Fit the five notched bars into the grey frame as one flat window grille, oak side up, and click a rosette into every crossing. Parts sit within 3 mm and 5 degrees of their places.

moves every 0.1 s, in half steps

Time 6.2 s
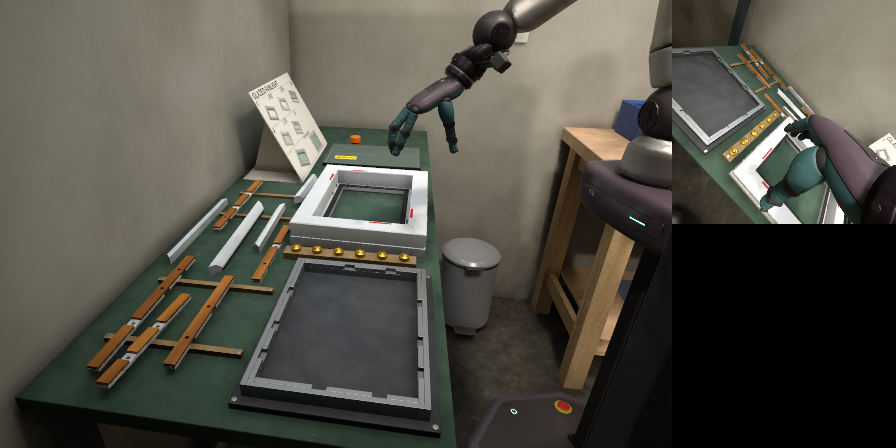C527 R547562457500600500400500490096t515488623i521606624m504606625r487607622l472604602e647460466

hold
B504501494
B515502480
R500500500 B529503462
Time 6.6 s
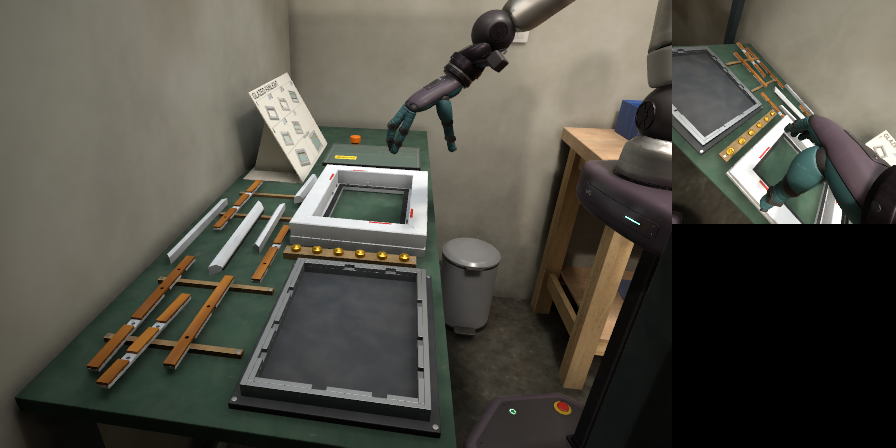C527 R546561461500600500400500494096t515488623i521606624m504606625r487607622l472604602e646460465

R494502499 B540503447
B546504438
B547504438
B541504446
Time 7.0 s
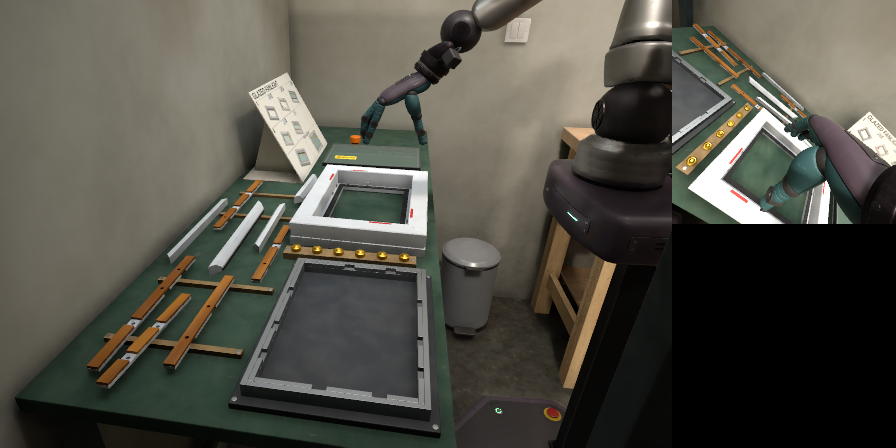C527 R533562477500600500401500511096t515488623i521606624m504606625r487607622l472604602e634460464

B529503460
B514501479
hold
hold
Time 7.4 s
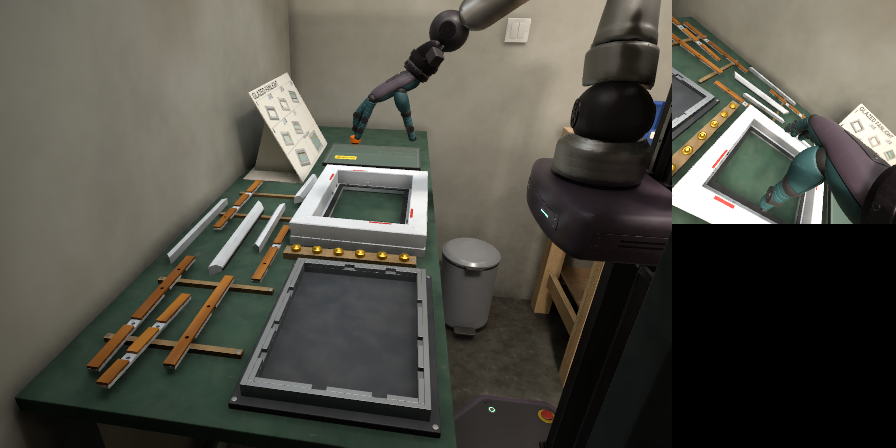C527 R531562483500600500401500516096t515488623i521606624m504606625r487607622l472604602e630460465

hold
hold
hold
hold
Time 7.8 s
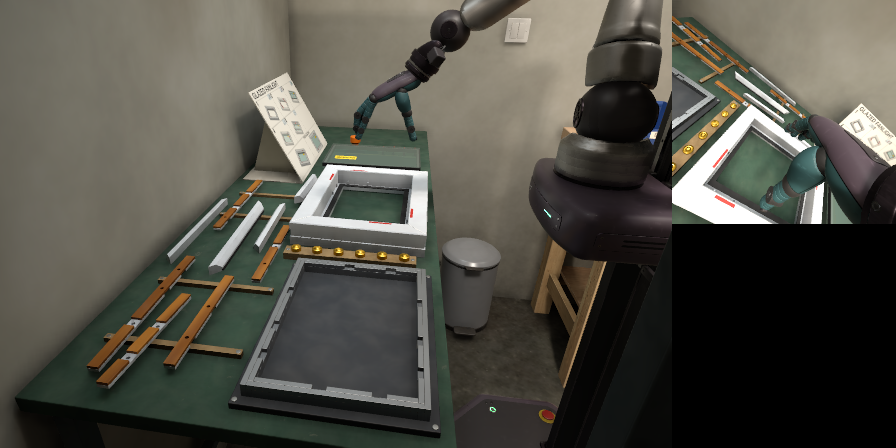C527 R531562483500600500401500516096t515488623i521606624m504606625r487607622l472604602e630460465

hold
hold
hold
Ri501500500r500487501l500497502
Ri502500500m501500500r500460494l502476507
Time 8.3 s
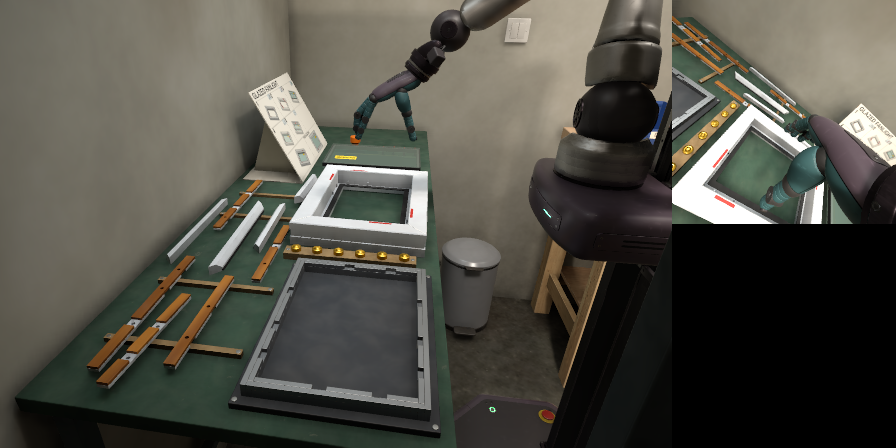C527 R531562483500600500401500516096t515488623i522605624m504606625r487598622l472602604e629460465

Ri502500500m502500500r502440468l506444494
Rm502500500r503450451l507440465
Rr503477455l504464454
Rl501492468
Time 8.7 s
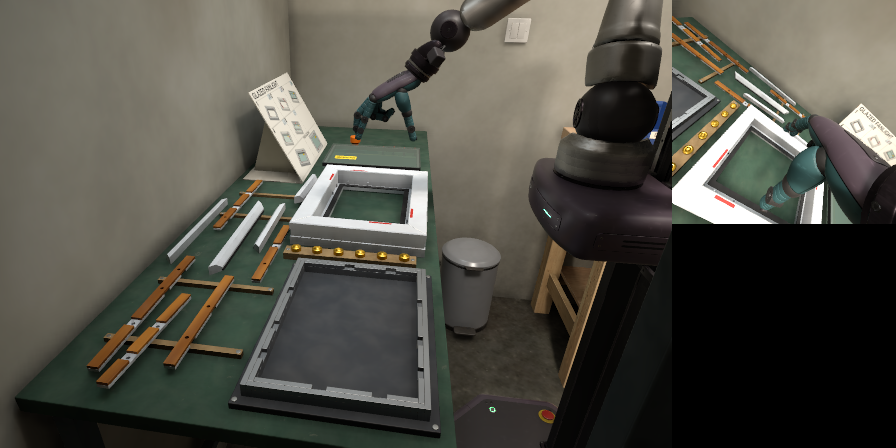C527 R531562483500600500401500516096t515488623i523606624m506606625r490540572l478538568e629460465

Rl500501486
Rt500502501i500497501m500498500r500500497l501501494
R494502492t500512501i500485501m500488500r500500498
R483506480t500511501
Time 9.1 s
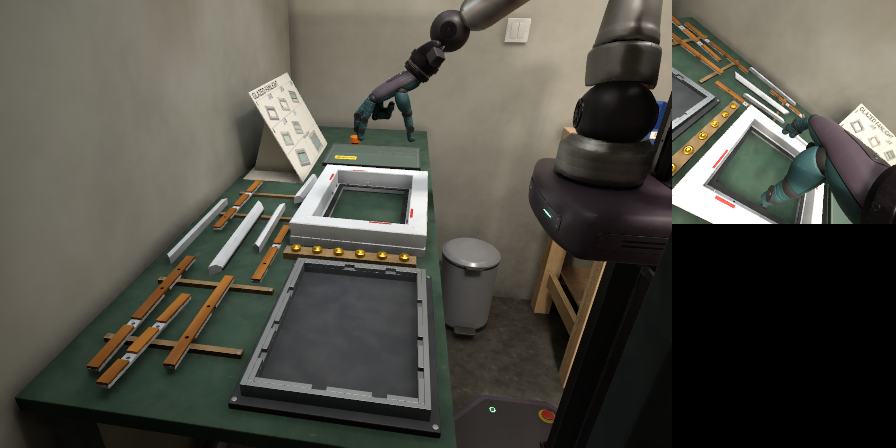C527 R531562482500600500401500516087t515495624i523595626m506599625r490540566l479539560e629460465

R462512459500500503500t500513501i501489500m500488500
R442520439t500512500i501490500m500488500
R429522426499500506500t500512500i500489500m500488500
R426524421t500511500i500489500m500488500
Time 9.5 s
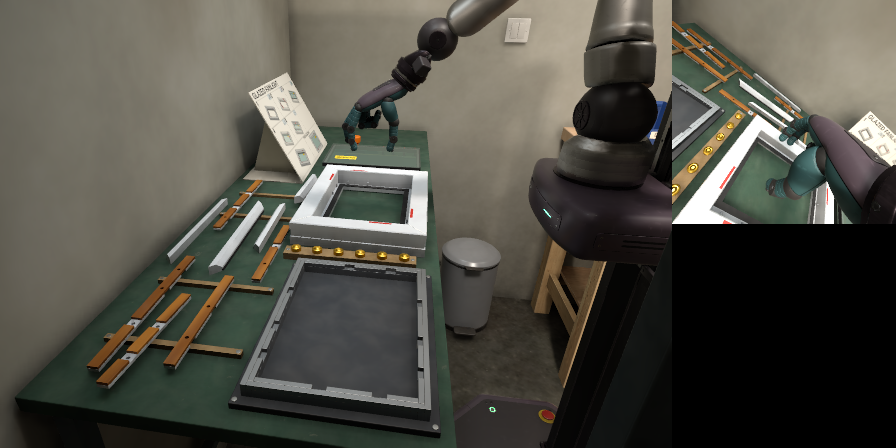C527 R521565473499600499401499516058t515510625i524581626m506584625r490540566l479539559e619458462

R428522421499500506500t500511500i500488500m500488500
R431522424t500510500i500488500m500488500
R435520426499500506500t500509500i500494500m500493500
R434520429t500503500i500496500m500495500
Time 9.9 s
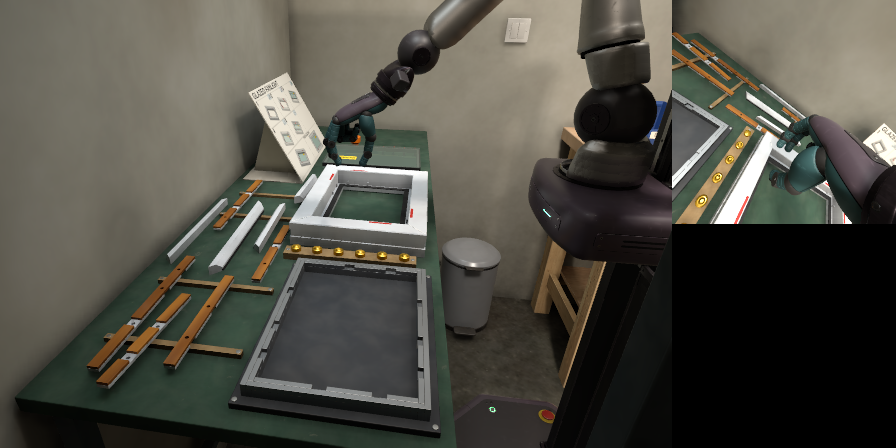C527 R510569461496600499401497516034t515522625i524570626m506571625r490540566l479539559e603457454

R436520428t500503500m500497500
R436520428500500503500i500498499m500499499
R432522426499500506500t500509498i499495499m500496499r500500498l500500499
R428524421t500503500i500499500m500498500r500500499l500499500
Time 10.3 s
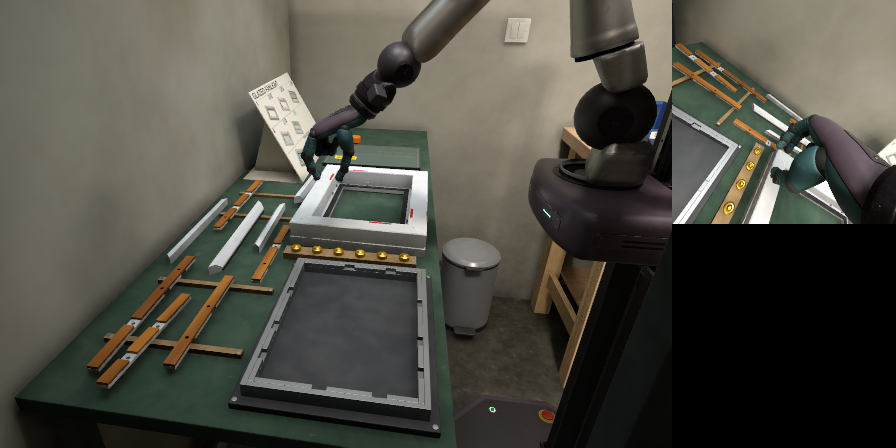C527 R498573449495600498402495517025t515527624i523566625m506568625r490540565l479539559e590457444

R422526416499500506500t500507498i500497499m500496499r500501498l500500499
R416528408499500506500t500498501i500503501m500501501r500500501l500500501
R414528405499500506500i500503500
R411530402499500506500
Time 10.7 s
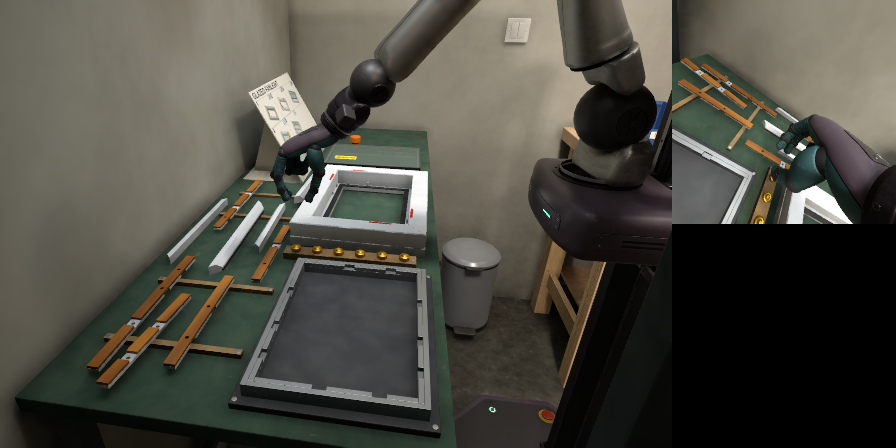C527 R484578434492600497402493517027t515526625i523568625m506568626r490540566l479539560e576462429

R410530403499500506500t500499500i500501500
R410530403499500506500
R410530403499500506500
R411530404498502507500
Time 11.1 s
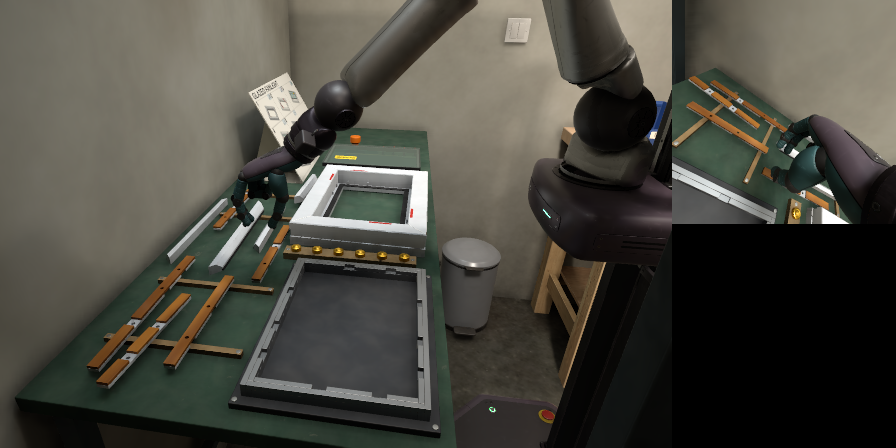C527 R469583418490599497402490517028t515526624i523568625m506568626r490540566l479539560e565471415

R411530404498502507500
R411530404
R411530404500500507500
R411530404500500507500e453582440
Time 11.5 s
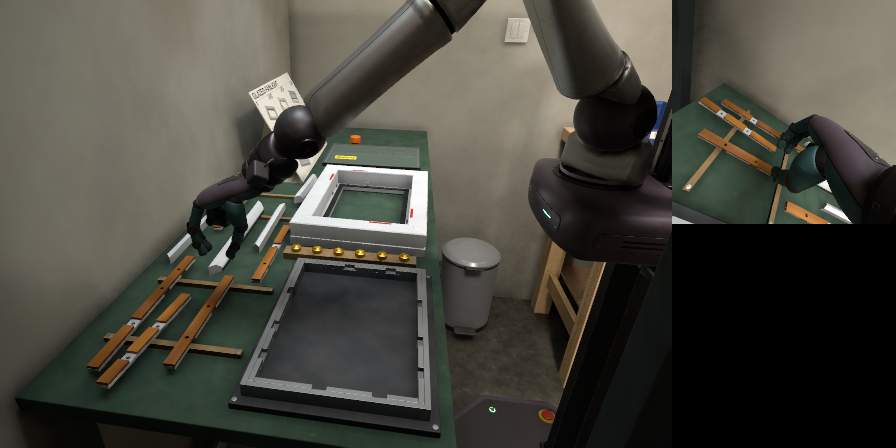C527 R453588402487599496402487518028t515526624i523568625m506568626r490540566l479539560e557482403

R411530404499500508500e453588448
R411528404e455594456
R413530408498500507500e456602458
R418534414e458606464
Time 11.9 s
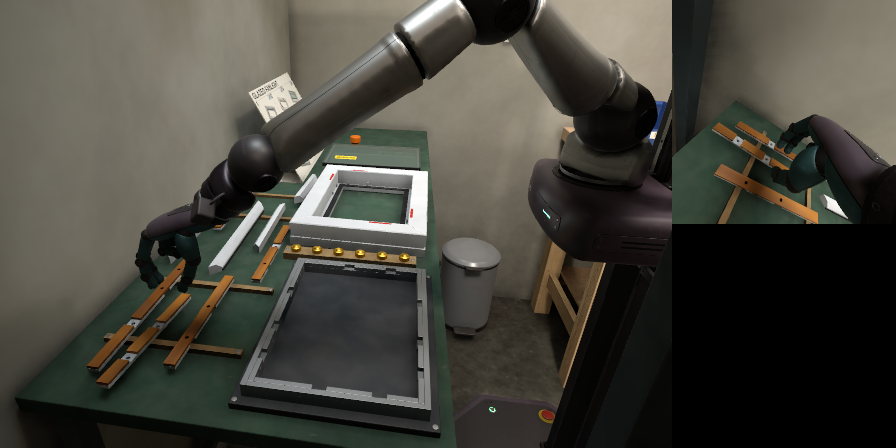C527 R438594386484599496403485518028t515526624i523568625m506568626r490540566l479539560e549497395

R432542426499500506500e461604472
R452552449
R472558469
R488554487
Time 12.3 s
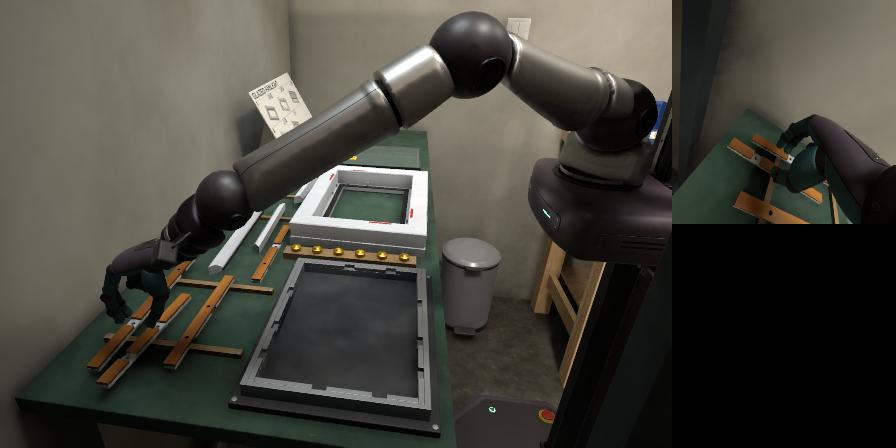C527 R430602377482598496403483518028t515526624i523568625m506568626r490540566l479539560e544512391

R496544495
R500528500
R502516503
hold
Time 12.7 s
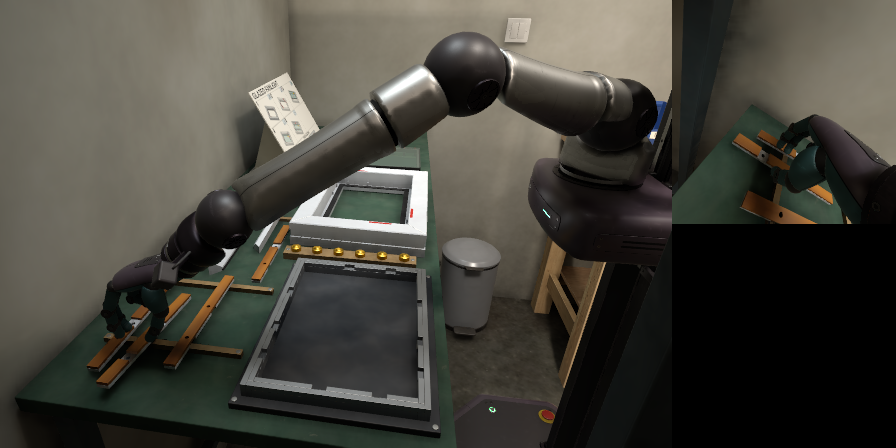C527 R429607377482598496403483518028t515526624i523568625m506568626r490540566l479539560e543518390

hold
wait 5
R504496502
R505494504
hold
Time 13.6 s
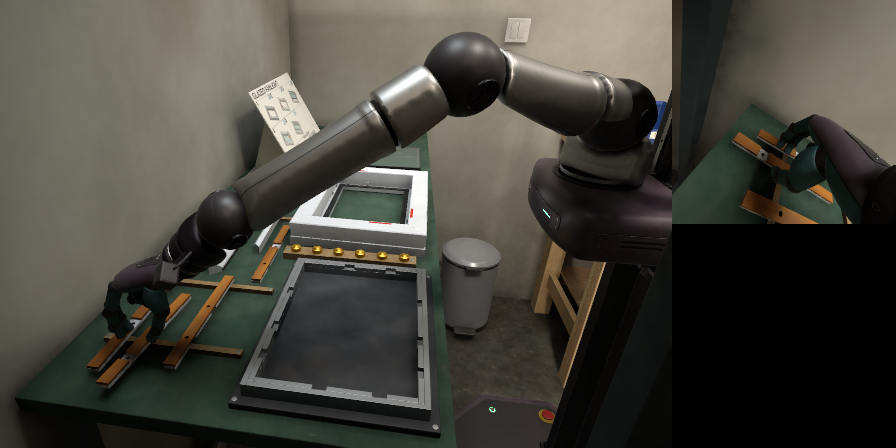C527 R429608377482598496403483518028t515526624i523568625m506568626r490540566l479539560e543518390

R504496502
hold
hold
R499500506498502501500
R497500510
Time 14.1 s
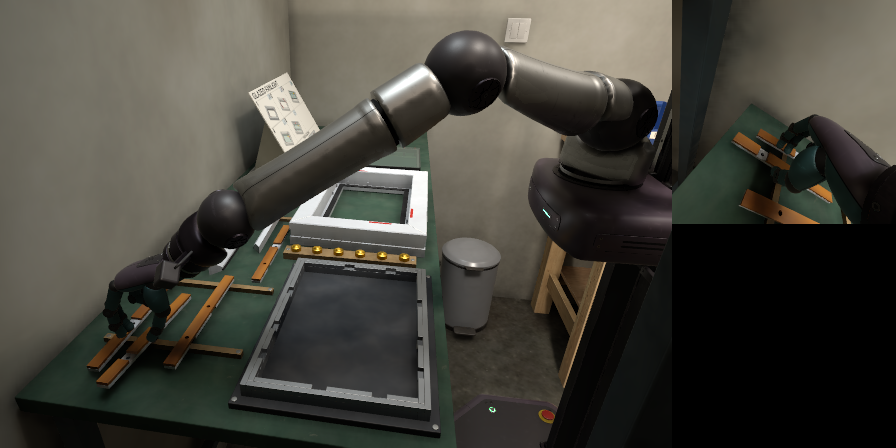C527 R430608377481598495403483519028t515526624i523568625m506568626r490540566l479539560e543517390

R495502514
R495506514500502500500
R497518510
R501528504
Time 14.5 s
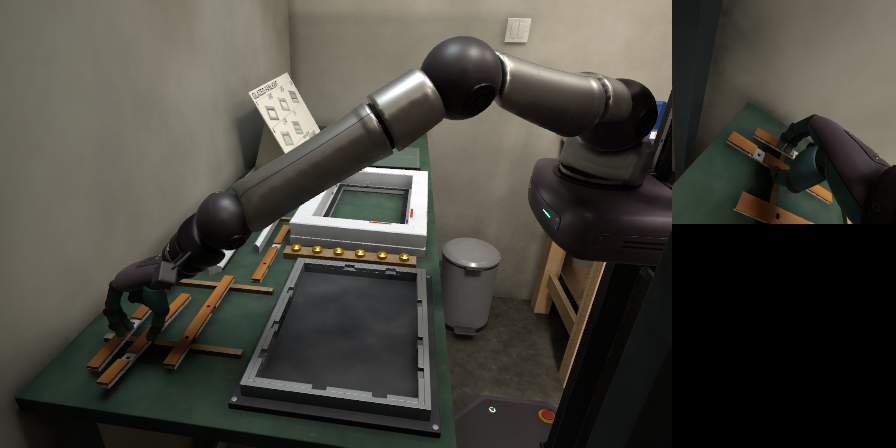C527 R428609379482598496403483520028t515526624i523568625m506568626r490540566l479539560e542519391

R501532502
R503526500
R503520500
R503512500t500505500i500495500m500494500
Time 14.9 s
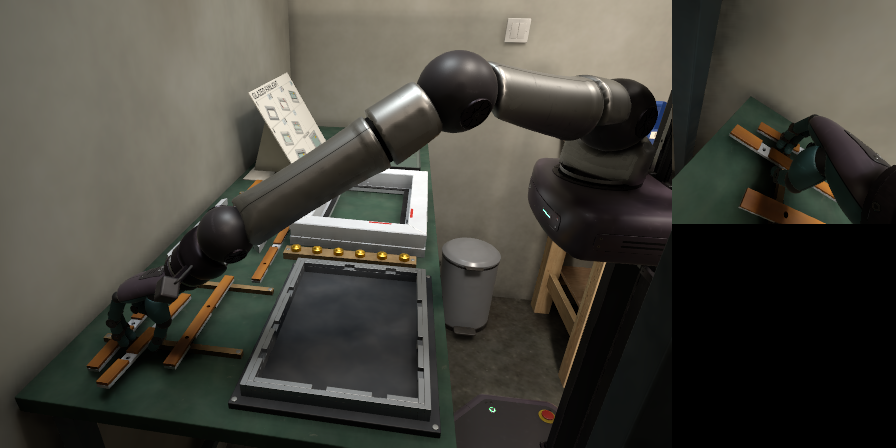C527 R428614379481598496403483520027t515526624i523568625m506568626r490540566l479539560e541523390

R501506502
R500502503t500505500i500495500m500494500
Rt500504500i500495500m500494500
Rt500504500i500495500m500494499
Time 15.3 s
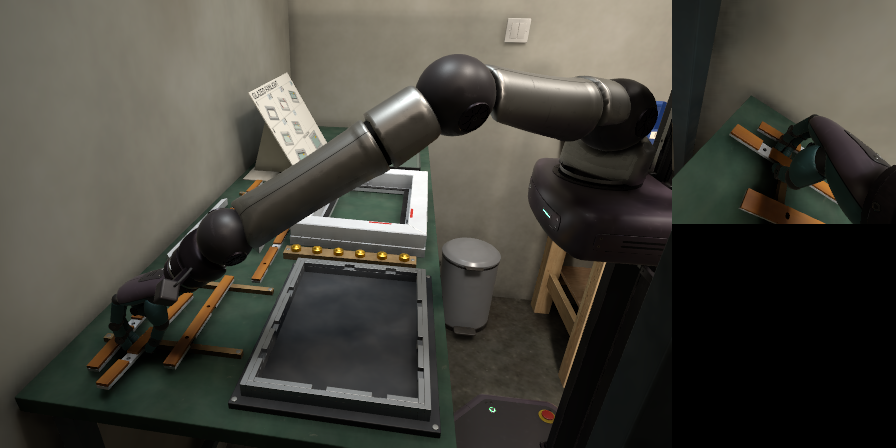C527 R428615379481598496403483520016t515530625i524562626m506561626r490540566l479539560e541524391

Rt500499500i500494500m500499499
Rt500504498i500499499m500497498
Rt501510497i499498498m500496498r500501498l500500498
Ri499499499r500500497l501500497
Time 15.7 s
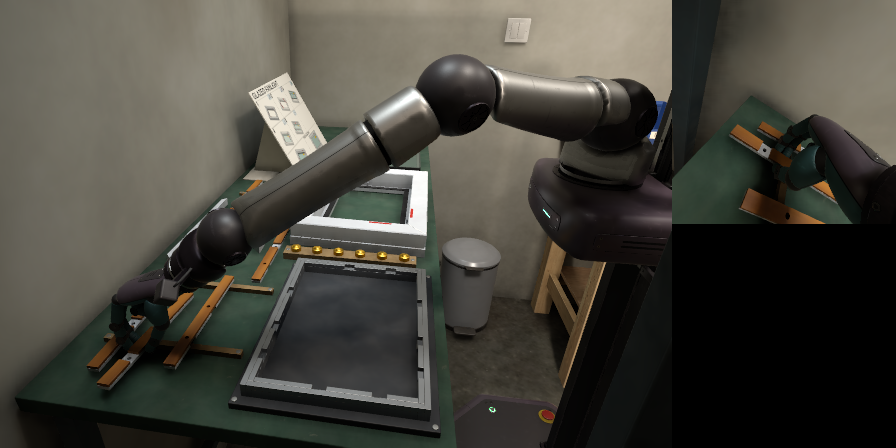C527 R428615379481598496403483520015t515531624i523561625m506560625r490540565l479539559e541524391

hold
Rt500508498i500497499r500500497l501500497
Ri500496499r500500497
hold
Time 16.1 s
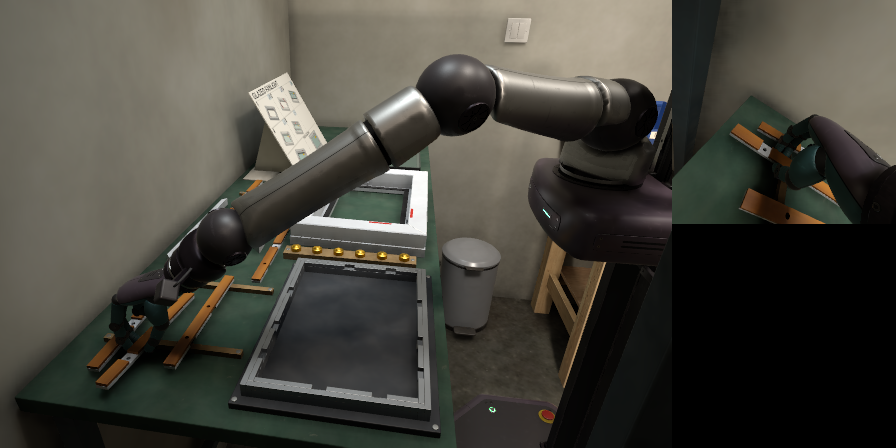C527 R428615379481598496403483520014t515531624i524561625m506560626r491540561l479539555e541524391

Rr500500497l500500498
hold
R501496502
R501492502r499501499l500501499
R503482500
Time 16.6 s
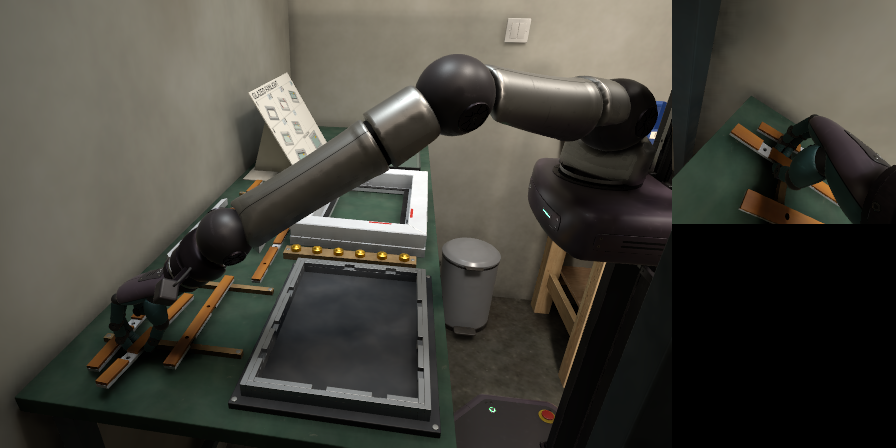C527 R428614379481598496403483520014t515531624i524561625m506560626r490540559l479540553e541524391

R504468502
R504450502r500501499l500501499
R503432500
R508424501500498500500
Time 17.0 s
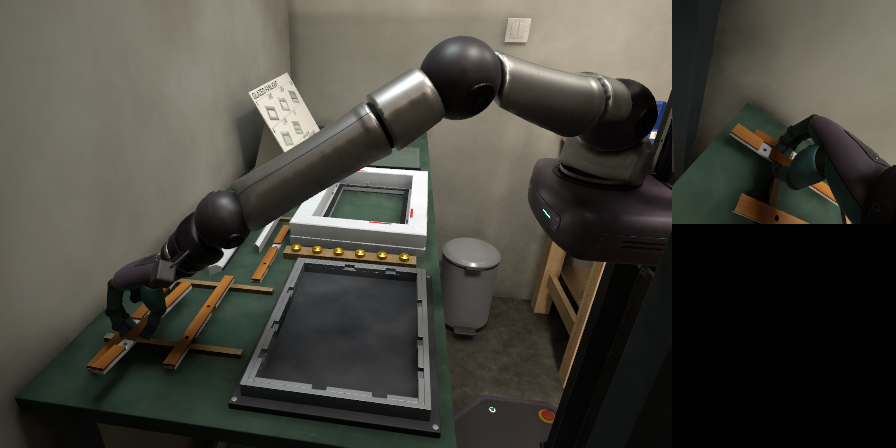C527 R428607379481598495404483520014t515531624i524561625m506560626r490541558l478541552e542519391

R517424500500492500500
R539436498500480497500
R568454491502464496500
R598474487502448496500
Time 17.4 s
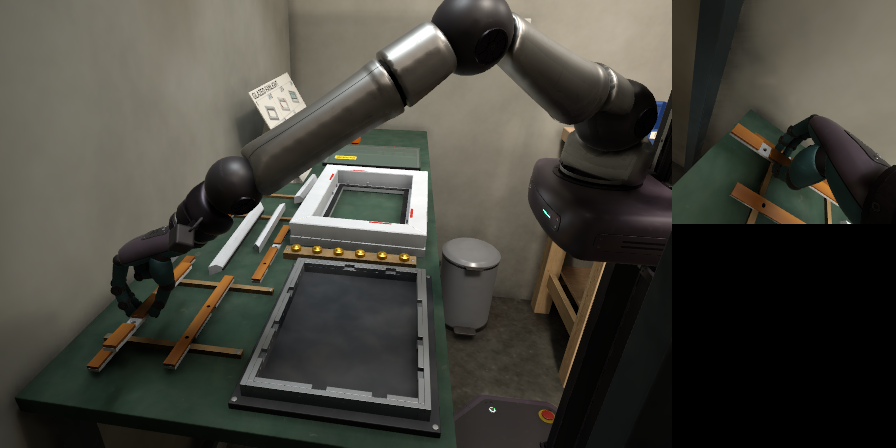C527 R435597379483598494402484507014t515531624i524561625m506560626r490541558l478541552e544506395

R621488482504436495500
R633494478504430495500
R636496475504426495500
R638496474503426498500
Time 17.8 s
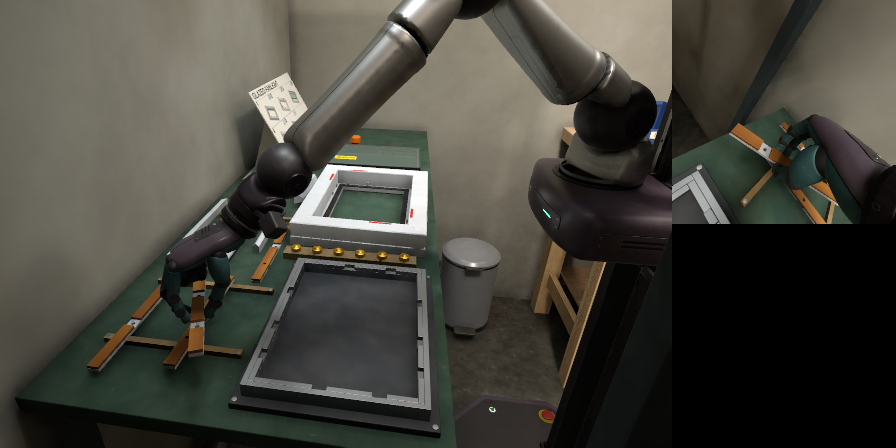C527 R456597375489599491406487469014t515531624i524561625m506560626r490541558l478541552e547491413

R638496474503424498500
R637494472503424498500
R636494475505424496500
R635494476506426498500
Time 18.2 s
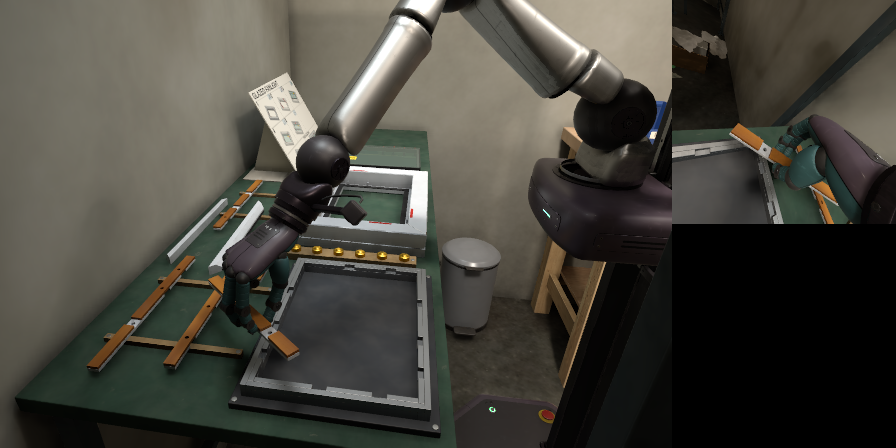C527 R478597370494599491427490433014t515531624i524561625m506560626r490541558l478541552e547489439

R636494478504426499500e498564644
R635496476504426499500e499574628
R635496476504428499500e497580610
R624504479504432499500e494578582
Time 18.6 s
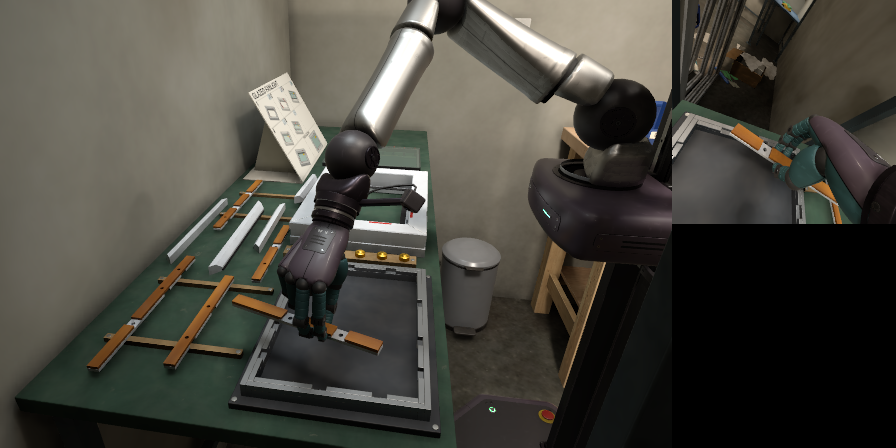C527 R501596366497600493460492409014t515531624i524561625m506560626r490541558l478541552e547498459

R608516484503442500500e491568554
R579534488503456500500e486562531
R550546493502474499500e482554513
R526548498
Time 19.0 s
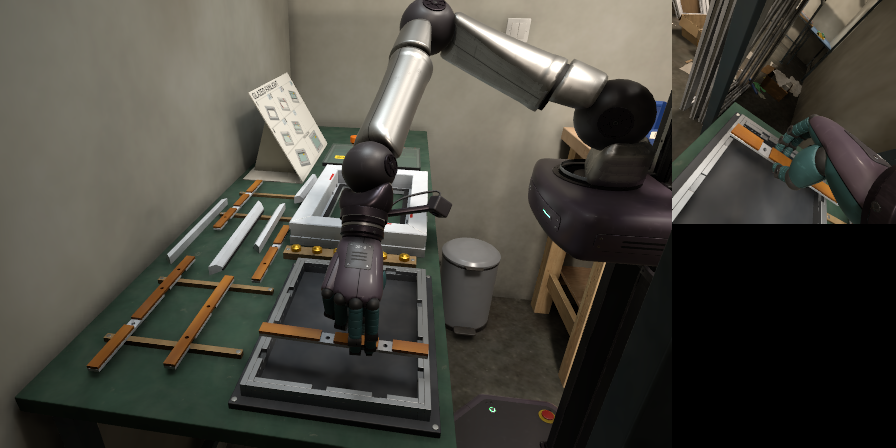C527 R513602364499600494483494402014t515531624i524561625m506560626r490541558l478541552e545507466

R512536499
R506522501
hold
hold
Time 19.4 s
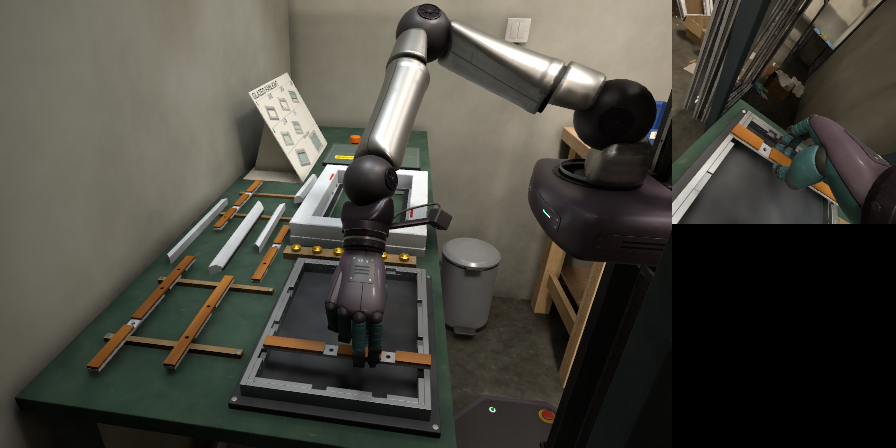C527 R514606364499600494484494402014t515531624i524561625m506560626r490541558l478541552e544511466

hold
R501498502
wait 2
R495506504504498502500
R490514507507496502500
R490518507
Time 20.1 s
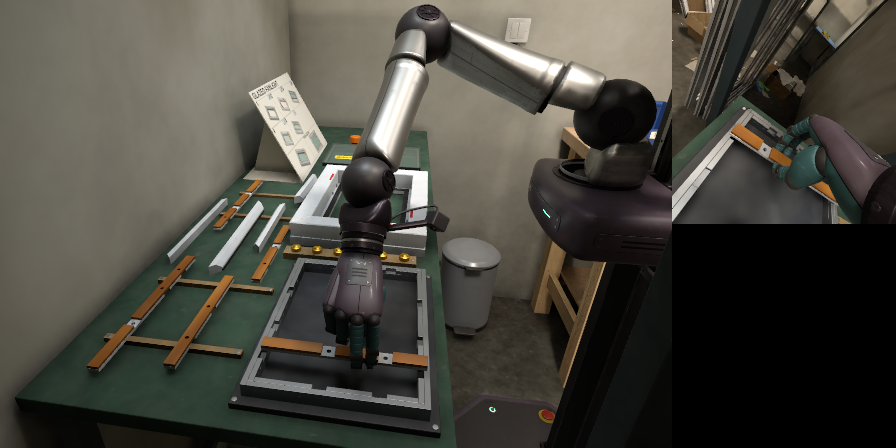C527 R513607365499600496485496401014t515531624i524561625m506560626r490541558l478541552e543511465

R494516505504498502500
R497510502
R497508502
R501504502
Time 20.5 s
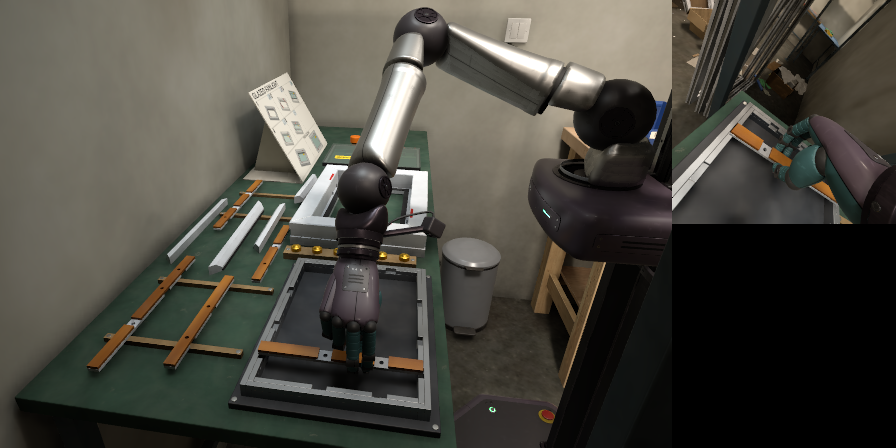C527 R512609365498600497485497401014t515531624i524561625m506560626r490541558l478541552e543512464

R503502500
R506502498
R508502497
R506502495
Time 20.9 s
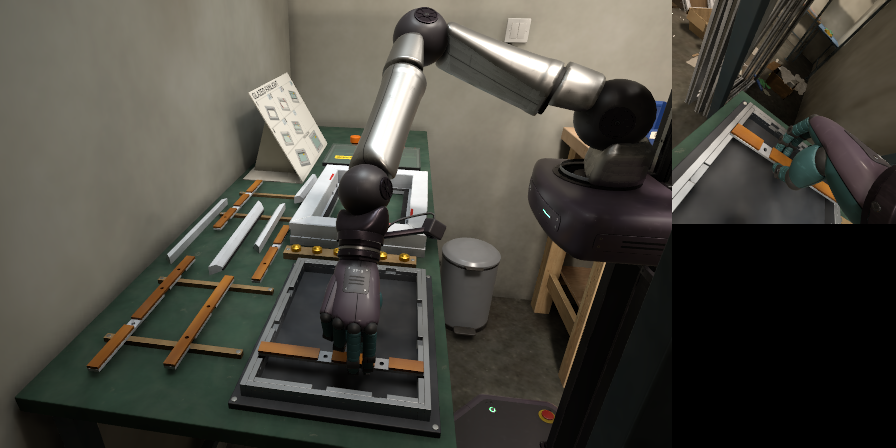C527 R512610365498600497485497401014t515531624i524561625m506560626r490541558l478541552e542512463

R504502495
R499502496
R496500495
R496500495
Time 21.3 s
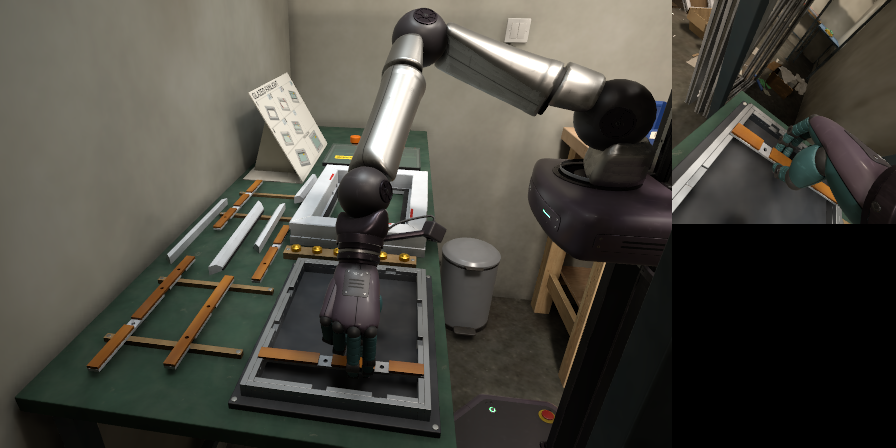C527 R512610364498600498485497401014t515531624i524560625m506560626r490541558l478541552e542512462

R496498495t502508498m500496499r500501500
R499498496
R503500498
R506500501
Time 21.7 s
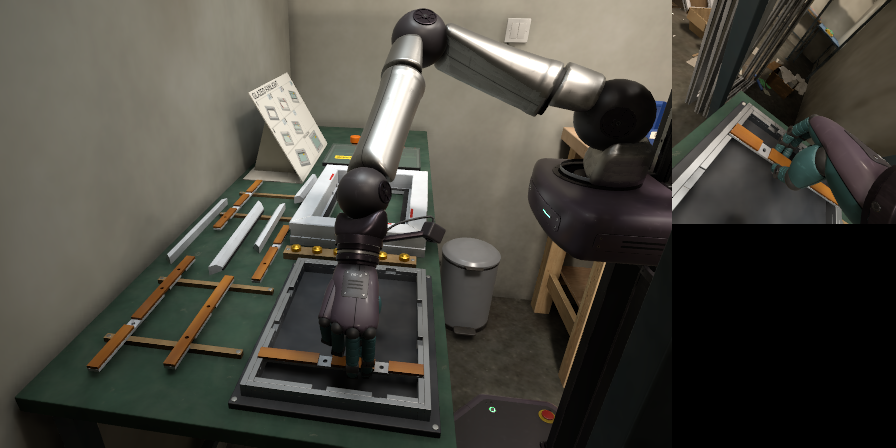C527 R511610363498600498485497401014t516530625i524559625m506559626r490542558l478541552e541512462

R508500504
R508500507
R504500509
R500500507498500501500
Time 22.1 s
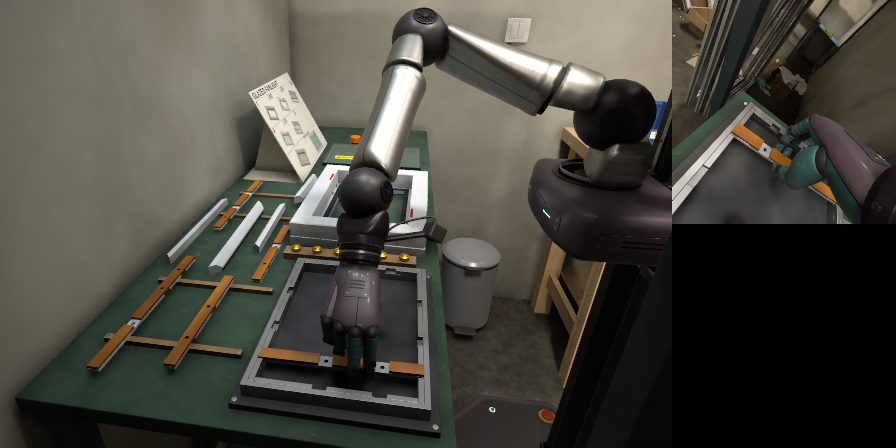C527 R512610364498600497485497401014t516531624i524561625m507560626r490542558l478541552e542512462

R498500504496500501500
R496500501493500500500
R496500498491500502500
R500500497488500501500
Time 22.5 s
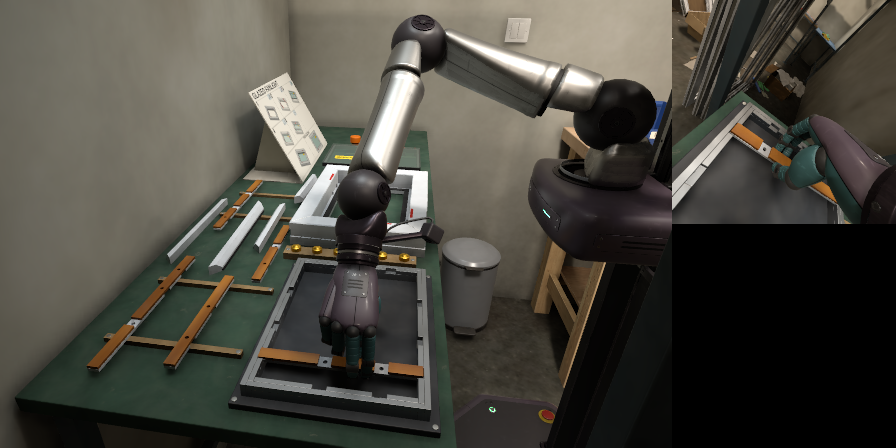C527 R511611364498600494485494401014t516531624i524560625m507560626r490542558l478541552e542515465

R504500499487500502500
R504500502487500502500t499508498
R504500505487500502500
hold
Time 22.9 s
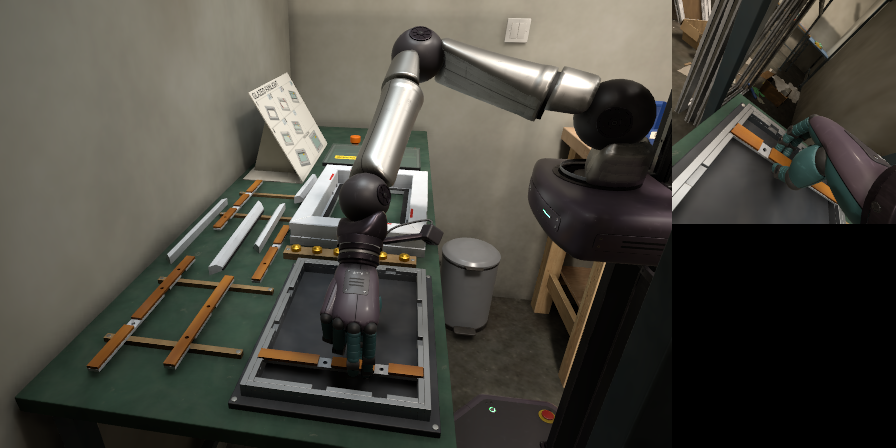C527 R512611364496599487486486402014t515531624i524560625m507560626r490542558l478541552e543520469

hold
hold
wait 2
R504500502
R504502502t500506498i500498499m500498499
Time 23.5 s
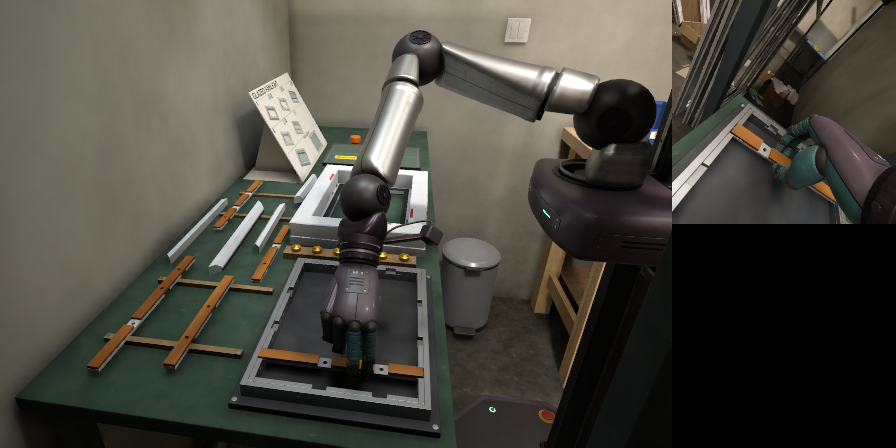C527 R512611364496599485485485402014t515531624i524560625m507560626r490542558l478541552e543522471

Rt500502500i500499500m500499500
Rt500499500i500501500m500501500
Rt500496500i500503500m500503500
R501500502t500495500i500505500m500505500
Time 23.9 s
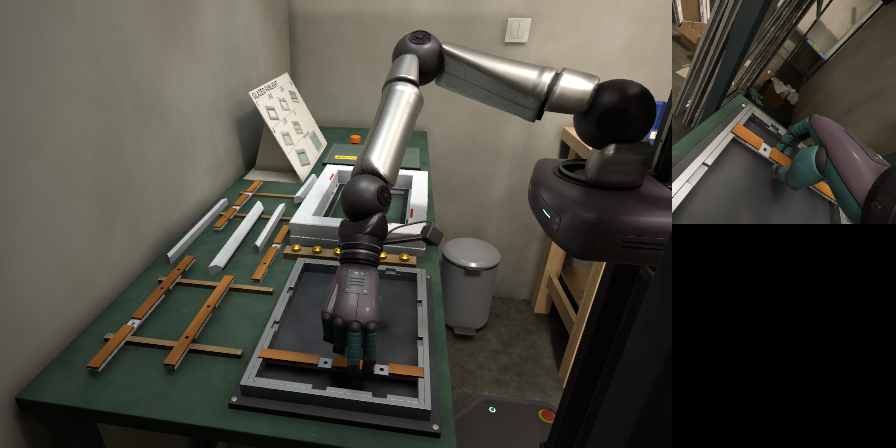C527 R512611364496599485485485402018t515529624i524562625m507562626r490542558l478541552e543522471

Rt500494500i500506500m500508499r500498503l500499503
Rt500498500m500505499r500497504
Rr500499506
Rt500501500l500500502
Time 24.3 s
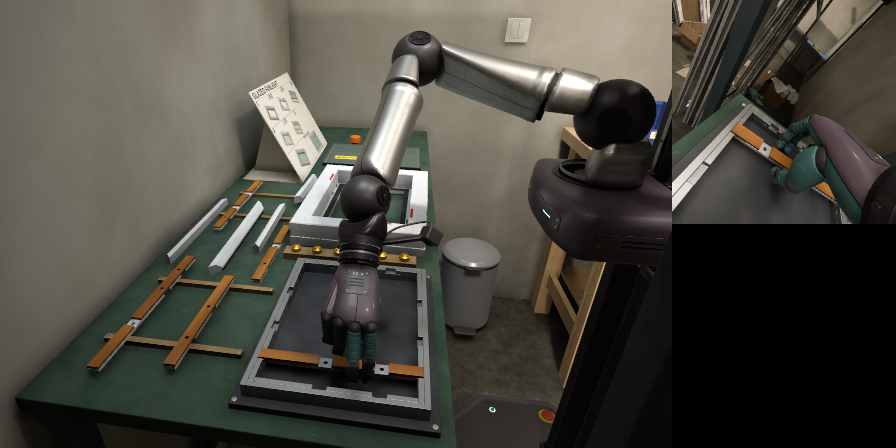C527 R512612364496599485485485402028t515525624i524568625m507568625r490540562l478540555e543522471

Rr500501503
Rr500500502l500500502
Rr500500502
Rl500500502
hold
Rl501499502
R503494500
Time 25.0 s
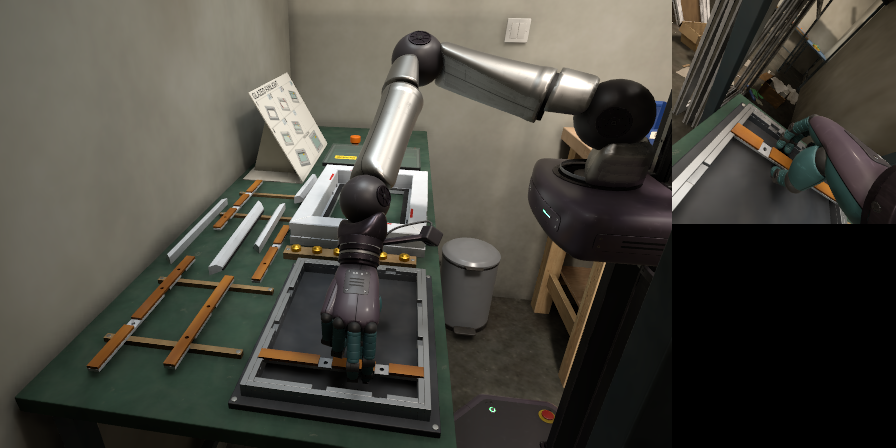C527 R512612364496599485485485402028t515525624i524568625m507568625r490540566l478539559e543522471

R503488500
R503472500t500499500i500502500m500501500
R503454500
R499438506500502500500i500501500
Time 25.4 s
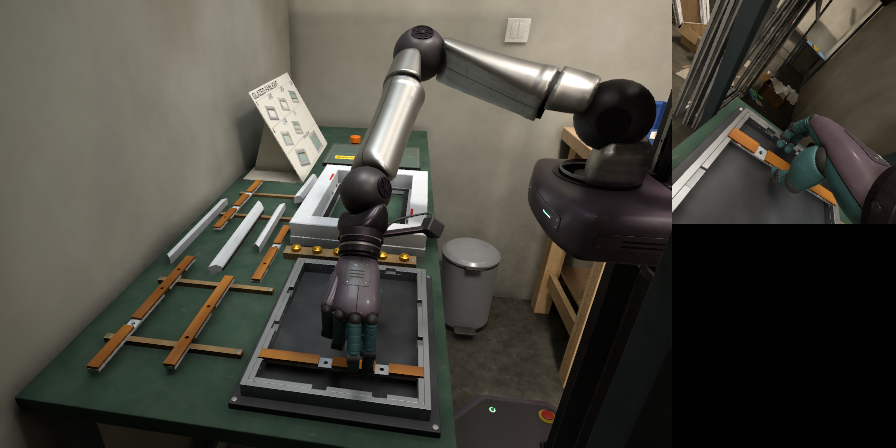C527 R512607364496599485485485402030t515525624i524569625m507569625r490540566l479539560e544520471

R496430515500504500500
R488438534500510500500
R474454562500518500500
R462472589500526500500
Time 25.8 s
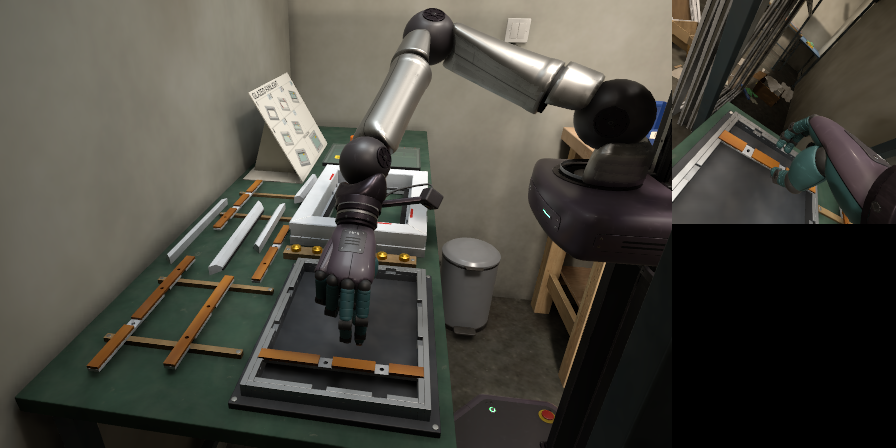C527 R509598370495599486479485403030t515525624i524569625m507569625r490540566l479539560e549513475

R451486612500532500500e554488565
R447494622500536500500
R445498626500536500500
R443500628500538500500
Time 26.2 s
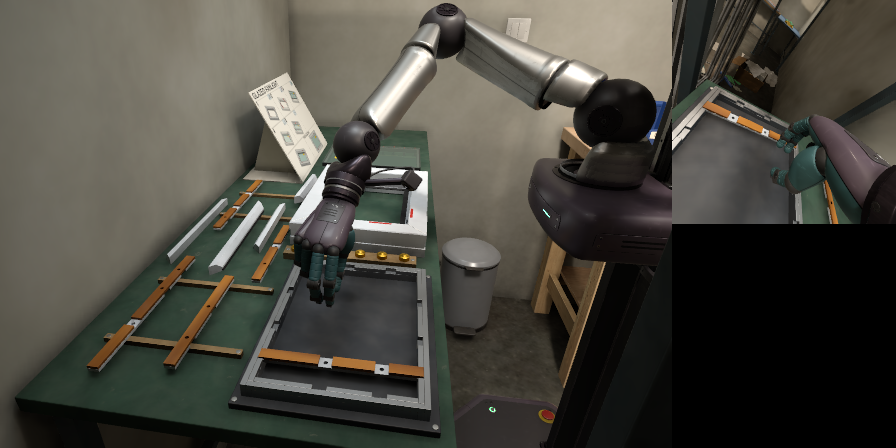C527 R500596390493599487460485409030t515525624i524569625m507569625r490540566l479539560e558510485

R443500628500538500500
R443500628502538499500
R443498628502538499500
R442498626502538499500
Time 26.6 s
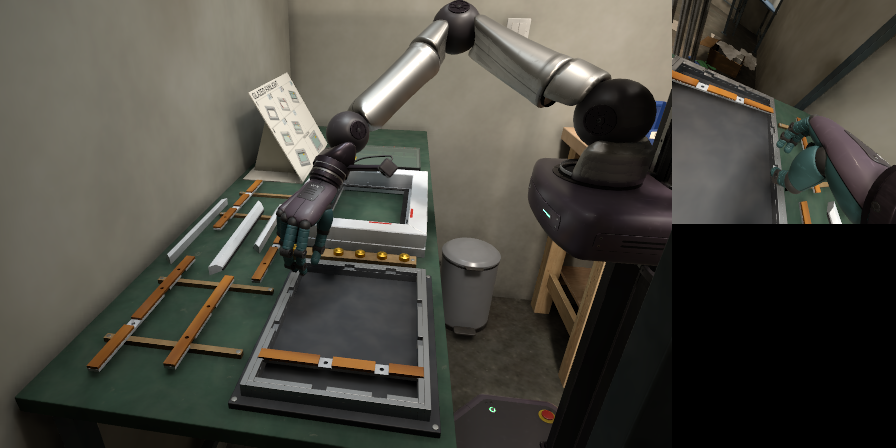C527 R490597411491599489442486420030t515525624i524569625m507569625r490540566l479539560e566509492

R443498628500538500500
R443500628500538500500
R443498628500538500500
R442498626502538499500
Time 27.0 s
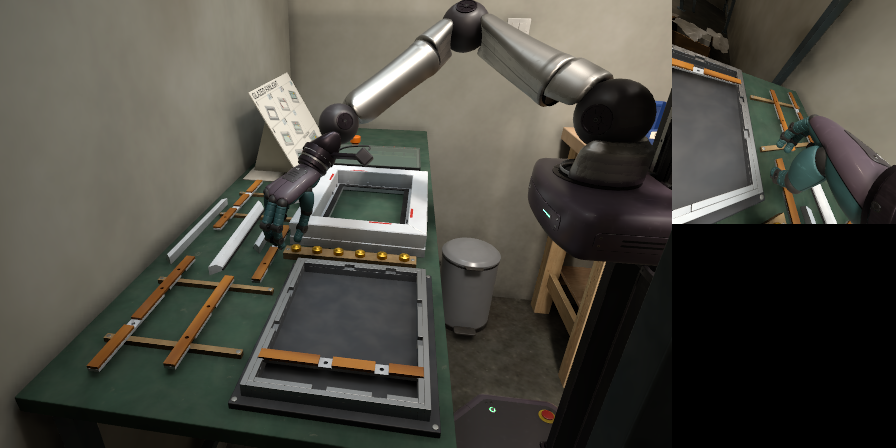C527 R480597432489599491426486435030t515525624i524569625m507569625r490540566l479539560e571509496

R444498625502538499500e516502511
R444498625502538499500
R444500625501538502500
R442498626501538502500
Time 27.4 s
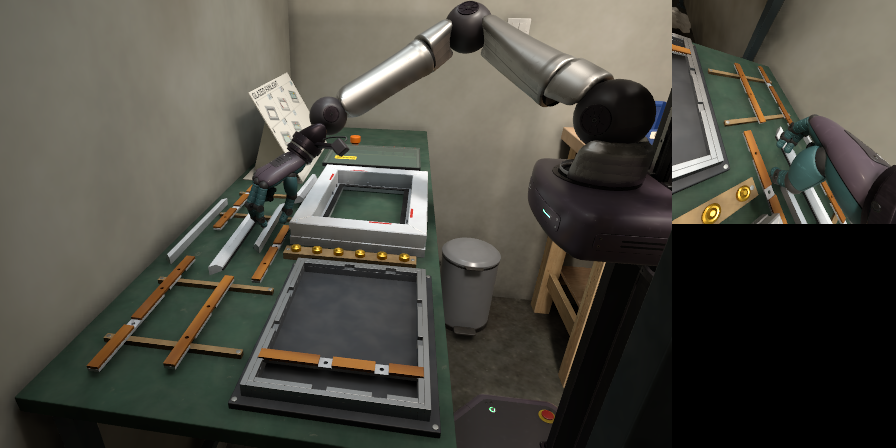C527 R470597452488599494413486452030t515525624i524569625m507569625r490540566l479539560e573509498

R442498626500538500500
R442498626500538500500
R442498626500538500500
R442498626500538500500
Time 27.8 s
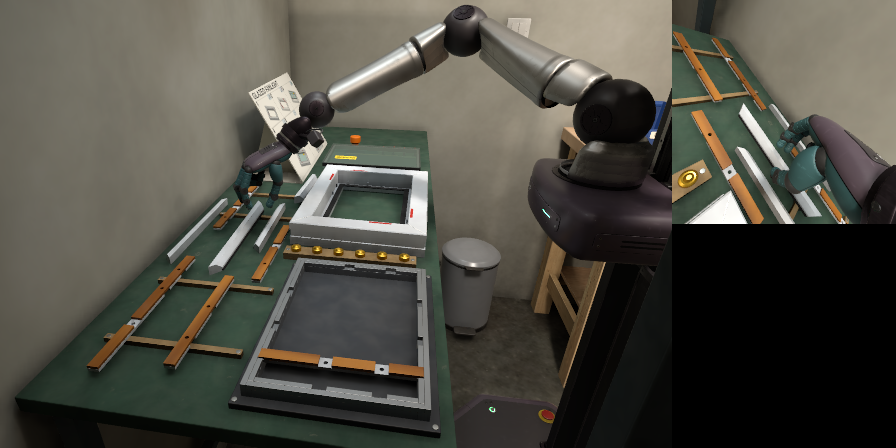C527 R460597474487599496405487472030t515525624i524569625m507569625r490540566l479539560e572511498

R444498625502538499500
R444498625502538499500
R444498625503538500500
R442498626501538502500
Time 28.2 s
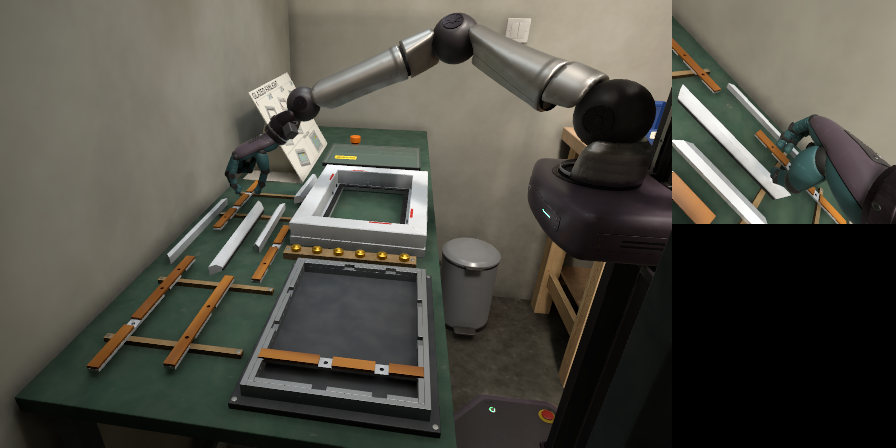C527 R451597494488599499401488493030t515525624i524569625m507569625r490540566l479539560e567514495

R441498624501538502500e452554479
R445504616500536500500
R454514602500532500500
R466534575502524499500
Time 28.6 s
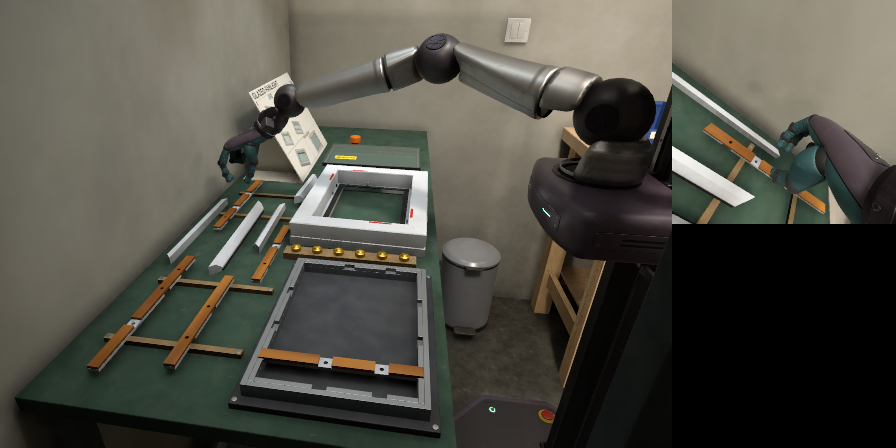C527 R442598513488599501402488512030t515525624i524569625m507569625r490540566l479539560e559524492

R480552547
R491562522503508500500
R499558508
R500542500
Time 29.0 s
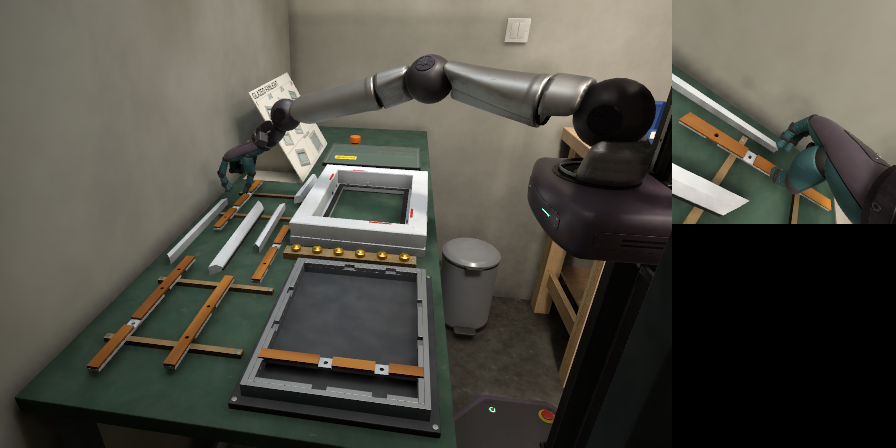C527 R440608518488599502402488517030t515525624i524569625m507569625r490540566l479539560e554534488

R502526499
R502514499
hold
hold
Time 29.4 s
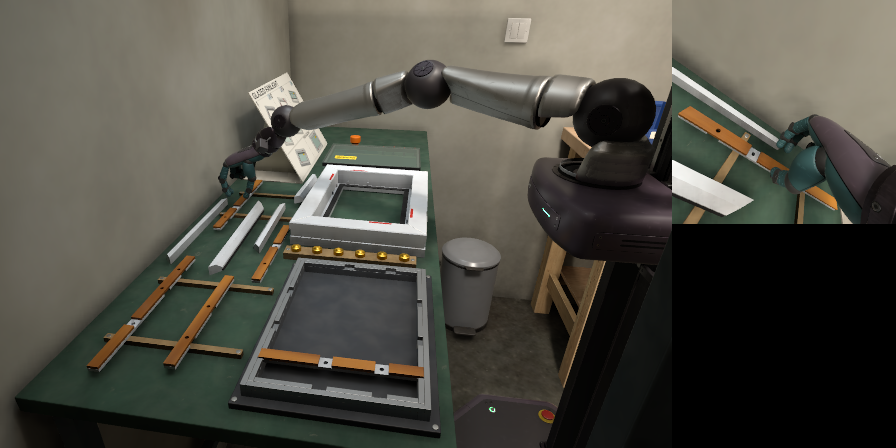C527 R439610518488599502402488517030t515525624i524569625m507569625r490540566l479539560e554536488

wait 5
R501498494
hold
hold
hold
hold
R509500498
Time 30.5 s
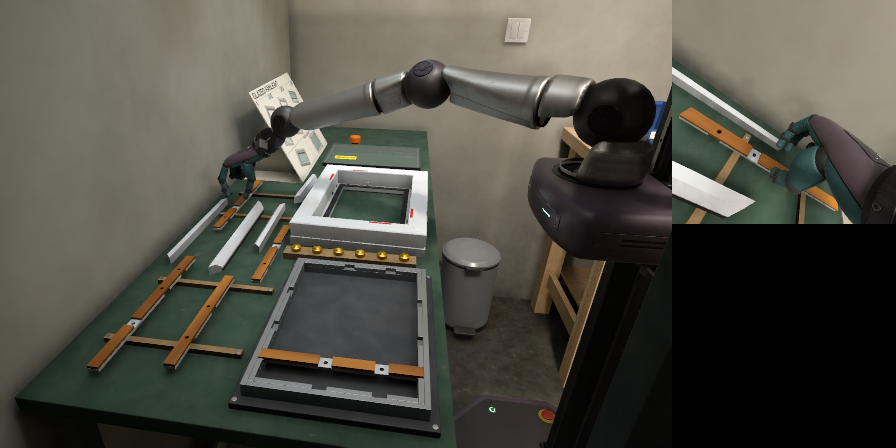C527 R439611518488599502402488517030t515525624i524569625m507569625r490540566l479539560e554536488

R514504499500498500500
R516510501
R512514499
R506518498
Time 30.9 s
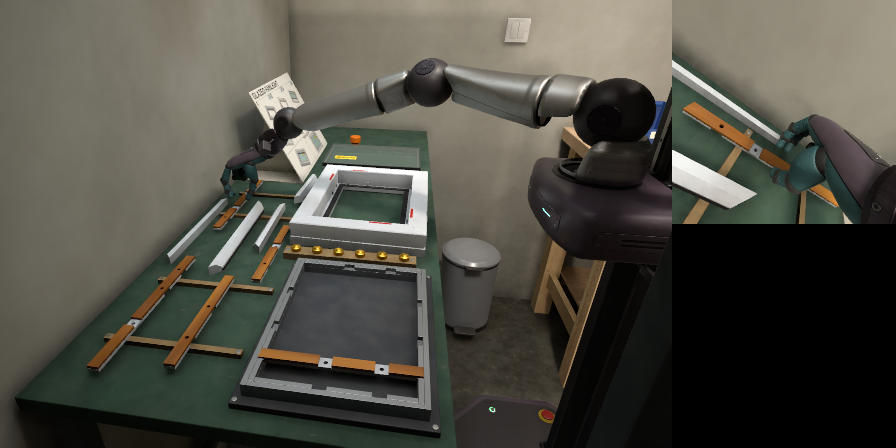C527 R441612518488599502402488517030t515525624i524569625m507569625r490540566l479539560e555536489

R503520498
R502516499
R502512499
hold
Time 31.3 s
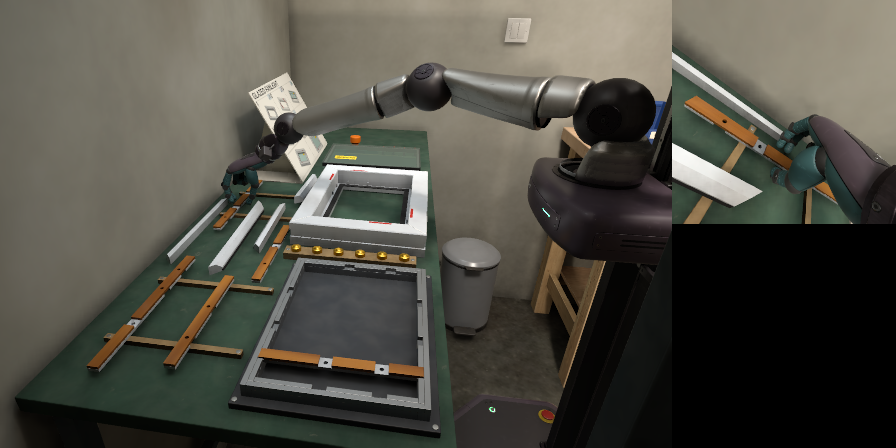C527 R441615518488599502402488516030t515525624i524569625m507569625r490540566l479539560e555538489

hold
hold
Rt500505500i500495500m500495500
hold
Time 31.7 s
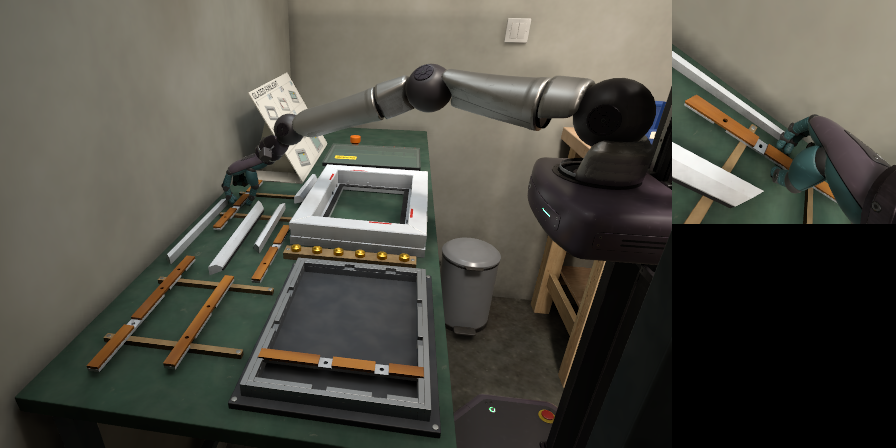C527 R441616518488599502402488516025t515527624i524567626m507566625r490540566l479539560e555538489

R502498499t500505500i500495500m500495500
Rt500504500i500495500m500495500
Rt500504500i500495500m500495500
Rt500504500i500494500m500495500
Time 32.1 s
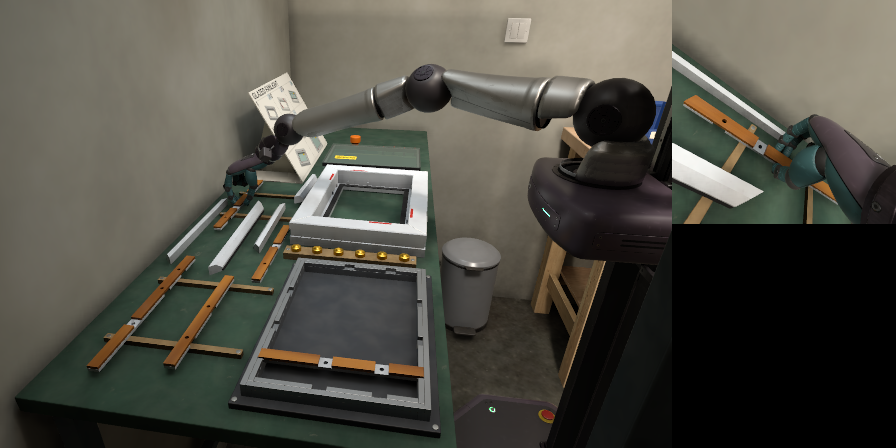C527 R441616518488599502402488517016t515531625i524561626m507561626r490540566l479539560e554538489

Rt500502499i499499499m500499499
Rt500507498i499498499m499498499r500500498l500500499
Rt500509497m499498498r500500497l500500497
Ri500496499m500497499l501500497
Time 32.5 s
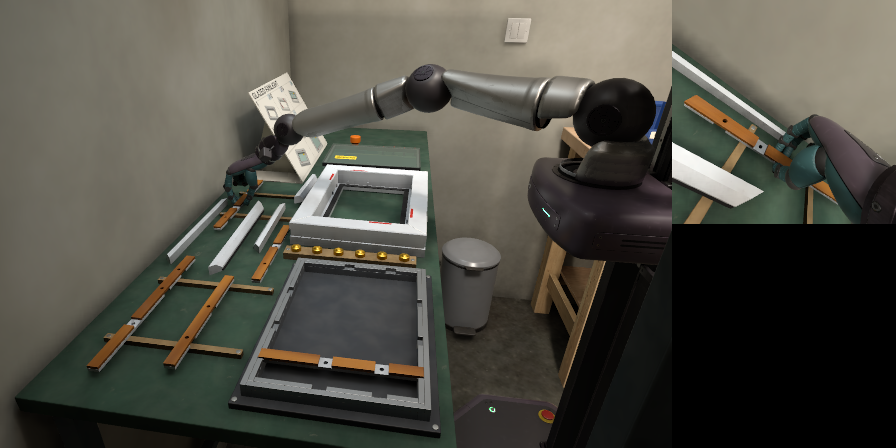C527 R441616518488599502402488516015t515532624i524562626m506561625r490540564l479539558e554538489

Rm500496499r500500497
Rt501506499i499495499r500500497l501501498
Rl500500498
Ri499496499r500500497l500500498
Rt501508498l500500498
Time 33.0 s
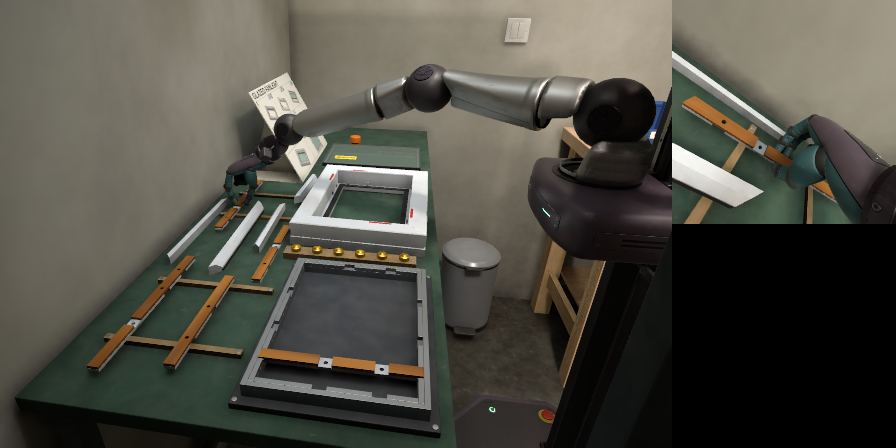C527 R441616518488599502402488516014t515531625i524560626m506561626r491540560l479539554e554538489

hold
Rr499501498l500501499
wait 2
R502494499
R502488499r500502499l500501499
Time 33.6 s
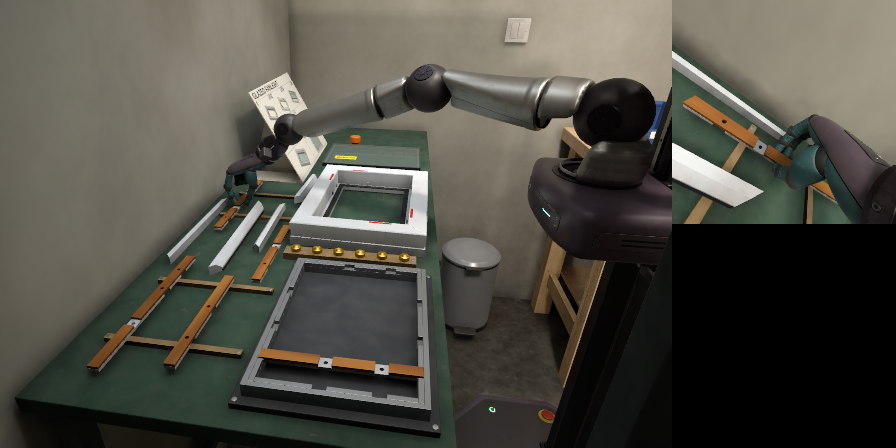C527 R441615518488599502402488516014t515531624i524561626m506561626r490541558l478541553e554538489

R502474499
R503456498
R503436498
R504422495
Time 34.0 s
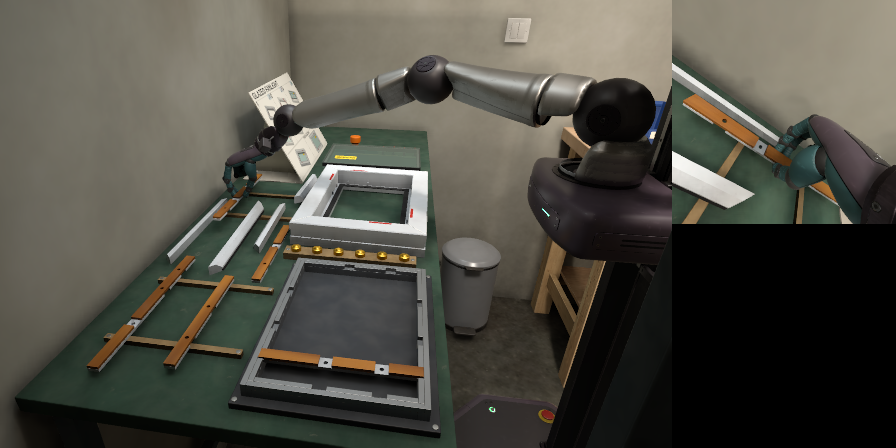C527 R441608518488599502402487517014t515531624i524561626m506561626r490543557l478541552e555534490

R509420486
R520428473499500498500
R536446445e532412509
R554466419
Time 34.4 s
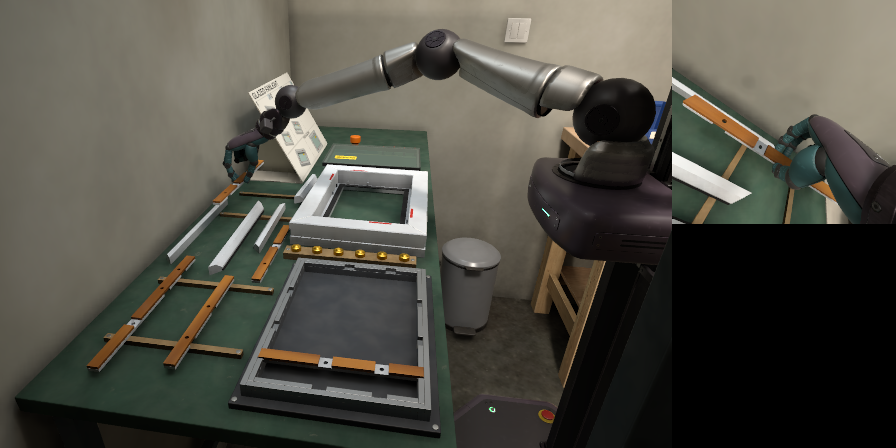C527 R444598513488599502402488517014t515531624i524561626m506561626r490543557l478541552e558522491

R568484394499500498500
R578494384499500496500
R580498377
R582500376498500494500
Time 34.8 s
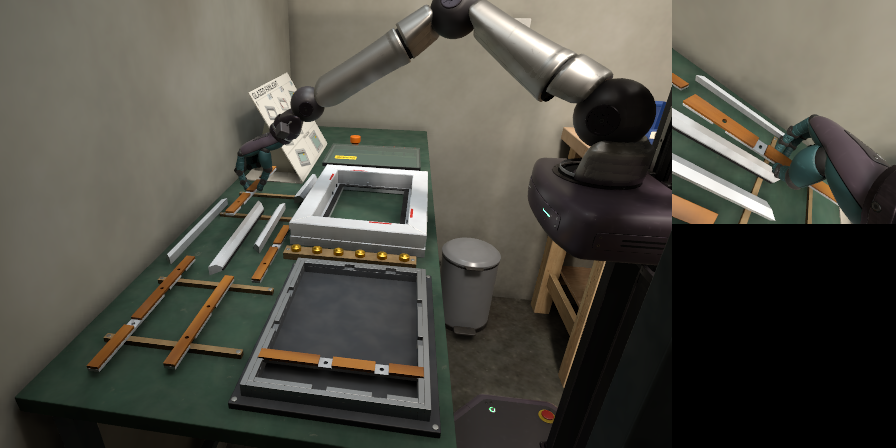C527 R456596494489599502402489517014t515531624i524561626m506561626r490543557l478541552e563501485

R583500378
R583500378499500496500
R583498378499500496500
R582498376499500496500
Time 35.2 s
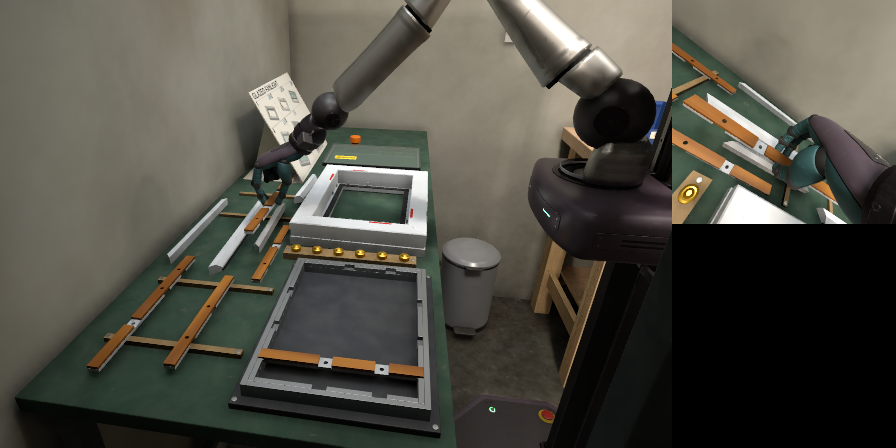C527 R469597474492600501402491517014t515531624i524561626m506561626r490543557l478541552e561484465

R583498378499500496500
R582498379499500496500
R581498382499500496500
R581498382499500496500
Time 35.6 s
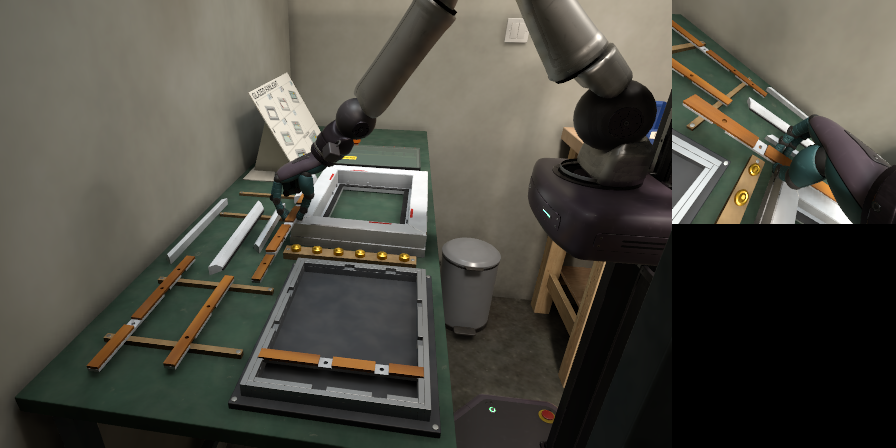C527 R483596454494600501402494517014t515531624i524561626m506561626r490543557l478541552e561474441

R582498379
R582498379499500496500
R582498379
R580498380499498496500
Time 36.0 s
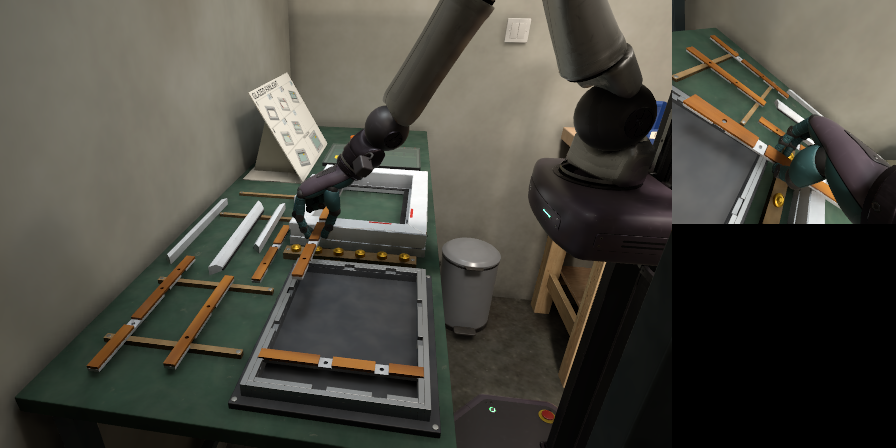C527 R496596434495600500402495517014t515531624i524561626m506561626r490543557l478541552e565470420

R582498379
R582498379499500496500
R582498379499500496500
R582498379
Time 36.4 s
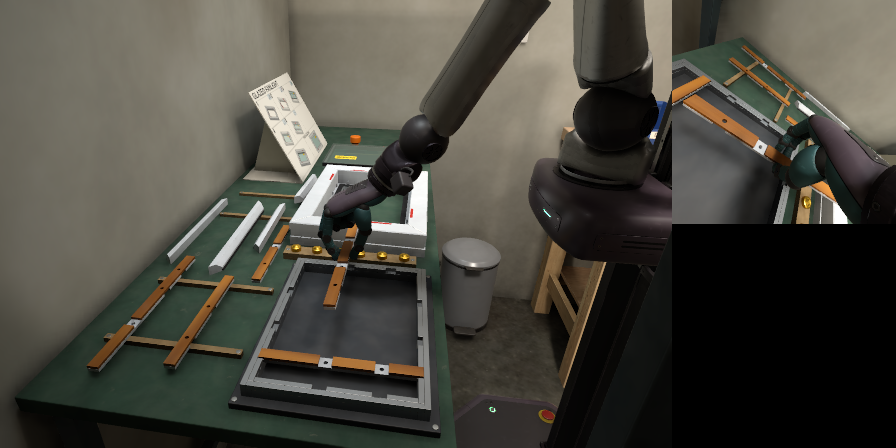C527 R509596414497600500401497517014t515531624i524561626m506561626r490543557l478541552e576468400

R582500379499498496500
R578502381
R571510394
R560522410500500497500
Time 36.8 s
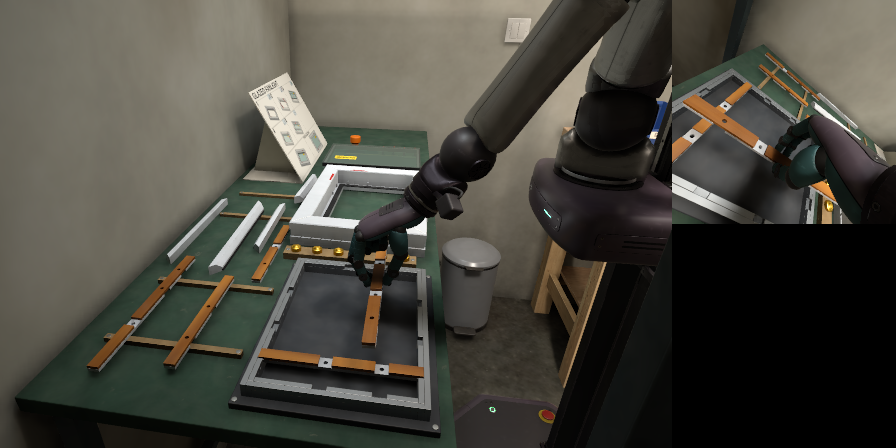C527 R521597395499600500401499516014t515531624i524561626m506561626r490543557l478541552e591469383

R543540440
R525548466
R510542487
R505530496
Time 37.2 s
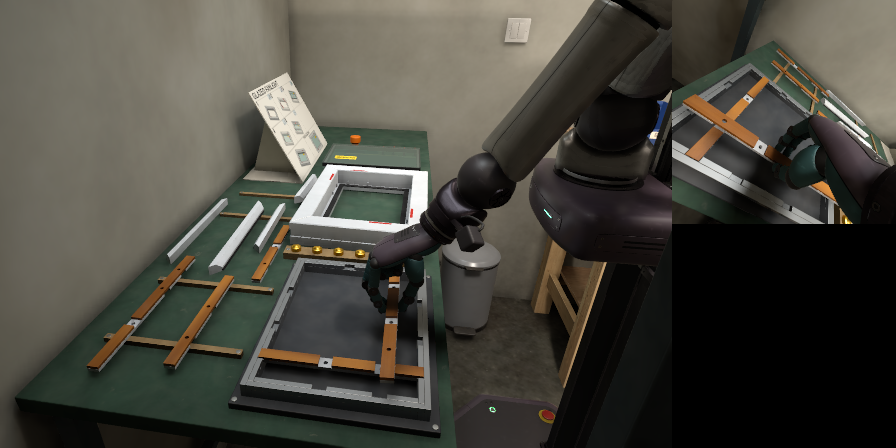C527 R525604389500600500401500516014t515531624i524561626m506561626r490543557l478541552e594475374

hold
R503506500
hold
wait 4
R501498504
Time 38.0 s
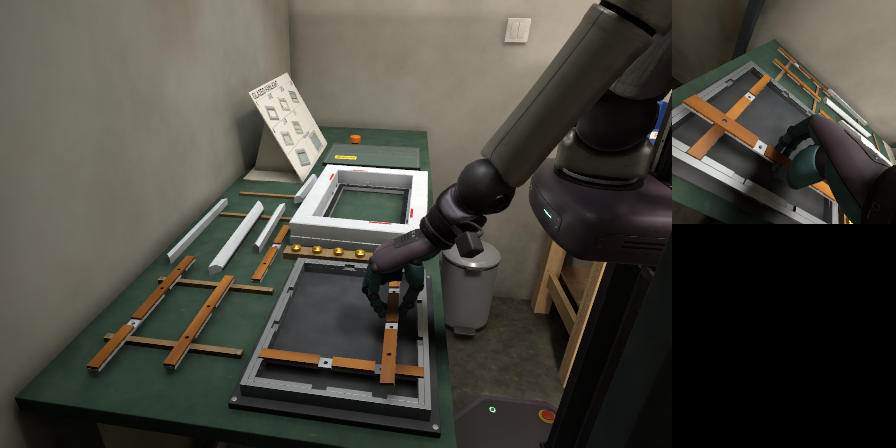C527 R525606388500600500401500516014t515531624i524561626m506561626r490543557l478541552e593477373

hold
R501500504
hold
hold
hold
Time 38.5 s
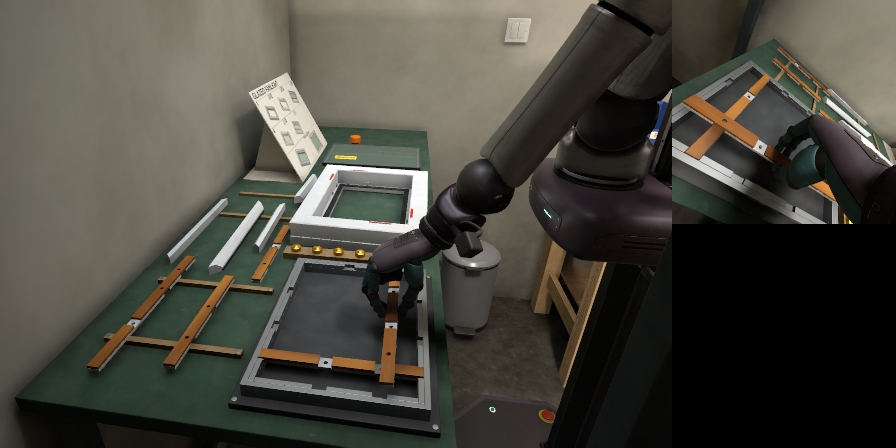C527 R525606389500600500401500516014t515531624i524561626m506561626r490543557l478541552e592477373

R497504500502500499500
R494510499504500495500
R493514498
R497514500
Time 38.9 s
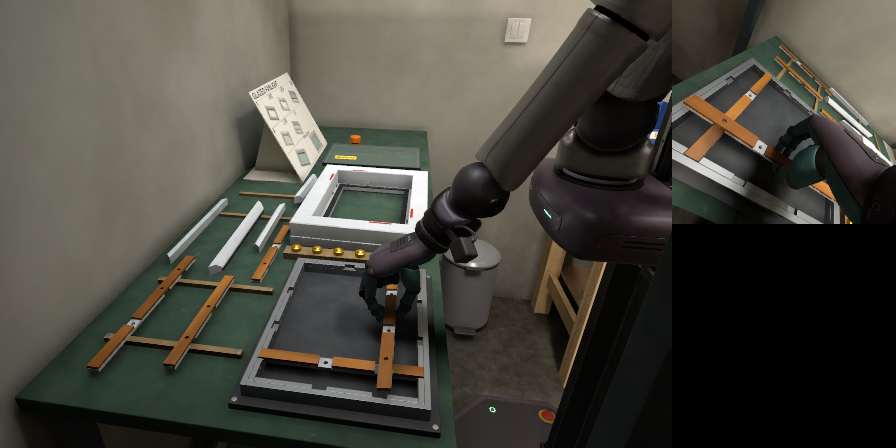C527 R524608388502600502401502516014t515531624i524561626m506561626r490543557l478541552e591478372

R501512504
R504508505
R501504502
R502504499t500507498i500497499m500496498
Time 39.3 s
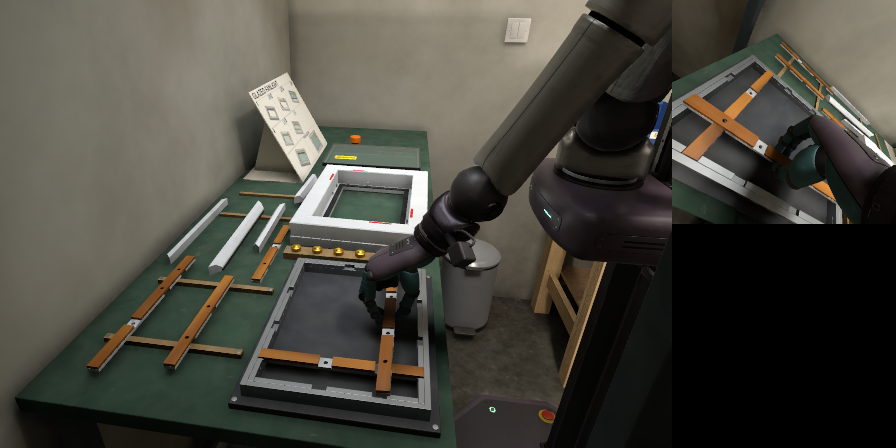C527 R524609389502600502401502516014t515531624i524561626m506561626r490543557l478541552e590479371

R498504497
R498504497
R496504498
R496502501
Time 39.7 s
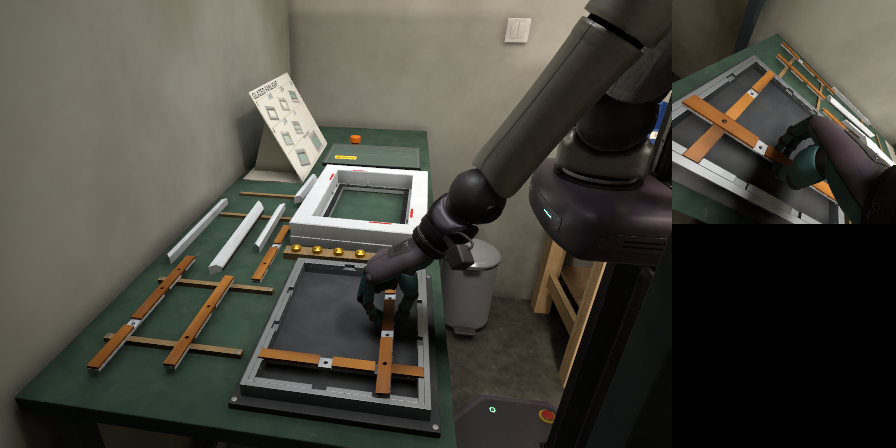C527 R524610388502600502401502516014t514531624i524560625m507560625r490543557l478541552e590480371

R496500505
R496500508
R494500509
R495500506
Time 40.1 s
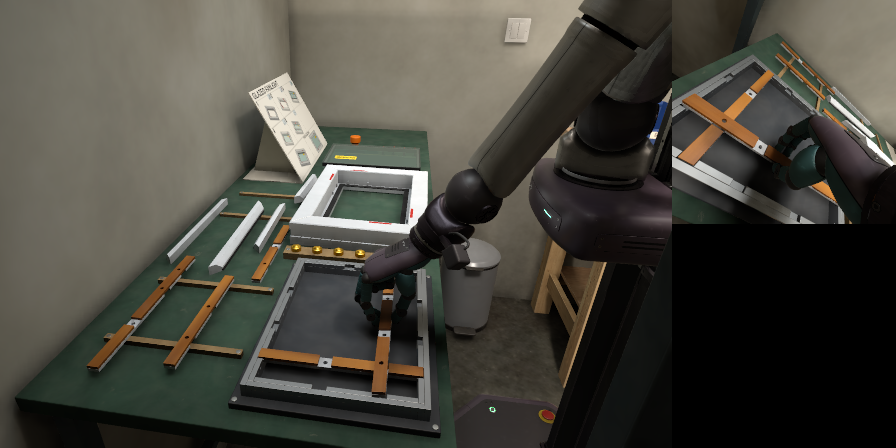C527 R523610389503600502401502516015t515531624i524560625m507560625r490543557l478541552e588480372

hold
R498500501
R502500499
R505502496
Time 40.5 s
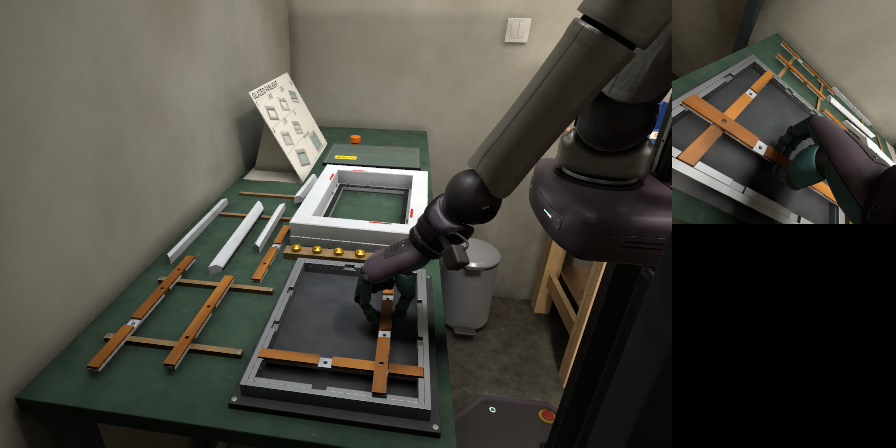C527 R523610388503600502401502516014t515530624i524560625m507559625r490543557l478541552e588480372

R508502497
R509502498
R507500502500500503500
R505500506501500504500e510510487
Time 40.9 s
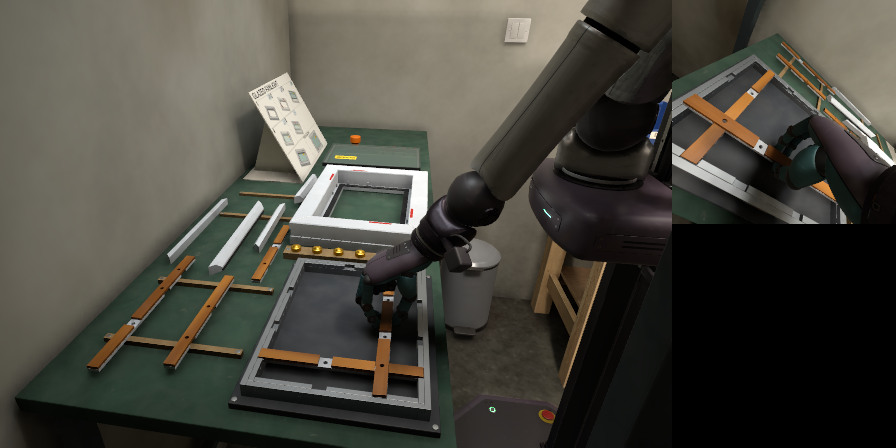C527 R523610388502600501401501516014t515531624i524561625m507561625r490543557l478541552e589481371

R503500508502500506500e512514483
R500500507502500509500e514516479
R500500503503500510500
R498500501502500513500
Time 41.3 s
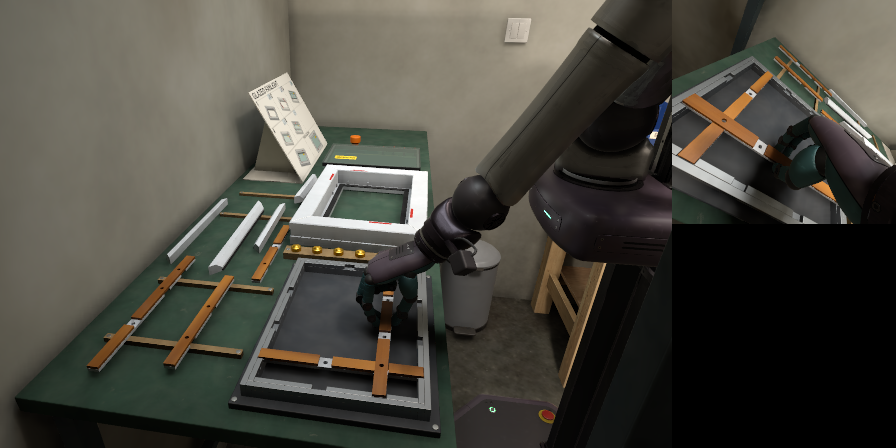C527 R523611389497600503401497516014t515531624i524561625m507560625r490543557l478541552e591483368

R503500500502500513500
R504500499501500512500
R506500501502500509500
Rt501508498m500498499
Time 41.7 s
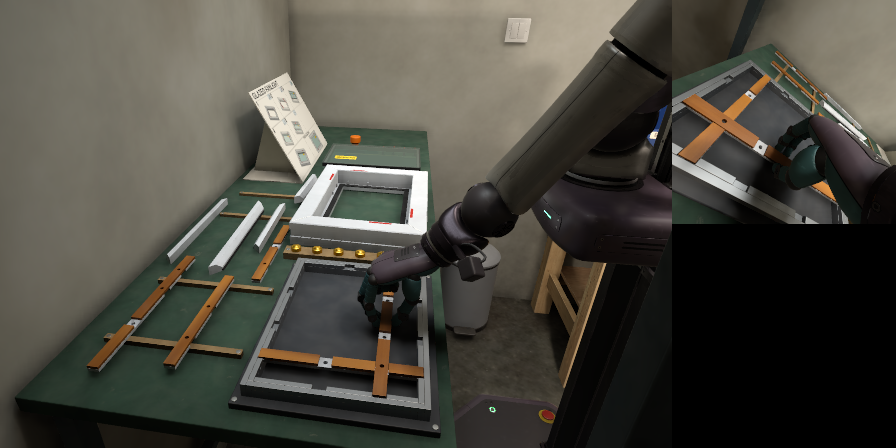C527 R523611388491600504402490516014t515531624i524560625m507560625r490543557l478541552e594486363

hold
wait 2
R503500500
R503502500t501506499
Rt500502500i500499500m500499500
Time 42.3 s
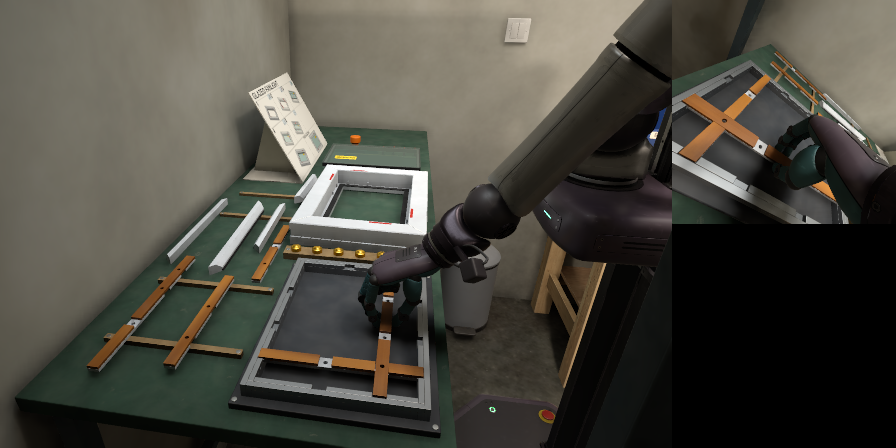C527 R523611388490599504402490516015t515531624i524561625m507561625r490543557l478541552e595487362

R501502502t500499500i500501500m500501500
Rt500497500i500503500m500503500
Rt500495500i500505500m500505500
Rt500495500i500506500m500506500r500500503l500500502
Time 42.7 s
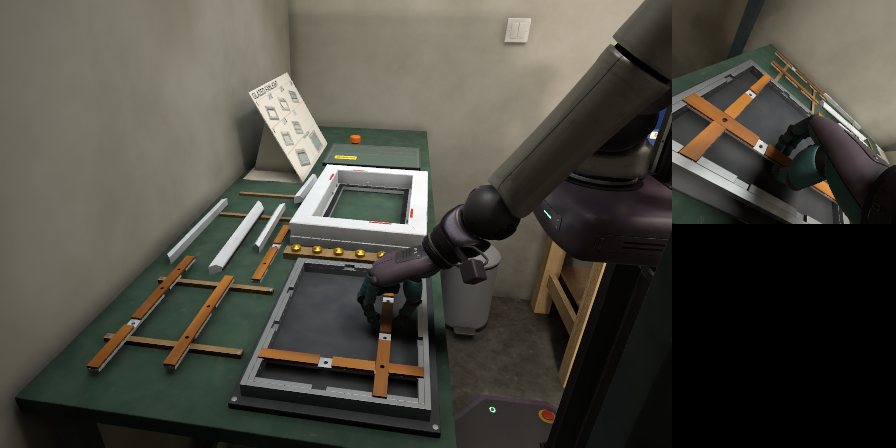C527 R523611388490599504402490516021t515528625i524564626m507564625r490543557l478541552e595488362

Rt500497500r500498506l501498505
Rt500499500l500499504
Rr500500503
Ri499500500r500500502l500500502
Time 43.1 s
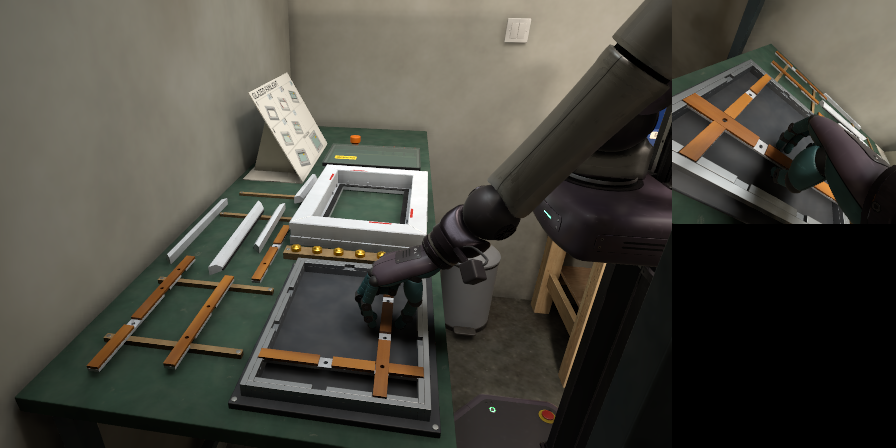C527 R523611388490599504402490516028t515525625i524568626m507568625r490541563l478540556e595488362

Rr500499503
hold
Rl501500501
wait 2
R501490502l500499501
R501478502t500499500i500502500m499502500
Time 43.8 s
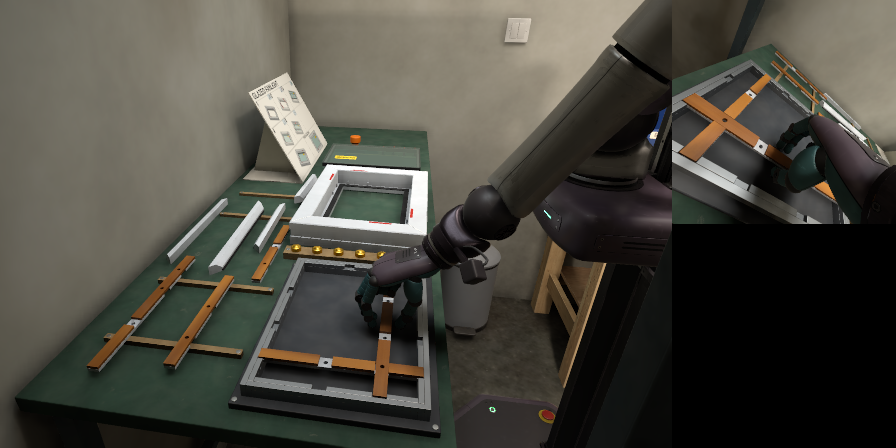C527 R523611388490599504402490516028t515525625i523568626m507568625r490540566l479540559e595487362

R501458502
R500440503
R493430510
R482432523499500498500
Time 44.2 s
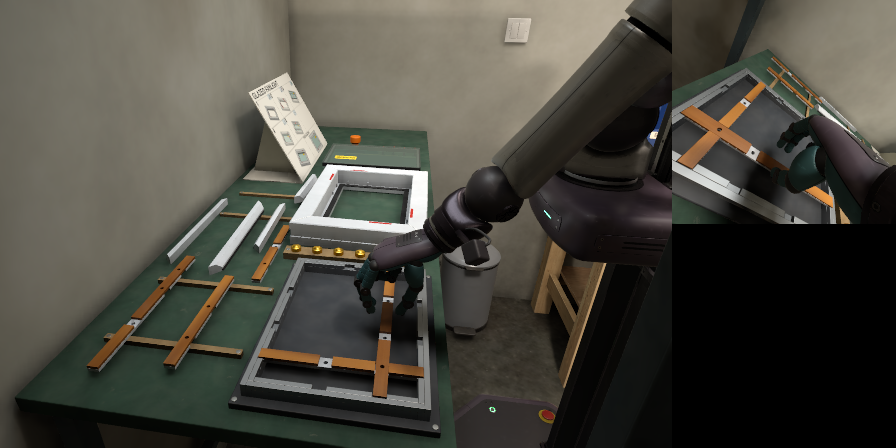C527 R523603389490599504402490516031t515524625i523570626m506570625r490540566l479539559e600481366

R460450550
R435468574498500497500
R416486595498500497500
R405494604496500495500
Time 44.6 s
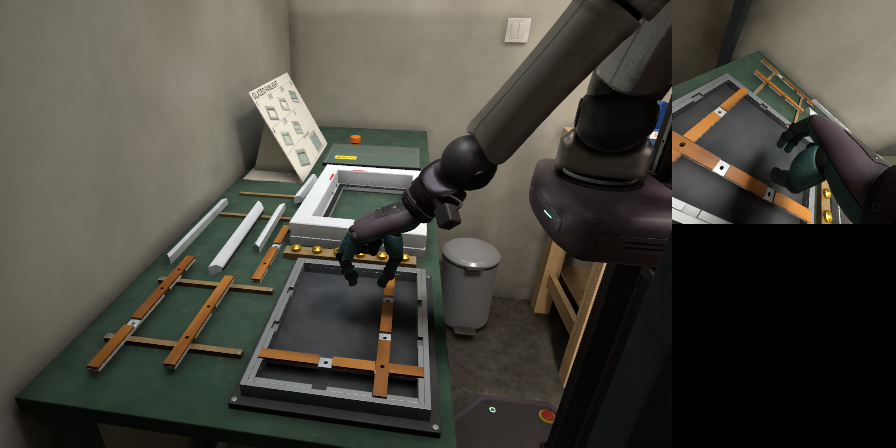C527 R514597398492600503402492516031t515524625i523570626m506570625r490540566l479539559e590473379

R402496609
R403496610498500497500
R403496610498500497500
R404496612499502496500
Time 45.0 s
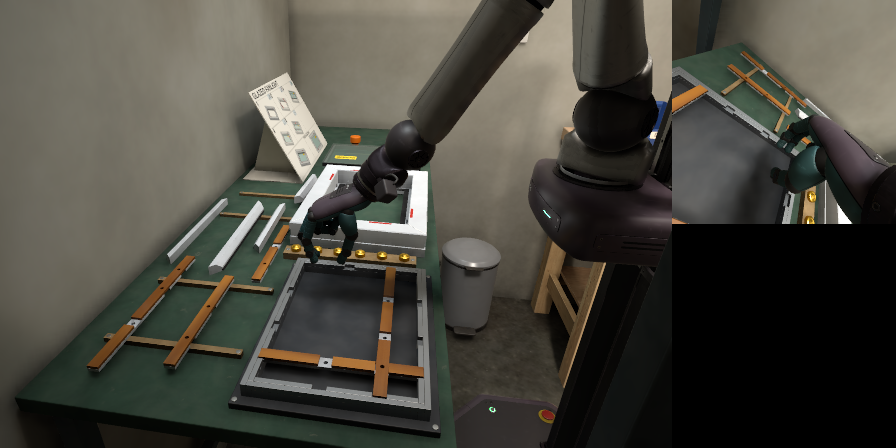C527 R498597415495600502401494516031t515524625i523570626m506570625r490540566l479539559e572471399

R402498613498502494500
R402498613
R401498612498500497500
R406500611498500497500
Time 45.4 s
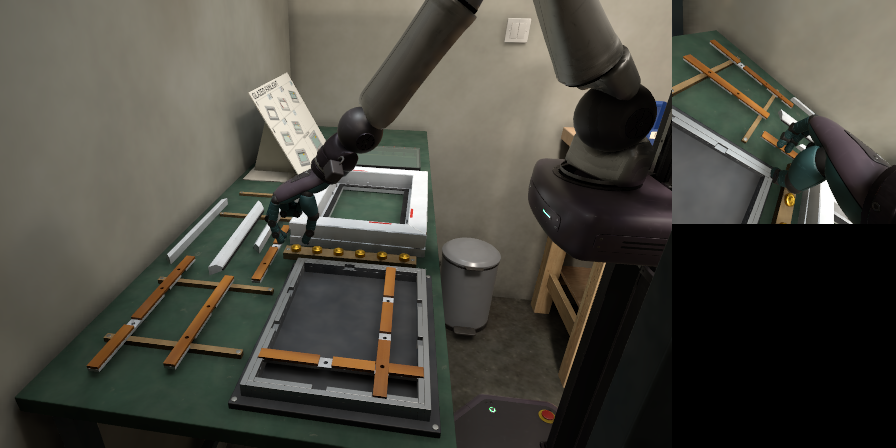C527 R482597433498600501401498516031t515524625i523570626m506570625r490540566l479539559e561474421

R416508598498500497500
R431522584
R455546556
R476564531
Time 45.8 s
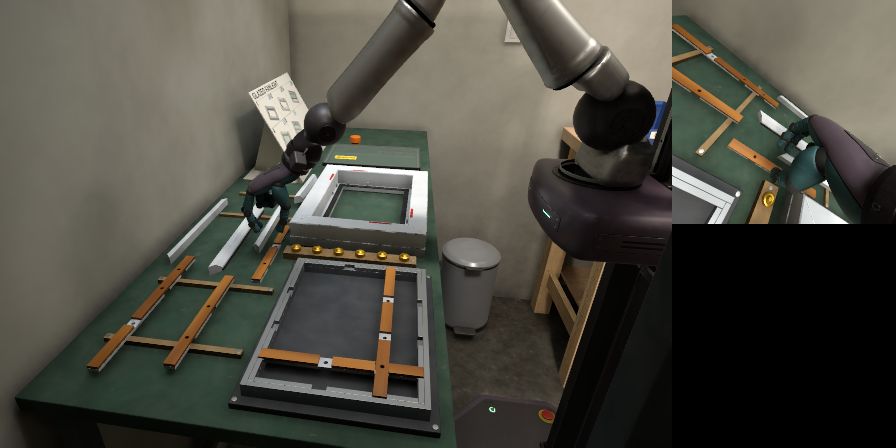C527 R469600448500600500401500516031t515524625i523570626m506570625r490540566l479539559e554481439

R491568512
R500560503
R503540500
R503524500500500500500
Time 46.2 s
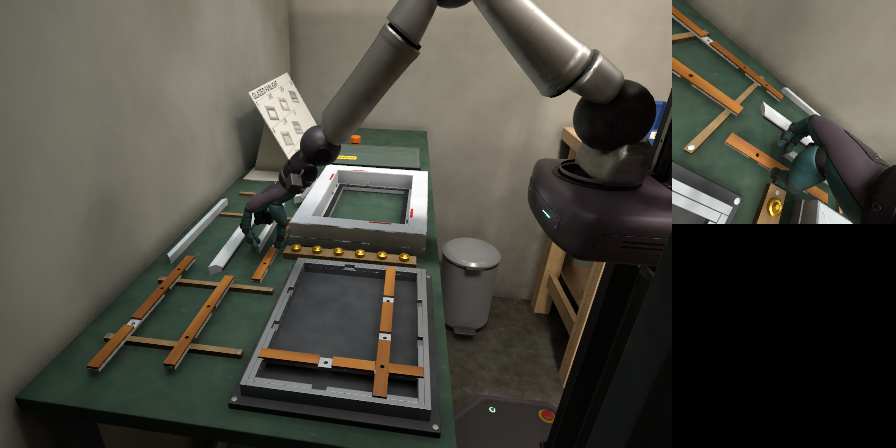C527 R468610449500600500401500516031t515524625i523570626m506570625r490540566l479539559e548488439

hold
hold
hold
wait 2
R506510501
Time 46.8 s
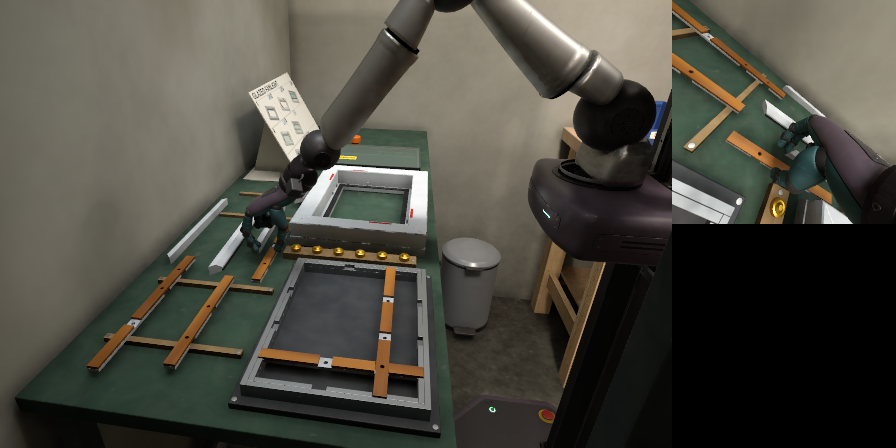C527 R468612449500600500401500516031t515524625i523570626m506570625r490540566l479539559e547489439

R508520501
R508528501
R504526502
R501518502
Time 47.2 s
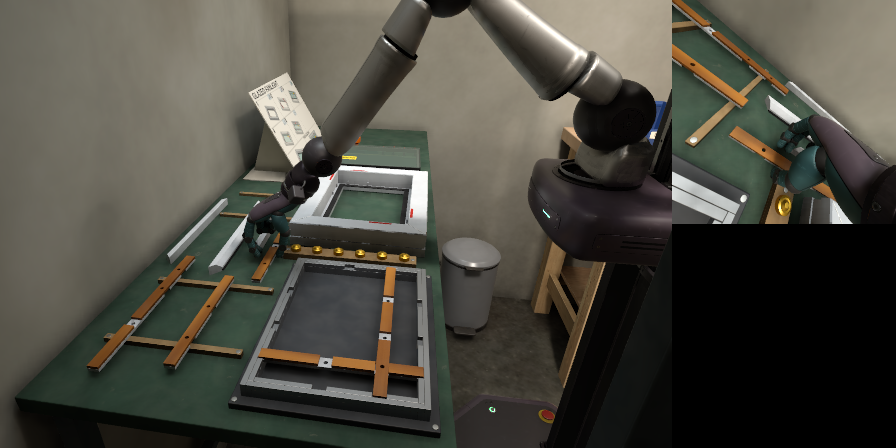C527 R468615449500600500401500516031t515524625i523570626m506570625r490540566l479539559e546491438

R501512502
R503506500
hold
hold
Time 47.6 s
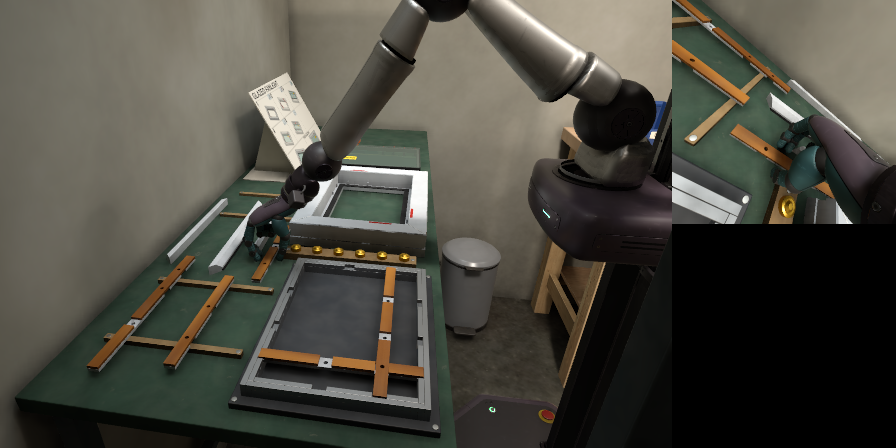C527 R468617449500600500401500516031t515524625i523570626m506570625r490540566l479539559e545492438

Rt500506500i500494500m500495500
hold
Rt500506500i500494500m500495500
Rt500506500i500494500m500495500
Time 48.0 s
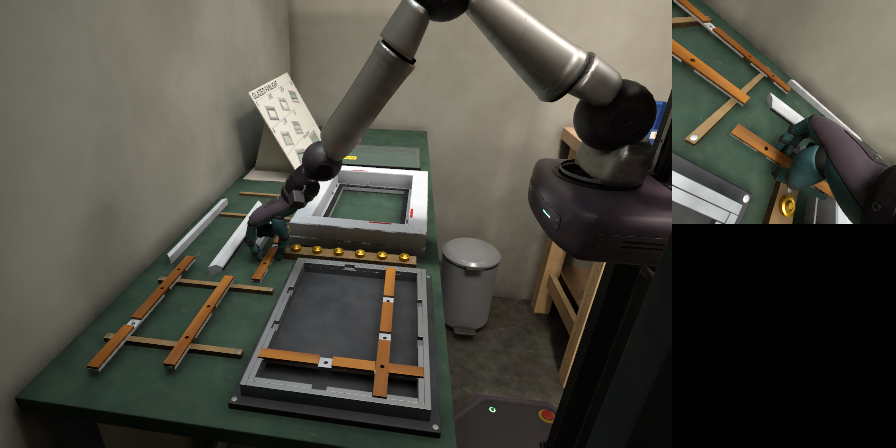C527 R469617449500600500401500516020t515529625i523563626m506565625r490540566l479539559e545492438

Rt500506500i500494500m500495500
Rt500507500i500494500m500495500
Rt500502499i500499499m500495500
Rt501506498i500497499m500499499
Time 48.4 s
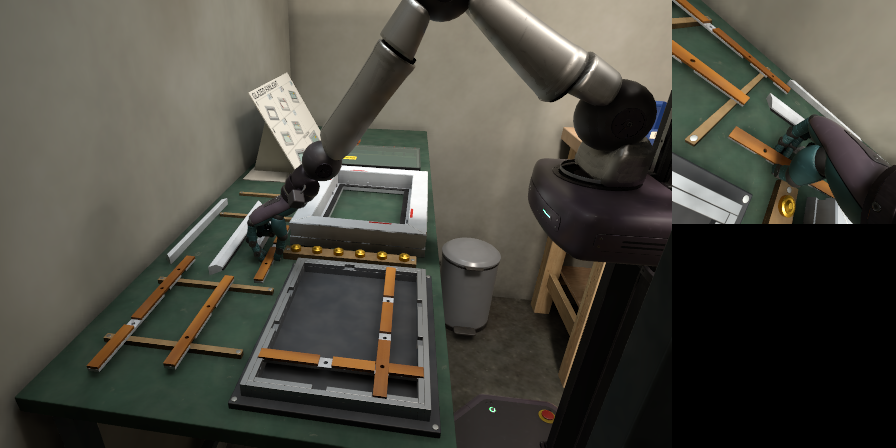C527 R468617449500600500401500516015t515530625i524560626m506560626r490540566l479539559e545492438

Rt501511497i499495498m500498498r500500498l500500499
Rt501512497m500498498r500500497l501500497
Rm500497499
Rr500500497l501501497
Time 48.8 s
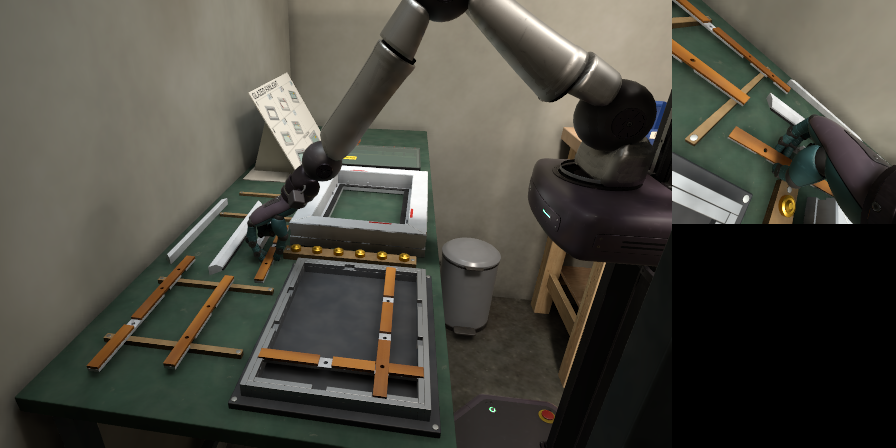C527 R469617449500600500401500516014t515531625i524560626m506561625r490540563l479539557e545492438

Ri499494499r500500497
Rl500500498
Ri499494498r500500497l500500498
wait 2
Rr500501499l500501499
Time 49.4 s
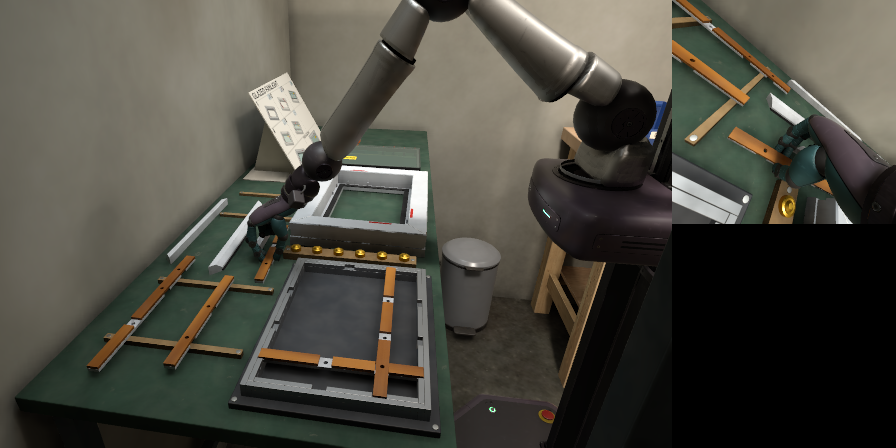C527 R468617449500600500401500516014t514531625i524560626m506561625r490541558l478541553e545492438

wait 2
R501496502m500496498r500501499l500501499
R501490502
R502474503
R501454502
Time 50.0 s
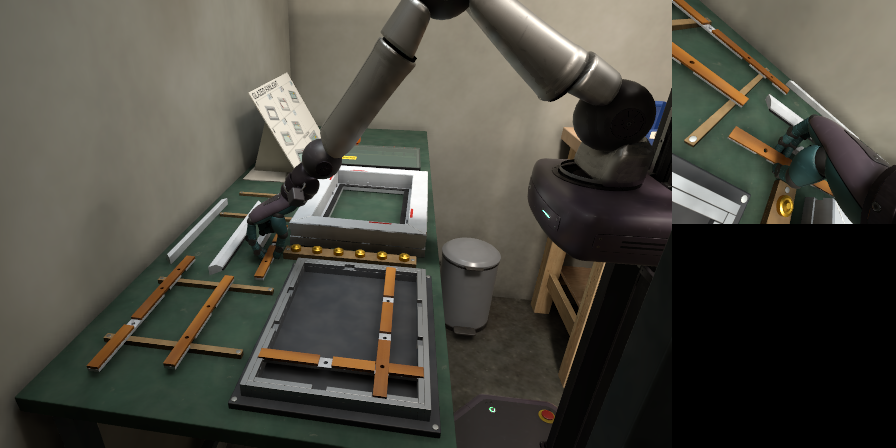C527 R468615449500600500401500516014t514531625i524560626m506561625r490541558l478542552e545491438

R503434500
R502420499
R508416494499496498500
R515422484499488498500
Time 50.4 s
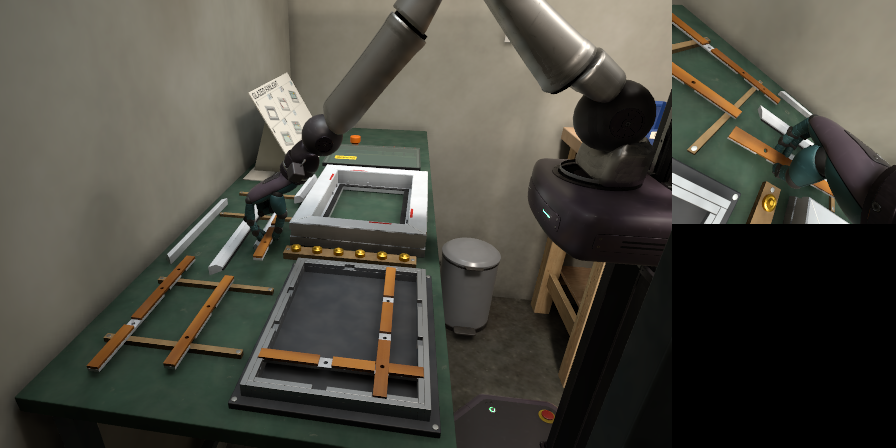C527 R469603448500600500401500515014t514531625i524560626m506561625r490541557l478542552e551484440

R533440458499470498500
R550462430499452496500
R567482402501436494500
R574490389501426494500
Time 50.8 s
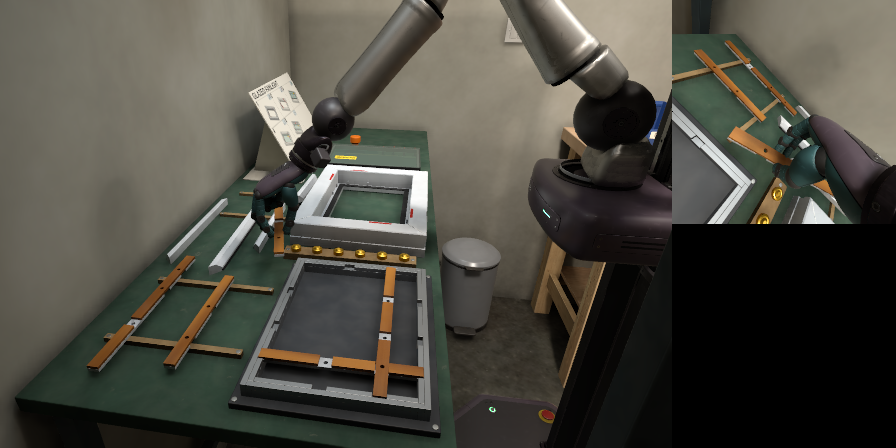C527 R477597437503600501401503489014t514531625i524560626m506561625r490541557l478542552e559478449

R580496380501422494500
R582496379501420494500
R583496378501418494500e510538590
R583498378501418494500e499548578
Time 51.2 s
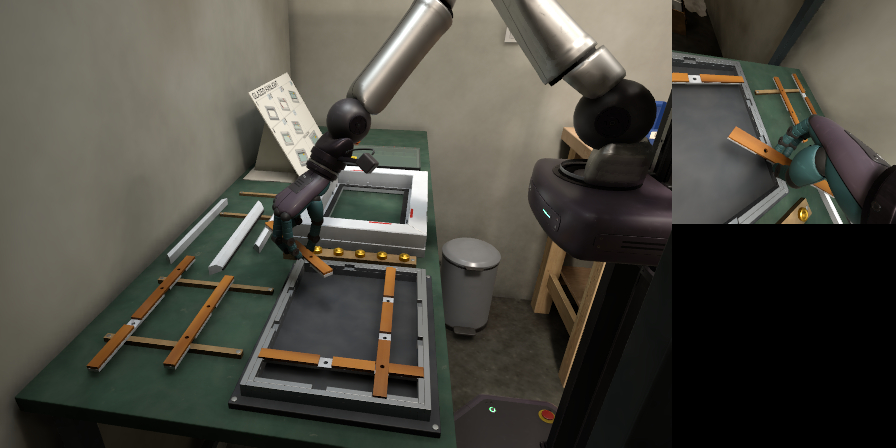C527 R490596417505600504416506446014t514531625i524560626m506561625r490541557l478542552e563480462

R583496378501418494500t503510498r499501500e488554564
R583498378504420495500e477554542
R585498376504420495500e467554522
R584500379505420496500e459554506
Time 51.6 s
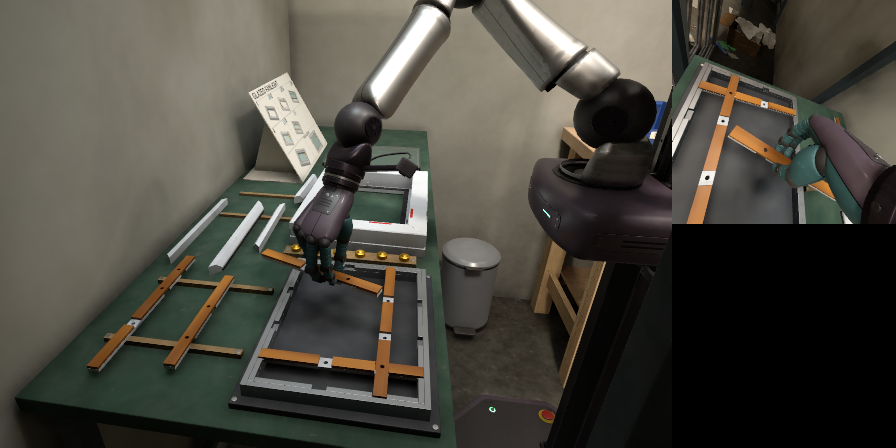C527 R503596397505599509448510415014t515531625i524560626m506561625r490542557l478542552e560488470

R579508388503426498500e453554490
R570518403503436498500e450552480
R550534433502454499500e453548478
R530546460502472499500e460542480
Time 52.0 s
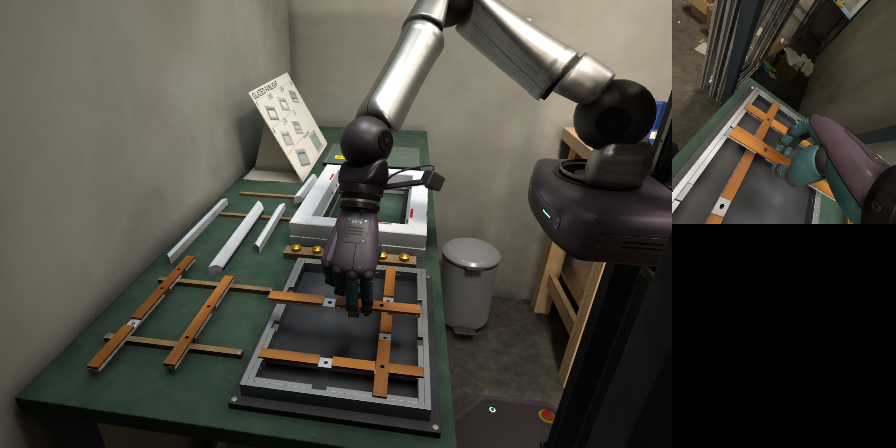C527 R514600382502599512481512403014t515531625i524560626m506561625r490542557l478542552e553495467

R514542482e472532486
R508532494
R504516499
Rt501510497
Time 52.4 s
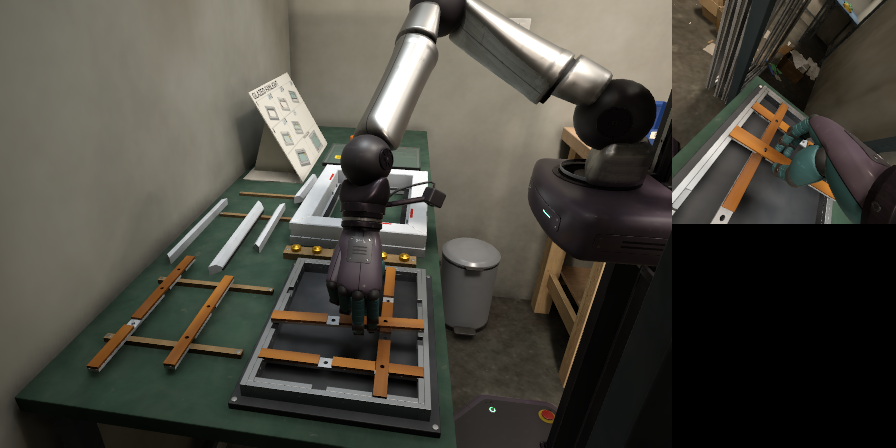C527 R515605381502599513484513402014t515531625i524560626m506561625r490542557l478542552e549500466

hold
hold
hold
R503506500504504505500
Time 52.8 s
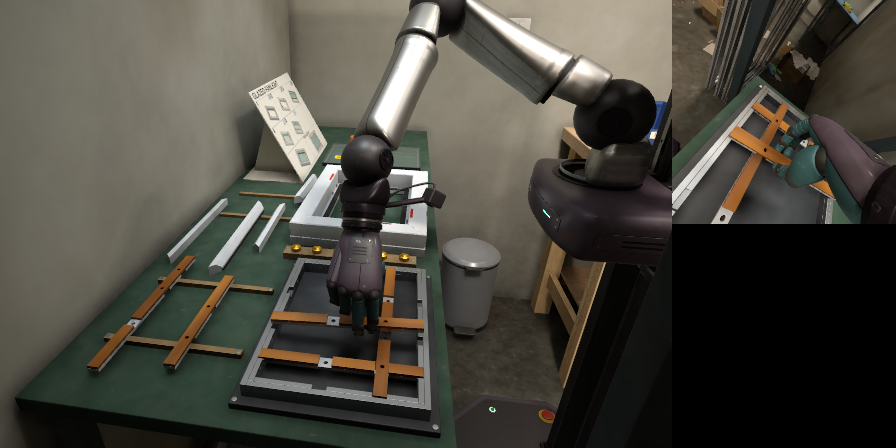C527 R515605381502599512484513402014t515531625i524560626m506561625r490542557l478542552e549500466

R504510499508506507500
R504512499508504507500
R502512499
R498510501
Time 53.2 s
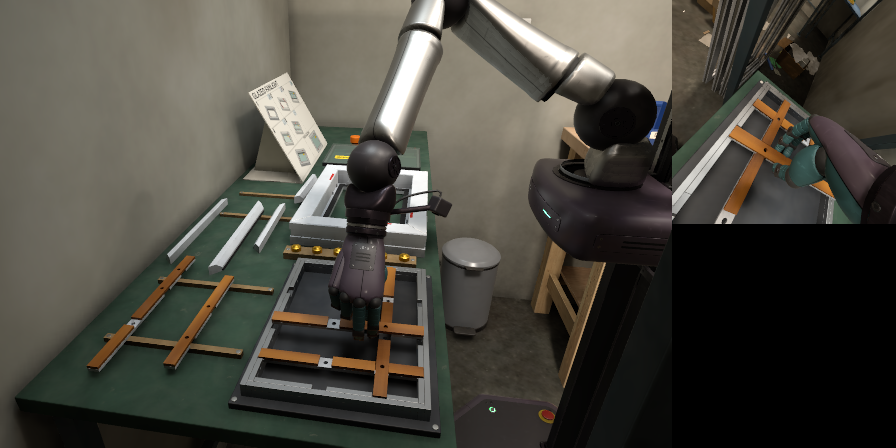C527 R515607381500599516481516403014t515531625i524560626m506561625r490542557l478542552e549496461

R497508502
R501504502
R504502499
R508502497
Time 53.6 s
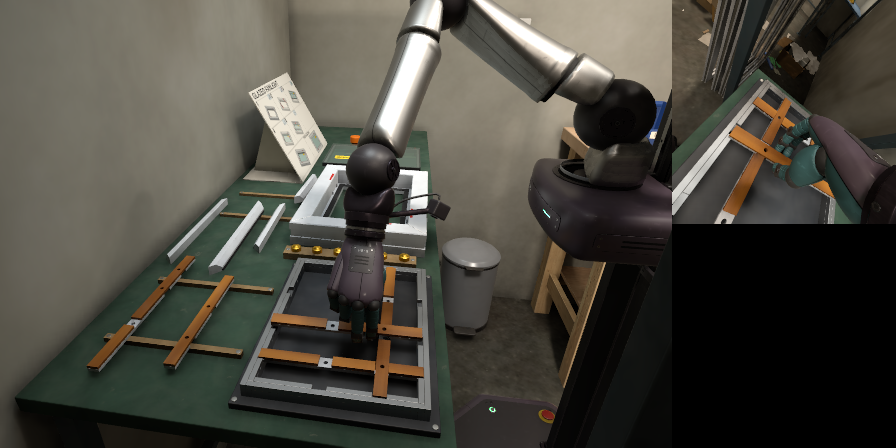C527 R515608381500599516481516403014t515531625i524560626m506561625r490542557l478542552e548497460

R508502497
R505502496
R502500496
R499500496
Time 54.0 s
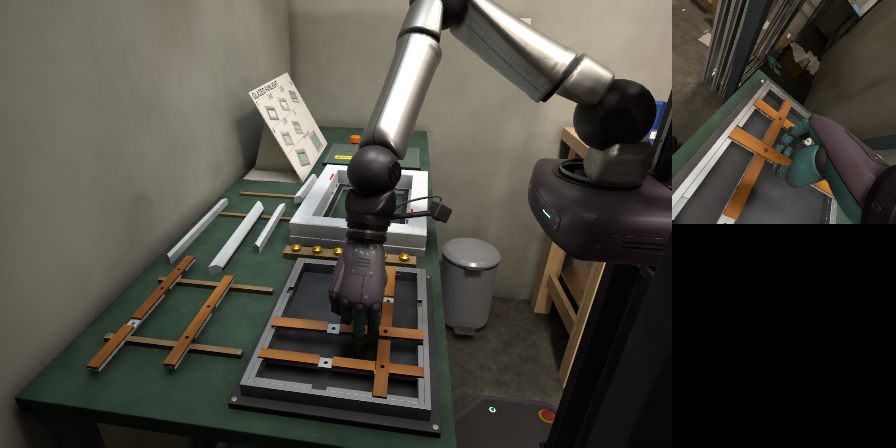C527 R515609380500599516481516403014t515531625i524560626m506561625r490542557l478542552e548496459

R496500495
R496500495
R496500495
R500500497
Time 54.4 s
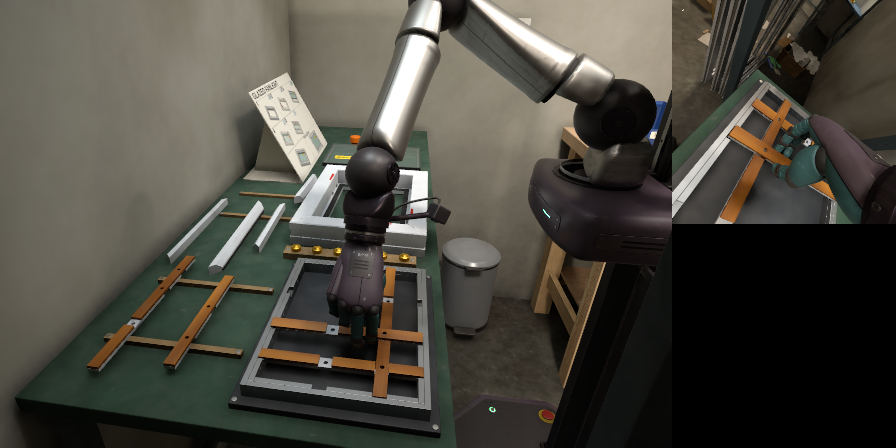C527 R514609379500599516481516403014t515531625i524559626m506560625r490542557l478542552e547497458

R503500498
R506500501i500496499m500498499
R508500504
R508500507
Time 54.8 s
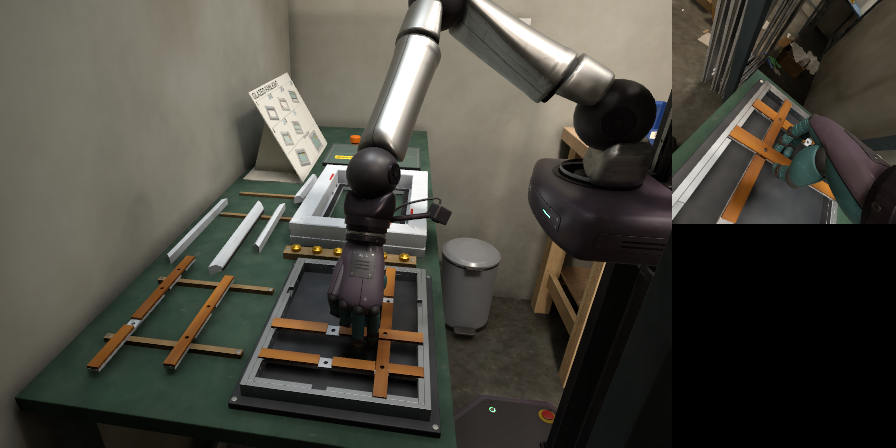C527 R515609379500599516481516403014t515531625i524560626m506561625r490542557l478542552e547497458

R504500509
R502500509498500501500
R499500506496500501500
R497500502494500502500
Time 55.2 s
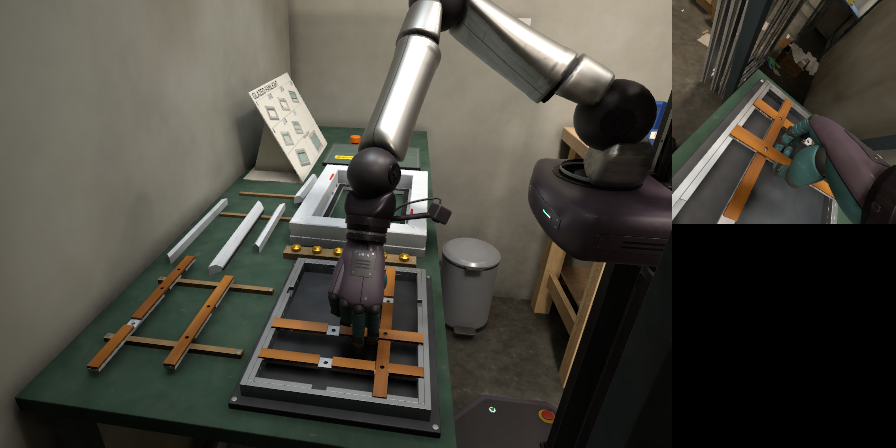C527 R515610380499599515481514403014t515532625i525561626m507562625r490542557l478542552e548497459

R497502500491500502500
R499502498490500503500i498493498m499495499
R504500499487500502500
R504498502487500502500
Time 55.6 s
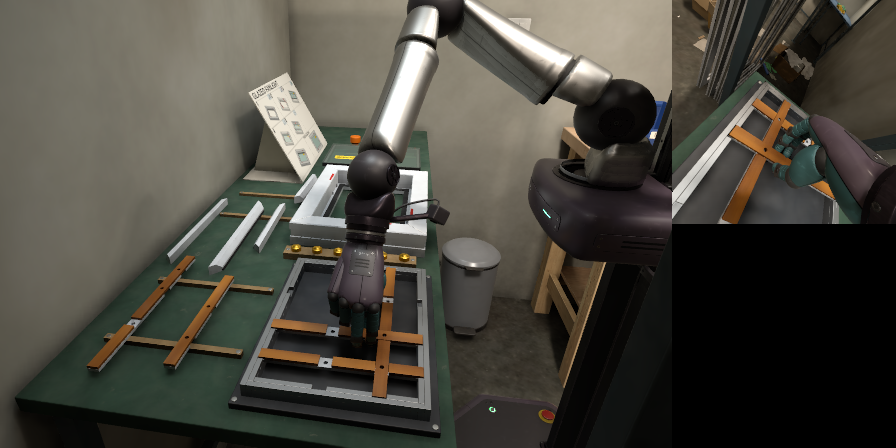C527 R514610379498600509481509402014t515531625i524560626m506561625r490542557l478542552e548500463

R504498505487500502500
hold
R504498505
hold
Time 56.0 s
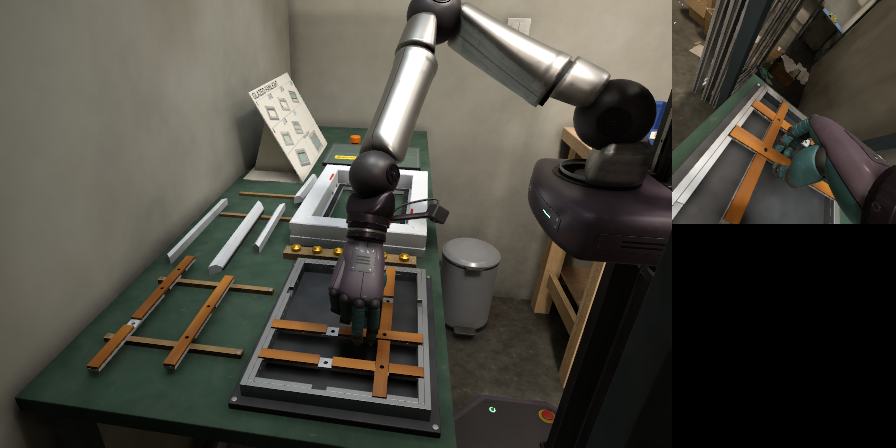C527 R515610380497600504481504402014t515531625i524560626m506561626r490542557l478542552e549503468

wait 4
R504500502
hold
hold
hold
R501500502
R501502502t500507499i499496499m500497499
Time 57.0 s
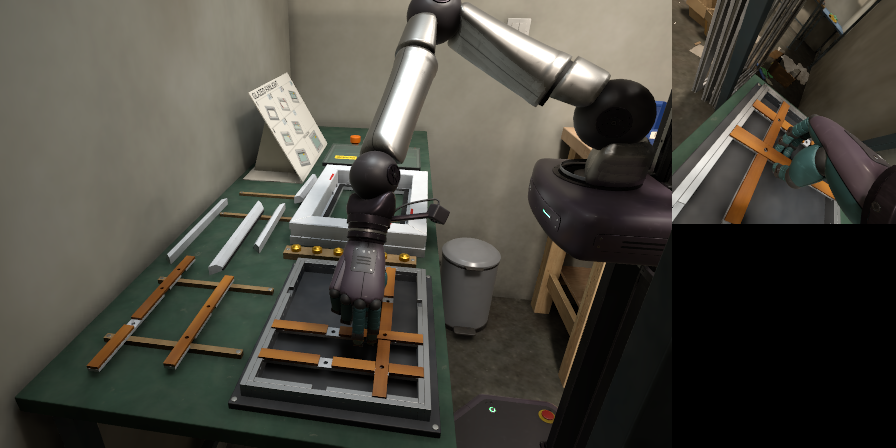C527 R515610380497600504481504402014t515531625i524560626m506561626r490542557l478542552e549503468

Rt500502500i500499500m500499500
Rt500499500i500501500m500501500
Rt500497500i500503500m500503500
Rt500495500i500505500m500505500
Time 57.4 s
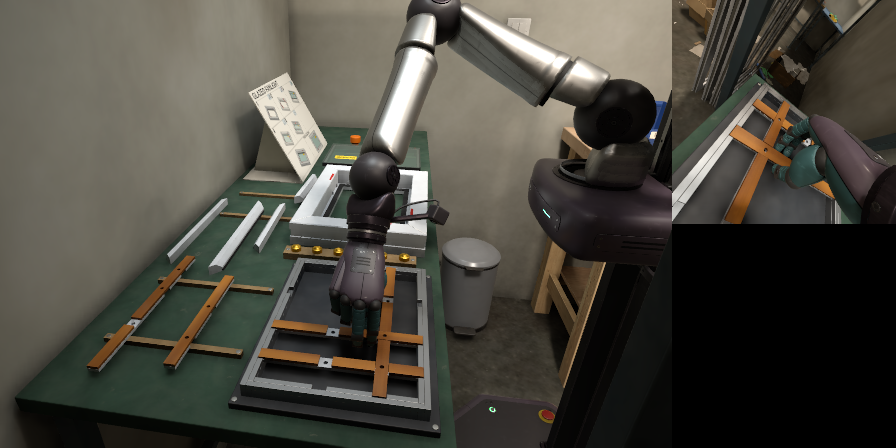C527 R515611380497600504481504402019t515529625i524562626m506563626r490542557l478542552e548503468

Rt500494499i500508499m500507499r500498503l500500502
R503498500t500497499i500505499m500504499r501497504l501498505
Rm500502500r500499506l500499504
hold
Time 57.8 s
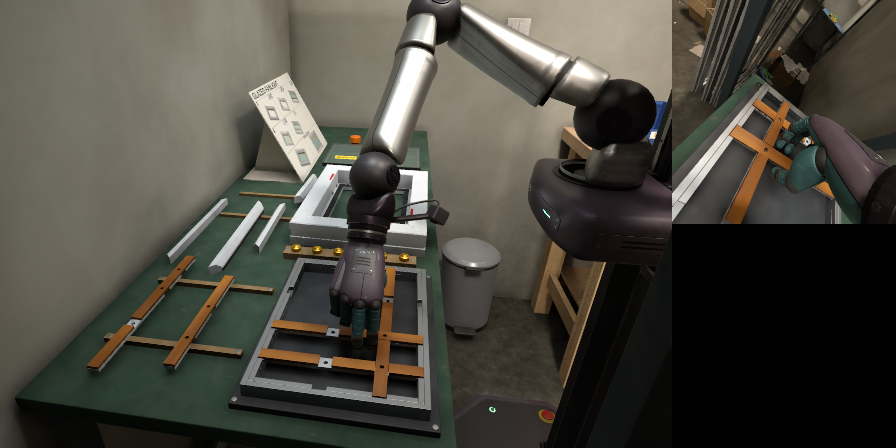C527 R515611380497600504481504402028t515525624i524568625m506568625r490540563l478540556e548503468

Rt501501500r500501503l500500502
Rr500500502
Rr500500502
Rl500500501
hold
hold
Rl501499501
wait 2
R502498499
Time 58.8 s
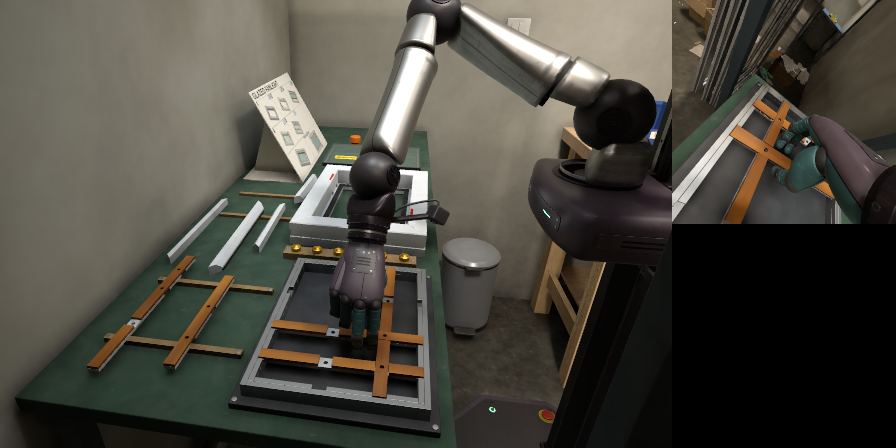C527 R515611380497600504481504402027t515526624i524568625m506568625r490540566l479539559e549503468

hold
hold
R501498502
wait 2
R503490500
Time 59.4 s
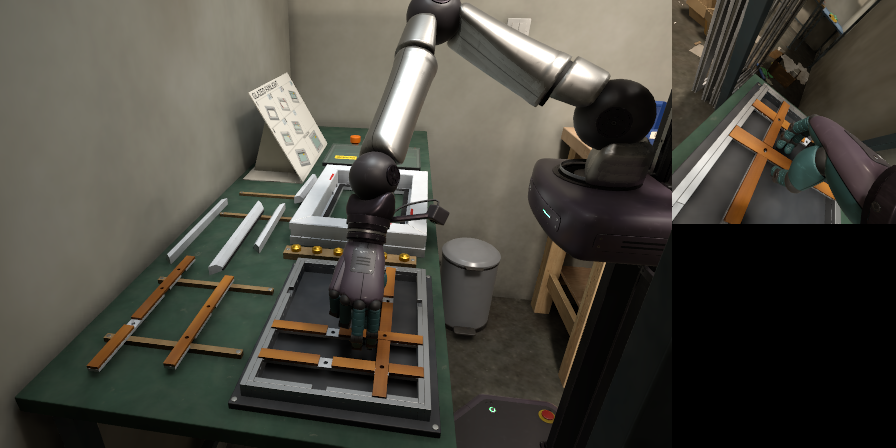C527 R515610380497600504481504402027t515526624i524568625m506568625r490540566l479539559e548503468

R503480500t500498500i500502500m500502500
R503460500
R500444503500502500500
R488434507500508500500
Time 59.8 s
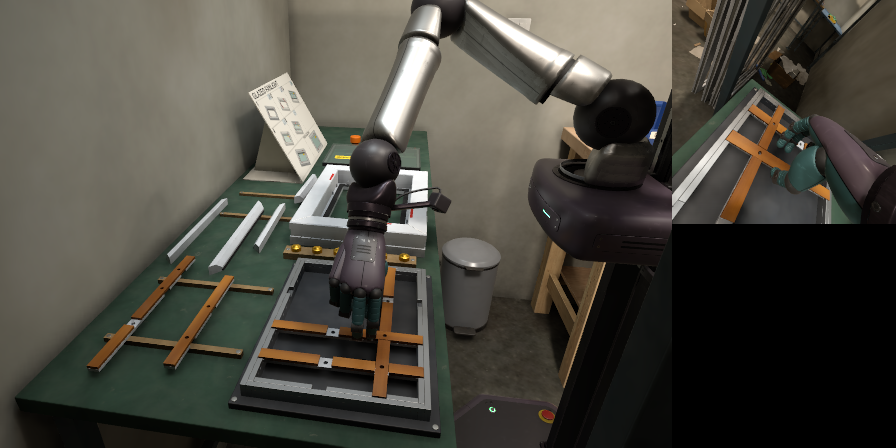C527 R514604380497600504480504402031t515524624i524570625m506570626r490540566l479539559e550500469

R468436511500516500500
R437452520497530500500
R406470528497546500500
R381486534497558500500e494480465
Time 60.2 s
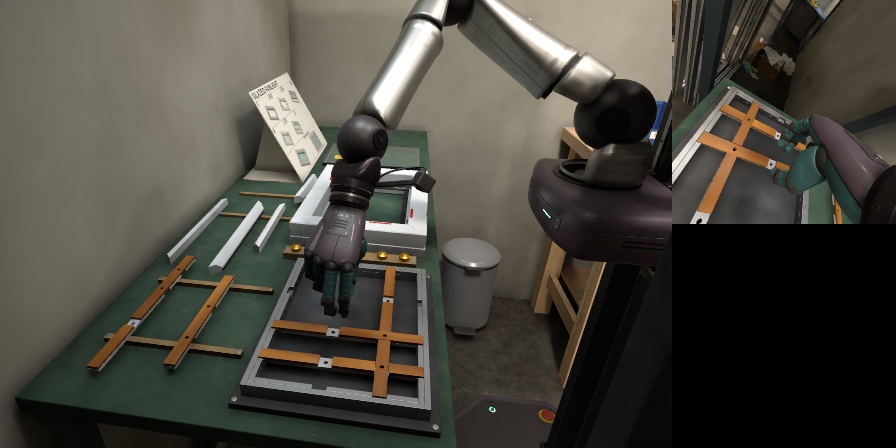C527 R504597383499600504463503407031t515524624i524570625m506570626r490540566l479539559e554495468

R368494537498564501500
R363496540498566501500
R361496542498566501500
R361496542498566501500
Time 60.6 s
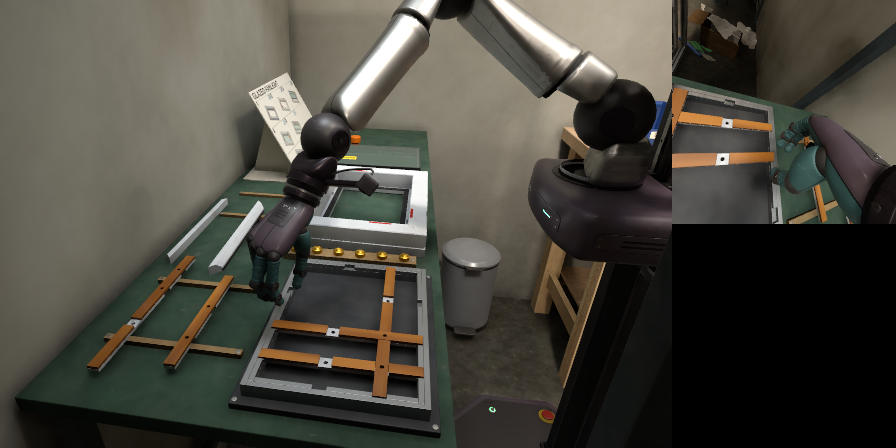C527 R481597389501600503432503427031t515524624i524570625m506570626r490540566l479539559e551492459

R360496540498566501500
R362498539498568501500
R362498539500568503500
R362498539500568503500
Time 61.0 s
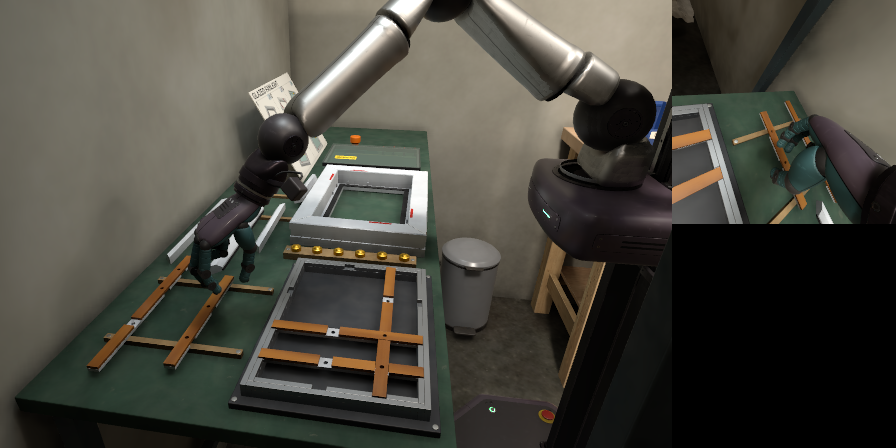C527 R458597396502600502409502458031t515524624i524570625m506570626r490540566l479539559e546492445

R360496540498568504500
R361496542498568504500e454570415
R363498540500566503500
R373508538500560503500
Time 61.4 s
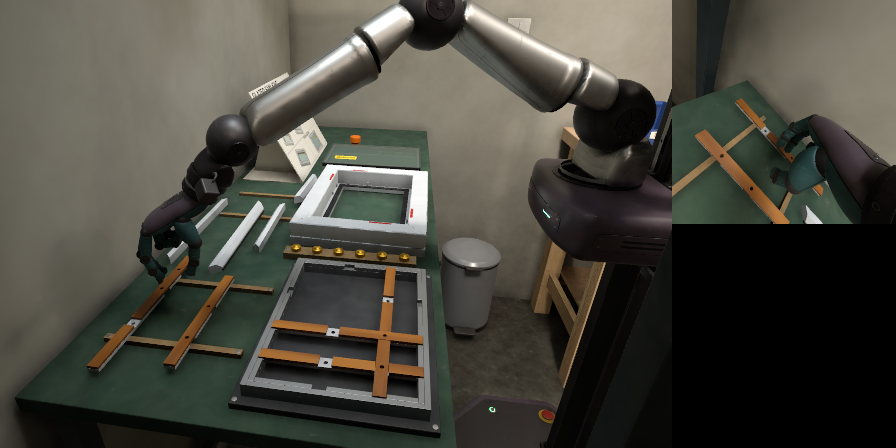C527 R435596402501600500400501494031t515524624i524570625m506570626r490540566l479539559e539502431

R391520532501552504500
R425540524501538504500
R458556514501524502500
R483562508
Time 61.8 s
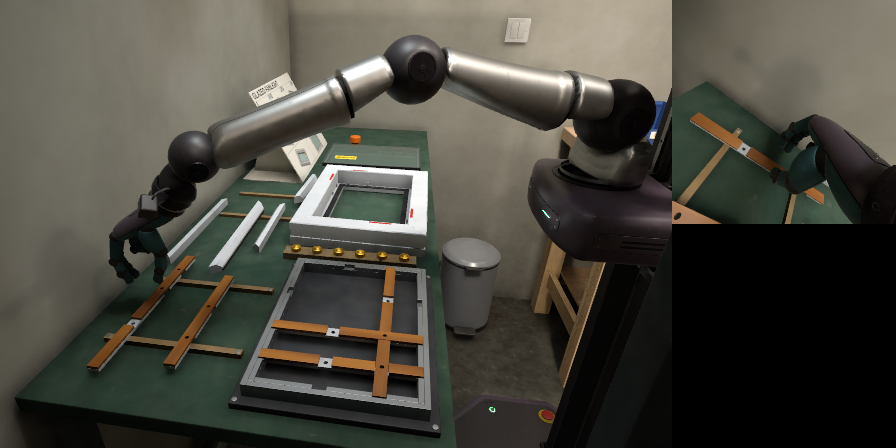C527 R422603406500600500401500515031t515524624i524570625m506570626r490540566l479539559e533521422

R495556504
R500538503501502502500
R501522502
R504510502
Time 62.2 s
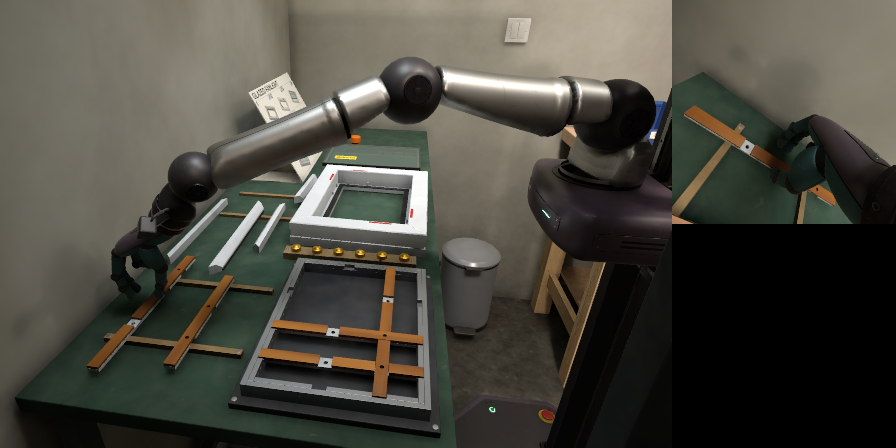C527 R421609406500600500401500516031t515524624i524570625m506570626r490540566l479539559e532528421

hold
hold
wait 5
R504496502
hold
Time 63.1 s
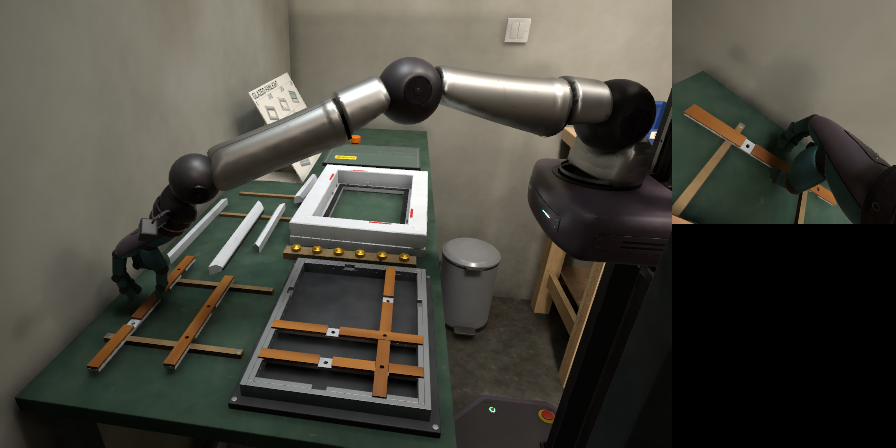C527 R421610406500600500401500516031t515524624i524570625m506570626r490540566l479539559e532528421

hold
hold
R505508504
R506518505
R506526505
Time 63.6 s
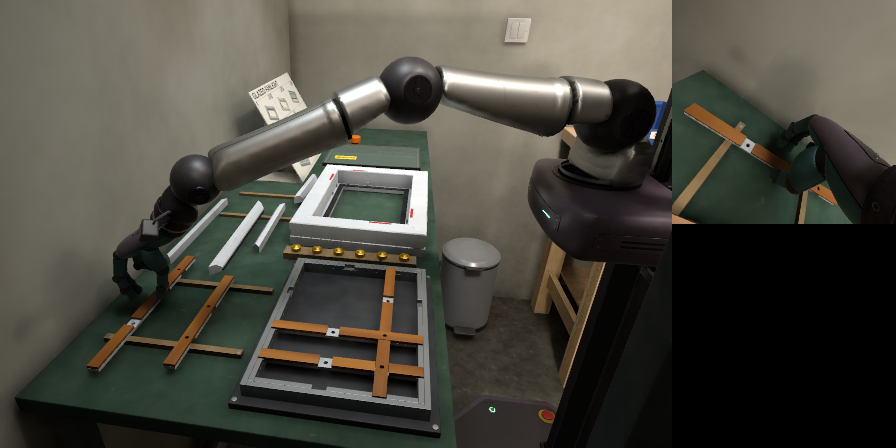C527 R422611406500600500401500516031t515524624i524570625m506570626r490540566l479539559e532528421

R505524504
R504518502
R504512502
hold
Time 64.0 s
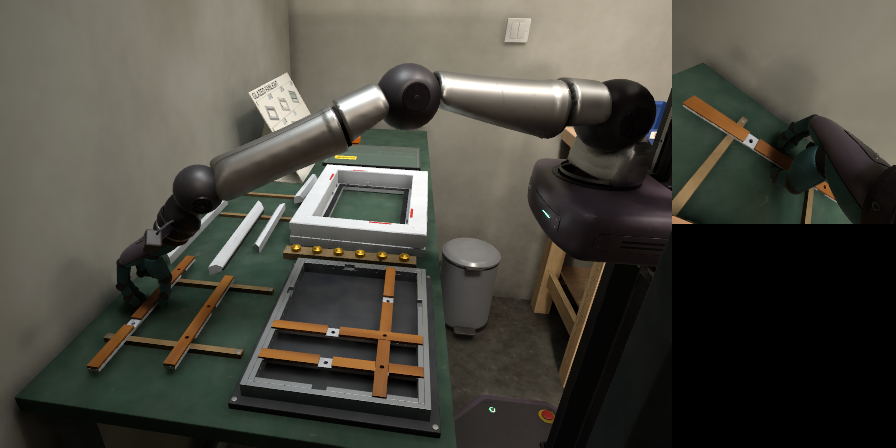C527 R422614406500600500401500517031t515524624i524570625m506570626r490540566l479539559e531530421

hold
hold
Rt500505500i500496500m500495500
hold
Rt500505500i500495500m500495500
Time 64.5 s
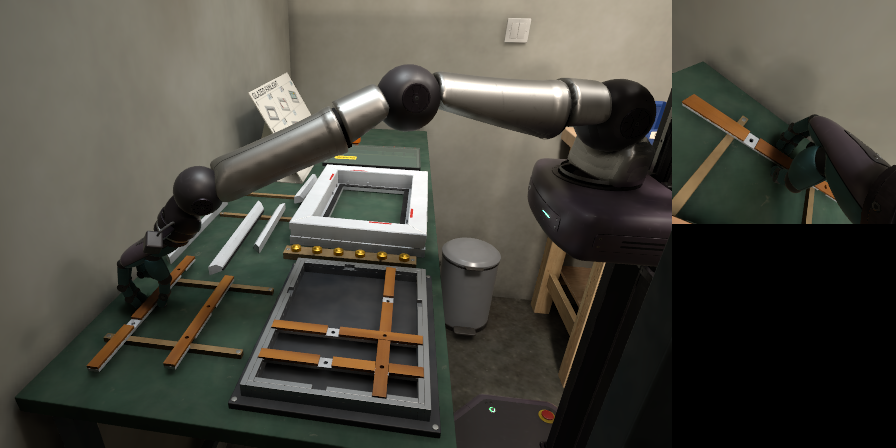C527 R422615406500600500401500517024t515527624i524567625m506566626r490540566l479539559e531531421

R503498500t500504500i500495500m500494500
Rt500504500i500495500m500495500
Rt500504500i500495500m500494500
Rt500499500i500495500m500499499
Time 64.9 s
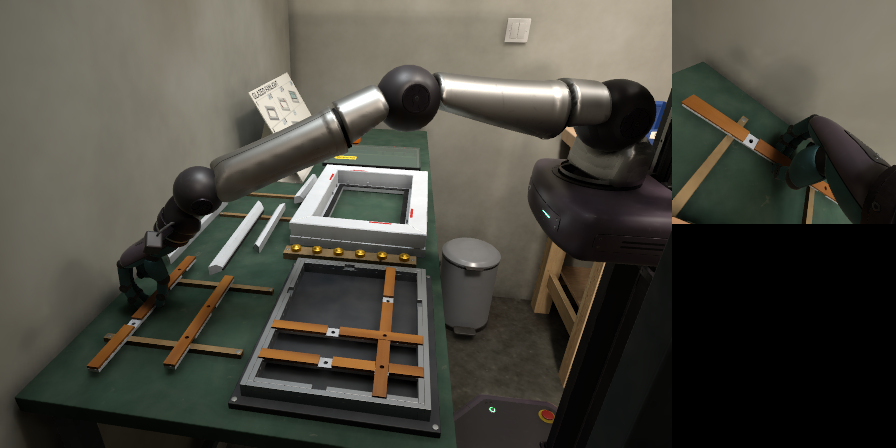C527 R422615406500600500401500517016t515531625i524562625m506561626r490540566l479539559e531531421

Rt500502499i500499500m500498499
Rt500507498i499499499m500497498r500500499l500500499
Rt501510498i499499499m500496499r500500497l500500497
Ri499498499l501500497
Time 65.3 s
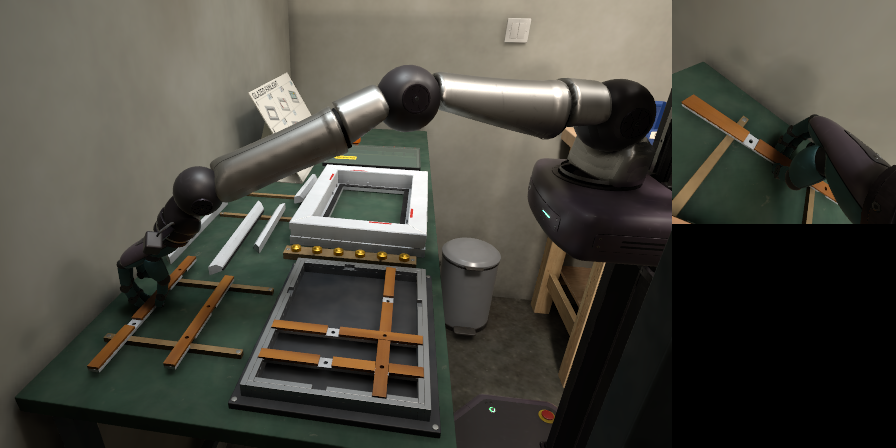C527 R422615406500600500401500516015t515531624i524561625m506561625r490540565l479539558e531531421

Rt500507498i500497499r500500497
Rm500495498r500500497l501501498
Rl500500498
Rr500500497l500500498
hold
Rm500496498r500501498l500501498
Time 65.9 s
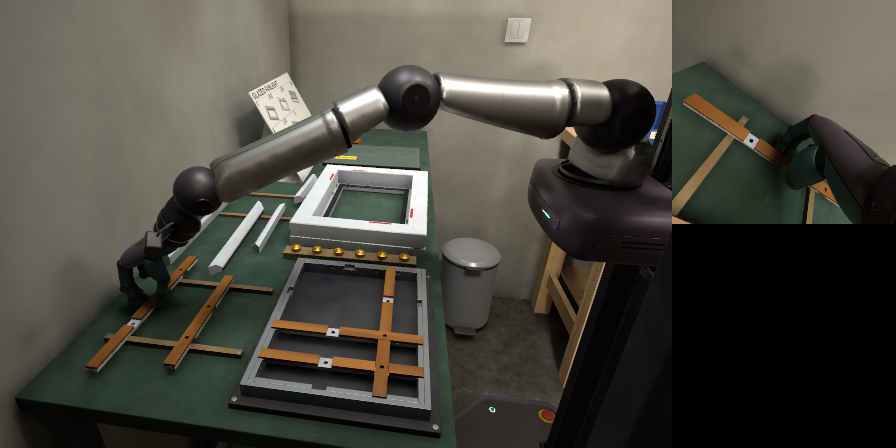C527 R422615406500600500401500517014t515531624i524561625m506560625r490540559l479540553e531531421

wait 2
R502494503r500501499l500501499
R502488503
R504474502
R504460502
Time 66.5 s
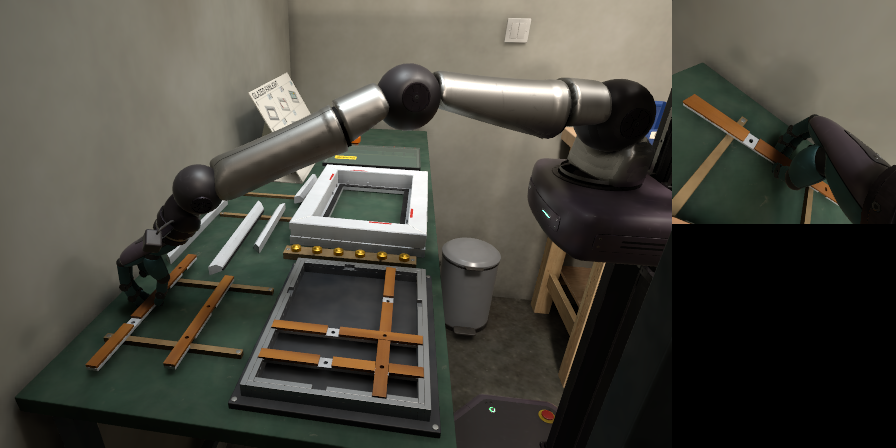C527 R422614406500600500401500516014t515531624i524561625m506560625r490542558l478541552e531530421

R503440500
R504428502499498498500
R510422500499492498500
R519428498499482498500
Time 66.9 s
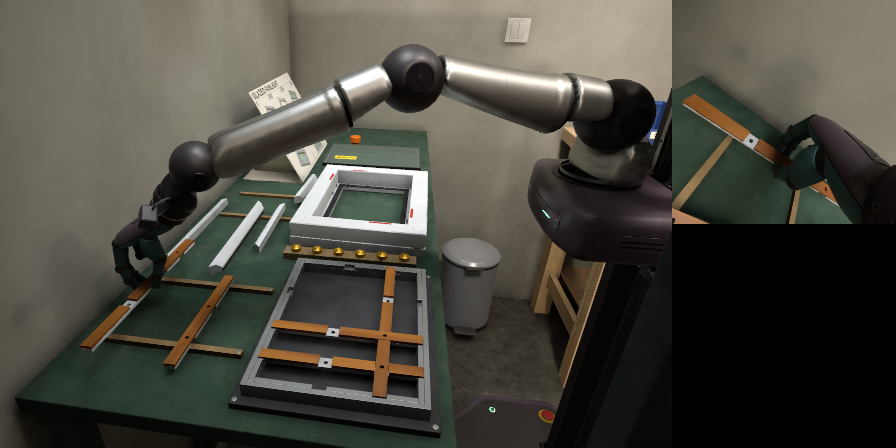C527 R422604406500600500401500515014t515531624i524561625m506560625r490542558l478541552e532522422

R535446496499464498500
R551466494499446498500
R567484492500430497500
R574492489500420497500
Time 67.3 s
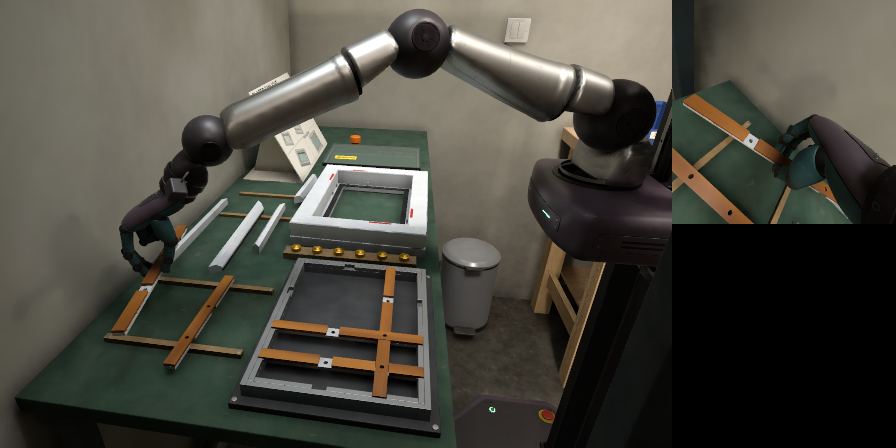C527 R429597405501600500401501490014t515531624i524561625m506560625r490542558l478541552e535511432

R578494487500414497500e514498619
R579496486500412497500
R578494487500412497500
R579494486500412497500
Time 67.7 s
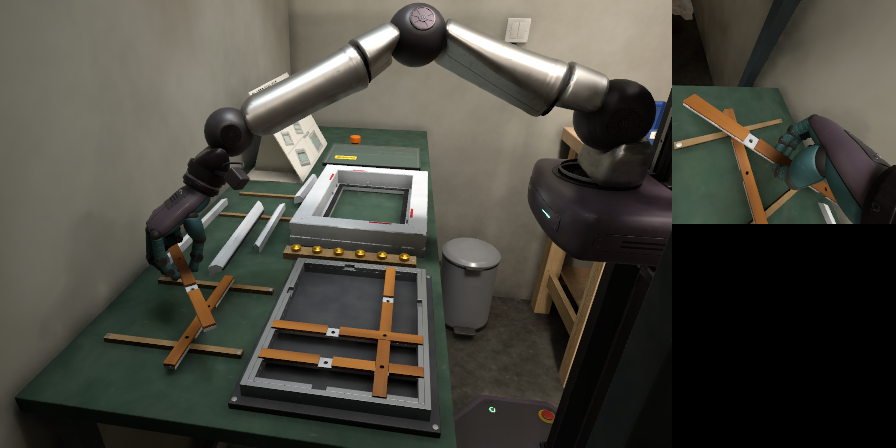C527 R441597403503600503417504445014t515531624i524561625m506560625r490542558l478541552e538511450

R579496486500414497500
R580498487500414497500
R582500489500414497500
R582500489502412496500
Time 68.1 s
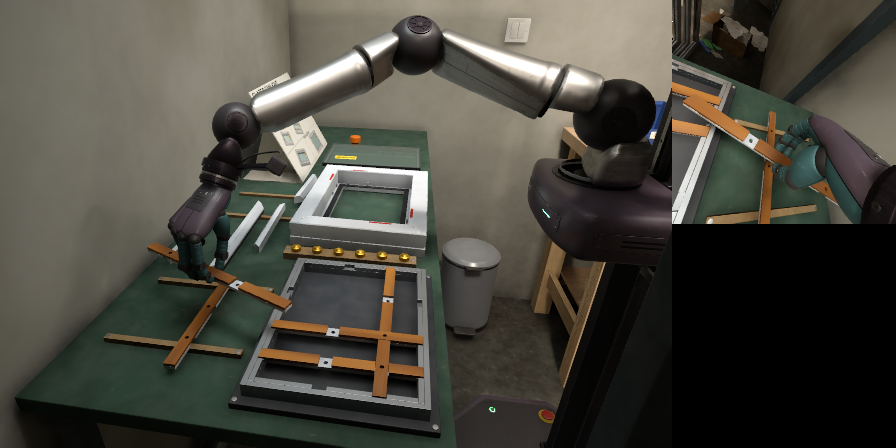C527 R454596401502600505452505412014t515531624i524561625m506560625r490542558l478541552e540516460

R580500487502412496500
R580500487503412498500
R580500487503412498500e492526496
R582500486503412498500e494520492
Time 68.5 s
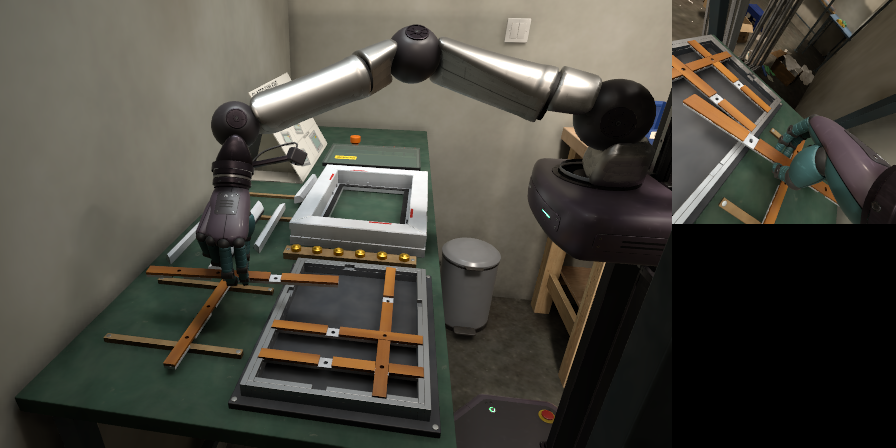C527 R467596399499600507500507400014t515531624i524561625m506560625r490542558l478541552e539519461

R583500488504414499500e492514489
R582500486504414499500e492508483
R582500489503414500500t501507498r500501499
R582500489503414500500
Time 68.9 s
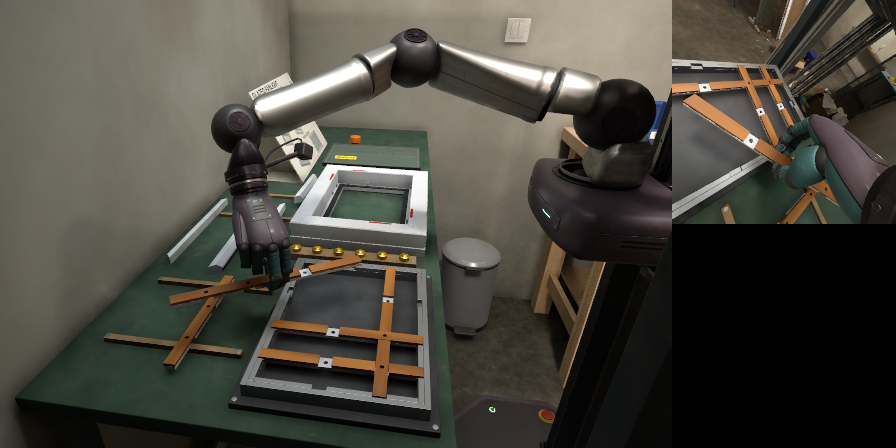C527 R479596396495600508547510412014t515531624i524561625m506560625r490542558l478541552e538521460

R582500489503414500500
R580498487504414502500
R579498488504414502500
R577500490501416502500e498490484
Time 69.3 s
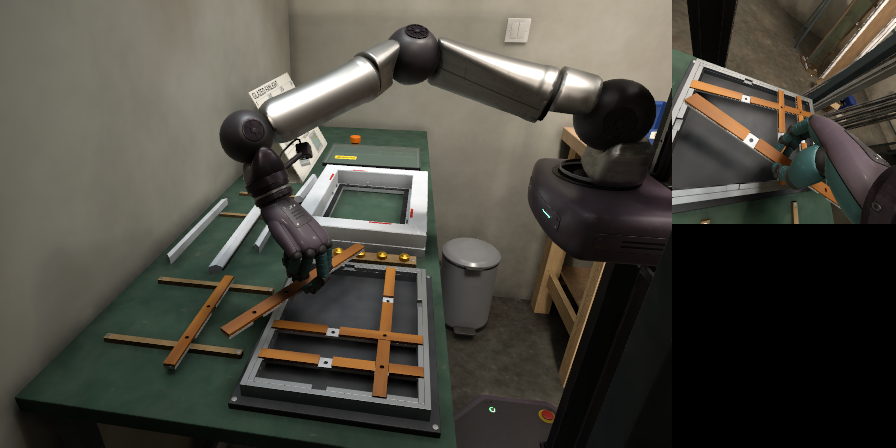C527 R492596394490599506583512446014t516531624i524561625m506560625r490542557l478541552e538518457

R570512493501426502500e496500488
R558524494501438502500
R539540496501460502500
R523548498500478500500
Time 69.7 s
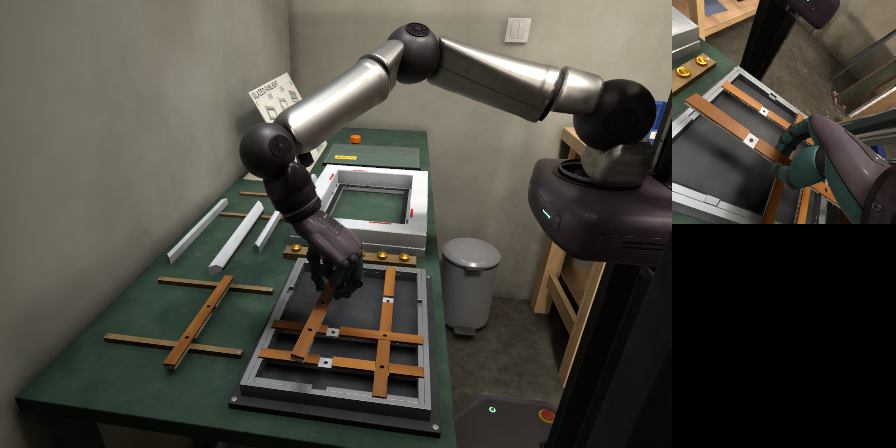C527 R502600392487599502597513480014t516531624i524561625m506560625r490542557l478541552e537518455

R510542500
R504528502
hold
R504504502500500500500
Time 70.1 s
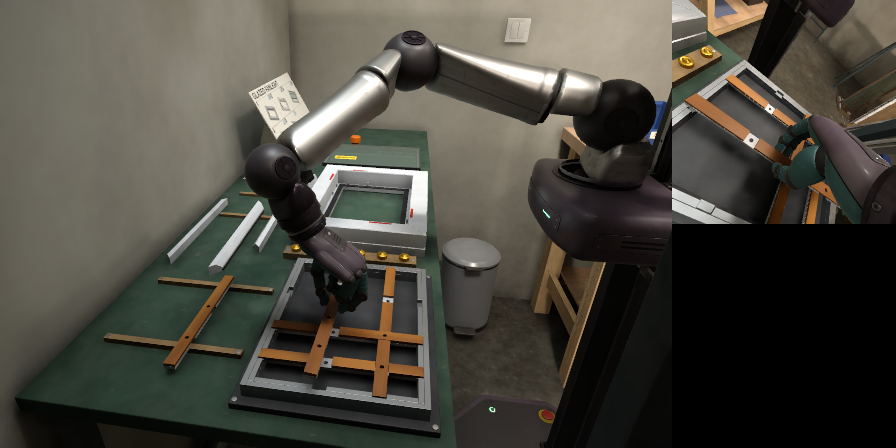C527 R503605392487599502598513484014t516531624i524561625m506560625r490542557l478541552e536521454

hold
hold
hold
R503506500502496499500
R503512500502494499500
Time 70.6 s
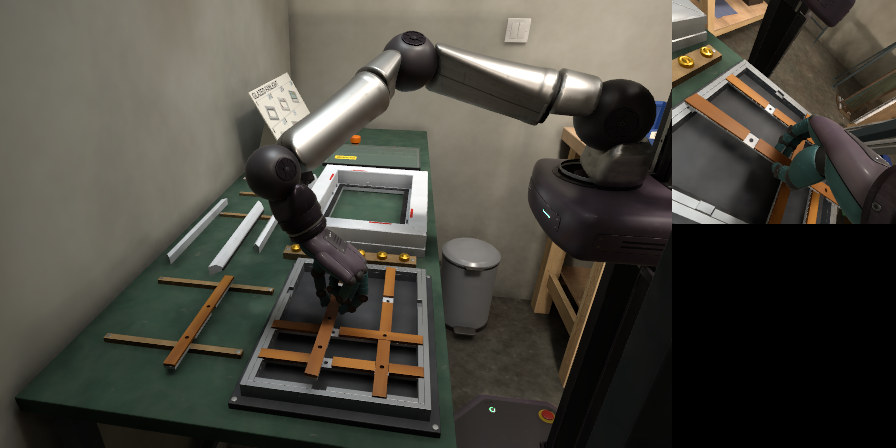C527 R503606392488599502598513484014t516531624i524561625m506560625r490542557l478541552e536521454

R503516500502494499500
R503512500502496499500
R502510503
R504506505
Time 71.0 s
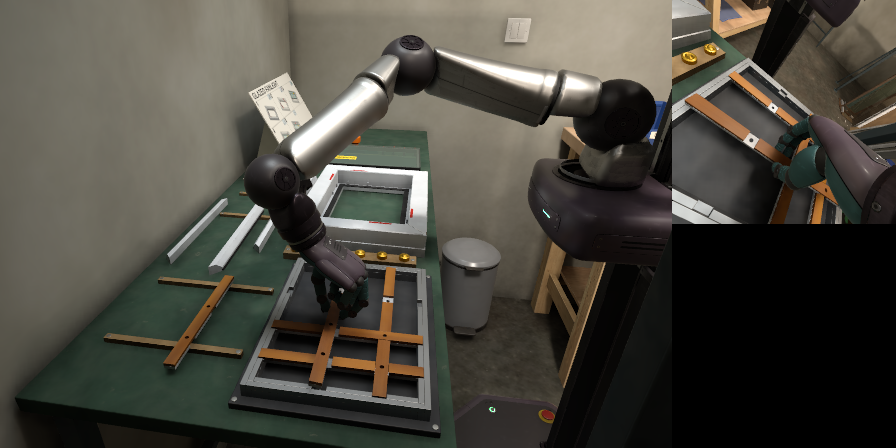C527 R503609392488599503598512487014t516531624i524561625m506560625r490542557l478541552e535523453

R502504503
R503502500
R503502498
R505502496
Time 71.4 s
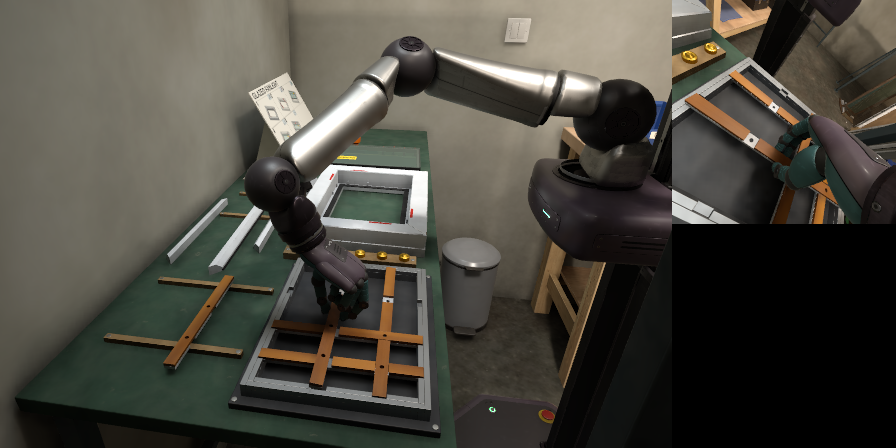C527 R503609392488599503598512487014t516531624i524561625m506560625r490542557l478541552e535523452

R508502497
R509502498
R510502503
R509500506
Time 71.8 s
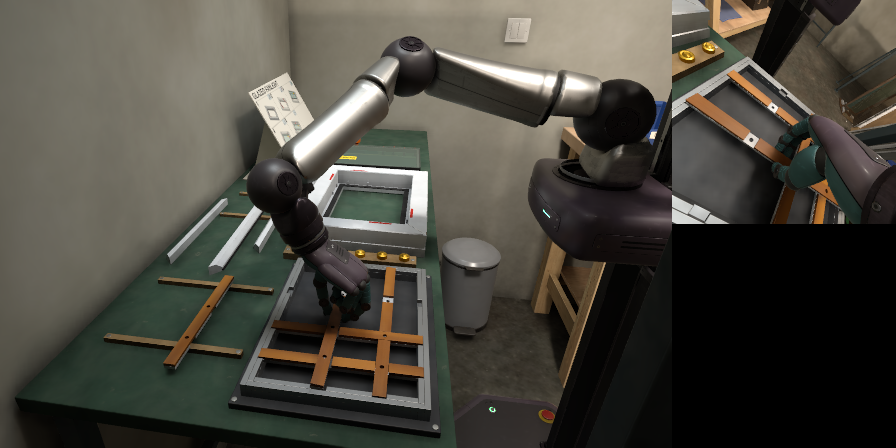C527 R504610392488599503598512487014t516531624i524561625m506560625r490542557l478541552e535523452

R509500506
R509500506
R508500501
R506500498
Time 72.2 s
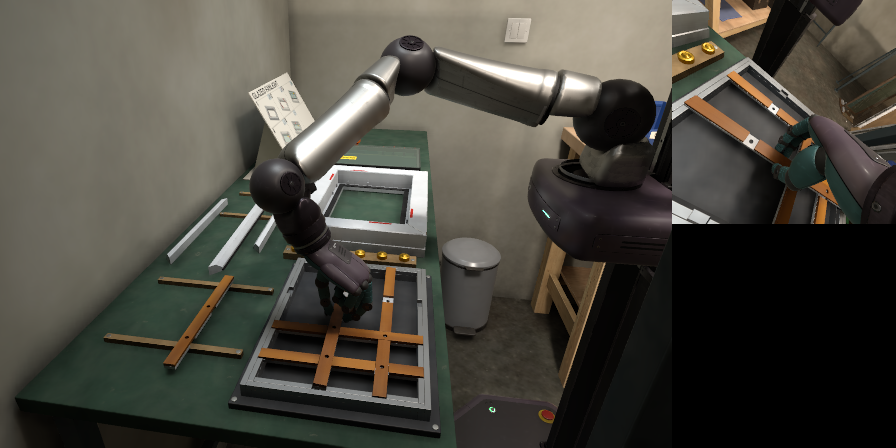C527 R505610392488599503598512487015t515530624i524560625m506559625r490542557l478541552e536523453

R500500497t500508498i500499500
R498500497
R496500498
R496500501t500509498
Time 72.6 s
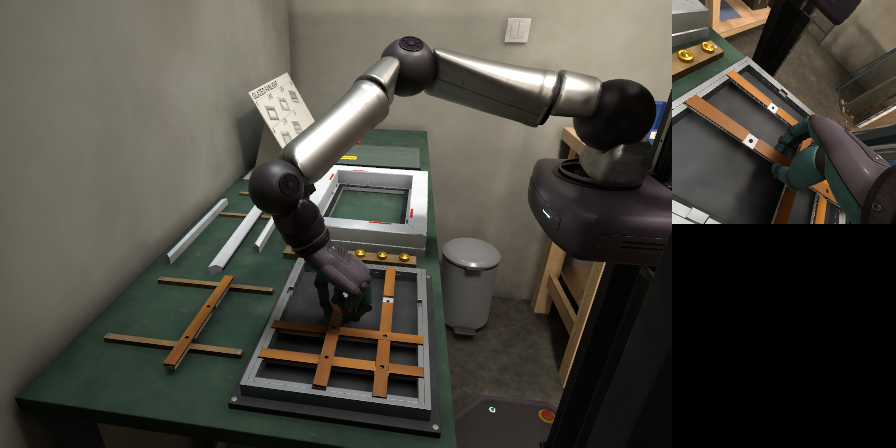C527 R505610392489599503598512487015t516530624i524560625m506559625r490542557l478541552e535523453

R496500505499500498500
R500502507
R503502508498500494500
R506500505500500493500t499506499
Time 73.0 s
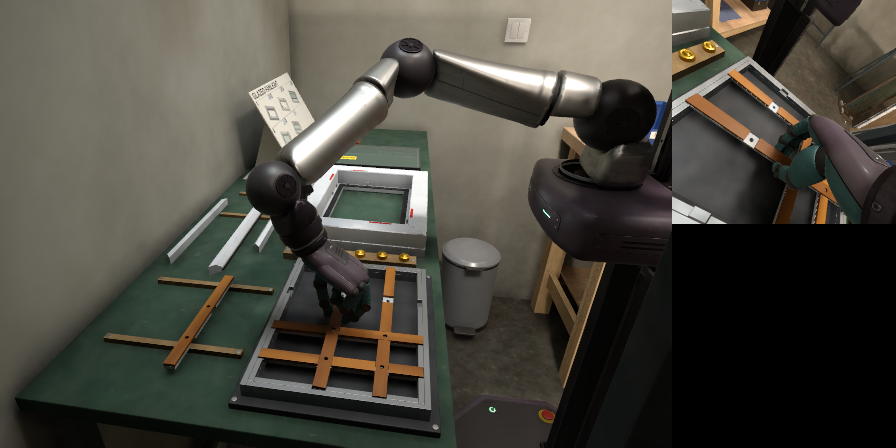C527 R504611392490599502599510487014t516532624i524561625m506560625r490542557l478541552e535524453

R507500502499500488500
R504500499498500487500
R500500500498500487500
R497498500498500487500
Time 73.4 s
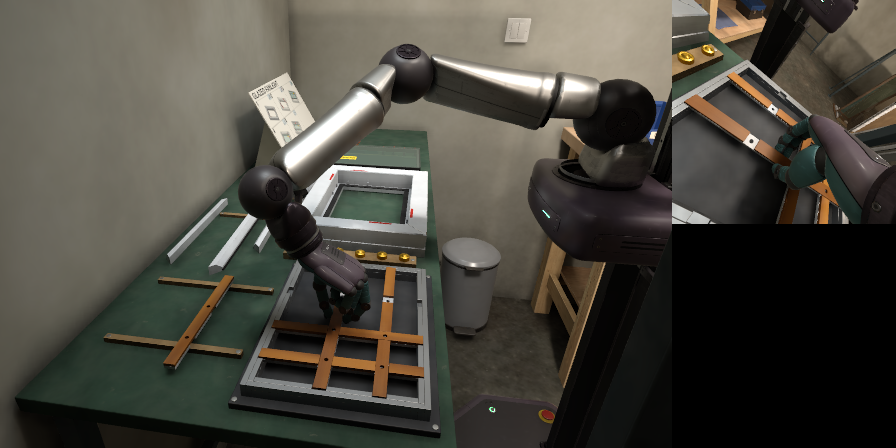C527 R505611392497600501599503487015t515530625i524560625m506559625r490542557l478541552e534527451

Rt501509497
hold
hold
Rt500507498
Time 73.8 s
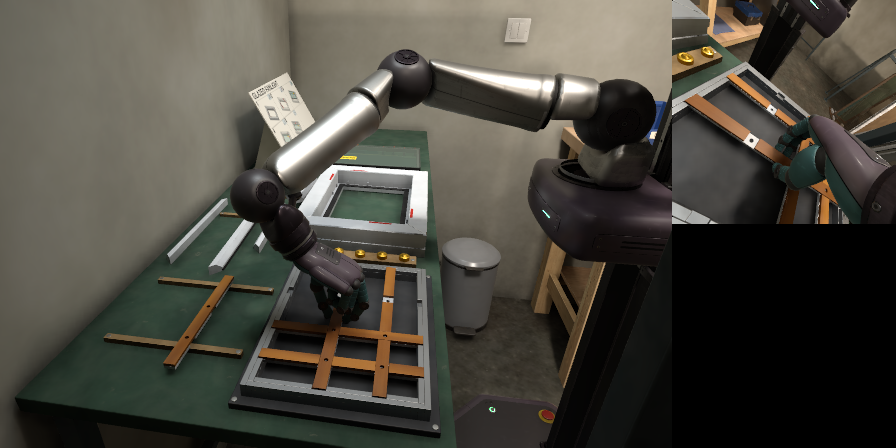C527 R504611392501600501599499487014t515531624i524561625m506560625r490542557l478541552e534528450

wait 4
R501500502
hold
hold
hold
R501500502
Rt501505499m500497499
Rt500502500i500499500m500499500
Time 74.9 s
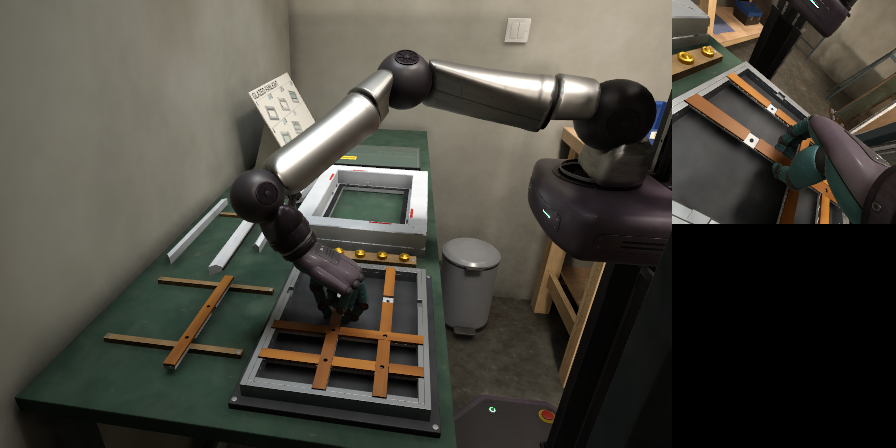C527 R504611392501600501599500487015t516530624i524561625m506560625r490542557l478541552e534528450

Rt500499500i500501500m500501500
Rt500497500i500503500m500503500
Rt500495500i500505500m500505500
hold
Rt500498500i500504500m500504500r500499502l500498502
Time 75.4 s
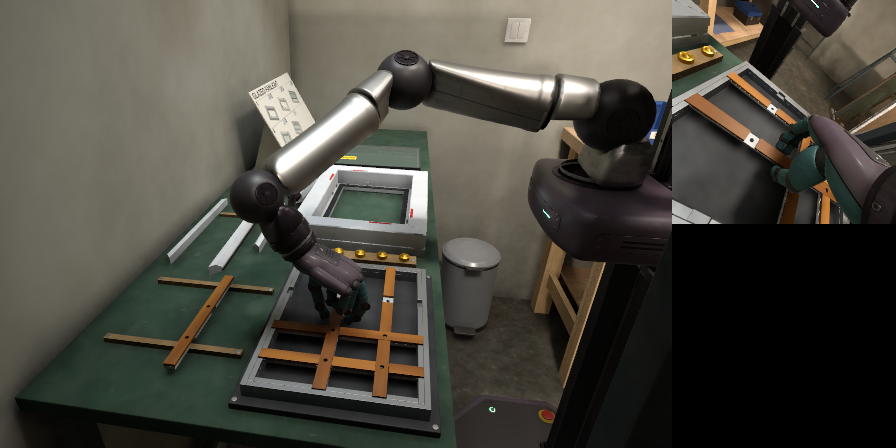C527 R504611392501600501599500487025t515526624i524566625m507565625r490542557l478541552e534529450

Rm500503500r500497504l501498503
Rr500498506l501499506
Rl500500504
Rr500501503l500500503
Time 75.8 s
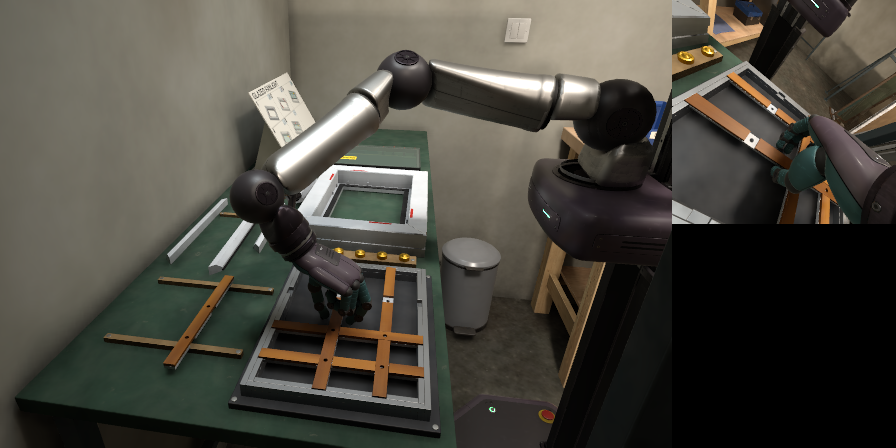C527 R504611392501600501599500487027t515526624i524568625m507568625r490540564l478539558e534529450

Rr500500502l500500502
Rr500500502
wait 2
R501492502
R501482502t500498500i499502500m500502500
R503462500e505484506
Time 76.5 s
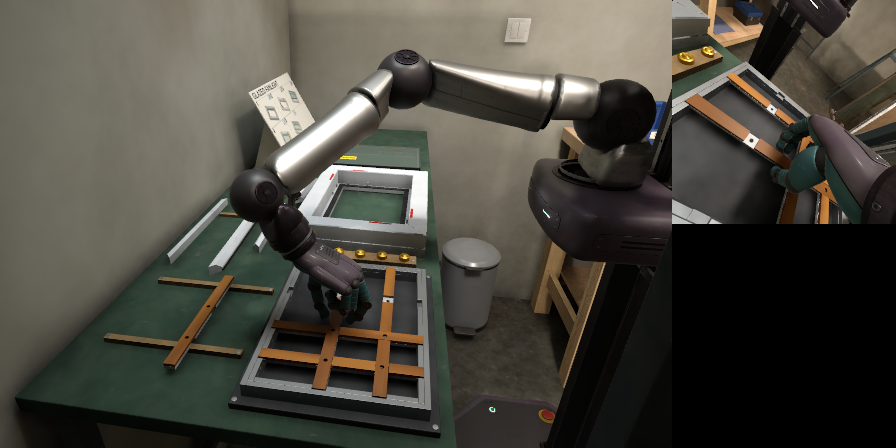C527 R504610392501600501599500487028t515525624i524568625m507568625r490540565l479539559e534528450

R503446500e505478506
R500434503500506500500e507470510
R495434504500514500500e507474512
R482446503500532500500e509480518
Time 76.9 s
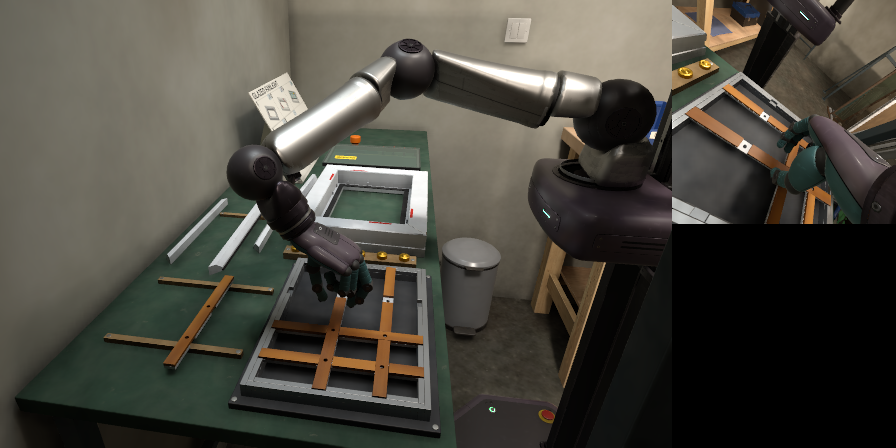C527 R504601392500600501599500484031t515524624i523570625m507570625r490540565l479539559e535524451

R470464503500550500500
R458480504500568500500
R451490504498580501500
R448496504498586501500
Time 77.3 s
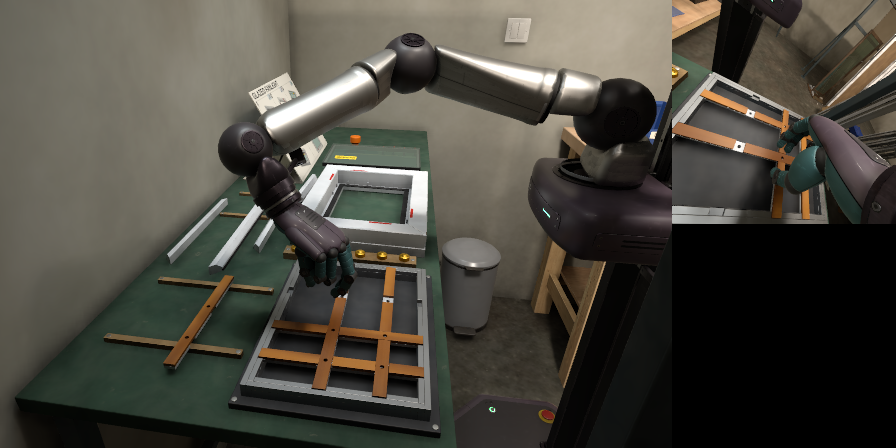C527 R498597392501600501588500453031t515524624i523570625m507570625r490540565l479539559e536522456

R446498505498588501500
R446498505498588501500
R448498504498588501500
R448498504498588501500e521488542
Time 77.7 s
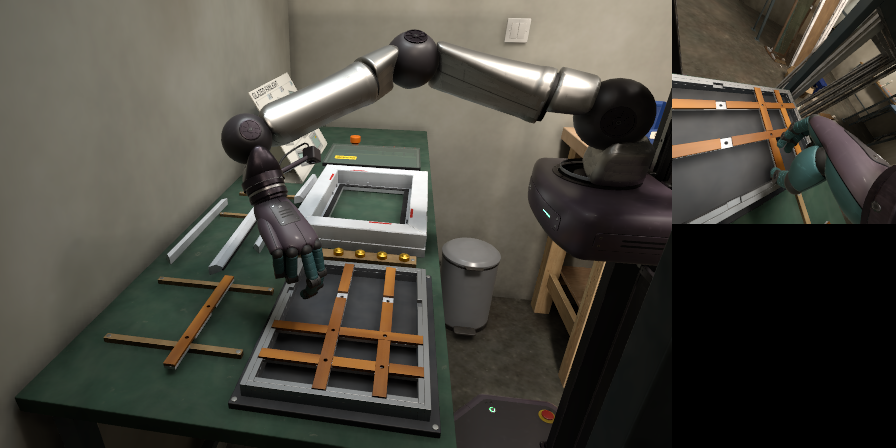C527 R488597393501600500554500416031t515524624i523570625m507570625r490540565l479539559e539521462

R448498504498586501500e520488537
R448498504498586501500
R448498504500586503500
R448498504500588503500
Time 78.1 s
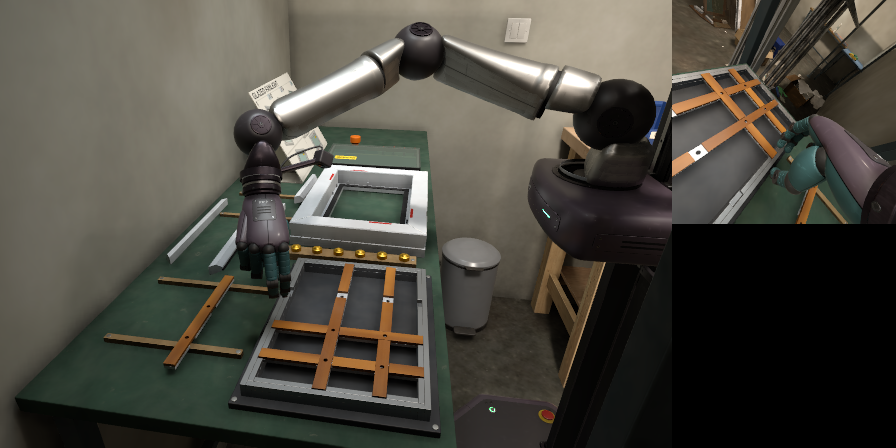C527 R479597393501600500508500400031t515524624i523570625m507570625r490540565l479539559e543517468

R448498504498588501500
R447498502498588501500
R447498502500586500500
R447498502501586502500
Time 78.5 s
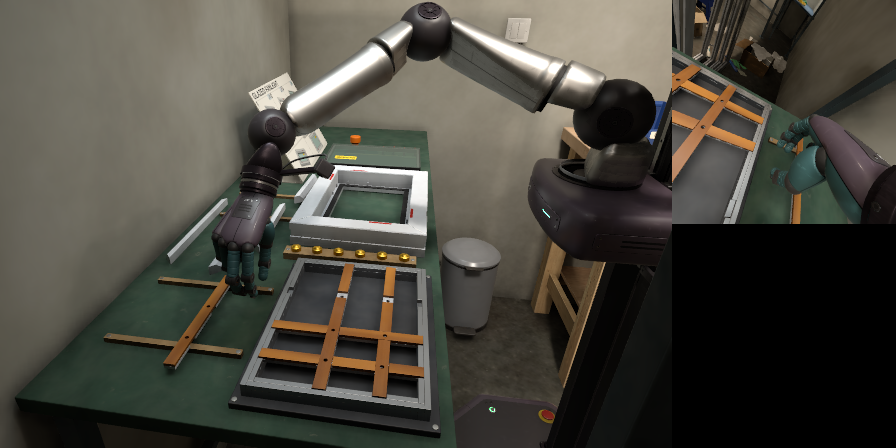C527 R470597394501600500459500409031t515524624i523570625m507570625r490540566l479539559e545508466

R447498502501586502500
R448498501501588502500
R450498503501588502500
R448496504501588502500
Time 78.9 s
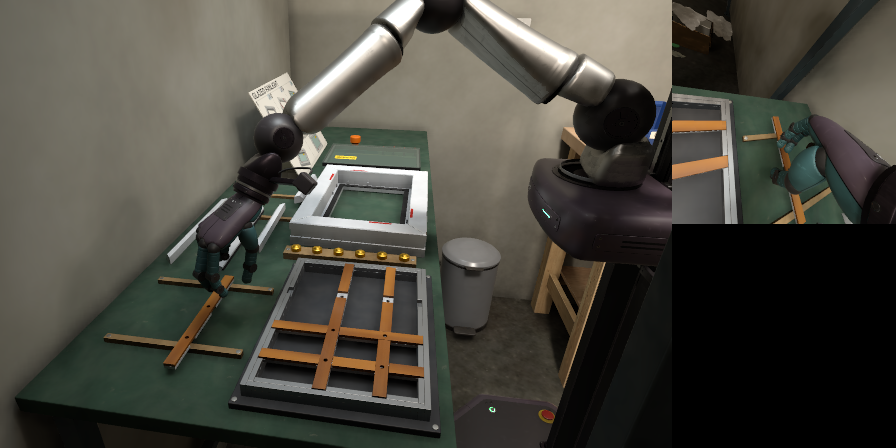C527 R462597394501600500421501439031t515524624i523570625m507570625r490540566l479539559e545495449

R445494504500588503500
R445492504500588503500
R445494504501586502500
R451502502501578502500
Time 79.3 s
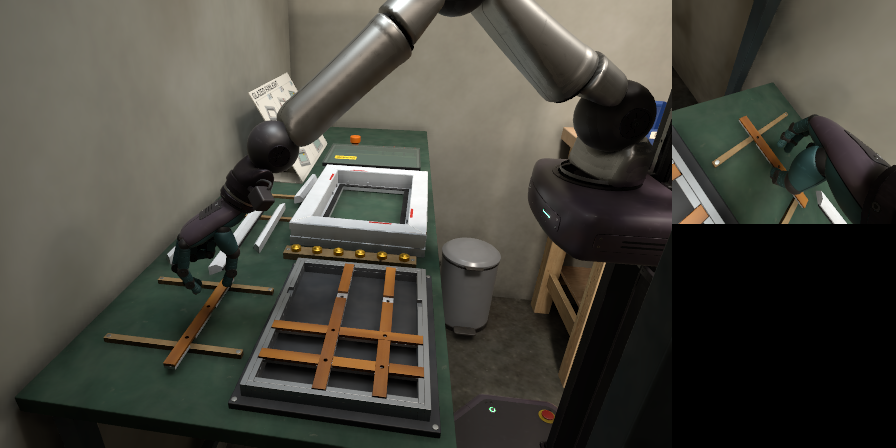C527 R452597395501600499401501484031t515524624i523570625m507570625r490540566l479539559e546490420

R458516501502566503500
R474538499502544503500
R486554501503526500500
R496560501
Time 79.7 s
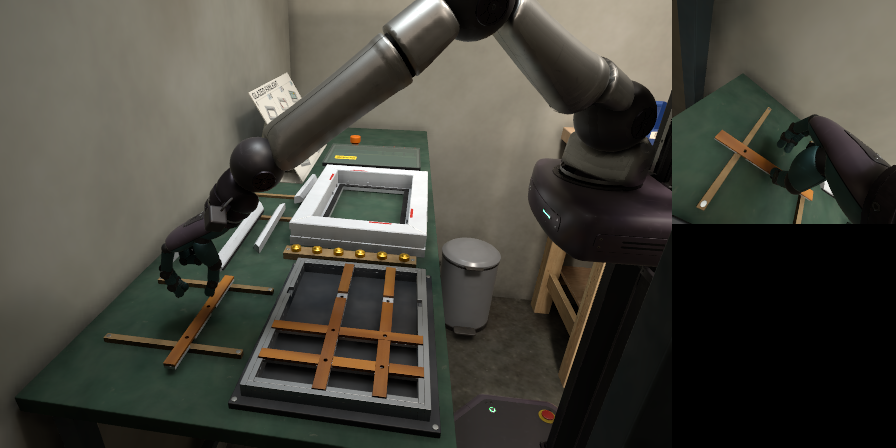C527 R447602395500600499401500514031t515524624i523570625m507570625r490540566l479539559e546498402

R501552502
R503536500
R503520500
hold
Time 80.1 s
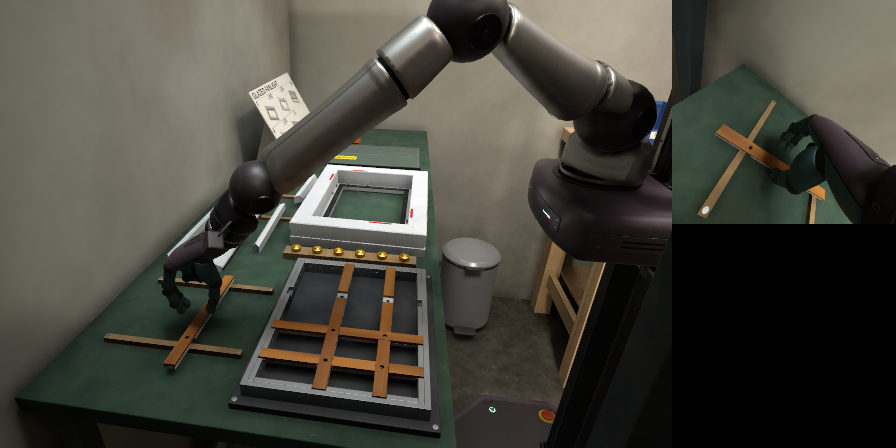C527 R446609395500600500401500516031t515524624i523570625m507570625r490540566l479539559e544503399

hold
hold
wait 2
R505510504498500501500
R508520507
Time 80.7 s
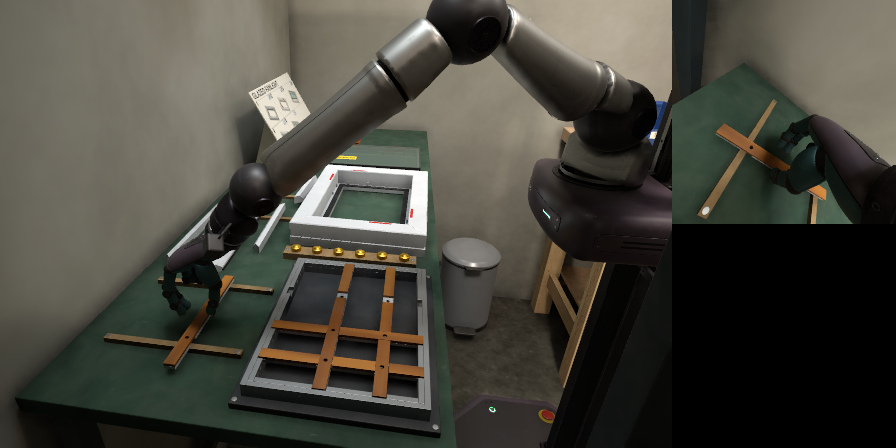C527 R446610395500600500401500516031t515524624i523570625m507570625r490540566l479539559e544503399

R508526507
R506524505
R504518502
R503512500
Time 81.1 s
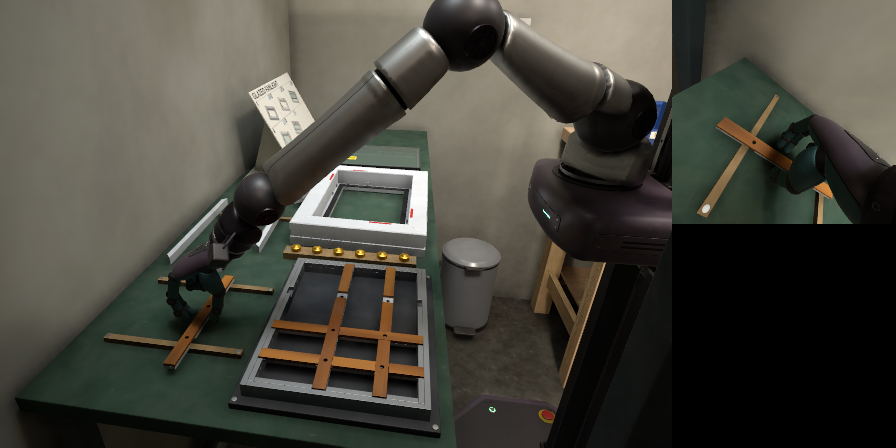C527 R447614395500600500401500516031t515524624i523570625m507570625r490540566l479539559e543506399

R503506500
hold
hold
Rt500505500i500495500m500495500
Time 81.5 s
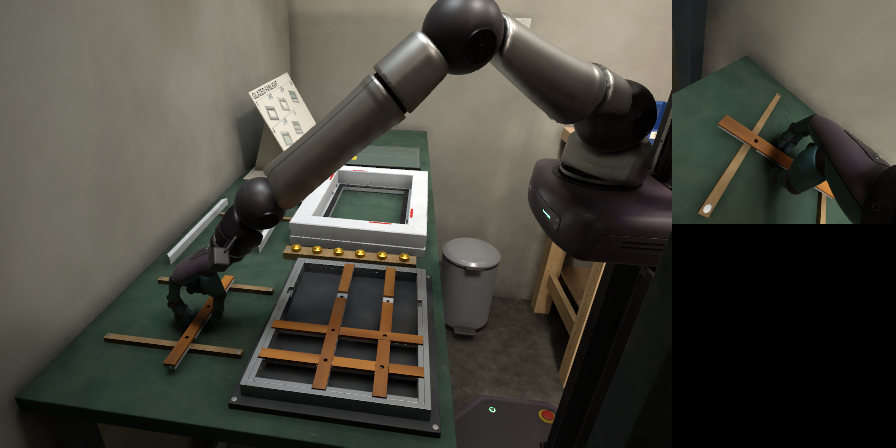C527 R447615395500600499401500516031t515524624i523570625m507569625r490540566l479539559e543506398

R501498502
Rt500505500i500495500m500495500
Rt500504500i500495500m500495500
Rt500504500i500495500m500495500
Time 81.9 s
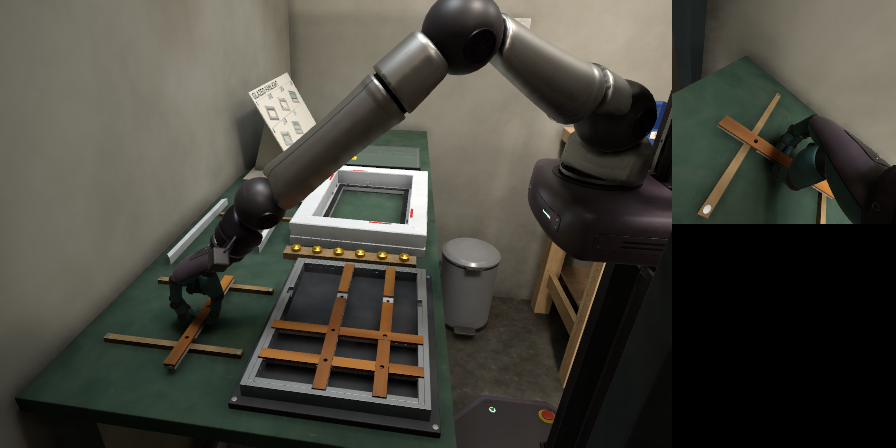C527 R447615395500600500401500516018t515530624i523563626m507563625r490540566l479539559e543506399

Rt500504500i500495500m500495500
Rt500499500i500494500m500499500
Rt500504499i500498499m500498499
Rt500509497i500498498m499497498r500500497l500500498
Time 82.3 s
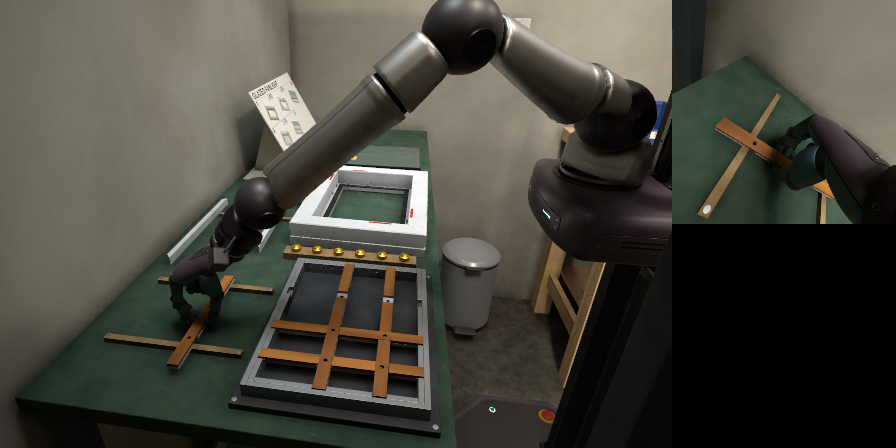C527 R447615395500600500401500516015t515530625i524560626m507560625r490540565l479539559e543506399

Ri500499499
Rt501509498i499497499m500496499r500500497l501500497
Ri499495499r500500497
Rt501507499l501501498
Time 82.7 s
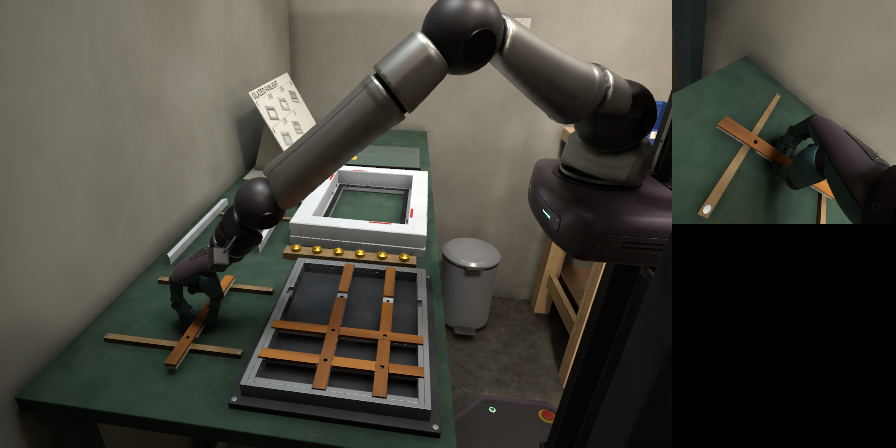C527 R447615395500600500401500516014t515531624i524561625m507560626r490540561l479540556e543506399

Rr500500497l500500498
hold
Ri499496499r499501498l500500498
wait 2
R501496502r500501499l500501499
R501490502
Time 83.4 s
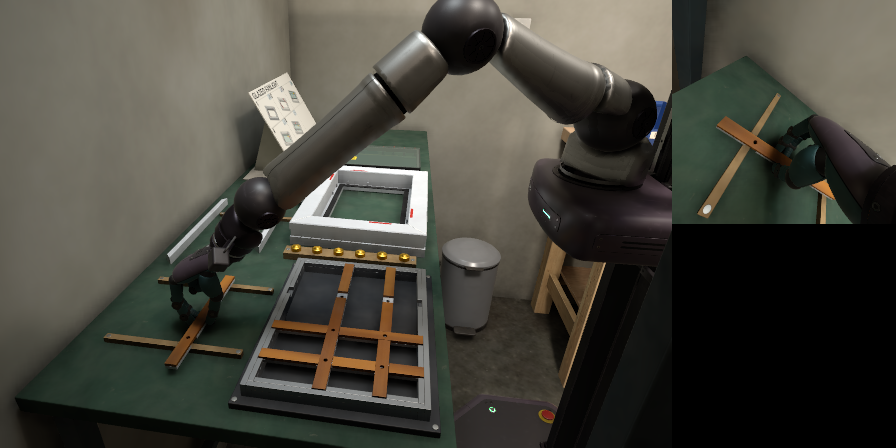C527 R447615395500600500401500516014t515531625i523560626m507560626r490541558l478540553e543506399

R503476500
R504460502
R504442502
R504428502
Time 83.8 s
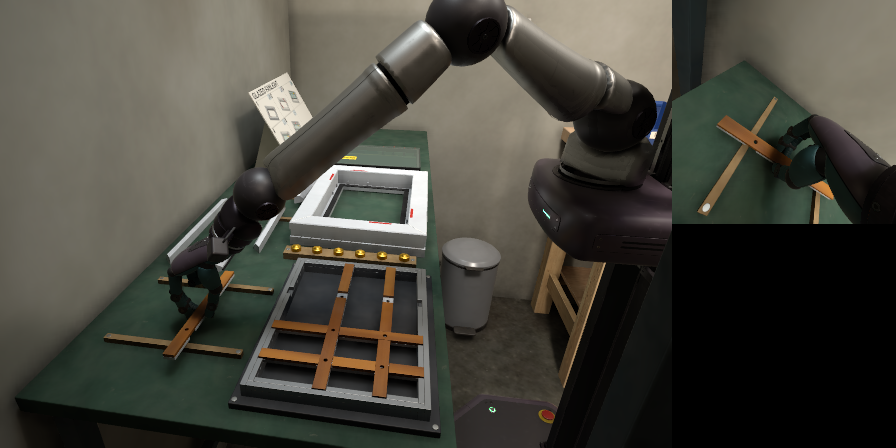C527 R447610395500600499401500516014t515531625i523560626m507560626r490542558l478541552e544503399

R510424503500496500500
R522428506500488500500
R548446511500470497500
R574464515499452496500
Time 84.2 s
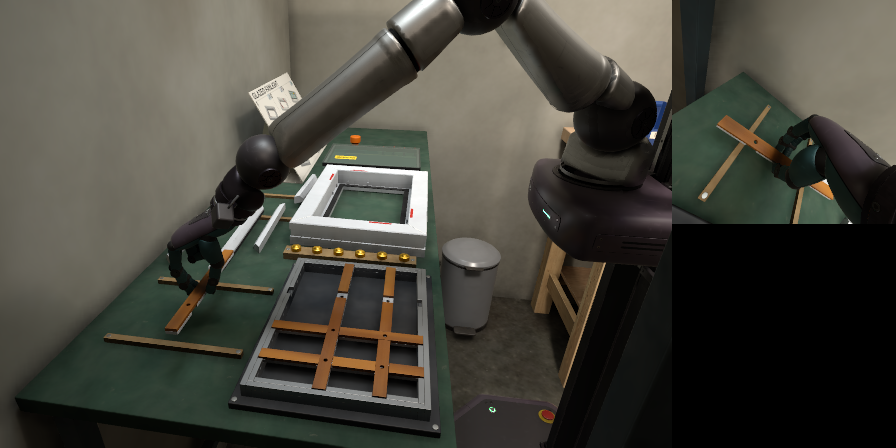C527 R450599396500600500401500510014t515531625i523560626m507560626r490542558l478541552e548493404

R599480518500434493500
R613490518501424494500
R622494516502418493500
R624496515502416493500
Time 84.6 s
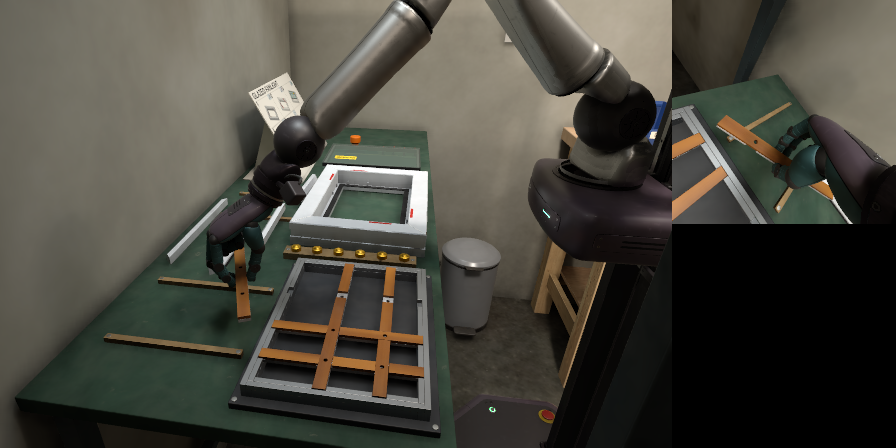C527 R467597399504600501404504472014t515531625i523560626m507560626r490542558l478541552e551483429

R625496516502414493500
R623496518501414494500
R624496519502414496500e534540672
R624496519502416496500e538546651
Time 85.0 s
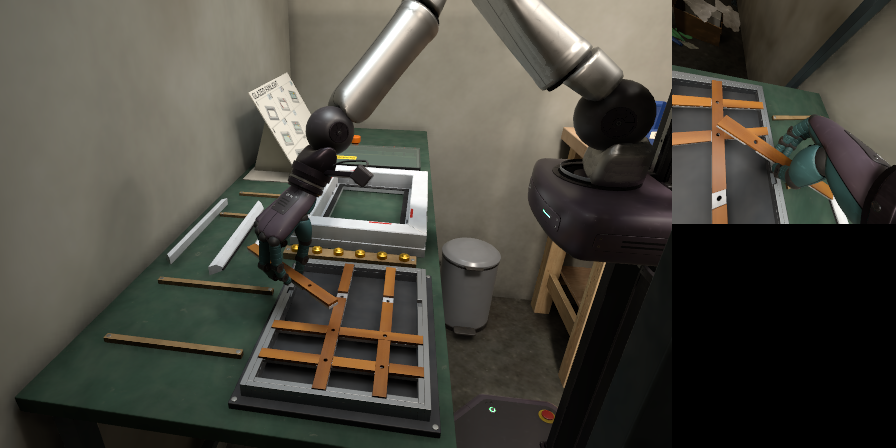C527 R487597401505600506428508431014t515531625i523560626m507560626r490542558l478541552e556484458

R624496519504416495500e539548628
R622500519505418496500e536548608
R609512516505428496500
R590526513503442498500
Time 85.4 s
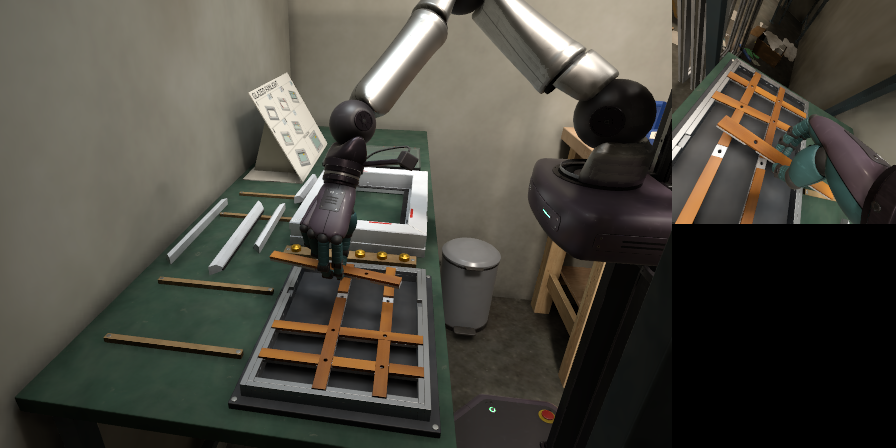C527 R506597405502599511467511406014t515531625i523560626m507560626r490542558l478541552e562491476

R559542508502462496500
R534548505500478497500
R516542501
R507528500
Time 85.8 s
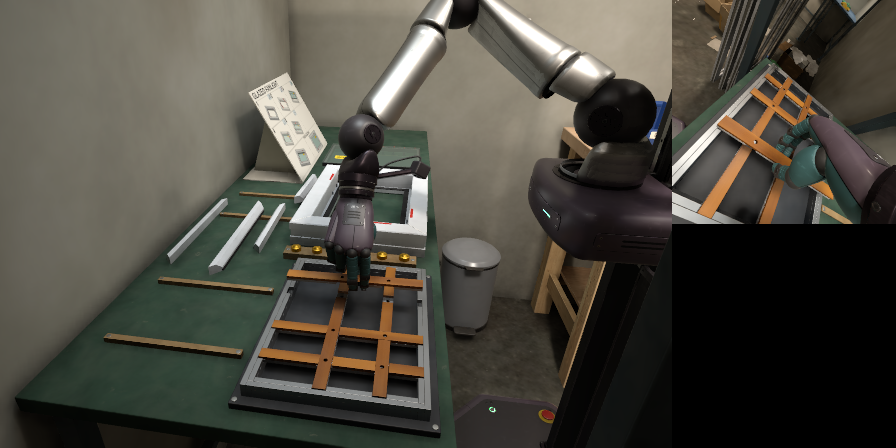C527 R514604406502599512484512402014t515531625i523560626m507560626r490542558l478541552e561497480

R503514500
hold
hold
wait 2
R502506499502500503500
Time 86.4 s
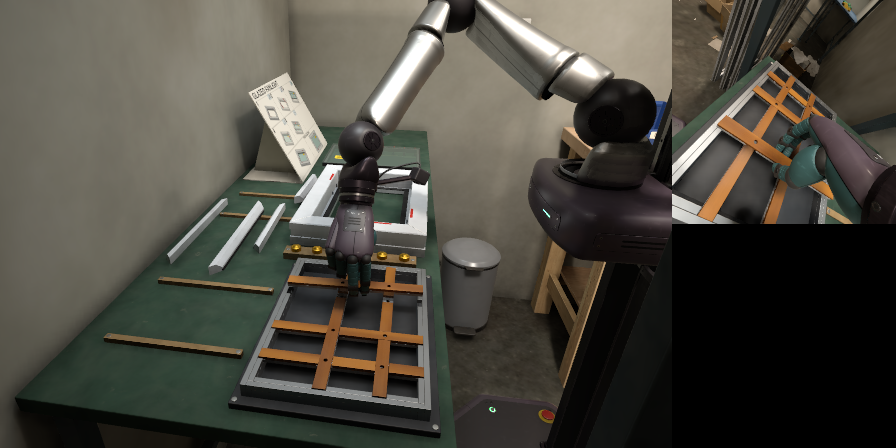C527 R514606406502599512484512402014t515531625i523560626m507560626r490542558l478541552e560498480

R502512496502500506500
R502516496
R500514497
R500512500
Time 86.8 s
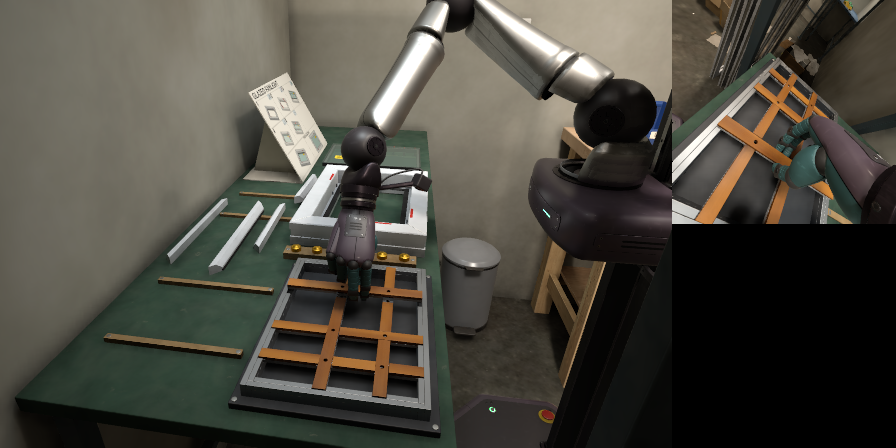C527 R514608405500599513484513402014t515531625i523560626m507560626r490542558l478541552e559498479

R497508500
R500506500
R503504500
R506504498
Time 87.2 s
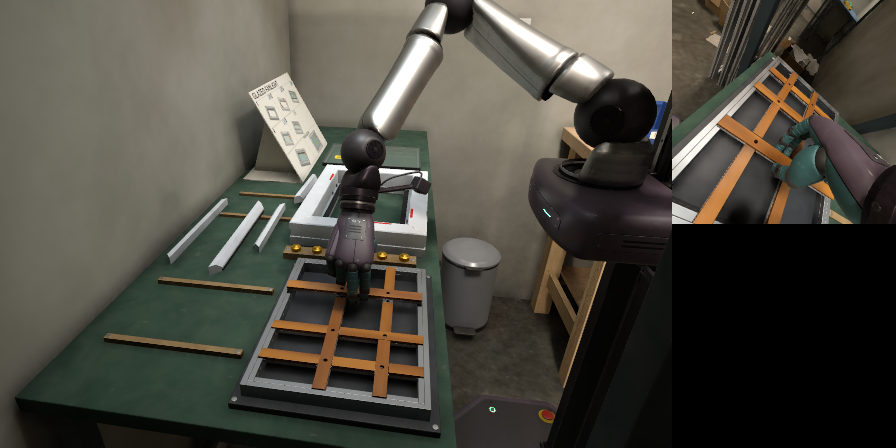C527 R513609405499599513483513402014t516531625i523560626m507560625r490542558l478541552e558499479

R508504497
R506506495i500497499
R504506495
R498502494
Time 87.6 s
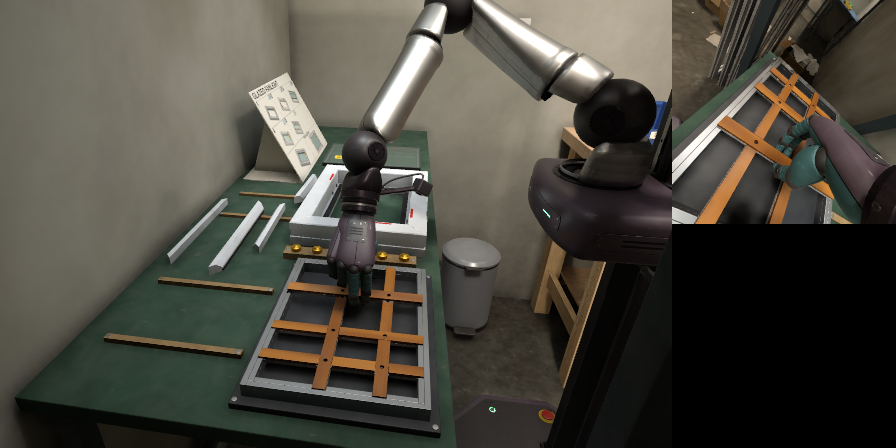C527 R514610404499599513483513402014t515531625i524560625m507560626r490542558l478541552e558499478

R496502495
R495502494
R496502495
R499500496
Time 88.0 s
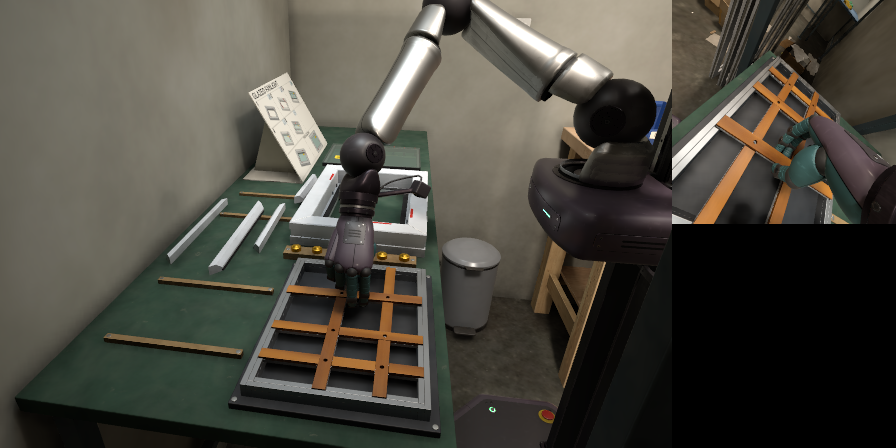C527 R513610403500599513483513402014t516530625i524560625m507559625r490542558l478541552e557499477

R503500498
R507500500
R507500502
R506500505
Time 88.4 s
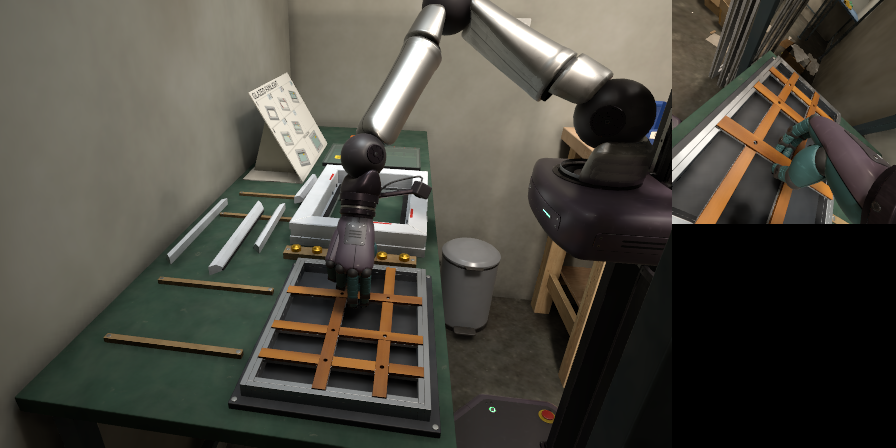C527 R514611403500599513483513402014t515530625i524559625m507559625r490542558l478541552e557499477

R503500508
R500500507498500501500t501510497i500498499
R498500504496500501500
R496500501494500502500
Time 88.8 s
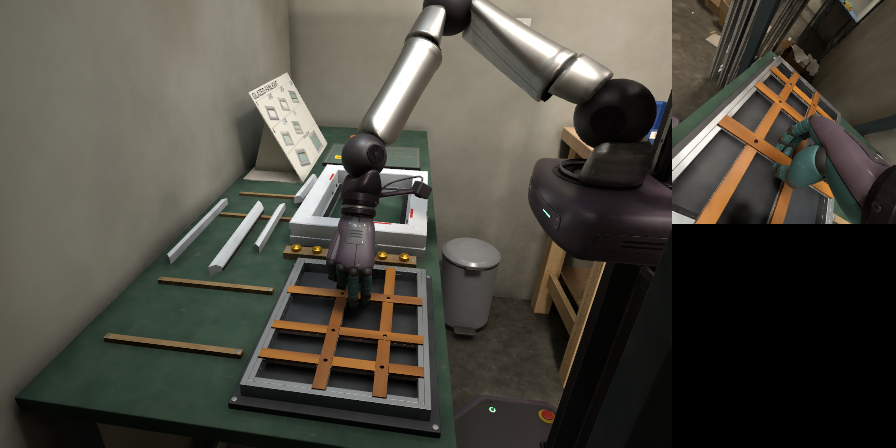C527 R514611404499599512484512402014t516532624i524561625m507561626r490542558l478541552e558500479

R498500497491500502500
R500500497490500503500
R503500498487500502500
R504500502487500502500
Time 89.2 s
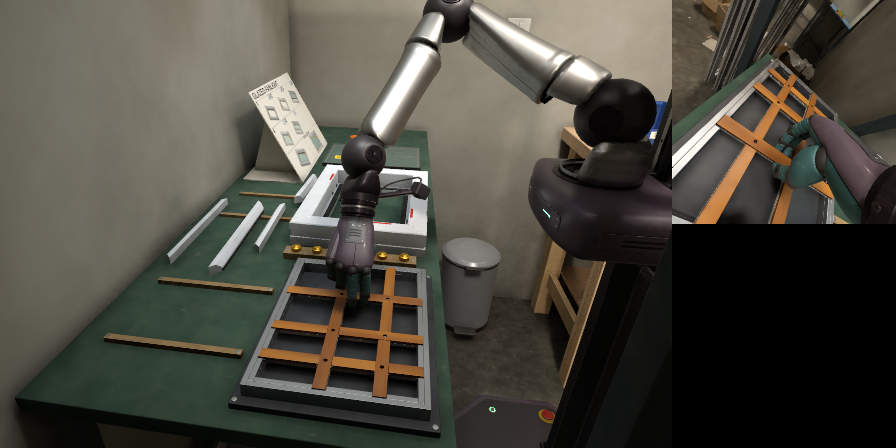C527 R513611404498600507483507402014t516531624i524560625m507560626r490542558l478541552e559503483

R504500502487500502500
R502498503
hold
hold
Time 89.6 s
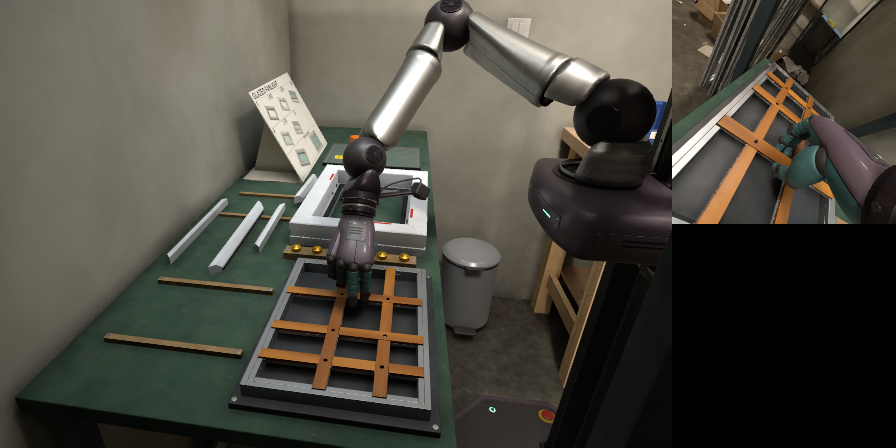C527 R513611404497600501483501401014t516531624i524561625m507560626r490542558l478541552e561508487

R503500500
hold
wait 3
R504500499
hold
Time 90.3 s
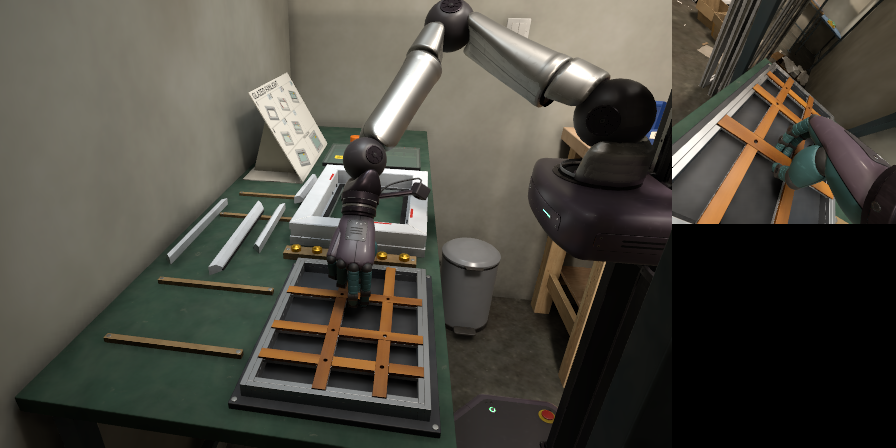C527 R514611404497600501483501401014t516531624i524561625m507560626r490542558l478541552e561508487

hold
R502500499
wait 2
R503502500
Rt500506499
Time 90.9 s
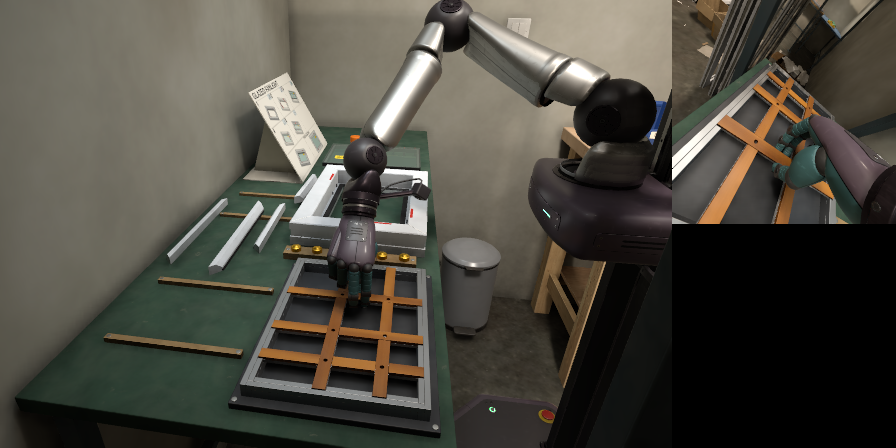C527 R514611404497600501483501401014t516531624i524561625m507560626r490542558l478541552e561508487

Rt500502500i500499500m500499500
Rt500499500i500501500m500501500
Rt500497500i500504500m500504500
Rt500495500i500506500m500505500
Rt500495500i500506500m500507500r500500503l500498502
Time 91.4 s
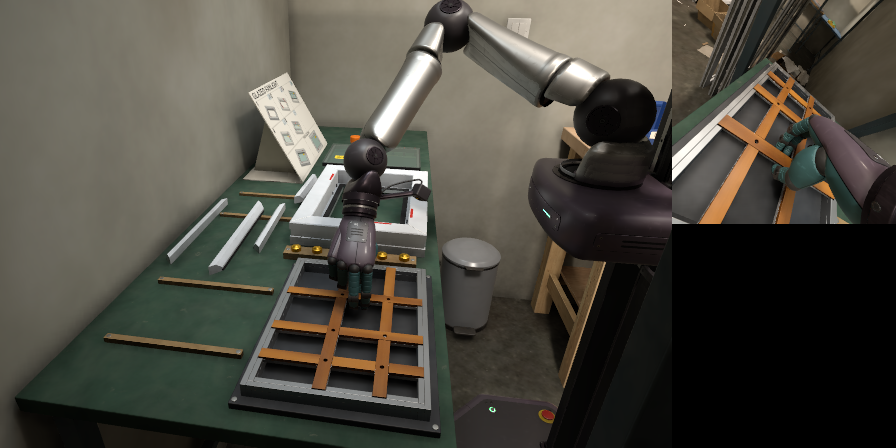C527 R514612404497600501483501401021t515528625i524564625m507564626r490542558l478541552e561508487

Rt500498500r500500504l501498503
Rm500502500r500499503l501499505
Rr500500502
Rr500500502l500500503
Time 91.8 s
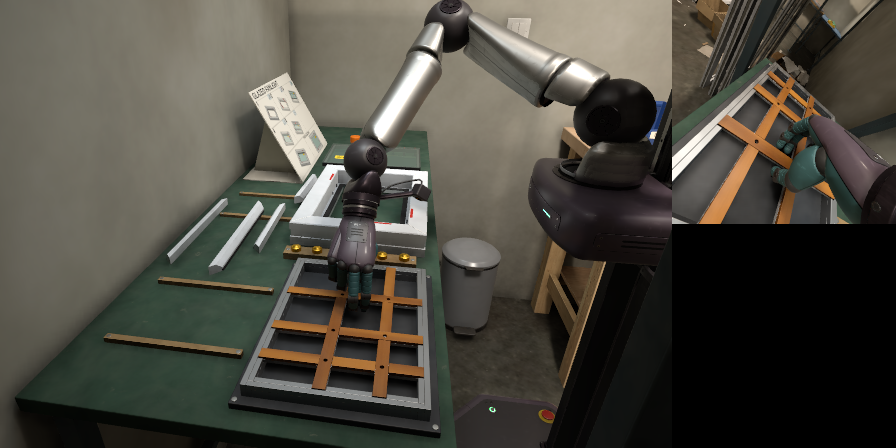C527 R514612404497600501483501401027t515526625i524568625m507568626r490541562l479539557e561508487

Rr500500502
Rr500500502l500500502
Rr500500502
hold
Rr500499501
R500496500r500499501
R502488499
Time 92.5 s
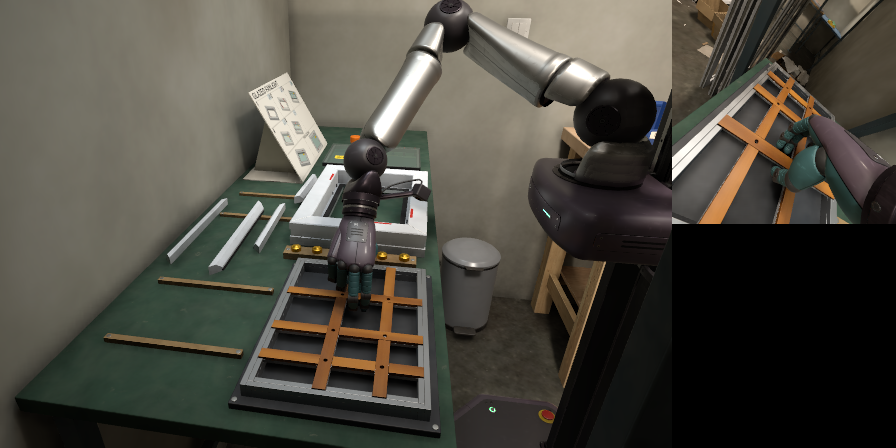C527 R514612404497600501483501401027t515526625i524568625m507568626r490540565l479539560e561508487

R502472499t500498500i499502500m499502500
R503450500
R501434504500496500500
R501428512500488500500
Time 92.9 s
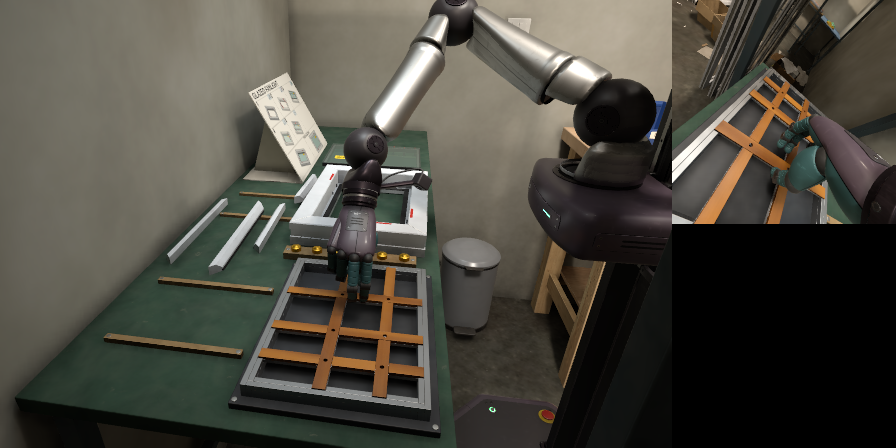C527 R514605404497600501484501401031t515524625i523570625m506570626r490540566l479539560e563504487

R498438527500474500500
R493456548499454498500
R488476567499434498500
R486490581500420497500
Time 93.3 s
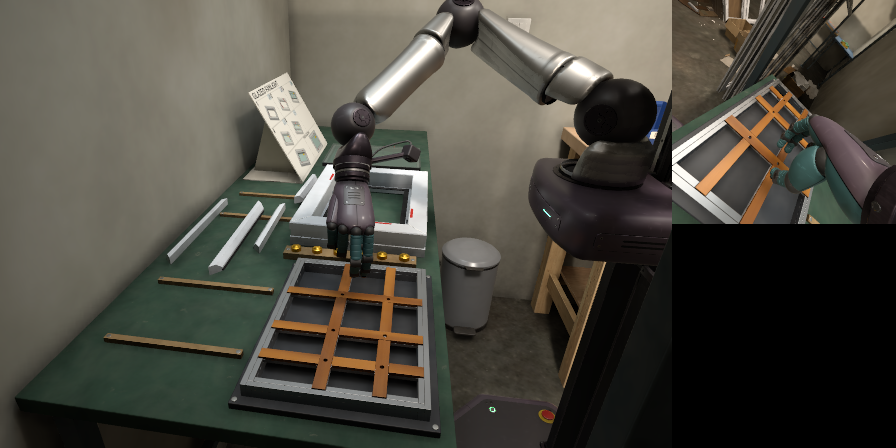C527 R513597410497600501505501400031t515524625i523570625m506570626r490540566l479539560e567508492

R483496588500412497500
R484498589500408497500
R486498591500408497500e460548483
R486498591503408498500e459538476
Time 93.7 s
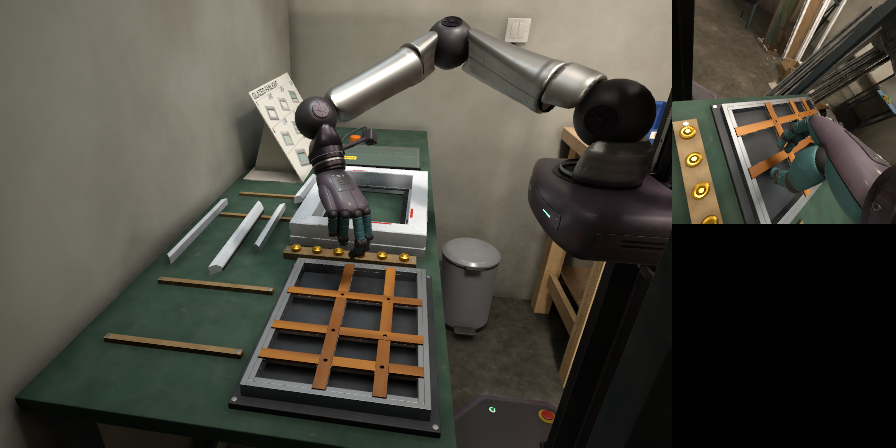C527 R510597425498600499553500415031t515524625i523570625m506570626r490540566l479539560e563517493

R484500592503408498500
R483500590503408498500
R485504586503412498500
R486510581503418498500
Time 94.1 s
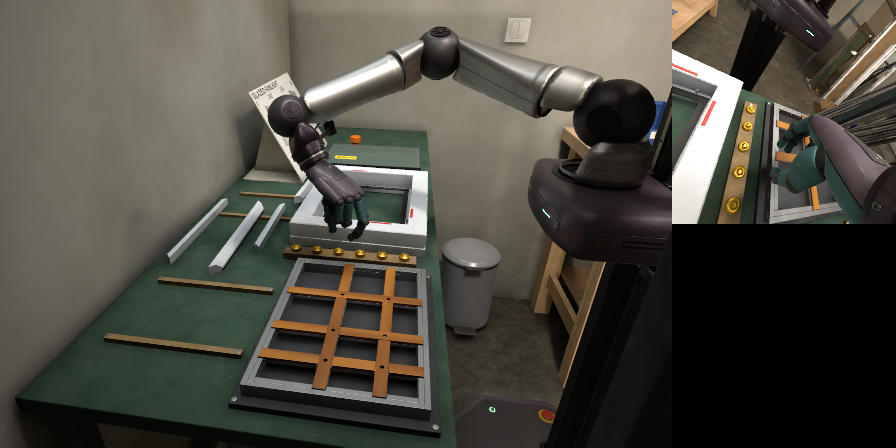C527 R507597440499600499588500452031t515524625i523570625m506570626r490540566l479539560e557521488

R489526566503432498500
R494546545503452500500
R496558525503472500500
R498558511e488534494
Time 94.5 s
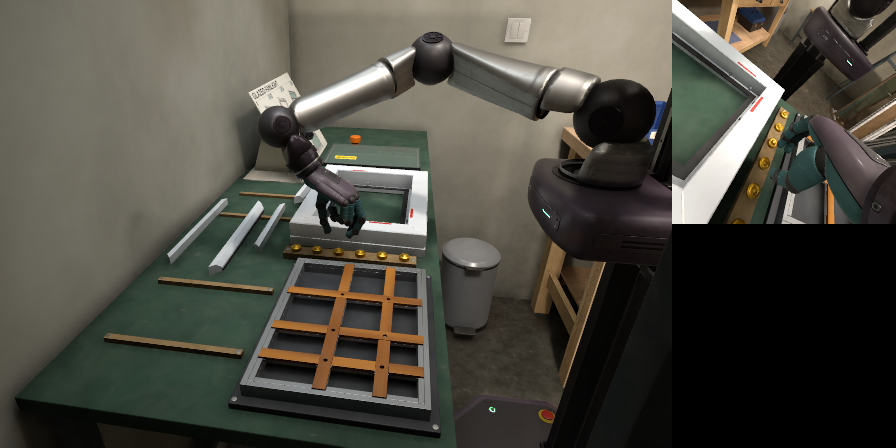C527 R505603448500600500598500482031t515524625i523570625m506570626r490540566l479539560e553524485

R501546504
R503530500
R502516499
R502506499
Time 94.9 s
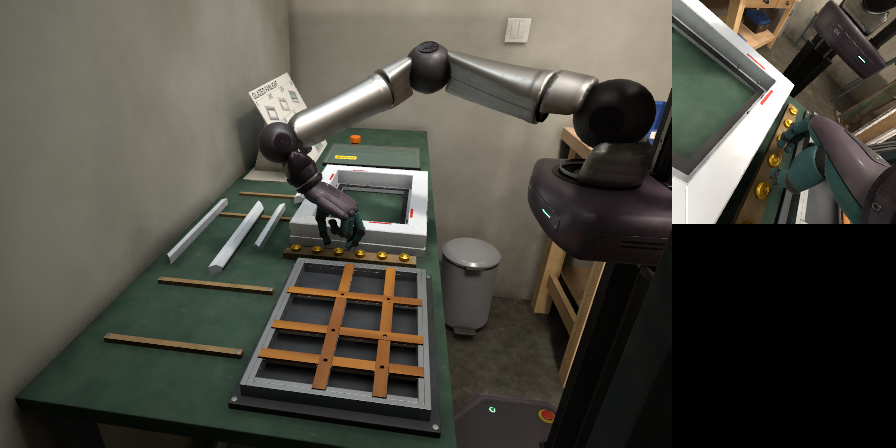C527 R505609449500600500599500484031t515524625i523570625m506570626r490540566l479539560e552528485

hold
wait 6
R502496499
hold
hold
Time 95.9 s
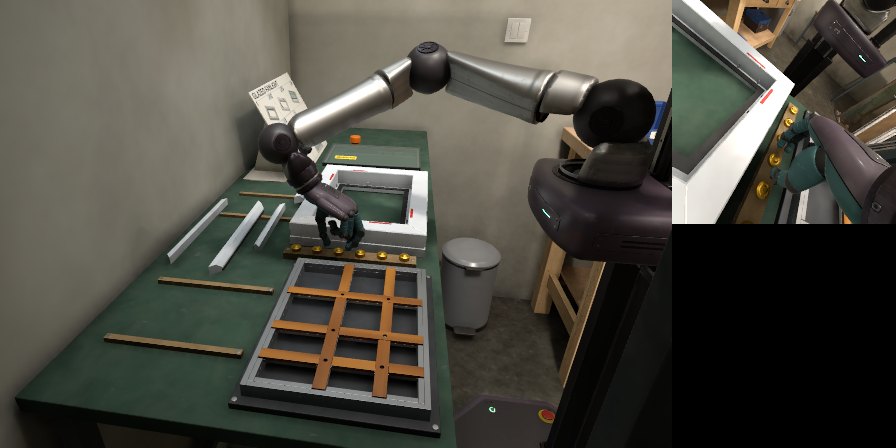C527 R505609449500600500599500484031t515524625i523570625m506570626r490540566l479539560e552528485

hold
hold
R503508500
R504516502
R504522502
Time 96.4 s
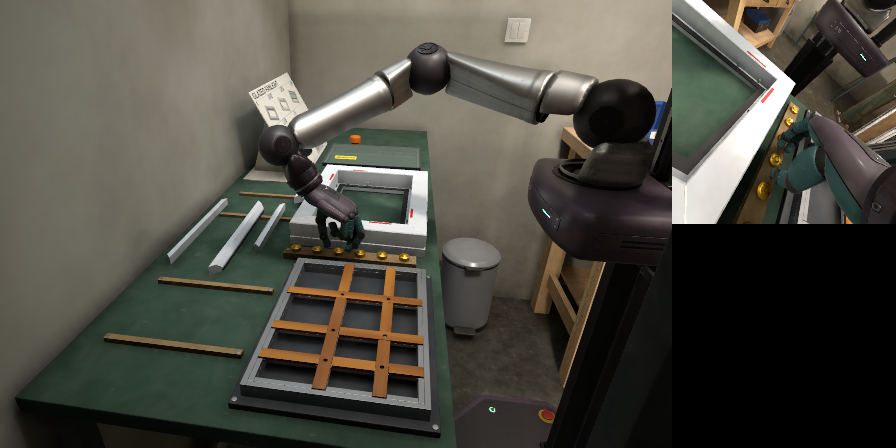C527 R505611449500600501599500484031t515524625i523570625m506570626r490540566l479539560e552528485

R504520502
R503516500
hold
hold
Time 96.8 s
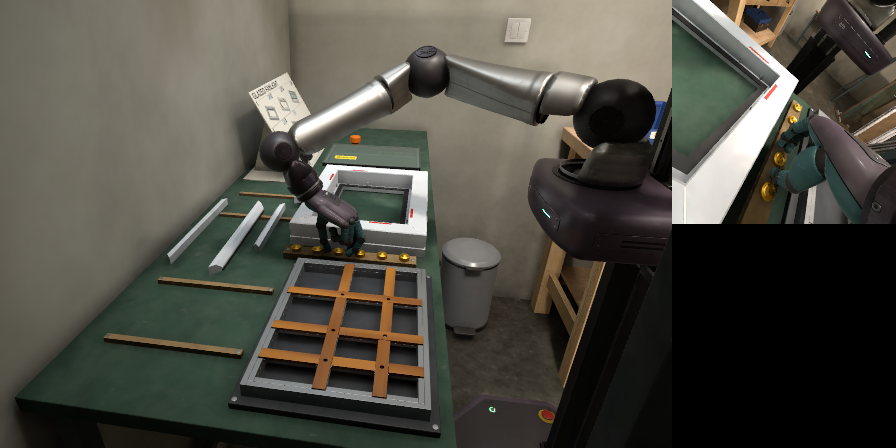C527 R505613449500600500599500484031t515524625i523570625m506570626r490540566l479539560e551530485

hold
Rt500507500i500495500m500494500
hold
Rt500506500i500495500m500494500
Rt500506499i500495500m500494499
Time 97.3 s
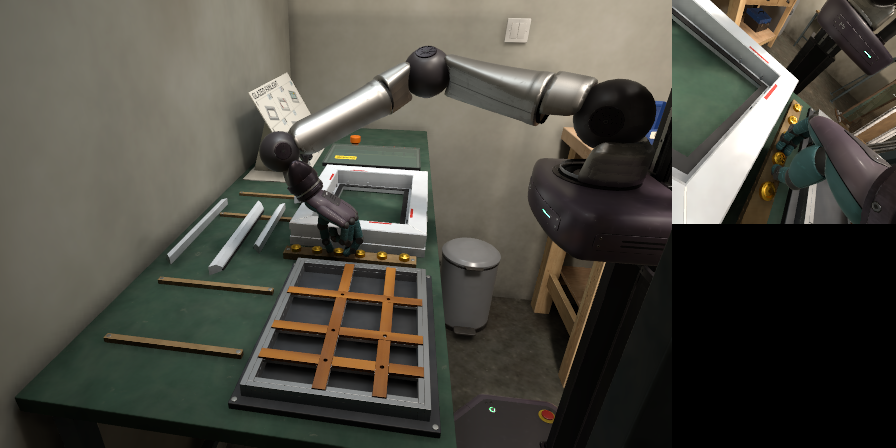C527 R505613449500600500599500484020t515529625i523565625m506564626r490540566l479539560e551530485

R503502500t500506499i500495500m500494499
Rt500501500i500495500m500499500
Rt500502499i500499499m500499499
Rt500507498i500498499m500497499r500500499l500500499
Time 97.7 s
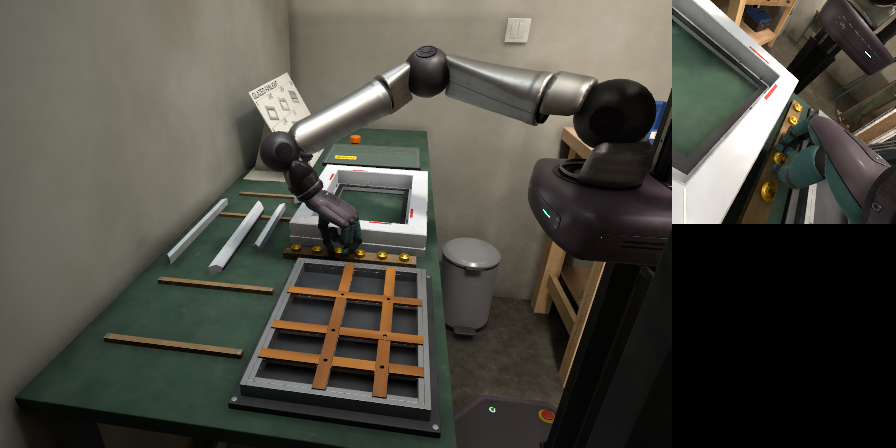C527 R505613449500600501599500484016t515530625i524561626m506562626r490540566l479539560e551530485

R502502499499500498500t501509498r500500497l501500497
R502500499t501508498
Ri499497499m500496498r500500497l501500497
Rr500500497l500500498
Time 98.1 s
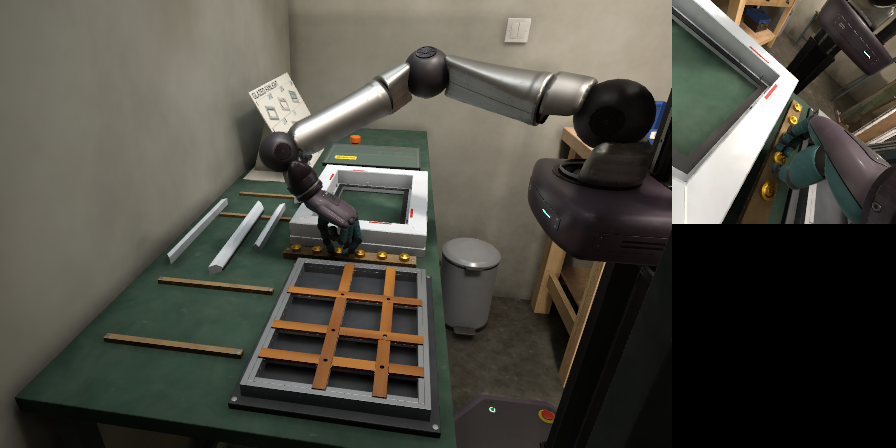C527 R505613449500600500599500484015t515531624i524562625m506561625r490540563l479539557e551530485

Rl500500498
Rm500497499r500500497l500500498
hold
Rr500501498l500501498
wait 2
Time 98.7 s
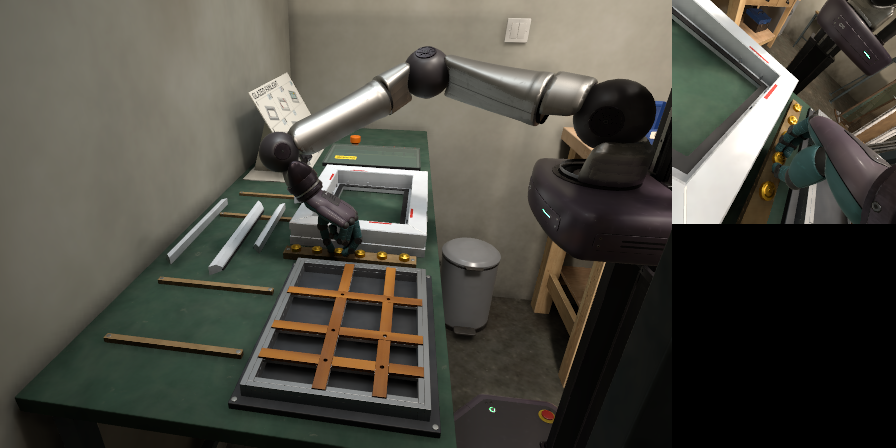C527 R505613449500600500599500484015t516531624i523562625m506561625r490541558l479540553e551530484

R503498500r499501499l500501499
R503492500
R503482500
R502468499
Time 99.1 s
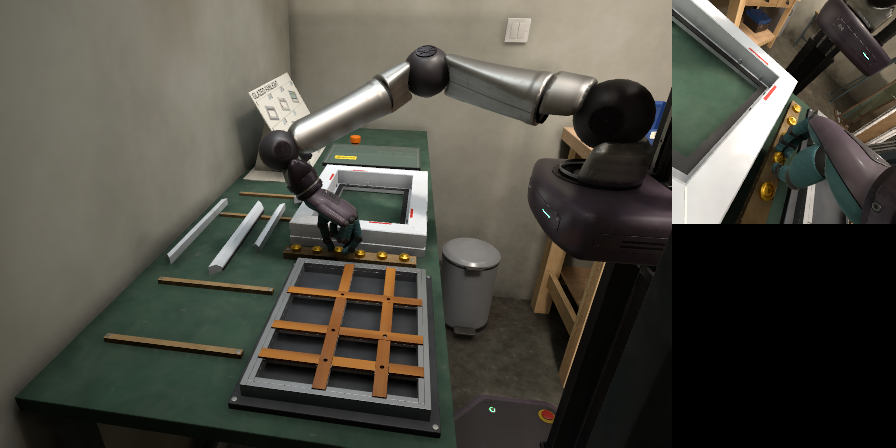C527 R505612449500600500599500484015t516531624i523562625m506561625r490542557l478541552e551529485

R502452493
R501442484e503474498
R499446458e493482488
R497460430
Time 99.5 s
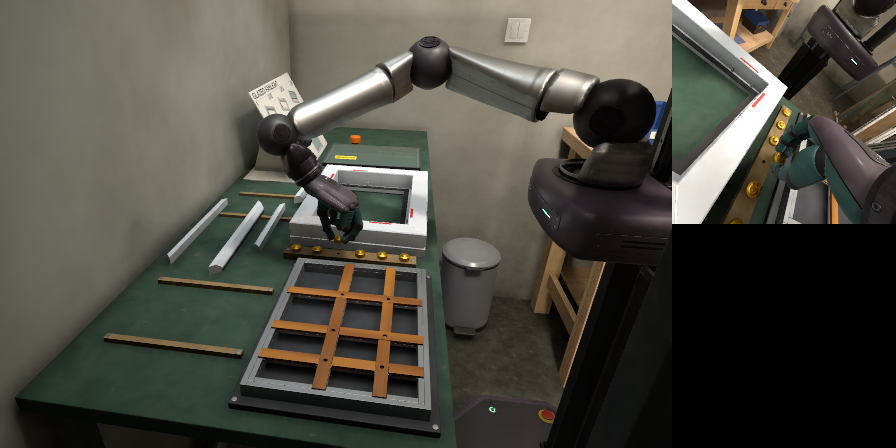C527 R505604445500600500599500484015t516531624i523562625m506561625r490542557l478541552e552525484

R494476399
R493488378
R492496366
R493498360e451514424
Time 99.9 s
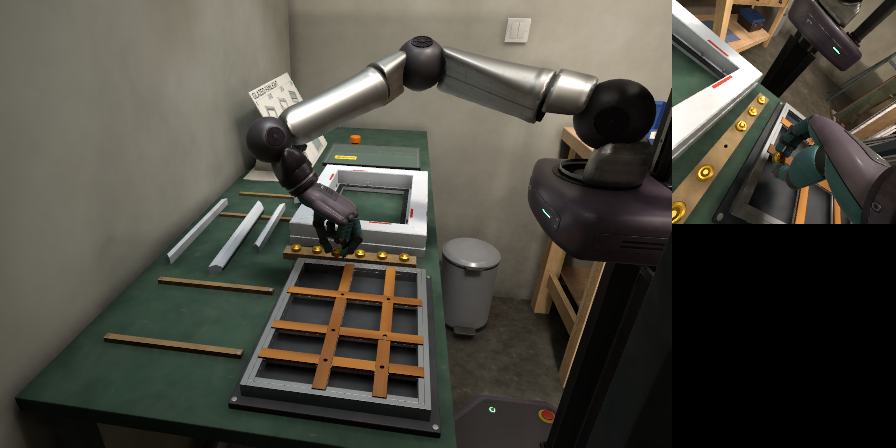C527 R504601426500600500599500484015t516531624i523562625m506561625r490542557l478541552e546525476

R493498360e453518420
R493498360e456516415
R494498362e457518410
R494498362e461520404
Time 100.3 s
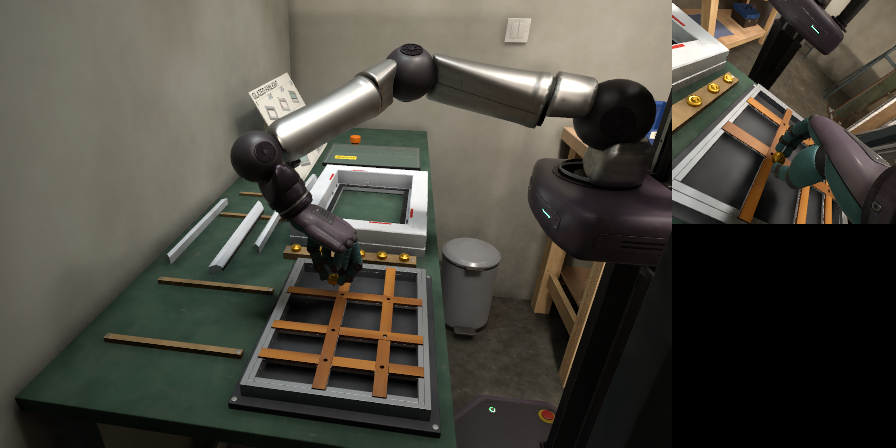C527 R502601403501600500599499484015t516531624i523562625m506561625r490542557l478541552e538527462

R494498362
R494498362
R494500365
R494502369
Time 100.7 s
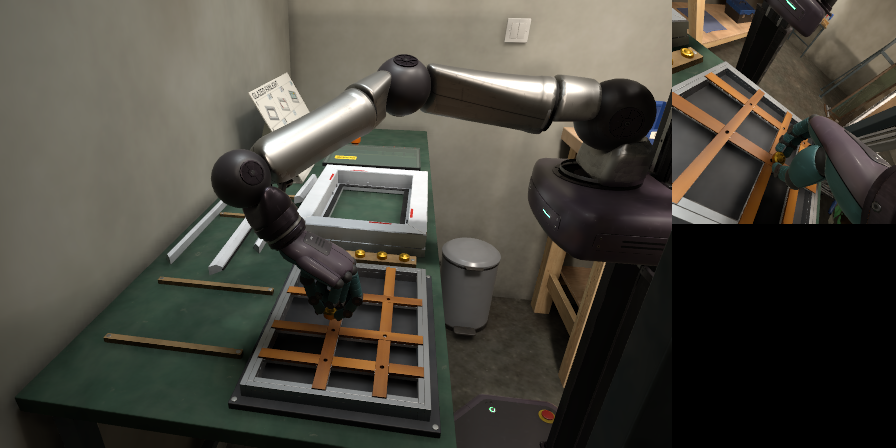C527 R501601380501600500599499484015t516531624i523562625m506561625r490542557l478541552e532530444

R496508391t499507498r500501500
R498514417
R500516453
R500514477
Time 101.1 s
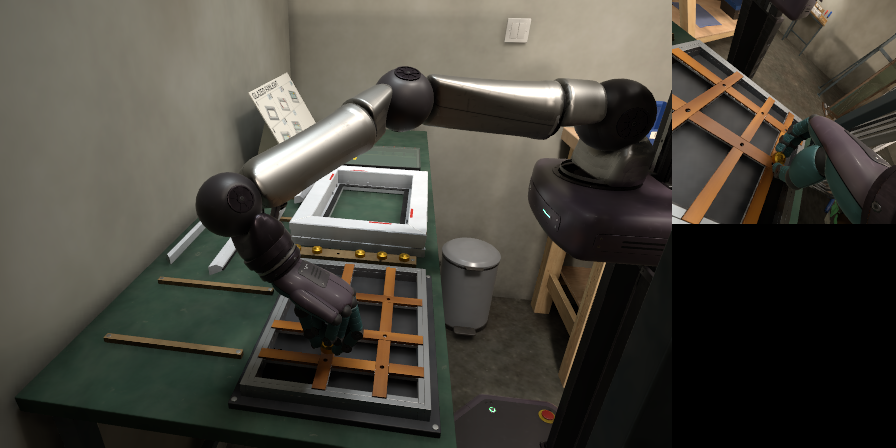C527 R500604366501600500599499484015t515531624i523562625m506561625r490542557l478541552e531533430

R501508494
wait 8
R502498503
hold
hold
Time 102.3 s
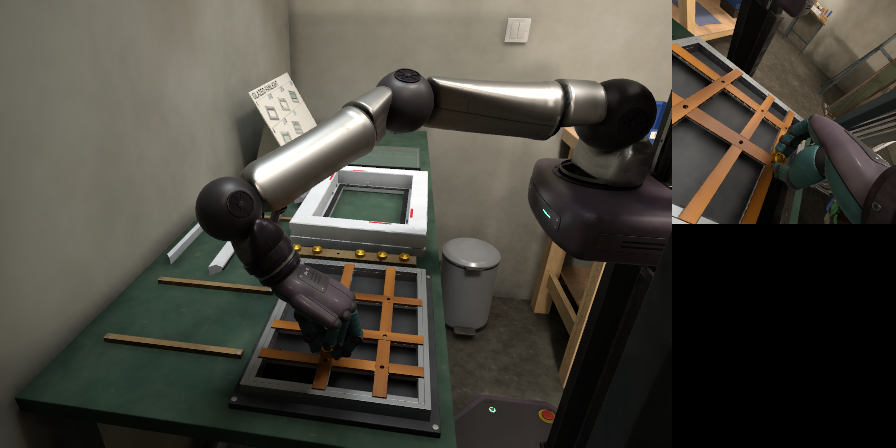C527 R500605366500600500599500484015t515531624i523562625m506561625r490542557l478541552e531534429

R499500506t501511497i500496499m500494498r500500499
R496502508i500495499
R496504505r500501499l500501499
R500504503t501511497m500494497r500501499
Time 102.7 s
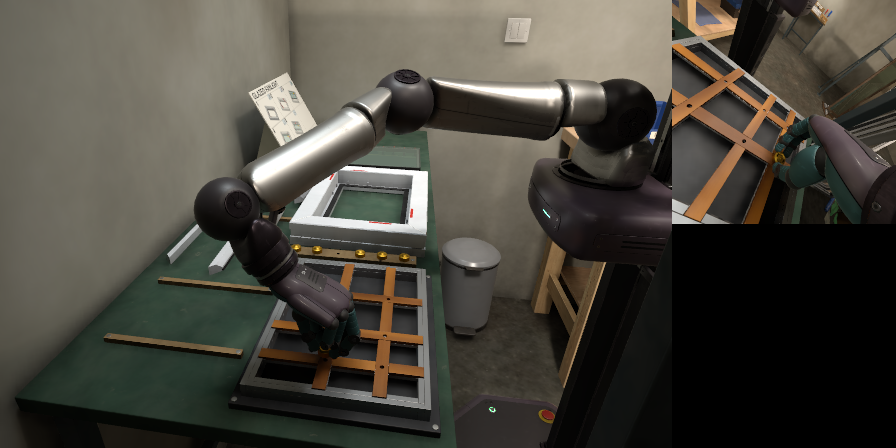C527 R499605367500600500599500484014t515532624i524561625m506561625r490543557l478542551e531534429

R503504500
R504504499e499514498
R504504499t501512497e501512502
R504504499
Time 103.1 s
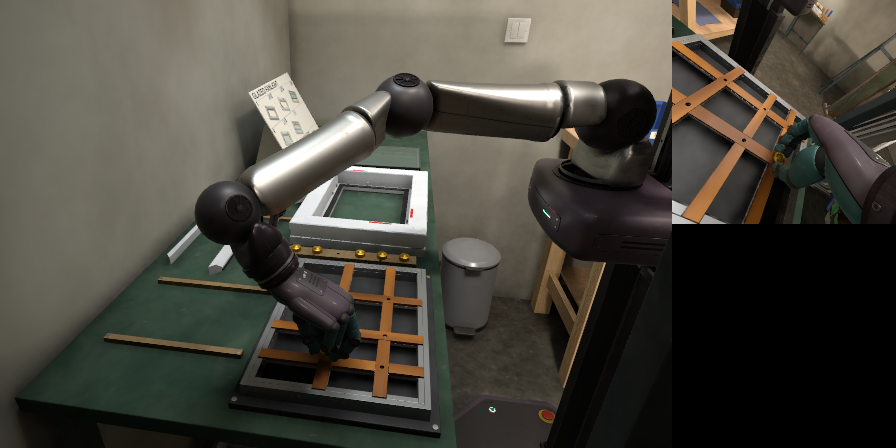C527 R499606366500600500599500484014t515532624i524561625m506561625r490543556l478542551e531535429

R503504500
R501506502
R500506503
R501506504t501509498i499496499m500496499
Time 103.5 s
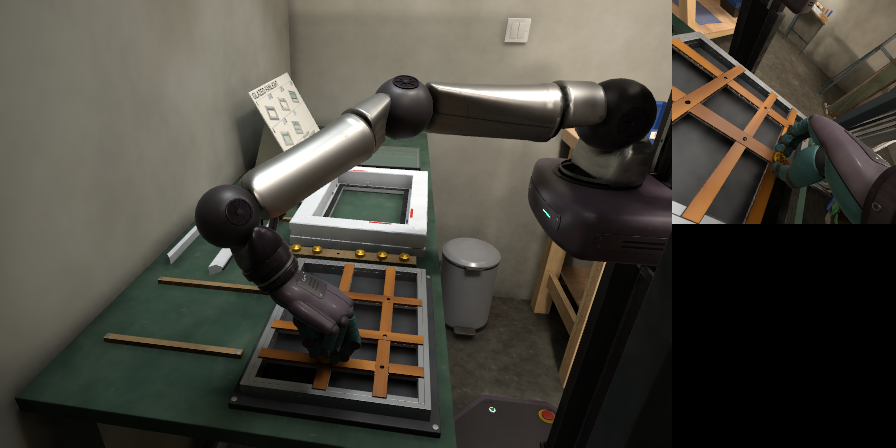C527 R499607366500600500599500484014t515532624i524561625m506561625r490543556l478542551e531536429

Rt500503499i500499499m500498499
Rt500499500i500501500m500501500
Rt500497500i500503500m500503500
Rt500497500i500503500m500503500
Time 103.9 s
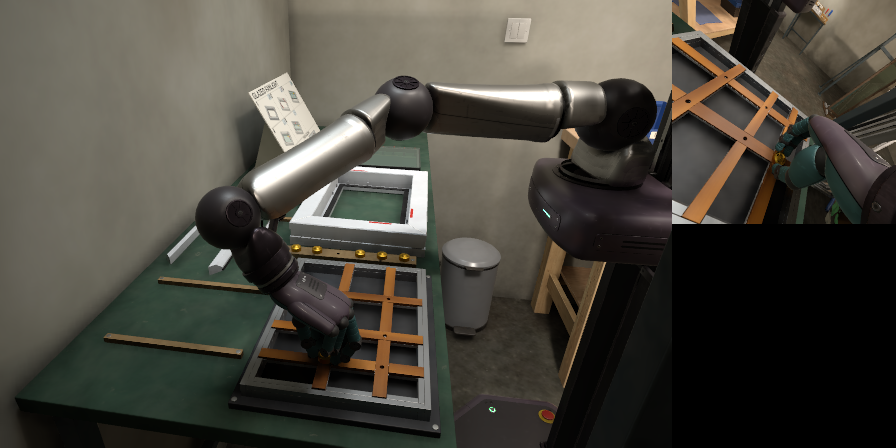C527 R499608367500600500599500484019t515529625i524563625m506563625r490543556l478542551e531536429

hold
R503498500r500499501l500499501
Rr500500503l500500503
Rr500500504l500499504
R501490502r500499503l501498506
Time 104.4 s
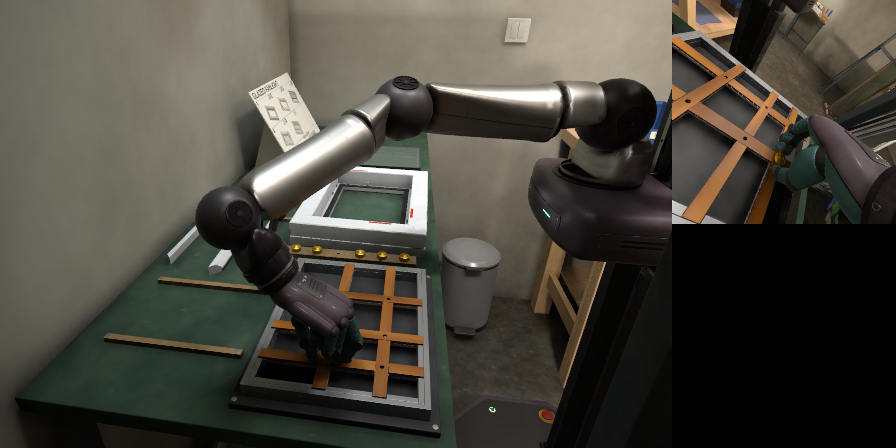C527 R499608367500600500599500484022t515528625i524565625m506565625r490543559l478542554e531536429

R501482502m500501500r500497504l501498504
R504476502r500498504
R507476502500500503500r500499505l500500502
R507482502i499500500r500500502
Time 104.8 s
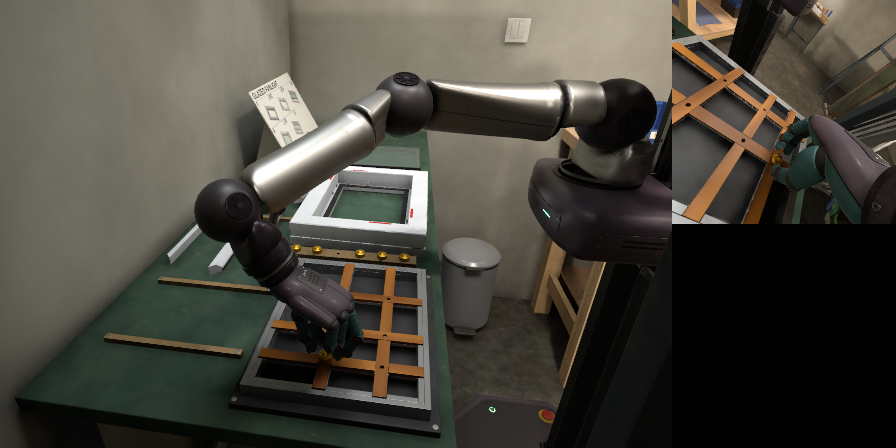C527 R499605367500600500599500484022t515528625i524565625m506566625r490540564l478540558e531535430

Rr500500502
Rl501499501
Rt500506500i500496500m500495500
hold
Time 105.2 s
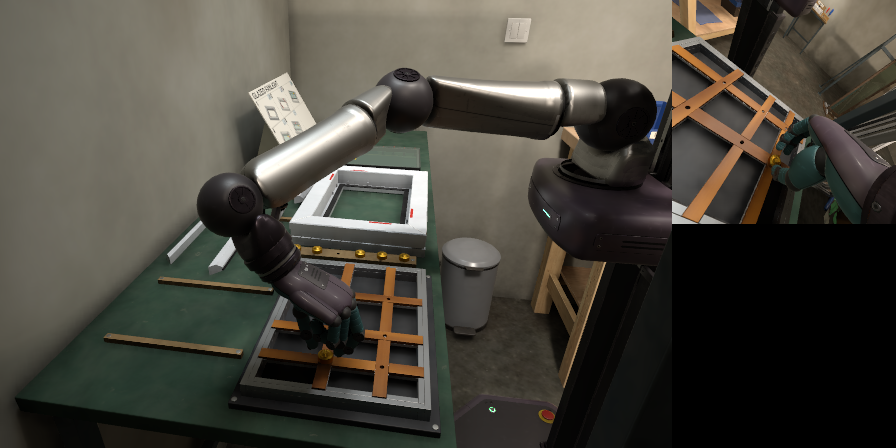C527 R500604367499600500599501484020t515529625i523564625m506565625r490540566l479539560e531534430

Rt500506500i500496500m500495500
Rt500505500i500495500m500495500
Rt500505500m500495500
Rt500505500i500495500m500495500
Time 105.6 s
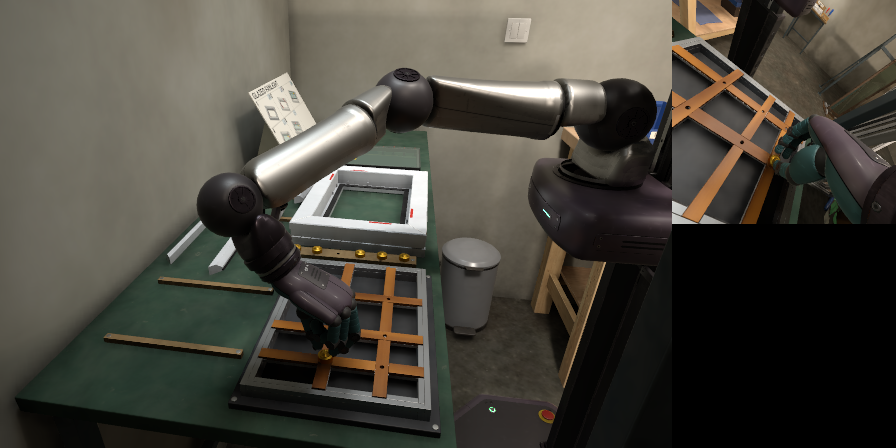C527 R500604367499600500599501484007t515536625i524558625m506558625r490540566l479539560e531534430

Rt500505500i500495500m500495500
Rt500505500i500495500m500495500
Ri500495500m500496500
R501504502t500505498i500498499m500498499r500500499l500500499
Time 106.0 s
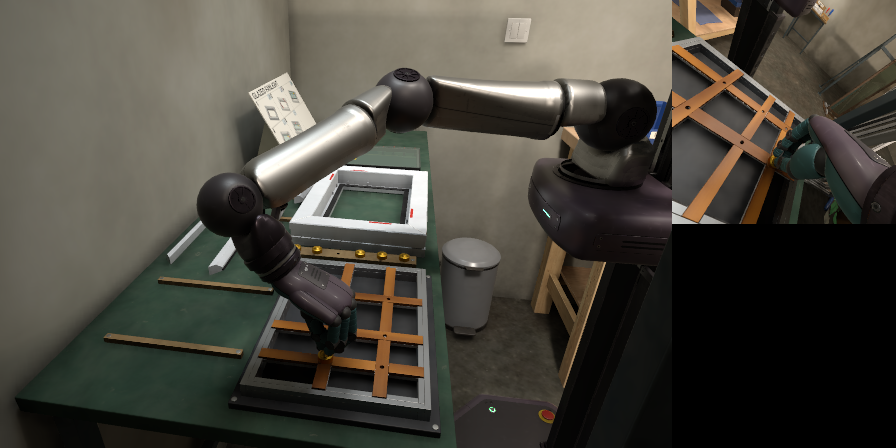C527 R500604367499600500599501484000t515541625i524553626m506552626r490540566l479539560e531534430

R501510502t500510496i499496498m499496497r500500497l500500498
R503514500t500509497m499496498l501500497
R503516500t500505499i499498500m500498500r500500497
R503518500m500498500r500500497l501500497
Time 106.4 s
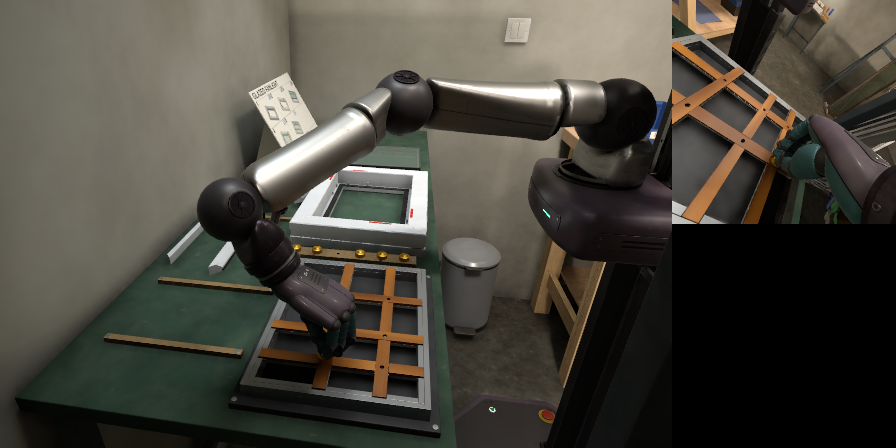C527 R499606367499600500599501483000t515543624i524552625m506551625r490540563l479539557e531534430

R502522503t501508498i499496499m500497499r500501498l500501498
Rt501512496i499494498m500495498r500501498l500501498
Rr500501497l500501498
Rt501510496i499495498m500496498l500501498
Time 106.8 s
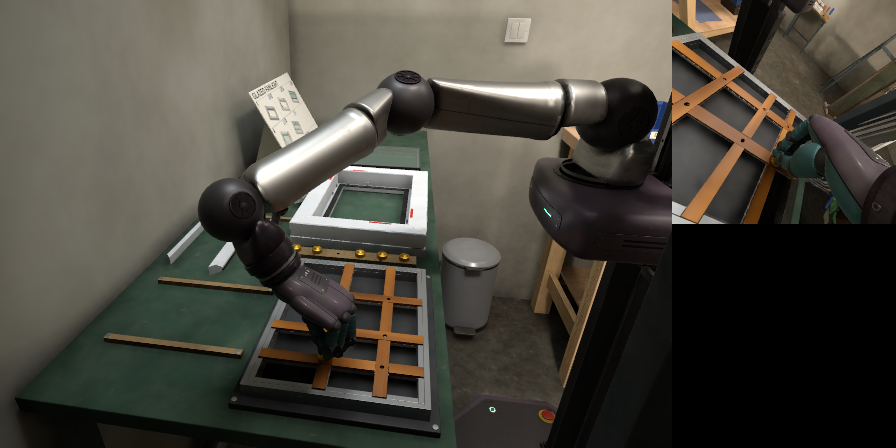C527 R499606366499600499599501483000t516544624i524552626m506551625r490541560l479540554e531535430

R502522503r500501498l500501498
hold
Rt501511496m499494498r499501498l500501498
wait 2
R504512502t501510496m500495498r500501499
R504504502t501509497i499496498m500496499
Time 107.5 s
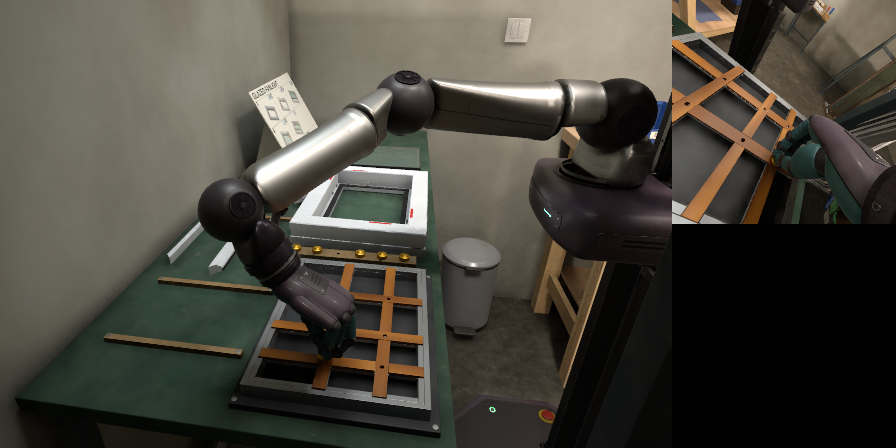C527 R499606366499600500599501483000t516544624i524551625m506551624r490542556l478542551e531535429

R502496503t500508497
R504486505i499497499m500497499
R504480509t500501499i500502500m500502500r500500502l500499501
R507476520t500489501i501510501m500511501r500499504l500499503
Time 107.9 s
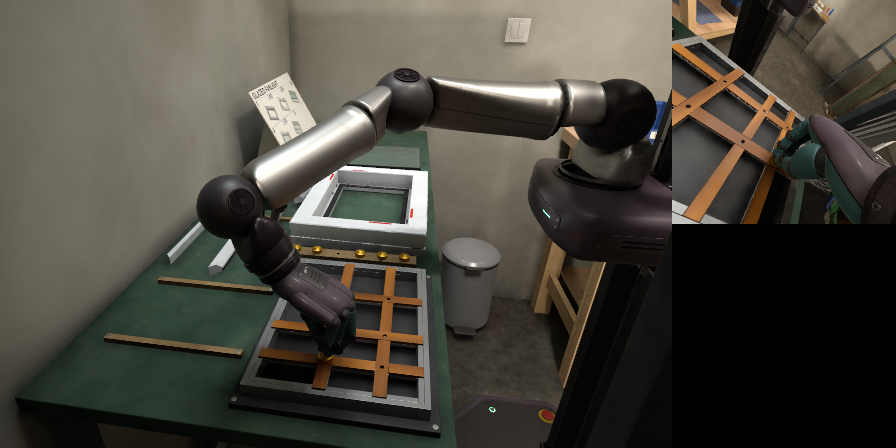C527 R500604367499600500599501484000t515544624i524553625m506553625r490542557l478541552e531534430

R512478543t500481500i500515500m500515500r500499506l501497506
R517482572t500482500i500514500m500515500r500499504l501498507e506482571
R524488602i499509500e513484600
R528492621r500500502
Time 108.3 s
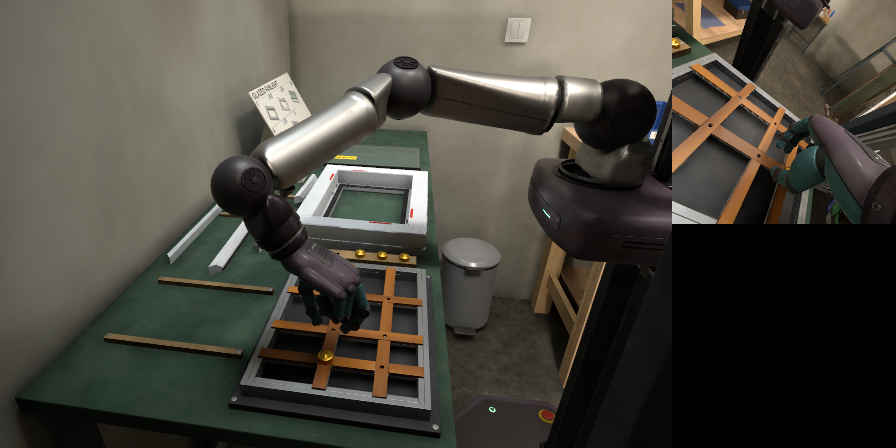C527 R502602379499600500599501484029t515525624i524569626m506569625r490541562l479539559e532530440

R530496630r500500502
R532498633m500501500r500500502
R531500634r500500502e539486608
R531500634
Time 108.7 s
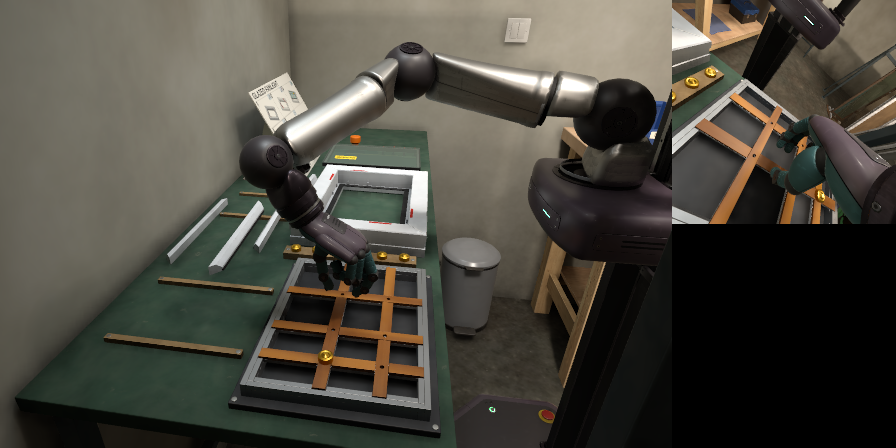C527 R507601400499600500599501484031t515524624i524569626m506570625r490541565l479539559e537526460

R531500634r500499501
R531500634r500499501
R531498634
R531498634e558488581
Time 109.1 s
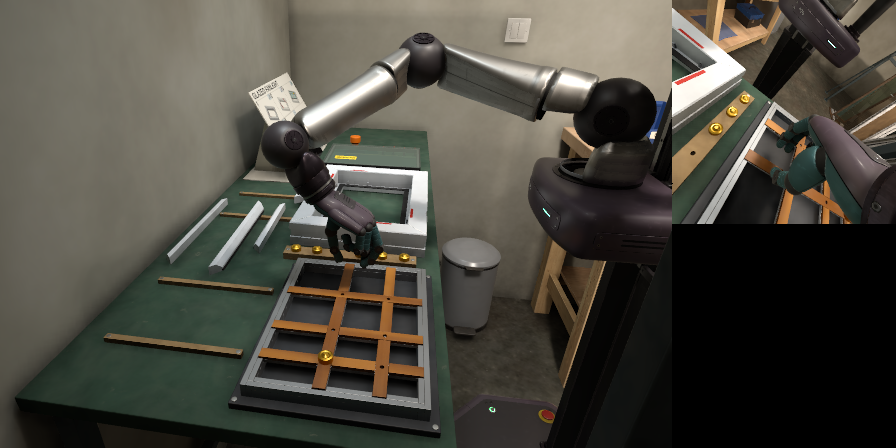C527 R511601422499600500599501484031t515524624i524569626m506570625r490540566l479539559e546523476

R532500633
R530504627
R524512609
R519524586
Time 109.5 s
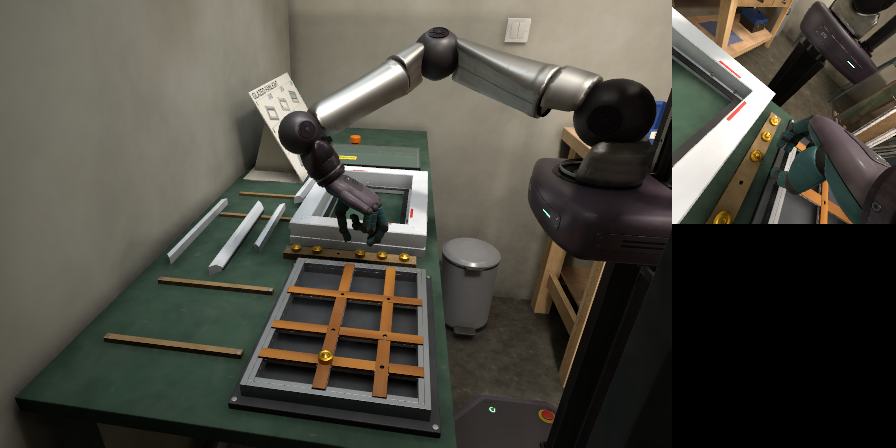C527 R516603443499600500599501484031t515524624i524569626m506570625r490540566l479539559e556521488

R514534552
R508536527e507524512
R504528509
R501518502
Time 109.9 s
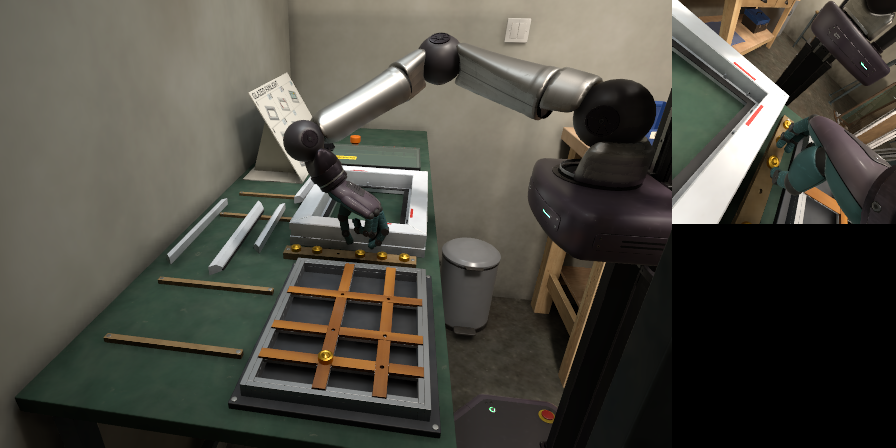C527 R517608448499600500599501484031t515524624i524569626m506570625r490540566l479539559e559524491

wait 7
R502500499
hold
hold
R503508498
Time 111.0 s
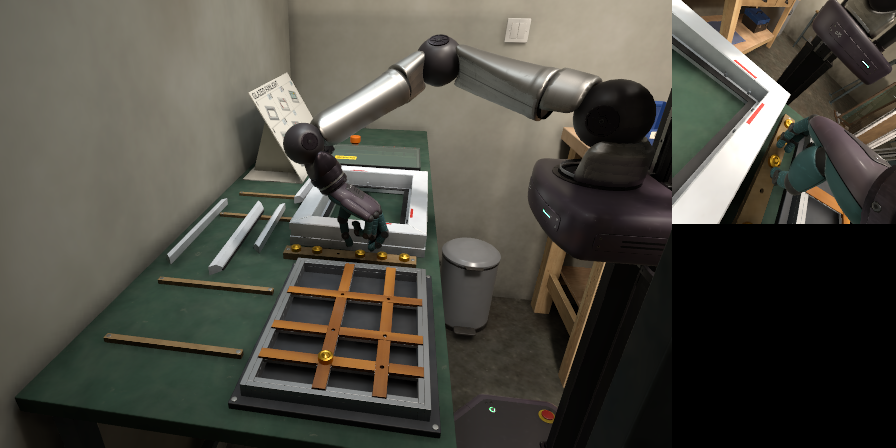C527 R517609447499600500599501484031t515524624i524569626m506570625r490540566l479539559e558525491

R502518496500500497500
R502524496
R502522499
R502516499
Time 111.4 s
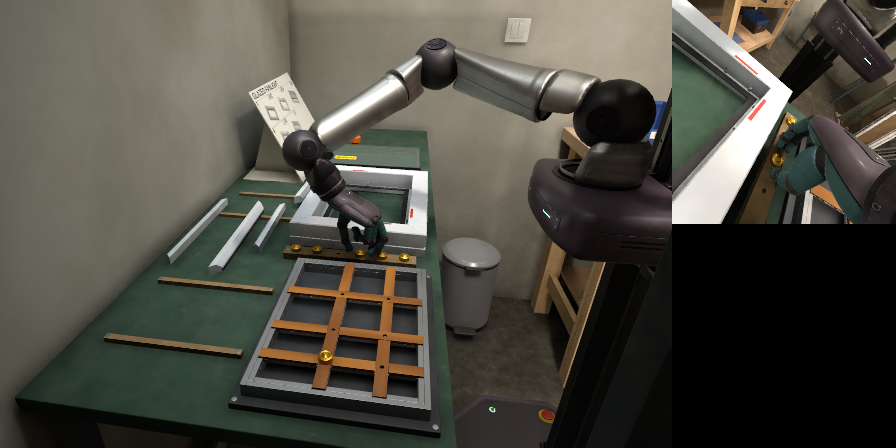C527 R517612447501600500599499484031t515524624i524569626m506570625r490540566l479539559e557527490

R503510500
hold
hold
R502502499t500504501i500494500m500495500
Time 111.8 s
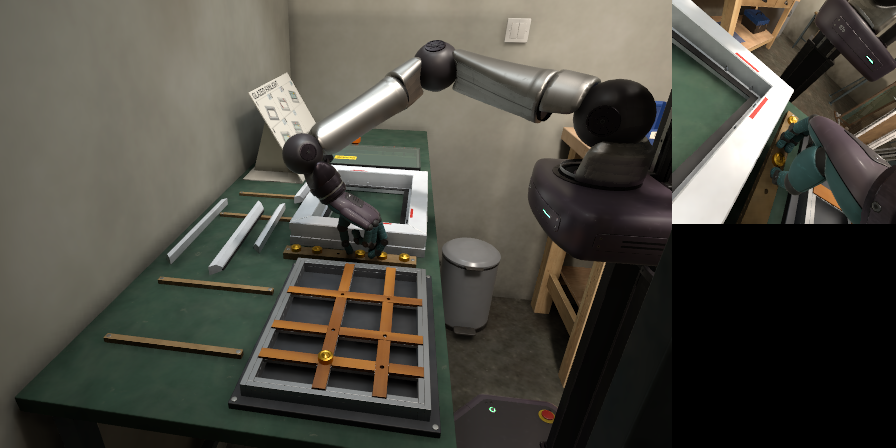C527 R517613447501600500599499484030t515524624i524569626m506570625r490540566l479539559e557527490

hold
Ri500493499m500495500
Rt499506500i500494500m500495500
Rt499507499i500495500m500495500
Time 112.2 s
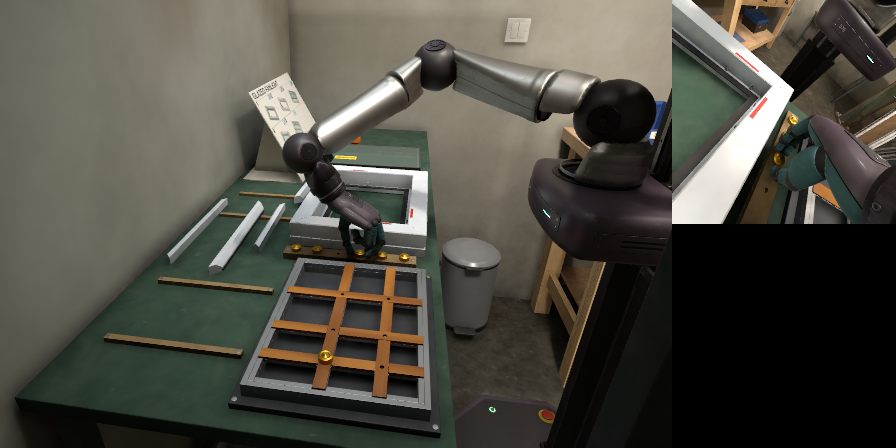C527 R517613447500600500599500484021t516526625i524561626m506563625r490540566l479539559e557527490

Rt499508499i500495500m500495500
Rt500508499i500499499m500495500
Rt500504499i499497499m500499499
Rt500508498i499496499m500498499r500500499l500501499
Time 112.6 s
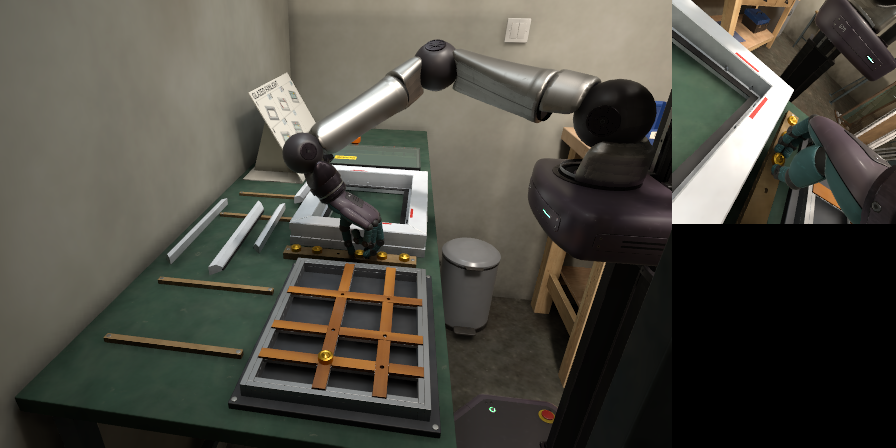C527 R517613447500600500599500484016t515529625i524560626m506560625r490540566l479539559e557527490

Rt501509497i499495499m500497498r500500497l501500497
Rt501510498i499494499l501500497
Rr500500497l501500497
Rr500500497l500500498
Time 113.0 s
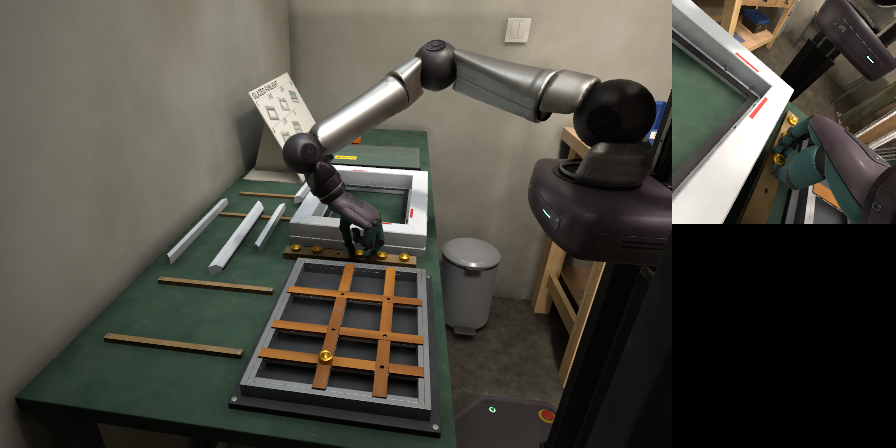C527 R517613447500600500599500484015t515530625i524559626m506560625r490540562l479539556e557527490

Ri499495498r500500497l500500498
hold
Rr500501498l500501498
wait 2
R503500500r500501498l500501499
R503496500
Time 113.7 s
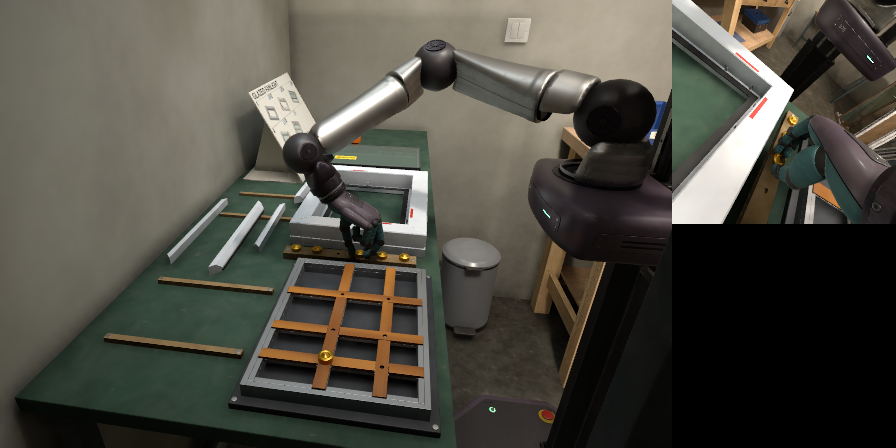C527 R517613447500600500599500484015t515530625i524559626m506560625r490541559l479540553e557527490

R503484500
R503470498
R502452493
R502442483
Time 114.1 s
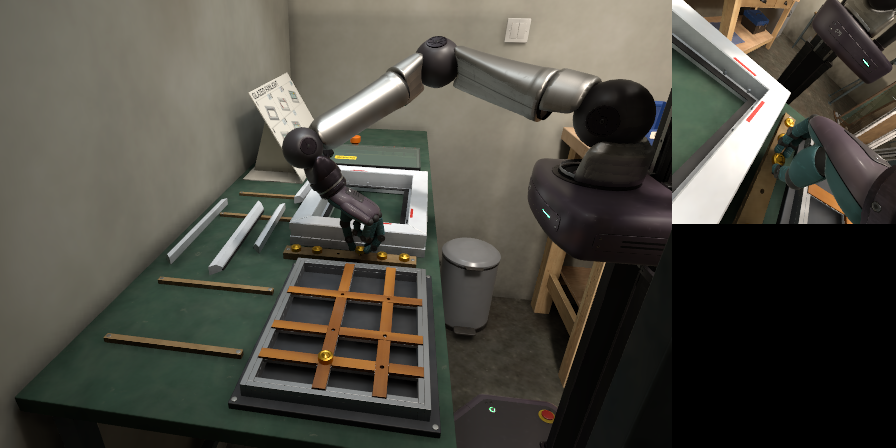C527 R517609447501600500599499484015t515530625i524559626m506560625r490542557l478541552e557525490

R503446458e494478489
R504458429
R505476396
R505488376
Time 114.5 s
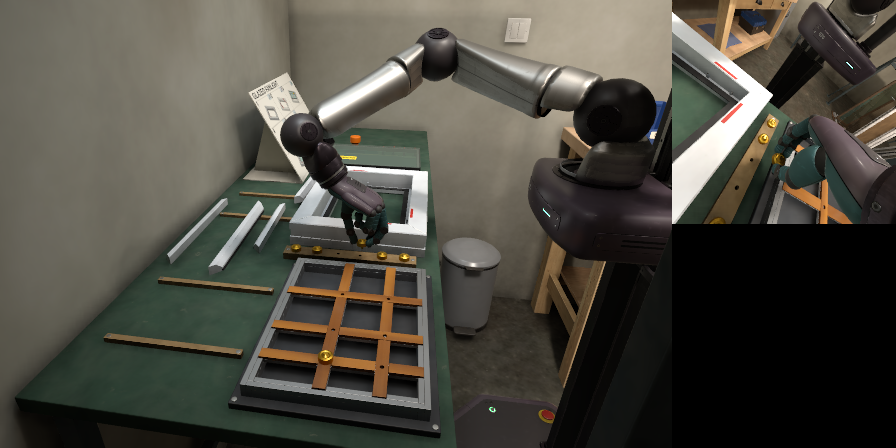C527 R517602437501600500599499484015t515530625i524559626m506560625r490542557l478541552e555521487

R505496364e446512438
R507498360
R507498360
R507498360
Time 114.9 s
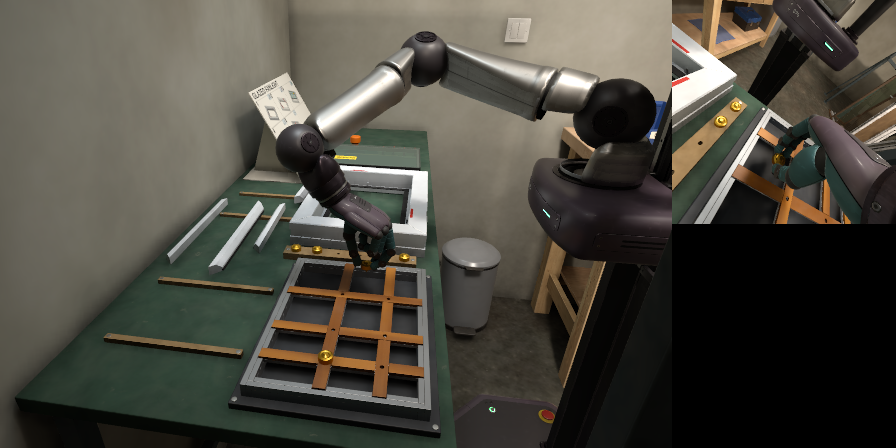C527 R518602415501600501599499484015t515530625i524559626m506560625r490542557l478541552e546523476

R507498360498500501500e449516416
R507498360e452518409
R507498360e455520404
R507498360e458516394
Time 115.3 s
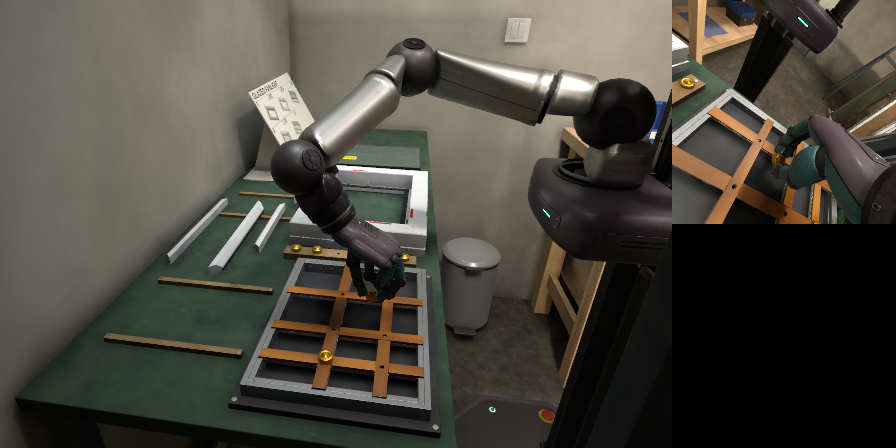C527 R518601391500600500599500484015t515530625i524559626m506560625r490542557l478541552e538525461

R507500362e464520395
R507502370
R507510390
R506514415
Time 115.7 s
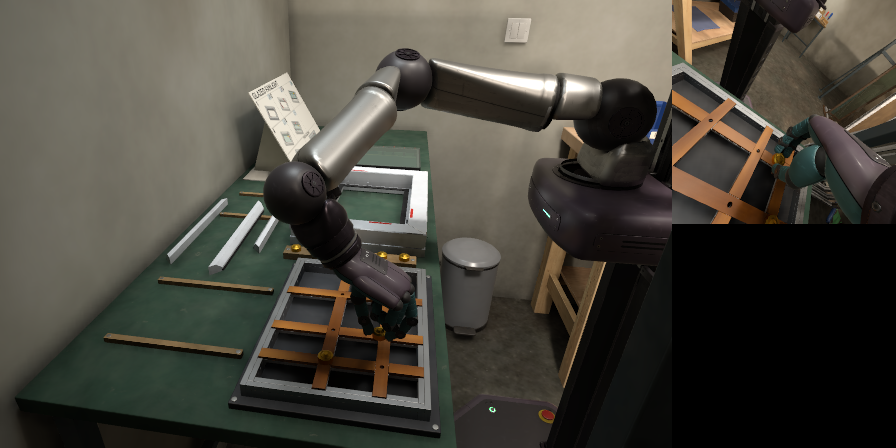C527 R519602369501600500599499484015t515530625i524559626m506560625r490542557l478541552e533528444

R504516449
R503514478
hold
R503504500
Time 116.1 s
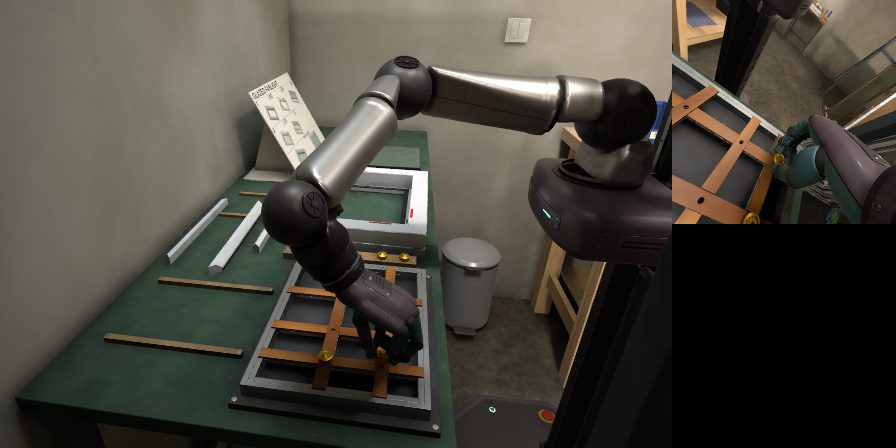C527 R519605363500600500599500484015t515530625i524559626m506560625r490542557l478541552e532530438

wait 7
R502498503
hold
hold
R499498506t502513496i499494498m500495498r499501499
R498498507i499493498l500501499
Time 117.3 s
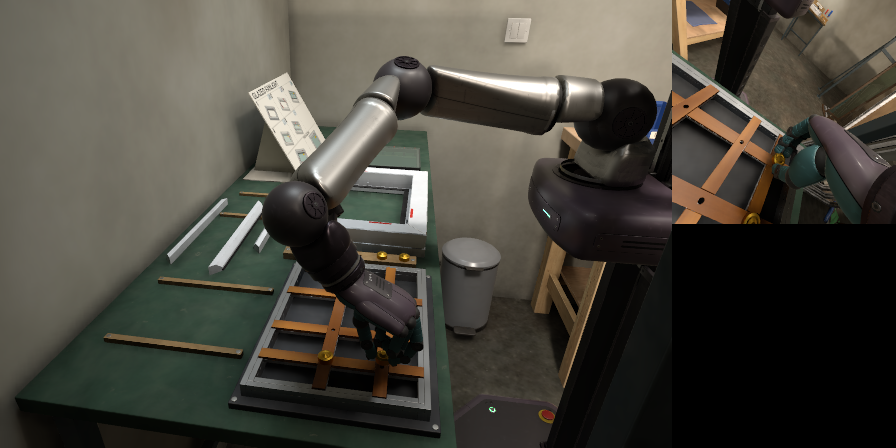C527 R520605363500600500599500484014t515530625i524559626m506560625r490542557l478541552e532530439

R499500506t502513496
R502502503r500501499
R503504500
R504504499
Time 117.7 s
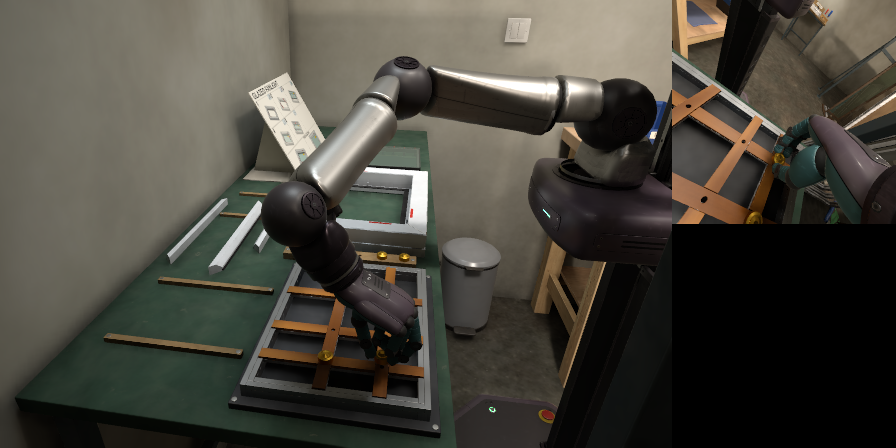C527 R519605363500600500599500484014t515531625i524559626m507560625r490543556l478542551e532530439

R504504499
R504504499
R503506500
R501506502
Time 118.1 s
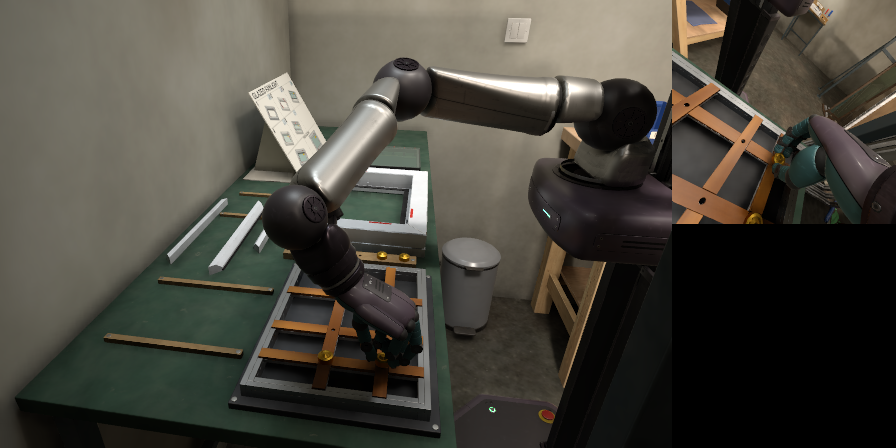C527 R519606363500600500599500484014t515531625i524559626m507560625r490543556l478542551e531531438

R500506503
R501506504t502510497i499494498m499496498
Rt501503499i500498499m500499499
Rt500499500i500501500m500501500
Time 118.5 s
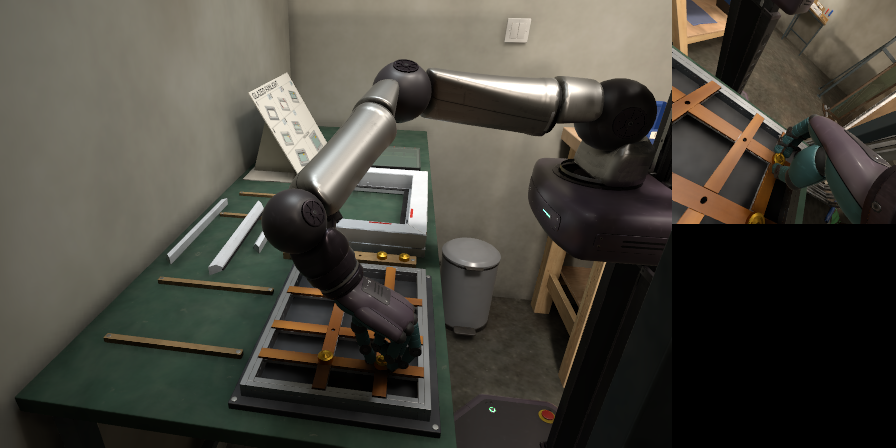C527 R519608363500600500599500484015t515530625i525559626m506560625r490543556l478542551e531531438

Rt500497500i500504500m501503500
Rt500496500i500505500m500504500
hold
Rt501500500i500504500r500499502l500499501
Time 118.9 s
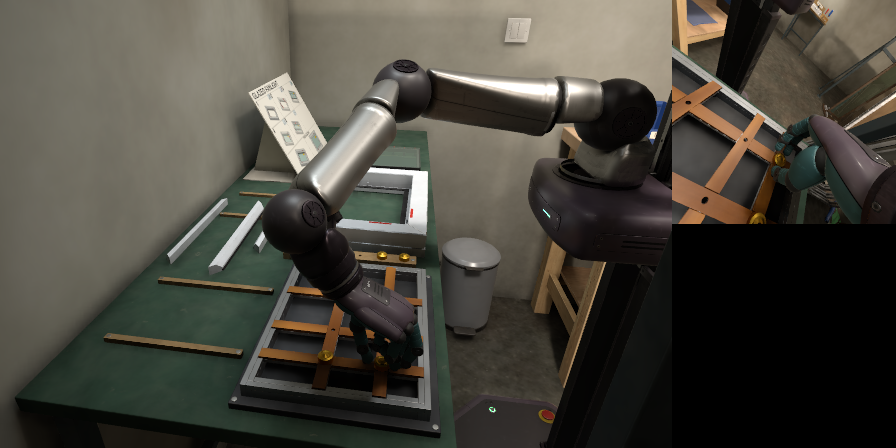C527 R519608364500600500599500484023t515526625i525564626m507564625r490543556l478542551e531531438

Rt500502500i499502500r500500504l501498505
R503496500r500499504l500499503
R503490500r500497504l501498503
R503482500r500498504l501498503
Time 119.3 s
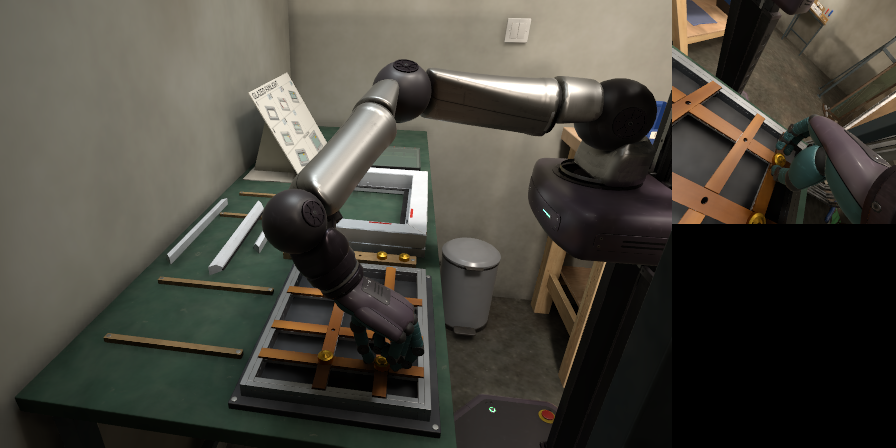C527 R519607363500600500599500484023t515528625i524566626m506565625r490541561l478540555e531531438

R503478500r500498503
R501476502r500500502
Rr500500502l500500501
hold
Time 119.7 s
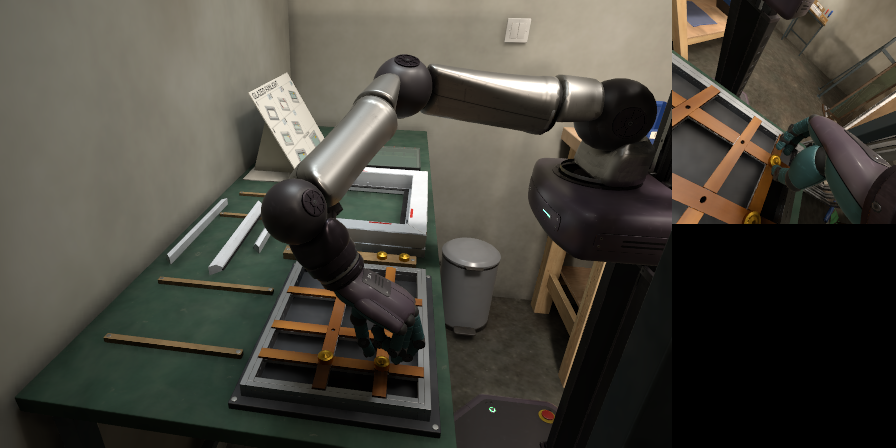C527 R519604363500600500599500484022t515528625i524566626m506565625r490540564l479538558e532529439

Rr500500502l500501501
R503498500t500506500i500494500m500496501l500501501
hold
Rt500506500i500493500m500495500
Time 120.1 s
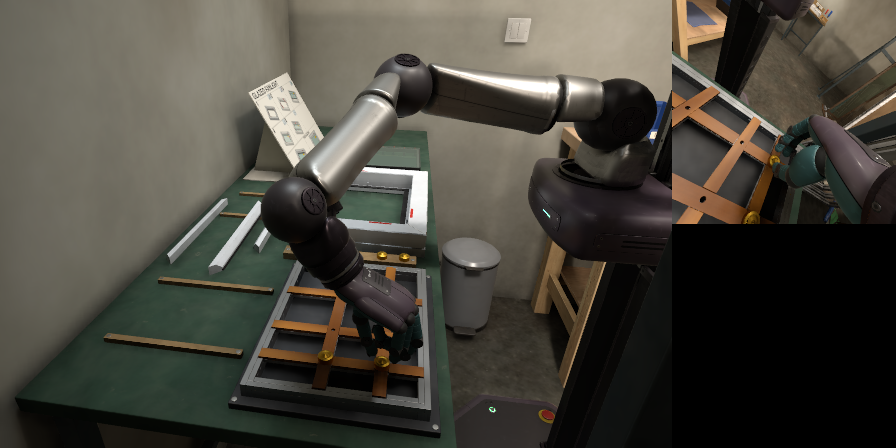C527 R519604363500600500599500484013t515533625i524561626m506561626r490540566l478539559e532529439

Rt500505500i500493500m500494500
Rt500505500i500493500m500494500
Rt500505500i500493500m500494500
Rt500505499i500495499m500494499
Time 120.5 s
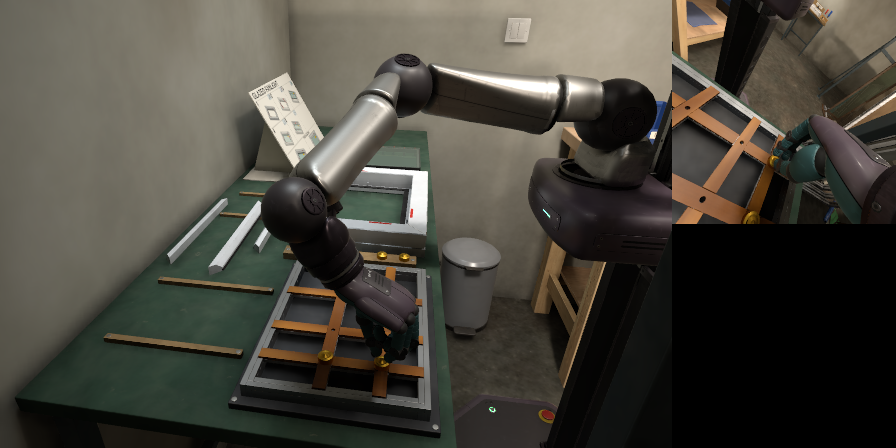C527 R519604363500600500599500484000t515539625i524553626m506554626r490540566l478539559e532529439

Rt500505500
Rt500505499i499496499m500497499r500500499
R502504503t501508497i499495498m499497498r500500497l501500498
R502510503t501511495i498494497m499495497
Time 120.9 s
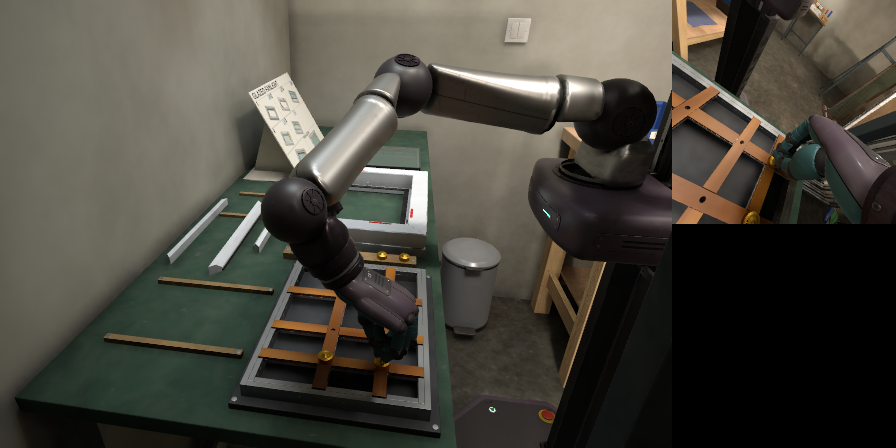C527 R519604363500600500599500484000t515542624i524550625m506551625r490540564l479539558e532529439

R502516503t500504499i499498499m500498499r500500497l501501497
R503518500r500500497
R503518500l500500498e499516498
R501520502t501507497i499496498m500497499r500501498l500500498e498520497
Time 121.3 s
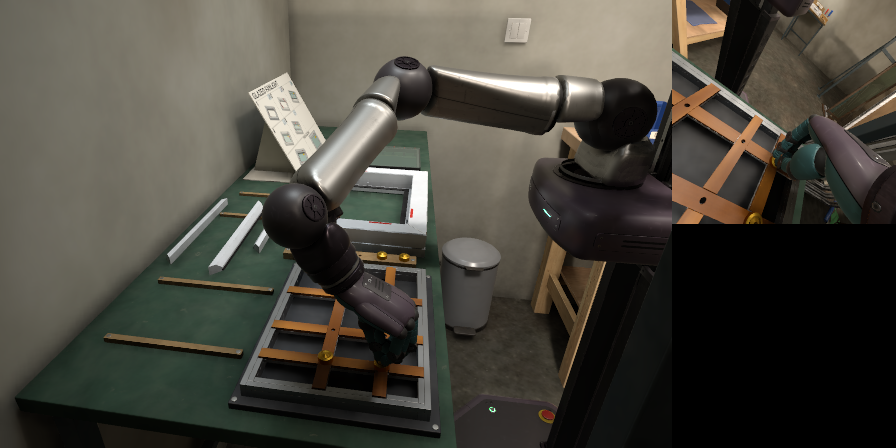C527 R519606363500600500599500484000t515542624i524551625m506551624r490540561l479540555e532530438

R501520502t501511496i498494498m499496499r500501498
Rr500501497l500501498
Rl500501498
Rr500501498l500501498
hold
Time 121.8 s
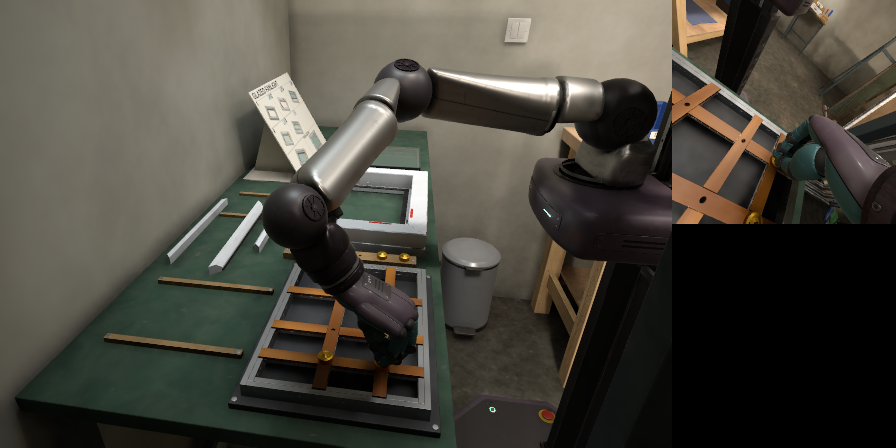C527 R519606363500600499599500484000t515543624i523550626m505550624r490541558l478541552e531531439

hold
R502512503t501509497i499495498r499501498l500501499
R502504503t501508497
R502494503t501507497i499496498m501497499
R502484503m500498499r500501500
R500478507t500501499i500502500m501503500r500500502l501499501
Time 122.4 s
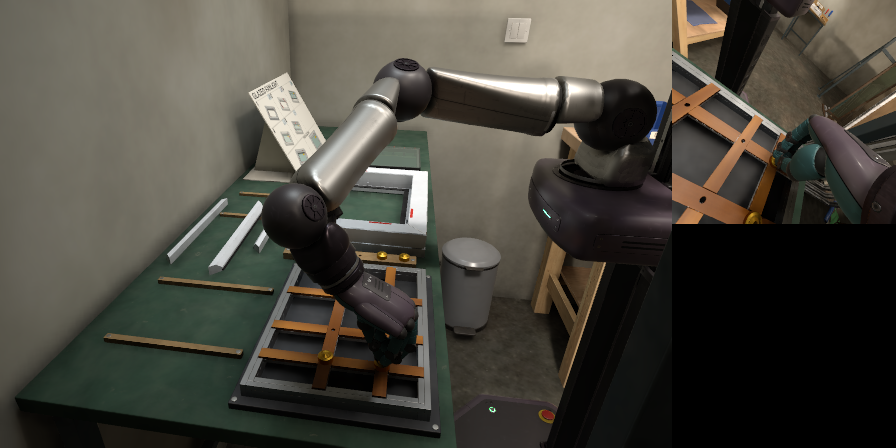C527 R519606363500600500599500484000t515543624i523550625m506550624r490542556l478542551e532531439

R498476517t500490501i502512501m500512501r500498506l501498505
R491478542t500482501i502516501m500514501
R483482570t500483501i500516500m500516501r500499507
R474488599l500500502
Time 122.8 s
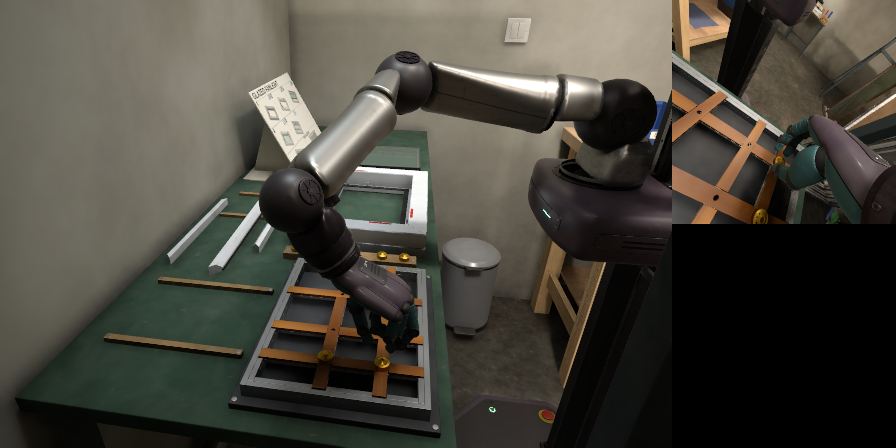C527 R518602368500600500599500484022t515528624i525565626m506565625r490540563l479540556e532528443

R469492616m500505500r500500502e519492578
R466496625r500500502l500500502e522494579
R466498628r500500501e523500578
R466500631
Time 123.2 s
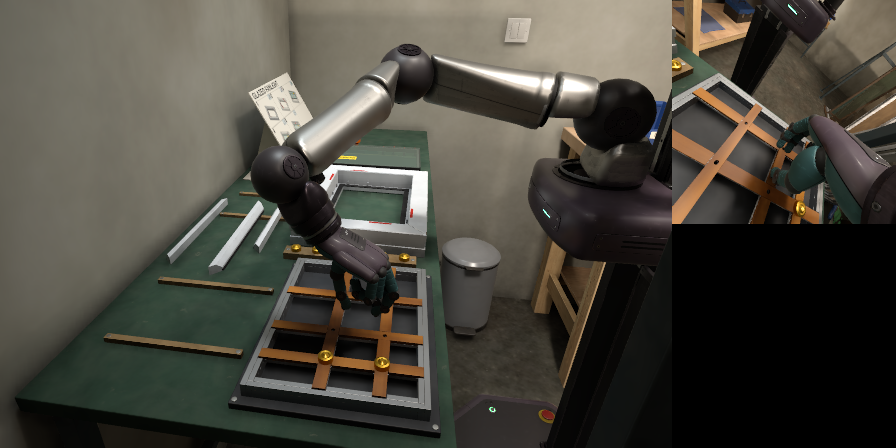C527 R512601388500600500599500484031t515524624i524569626m506570625r490540566l478540558e536527456

R466500631l500499501
R466500631
R466498631
R466498631l501500501e527500552
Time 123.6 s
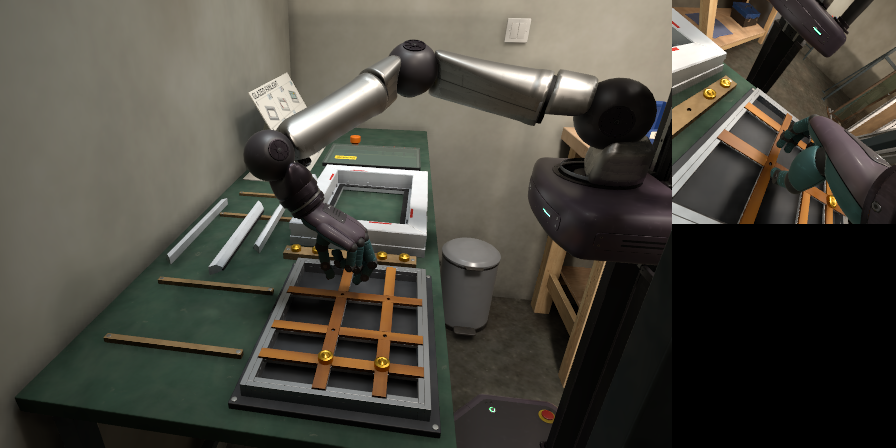C527 R506601409500600500599500484031t515524624i524569626m506570625r490540566l478539559e540525467

R466498631e526504548
R466498631e524506542
R464500629e520504533
R466500628e516506528
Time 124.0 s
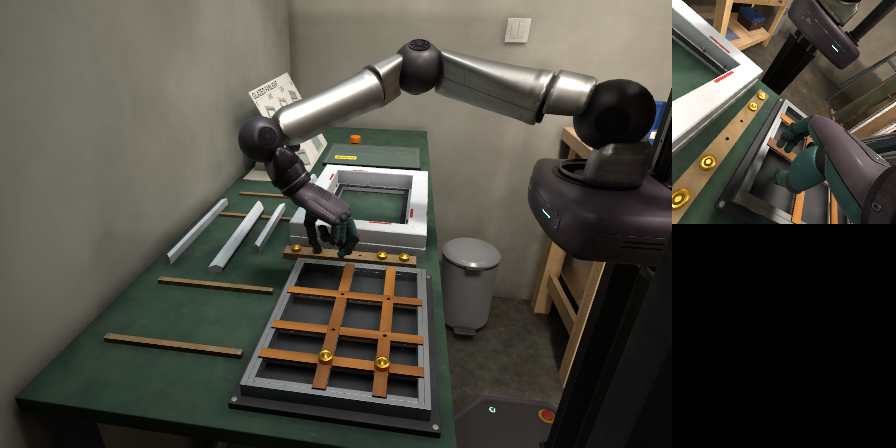C527 R500601430500600499599500484031t515524624i524569626m506570625r490540566l479539560e545526474

R468504621e511510522
R474514602e509516516
R480528577
R489536546
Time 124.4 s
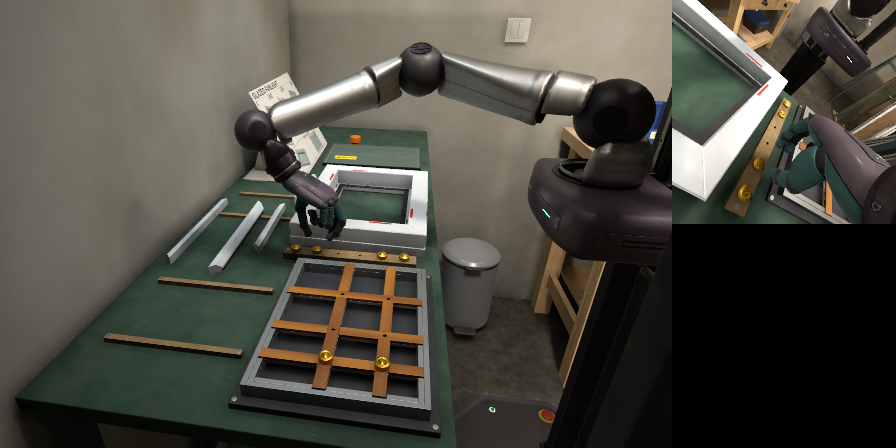C527 R495603448500600499599499484031t515524624i524569626m506570625r490540566l479539560e546528478

R495536524
R500528507
R501518502
hold
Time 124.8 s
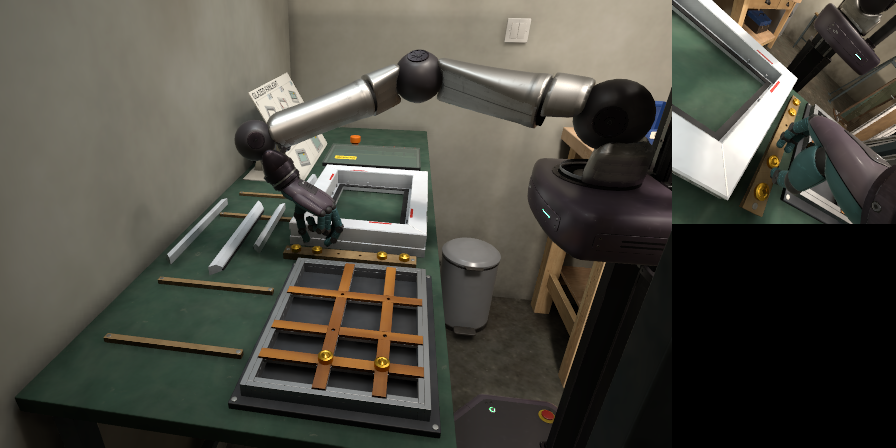C527 R494608451500600500599500484031t515524624i524569626m506570625r490540566l479539560e546531477

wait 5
R502498499
hold
hold
R503508498
R503518498501500502500
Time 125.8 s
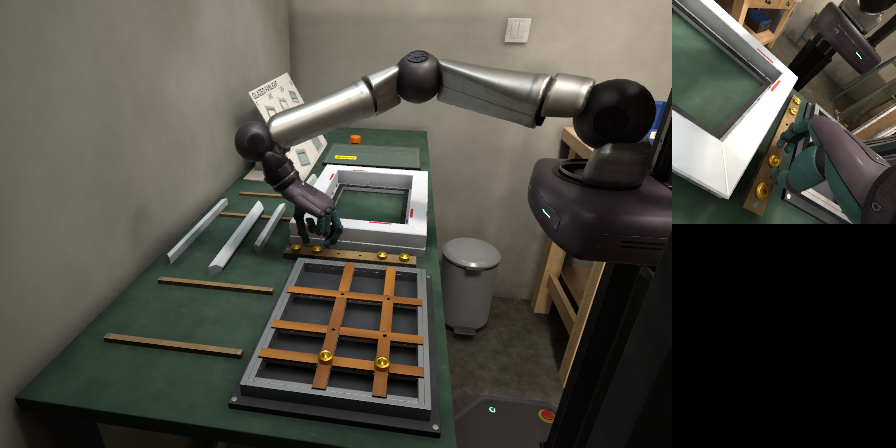C527 R494609451500600500599500484031t515524624i524569626m506570625r490540566l479539560e546531477

R503524498
R502522499
R502516499
R503510500
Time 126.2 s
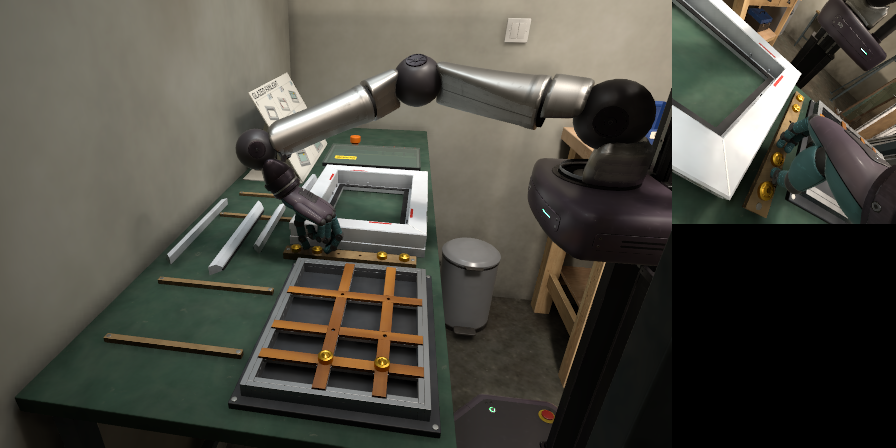C527 R494613451500600500599500484031t515524624i524569626m506570625r490540566l479539560e545533477

hold
hold
Rt500505500i500495500m500495500
hold
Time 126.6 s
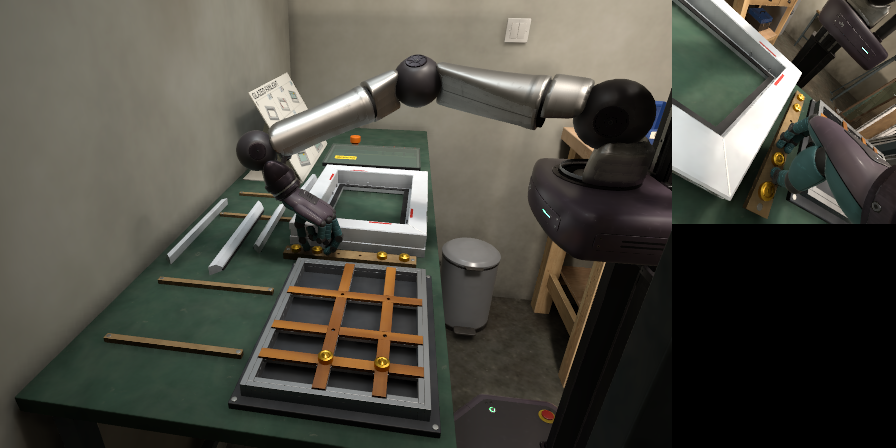C527 R494613451500600500599500484027t515526625i524567626m506567625r490540566l479539560e545533477

Rt500506500i500494500m500495500
Rt500505500i500494500m500495500
Rt500506500i500494500m500495500
Rt500506500i500494500m500495500
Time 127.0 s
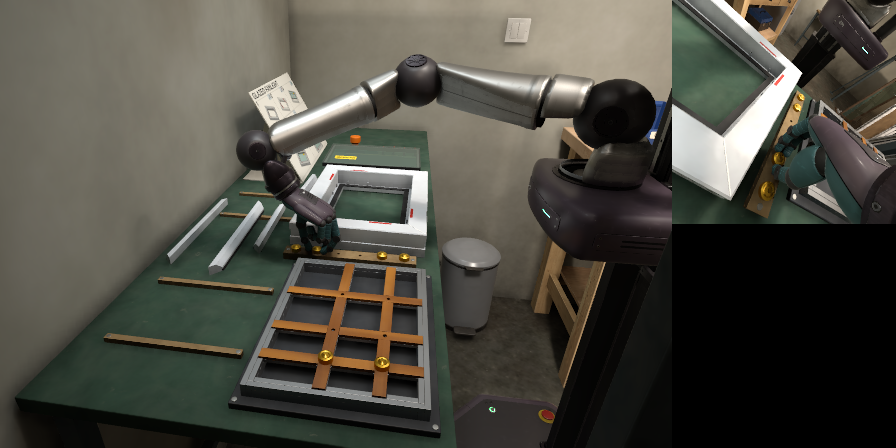C527 R494613451499600501599501484017t515529625i524561626m506561626r490540566l479539560e545533477

Rt500502500i500498500m500495500
Rt500505498i499497499m500499499
Rt501510497i499496498m500498498r500500498l500500498
Rt501511497i499495498m500498498r500500497
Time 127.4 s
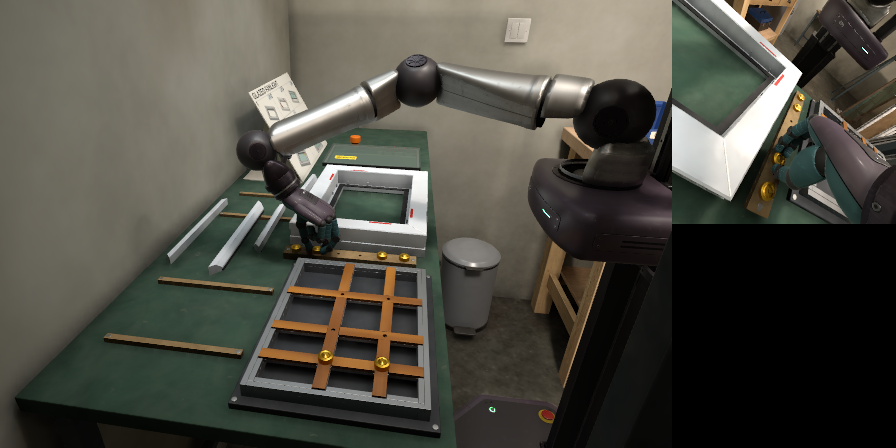C527 R494613451500600501599501484015t515530625i524560626m506560625r490540565l479539559e545533477

R502502499m500497499l501500497
Rr500500497
Rr500500497l501500498
Rt501509498r500500497l500500498
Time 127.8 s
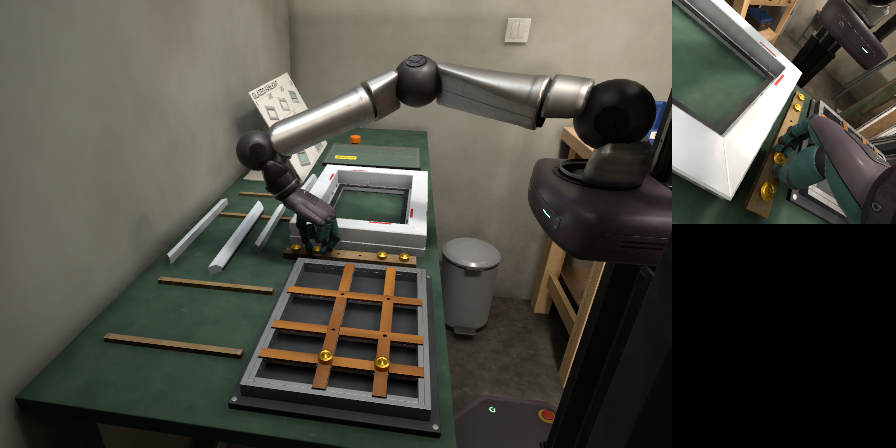C527 R494613451500600501599501484015t515530625i524560626m506560625r490540561l479539555e545533477

hold
Rr500501497l500500498
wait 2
R503498500r500501499l500501499
R503494500
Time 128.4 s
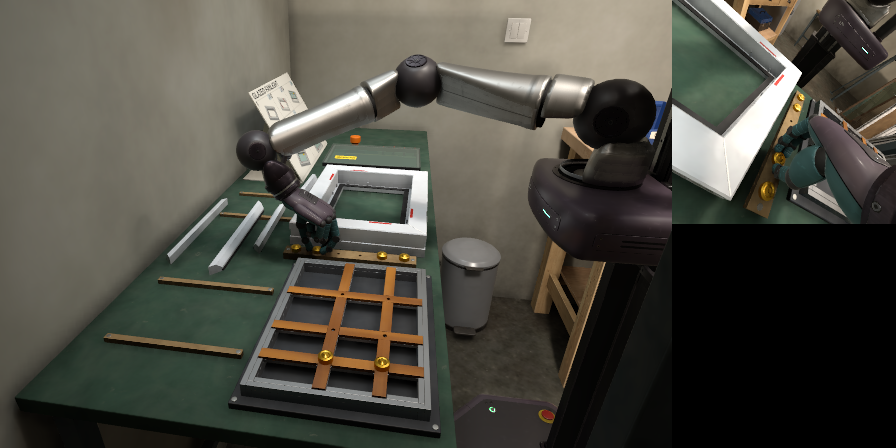C527 R494613451500600501599501484015t515530625i524560626m506560625r490541558l479540553e545533477

R503482500
R502468499
R502452496
R503444488e503476500
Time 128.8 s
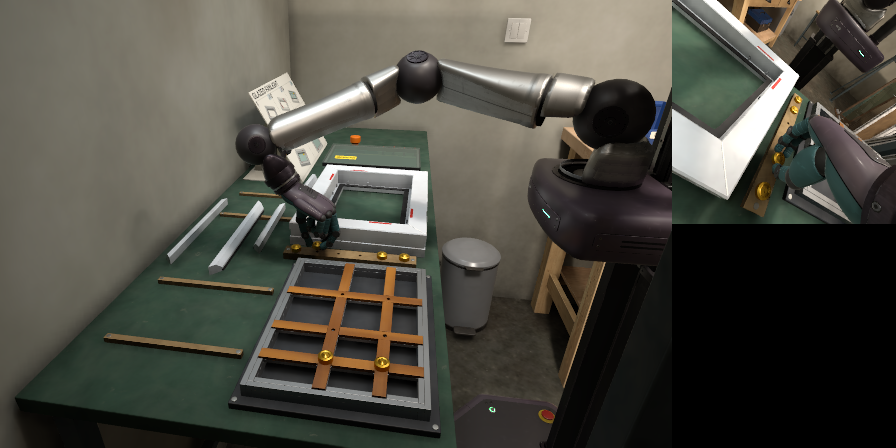C527 R494609451500600501599500484015t515531625i524560626m506560625r490542558l478540553e546531477

R506446465e499478496
R510458437e492484486
R514474405e485488474
R517486382e477496462
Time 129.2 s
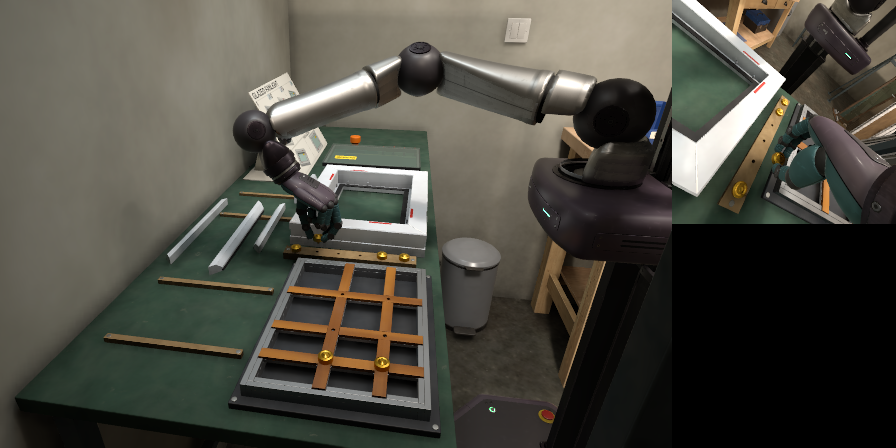C527 R495602442500600501599501484015t515531625i524560626m506560625r490542558l478540553e545527476

R519494368e474502455
R519498366
R518498364
R518498364
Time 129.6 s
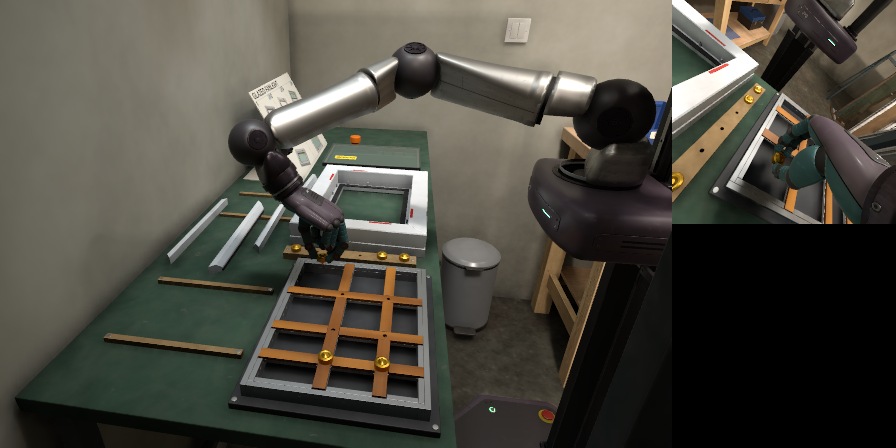C527 R498601421500600501599500484015t515531625i524560626m506560625r490542558l478540553e541527468

R518498364
R519498366e469512426
R518500367e472516423
R518502374e474518422
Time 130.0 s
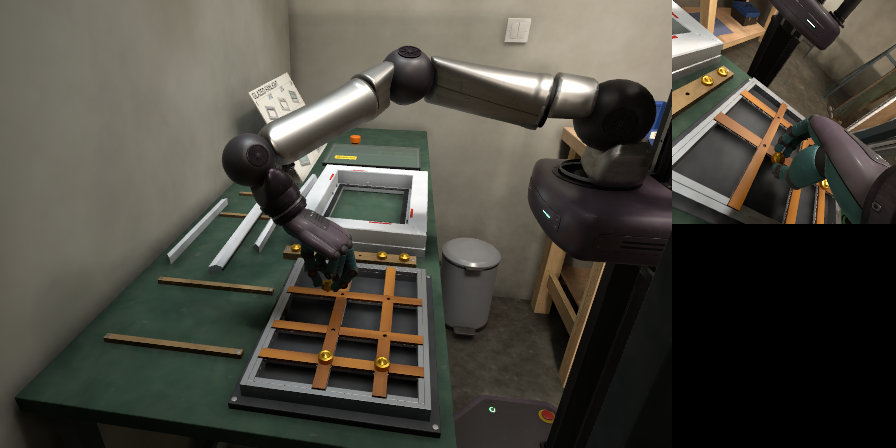C527 R500601398500600501599500484015t515531625i524560626m506560625r490542558l478540553e536528456

R515510394e480516430
R513516420e485520446
R508518454e490516463
R504514479e496516485
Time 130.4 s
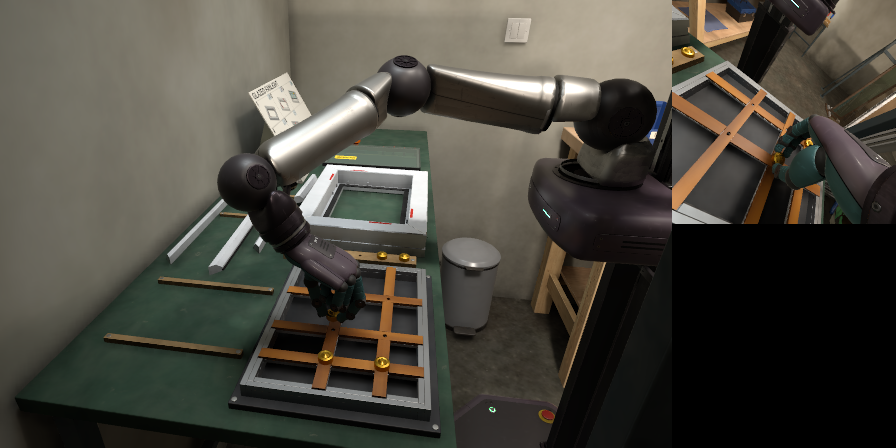C527 R502604383500600501599500484015t515531625i524560626m506560625r490542558l478540553e533531446

R502508493e498506491
Re500506500
hold
hold
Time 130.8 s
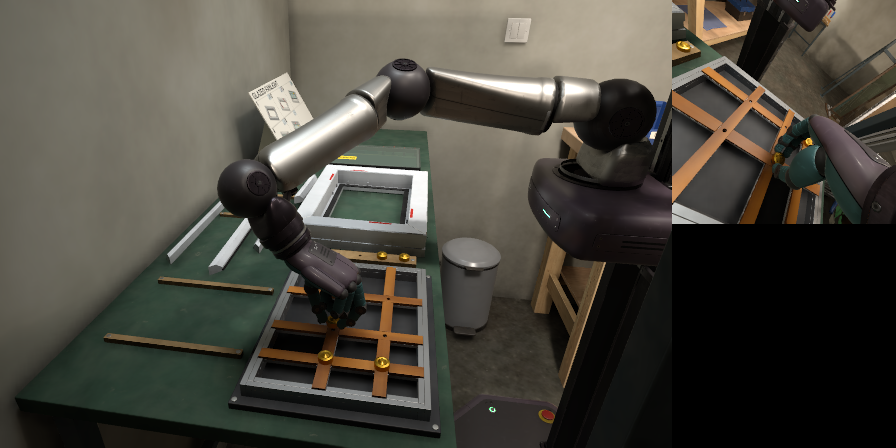C527 R502605382500600501599500484015t515531625i524560626m506560625r490542558l478540553e532532445

hold
hold
hold
R502500506t502512497i498493498m500494498r500501499l500501499
R500502507t502513496m500494497
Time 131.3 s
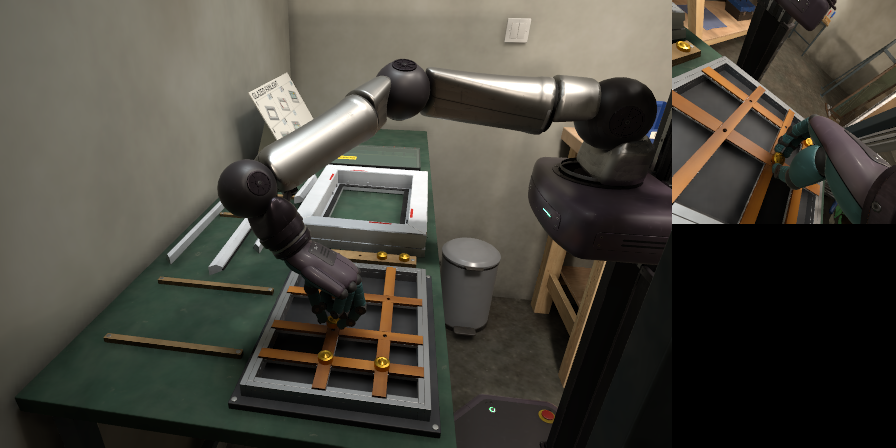C527 R502605382500600500599500484015t515531625i524560626m506560625r490542558l478541553e532532445

R500504507r499501498l500501499
R502504503
R503504500l500500499
R504504499
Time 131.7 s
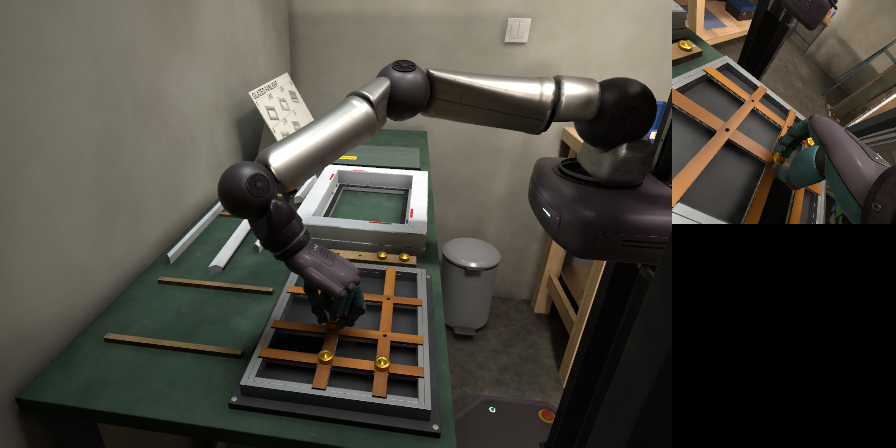C527 R502606383500600501599500484014t515531624i524560626m507560625r489543556l478542551e532532445

R504504499
R504504499
R503504500
R501504502
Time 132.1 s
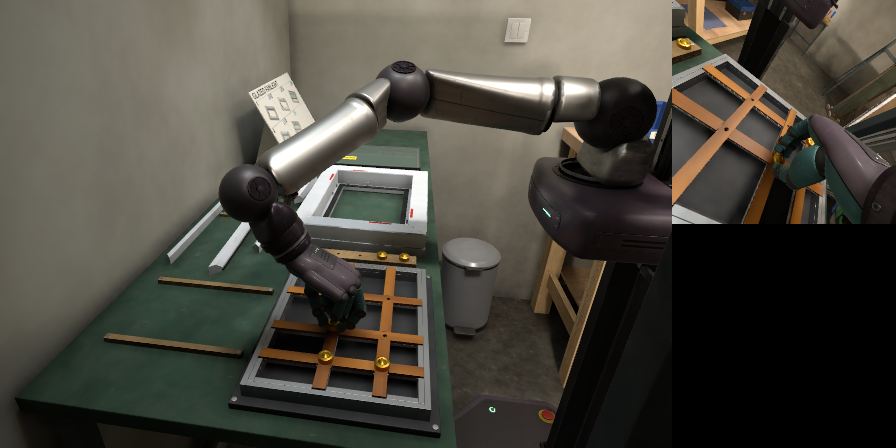C527 R502607382500600501599500484014t515531624i524560626m507560625r489543556l478542551e532533445

R500506503
Rt501510498i499494499m499496499
R502504503t500503499i500498499m500499499
Rt500499500i500501500m500501500
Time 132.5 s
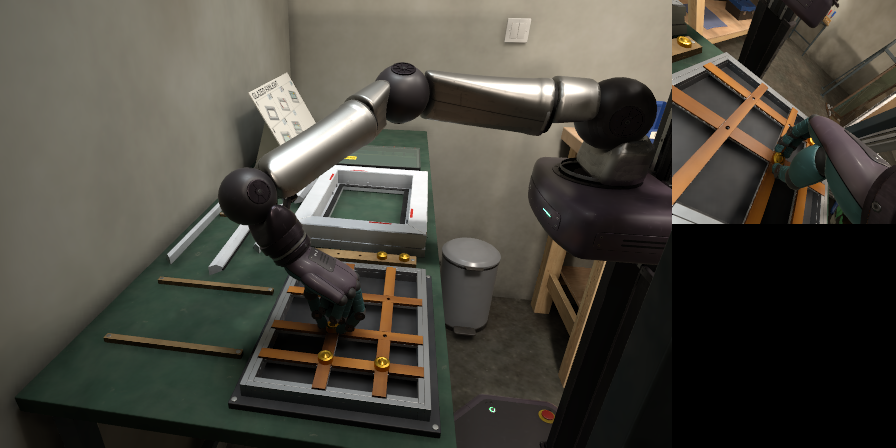C527 R502608382500600501599500484015t515530625i524560626m506560625r489543556l478542551e532533445

Rt500497500i500503500m501503500
Rt500497500i500504500m500504500
hold
Rt500499500i500503500r500499502l500500501
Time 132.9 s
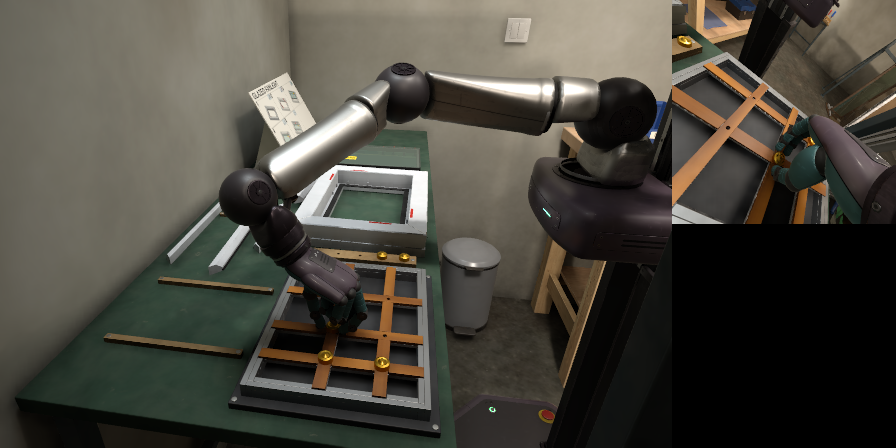C527 R502608382500600501599500484022t515527625i524564626m506564625r489543556l478542551e532533445

Rt500501500r500499504l501499504
R501496502l501497504
R501490502m500501501r500499506l501498505
R501482502l500500503
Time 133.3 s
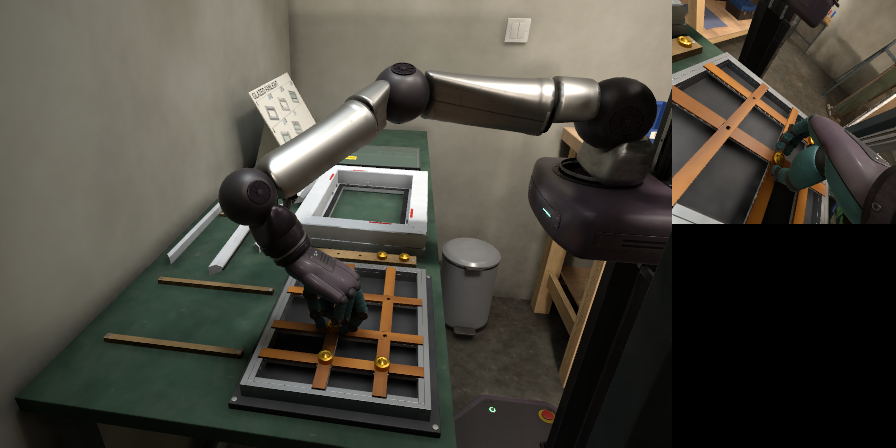C527 R502608382500600501599500484023t515528625i524566626m506565625r490541561l478539555e532533445

R504476502i500499499m500501500r500499505l500500503
R504476502r500500502
R504482502497500500500r500500502l501500502
hold
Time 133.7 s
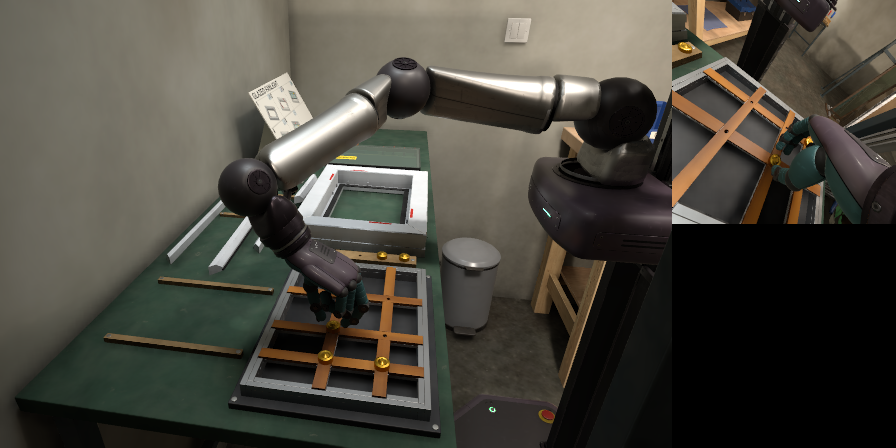C527 R502604383500600500599500484022t515528625i524565625m506566625r490540565l478539559e533531446

hold
Rt500506499i500496500m500495500
hold
Rt500505500i500496500m500495500
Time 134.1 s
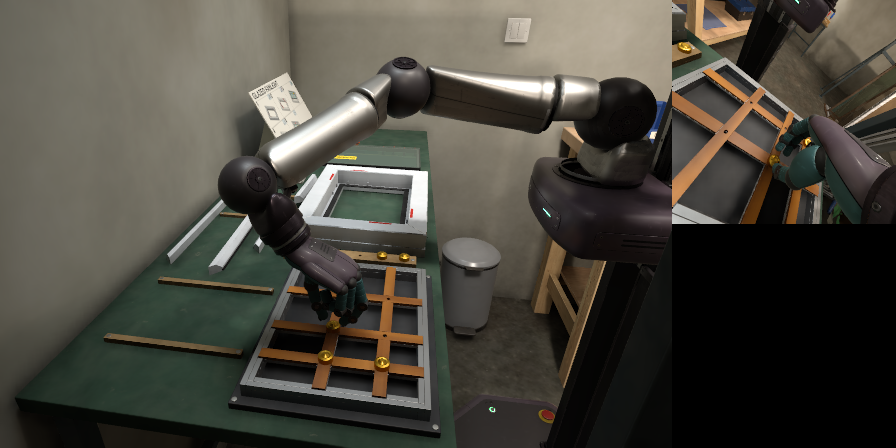C527 R502604382500600499599500484015t515532624i524562625m506562625r490540566l479539559e533531446

Rt500503500i500496500m500495500
Rt500503500i500496500m500495500
Rt500504500i500496500m500495500
Rt500504500i500496500m500495500
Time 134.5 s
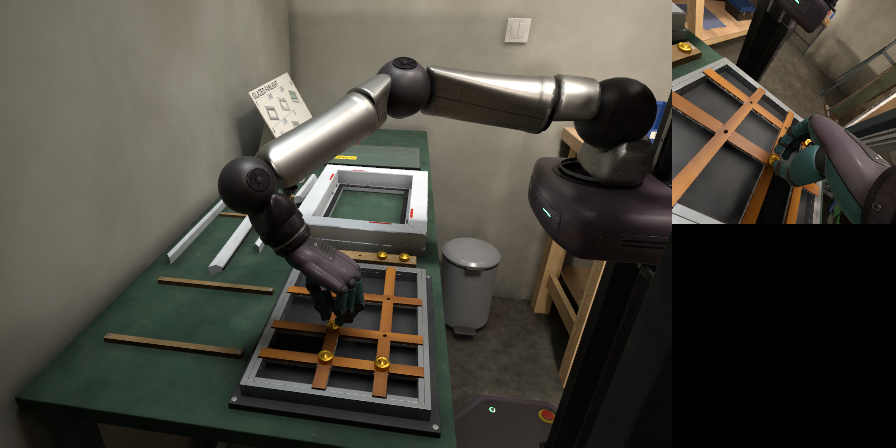C527 R502604382500600499599500484006t515536624i524557625m506556625r490540566l479539559e533531446

Rt500504500i500496500m500495500
Rt500504500i500495500m500496500
Rt500504500i500495500
R502500503t500502500i500499500
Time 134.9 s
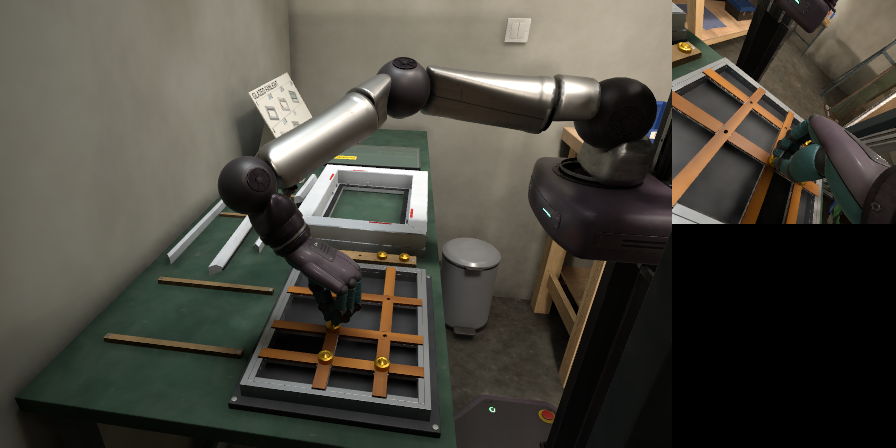C527 R502604382500600499599500484000t515540624i524552625m506551626r490540566l479539559e533531446

R502504503t500505498i499498499m500497498r500500499l500500499
R502510503t501509496i498496498m499495497r500500497l500500497
R503514500t501511496i498494498m499494497l501500497
R503518500t500503500i500498500m500498500r500500497
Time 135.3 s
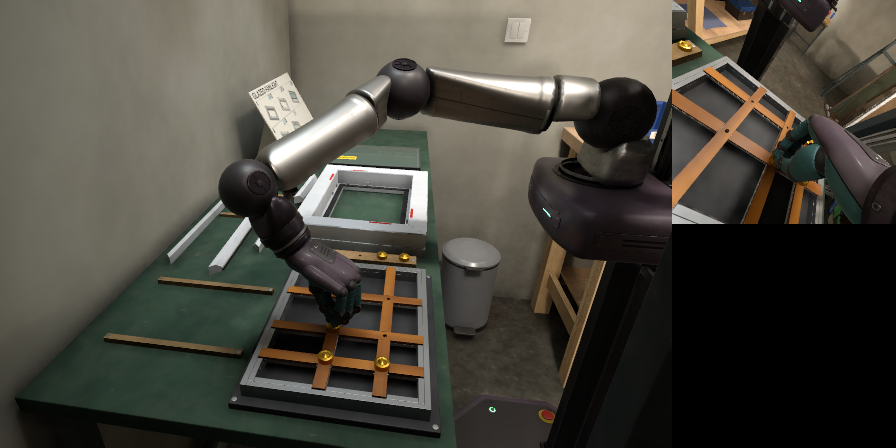C527 R502605383500600499599500484000t515543623i523551625m506550624r490540564l479539557e533532446

R503518500t500502500r500500497l501501498
R502522503t500507498i499497499m500497499
Rt501511496i498495498m499496498r500500497l500500498
Rl500500498
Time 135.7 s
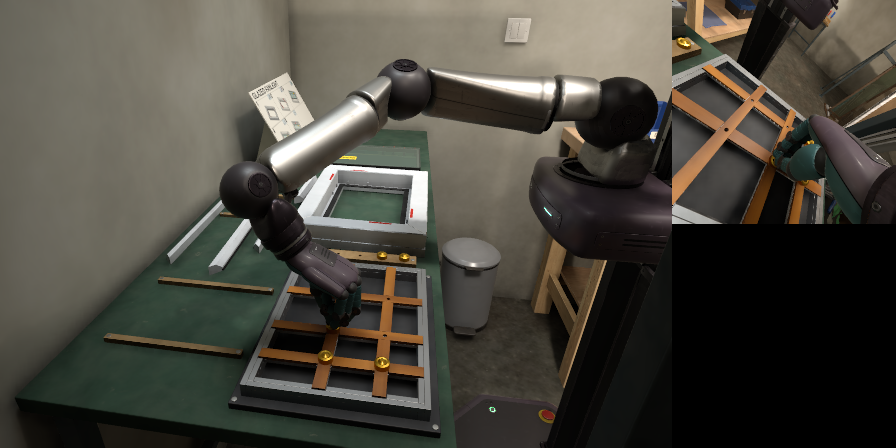C527 R502606382499600499599500484000t515543624i523551625m506549624r490540561l479540555e532532446

Rt501510496i499495498r500501497l500500498
Rl500501498
hold
Rr500501498l500501499
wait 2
R502514503t501508497r500501499l500500499
R502506503t501508498i499496498m500497499
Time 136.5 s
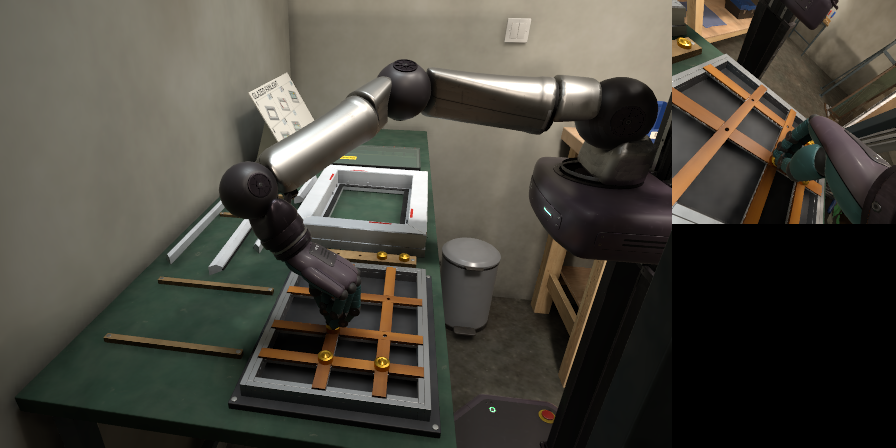C527 R502606382500600499599500484000t515543623i524551625m505549624r490542556l478541551e532532445

R502496503t501507498
R502486503t501506498i499497499m500498499
R506480508t500500499i500502500m501503500r500499502l501500501
R510476517t500489501i502511501m501513501r500499503l501498506
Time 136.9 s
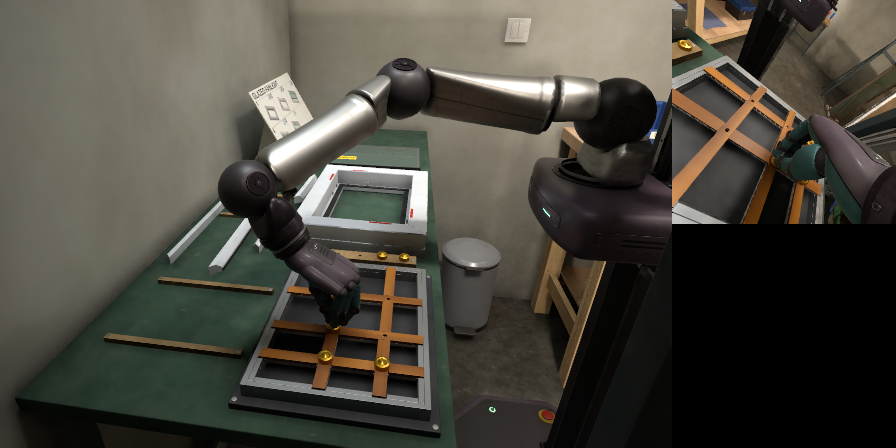C527 R502605383500600499599500484000t515543624i524552625m506551625r490542556l478541551e533531446

R520478540t500482501i501514501m501518501r500498508l501498505
R528482564t500483501i500514500m500516501r500499505l500498507e517486562
R538488591i499510499
R547494610r500500502l500500502
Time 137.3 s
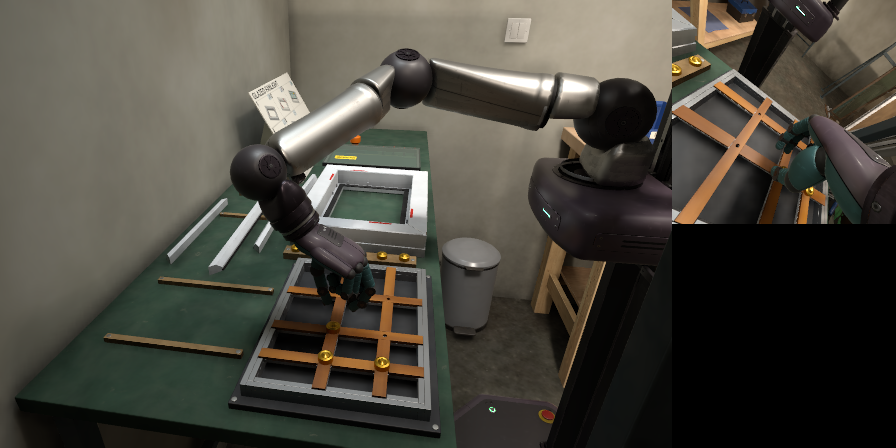C527 R506602391500600499599500484028t515525625i524567625m506569626r490541563l478539559e535528455

R550496620l501500501
R552498623r500500502e552480603
R552500623r500500502e556484598
R552500623e565482596
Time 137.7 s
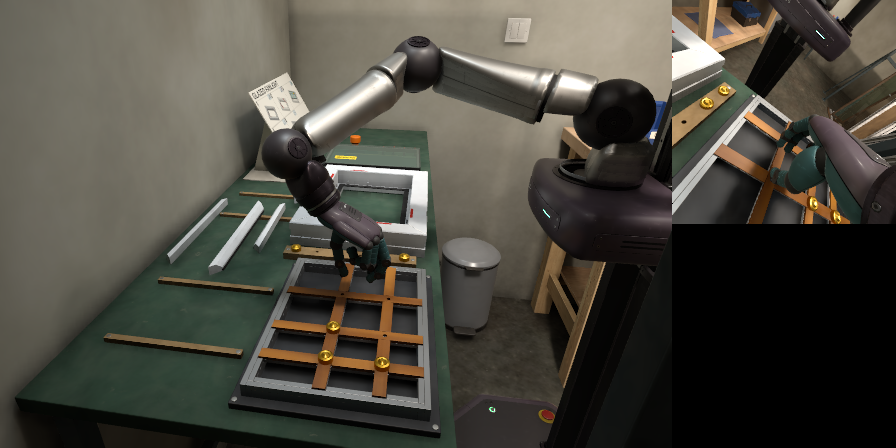C527 R514602411499600499599500484031t515524625i524570625m506570626r490541565l479539560e544524473

R552500623e567482590
R552500623e570484583
R551500622502498499500e572482576
R549504616e570486567
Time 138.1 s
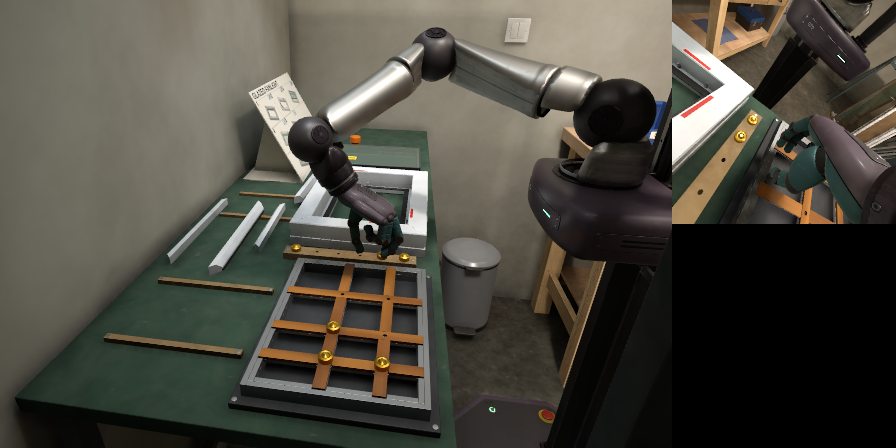C527 R522602431500600499599500484031t515524625i524570625m506570626r490540566l479539560e556521488

R542514596
R532526573
R520534543
R510536520
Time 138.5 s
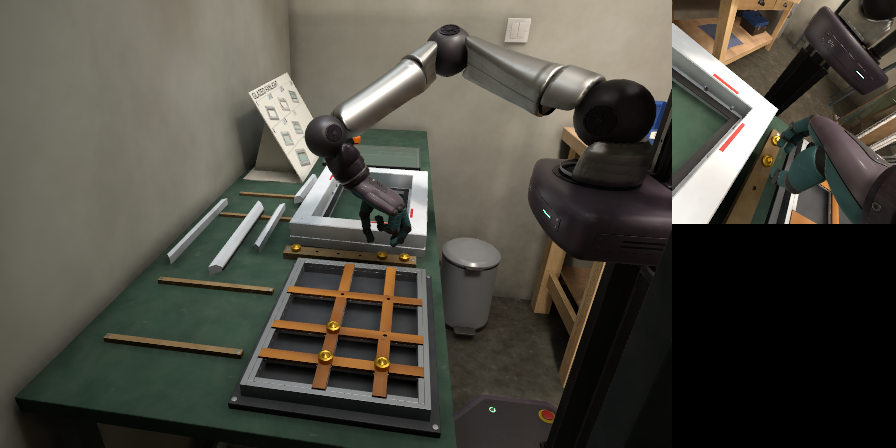C527 R528605445500600499599500485031t515524625i524570625m506570626r490540566l479539560e564521495

R505528506
R503518500
hold
hold
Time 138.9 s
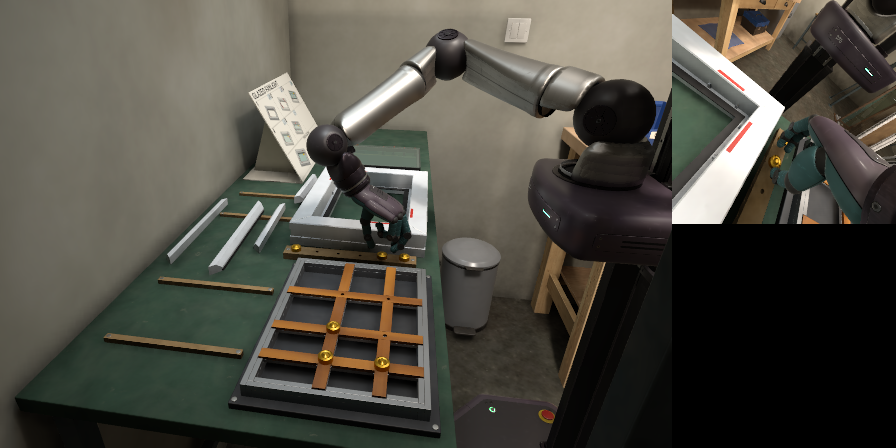C527 R528609446500600500599500485031t515524625i524570625m506570626r490540566l479539560e564522495

hold
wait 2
R502508499
R502516496
R502522496
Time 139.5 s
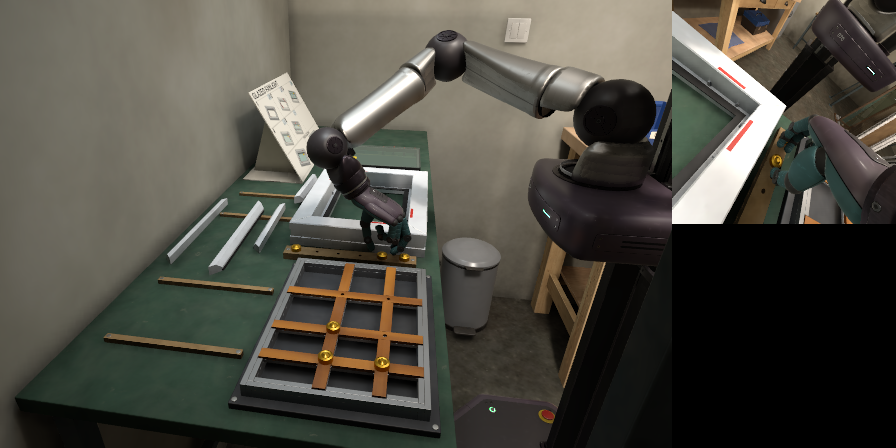C527 R528611445500600500599500485031t515524625i524570625m506570626r490540566l479539560e563523495

R502522496501500502500
R502516499
R502510499
hold
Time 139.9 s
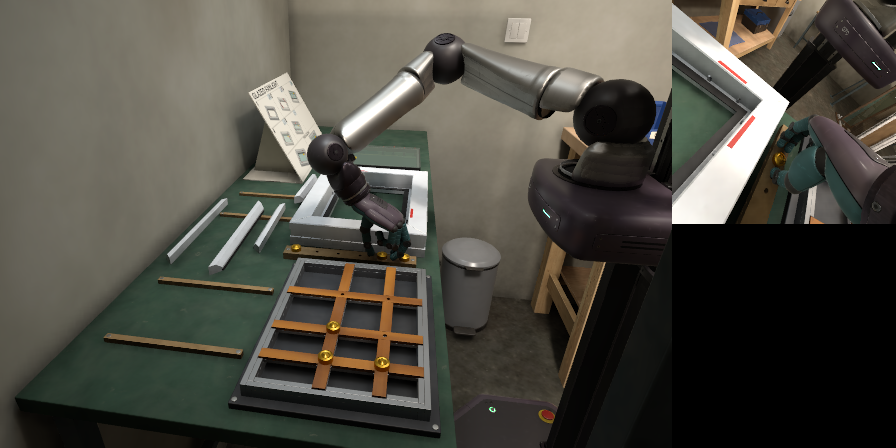C527 R528613445500600500599500485031t515524625i524570625m506570625r490540566l479539560e562524495

hold
Rt500506500i500496501m500495500
hold
Ri500495500m500495500
Rt500505500i500493500m500494500
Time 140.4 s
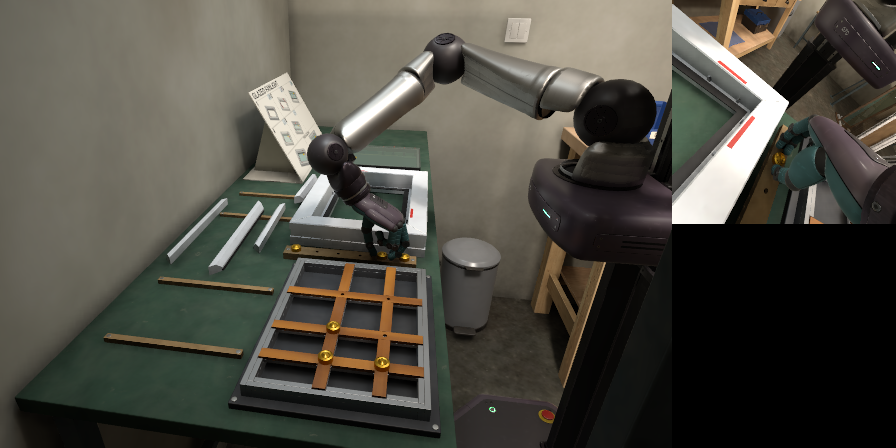C527 R528613445500600500599500485022t515529625i524568626m506565625r490540566l479539560e562524495

R500504500t500504500i500493500m500495500
Rt500505500i500493500m500494500
Rt500500499i499491499m500499499
Ri499491499m500500499
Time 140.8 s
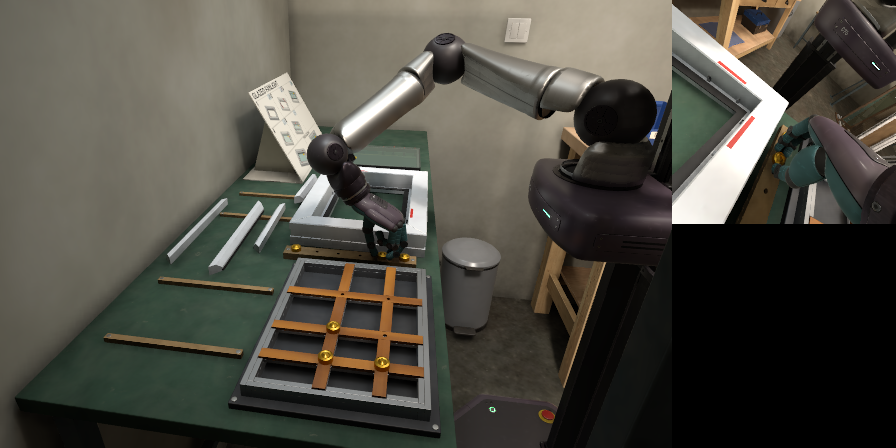C527 R528613445500600500599500485016t515530625i524561626m506561626r490540566l479539560e562524495

Rt500503499i499496499m500498499
R500504500t500509498i499496498m500496499r500500499l500501499
Rt501512498i499495498m500495499r500500497l500500497
Rt501510498m500495498
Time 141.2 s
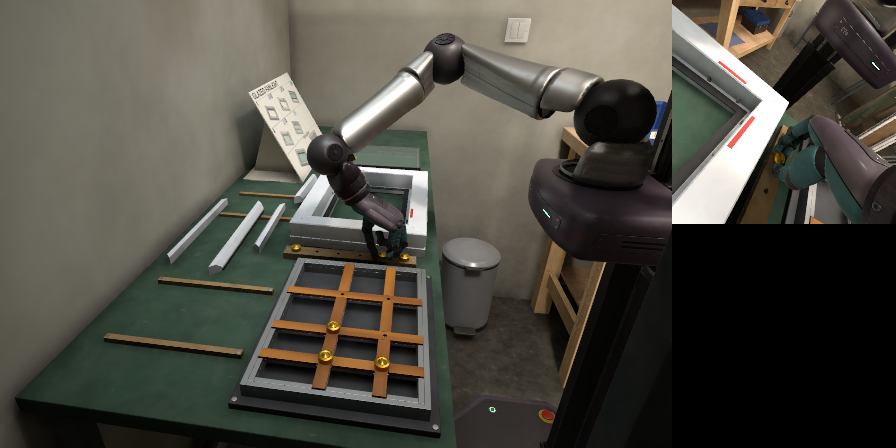C527 R528613445500600500599500485015t515531624i524560626m506561626r490540565l479539558e562524495

Ri499494498r500500497l501500497
Rr500500497
Rt500509498l501501498
Rr500500497l500500498
hold
Rm499494498r499501498l500501498
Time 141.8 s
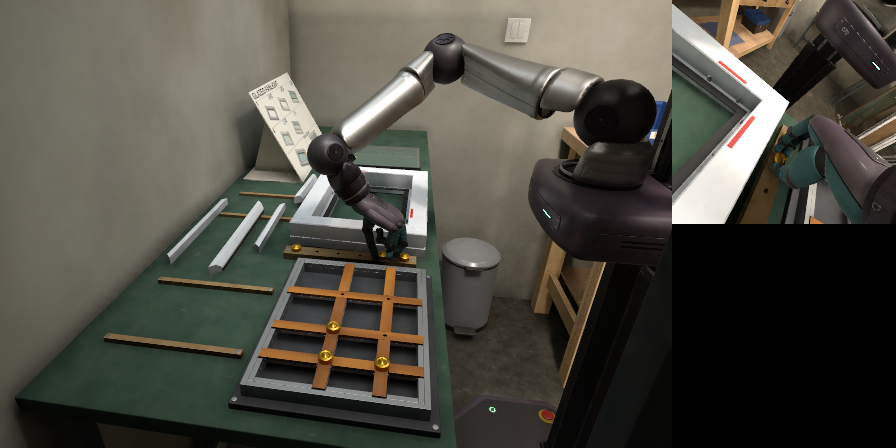C527 R528613445500600500599500485014t515531625i524560626m507561626r491540559l479539554e562524495

hold
hold
R500500500r500501499l500501499
R500496500
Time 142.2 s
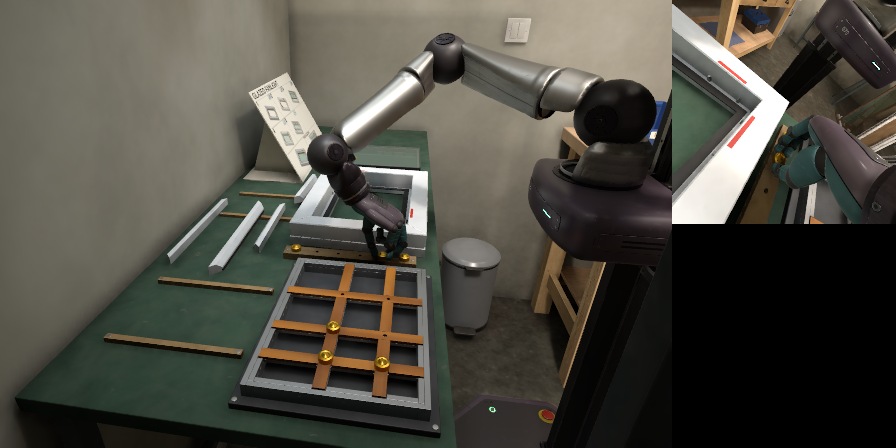C527 R528613445500600500599500485014t515531625i524560626m506561626r490541558l479541553e562524495

R502486499e506498505
R502472499
R503456498
R503444490
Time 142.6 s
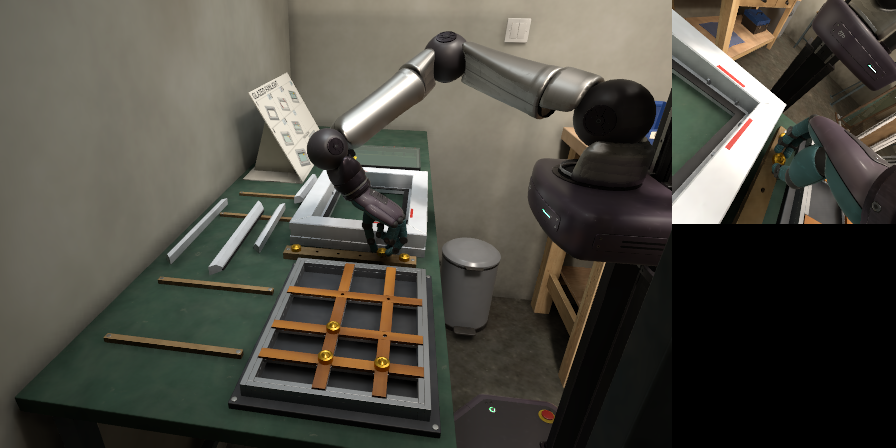C527 R528610445499600500599501485014t515531625i524559626m506560625r490542558l478541552e563523495

R499446468
R496456441
R493474410e460496463
R490486387e446508451
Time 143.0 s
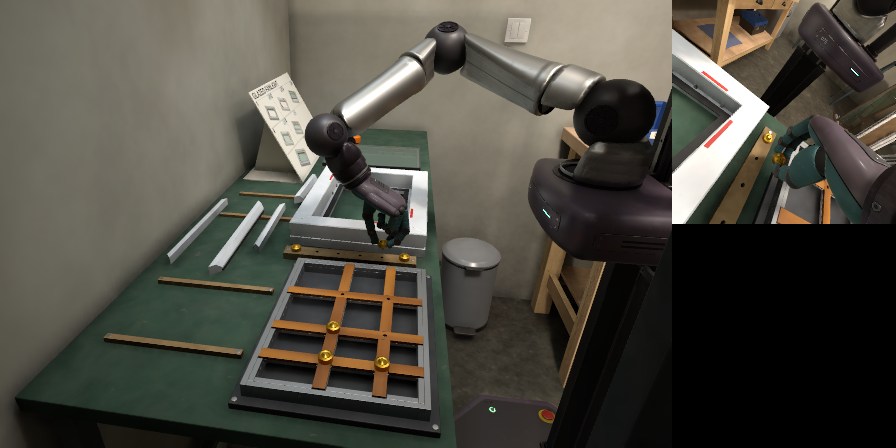C527 R527602438499600500599501485014t515531625i524559626m506560625r490542558l478541552e561519492

R491494374e434520439
R489498368i499496499
R490498367
R490498367
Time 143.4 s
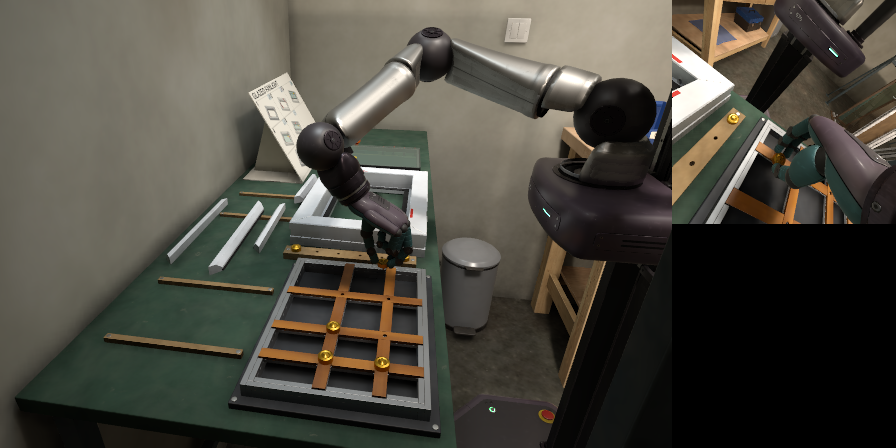C527 R525601417500600501599500485014t515531625i524559626m506560625r490542558l478541552e550521481

R490498367
R490498367e444520409
R490500370
R490504377
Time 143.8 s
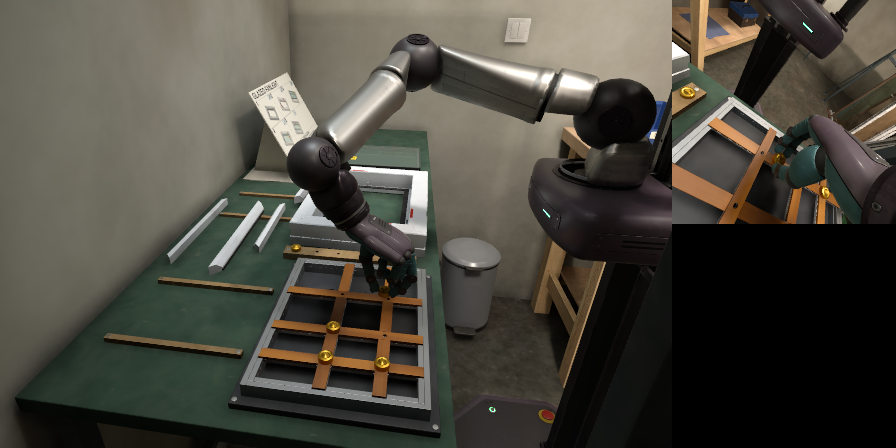C527 R523601395500600501599500485014t515531625i524559626m506560625r490542558l478541552e540524466

R494510399
R496516425
R498516457
R500514480
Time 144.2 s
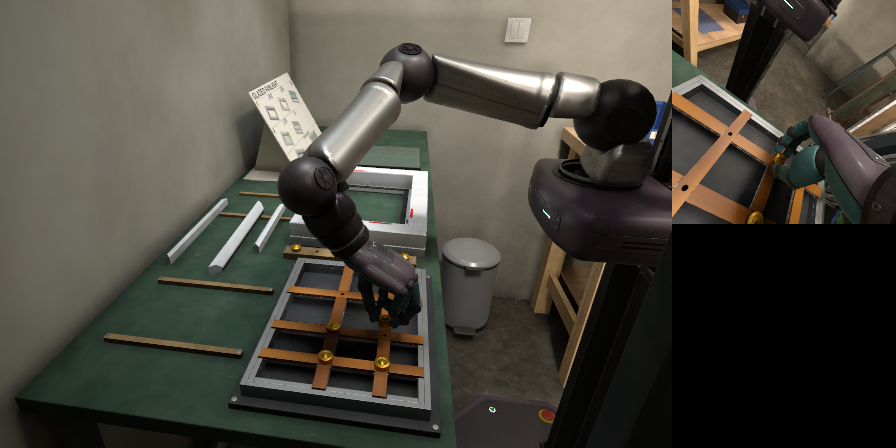C527 R522604380500600501599500485014t515531625i524559626m506560625r490542558l478541552e535527454

R501508494
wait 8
R502498503
hold
hold
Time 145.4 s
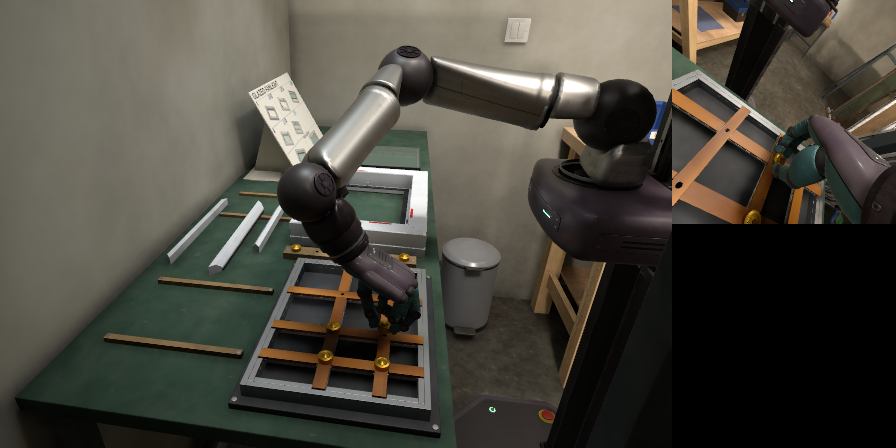C527 R522605379500600500599500485014t515531625i524559626m506560625r490542558l478541552e535527453

R502500503t500513496i499495499m500493497r500501499
R501500504t500514496l500500499
R501502504r500501499
R501502502
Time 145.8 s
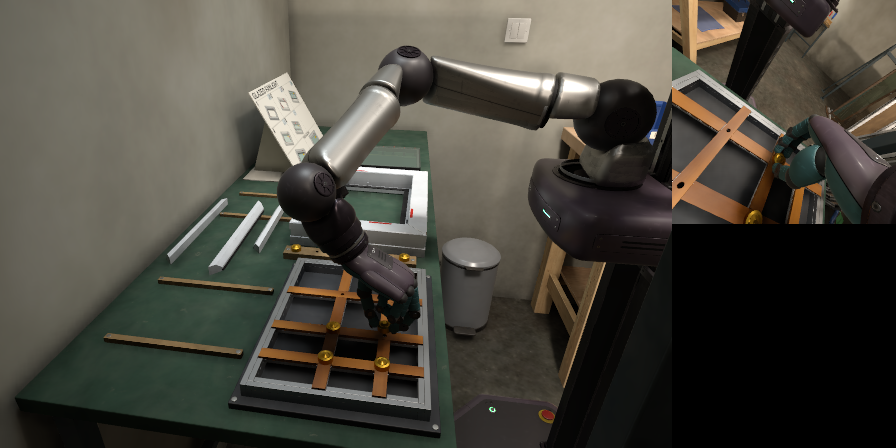C527 R522605380500600500599500485014t515531625i524559626m506560625r490543557l478541551e535527453

R504504499i499495498r500500499
R503504498l500501500
R504504499m500492496
R504504499
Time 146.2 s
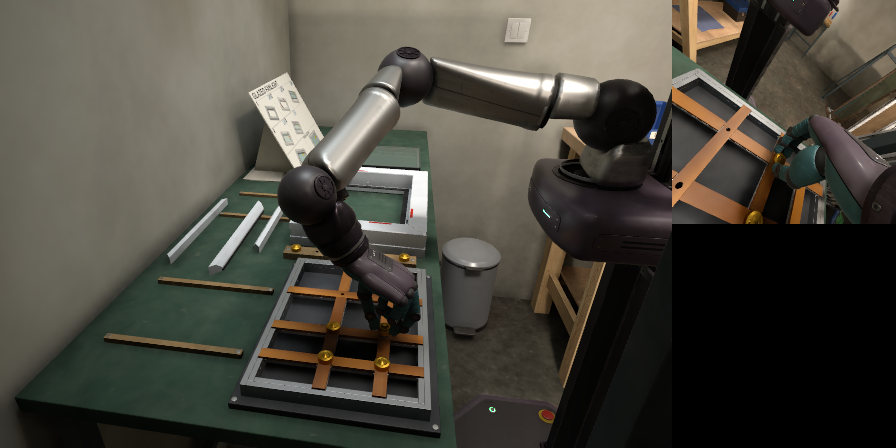C527 R522606379500600500599500485013t515531625i524559626m506560625r490543556l478542551e535528453

R503504500
R501506502
R500506503
R501506504t501510497i499496499m500494498
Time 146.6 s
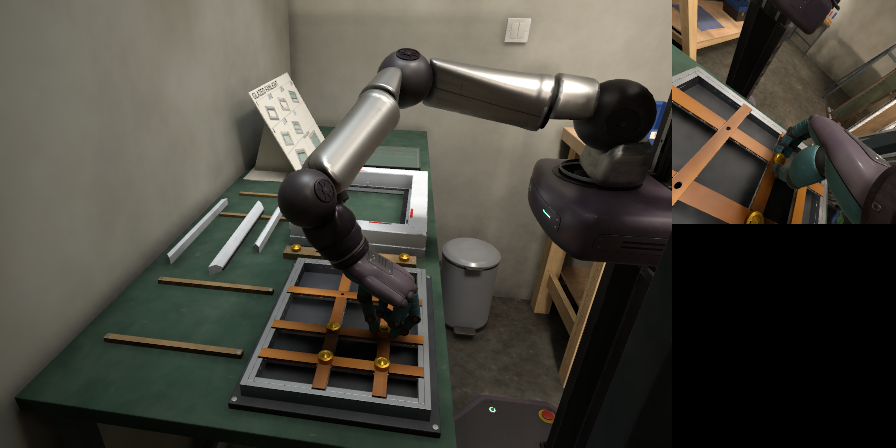C527 R522607379500600500599500485013t515531625i524559626m506560625r490543556l478542551e535528453

Rt500503499i500499499m500498499
Rt500499500i500501500m500501500
Rt500497500i500503500m500503500
Rt500495500i500505500m500505500
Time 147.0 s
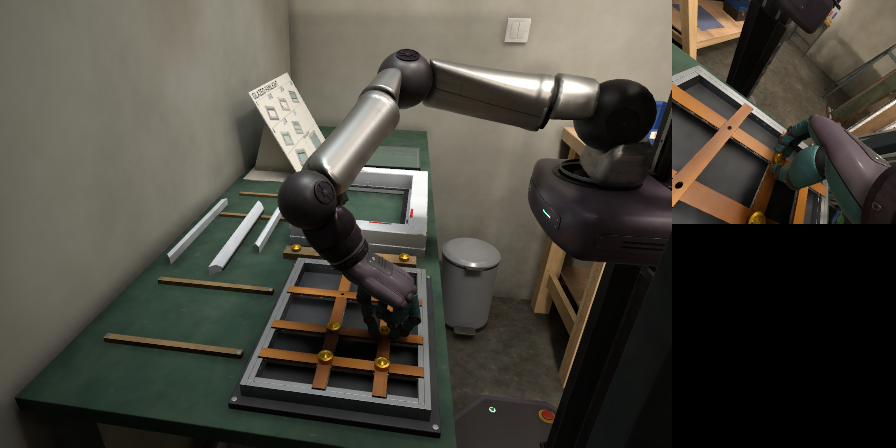C527 R522608379500600500599500485017t515529625i524561626m506562625r490543556l478542551e535529453

Rt500496500
Rt500499500i500504500m500502500r500499501l500499501
Rt500501500r500498504l500500503
R503498500t500502500r500499504l500499504
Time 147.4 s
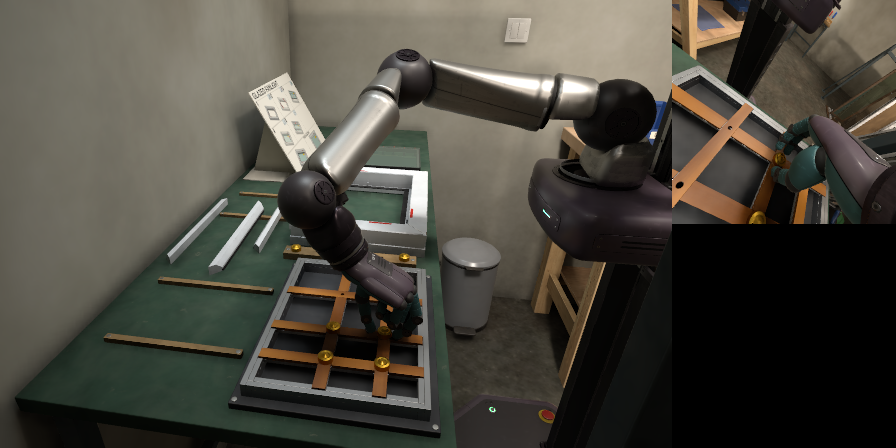C527 R522608380500600500599500485024t515526625i524566626m506566625r490542558l478542552e535529453

R503492500r500499507l501498506
R503484500i500499500l501498504
R503476500r500499505l500500502
R503476500499500498500r500500502l500500501e503496508
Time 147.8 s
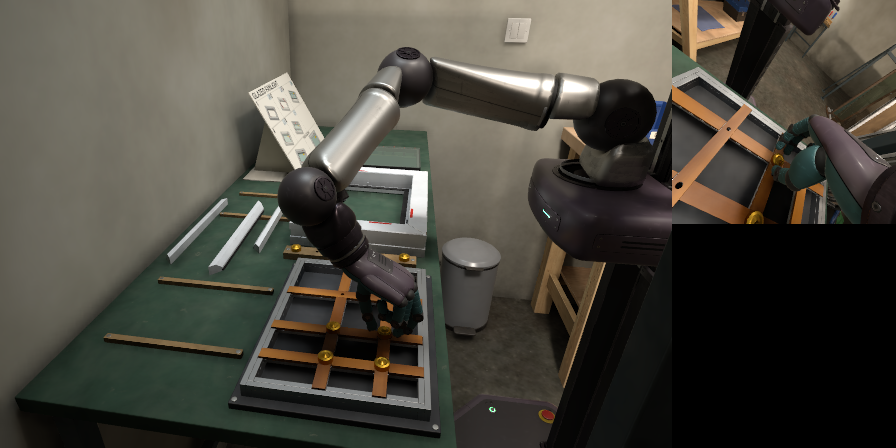C527 R522606379500600500599500485023t515528625i524565626m506566625r490540565l478540558e535527453

R503482500
Rl501499502
Rl501500501
Rt500506500i500494500m500495500l501500501
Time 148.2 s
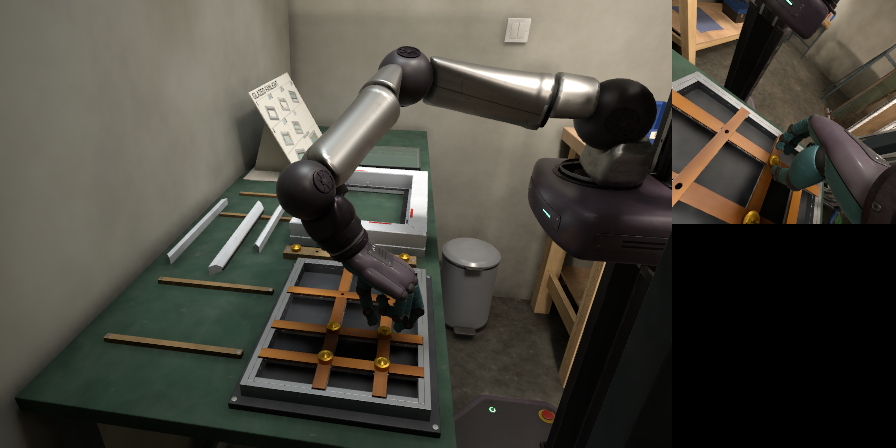C527 R522604379500600500599500485022t515528625i524565626m506566625r490540566l479539559e535528453

hold
Rt500507500i500493500m500495500
Rt500506500i500493500m500495500
Rt500506500i500493500m500495500
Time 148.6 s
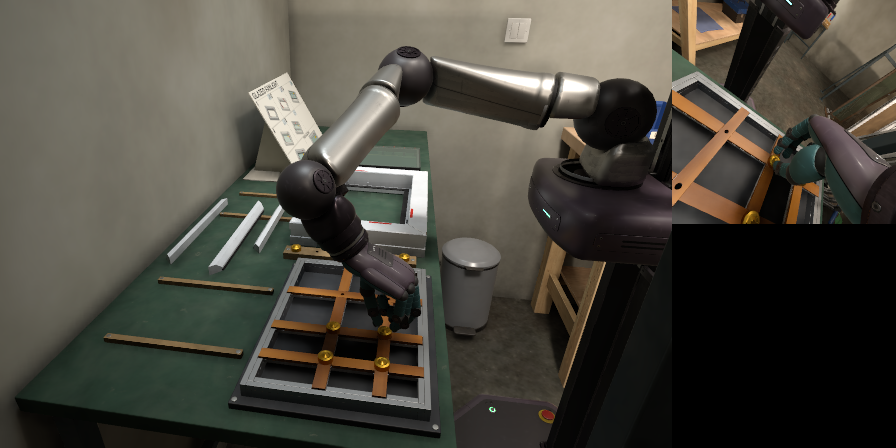C527 R522604379500600500599500485006t515536625i524556626m506559626r490540566l479539560e535528453

Rt500506499i499493499m500494499
Rt500506499m500494499
R504504502m500495500
R504510502m500501500
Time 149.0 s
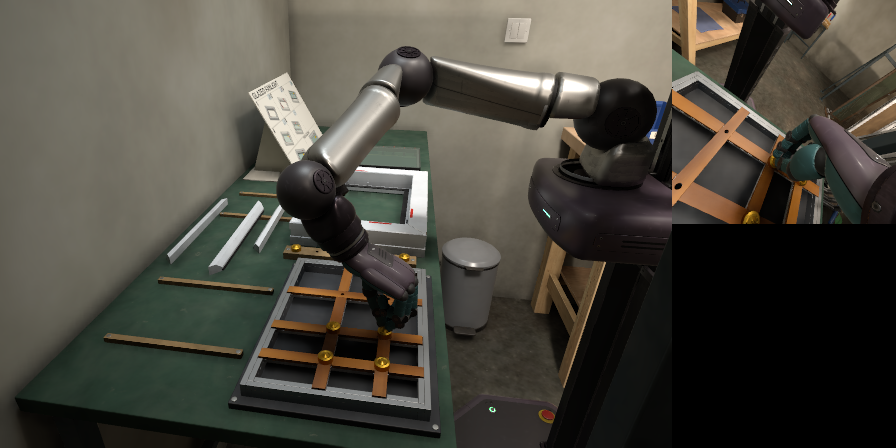C527 R522604379500600500599500485000t515541624i524551625m506552625r490540566l479539560e535528453

R504516502t501507498i499496499m500499499r500500499l500500499
R501518502t501511496i499494498m500496498r500500497l500500497
R501518502t501508497i499495498m500497498
R501520502t501510496i499495498m500496498r500500497l501500497
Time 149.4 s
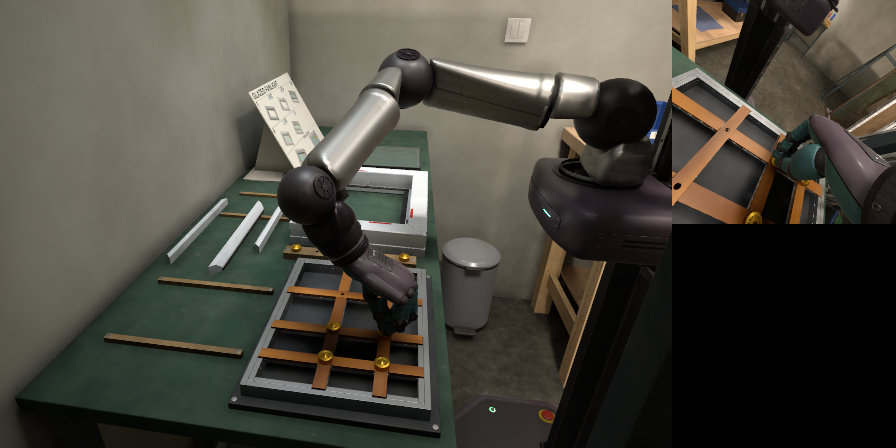C527 R522606379500600500599500484000t515543624i524550625m506553625r490540563l479540557e535528453

R501520502i498495498r500500497
Rl500500498
R502520503m499495498r500500497l500500498
Rt501510497l500500498
Rr500501497l500501498
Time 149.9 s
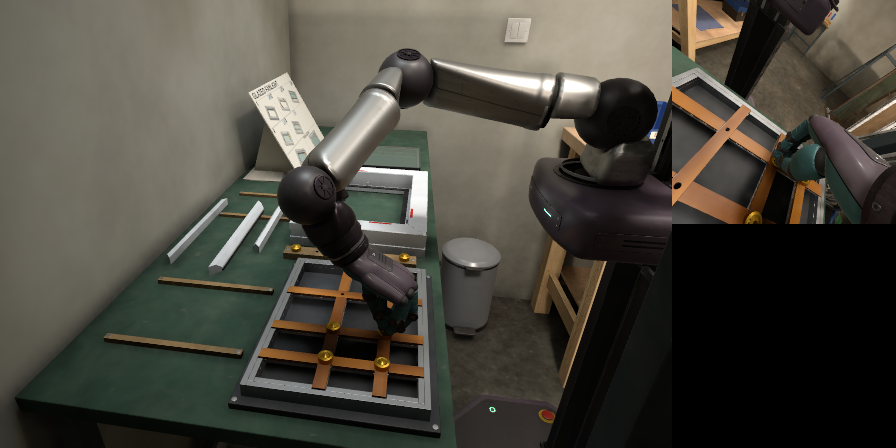C527 R522606379500600500599500484000t514544623i523550625m506554624r491540559l479540554e535529453

hold
hold
R504512502t502509497r499501499l500501498
R504504502t502508497i499495498m500495499r499501499
R503496500t502507498m500496499
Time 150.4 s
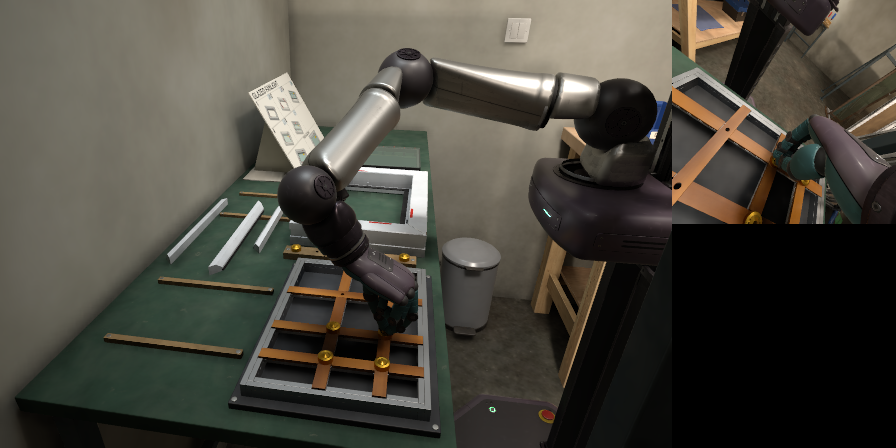C527 R522606379500600500599500485000t514544624i524550625m506554625r490542557l478541551e535528453

R502486503t501506498i499496499r500501499
R499480508t501501499i500502500m500501500r500500501l500499501
R495476516t501489501i500511501m500511501r500499506l501498506
R483478540t500481501i500514500m500516501r500499505l501498505
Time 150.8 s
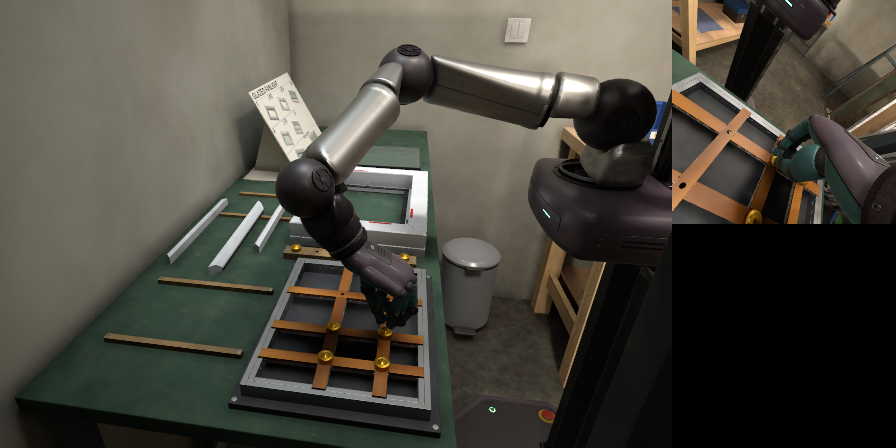C527 R521603381500600500599500485004t515538624i524556626m506559625r490541560l479540554e535527454

R469482566t500482501i500516500m500514501l500499503e513496538
R452488593m500508500r500500502l500500502
R446494611r500500502
R440498620500502500500r500500502
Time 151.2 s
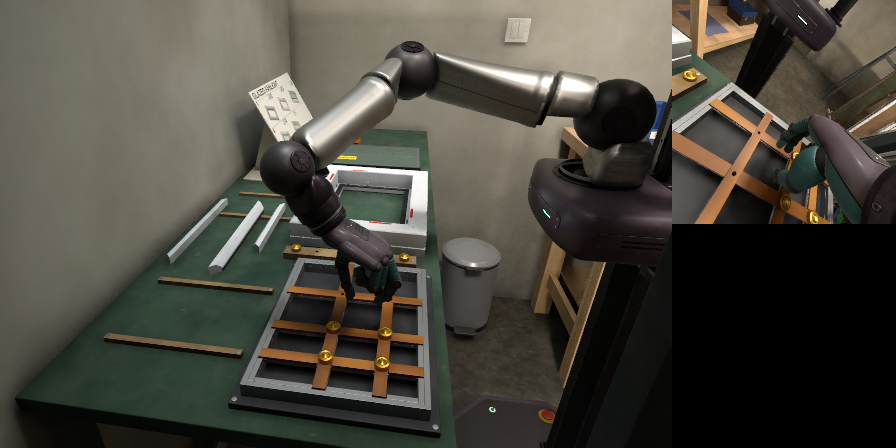C527 R514601395500600500599500485031t515524625i524569626m506570625r490541563l478539557e538526461

R440500623r500500502l500500502
R438500624r500500502e517506540
R437498622e515510534
R438500624r500499501l501500501
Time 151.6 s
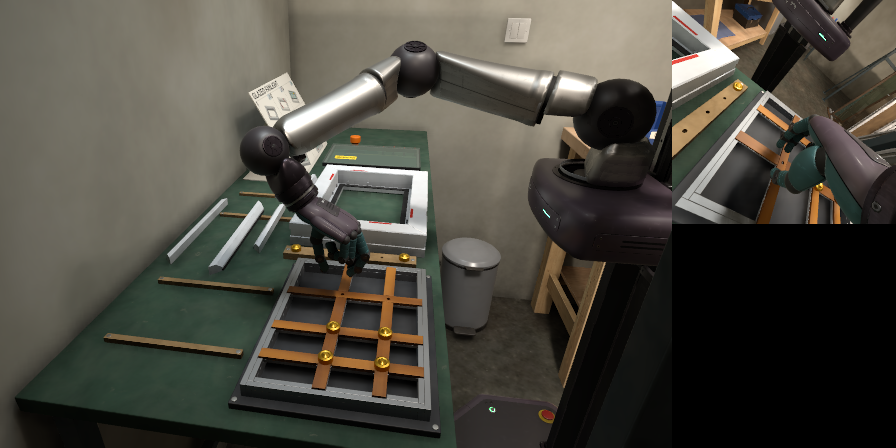C527 R503601415500600499599499484031t515524625i524569626m506570625r490541565l478539559e541526468

R438500624r500499501
R438500624
R438498621
R438500621
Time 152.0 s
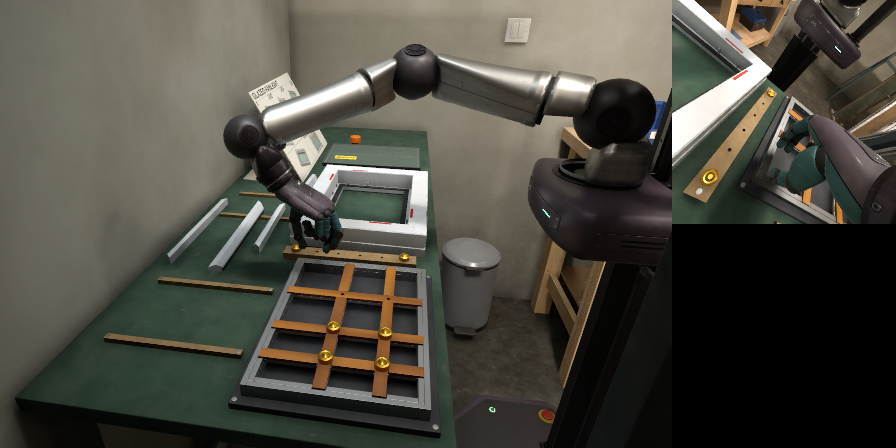C527 R492602435501600499599499484031t515524625i524569626m506570625r490540566l479539559e542528470

R442502616
R452514599
R463526578
R478536547501500502500e490540483
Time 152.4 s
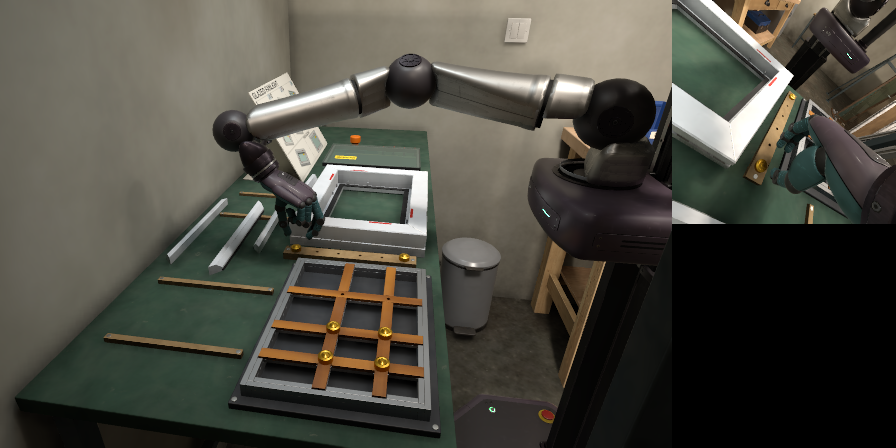C527 R484604451501600499599499484031t515524625i524569626m506570625r490540566l479539559e540532468

R488536524
R498528507
R501518502
hold
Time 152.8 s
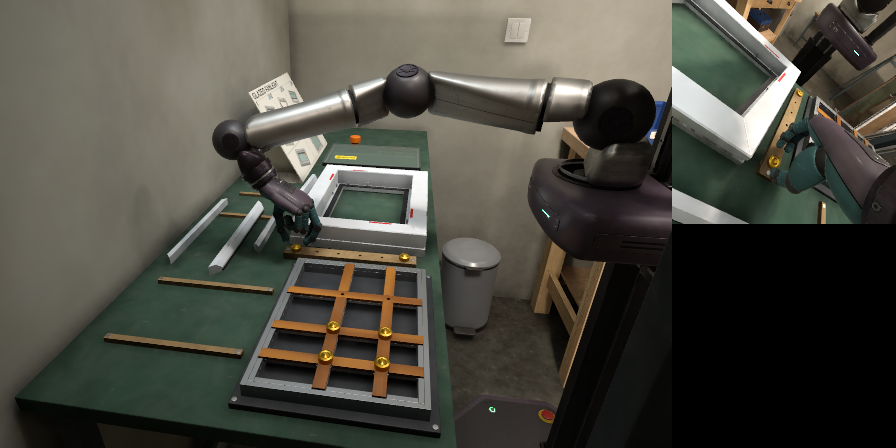C527 R483609453500600499599500484031t515524625i524569626m506570625r490540566l479539559e539536467

hold
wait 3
R502508499
R502516499
R502522499
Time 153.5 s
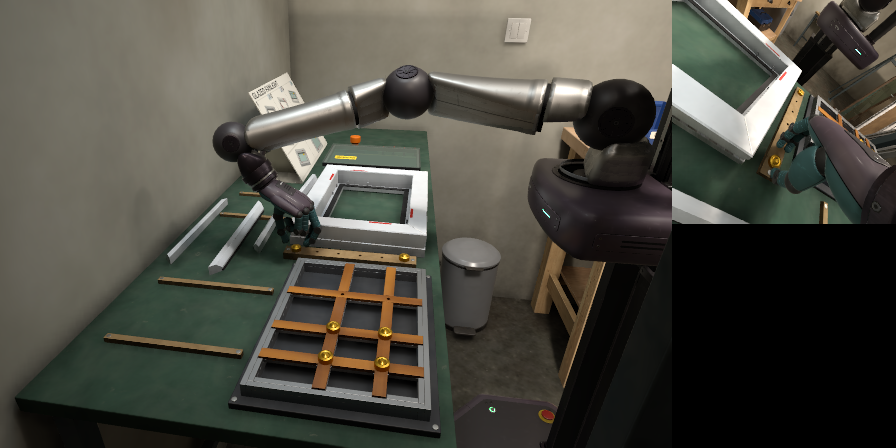C527 R483610453500600500599500484031t515524625i524569626m506570625r490540566l479539559e539537466

R502520499
R502516499
R501510502501500502500
R501504502
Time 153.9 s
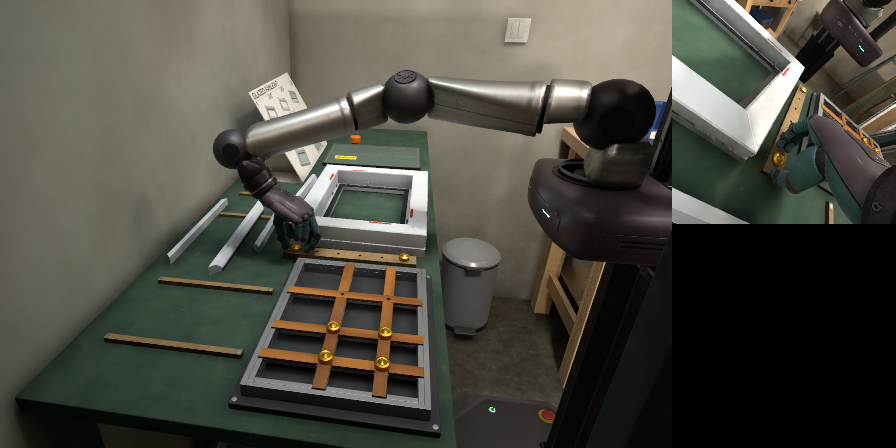C527 R483613453500600500599500484031t515524625i524569626m506570625r490540566l479539559e539539465

hold
hold
Rt500506500i500494500m500495500
R501502502500500500500
Rt500506500i500493500m500495500
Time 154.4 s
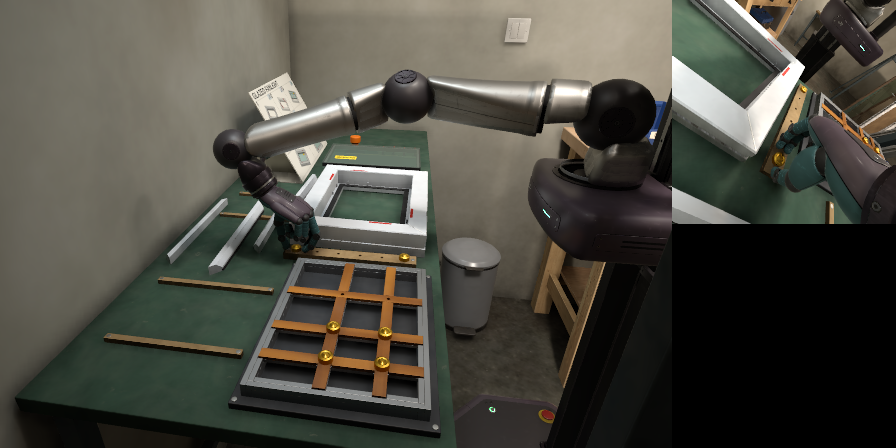C527 R483613453500600500599500484026t515526625i524566626m506567625r490540566l479539559e539539465

Rt500507500i500493500m500495500
Rt501507500i500494500m500495500
Rt501509499i500493500m500495500
Rt501511499i500498500
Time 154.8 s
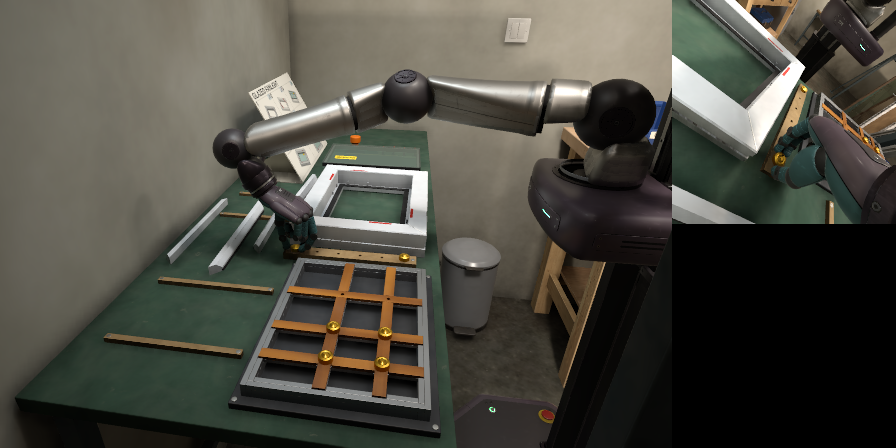C527 R482613453499600500599501484019t514527626i524560626m506562626r490540566l479539559e539538465

R504504499t501512498i499499499m500500499
Rt500506498i499495498m500498499
Rt501510497i499492498m500495498r500500499l500500499
Rt501511497i499491498m500493498r500500497l500500497
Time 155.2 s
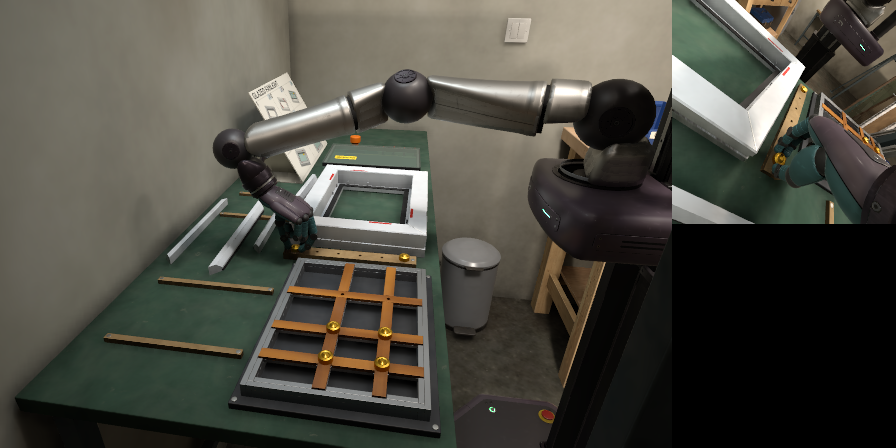C527 R483613453500600500599501484015t515530625i524559626m506561626r490540566l479539559e539538465

Rt501512497m500495498
Rr500500497l501500497
Rr500500497l501501498
hold
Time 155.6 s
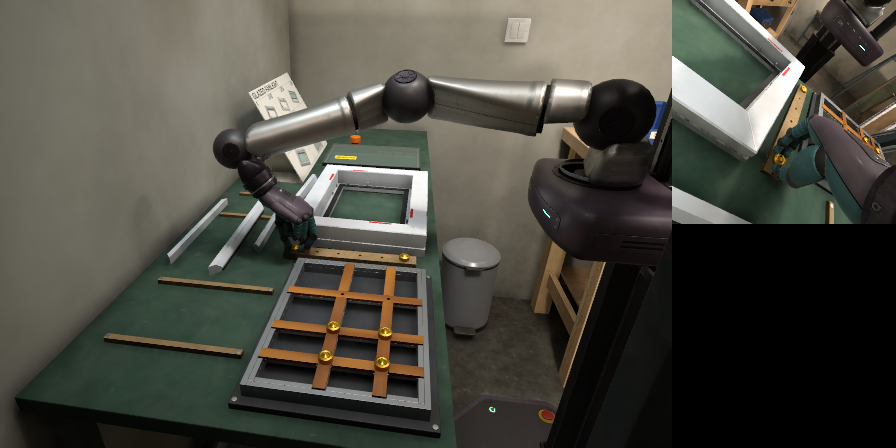C527 R483613453500600500599500484014t515530625i525558626m506560625r490540561l479540555e539538465

Rr500500497l500500498
hold
Rr500501498l500500498
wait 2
R503500500r500501499l500501499
R503494500
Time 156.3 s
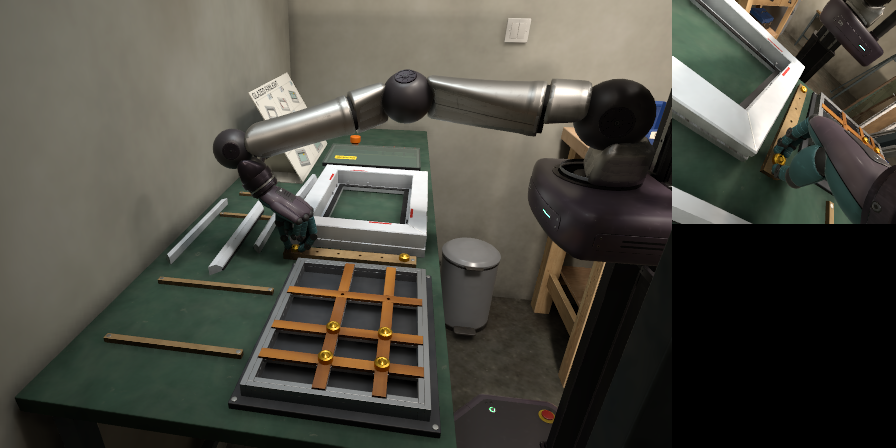C527 R483613453500600500599500484014t515530625i525558626m506560625r490541558l479540553e539538465

R503482500
R504466499
R507448492
R511440482
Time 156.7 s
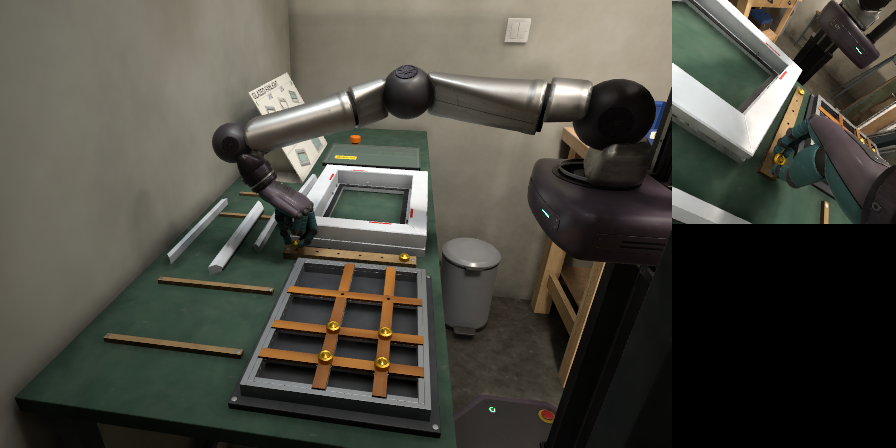C527 R483609453500600500599500484014t514530625i525558626m506560625r490542558l478541552e539536466

R525446456
R539460428e512468519
R553478400e510476517
R560488383e507482510
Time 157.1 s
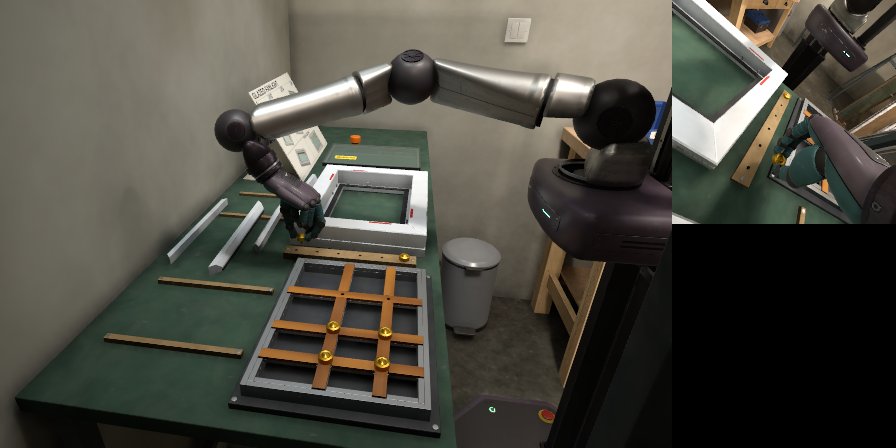C527 R488602443500600500599500484014t514530625i525558626m506560625r490542558l478541552e541530469

R564496372e502486499
R567498370e494490489
R566498371e492494483
R565500376
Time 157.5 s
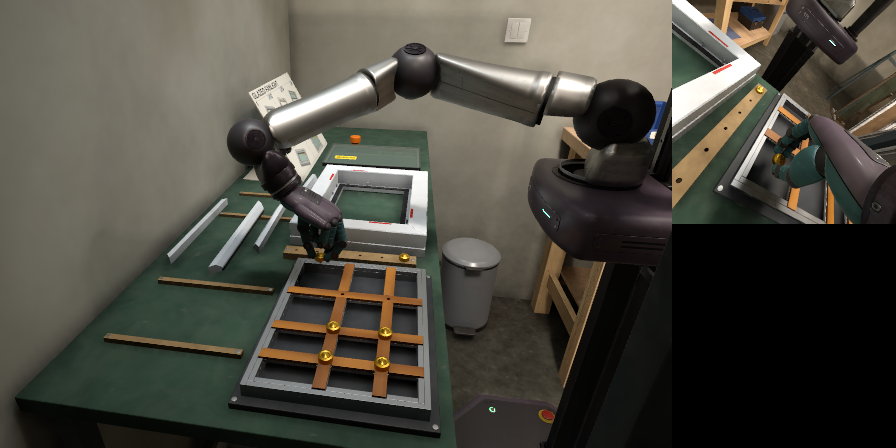C527 R498601422500600501599500484014t514530625i525558626m506560625r490542558l478541552e541527469

R555506394t503513497r499501499
R543514418
R527518450
R516516475
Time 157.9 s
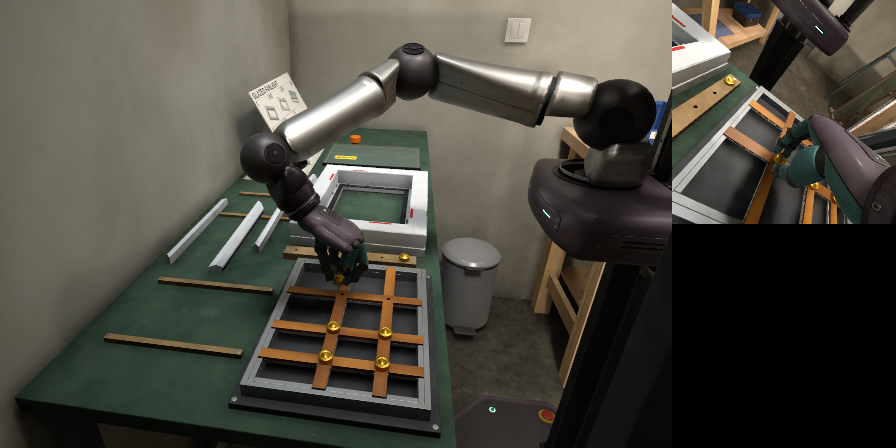C527 R505603407500600501599500484014t515530625i525558626m506560625r490542557l478541552e539527465

R507510492t501511497m500497499
Rt501510497i498494498r500500501l500500501
hold
Rr500500502
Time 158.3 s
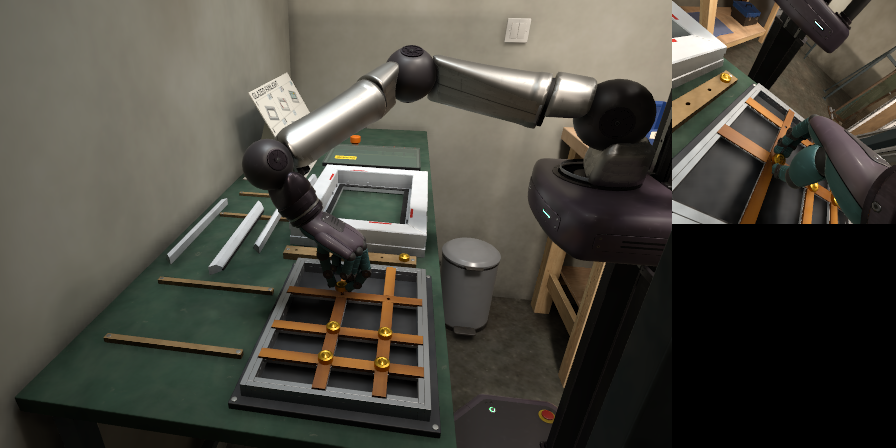C527 R506605405500600500599500484014t515530625i524558626m507561626r490542558l478541553e539528464

Ri499494498l501500501
hold
hold
R504500505t502513497i498493498m499496499
R503502508r500500499l500500499
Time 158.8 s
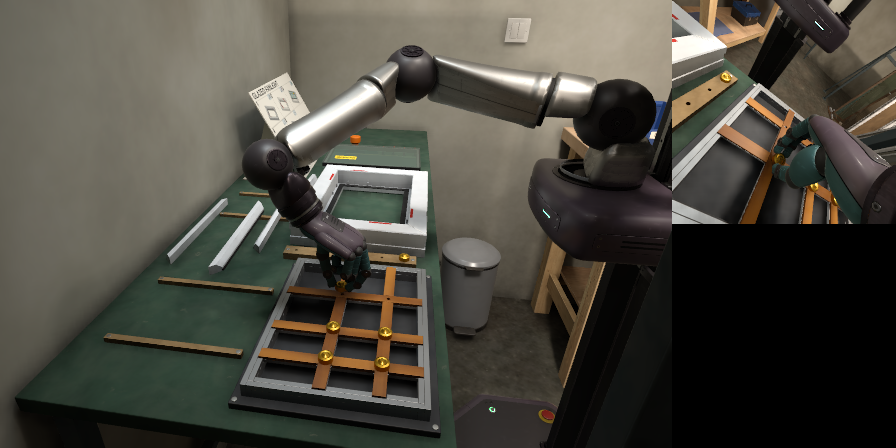C527 R506605406500600500599500484014t515530625i524558626m506561626r490542559l479541554e539528464

R503504508m500495498r500500498
R504504505m500495498l500500498
R506504501i499492497r500501498
R504504499l500501499
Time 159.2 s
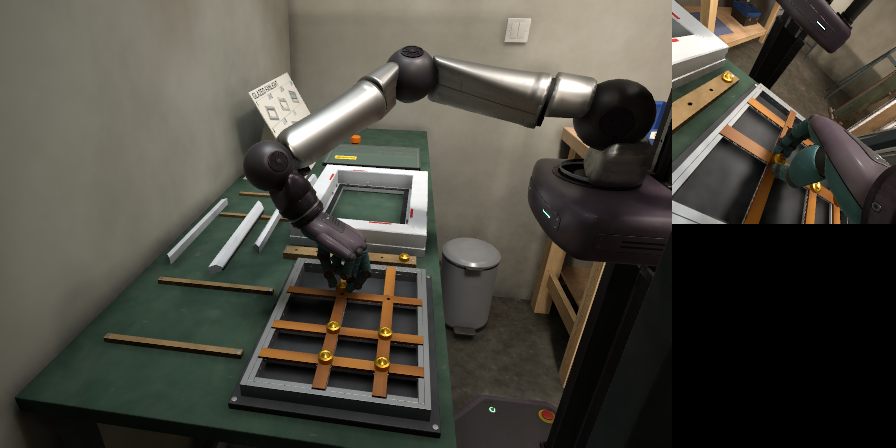C527 R506605406500600500599500484014t515531625i524558626m506561626r490542557l478541552e539528465

R504504499
R503504498
R503506500
R501506502
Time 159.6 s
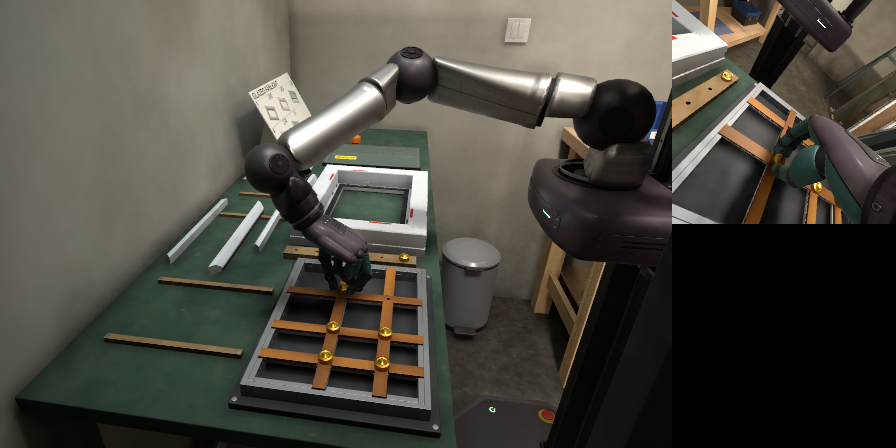C527 R507606406500600500599500484014t515530625i525558626m506561626r490543557l478542551e539529465

R500506503
R500506503t501510498i498495499m500496499
R501504502t500503499i499498499m500499499
Rt500499500i500501500m500501500
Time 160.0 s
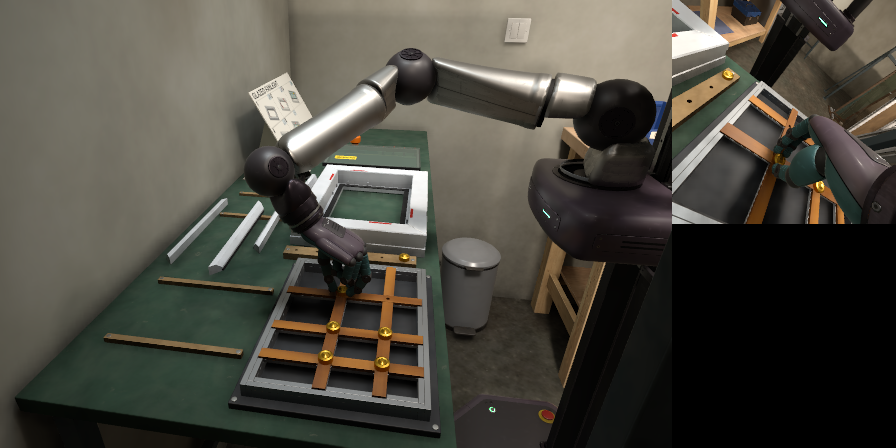C527 R506608406500600500599500484014t515530625i525558626m506561626r490543557l478542551e539529465

Rt500497500i500503500m500503500
Rt500495500i500505500m500505500
Rt500496499i500509499m500506499r500500503l501498503
Rt500500499i499505499m500502499r500498506l500499503
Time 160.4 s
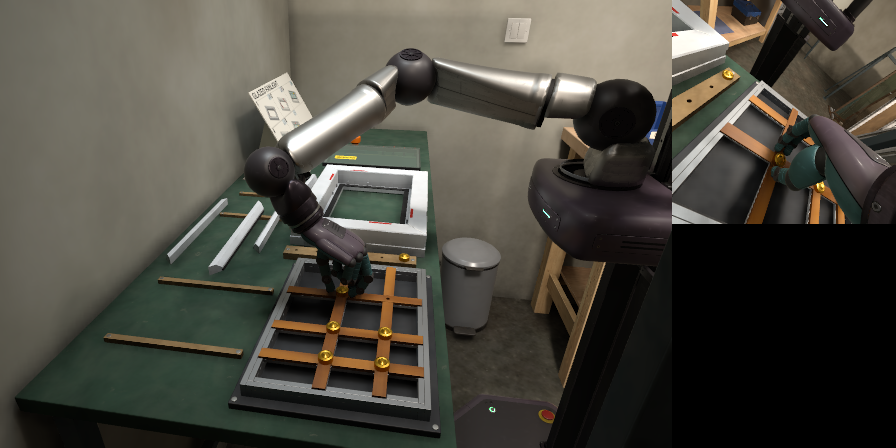C527 R506608406500600500599500484024t514525625i525564626m506566626r490543557l478541552e539529465

Rr500499503l500499504
Rt501502500r500497504
R503490500i500499500r500498504
R503484500t500501500l500500502
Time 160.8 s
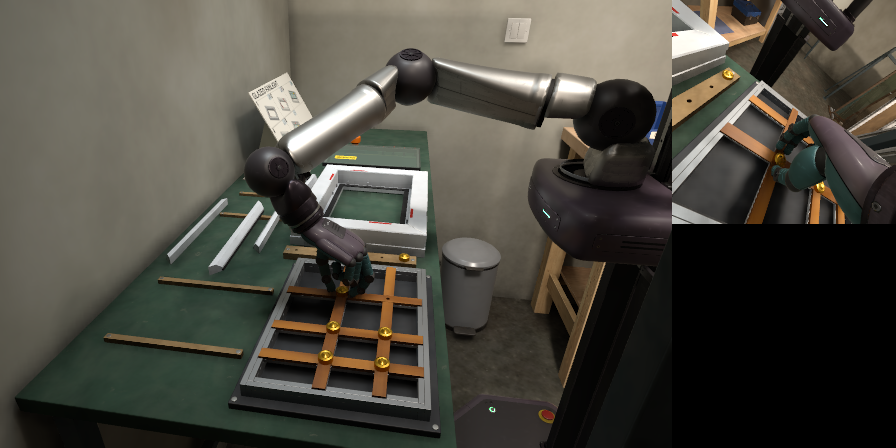C527 R506608406500600500599500484024t515527625i524566625m506566625r490540563l478540556e539529465

R503476500
R502476499r500501501
Rl501500501
hold
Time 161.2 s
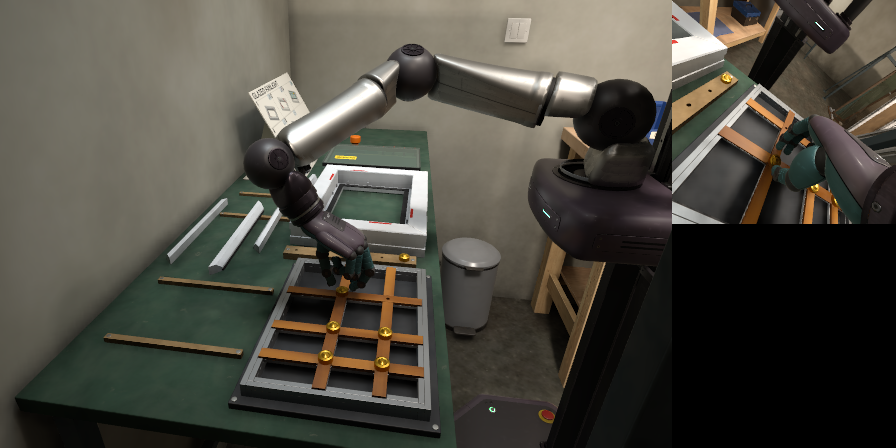C527 R506604406500600500599500484023t515528625i524565625m506566625r490540566l478540558e539527465

hold
Rt500506500i500495500m500496500l500499502
hold
Rt500505500i500495500m500496500
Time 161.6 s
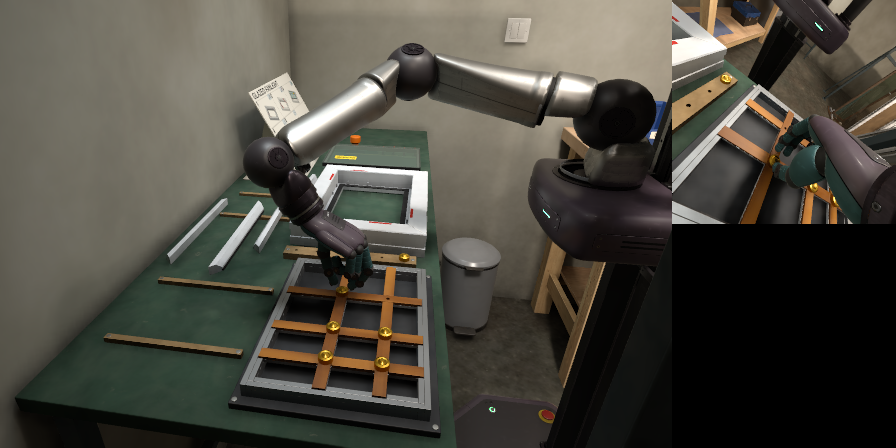C527 R506604406500600500599500484014t515533625i524561625m506562625r490540566l478539560e539527465

Rt500505500i500495500m500496500
Rt500505500i500495500m500496500
Rt500505500i500495500m500496500
Rt500505500i500494500m500496500
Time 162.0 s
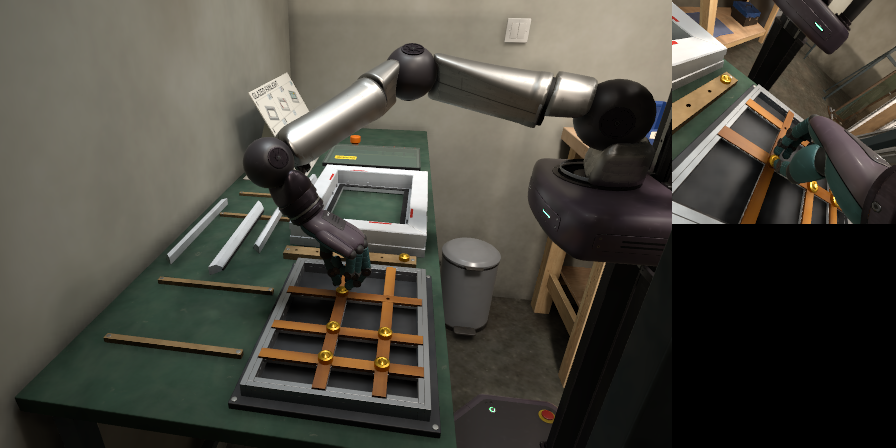C527 R506604406500600500599500484003t515538625i524555626m506558625r490540566l478539560e539527465

Rt500505500i500494500m500496500
Rt500504500m500495501
R501504502m500495500
R501510502t500502499i499498499m500499499
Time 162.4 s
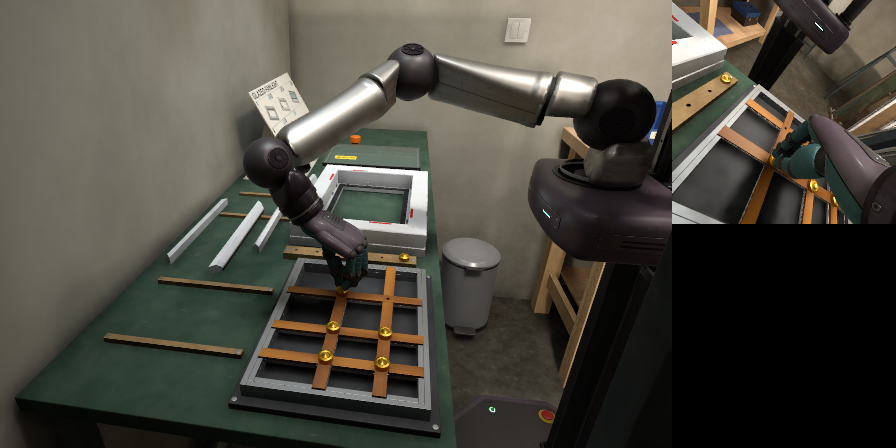C527 R506604406500600500599500484000t515541625i524551626m506552626r490540566l478539560e539527465

R501516502t501506498i499497499m500499499r500500499l501500499
R503516500m500499499r500500497l501500497
R503518500
R502520503t501509497i498496498m500497499r500500497l500500497e498518501
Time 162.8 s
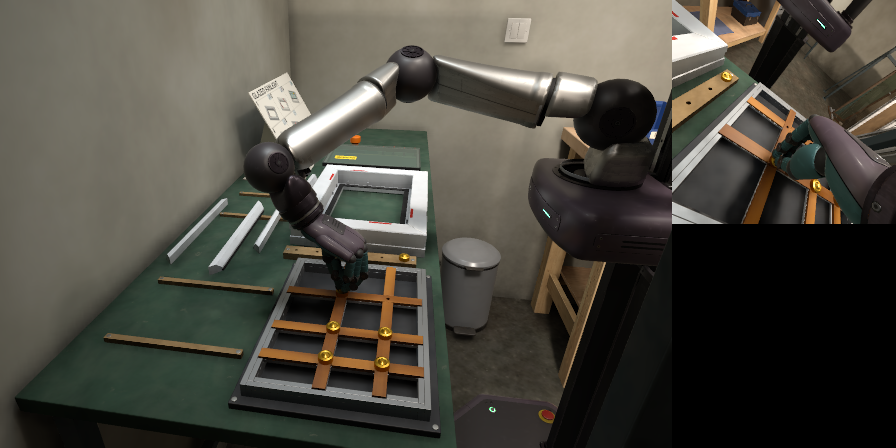C527 R506606406500600500599500484000t515542624i524550626m506553625r490540563l479539557e539528464

R501520502t501513495i498494497m500496498r500500497l500500498
Rl501501498
Rr500500497l501501498
Rt501512496l500501498
Rr500501497l500500498
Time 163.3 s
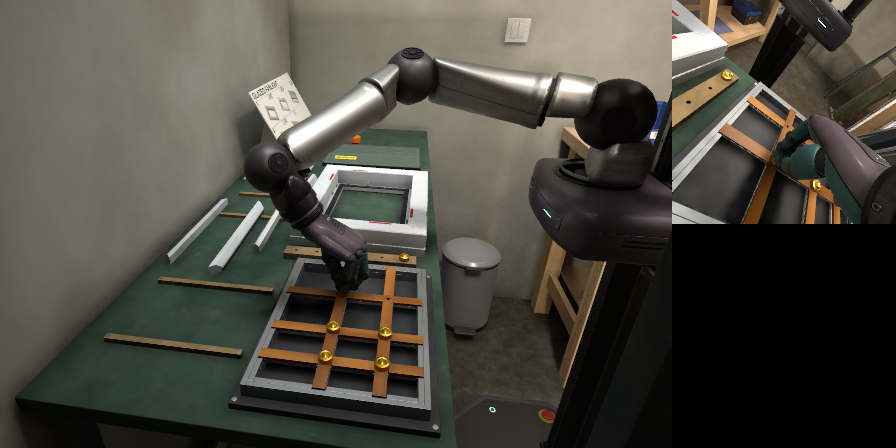C527 R506606406500600500599500484000t515543624i524550625m507553624r490540559l479540554e539529465

R504520502
Rr500501498l500501498
hold
R504516502t501511496i498495498r499501499
R504508502t501510497m499496499
R504500502t501509497i499496499r500501499
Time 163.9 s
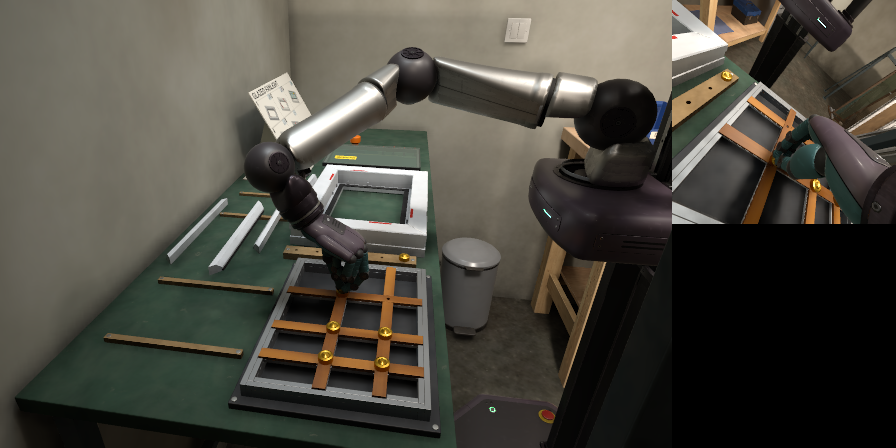C527 R506606406500600500599500484000t515543624i523550625m506553624r490542557l478541551e539529465

R503490500r500501499
R505482504t501506498i499498499m500498499r500501500
R509478508t501495499i500506500m501506500r500499504l500500502
R524478525t500484500i500515500m500513500r500498508l501497505
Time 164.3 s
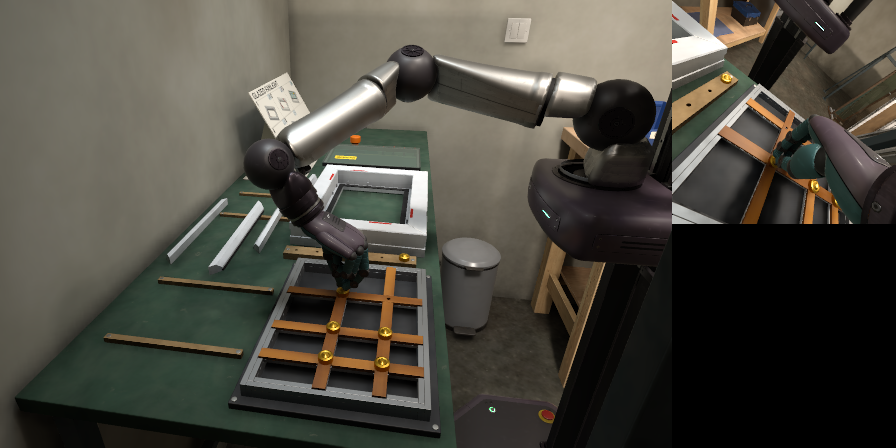C527 R507604406500600500599500484000t515543624i524552626m506554624r490542557l478541552e539527465

R542482546t500480501i501515501m500516501r500499506l500498504
R563486570t500485501i500513500e548476577
R579490588r500500502l500500502e562478593
R588494601r500500502
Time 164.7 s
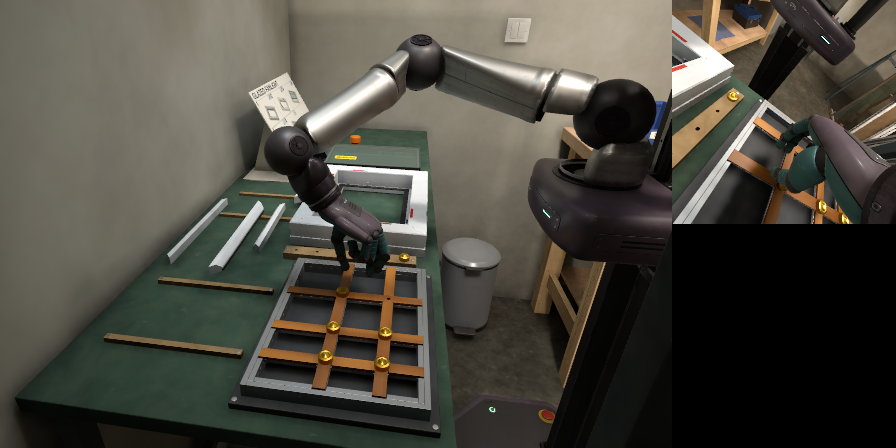C527 R515602416500600500599500484029t515525625i524568626m506569625r490541563l478539556e546523476

R594498605r500500502
R594500605r500500502l501500502
R592502603e592476583
R585508594e587484572
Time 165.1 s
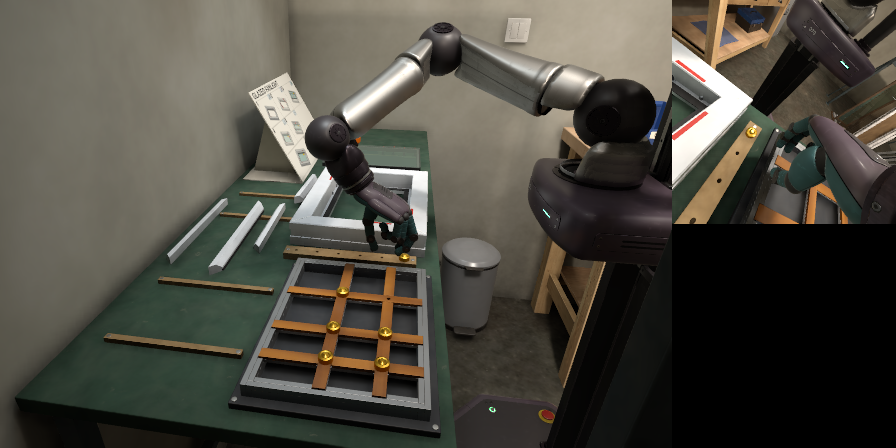C527 R530602433499600500599501484031t515524625i524569626m506570625r490541566l479539559e560519491

R570520577l500500501e569498556
R551530554
R530538530
R512534513
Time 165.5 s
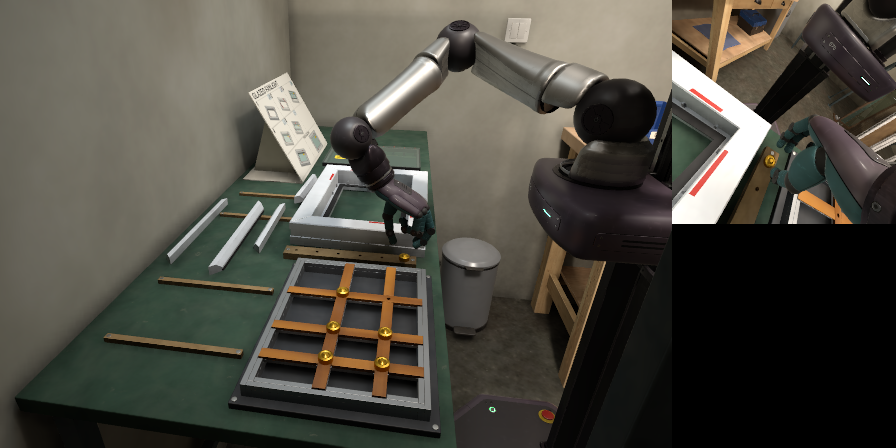C527 R539606444500600500599500484031t515524625i524570626m506570625r490541566l479539560e570519499

R505524504
R503514500
hold
hold
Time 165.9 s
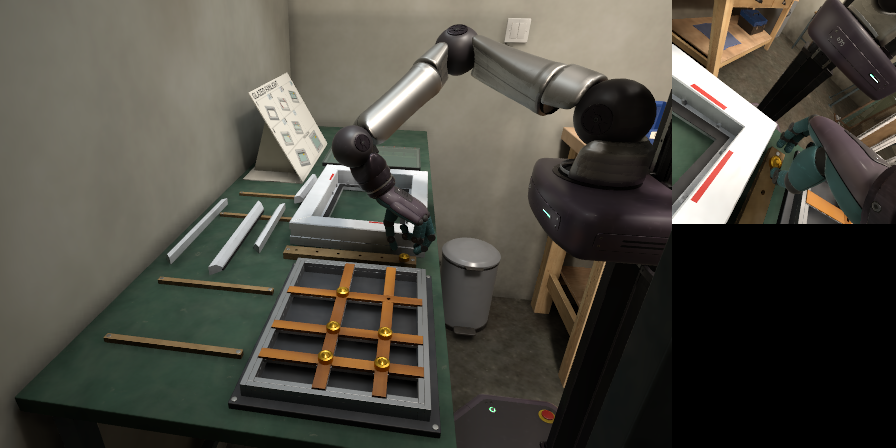C527 R540609444500600500599500484031t515524625i524570626m506570625r490541566l479539560e569520499

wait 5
R500498497
hold
hold
hold
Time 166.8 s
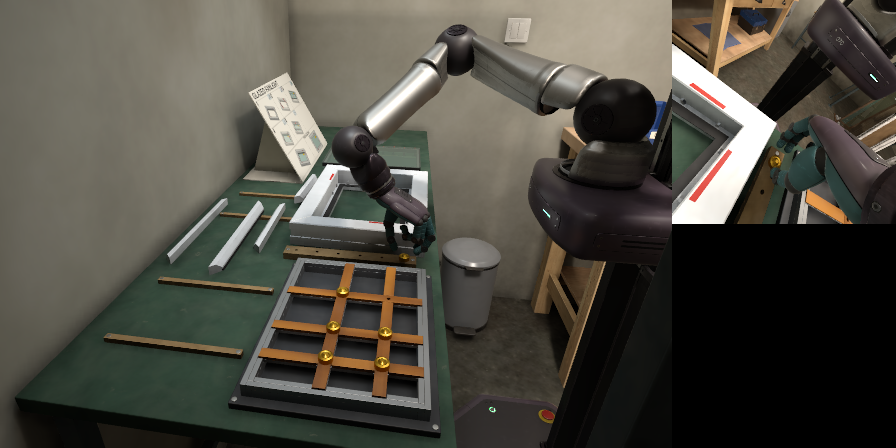C527 R540609444500600500599500484031t515524625i524570626m506570625r490541566l479539560e569520499

hold
R500508497
R499516496
R499522496
R500522497
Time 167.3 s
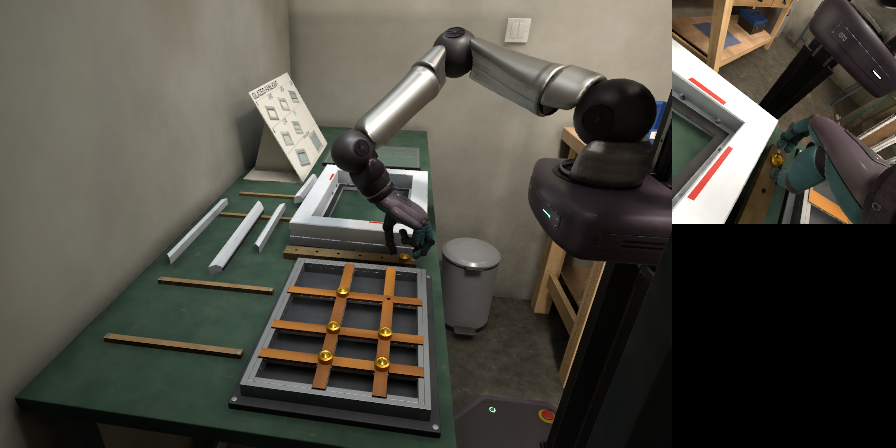C527 R539611443500600500599500484031t515524625i524570626m506570625r490541566l479539560e568522499

R500516497
R502510499
hold
R503502500
Rt500506500i500495500m500495500
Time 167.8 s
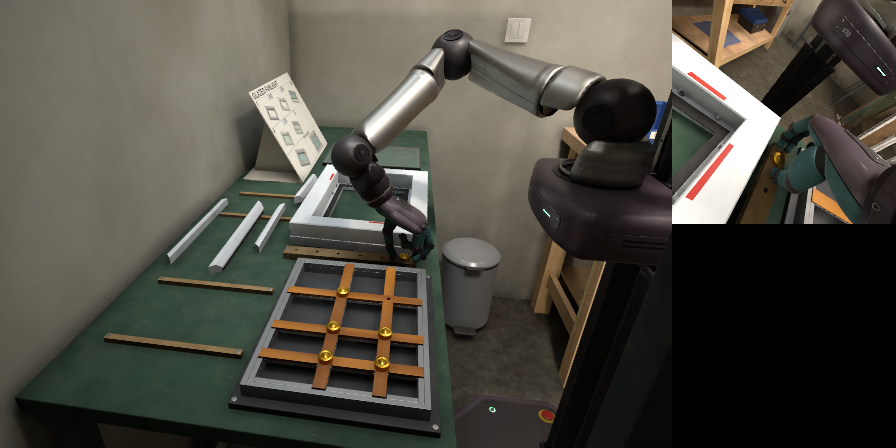C527 R539613443500600500599500484031t515524625i524569625m506570625r490541566l479539560e568523498

hold
Ri500494500m500495500
Rt500507499i500494500m500495500
Rt500507499i500494500m500495500
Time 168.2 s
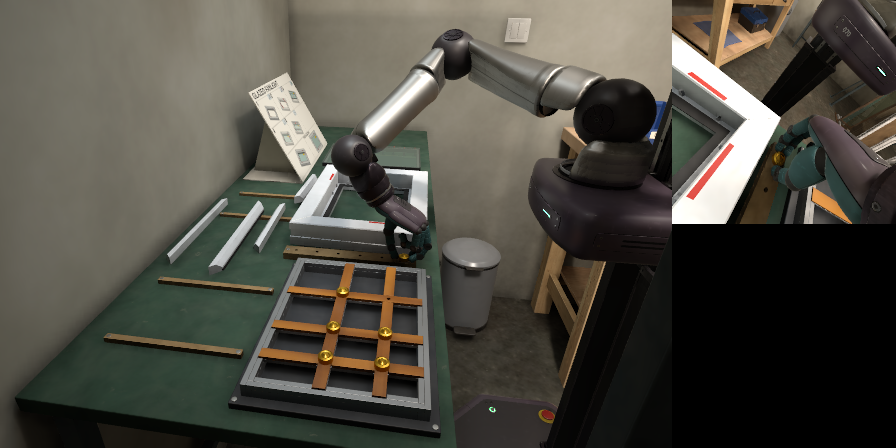C527 R539613443500600500599500484019t515529625i524562626m506563625r490541566l479539560e568523498

Ri500494500m500495500
Rt500500499i500499500m500495500
Rt501504499i499497499m500499499
Rt501509498i499496498m500498498r500500497l500500498
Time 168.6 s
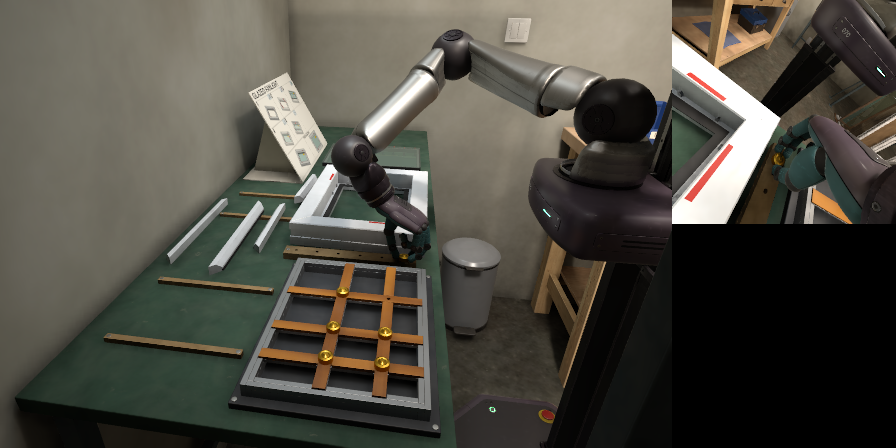C527 R540613443500600500599500484016t515529624i524560626m506560625r490541566l479539560e568523498

R500502500t501510498l501500497
Rr500500497
Rm500497499r500500497l501501497
Rt500507498i499495499r500500497
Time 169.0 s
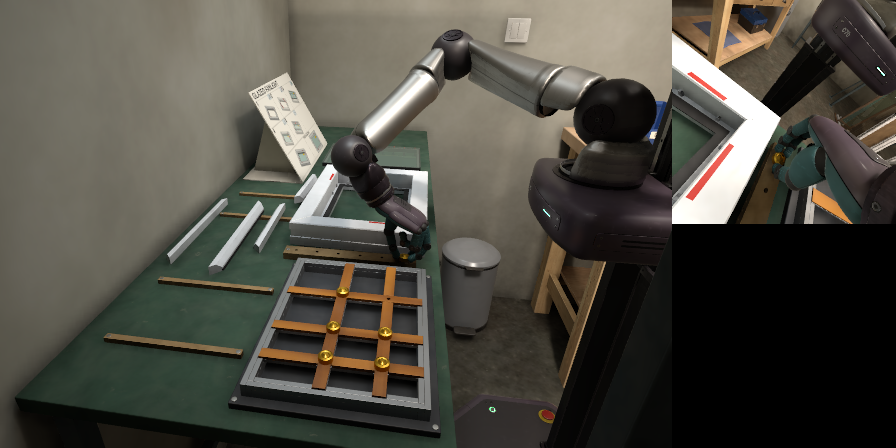C527 R539613443500600500599500484015t515530624i524560625m506561625r490541562l479540556e567523498

Rr500500497l500500498
Rr500500497l500500498
hold
hold
Rt501508498r500501499l500501499
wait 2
R500498500r499501499
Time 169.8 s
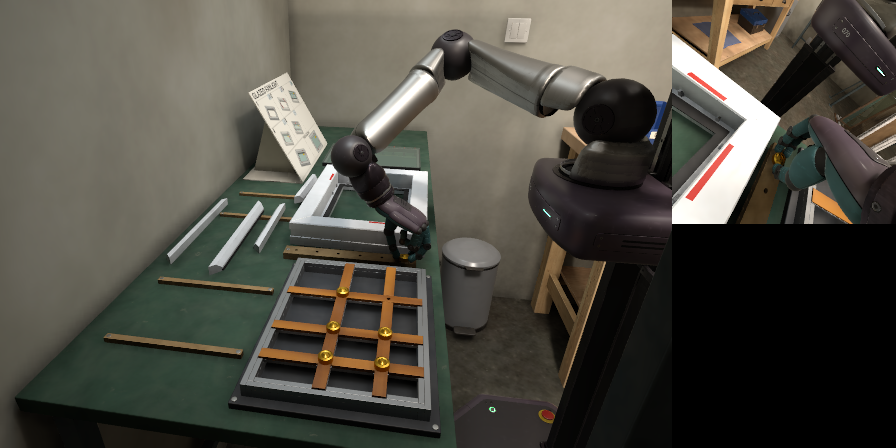C527 R539613443500600500599500484015t514530624i524560626m506560625r490541558l479541553e567523498

R500494500
R500484500
R502472499
R503456498e508482501
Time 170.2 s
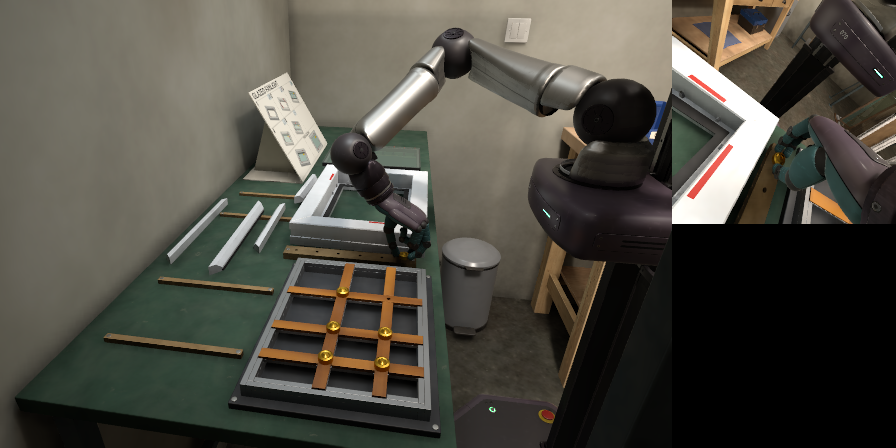C527 R539611443500600500599500484015t514530624i524560626m506560625r490542558l478541552e568521498

R501446492
R494448472
R484456449
R474472419
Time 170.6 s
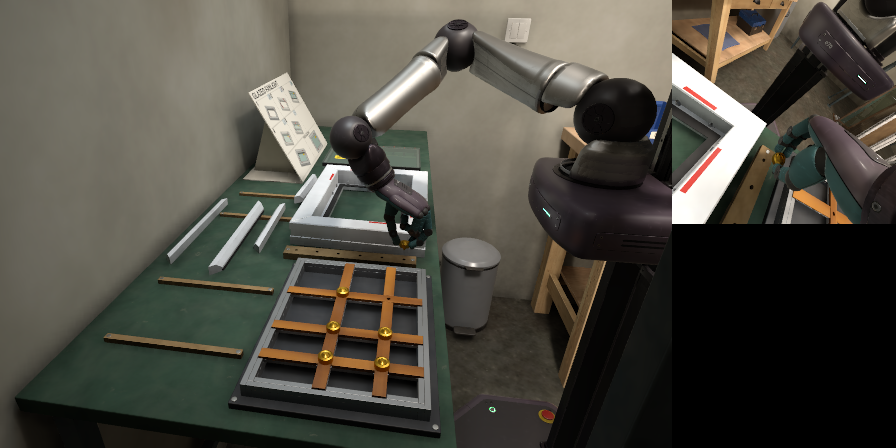C527 R538603439500600500599500484015t514530624i524560626m506560625r490542558l478541552e567518497

R468484397e431510444
R464494382e421518432
R463498378e421520424
R463500378e423524420
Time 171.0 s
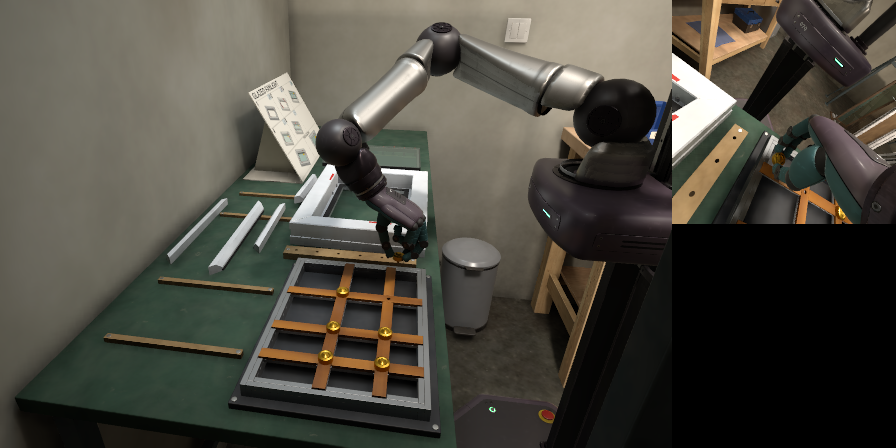C527 R532601422500600500599500484015t514530624i524560626m506560625r490542558l478541552e555519487

R464502385
R471508404
R480516430
R490516460
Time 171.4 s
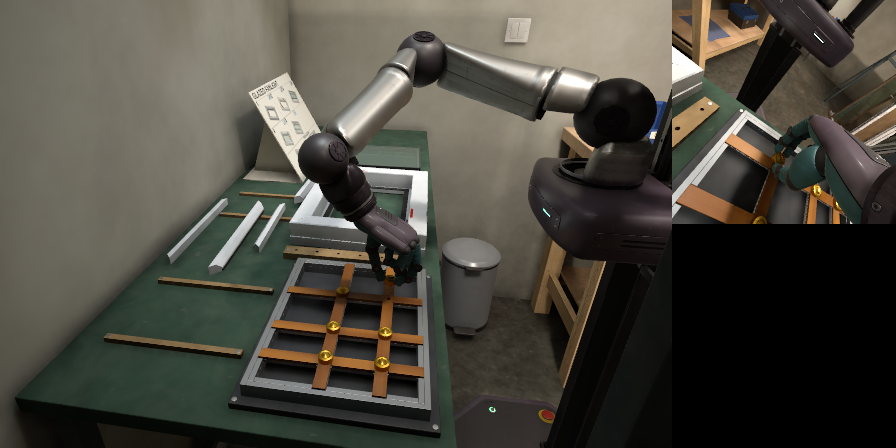C527 R527603405500600501599500484015t514530624i524560626m506560625r490542558l478541552e545523475

R497514482
hold
hold
hold
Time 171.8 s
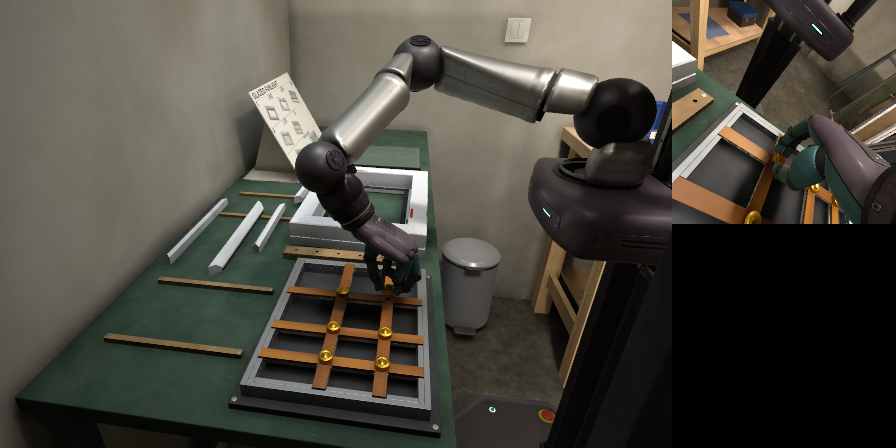C527 R526605403500600500599500484015t514530624i524560626m506560625r490542558l478541552e544524472

hold
Rt502508498
hold
hold
R501502502t502511498i499494498m500496499l500501499
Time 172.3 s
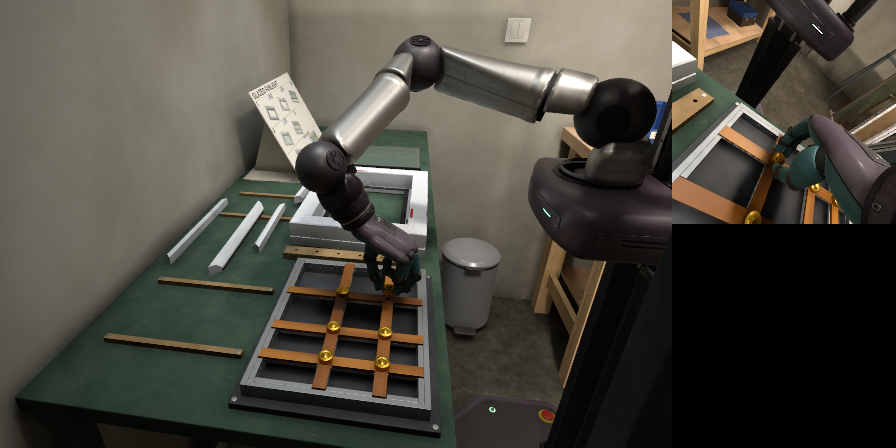C527 R526605403500600500599500484015t515530624i524560626m506560625r490542558l478541552e544524473

R500504503t502512497m500495498r500501499
R500506500i499493498r500501498
R502504499
R503504498
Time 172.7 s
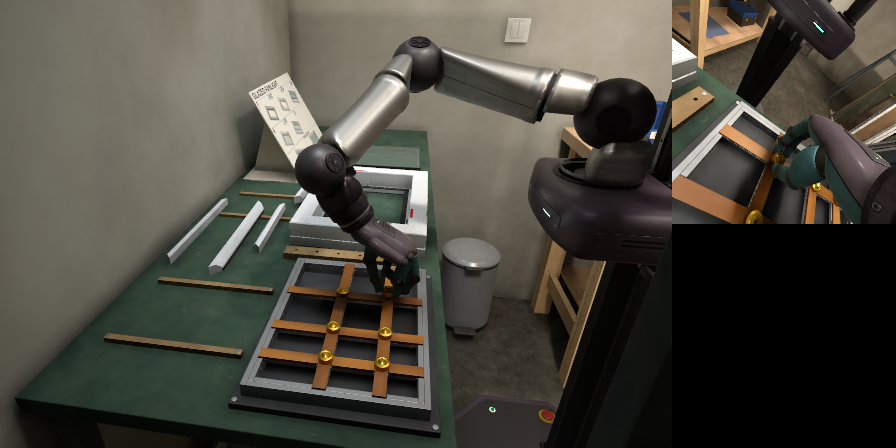C527 R526605402500600500599500484014t515531624i524560626m507560625r490543556l478542551e543525472

R504504499
R504504499
R504504499
R503506500
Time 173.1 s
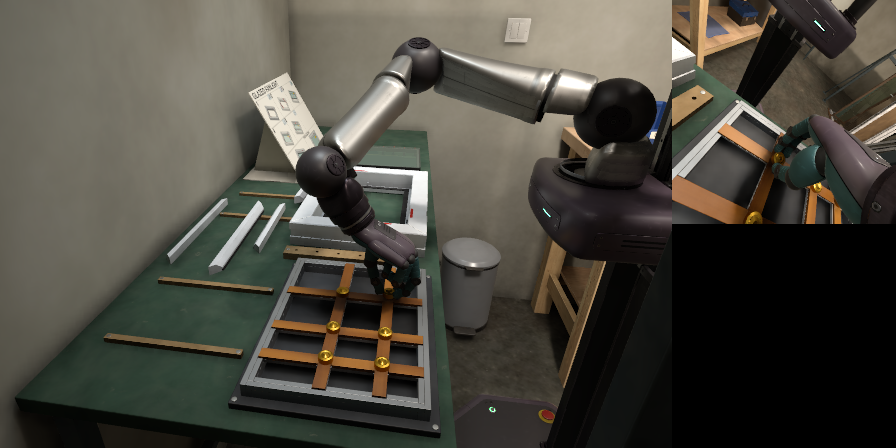C527 R526606402500600500599500484014t515531624i524560626m507560625r490543556l478542551e543525472

R501506502
R500506503
R500506503t501509498i499495498m500497499
Rt500503499i500498499m500499499
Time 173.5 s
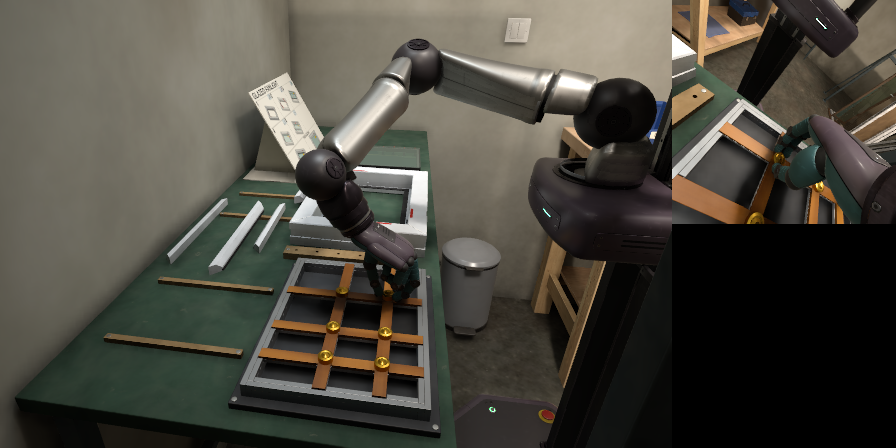C527 R526608402500600500599500484015t515530625i524560626m507560625r490543556l478542551e543526472

Rt500499500i500501500m500501500
Rt500497500i500503500m500503500
Rt500497500i500504500m500504500
hold
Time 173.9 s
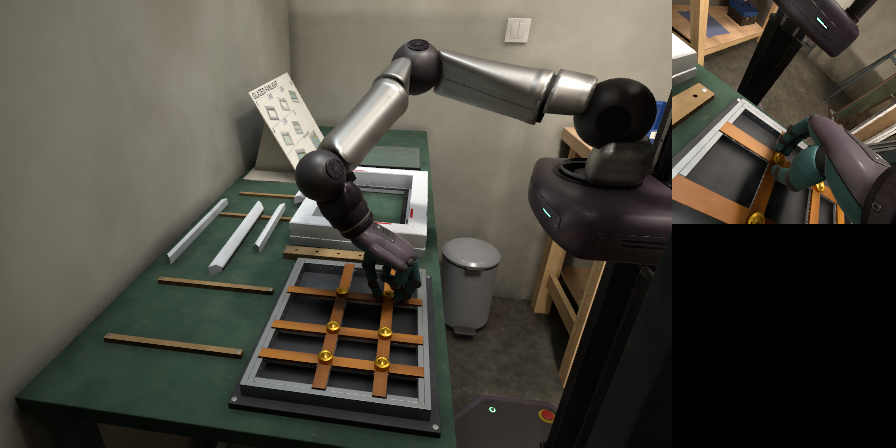C527 R526608402500600500599500484021t515527625i525563626m507564625r490543556l478542551e543526472

Rt501500500i500504500m500502500r500499502l500499501
Rt500501500i499502500r500500504l501498505
R503498500r501497505l500499504
R503492500r500498506l500499502
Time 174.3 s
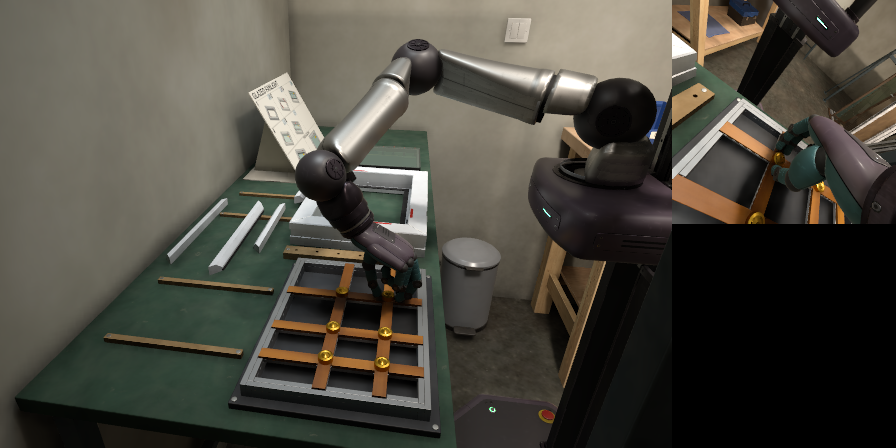C527 R526608402500600500599500484023t515528625i524566626m507565625r490541561l478540555e543526472

R503484500l500500502
R503478500r500501503
R503476500r500500502
R503482500r500500502l500500502
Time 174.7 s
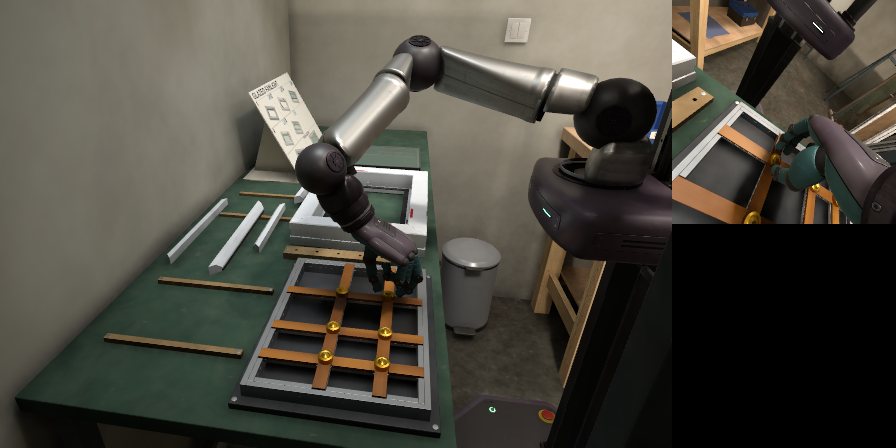C527 R526605402500600500599500484023t515528625i524566626m507565625r490540565l478540557e543524472

hold
hold
Rt500506500i500494500m500495500l501499501
Rl501499501
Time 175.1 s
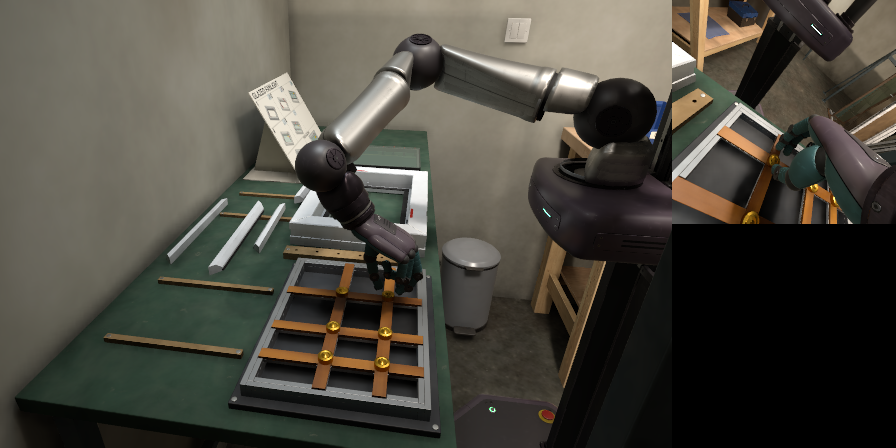C527 R526604402500600500599500484017t515531625i524563626m507563625r490540566l478539559e544523472

Rt500506500i500494500m500495500
Rt500505500i500494500m500495500
Rt500505500i500494500m500495500
Rt500505500i500493500m500495500
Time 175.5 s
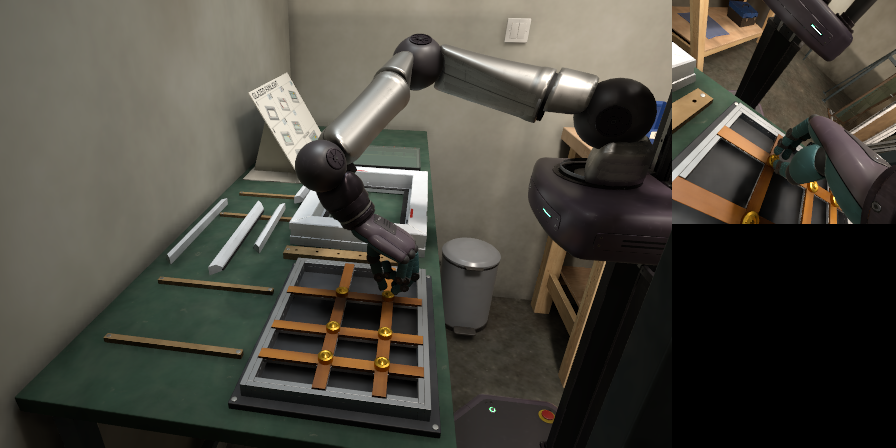C527 R526604402500600500599500484004t515537625i524555626m507556625r490540566l479539559e544523472

Rt500505500i500494500m500495500
Rt500505500m500495500
Rt500505498i499496498m499497499
R501504502t500509497i499495498m499496498r500500497l500500498
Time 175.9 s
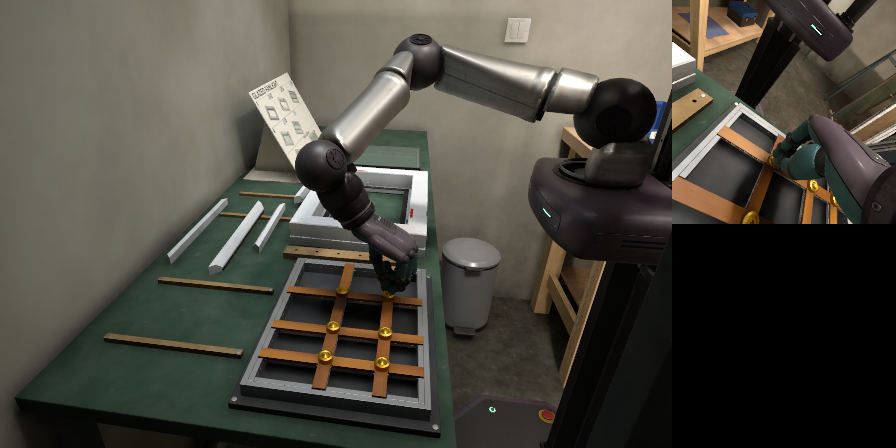C527 R526604402500600500599500484000t515541624i524550625m506552625r490540566l479539559e544524472

R501510502t500507497l501500497
R501516502t500504499i499498499m500498499r500500497
R503518500i499498499r500500497l501501498
R503518500l500501498
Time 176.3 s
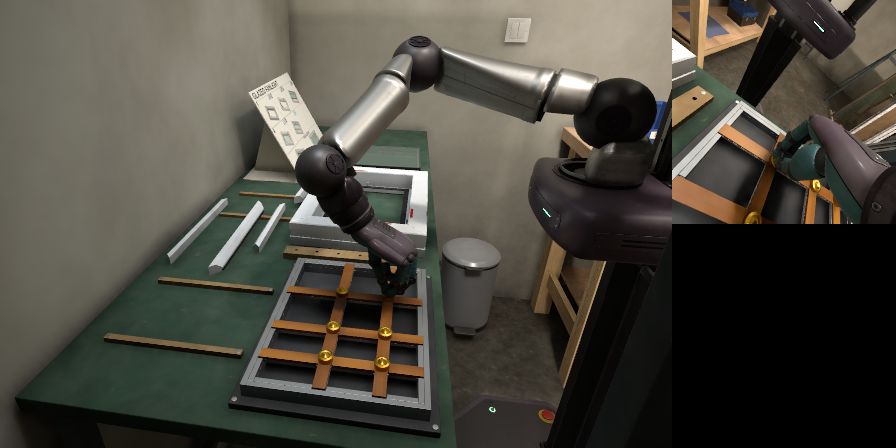C527 R526606402500600500599500484000t515542624i524551625m506551624r490540562l479540556e543524472

R503520500t501508498i499496499m500497499r500501498e498516501
R501520502t501512496i498494498m500495498r500501498l500501498e497518500
Rr500500497l500501498
Rt501511496r500501497l500501498
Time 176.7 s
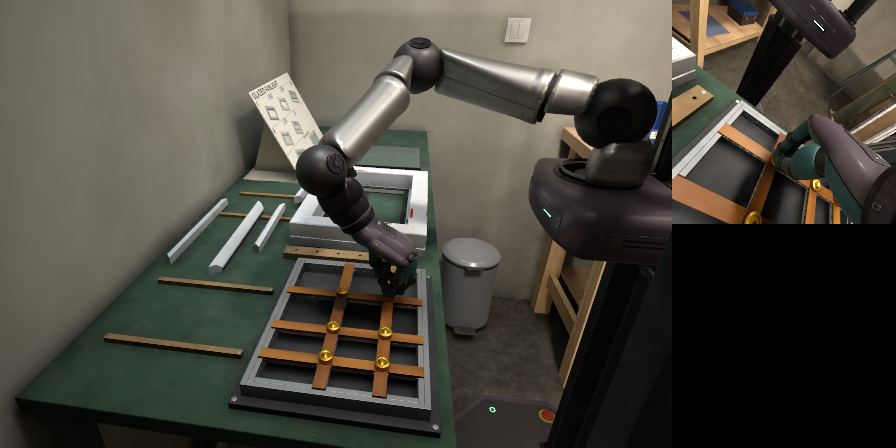C527 R526606402500600500599500484000t515543624i523551626m506551624r490541559l479541553e543525472

Rl500501498
hold
Rr500501498
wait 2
R502512503t502519492i498490496m499492496r499500500
R502504503t504530485i496484493m498487493
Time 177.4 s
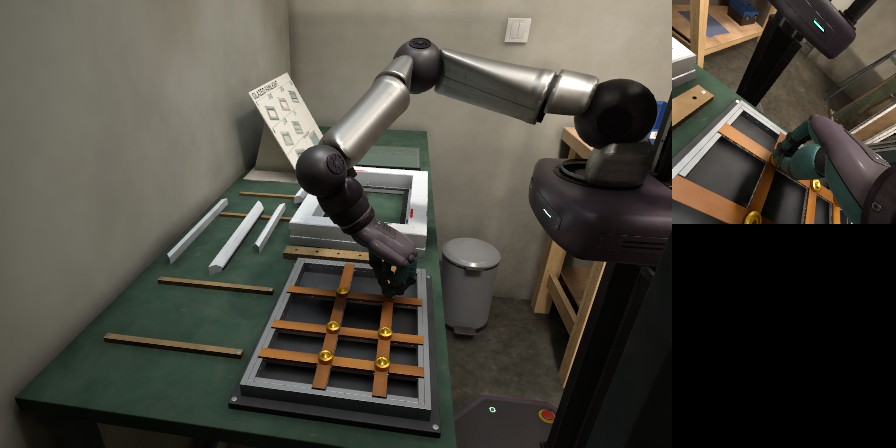C527 R526606402500600500599500484000t515543624i524550626m506550624r490542556l478542552e543525472

R502496503t504533482i495483491m498486491
R504486502t504528486i496485493m498489494r500501500
R504478499t503525488i497487494m498490495
R502468496t503527486i497486493m498489494
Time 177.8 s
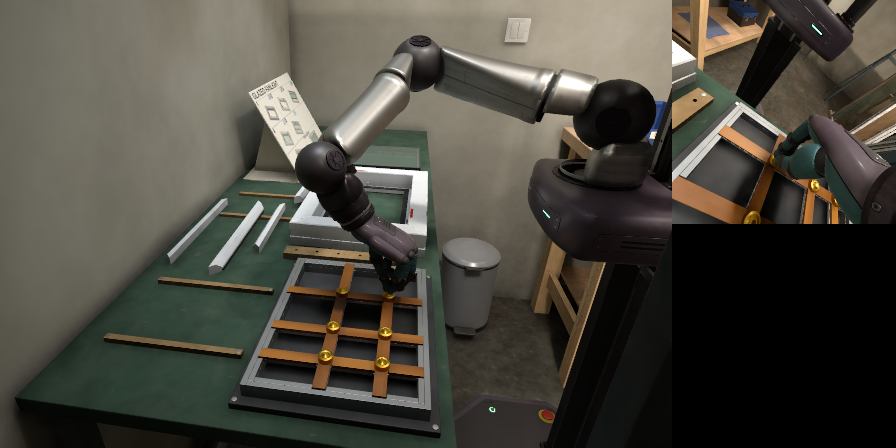C527 R526604402500600500599500484000t516545624i523551626m508549624r490543557l478542552e544524472

R495460484t502514493i500495497m498498497r500499502l500500501
R486454465t499485501i502519502m500516501r500498504l501499503
R476450438t499466502i502531501m501529502r500499505l501498505
R468452417t500468503i502526501m501531502r500499504l500499503e467494430
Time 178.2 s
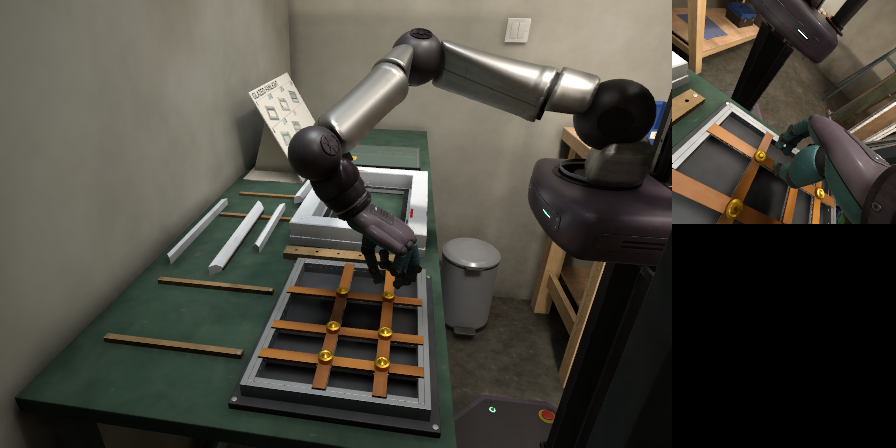C527 R523597396500600500599500484032t515525625i525573627m507570626r490541561l479540556e542521469

R463452400t500477500i499517498m499520500e462504416
R459454396t500490499r500500502l500500502e463506408
R460454393r500500502
R461454394r500500502
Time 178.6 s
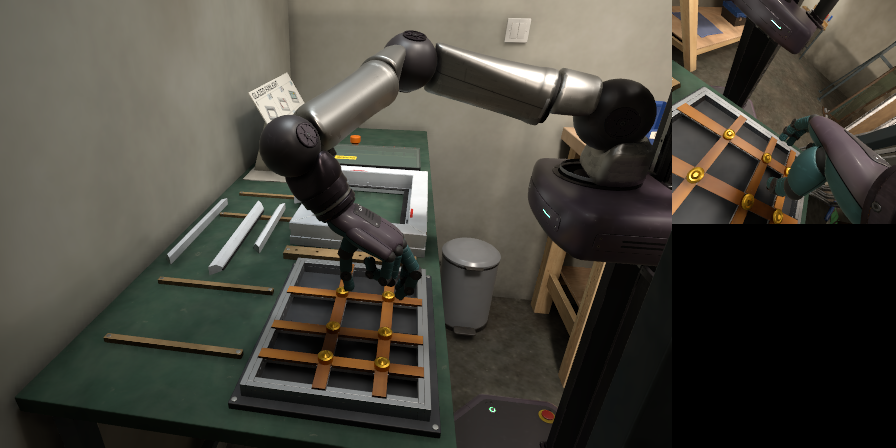C527 R516589379500600500599500484059t515510625i524584625m506584625r490541564l478540558e536521454

R462454396r500500502l500500501
R464458405
R471466424r500499501
R479476446l501499501
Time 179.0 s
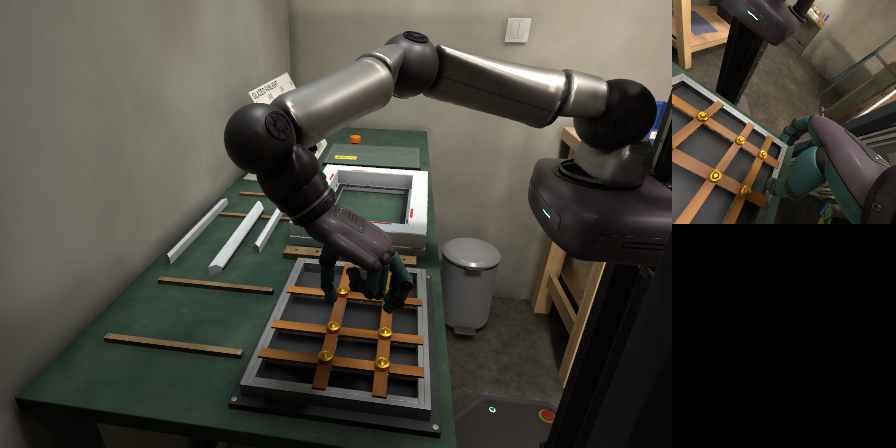C527 R510583364500600500599500484060t515509624i524584625m506584625r490540566l478540558e533521437

R490484470
hold
R500496497
hold
hold
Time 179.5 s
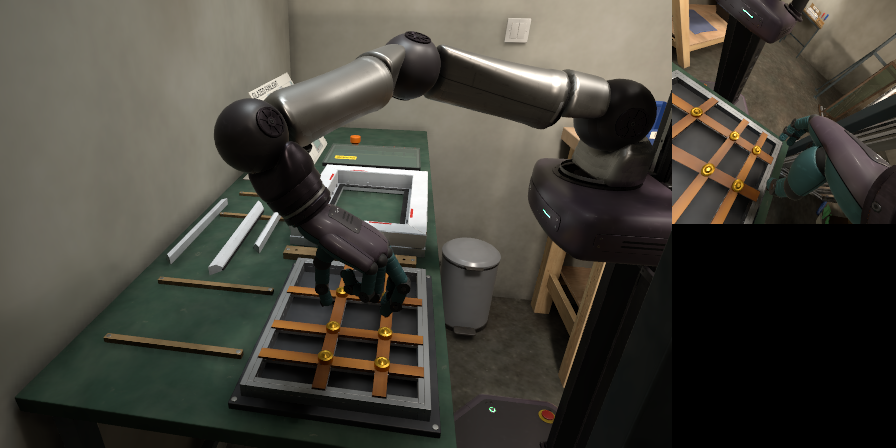C527 R509581361500600500599500484060t515509624i524584625m506584625r490540566l479539559e533520432

hold
hold
hold
R504498505
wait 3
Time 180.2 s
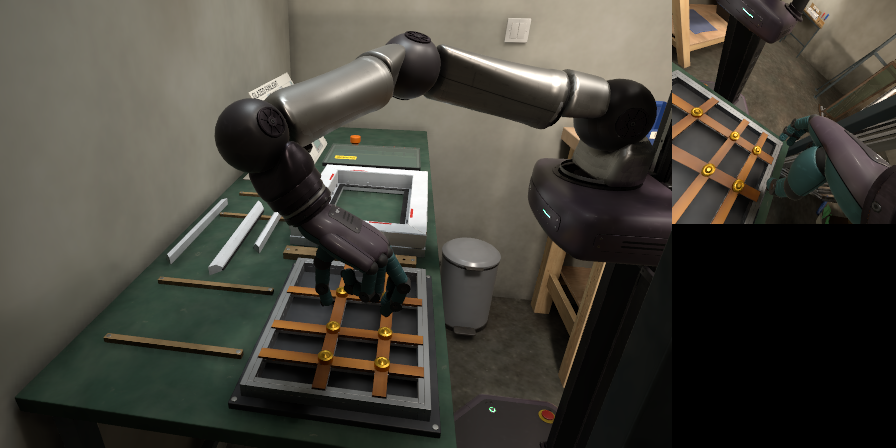C527 R509581361500600500599500484060t515509624i524584625m506584625r490540566l479539559e533520432

hold
hold
hold
hold
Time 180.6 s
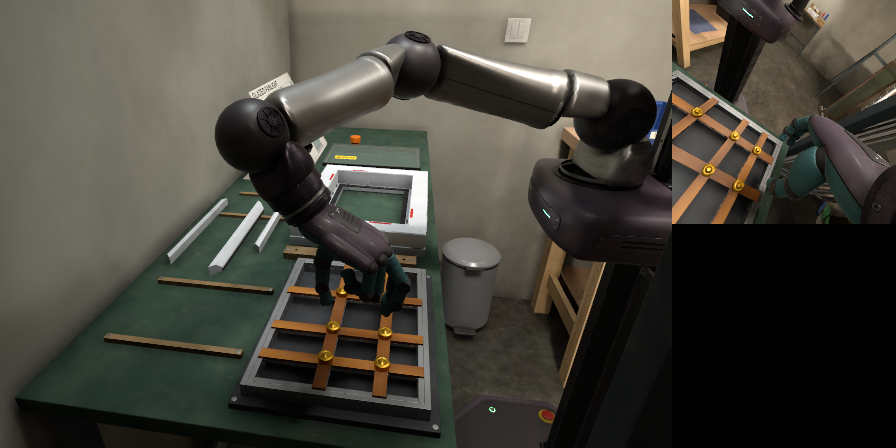C527 R509581361500600500599500484060t515509624i524584625m506584625r490540566l479539559e533520432

hold
hold
hold
hold
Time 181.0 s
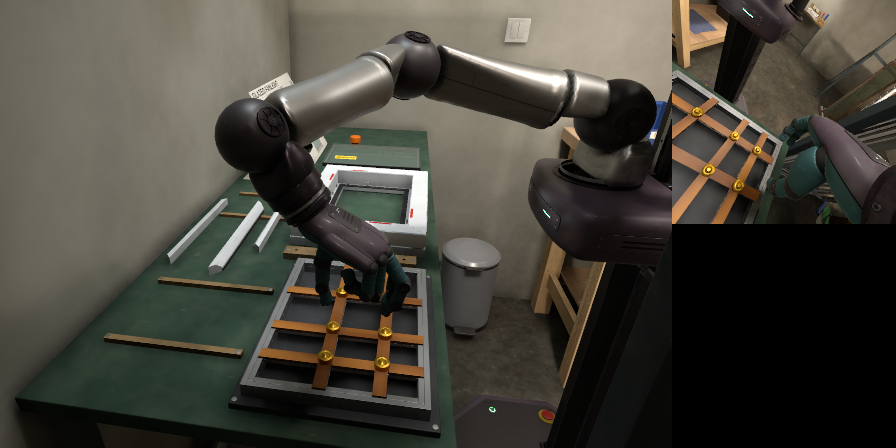C527 R509581361500600500599500484060t515509624i524584625m506584625r490540566l479539559e533520432

done
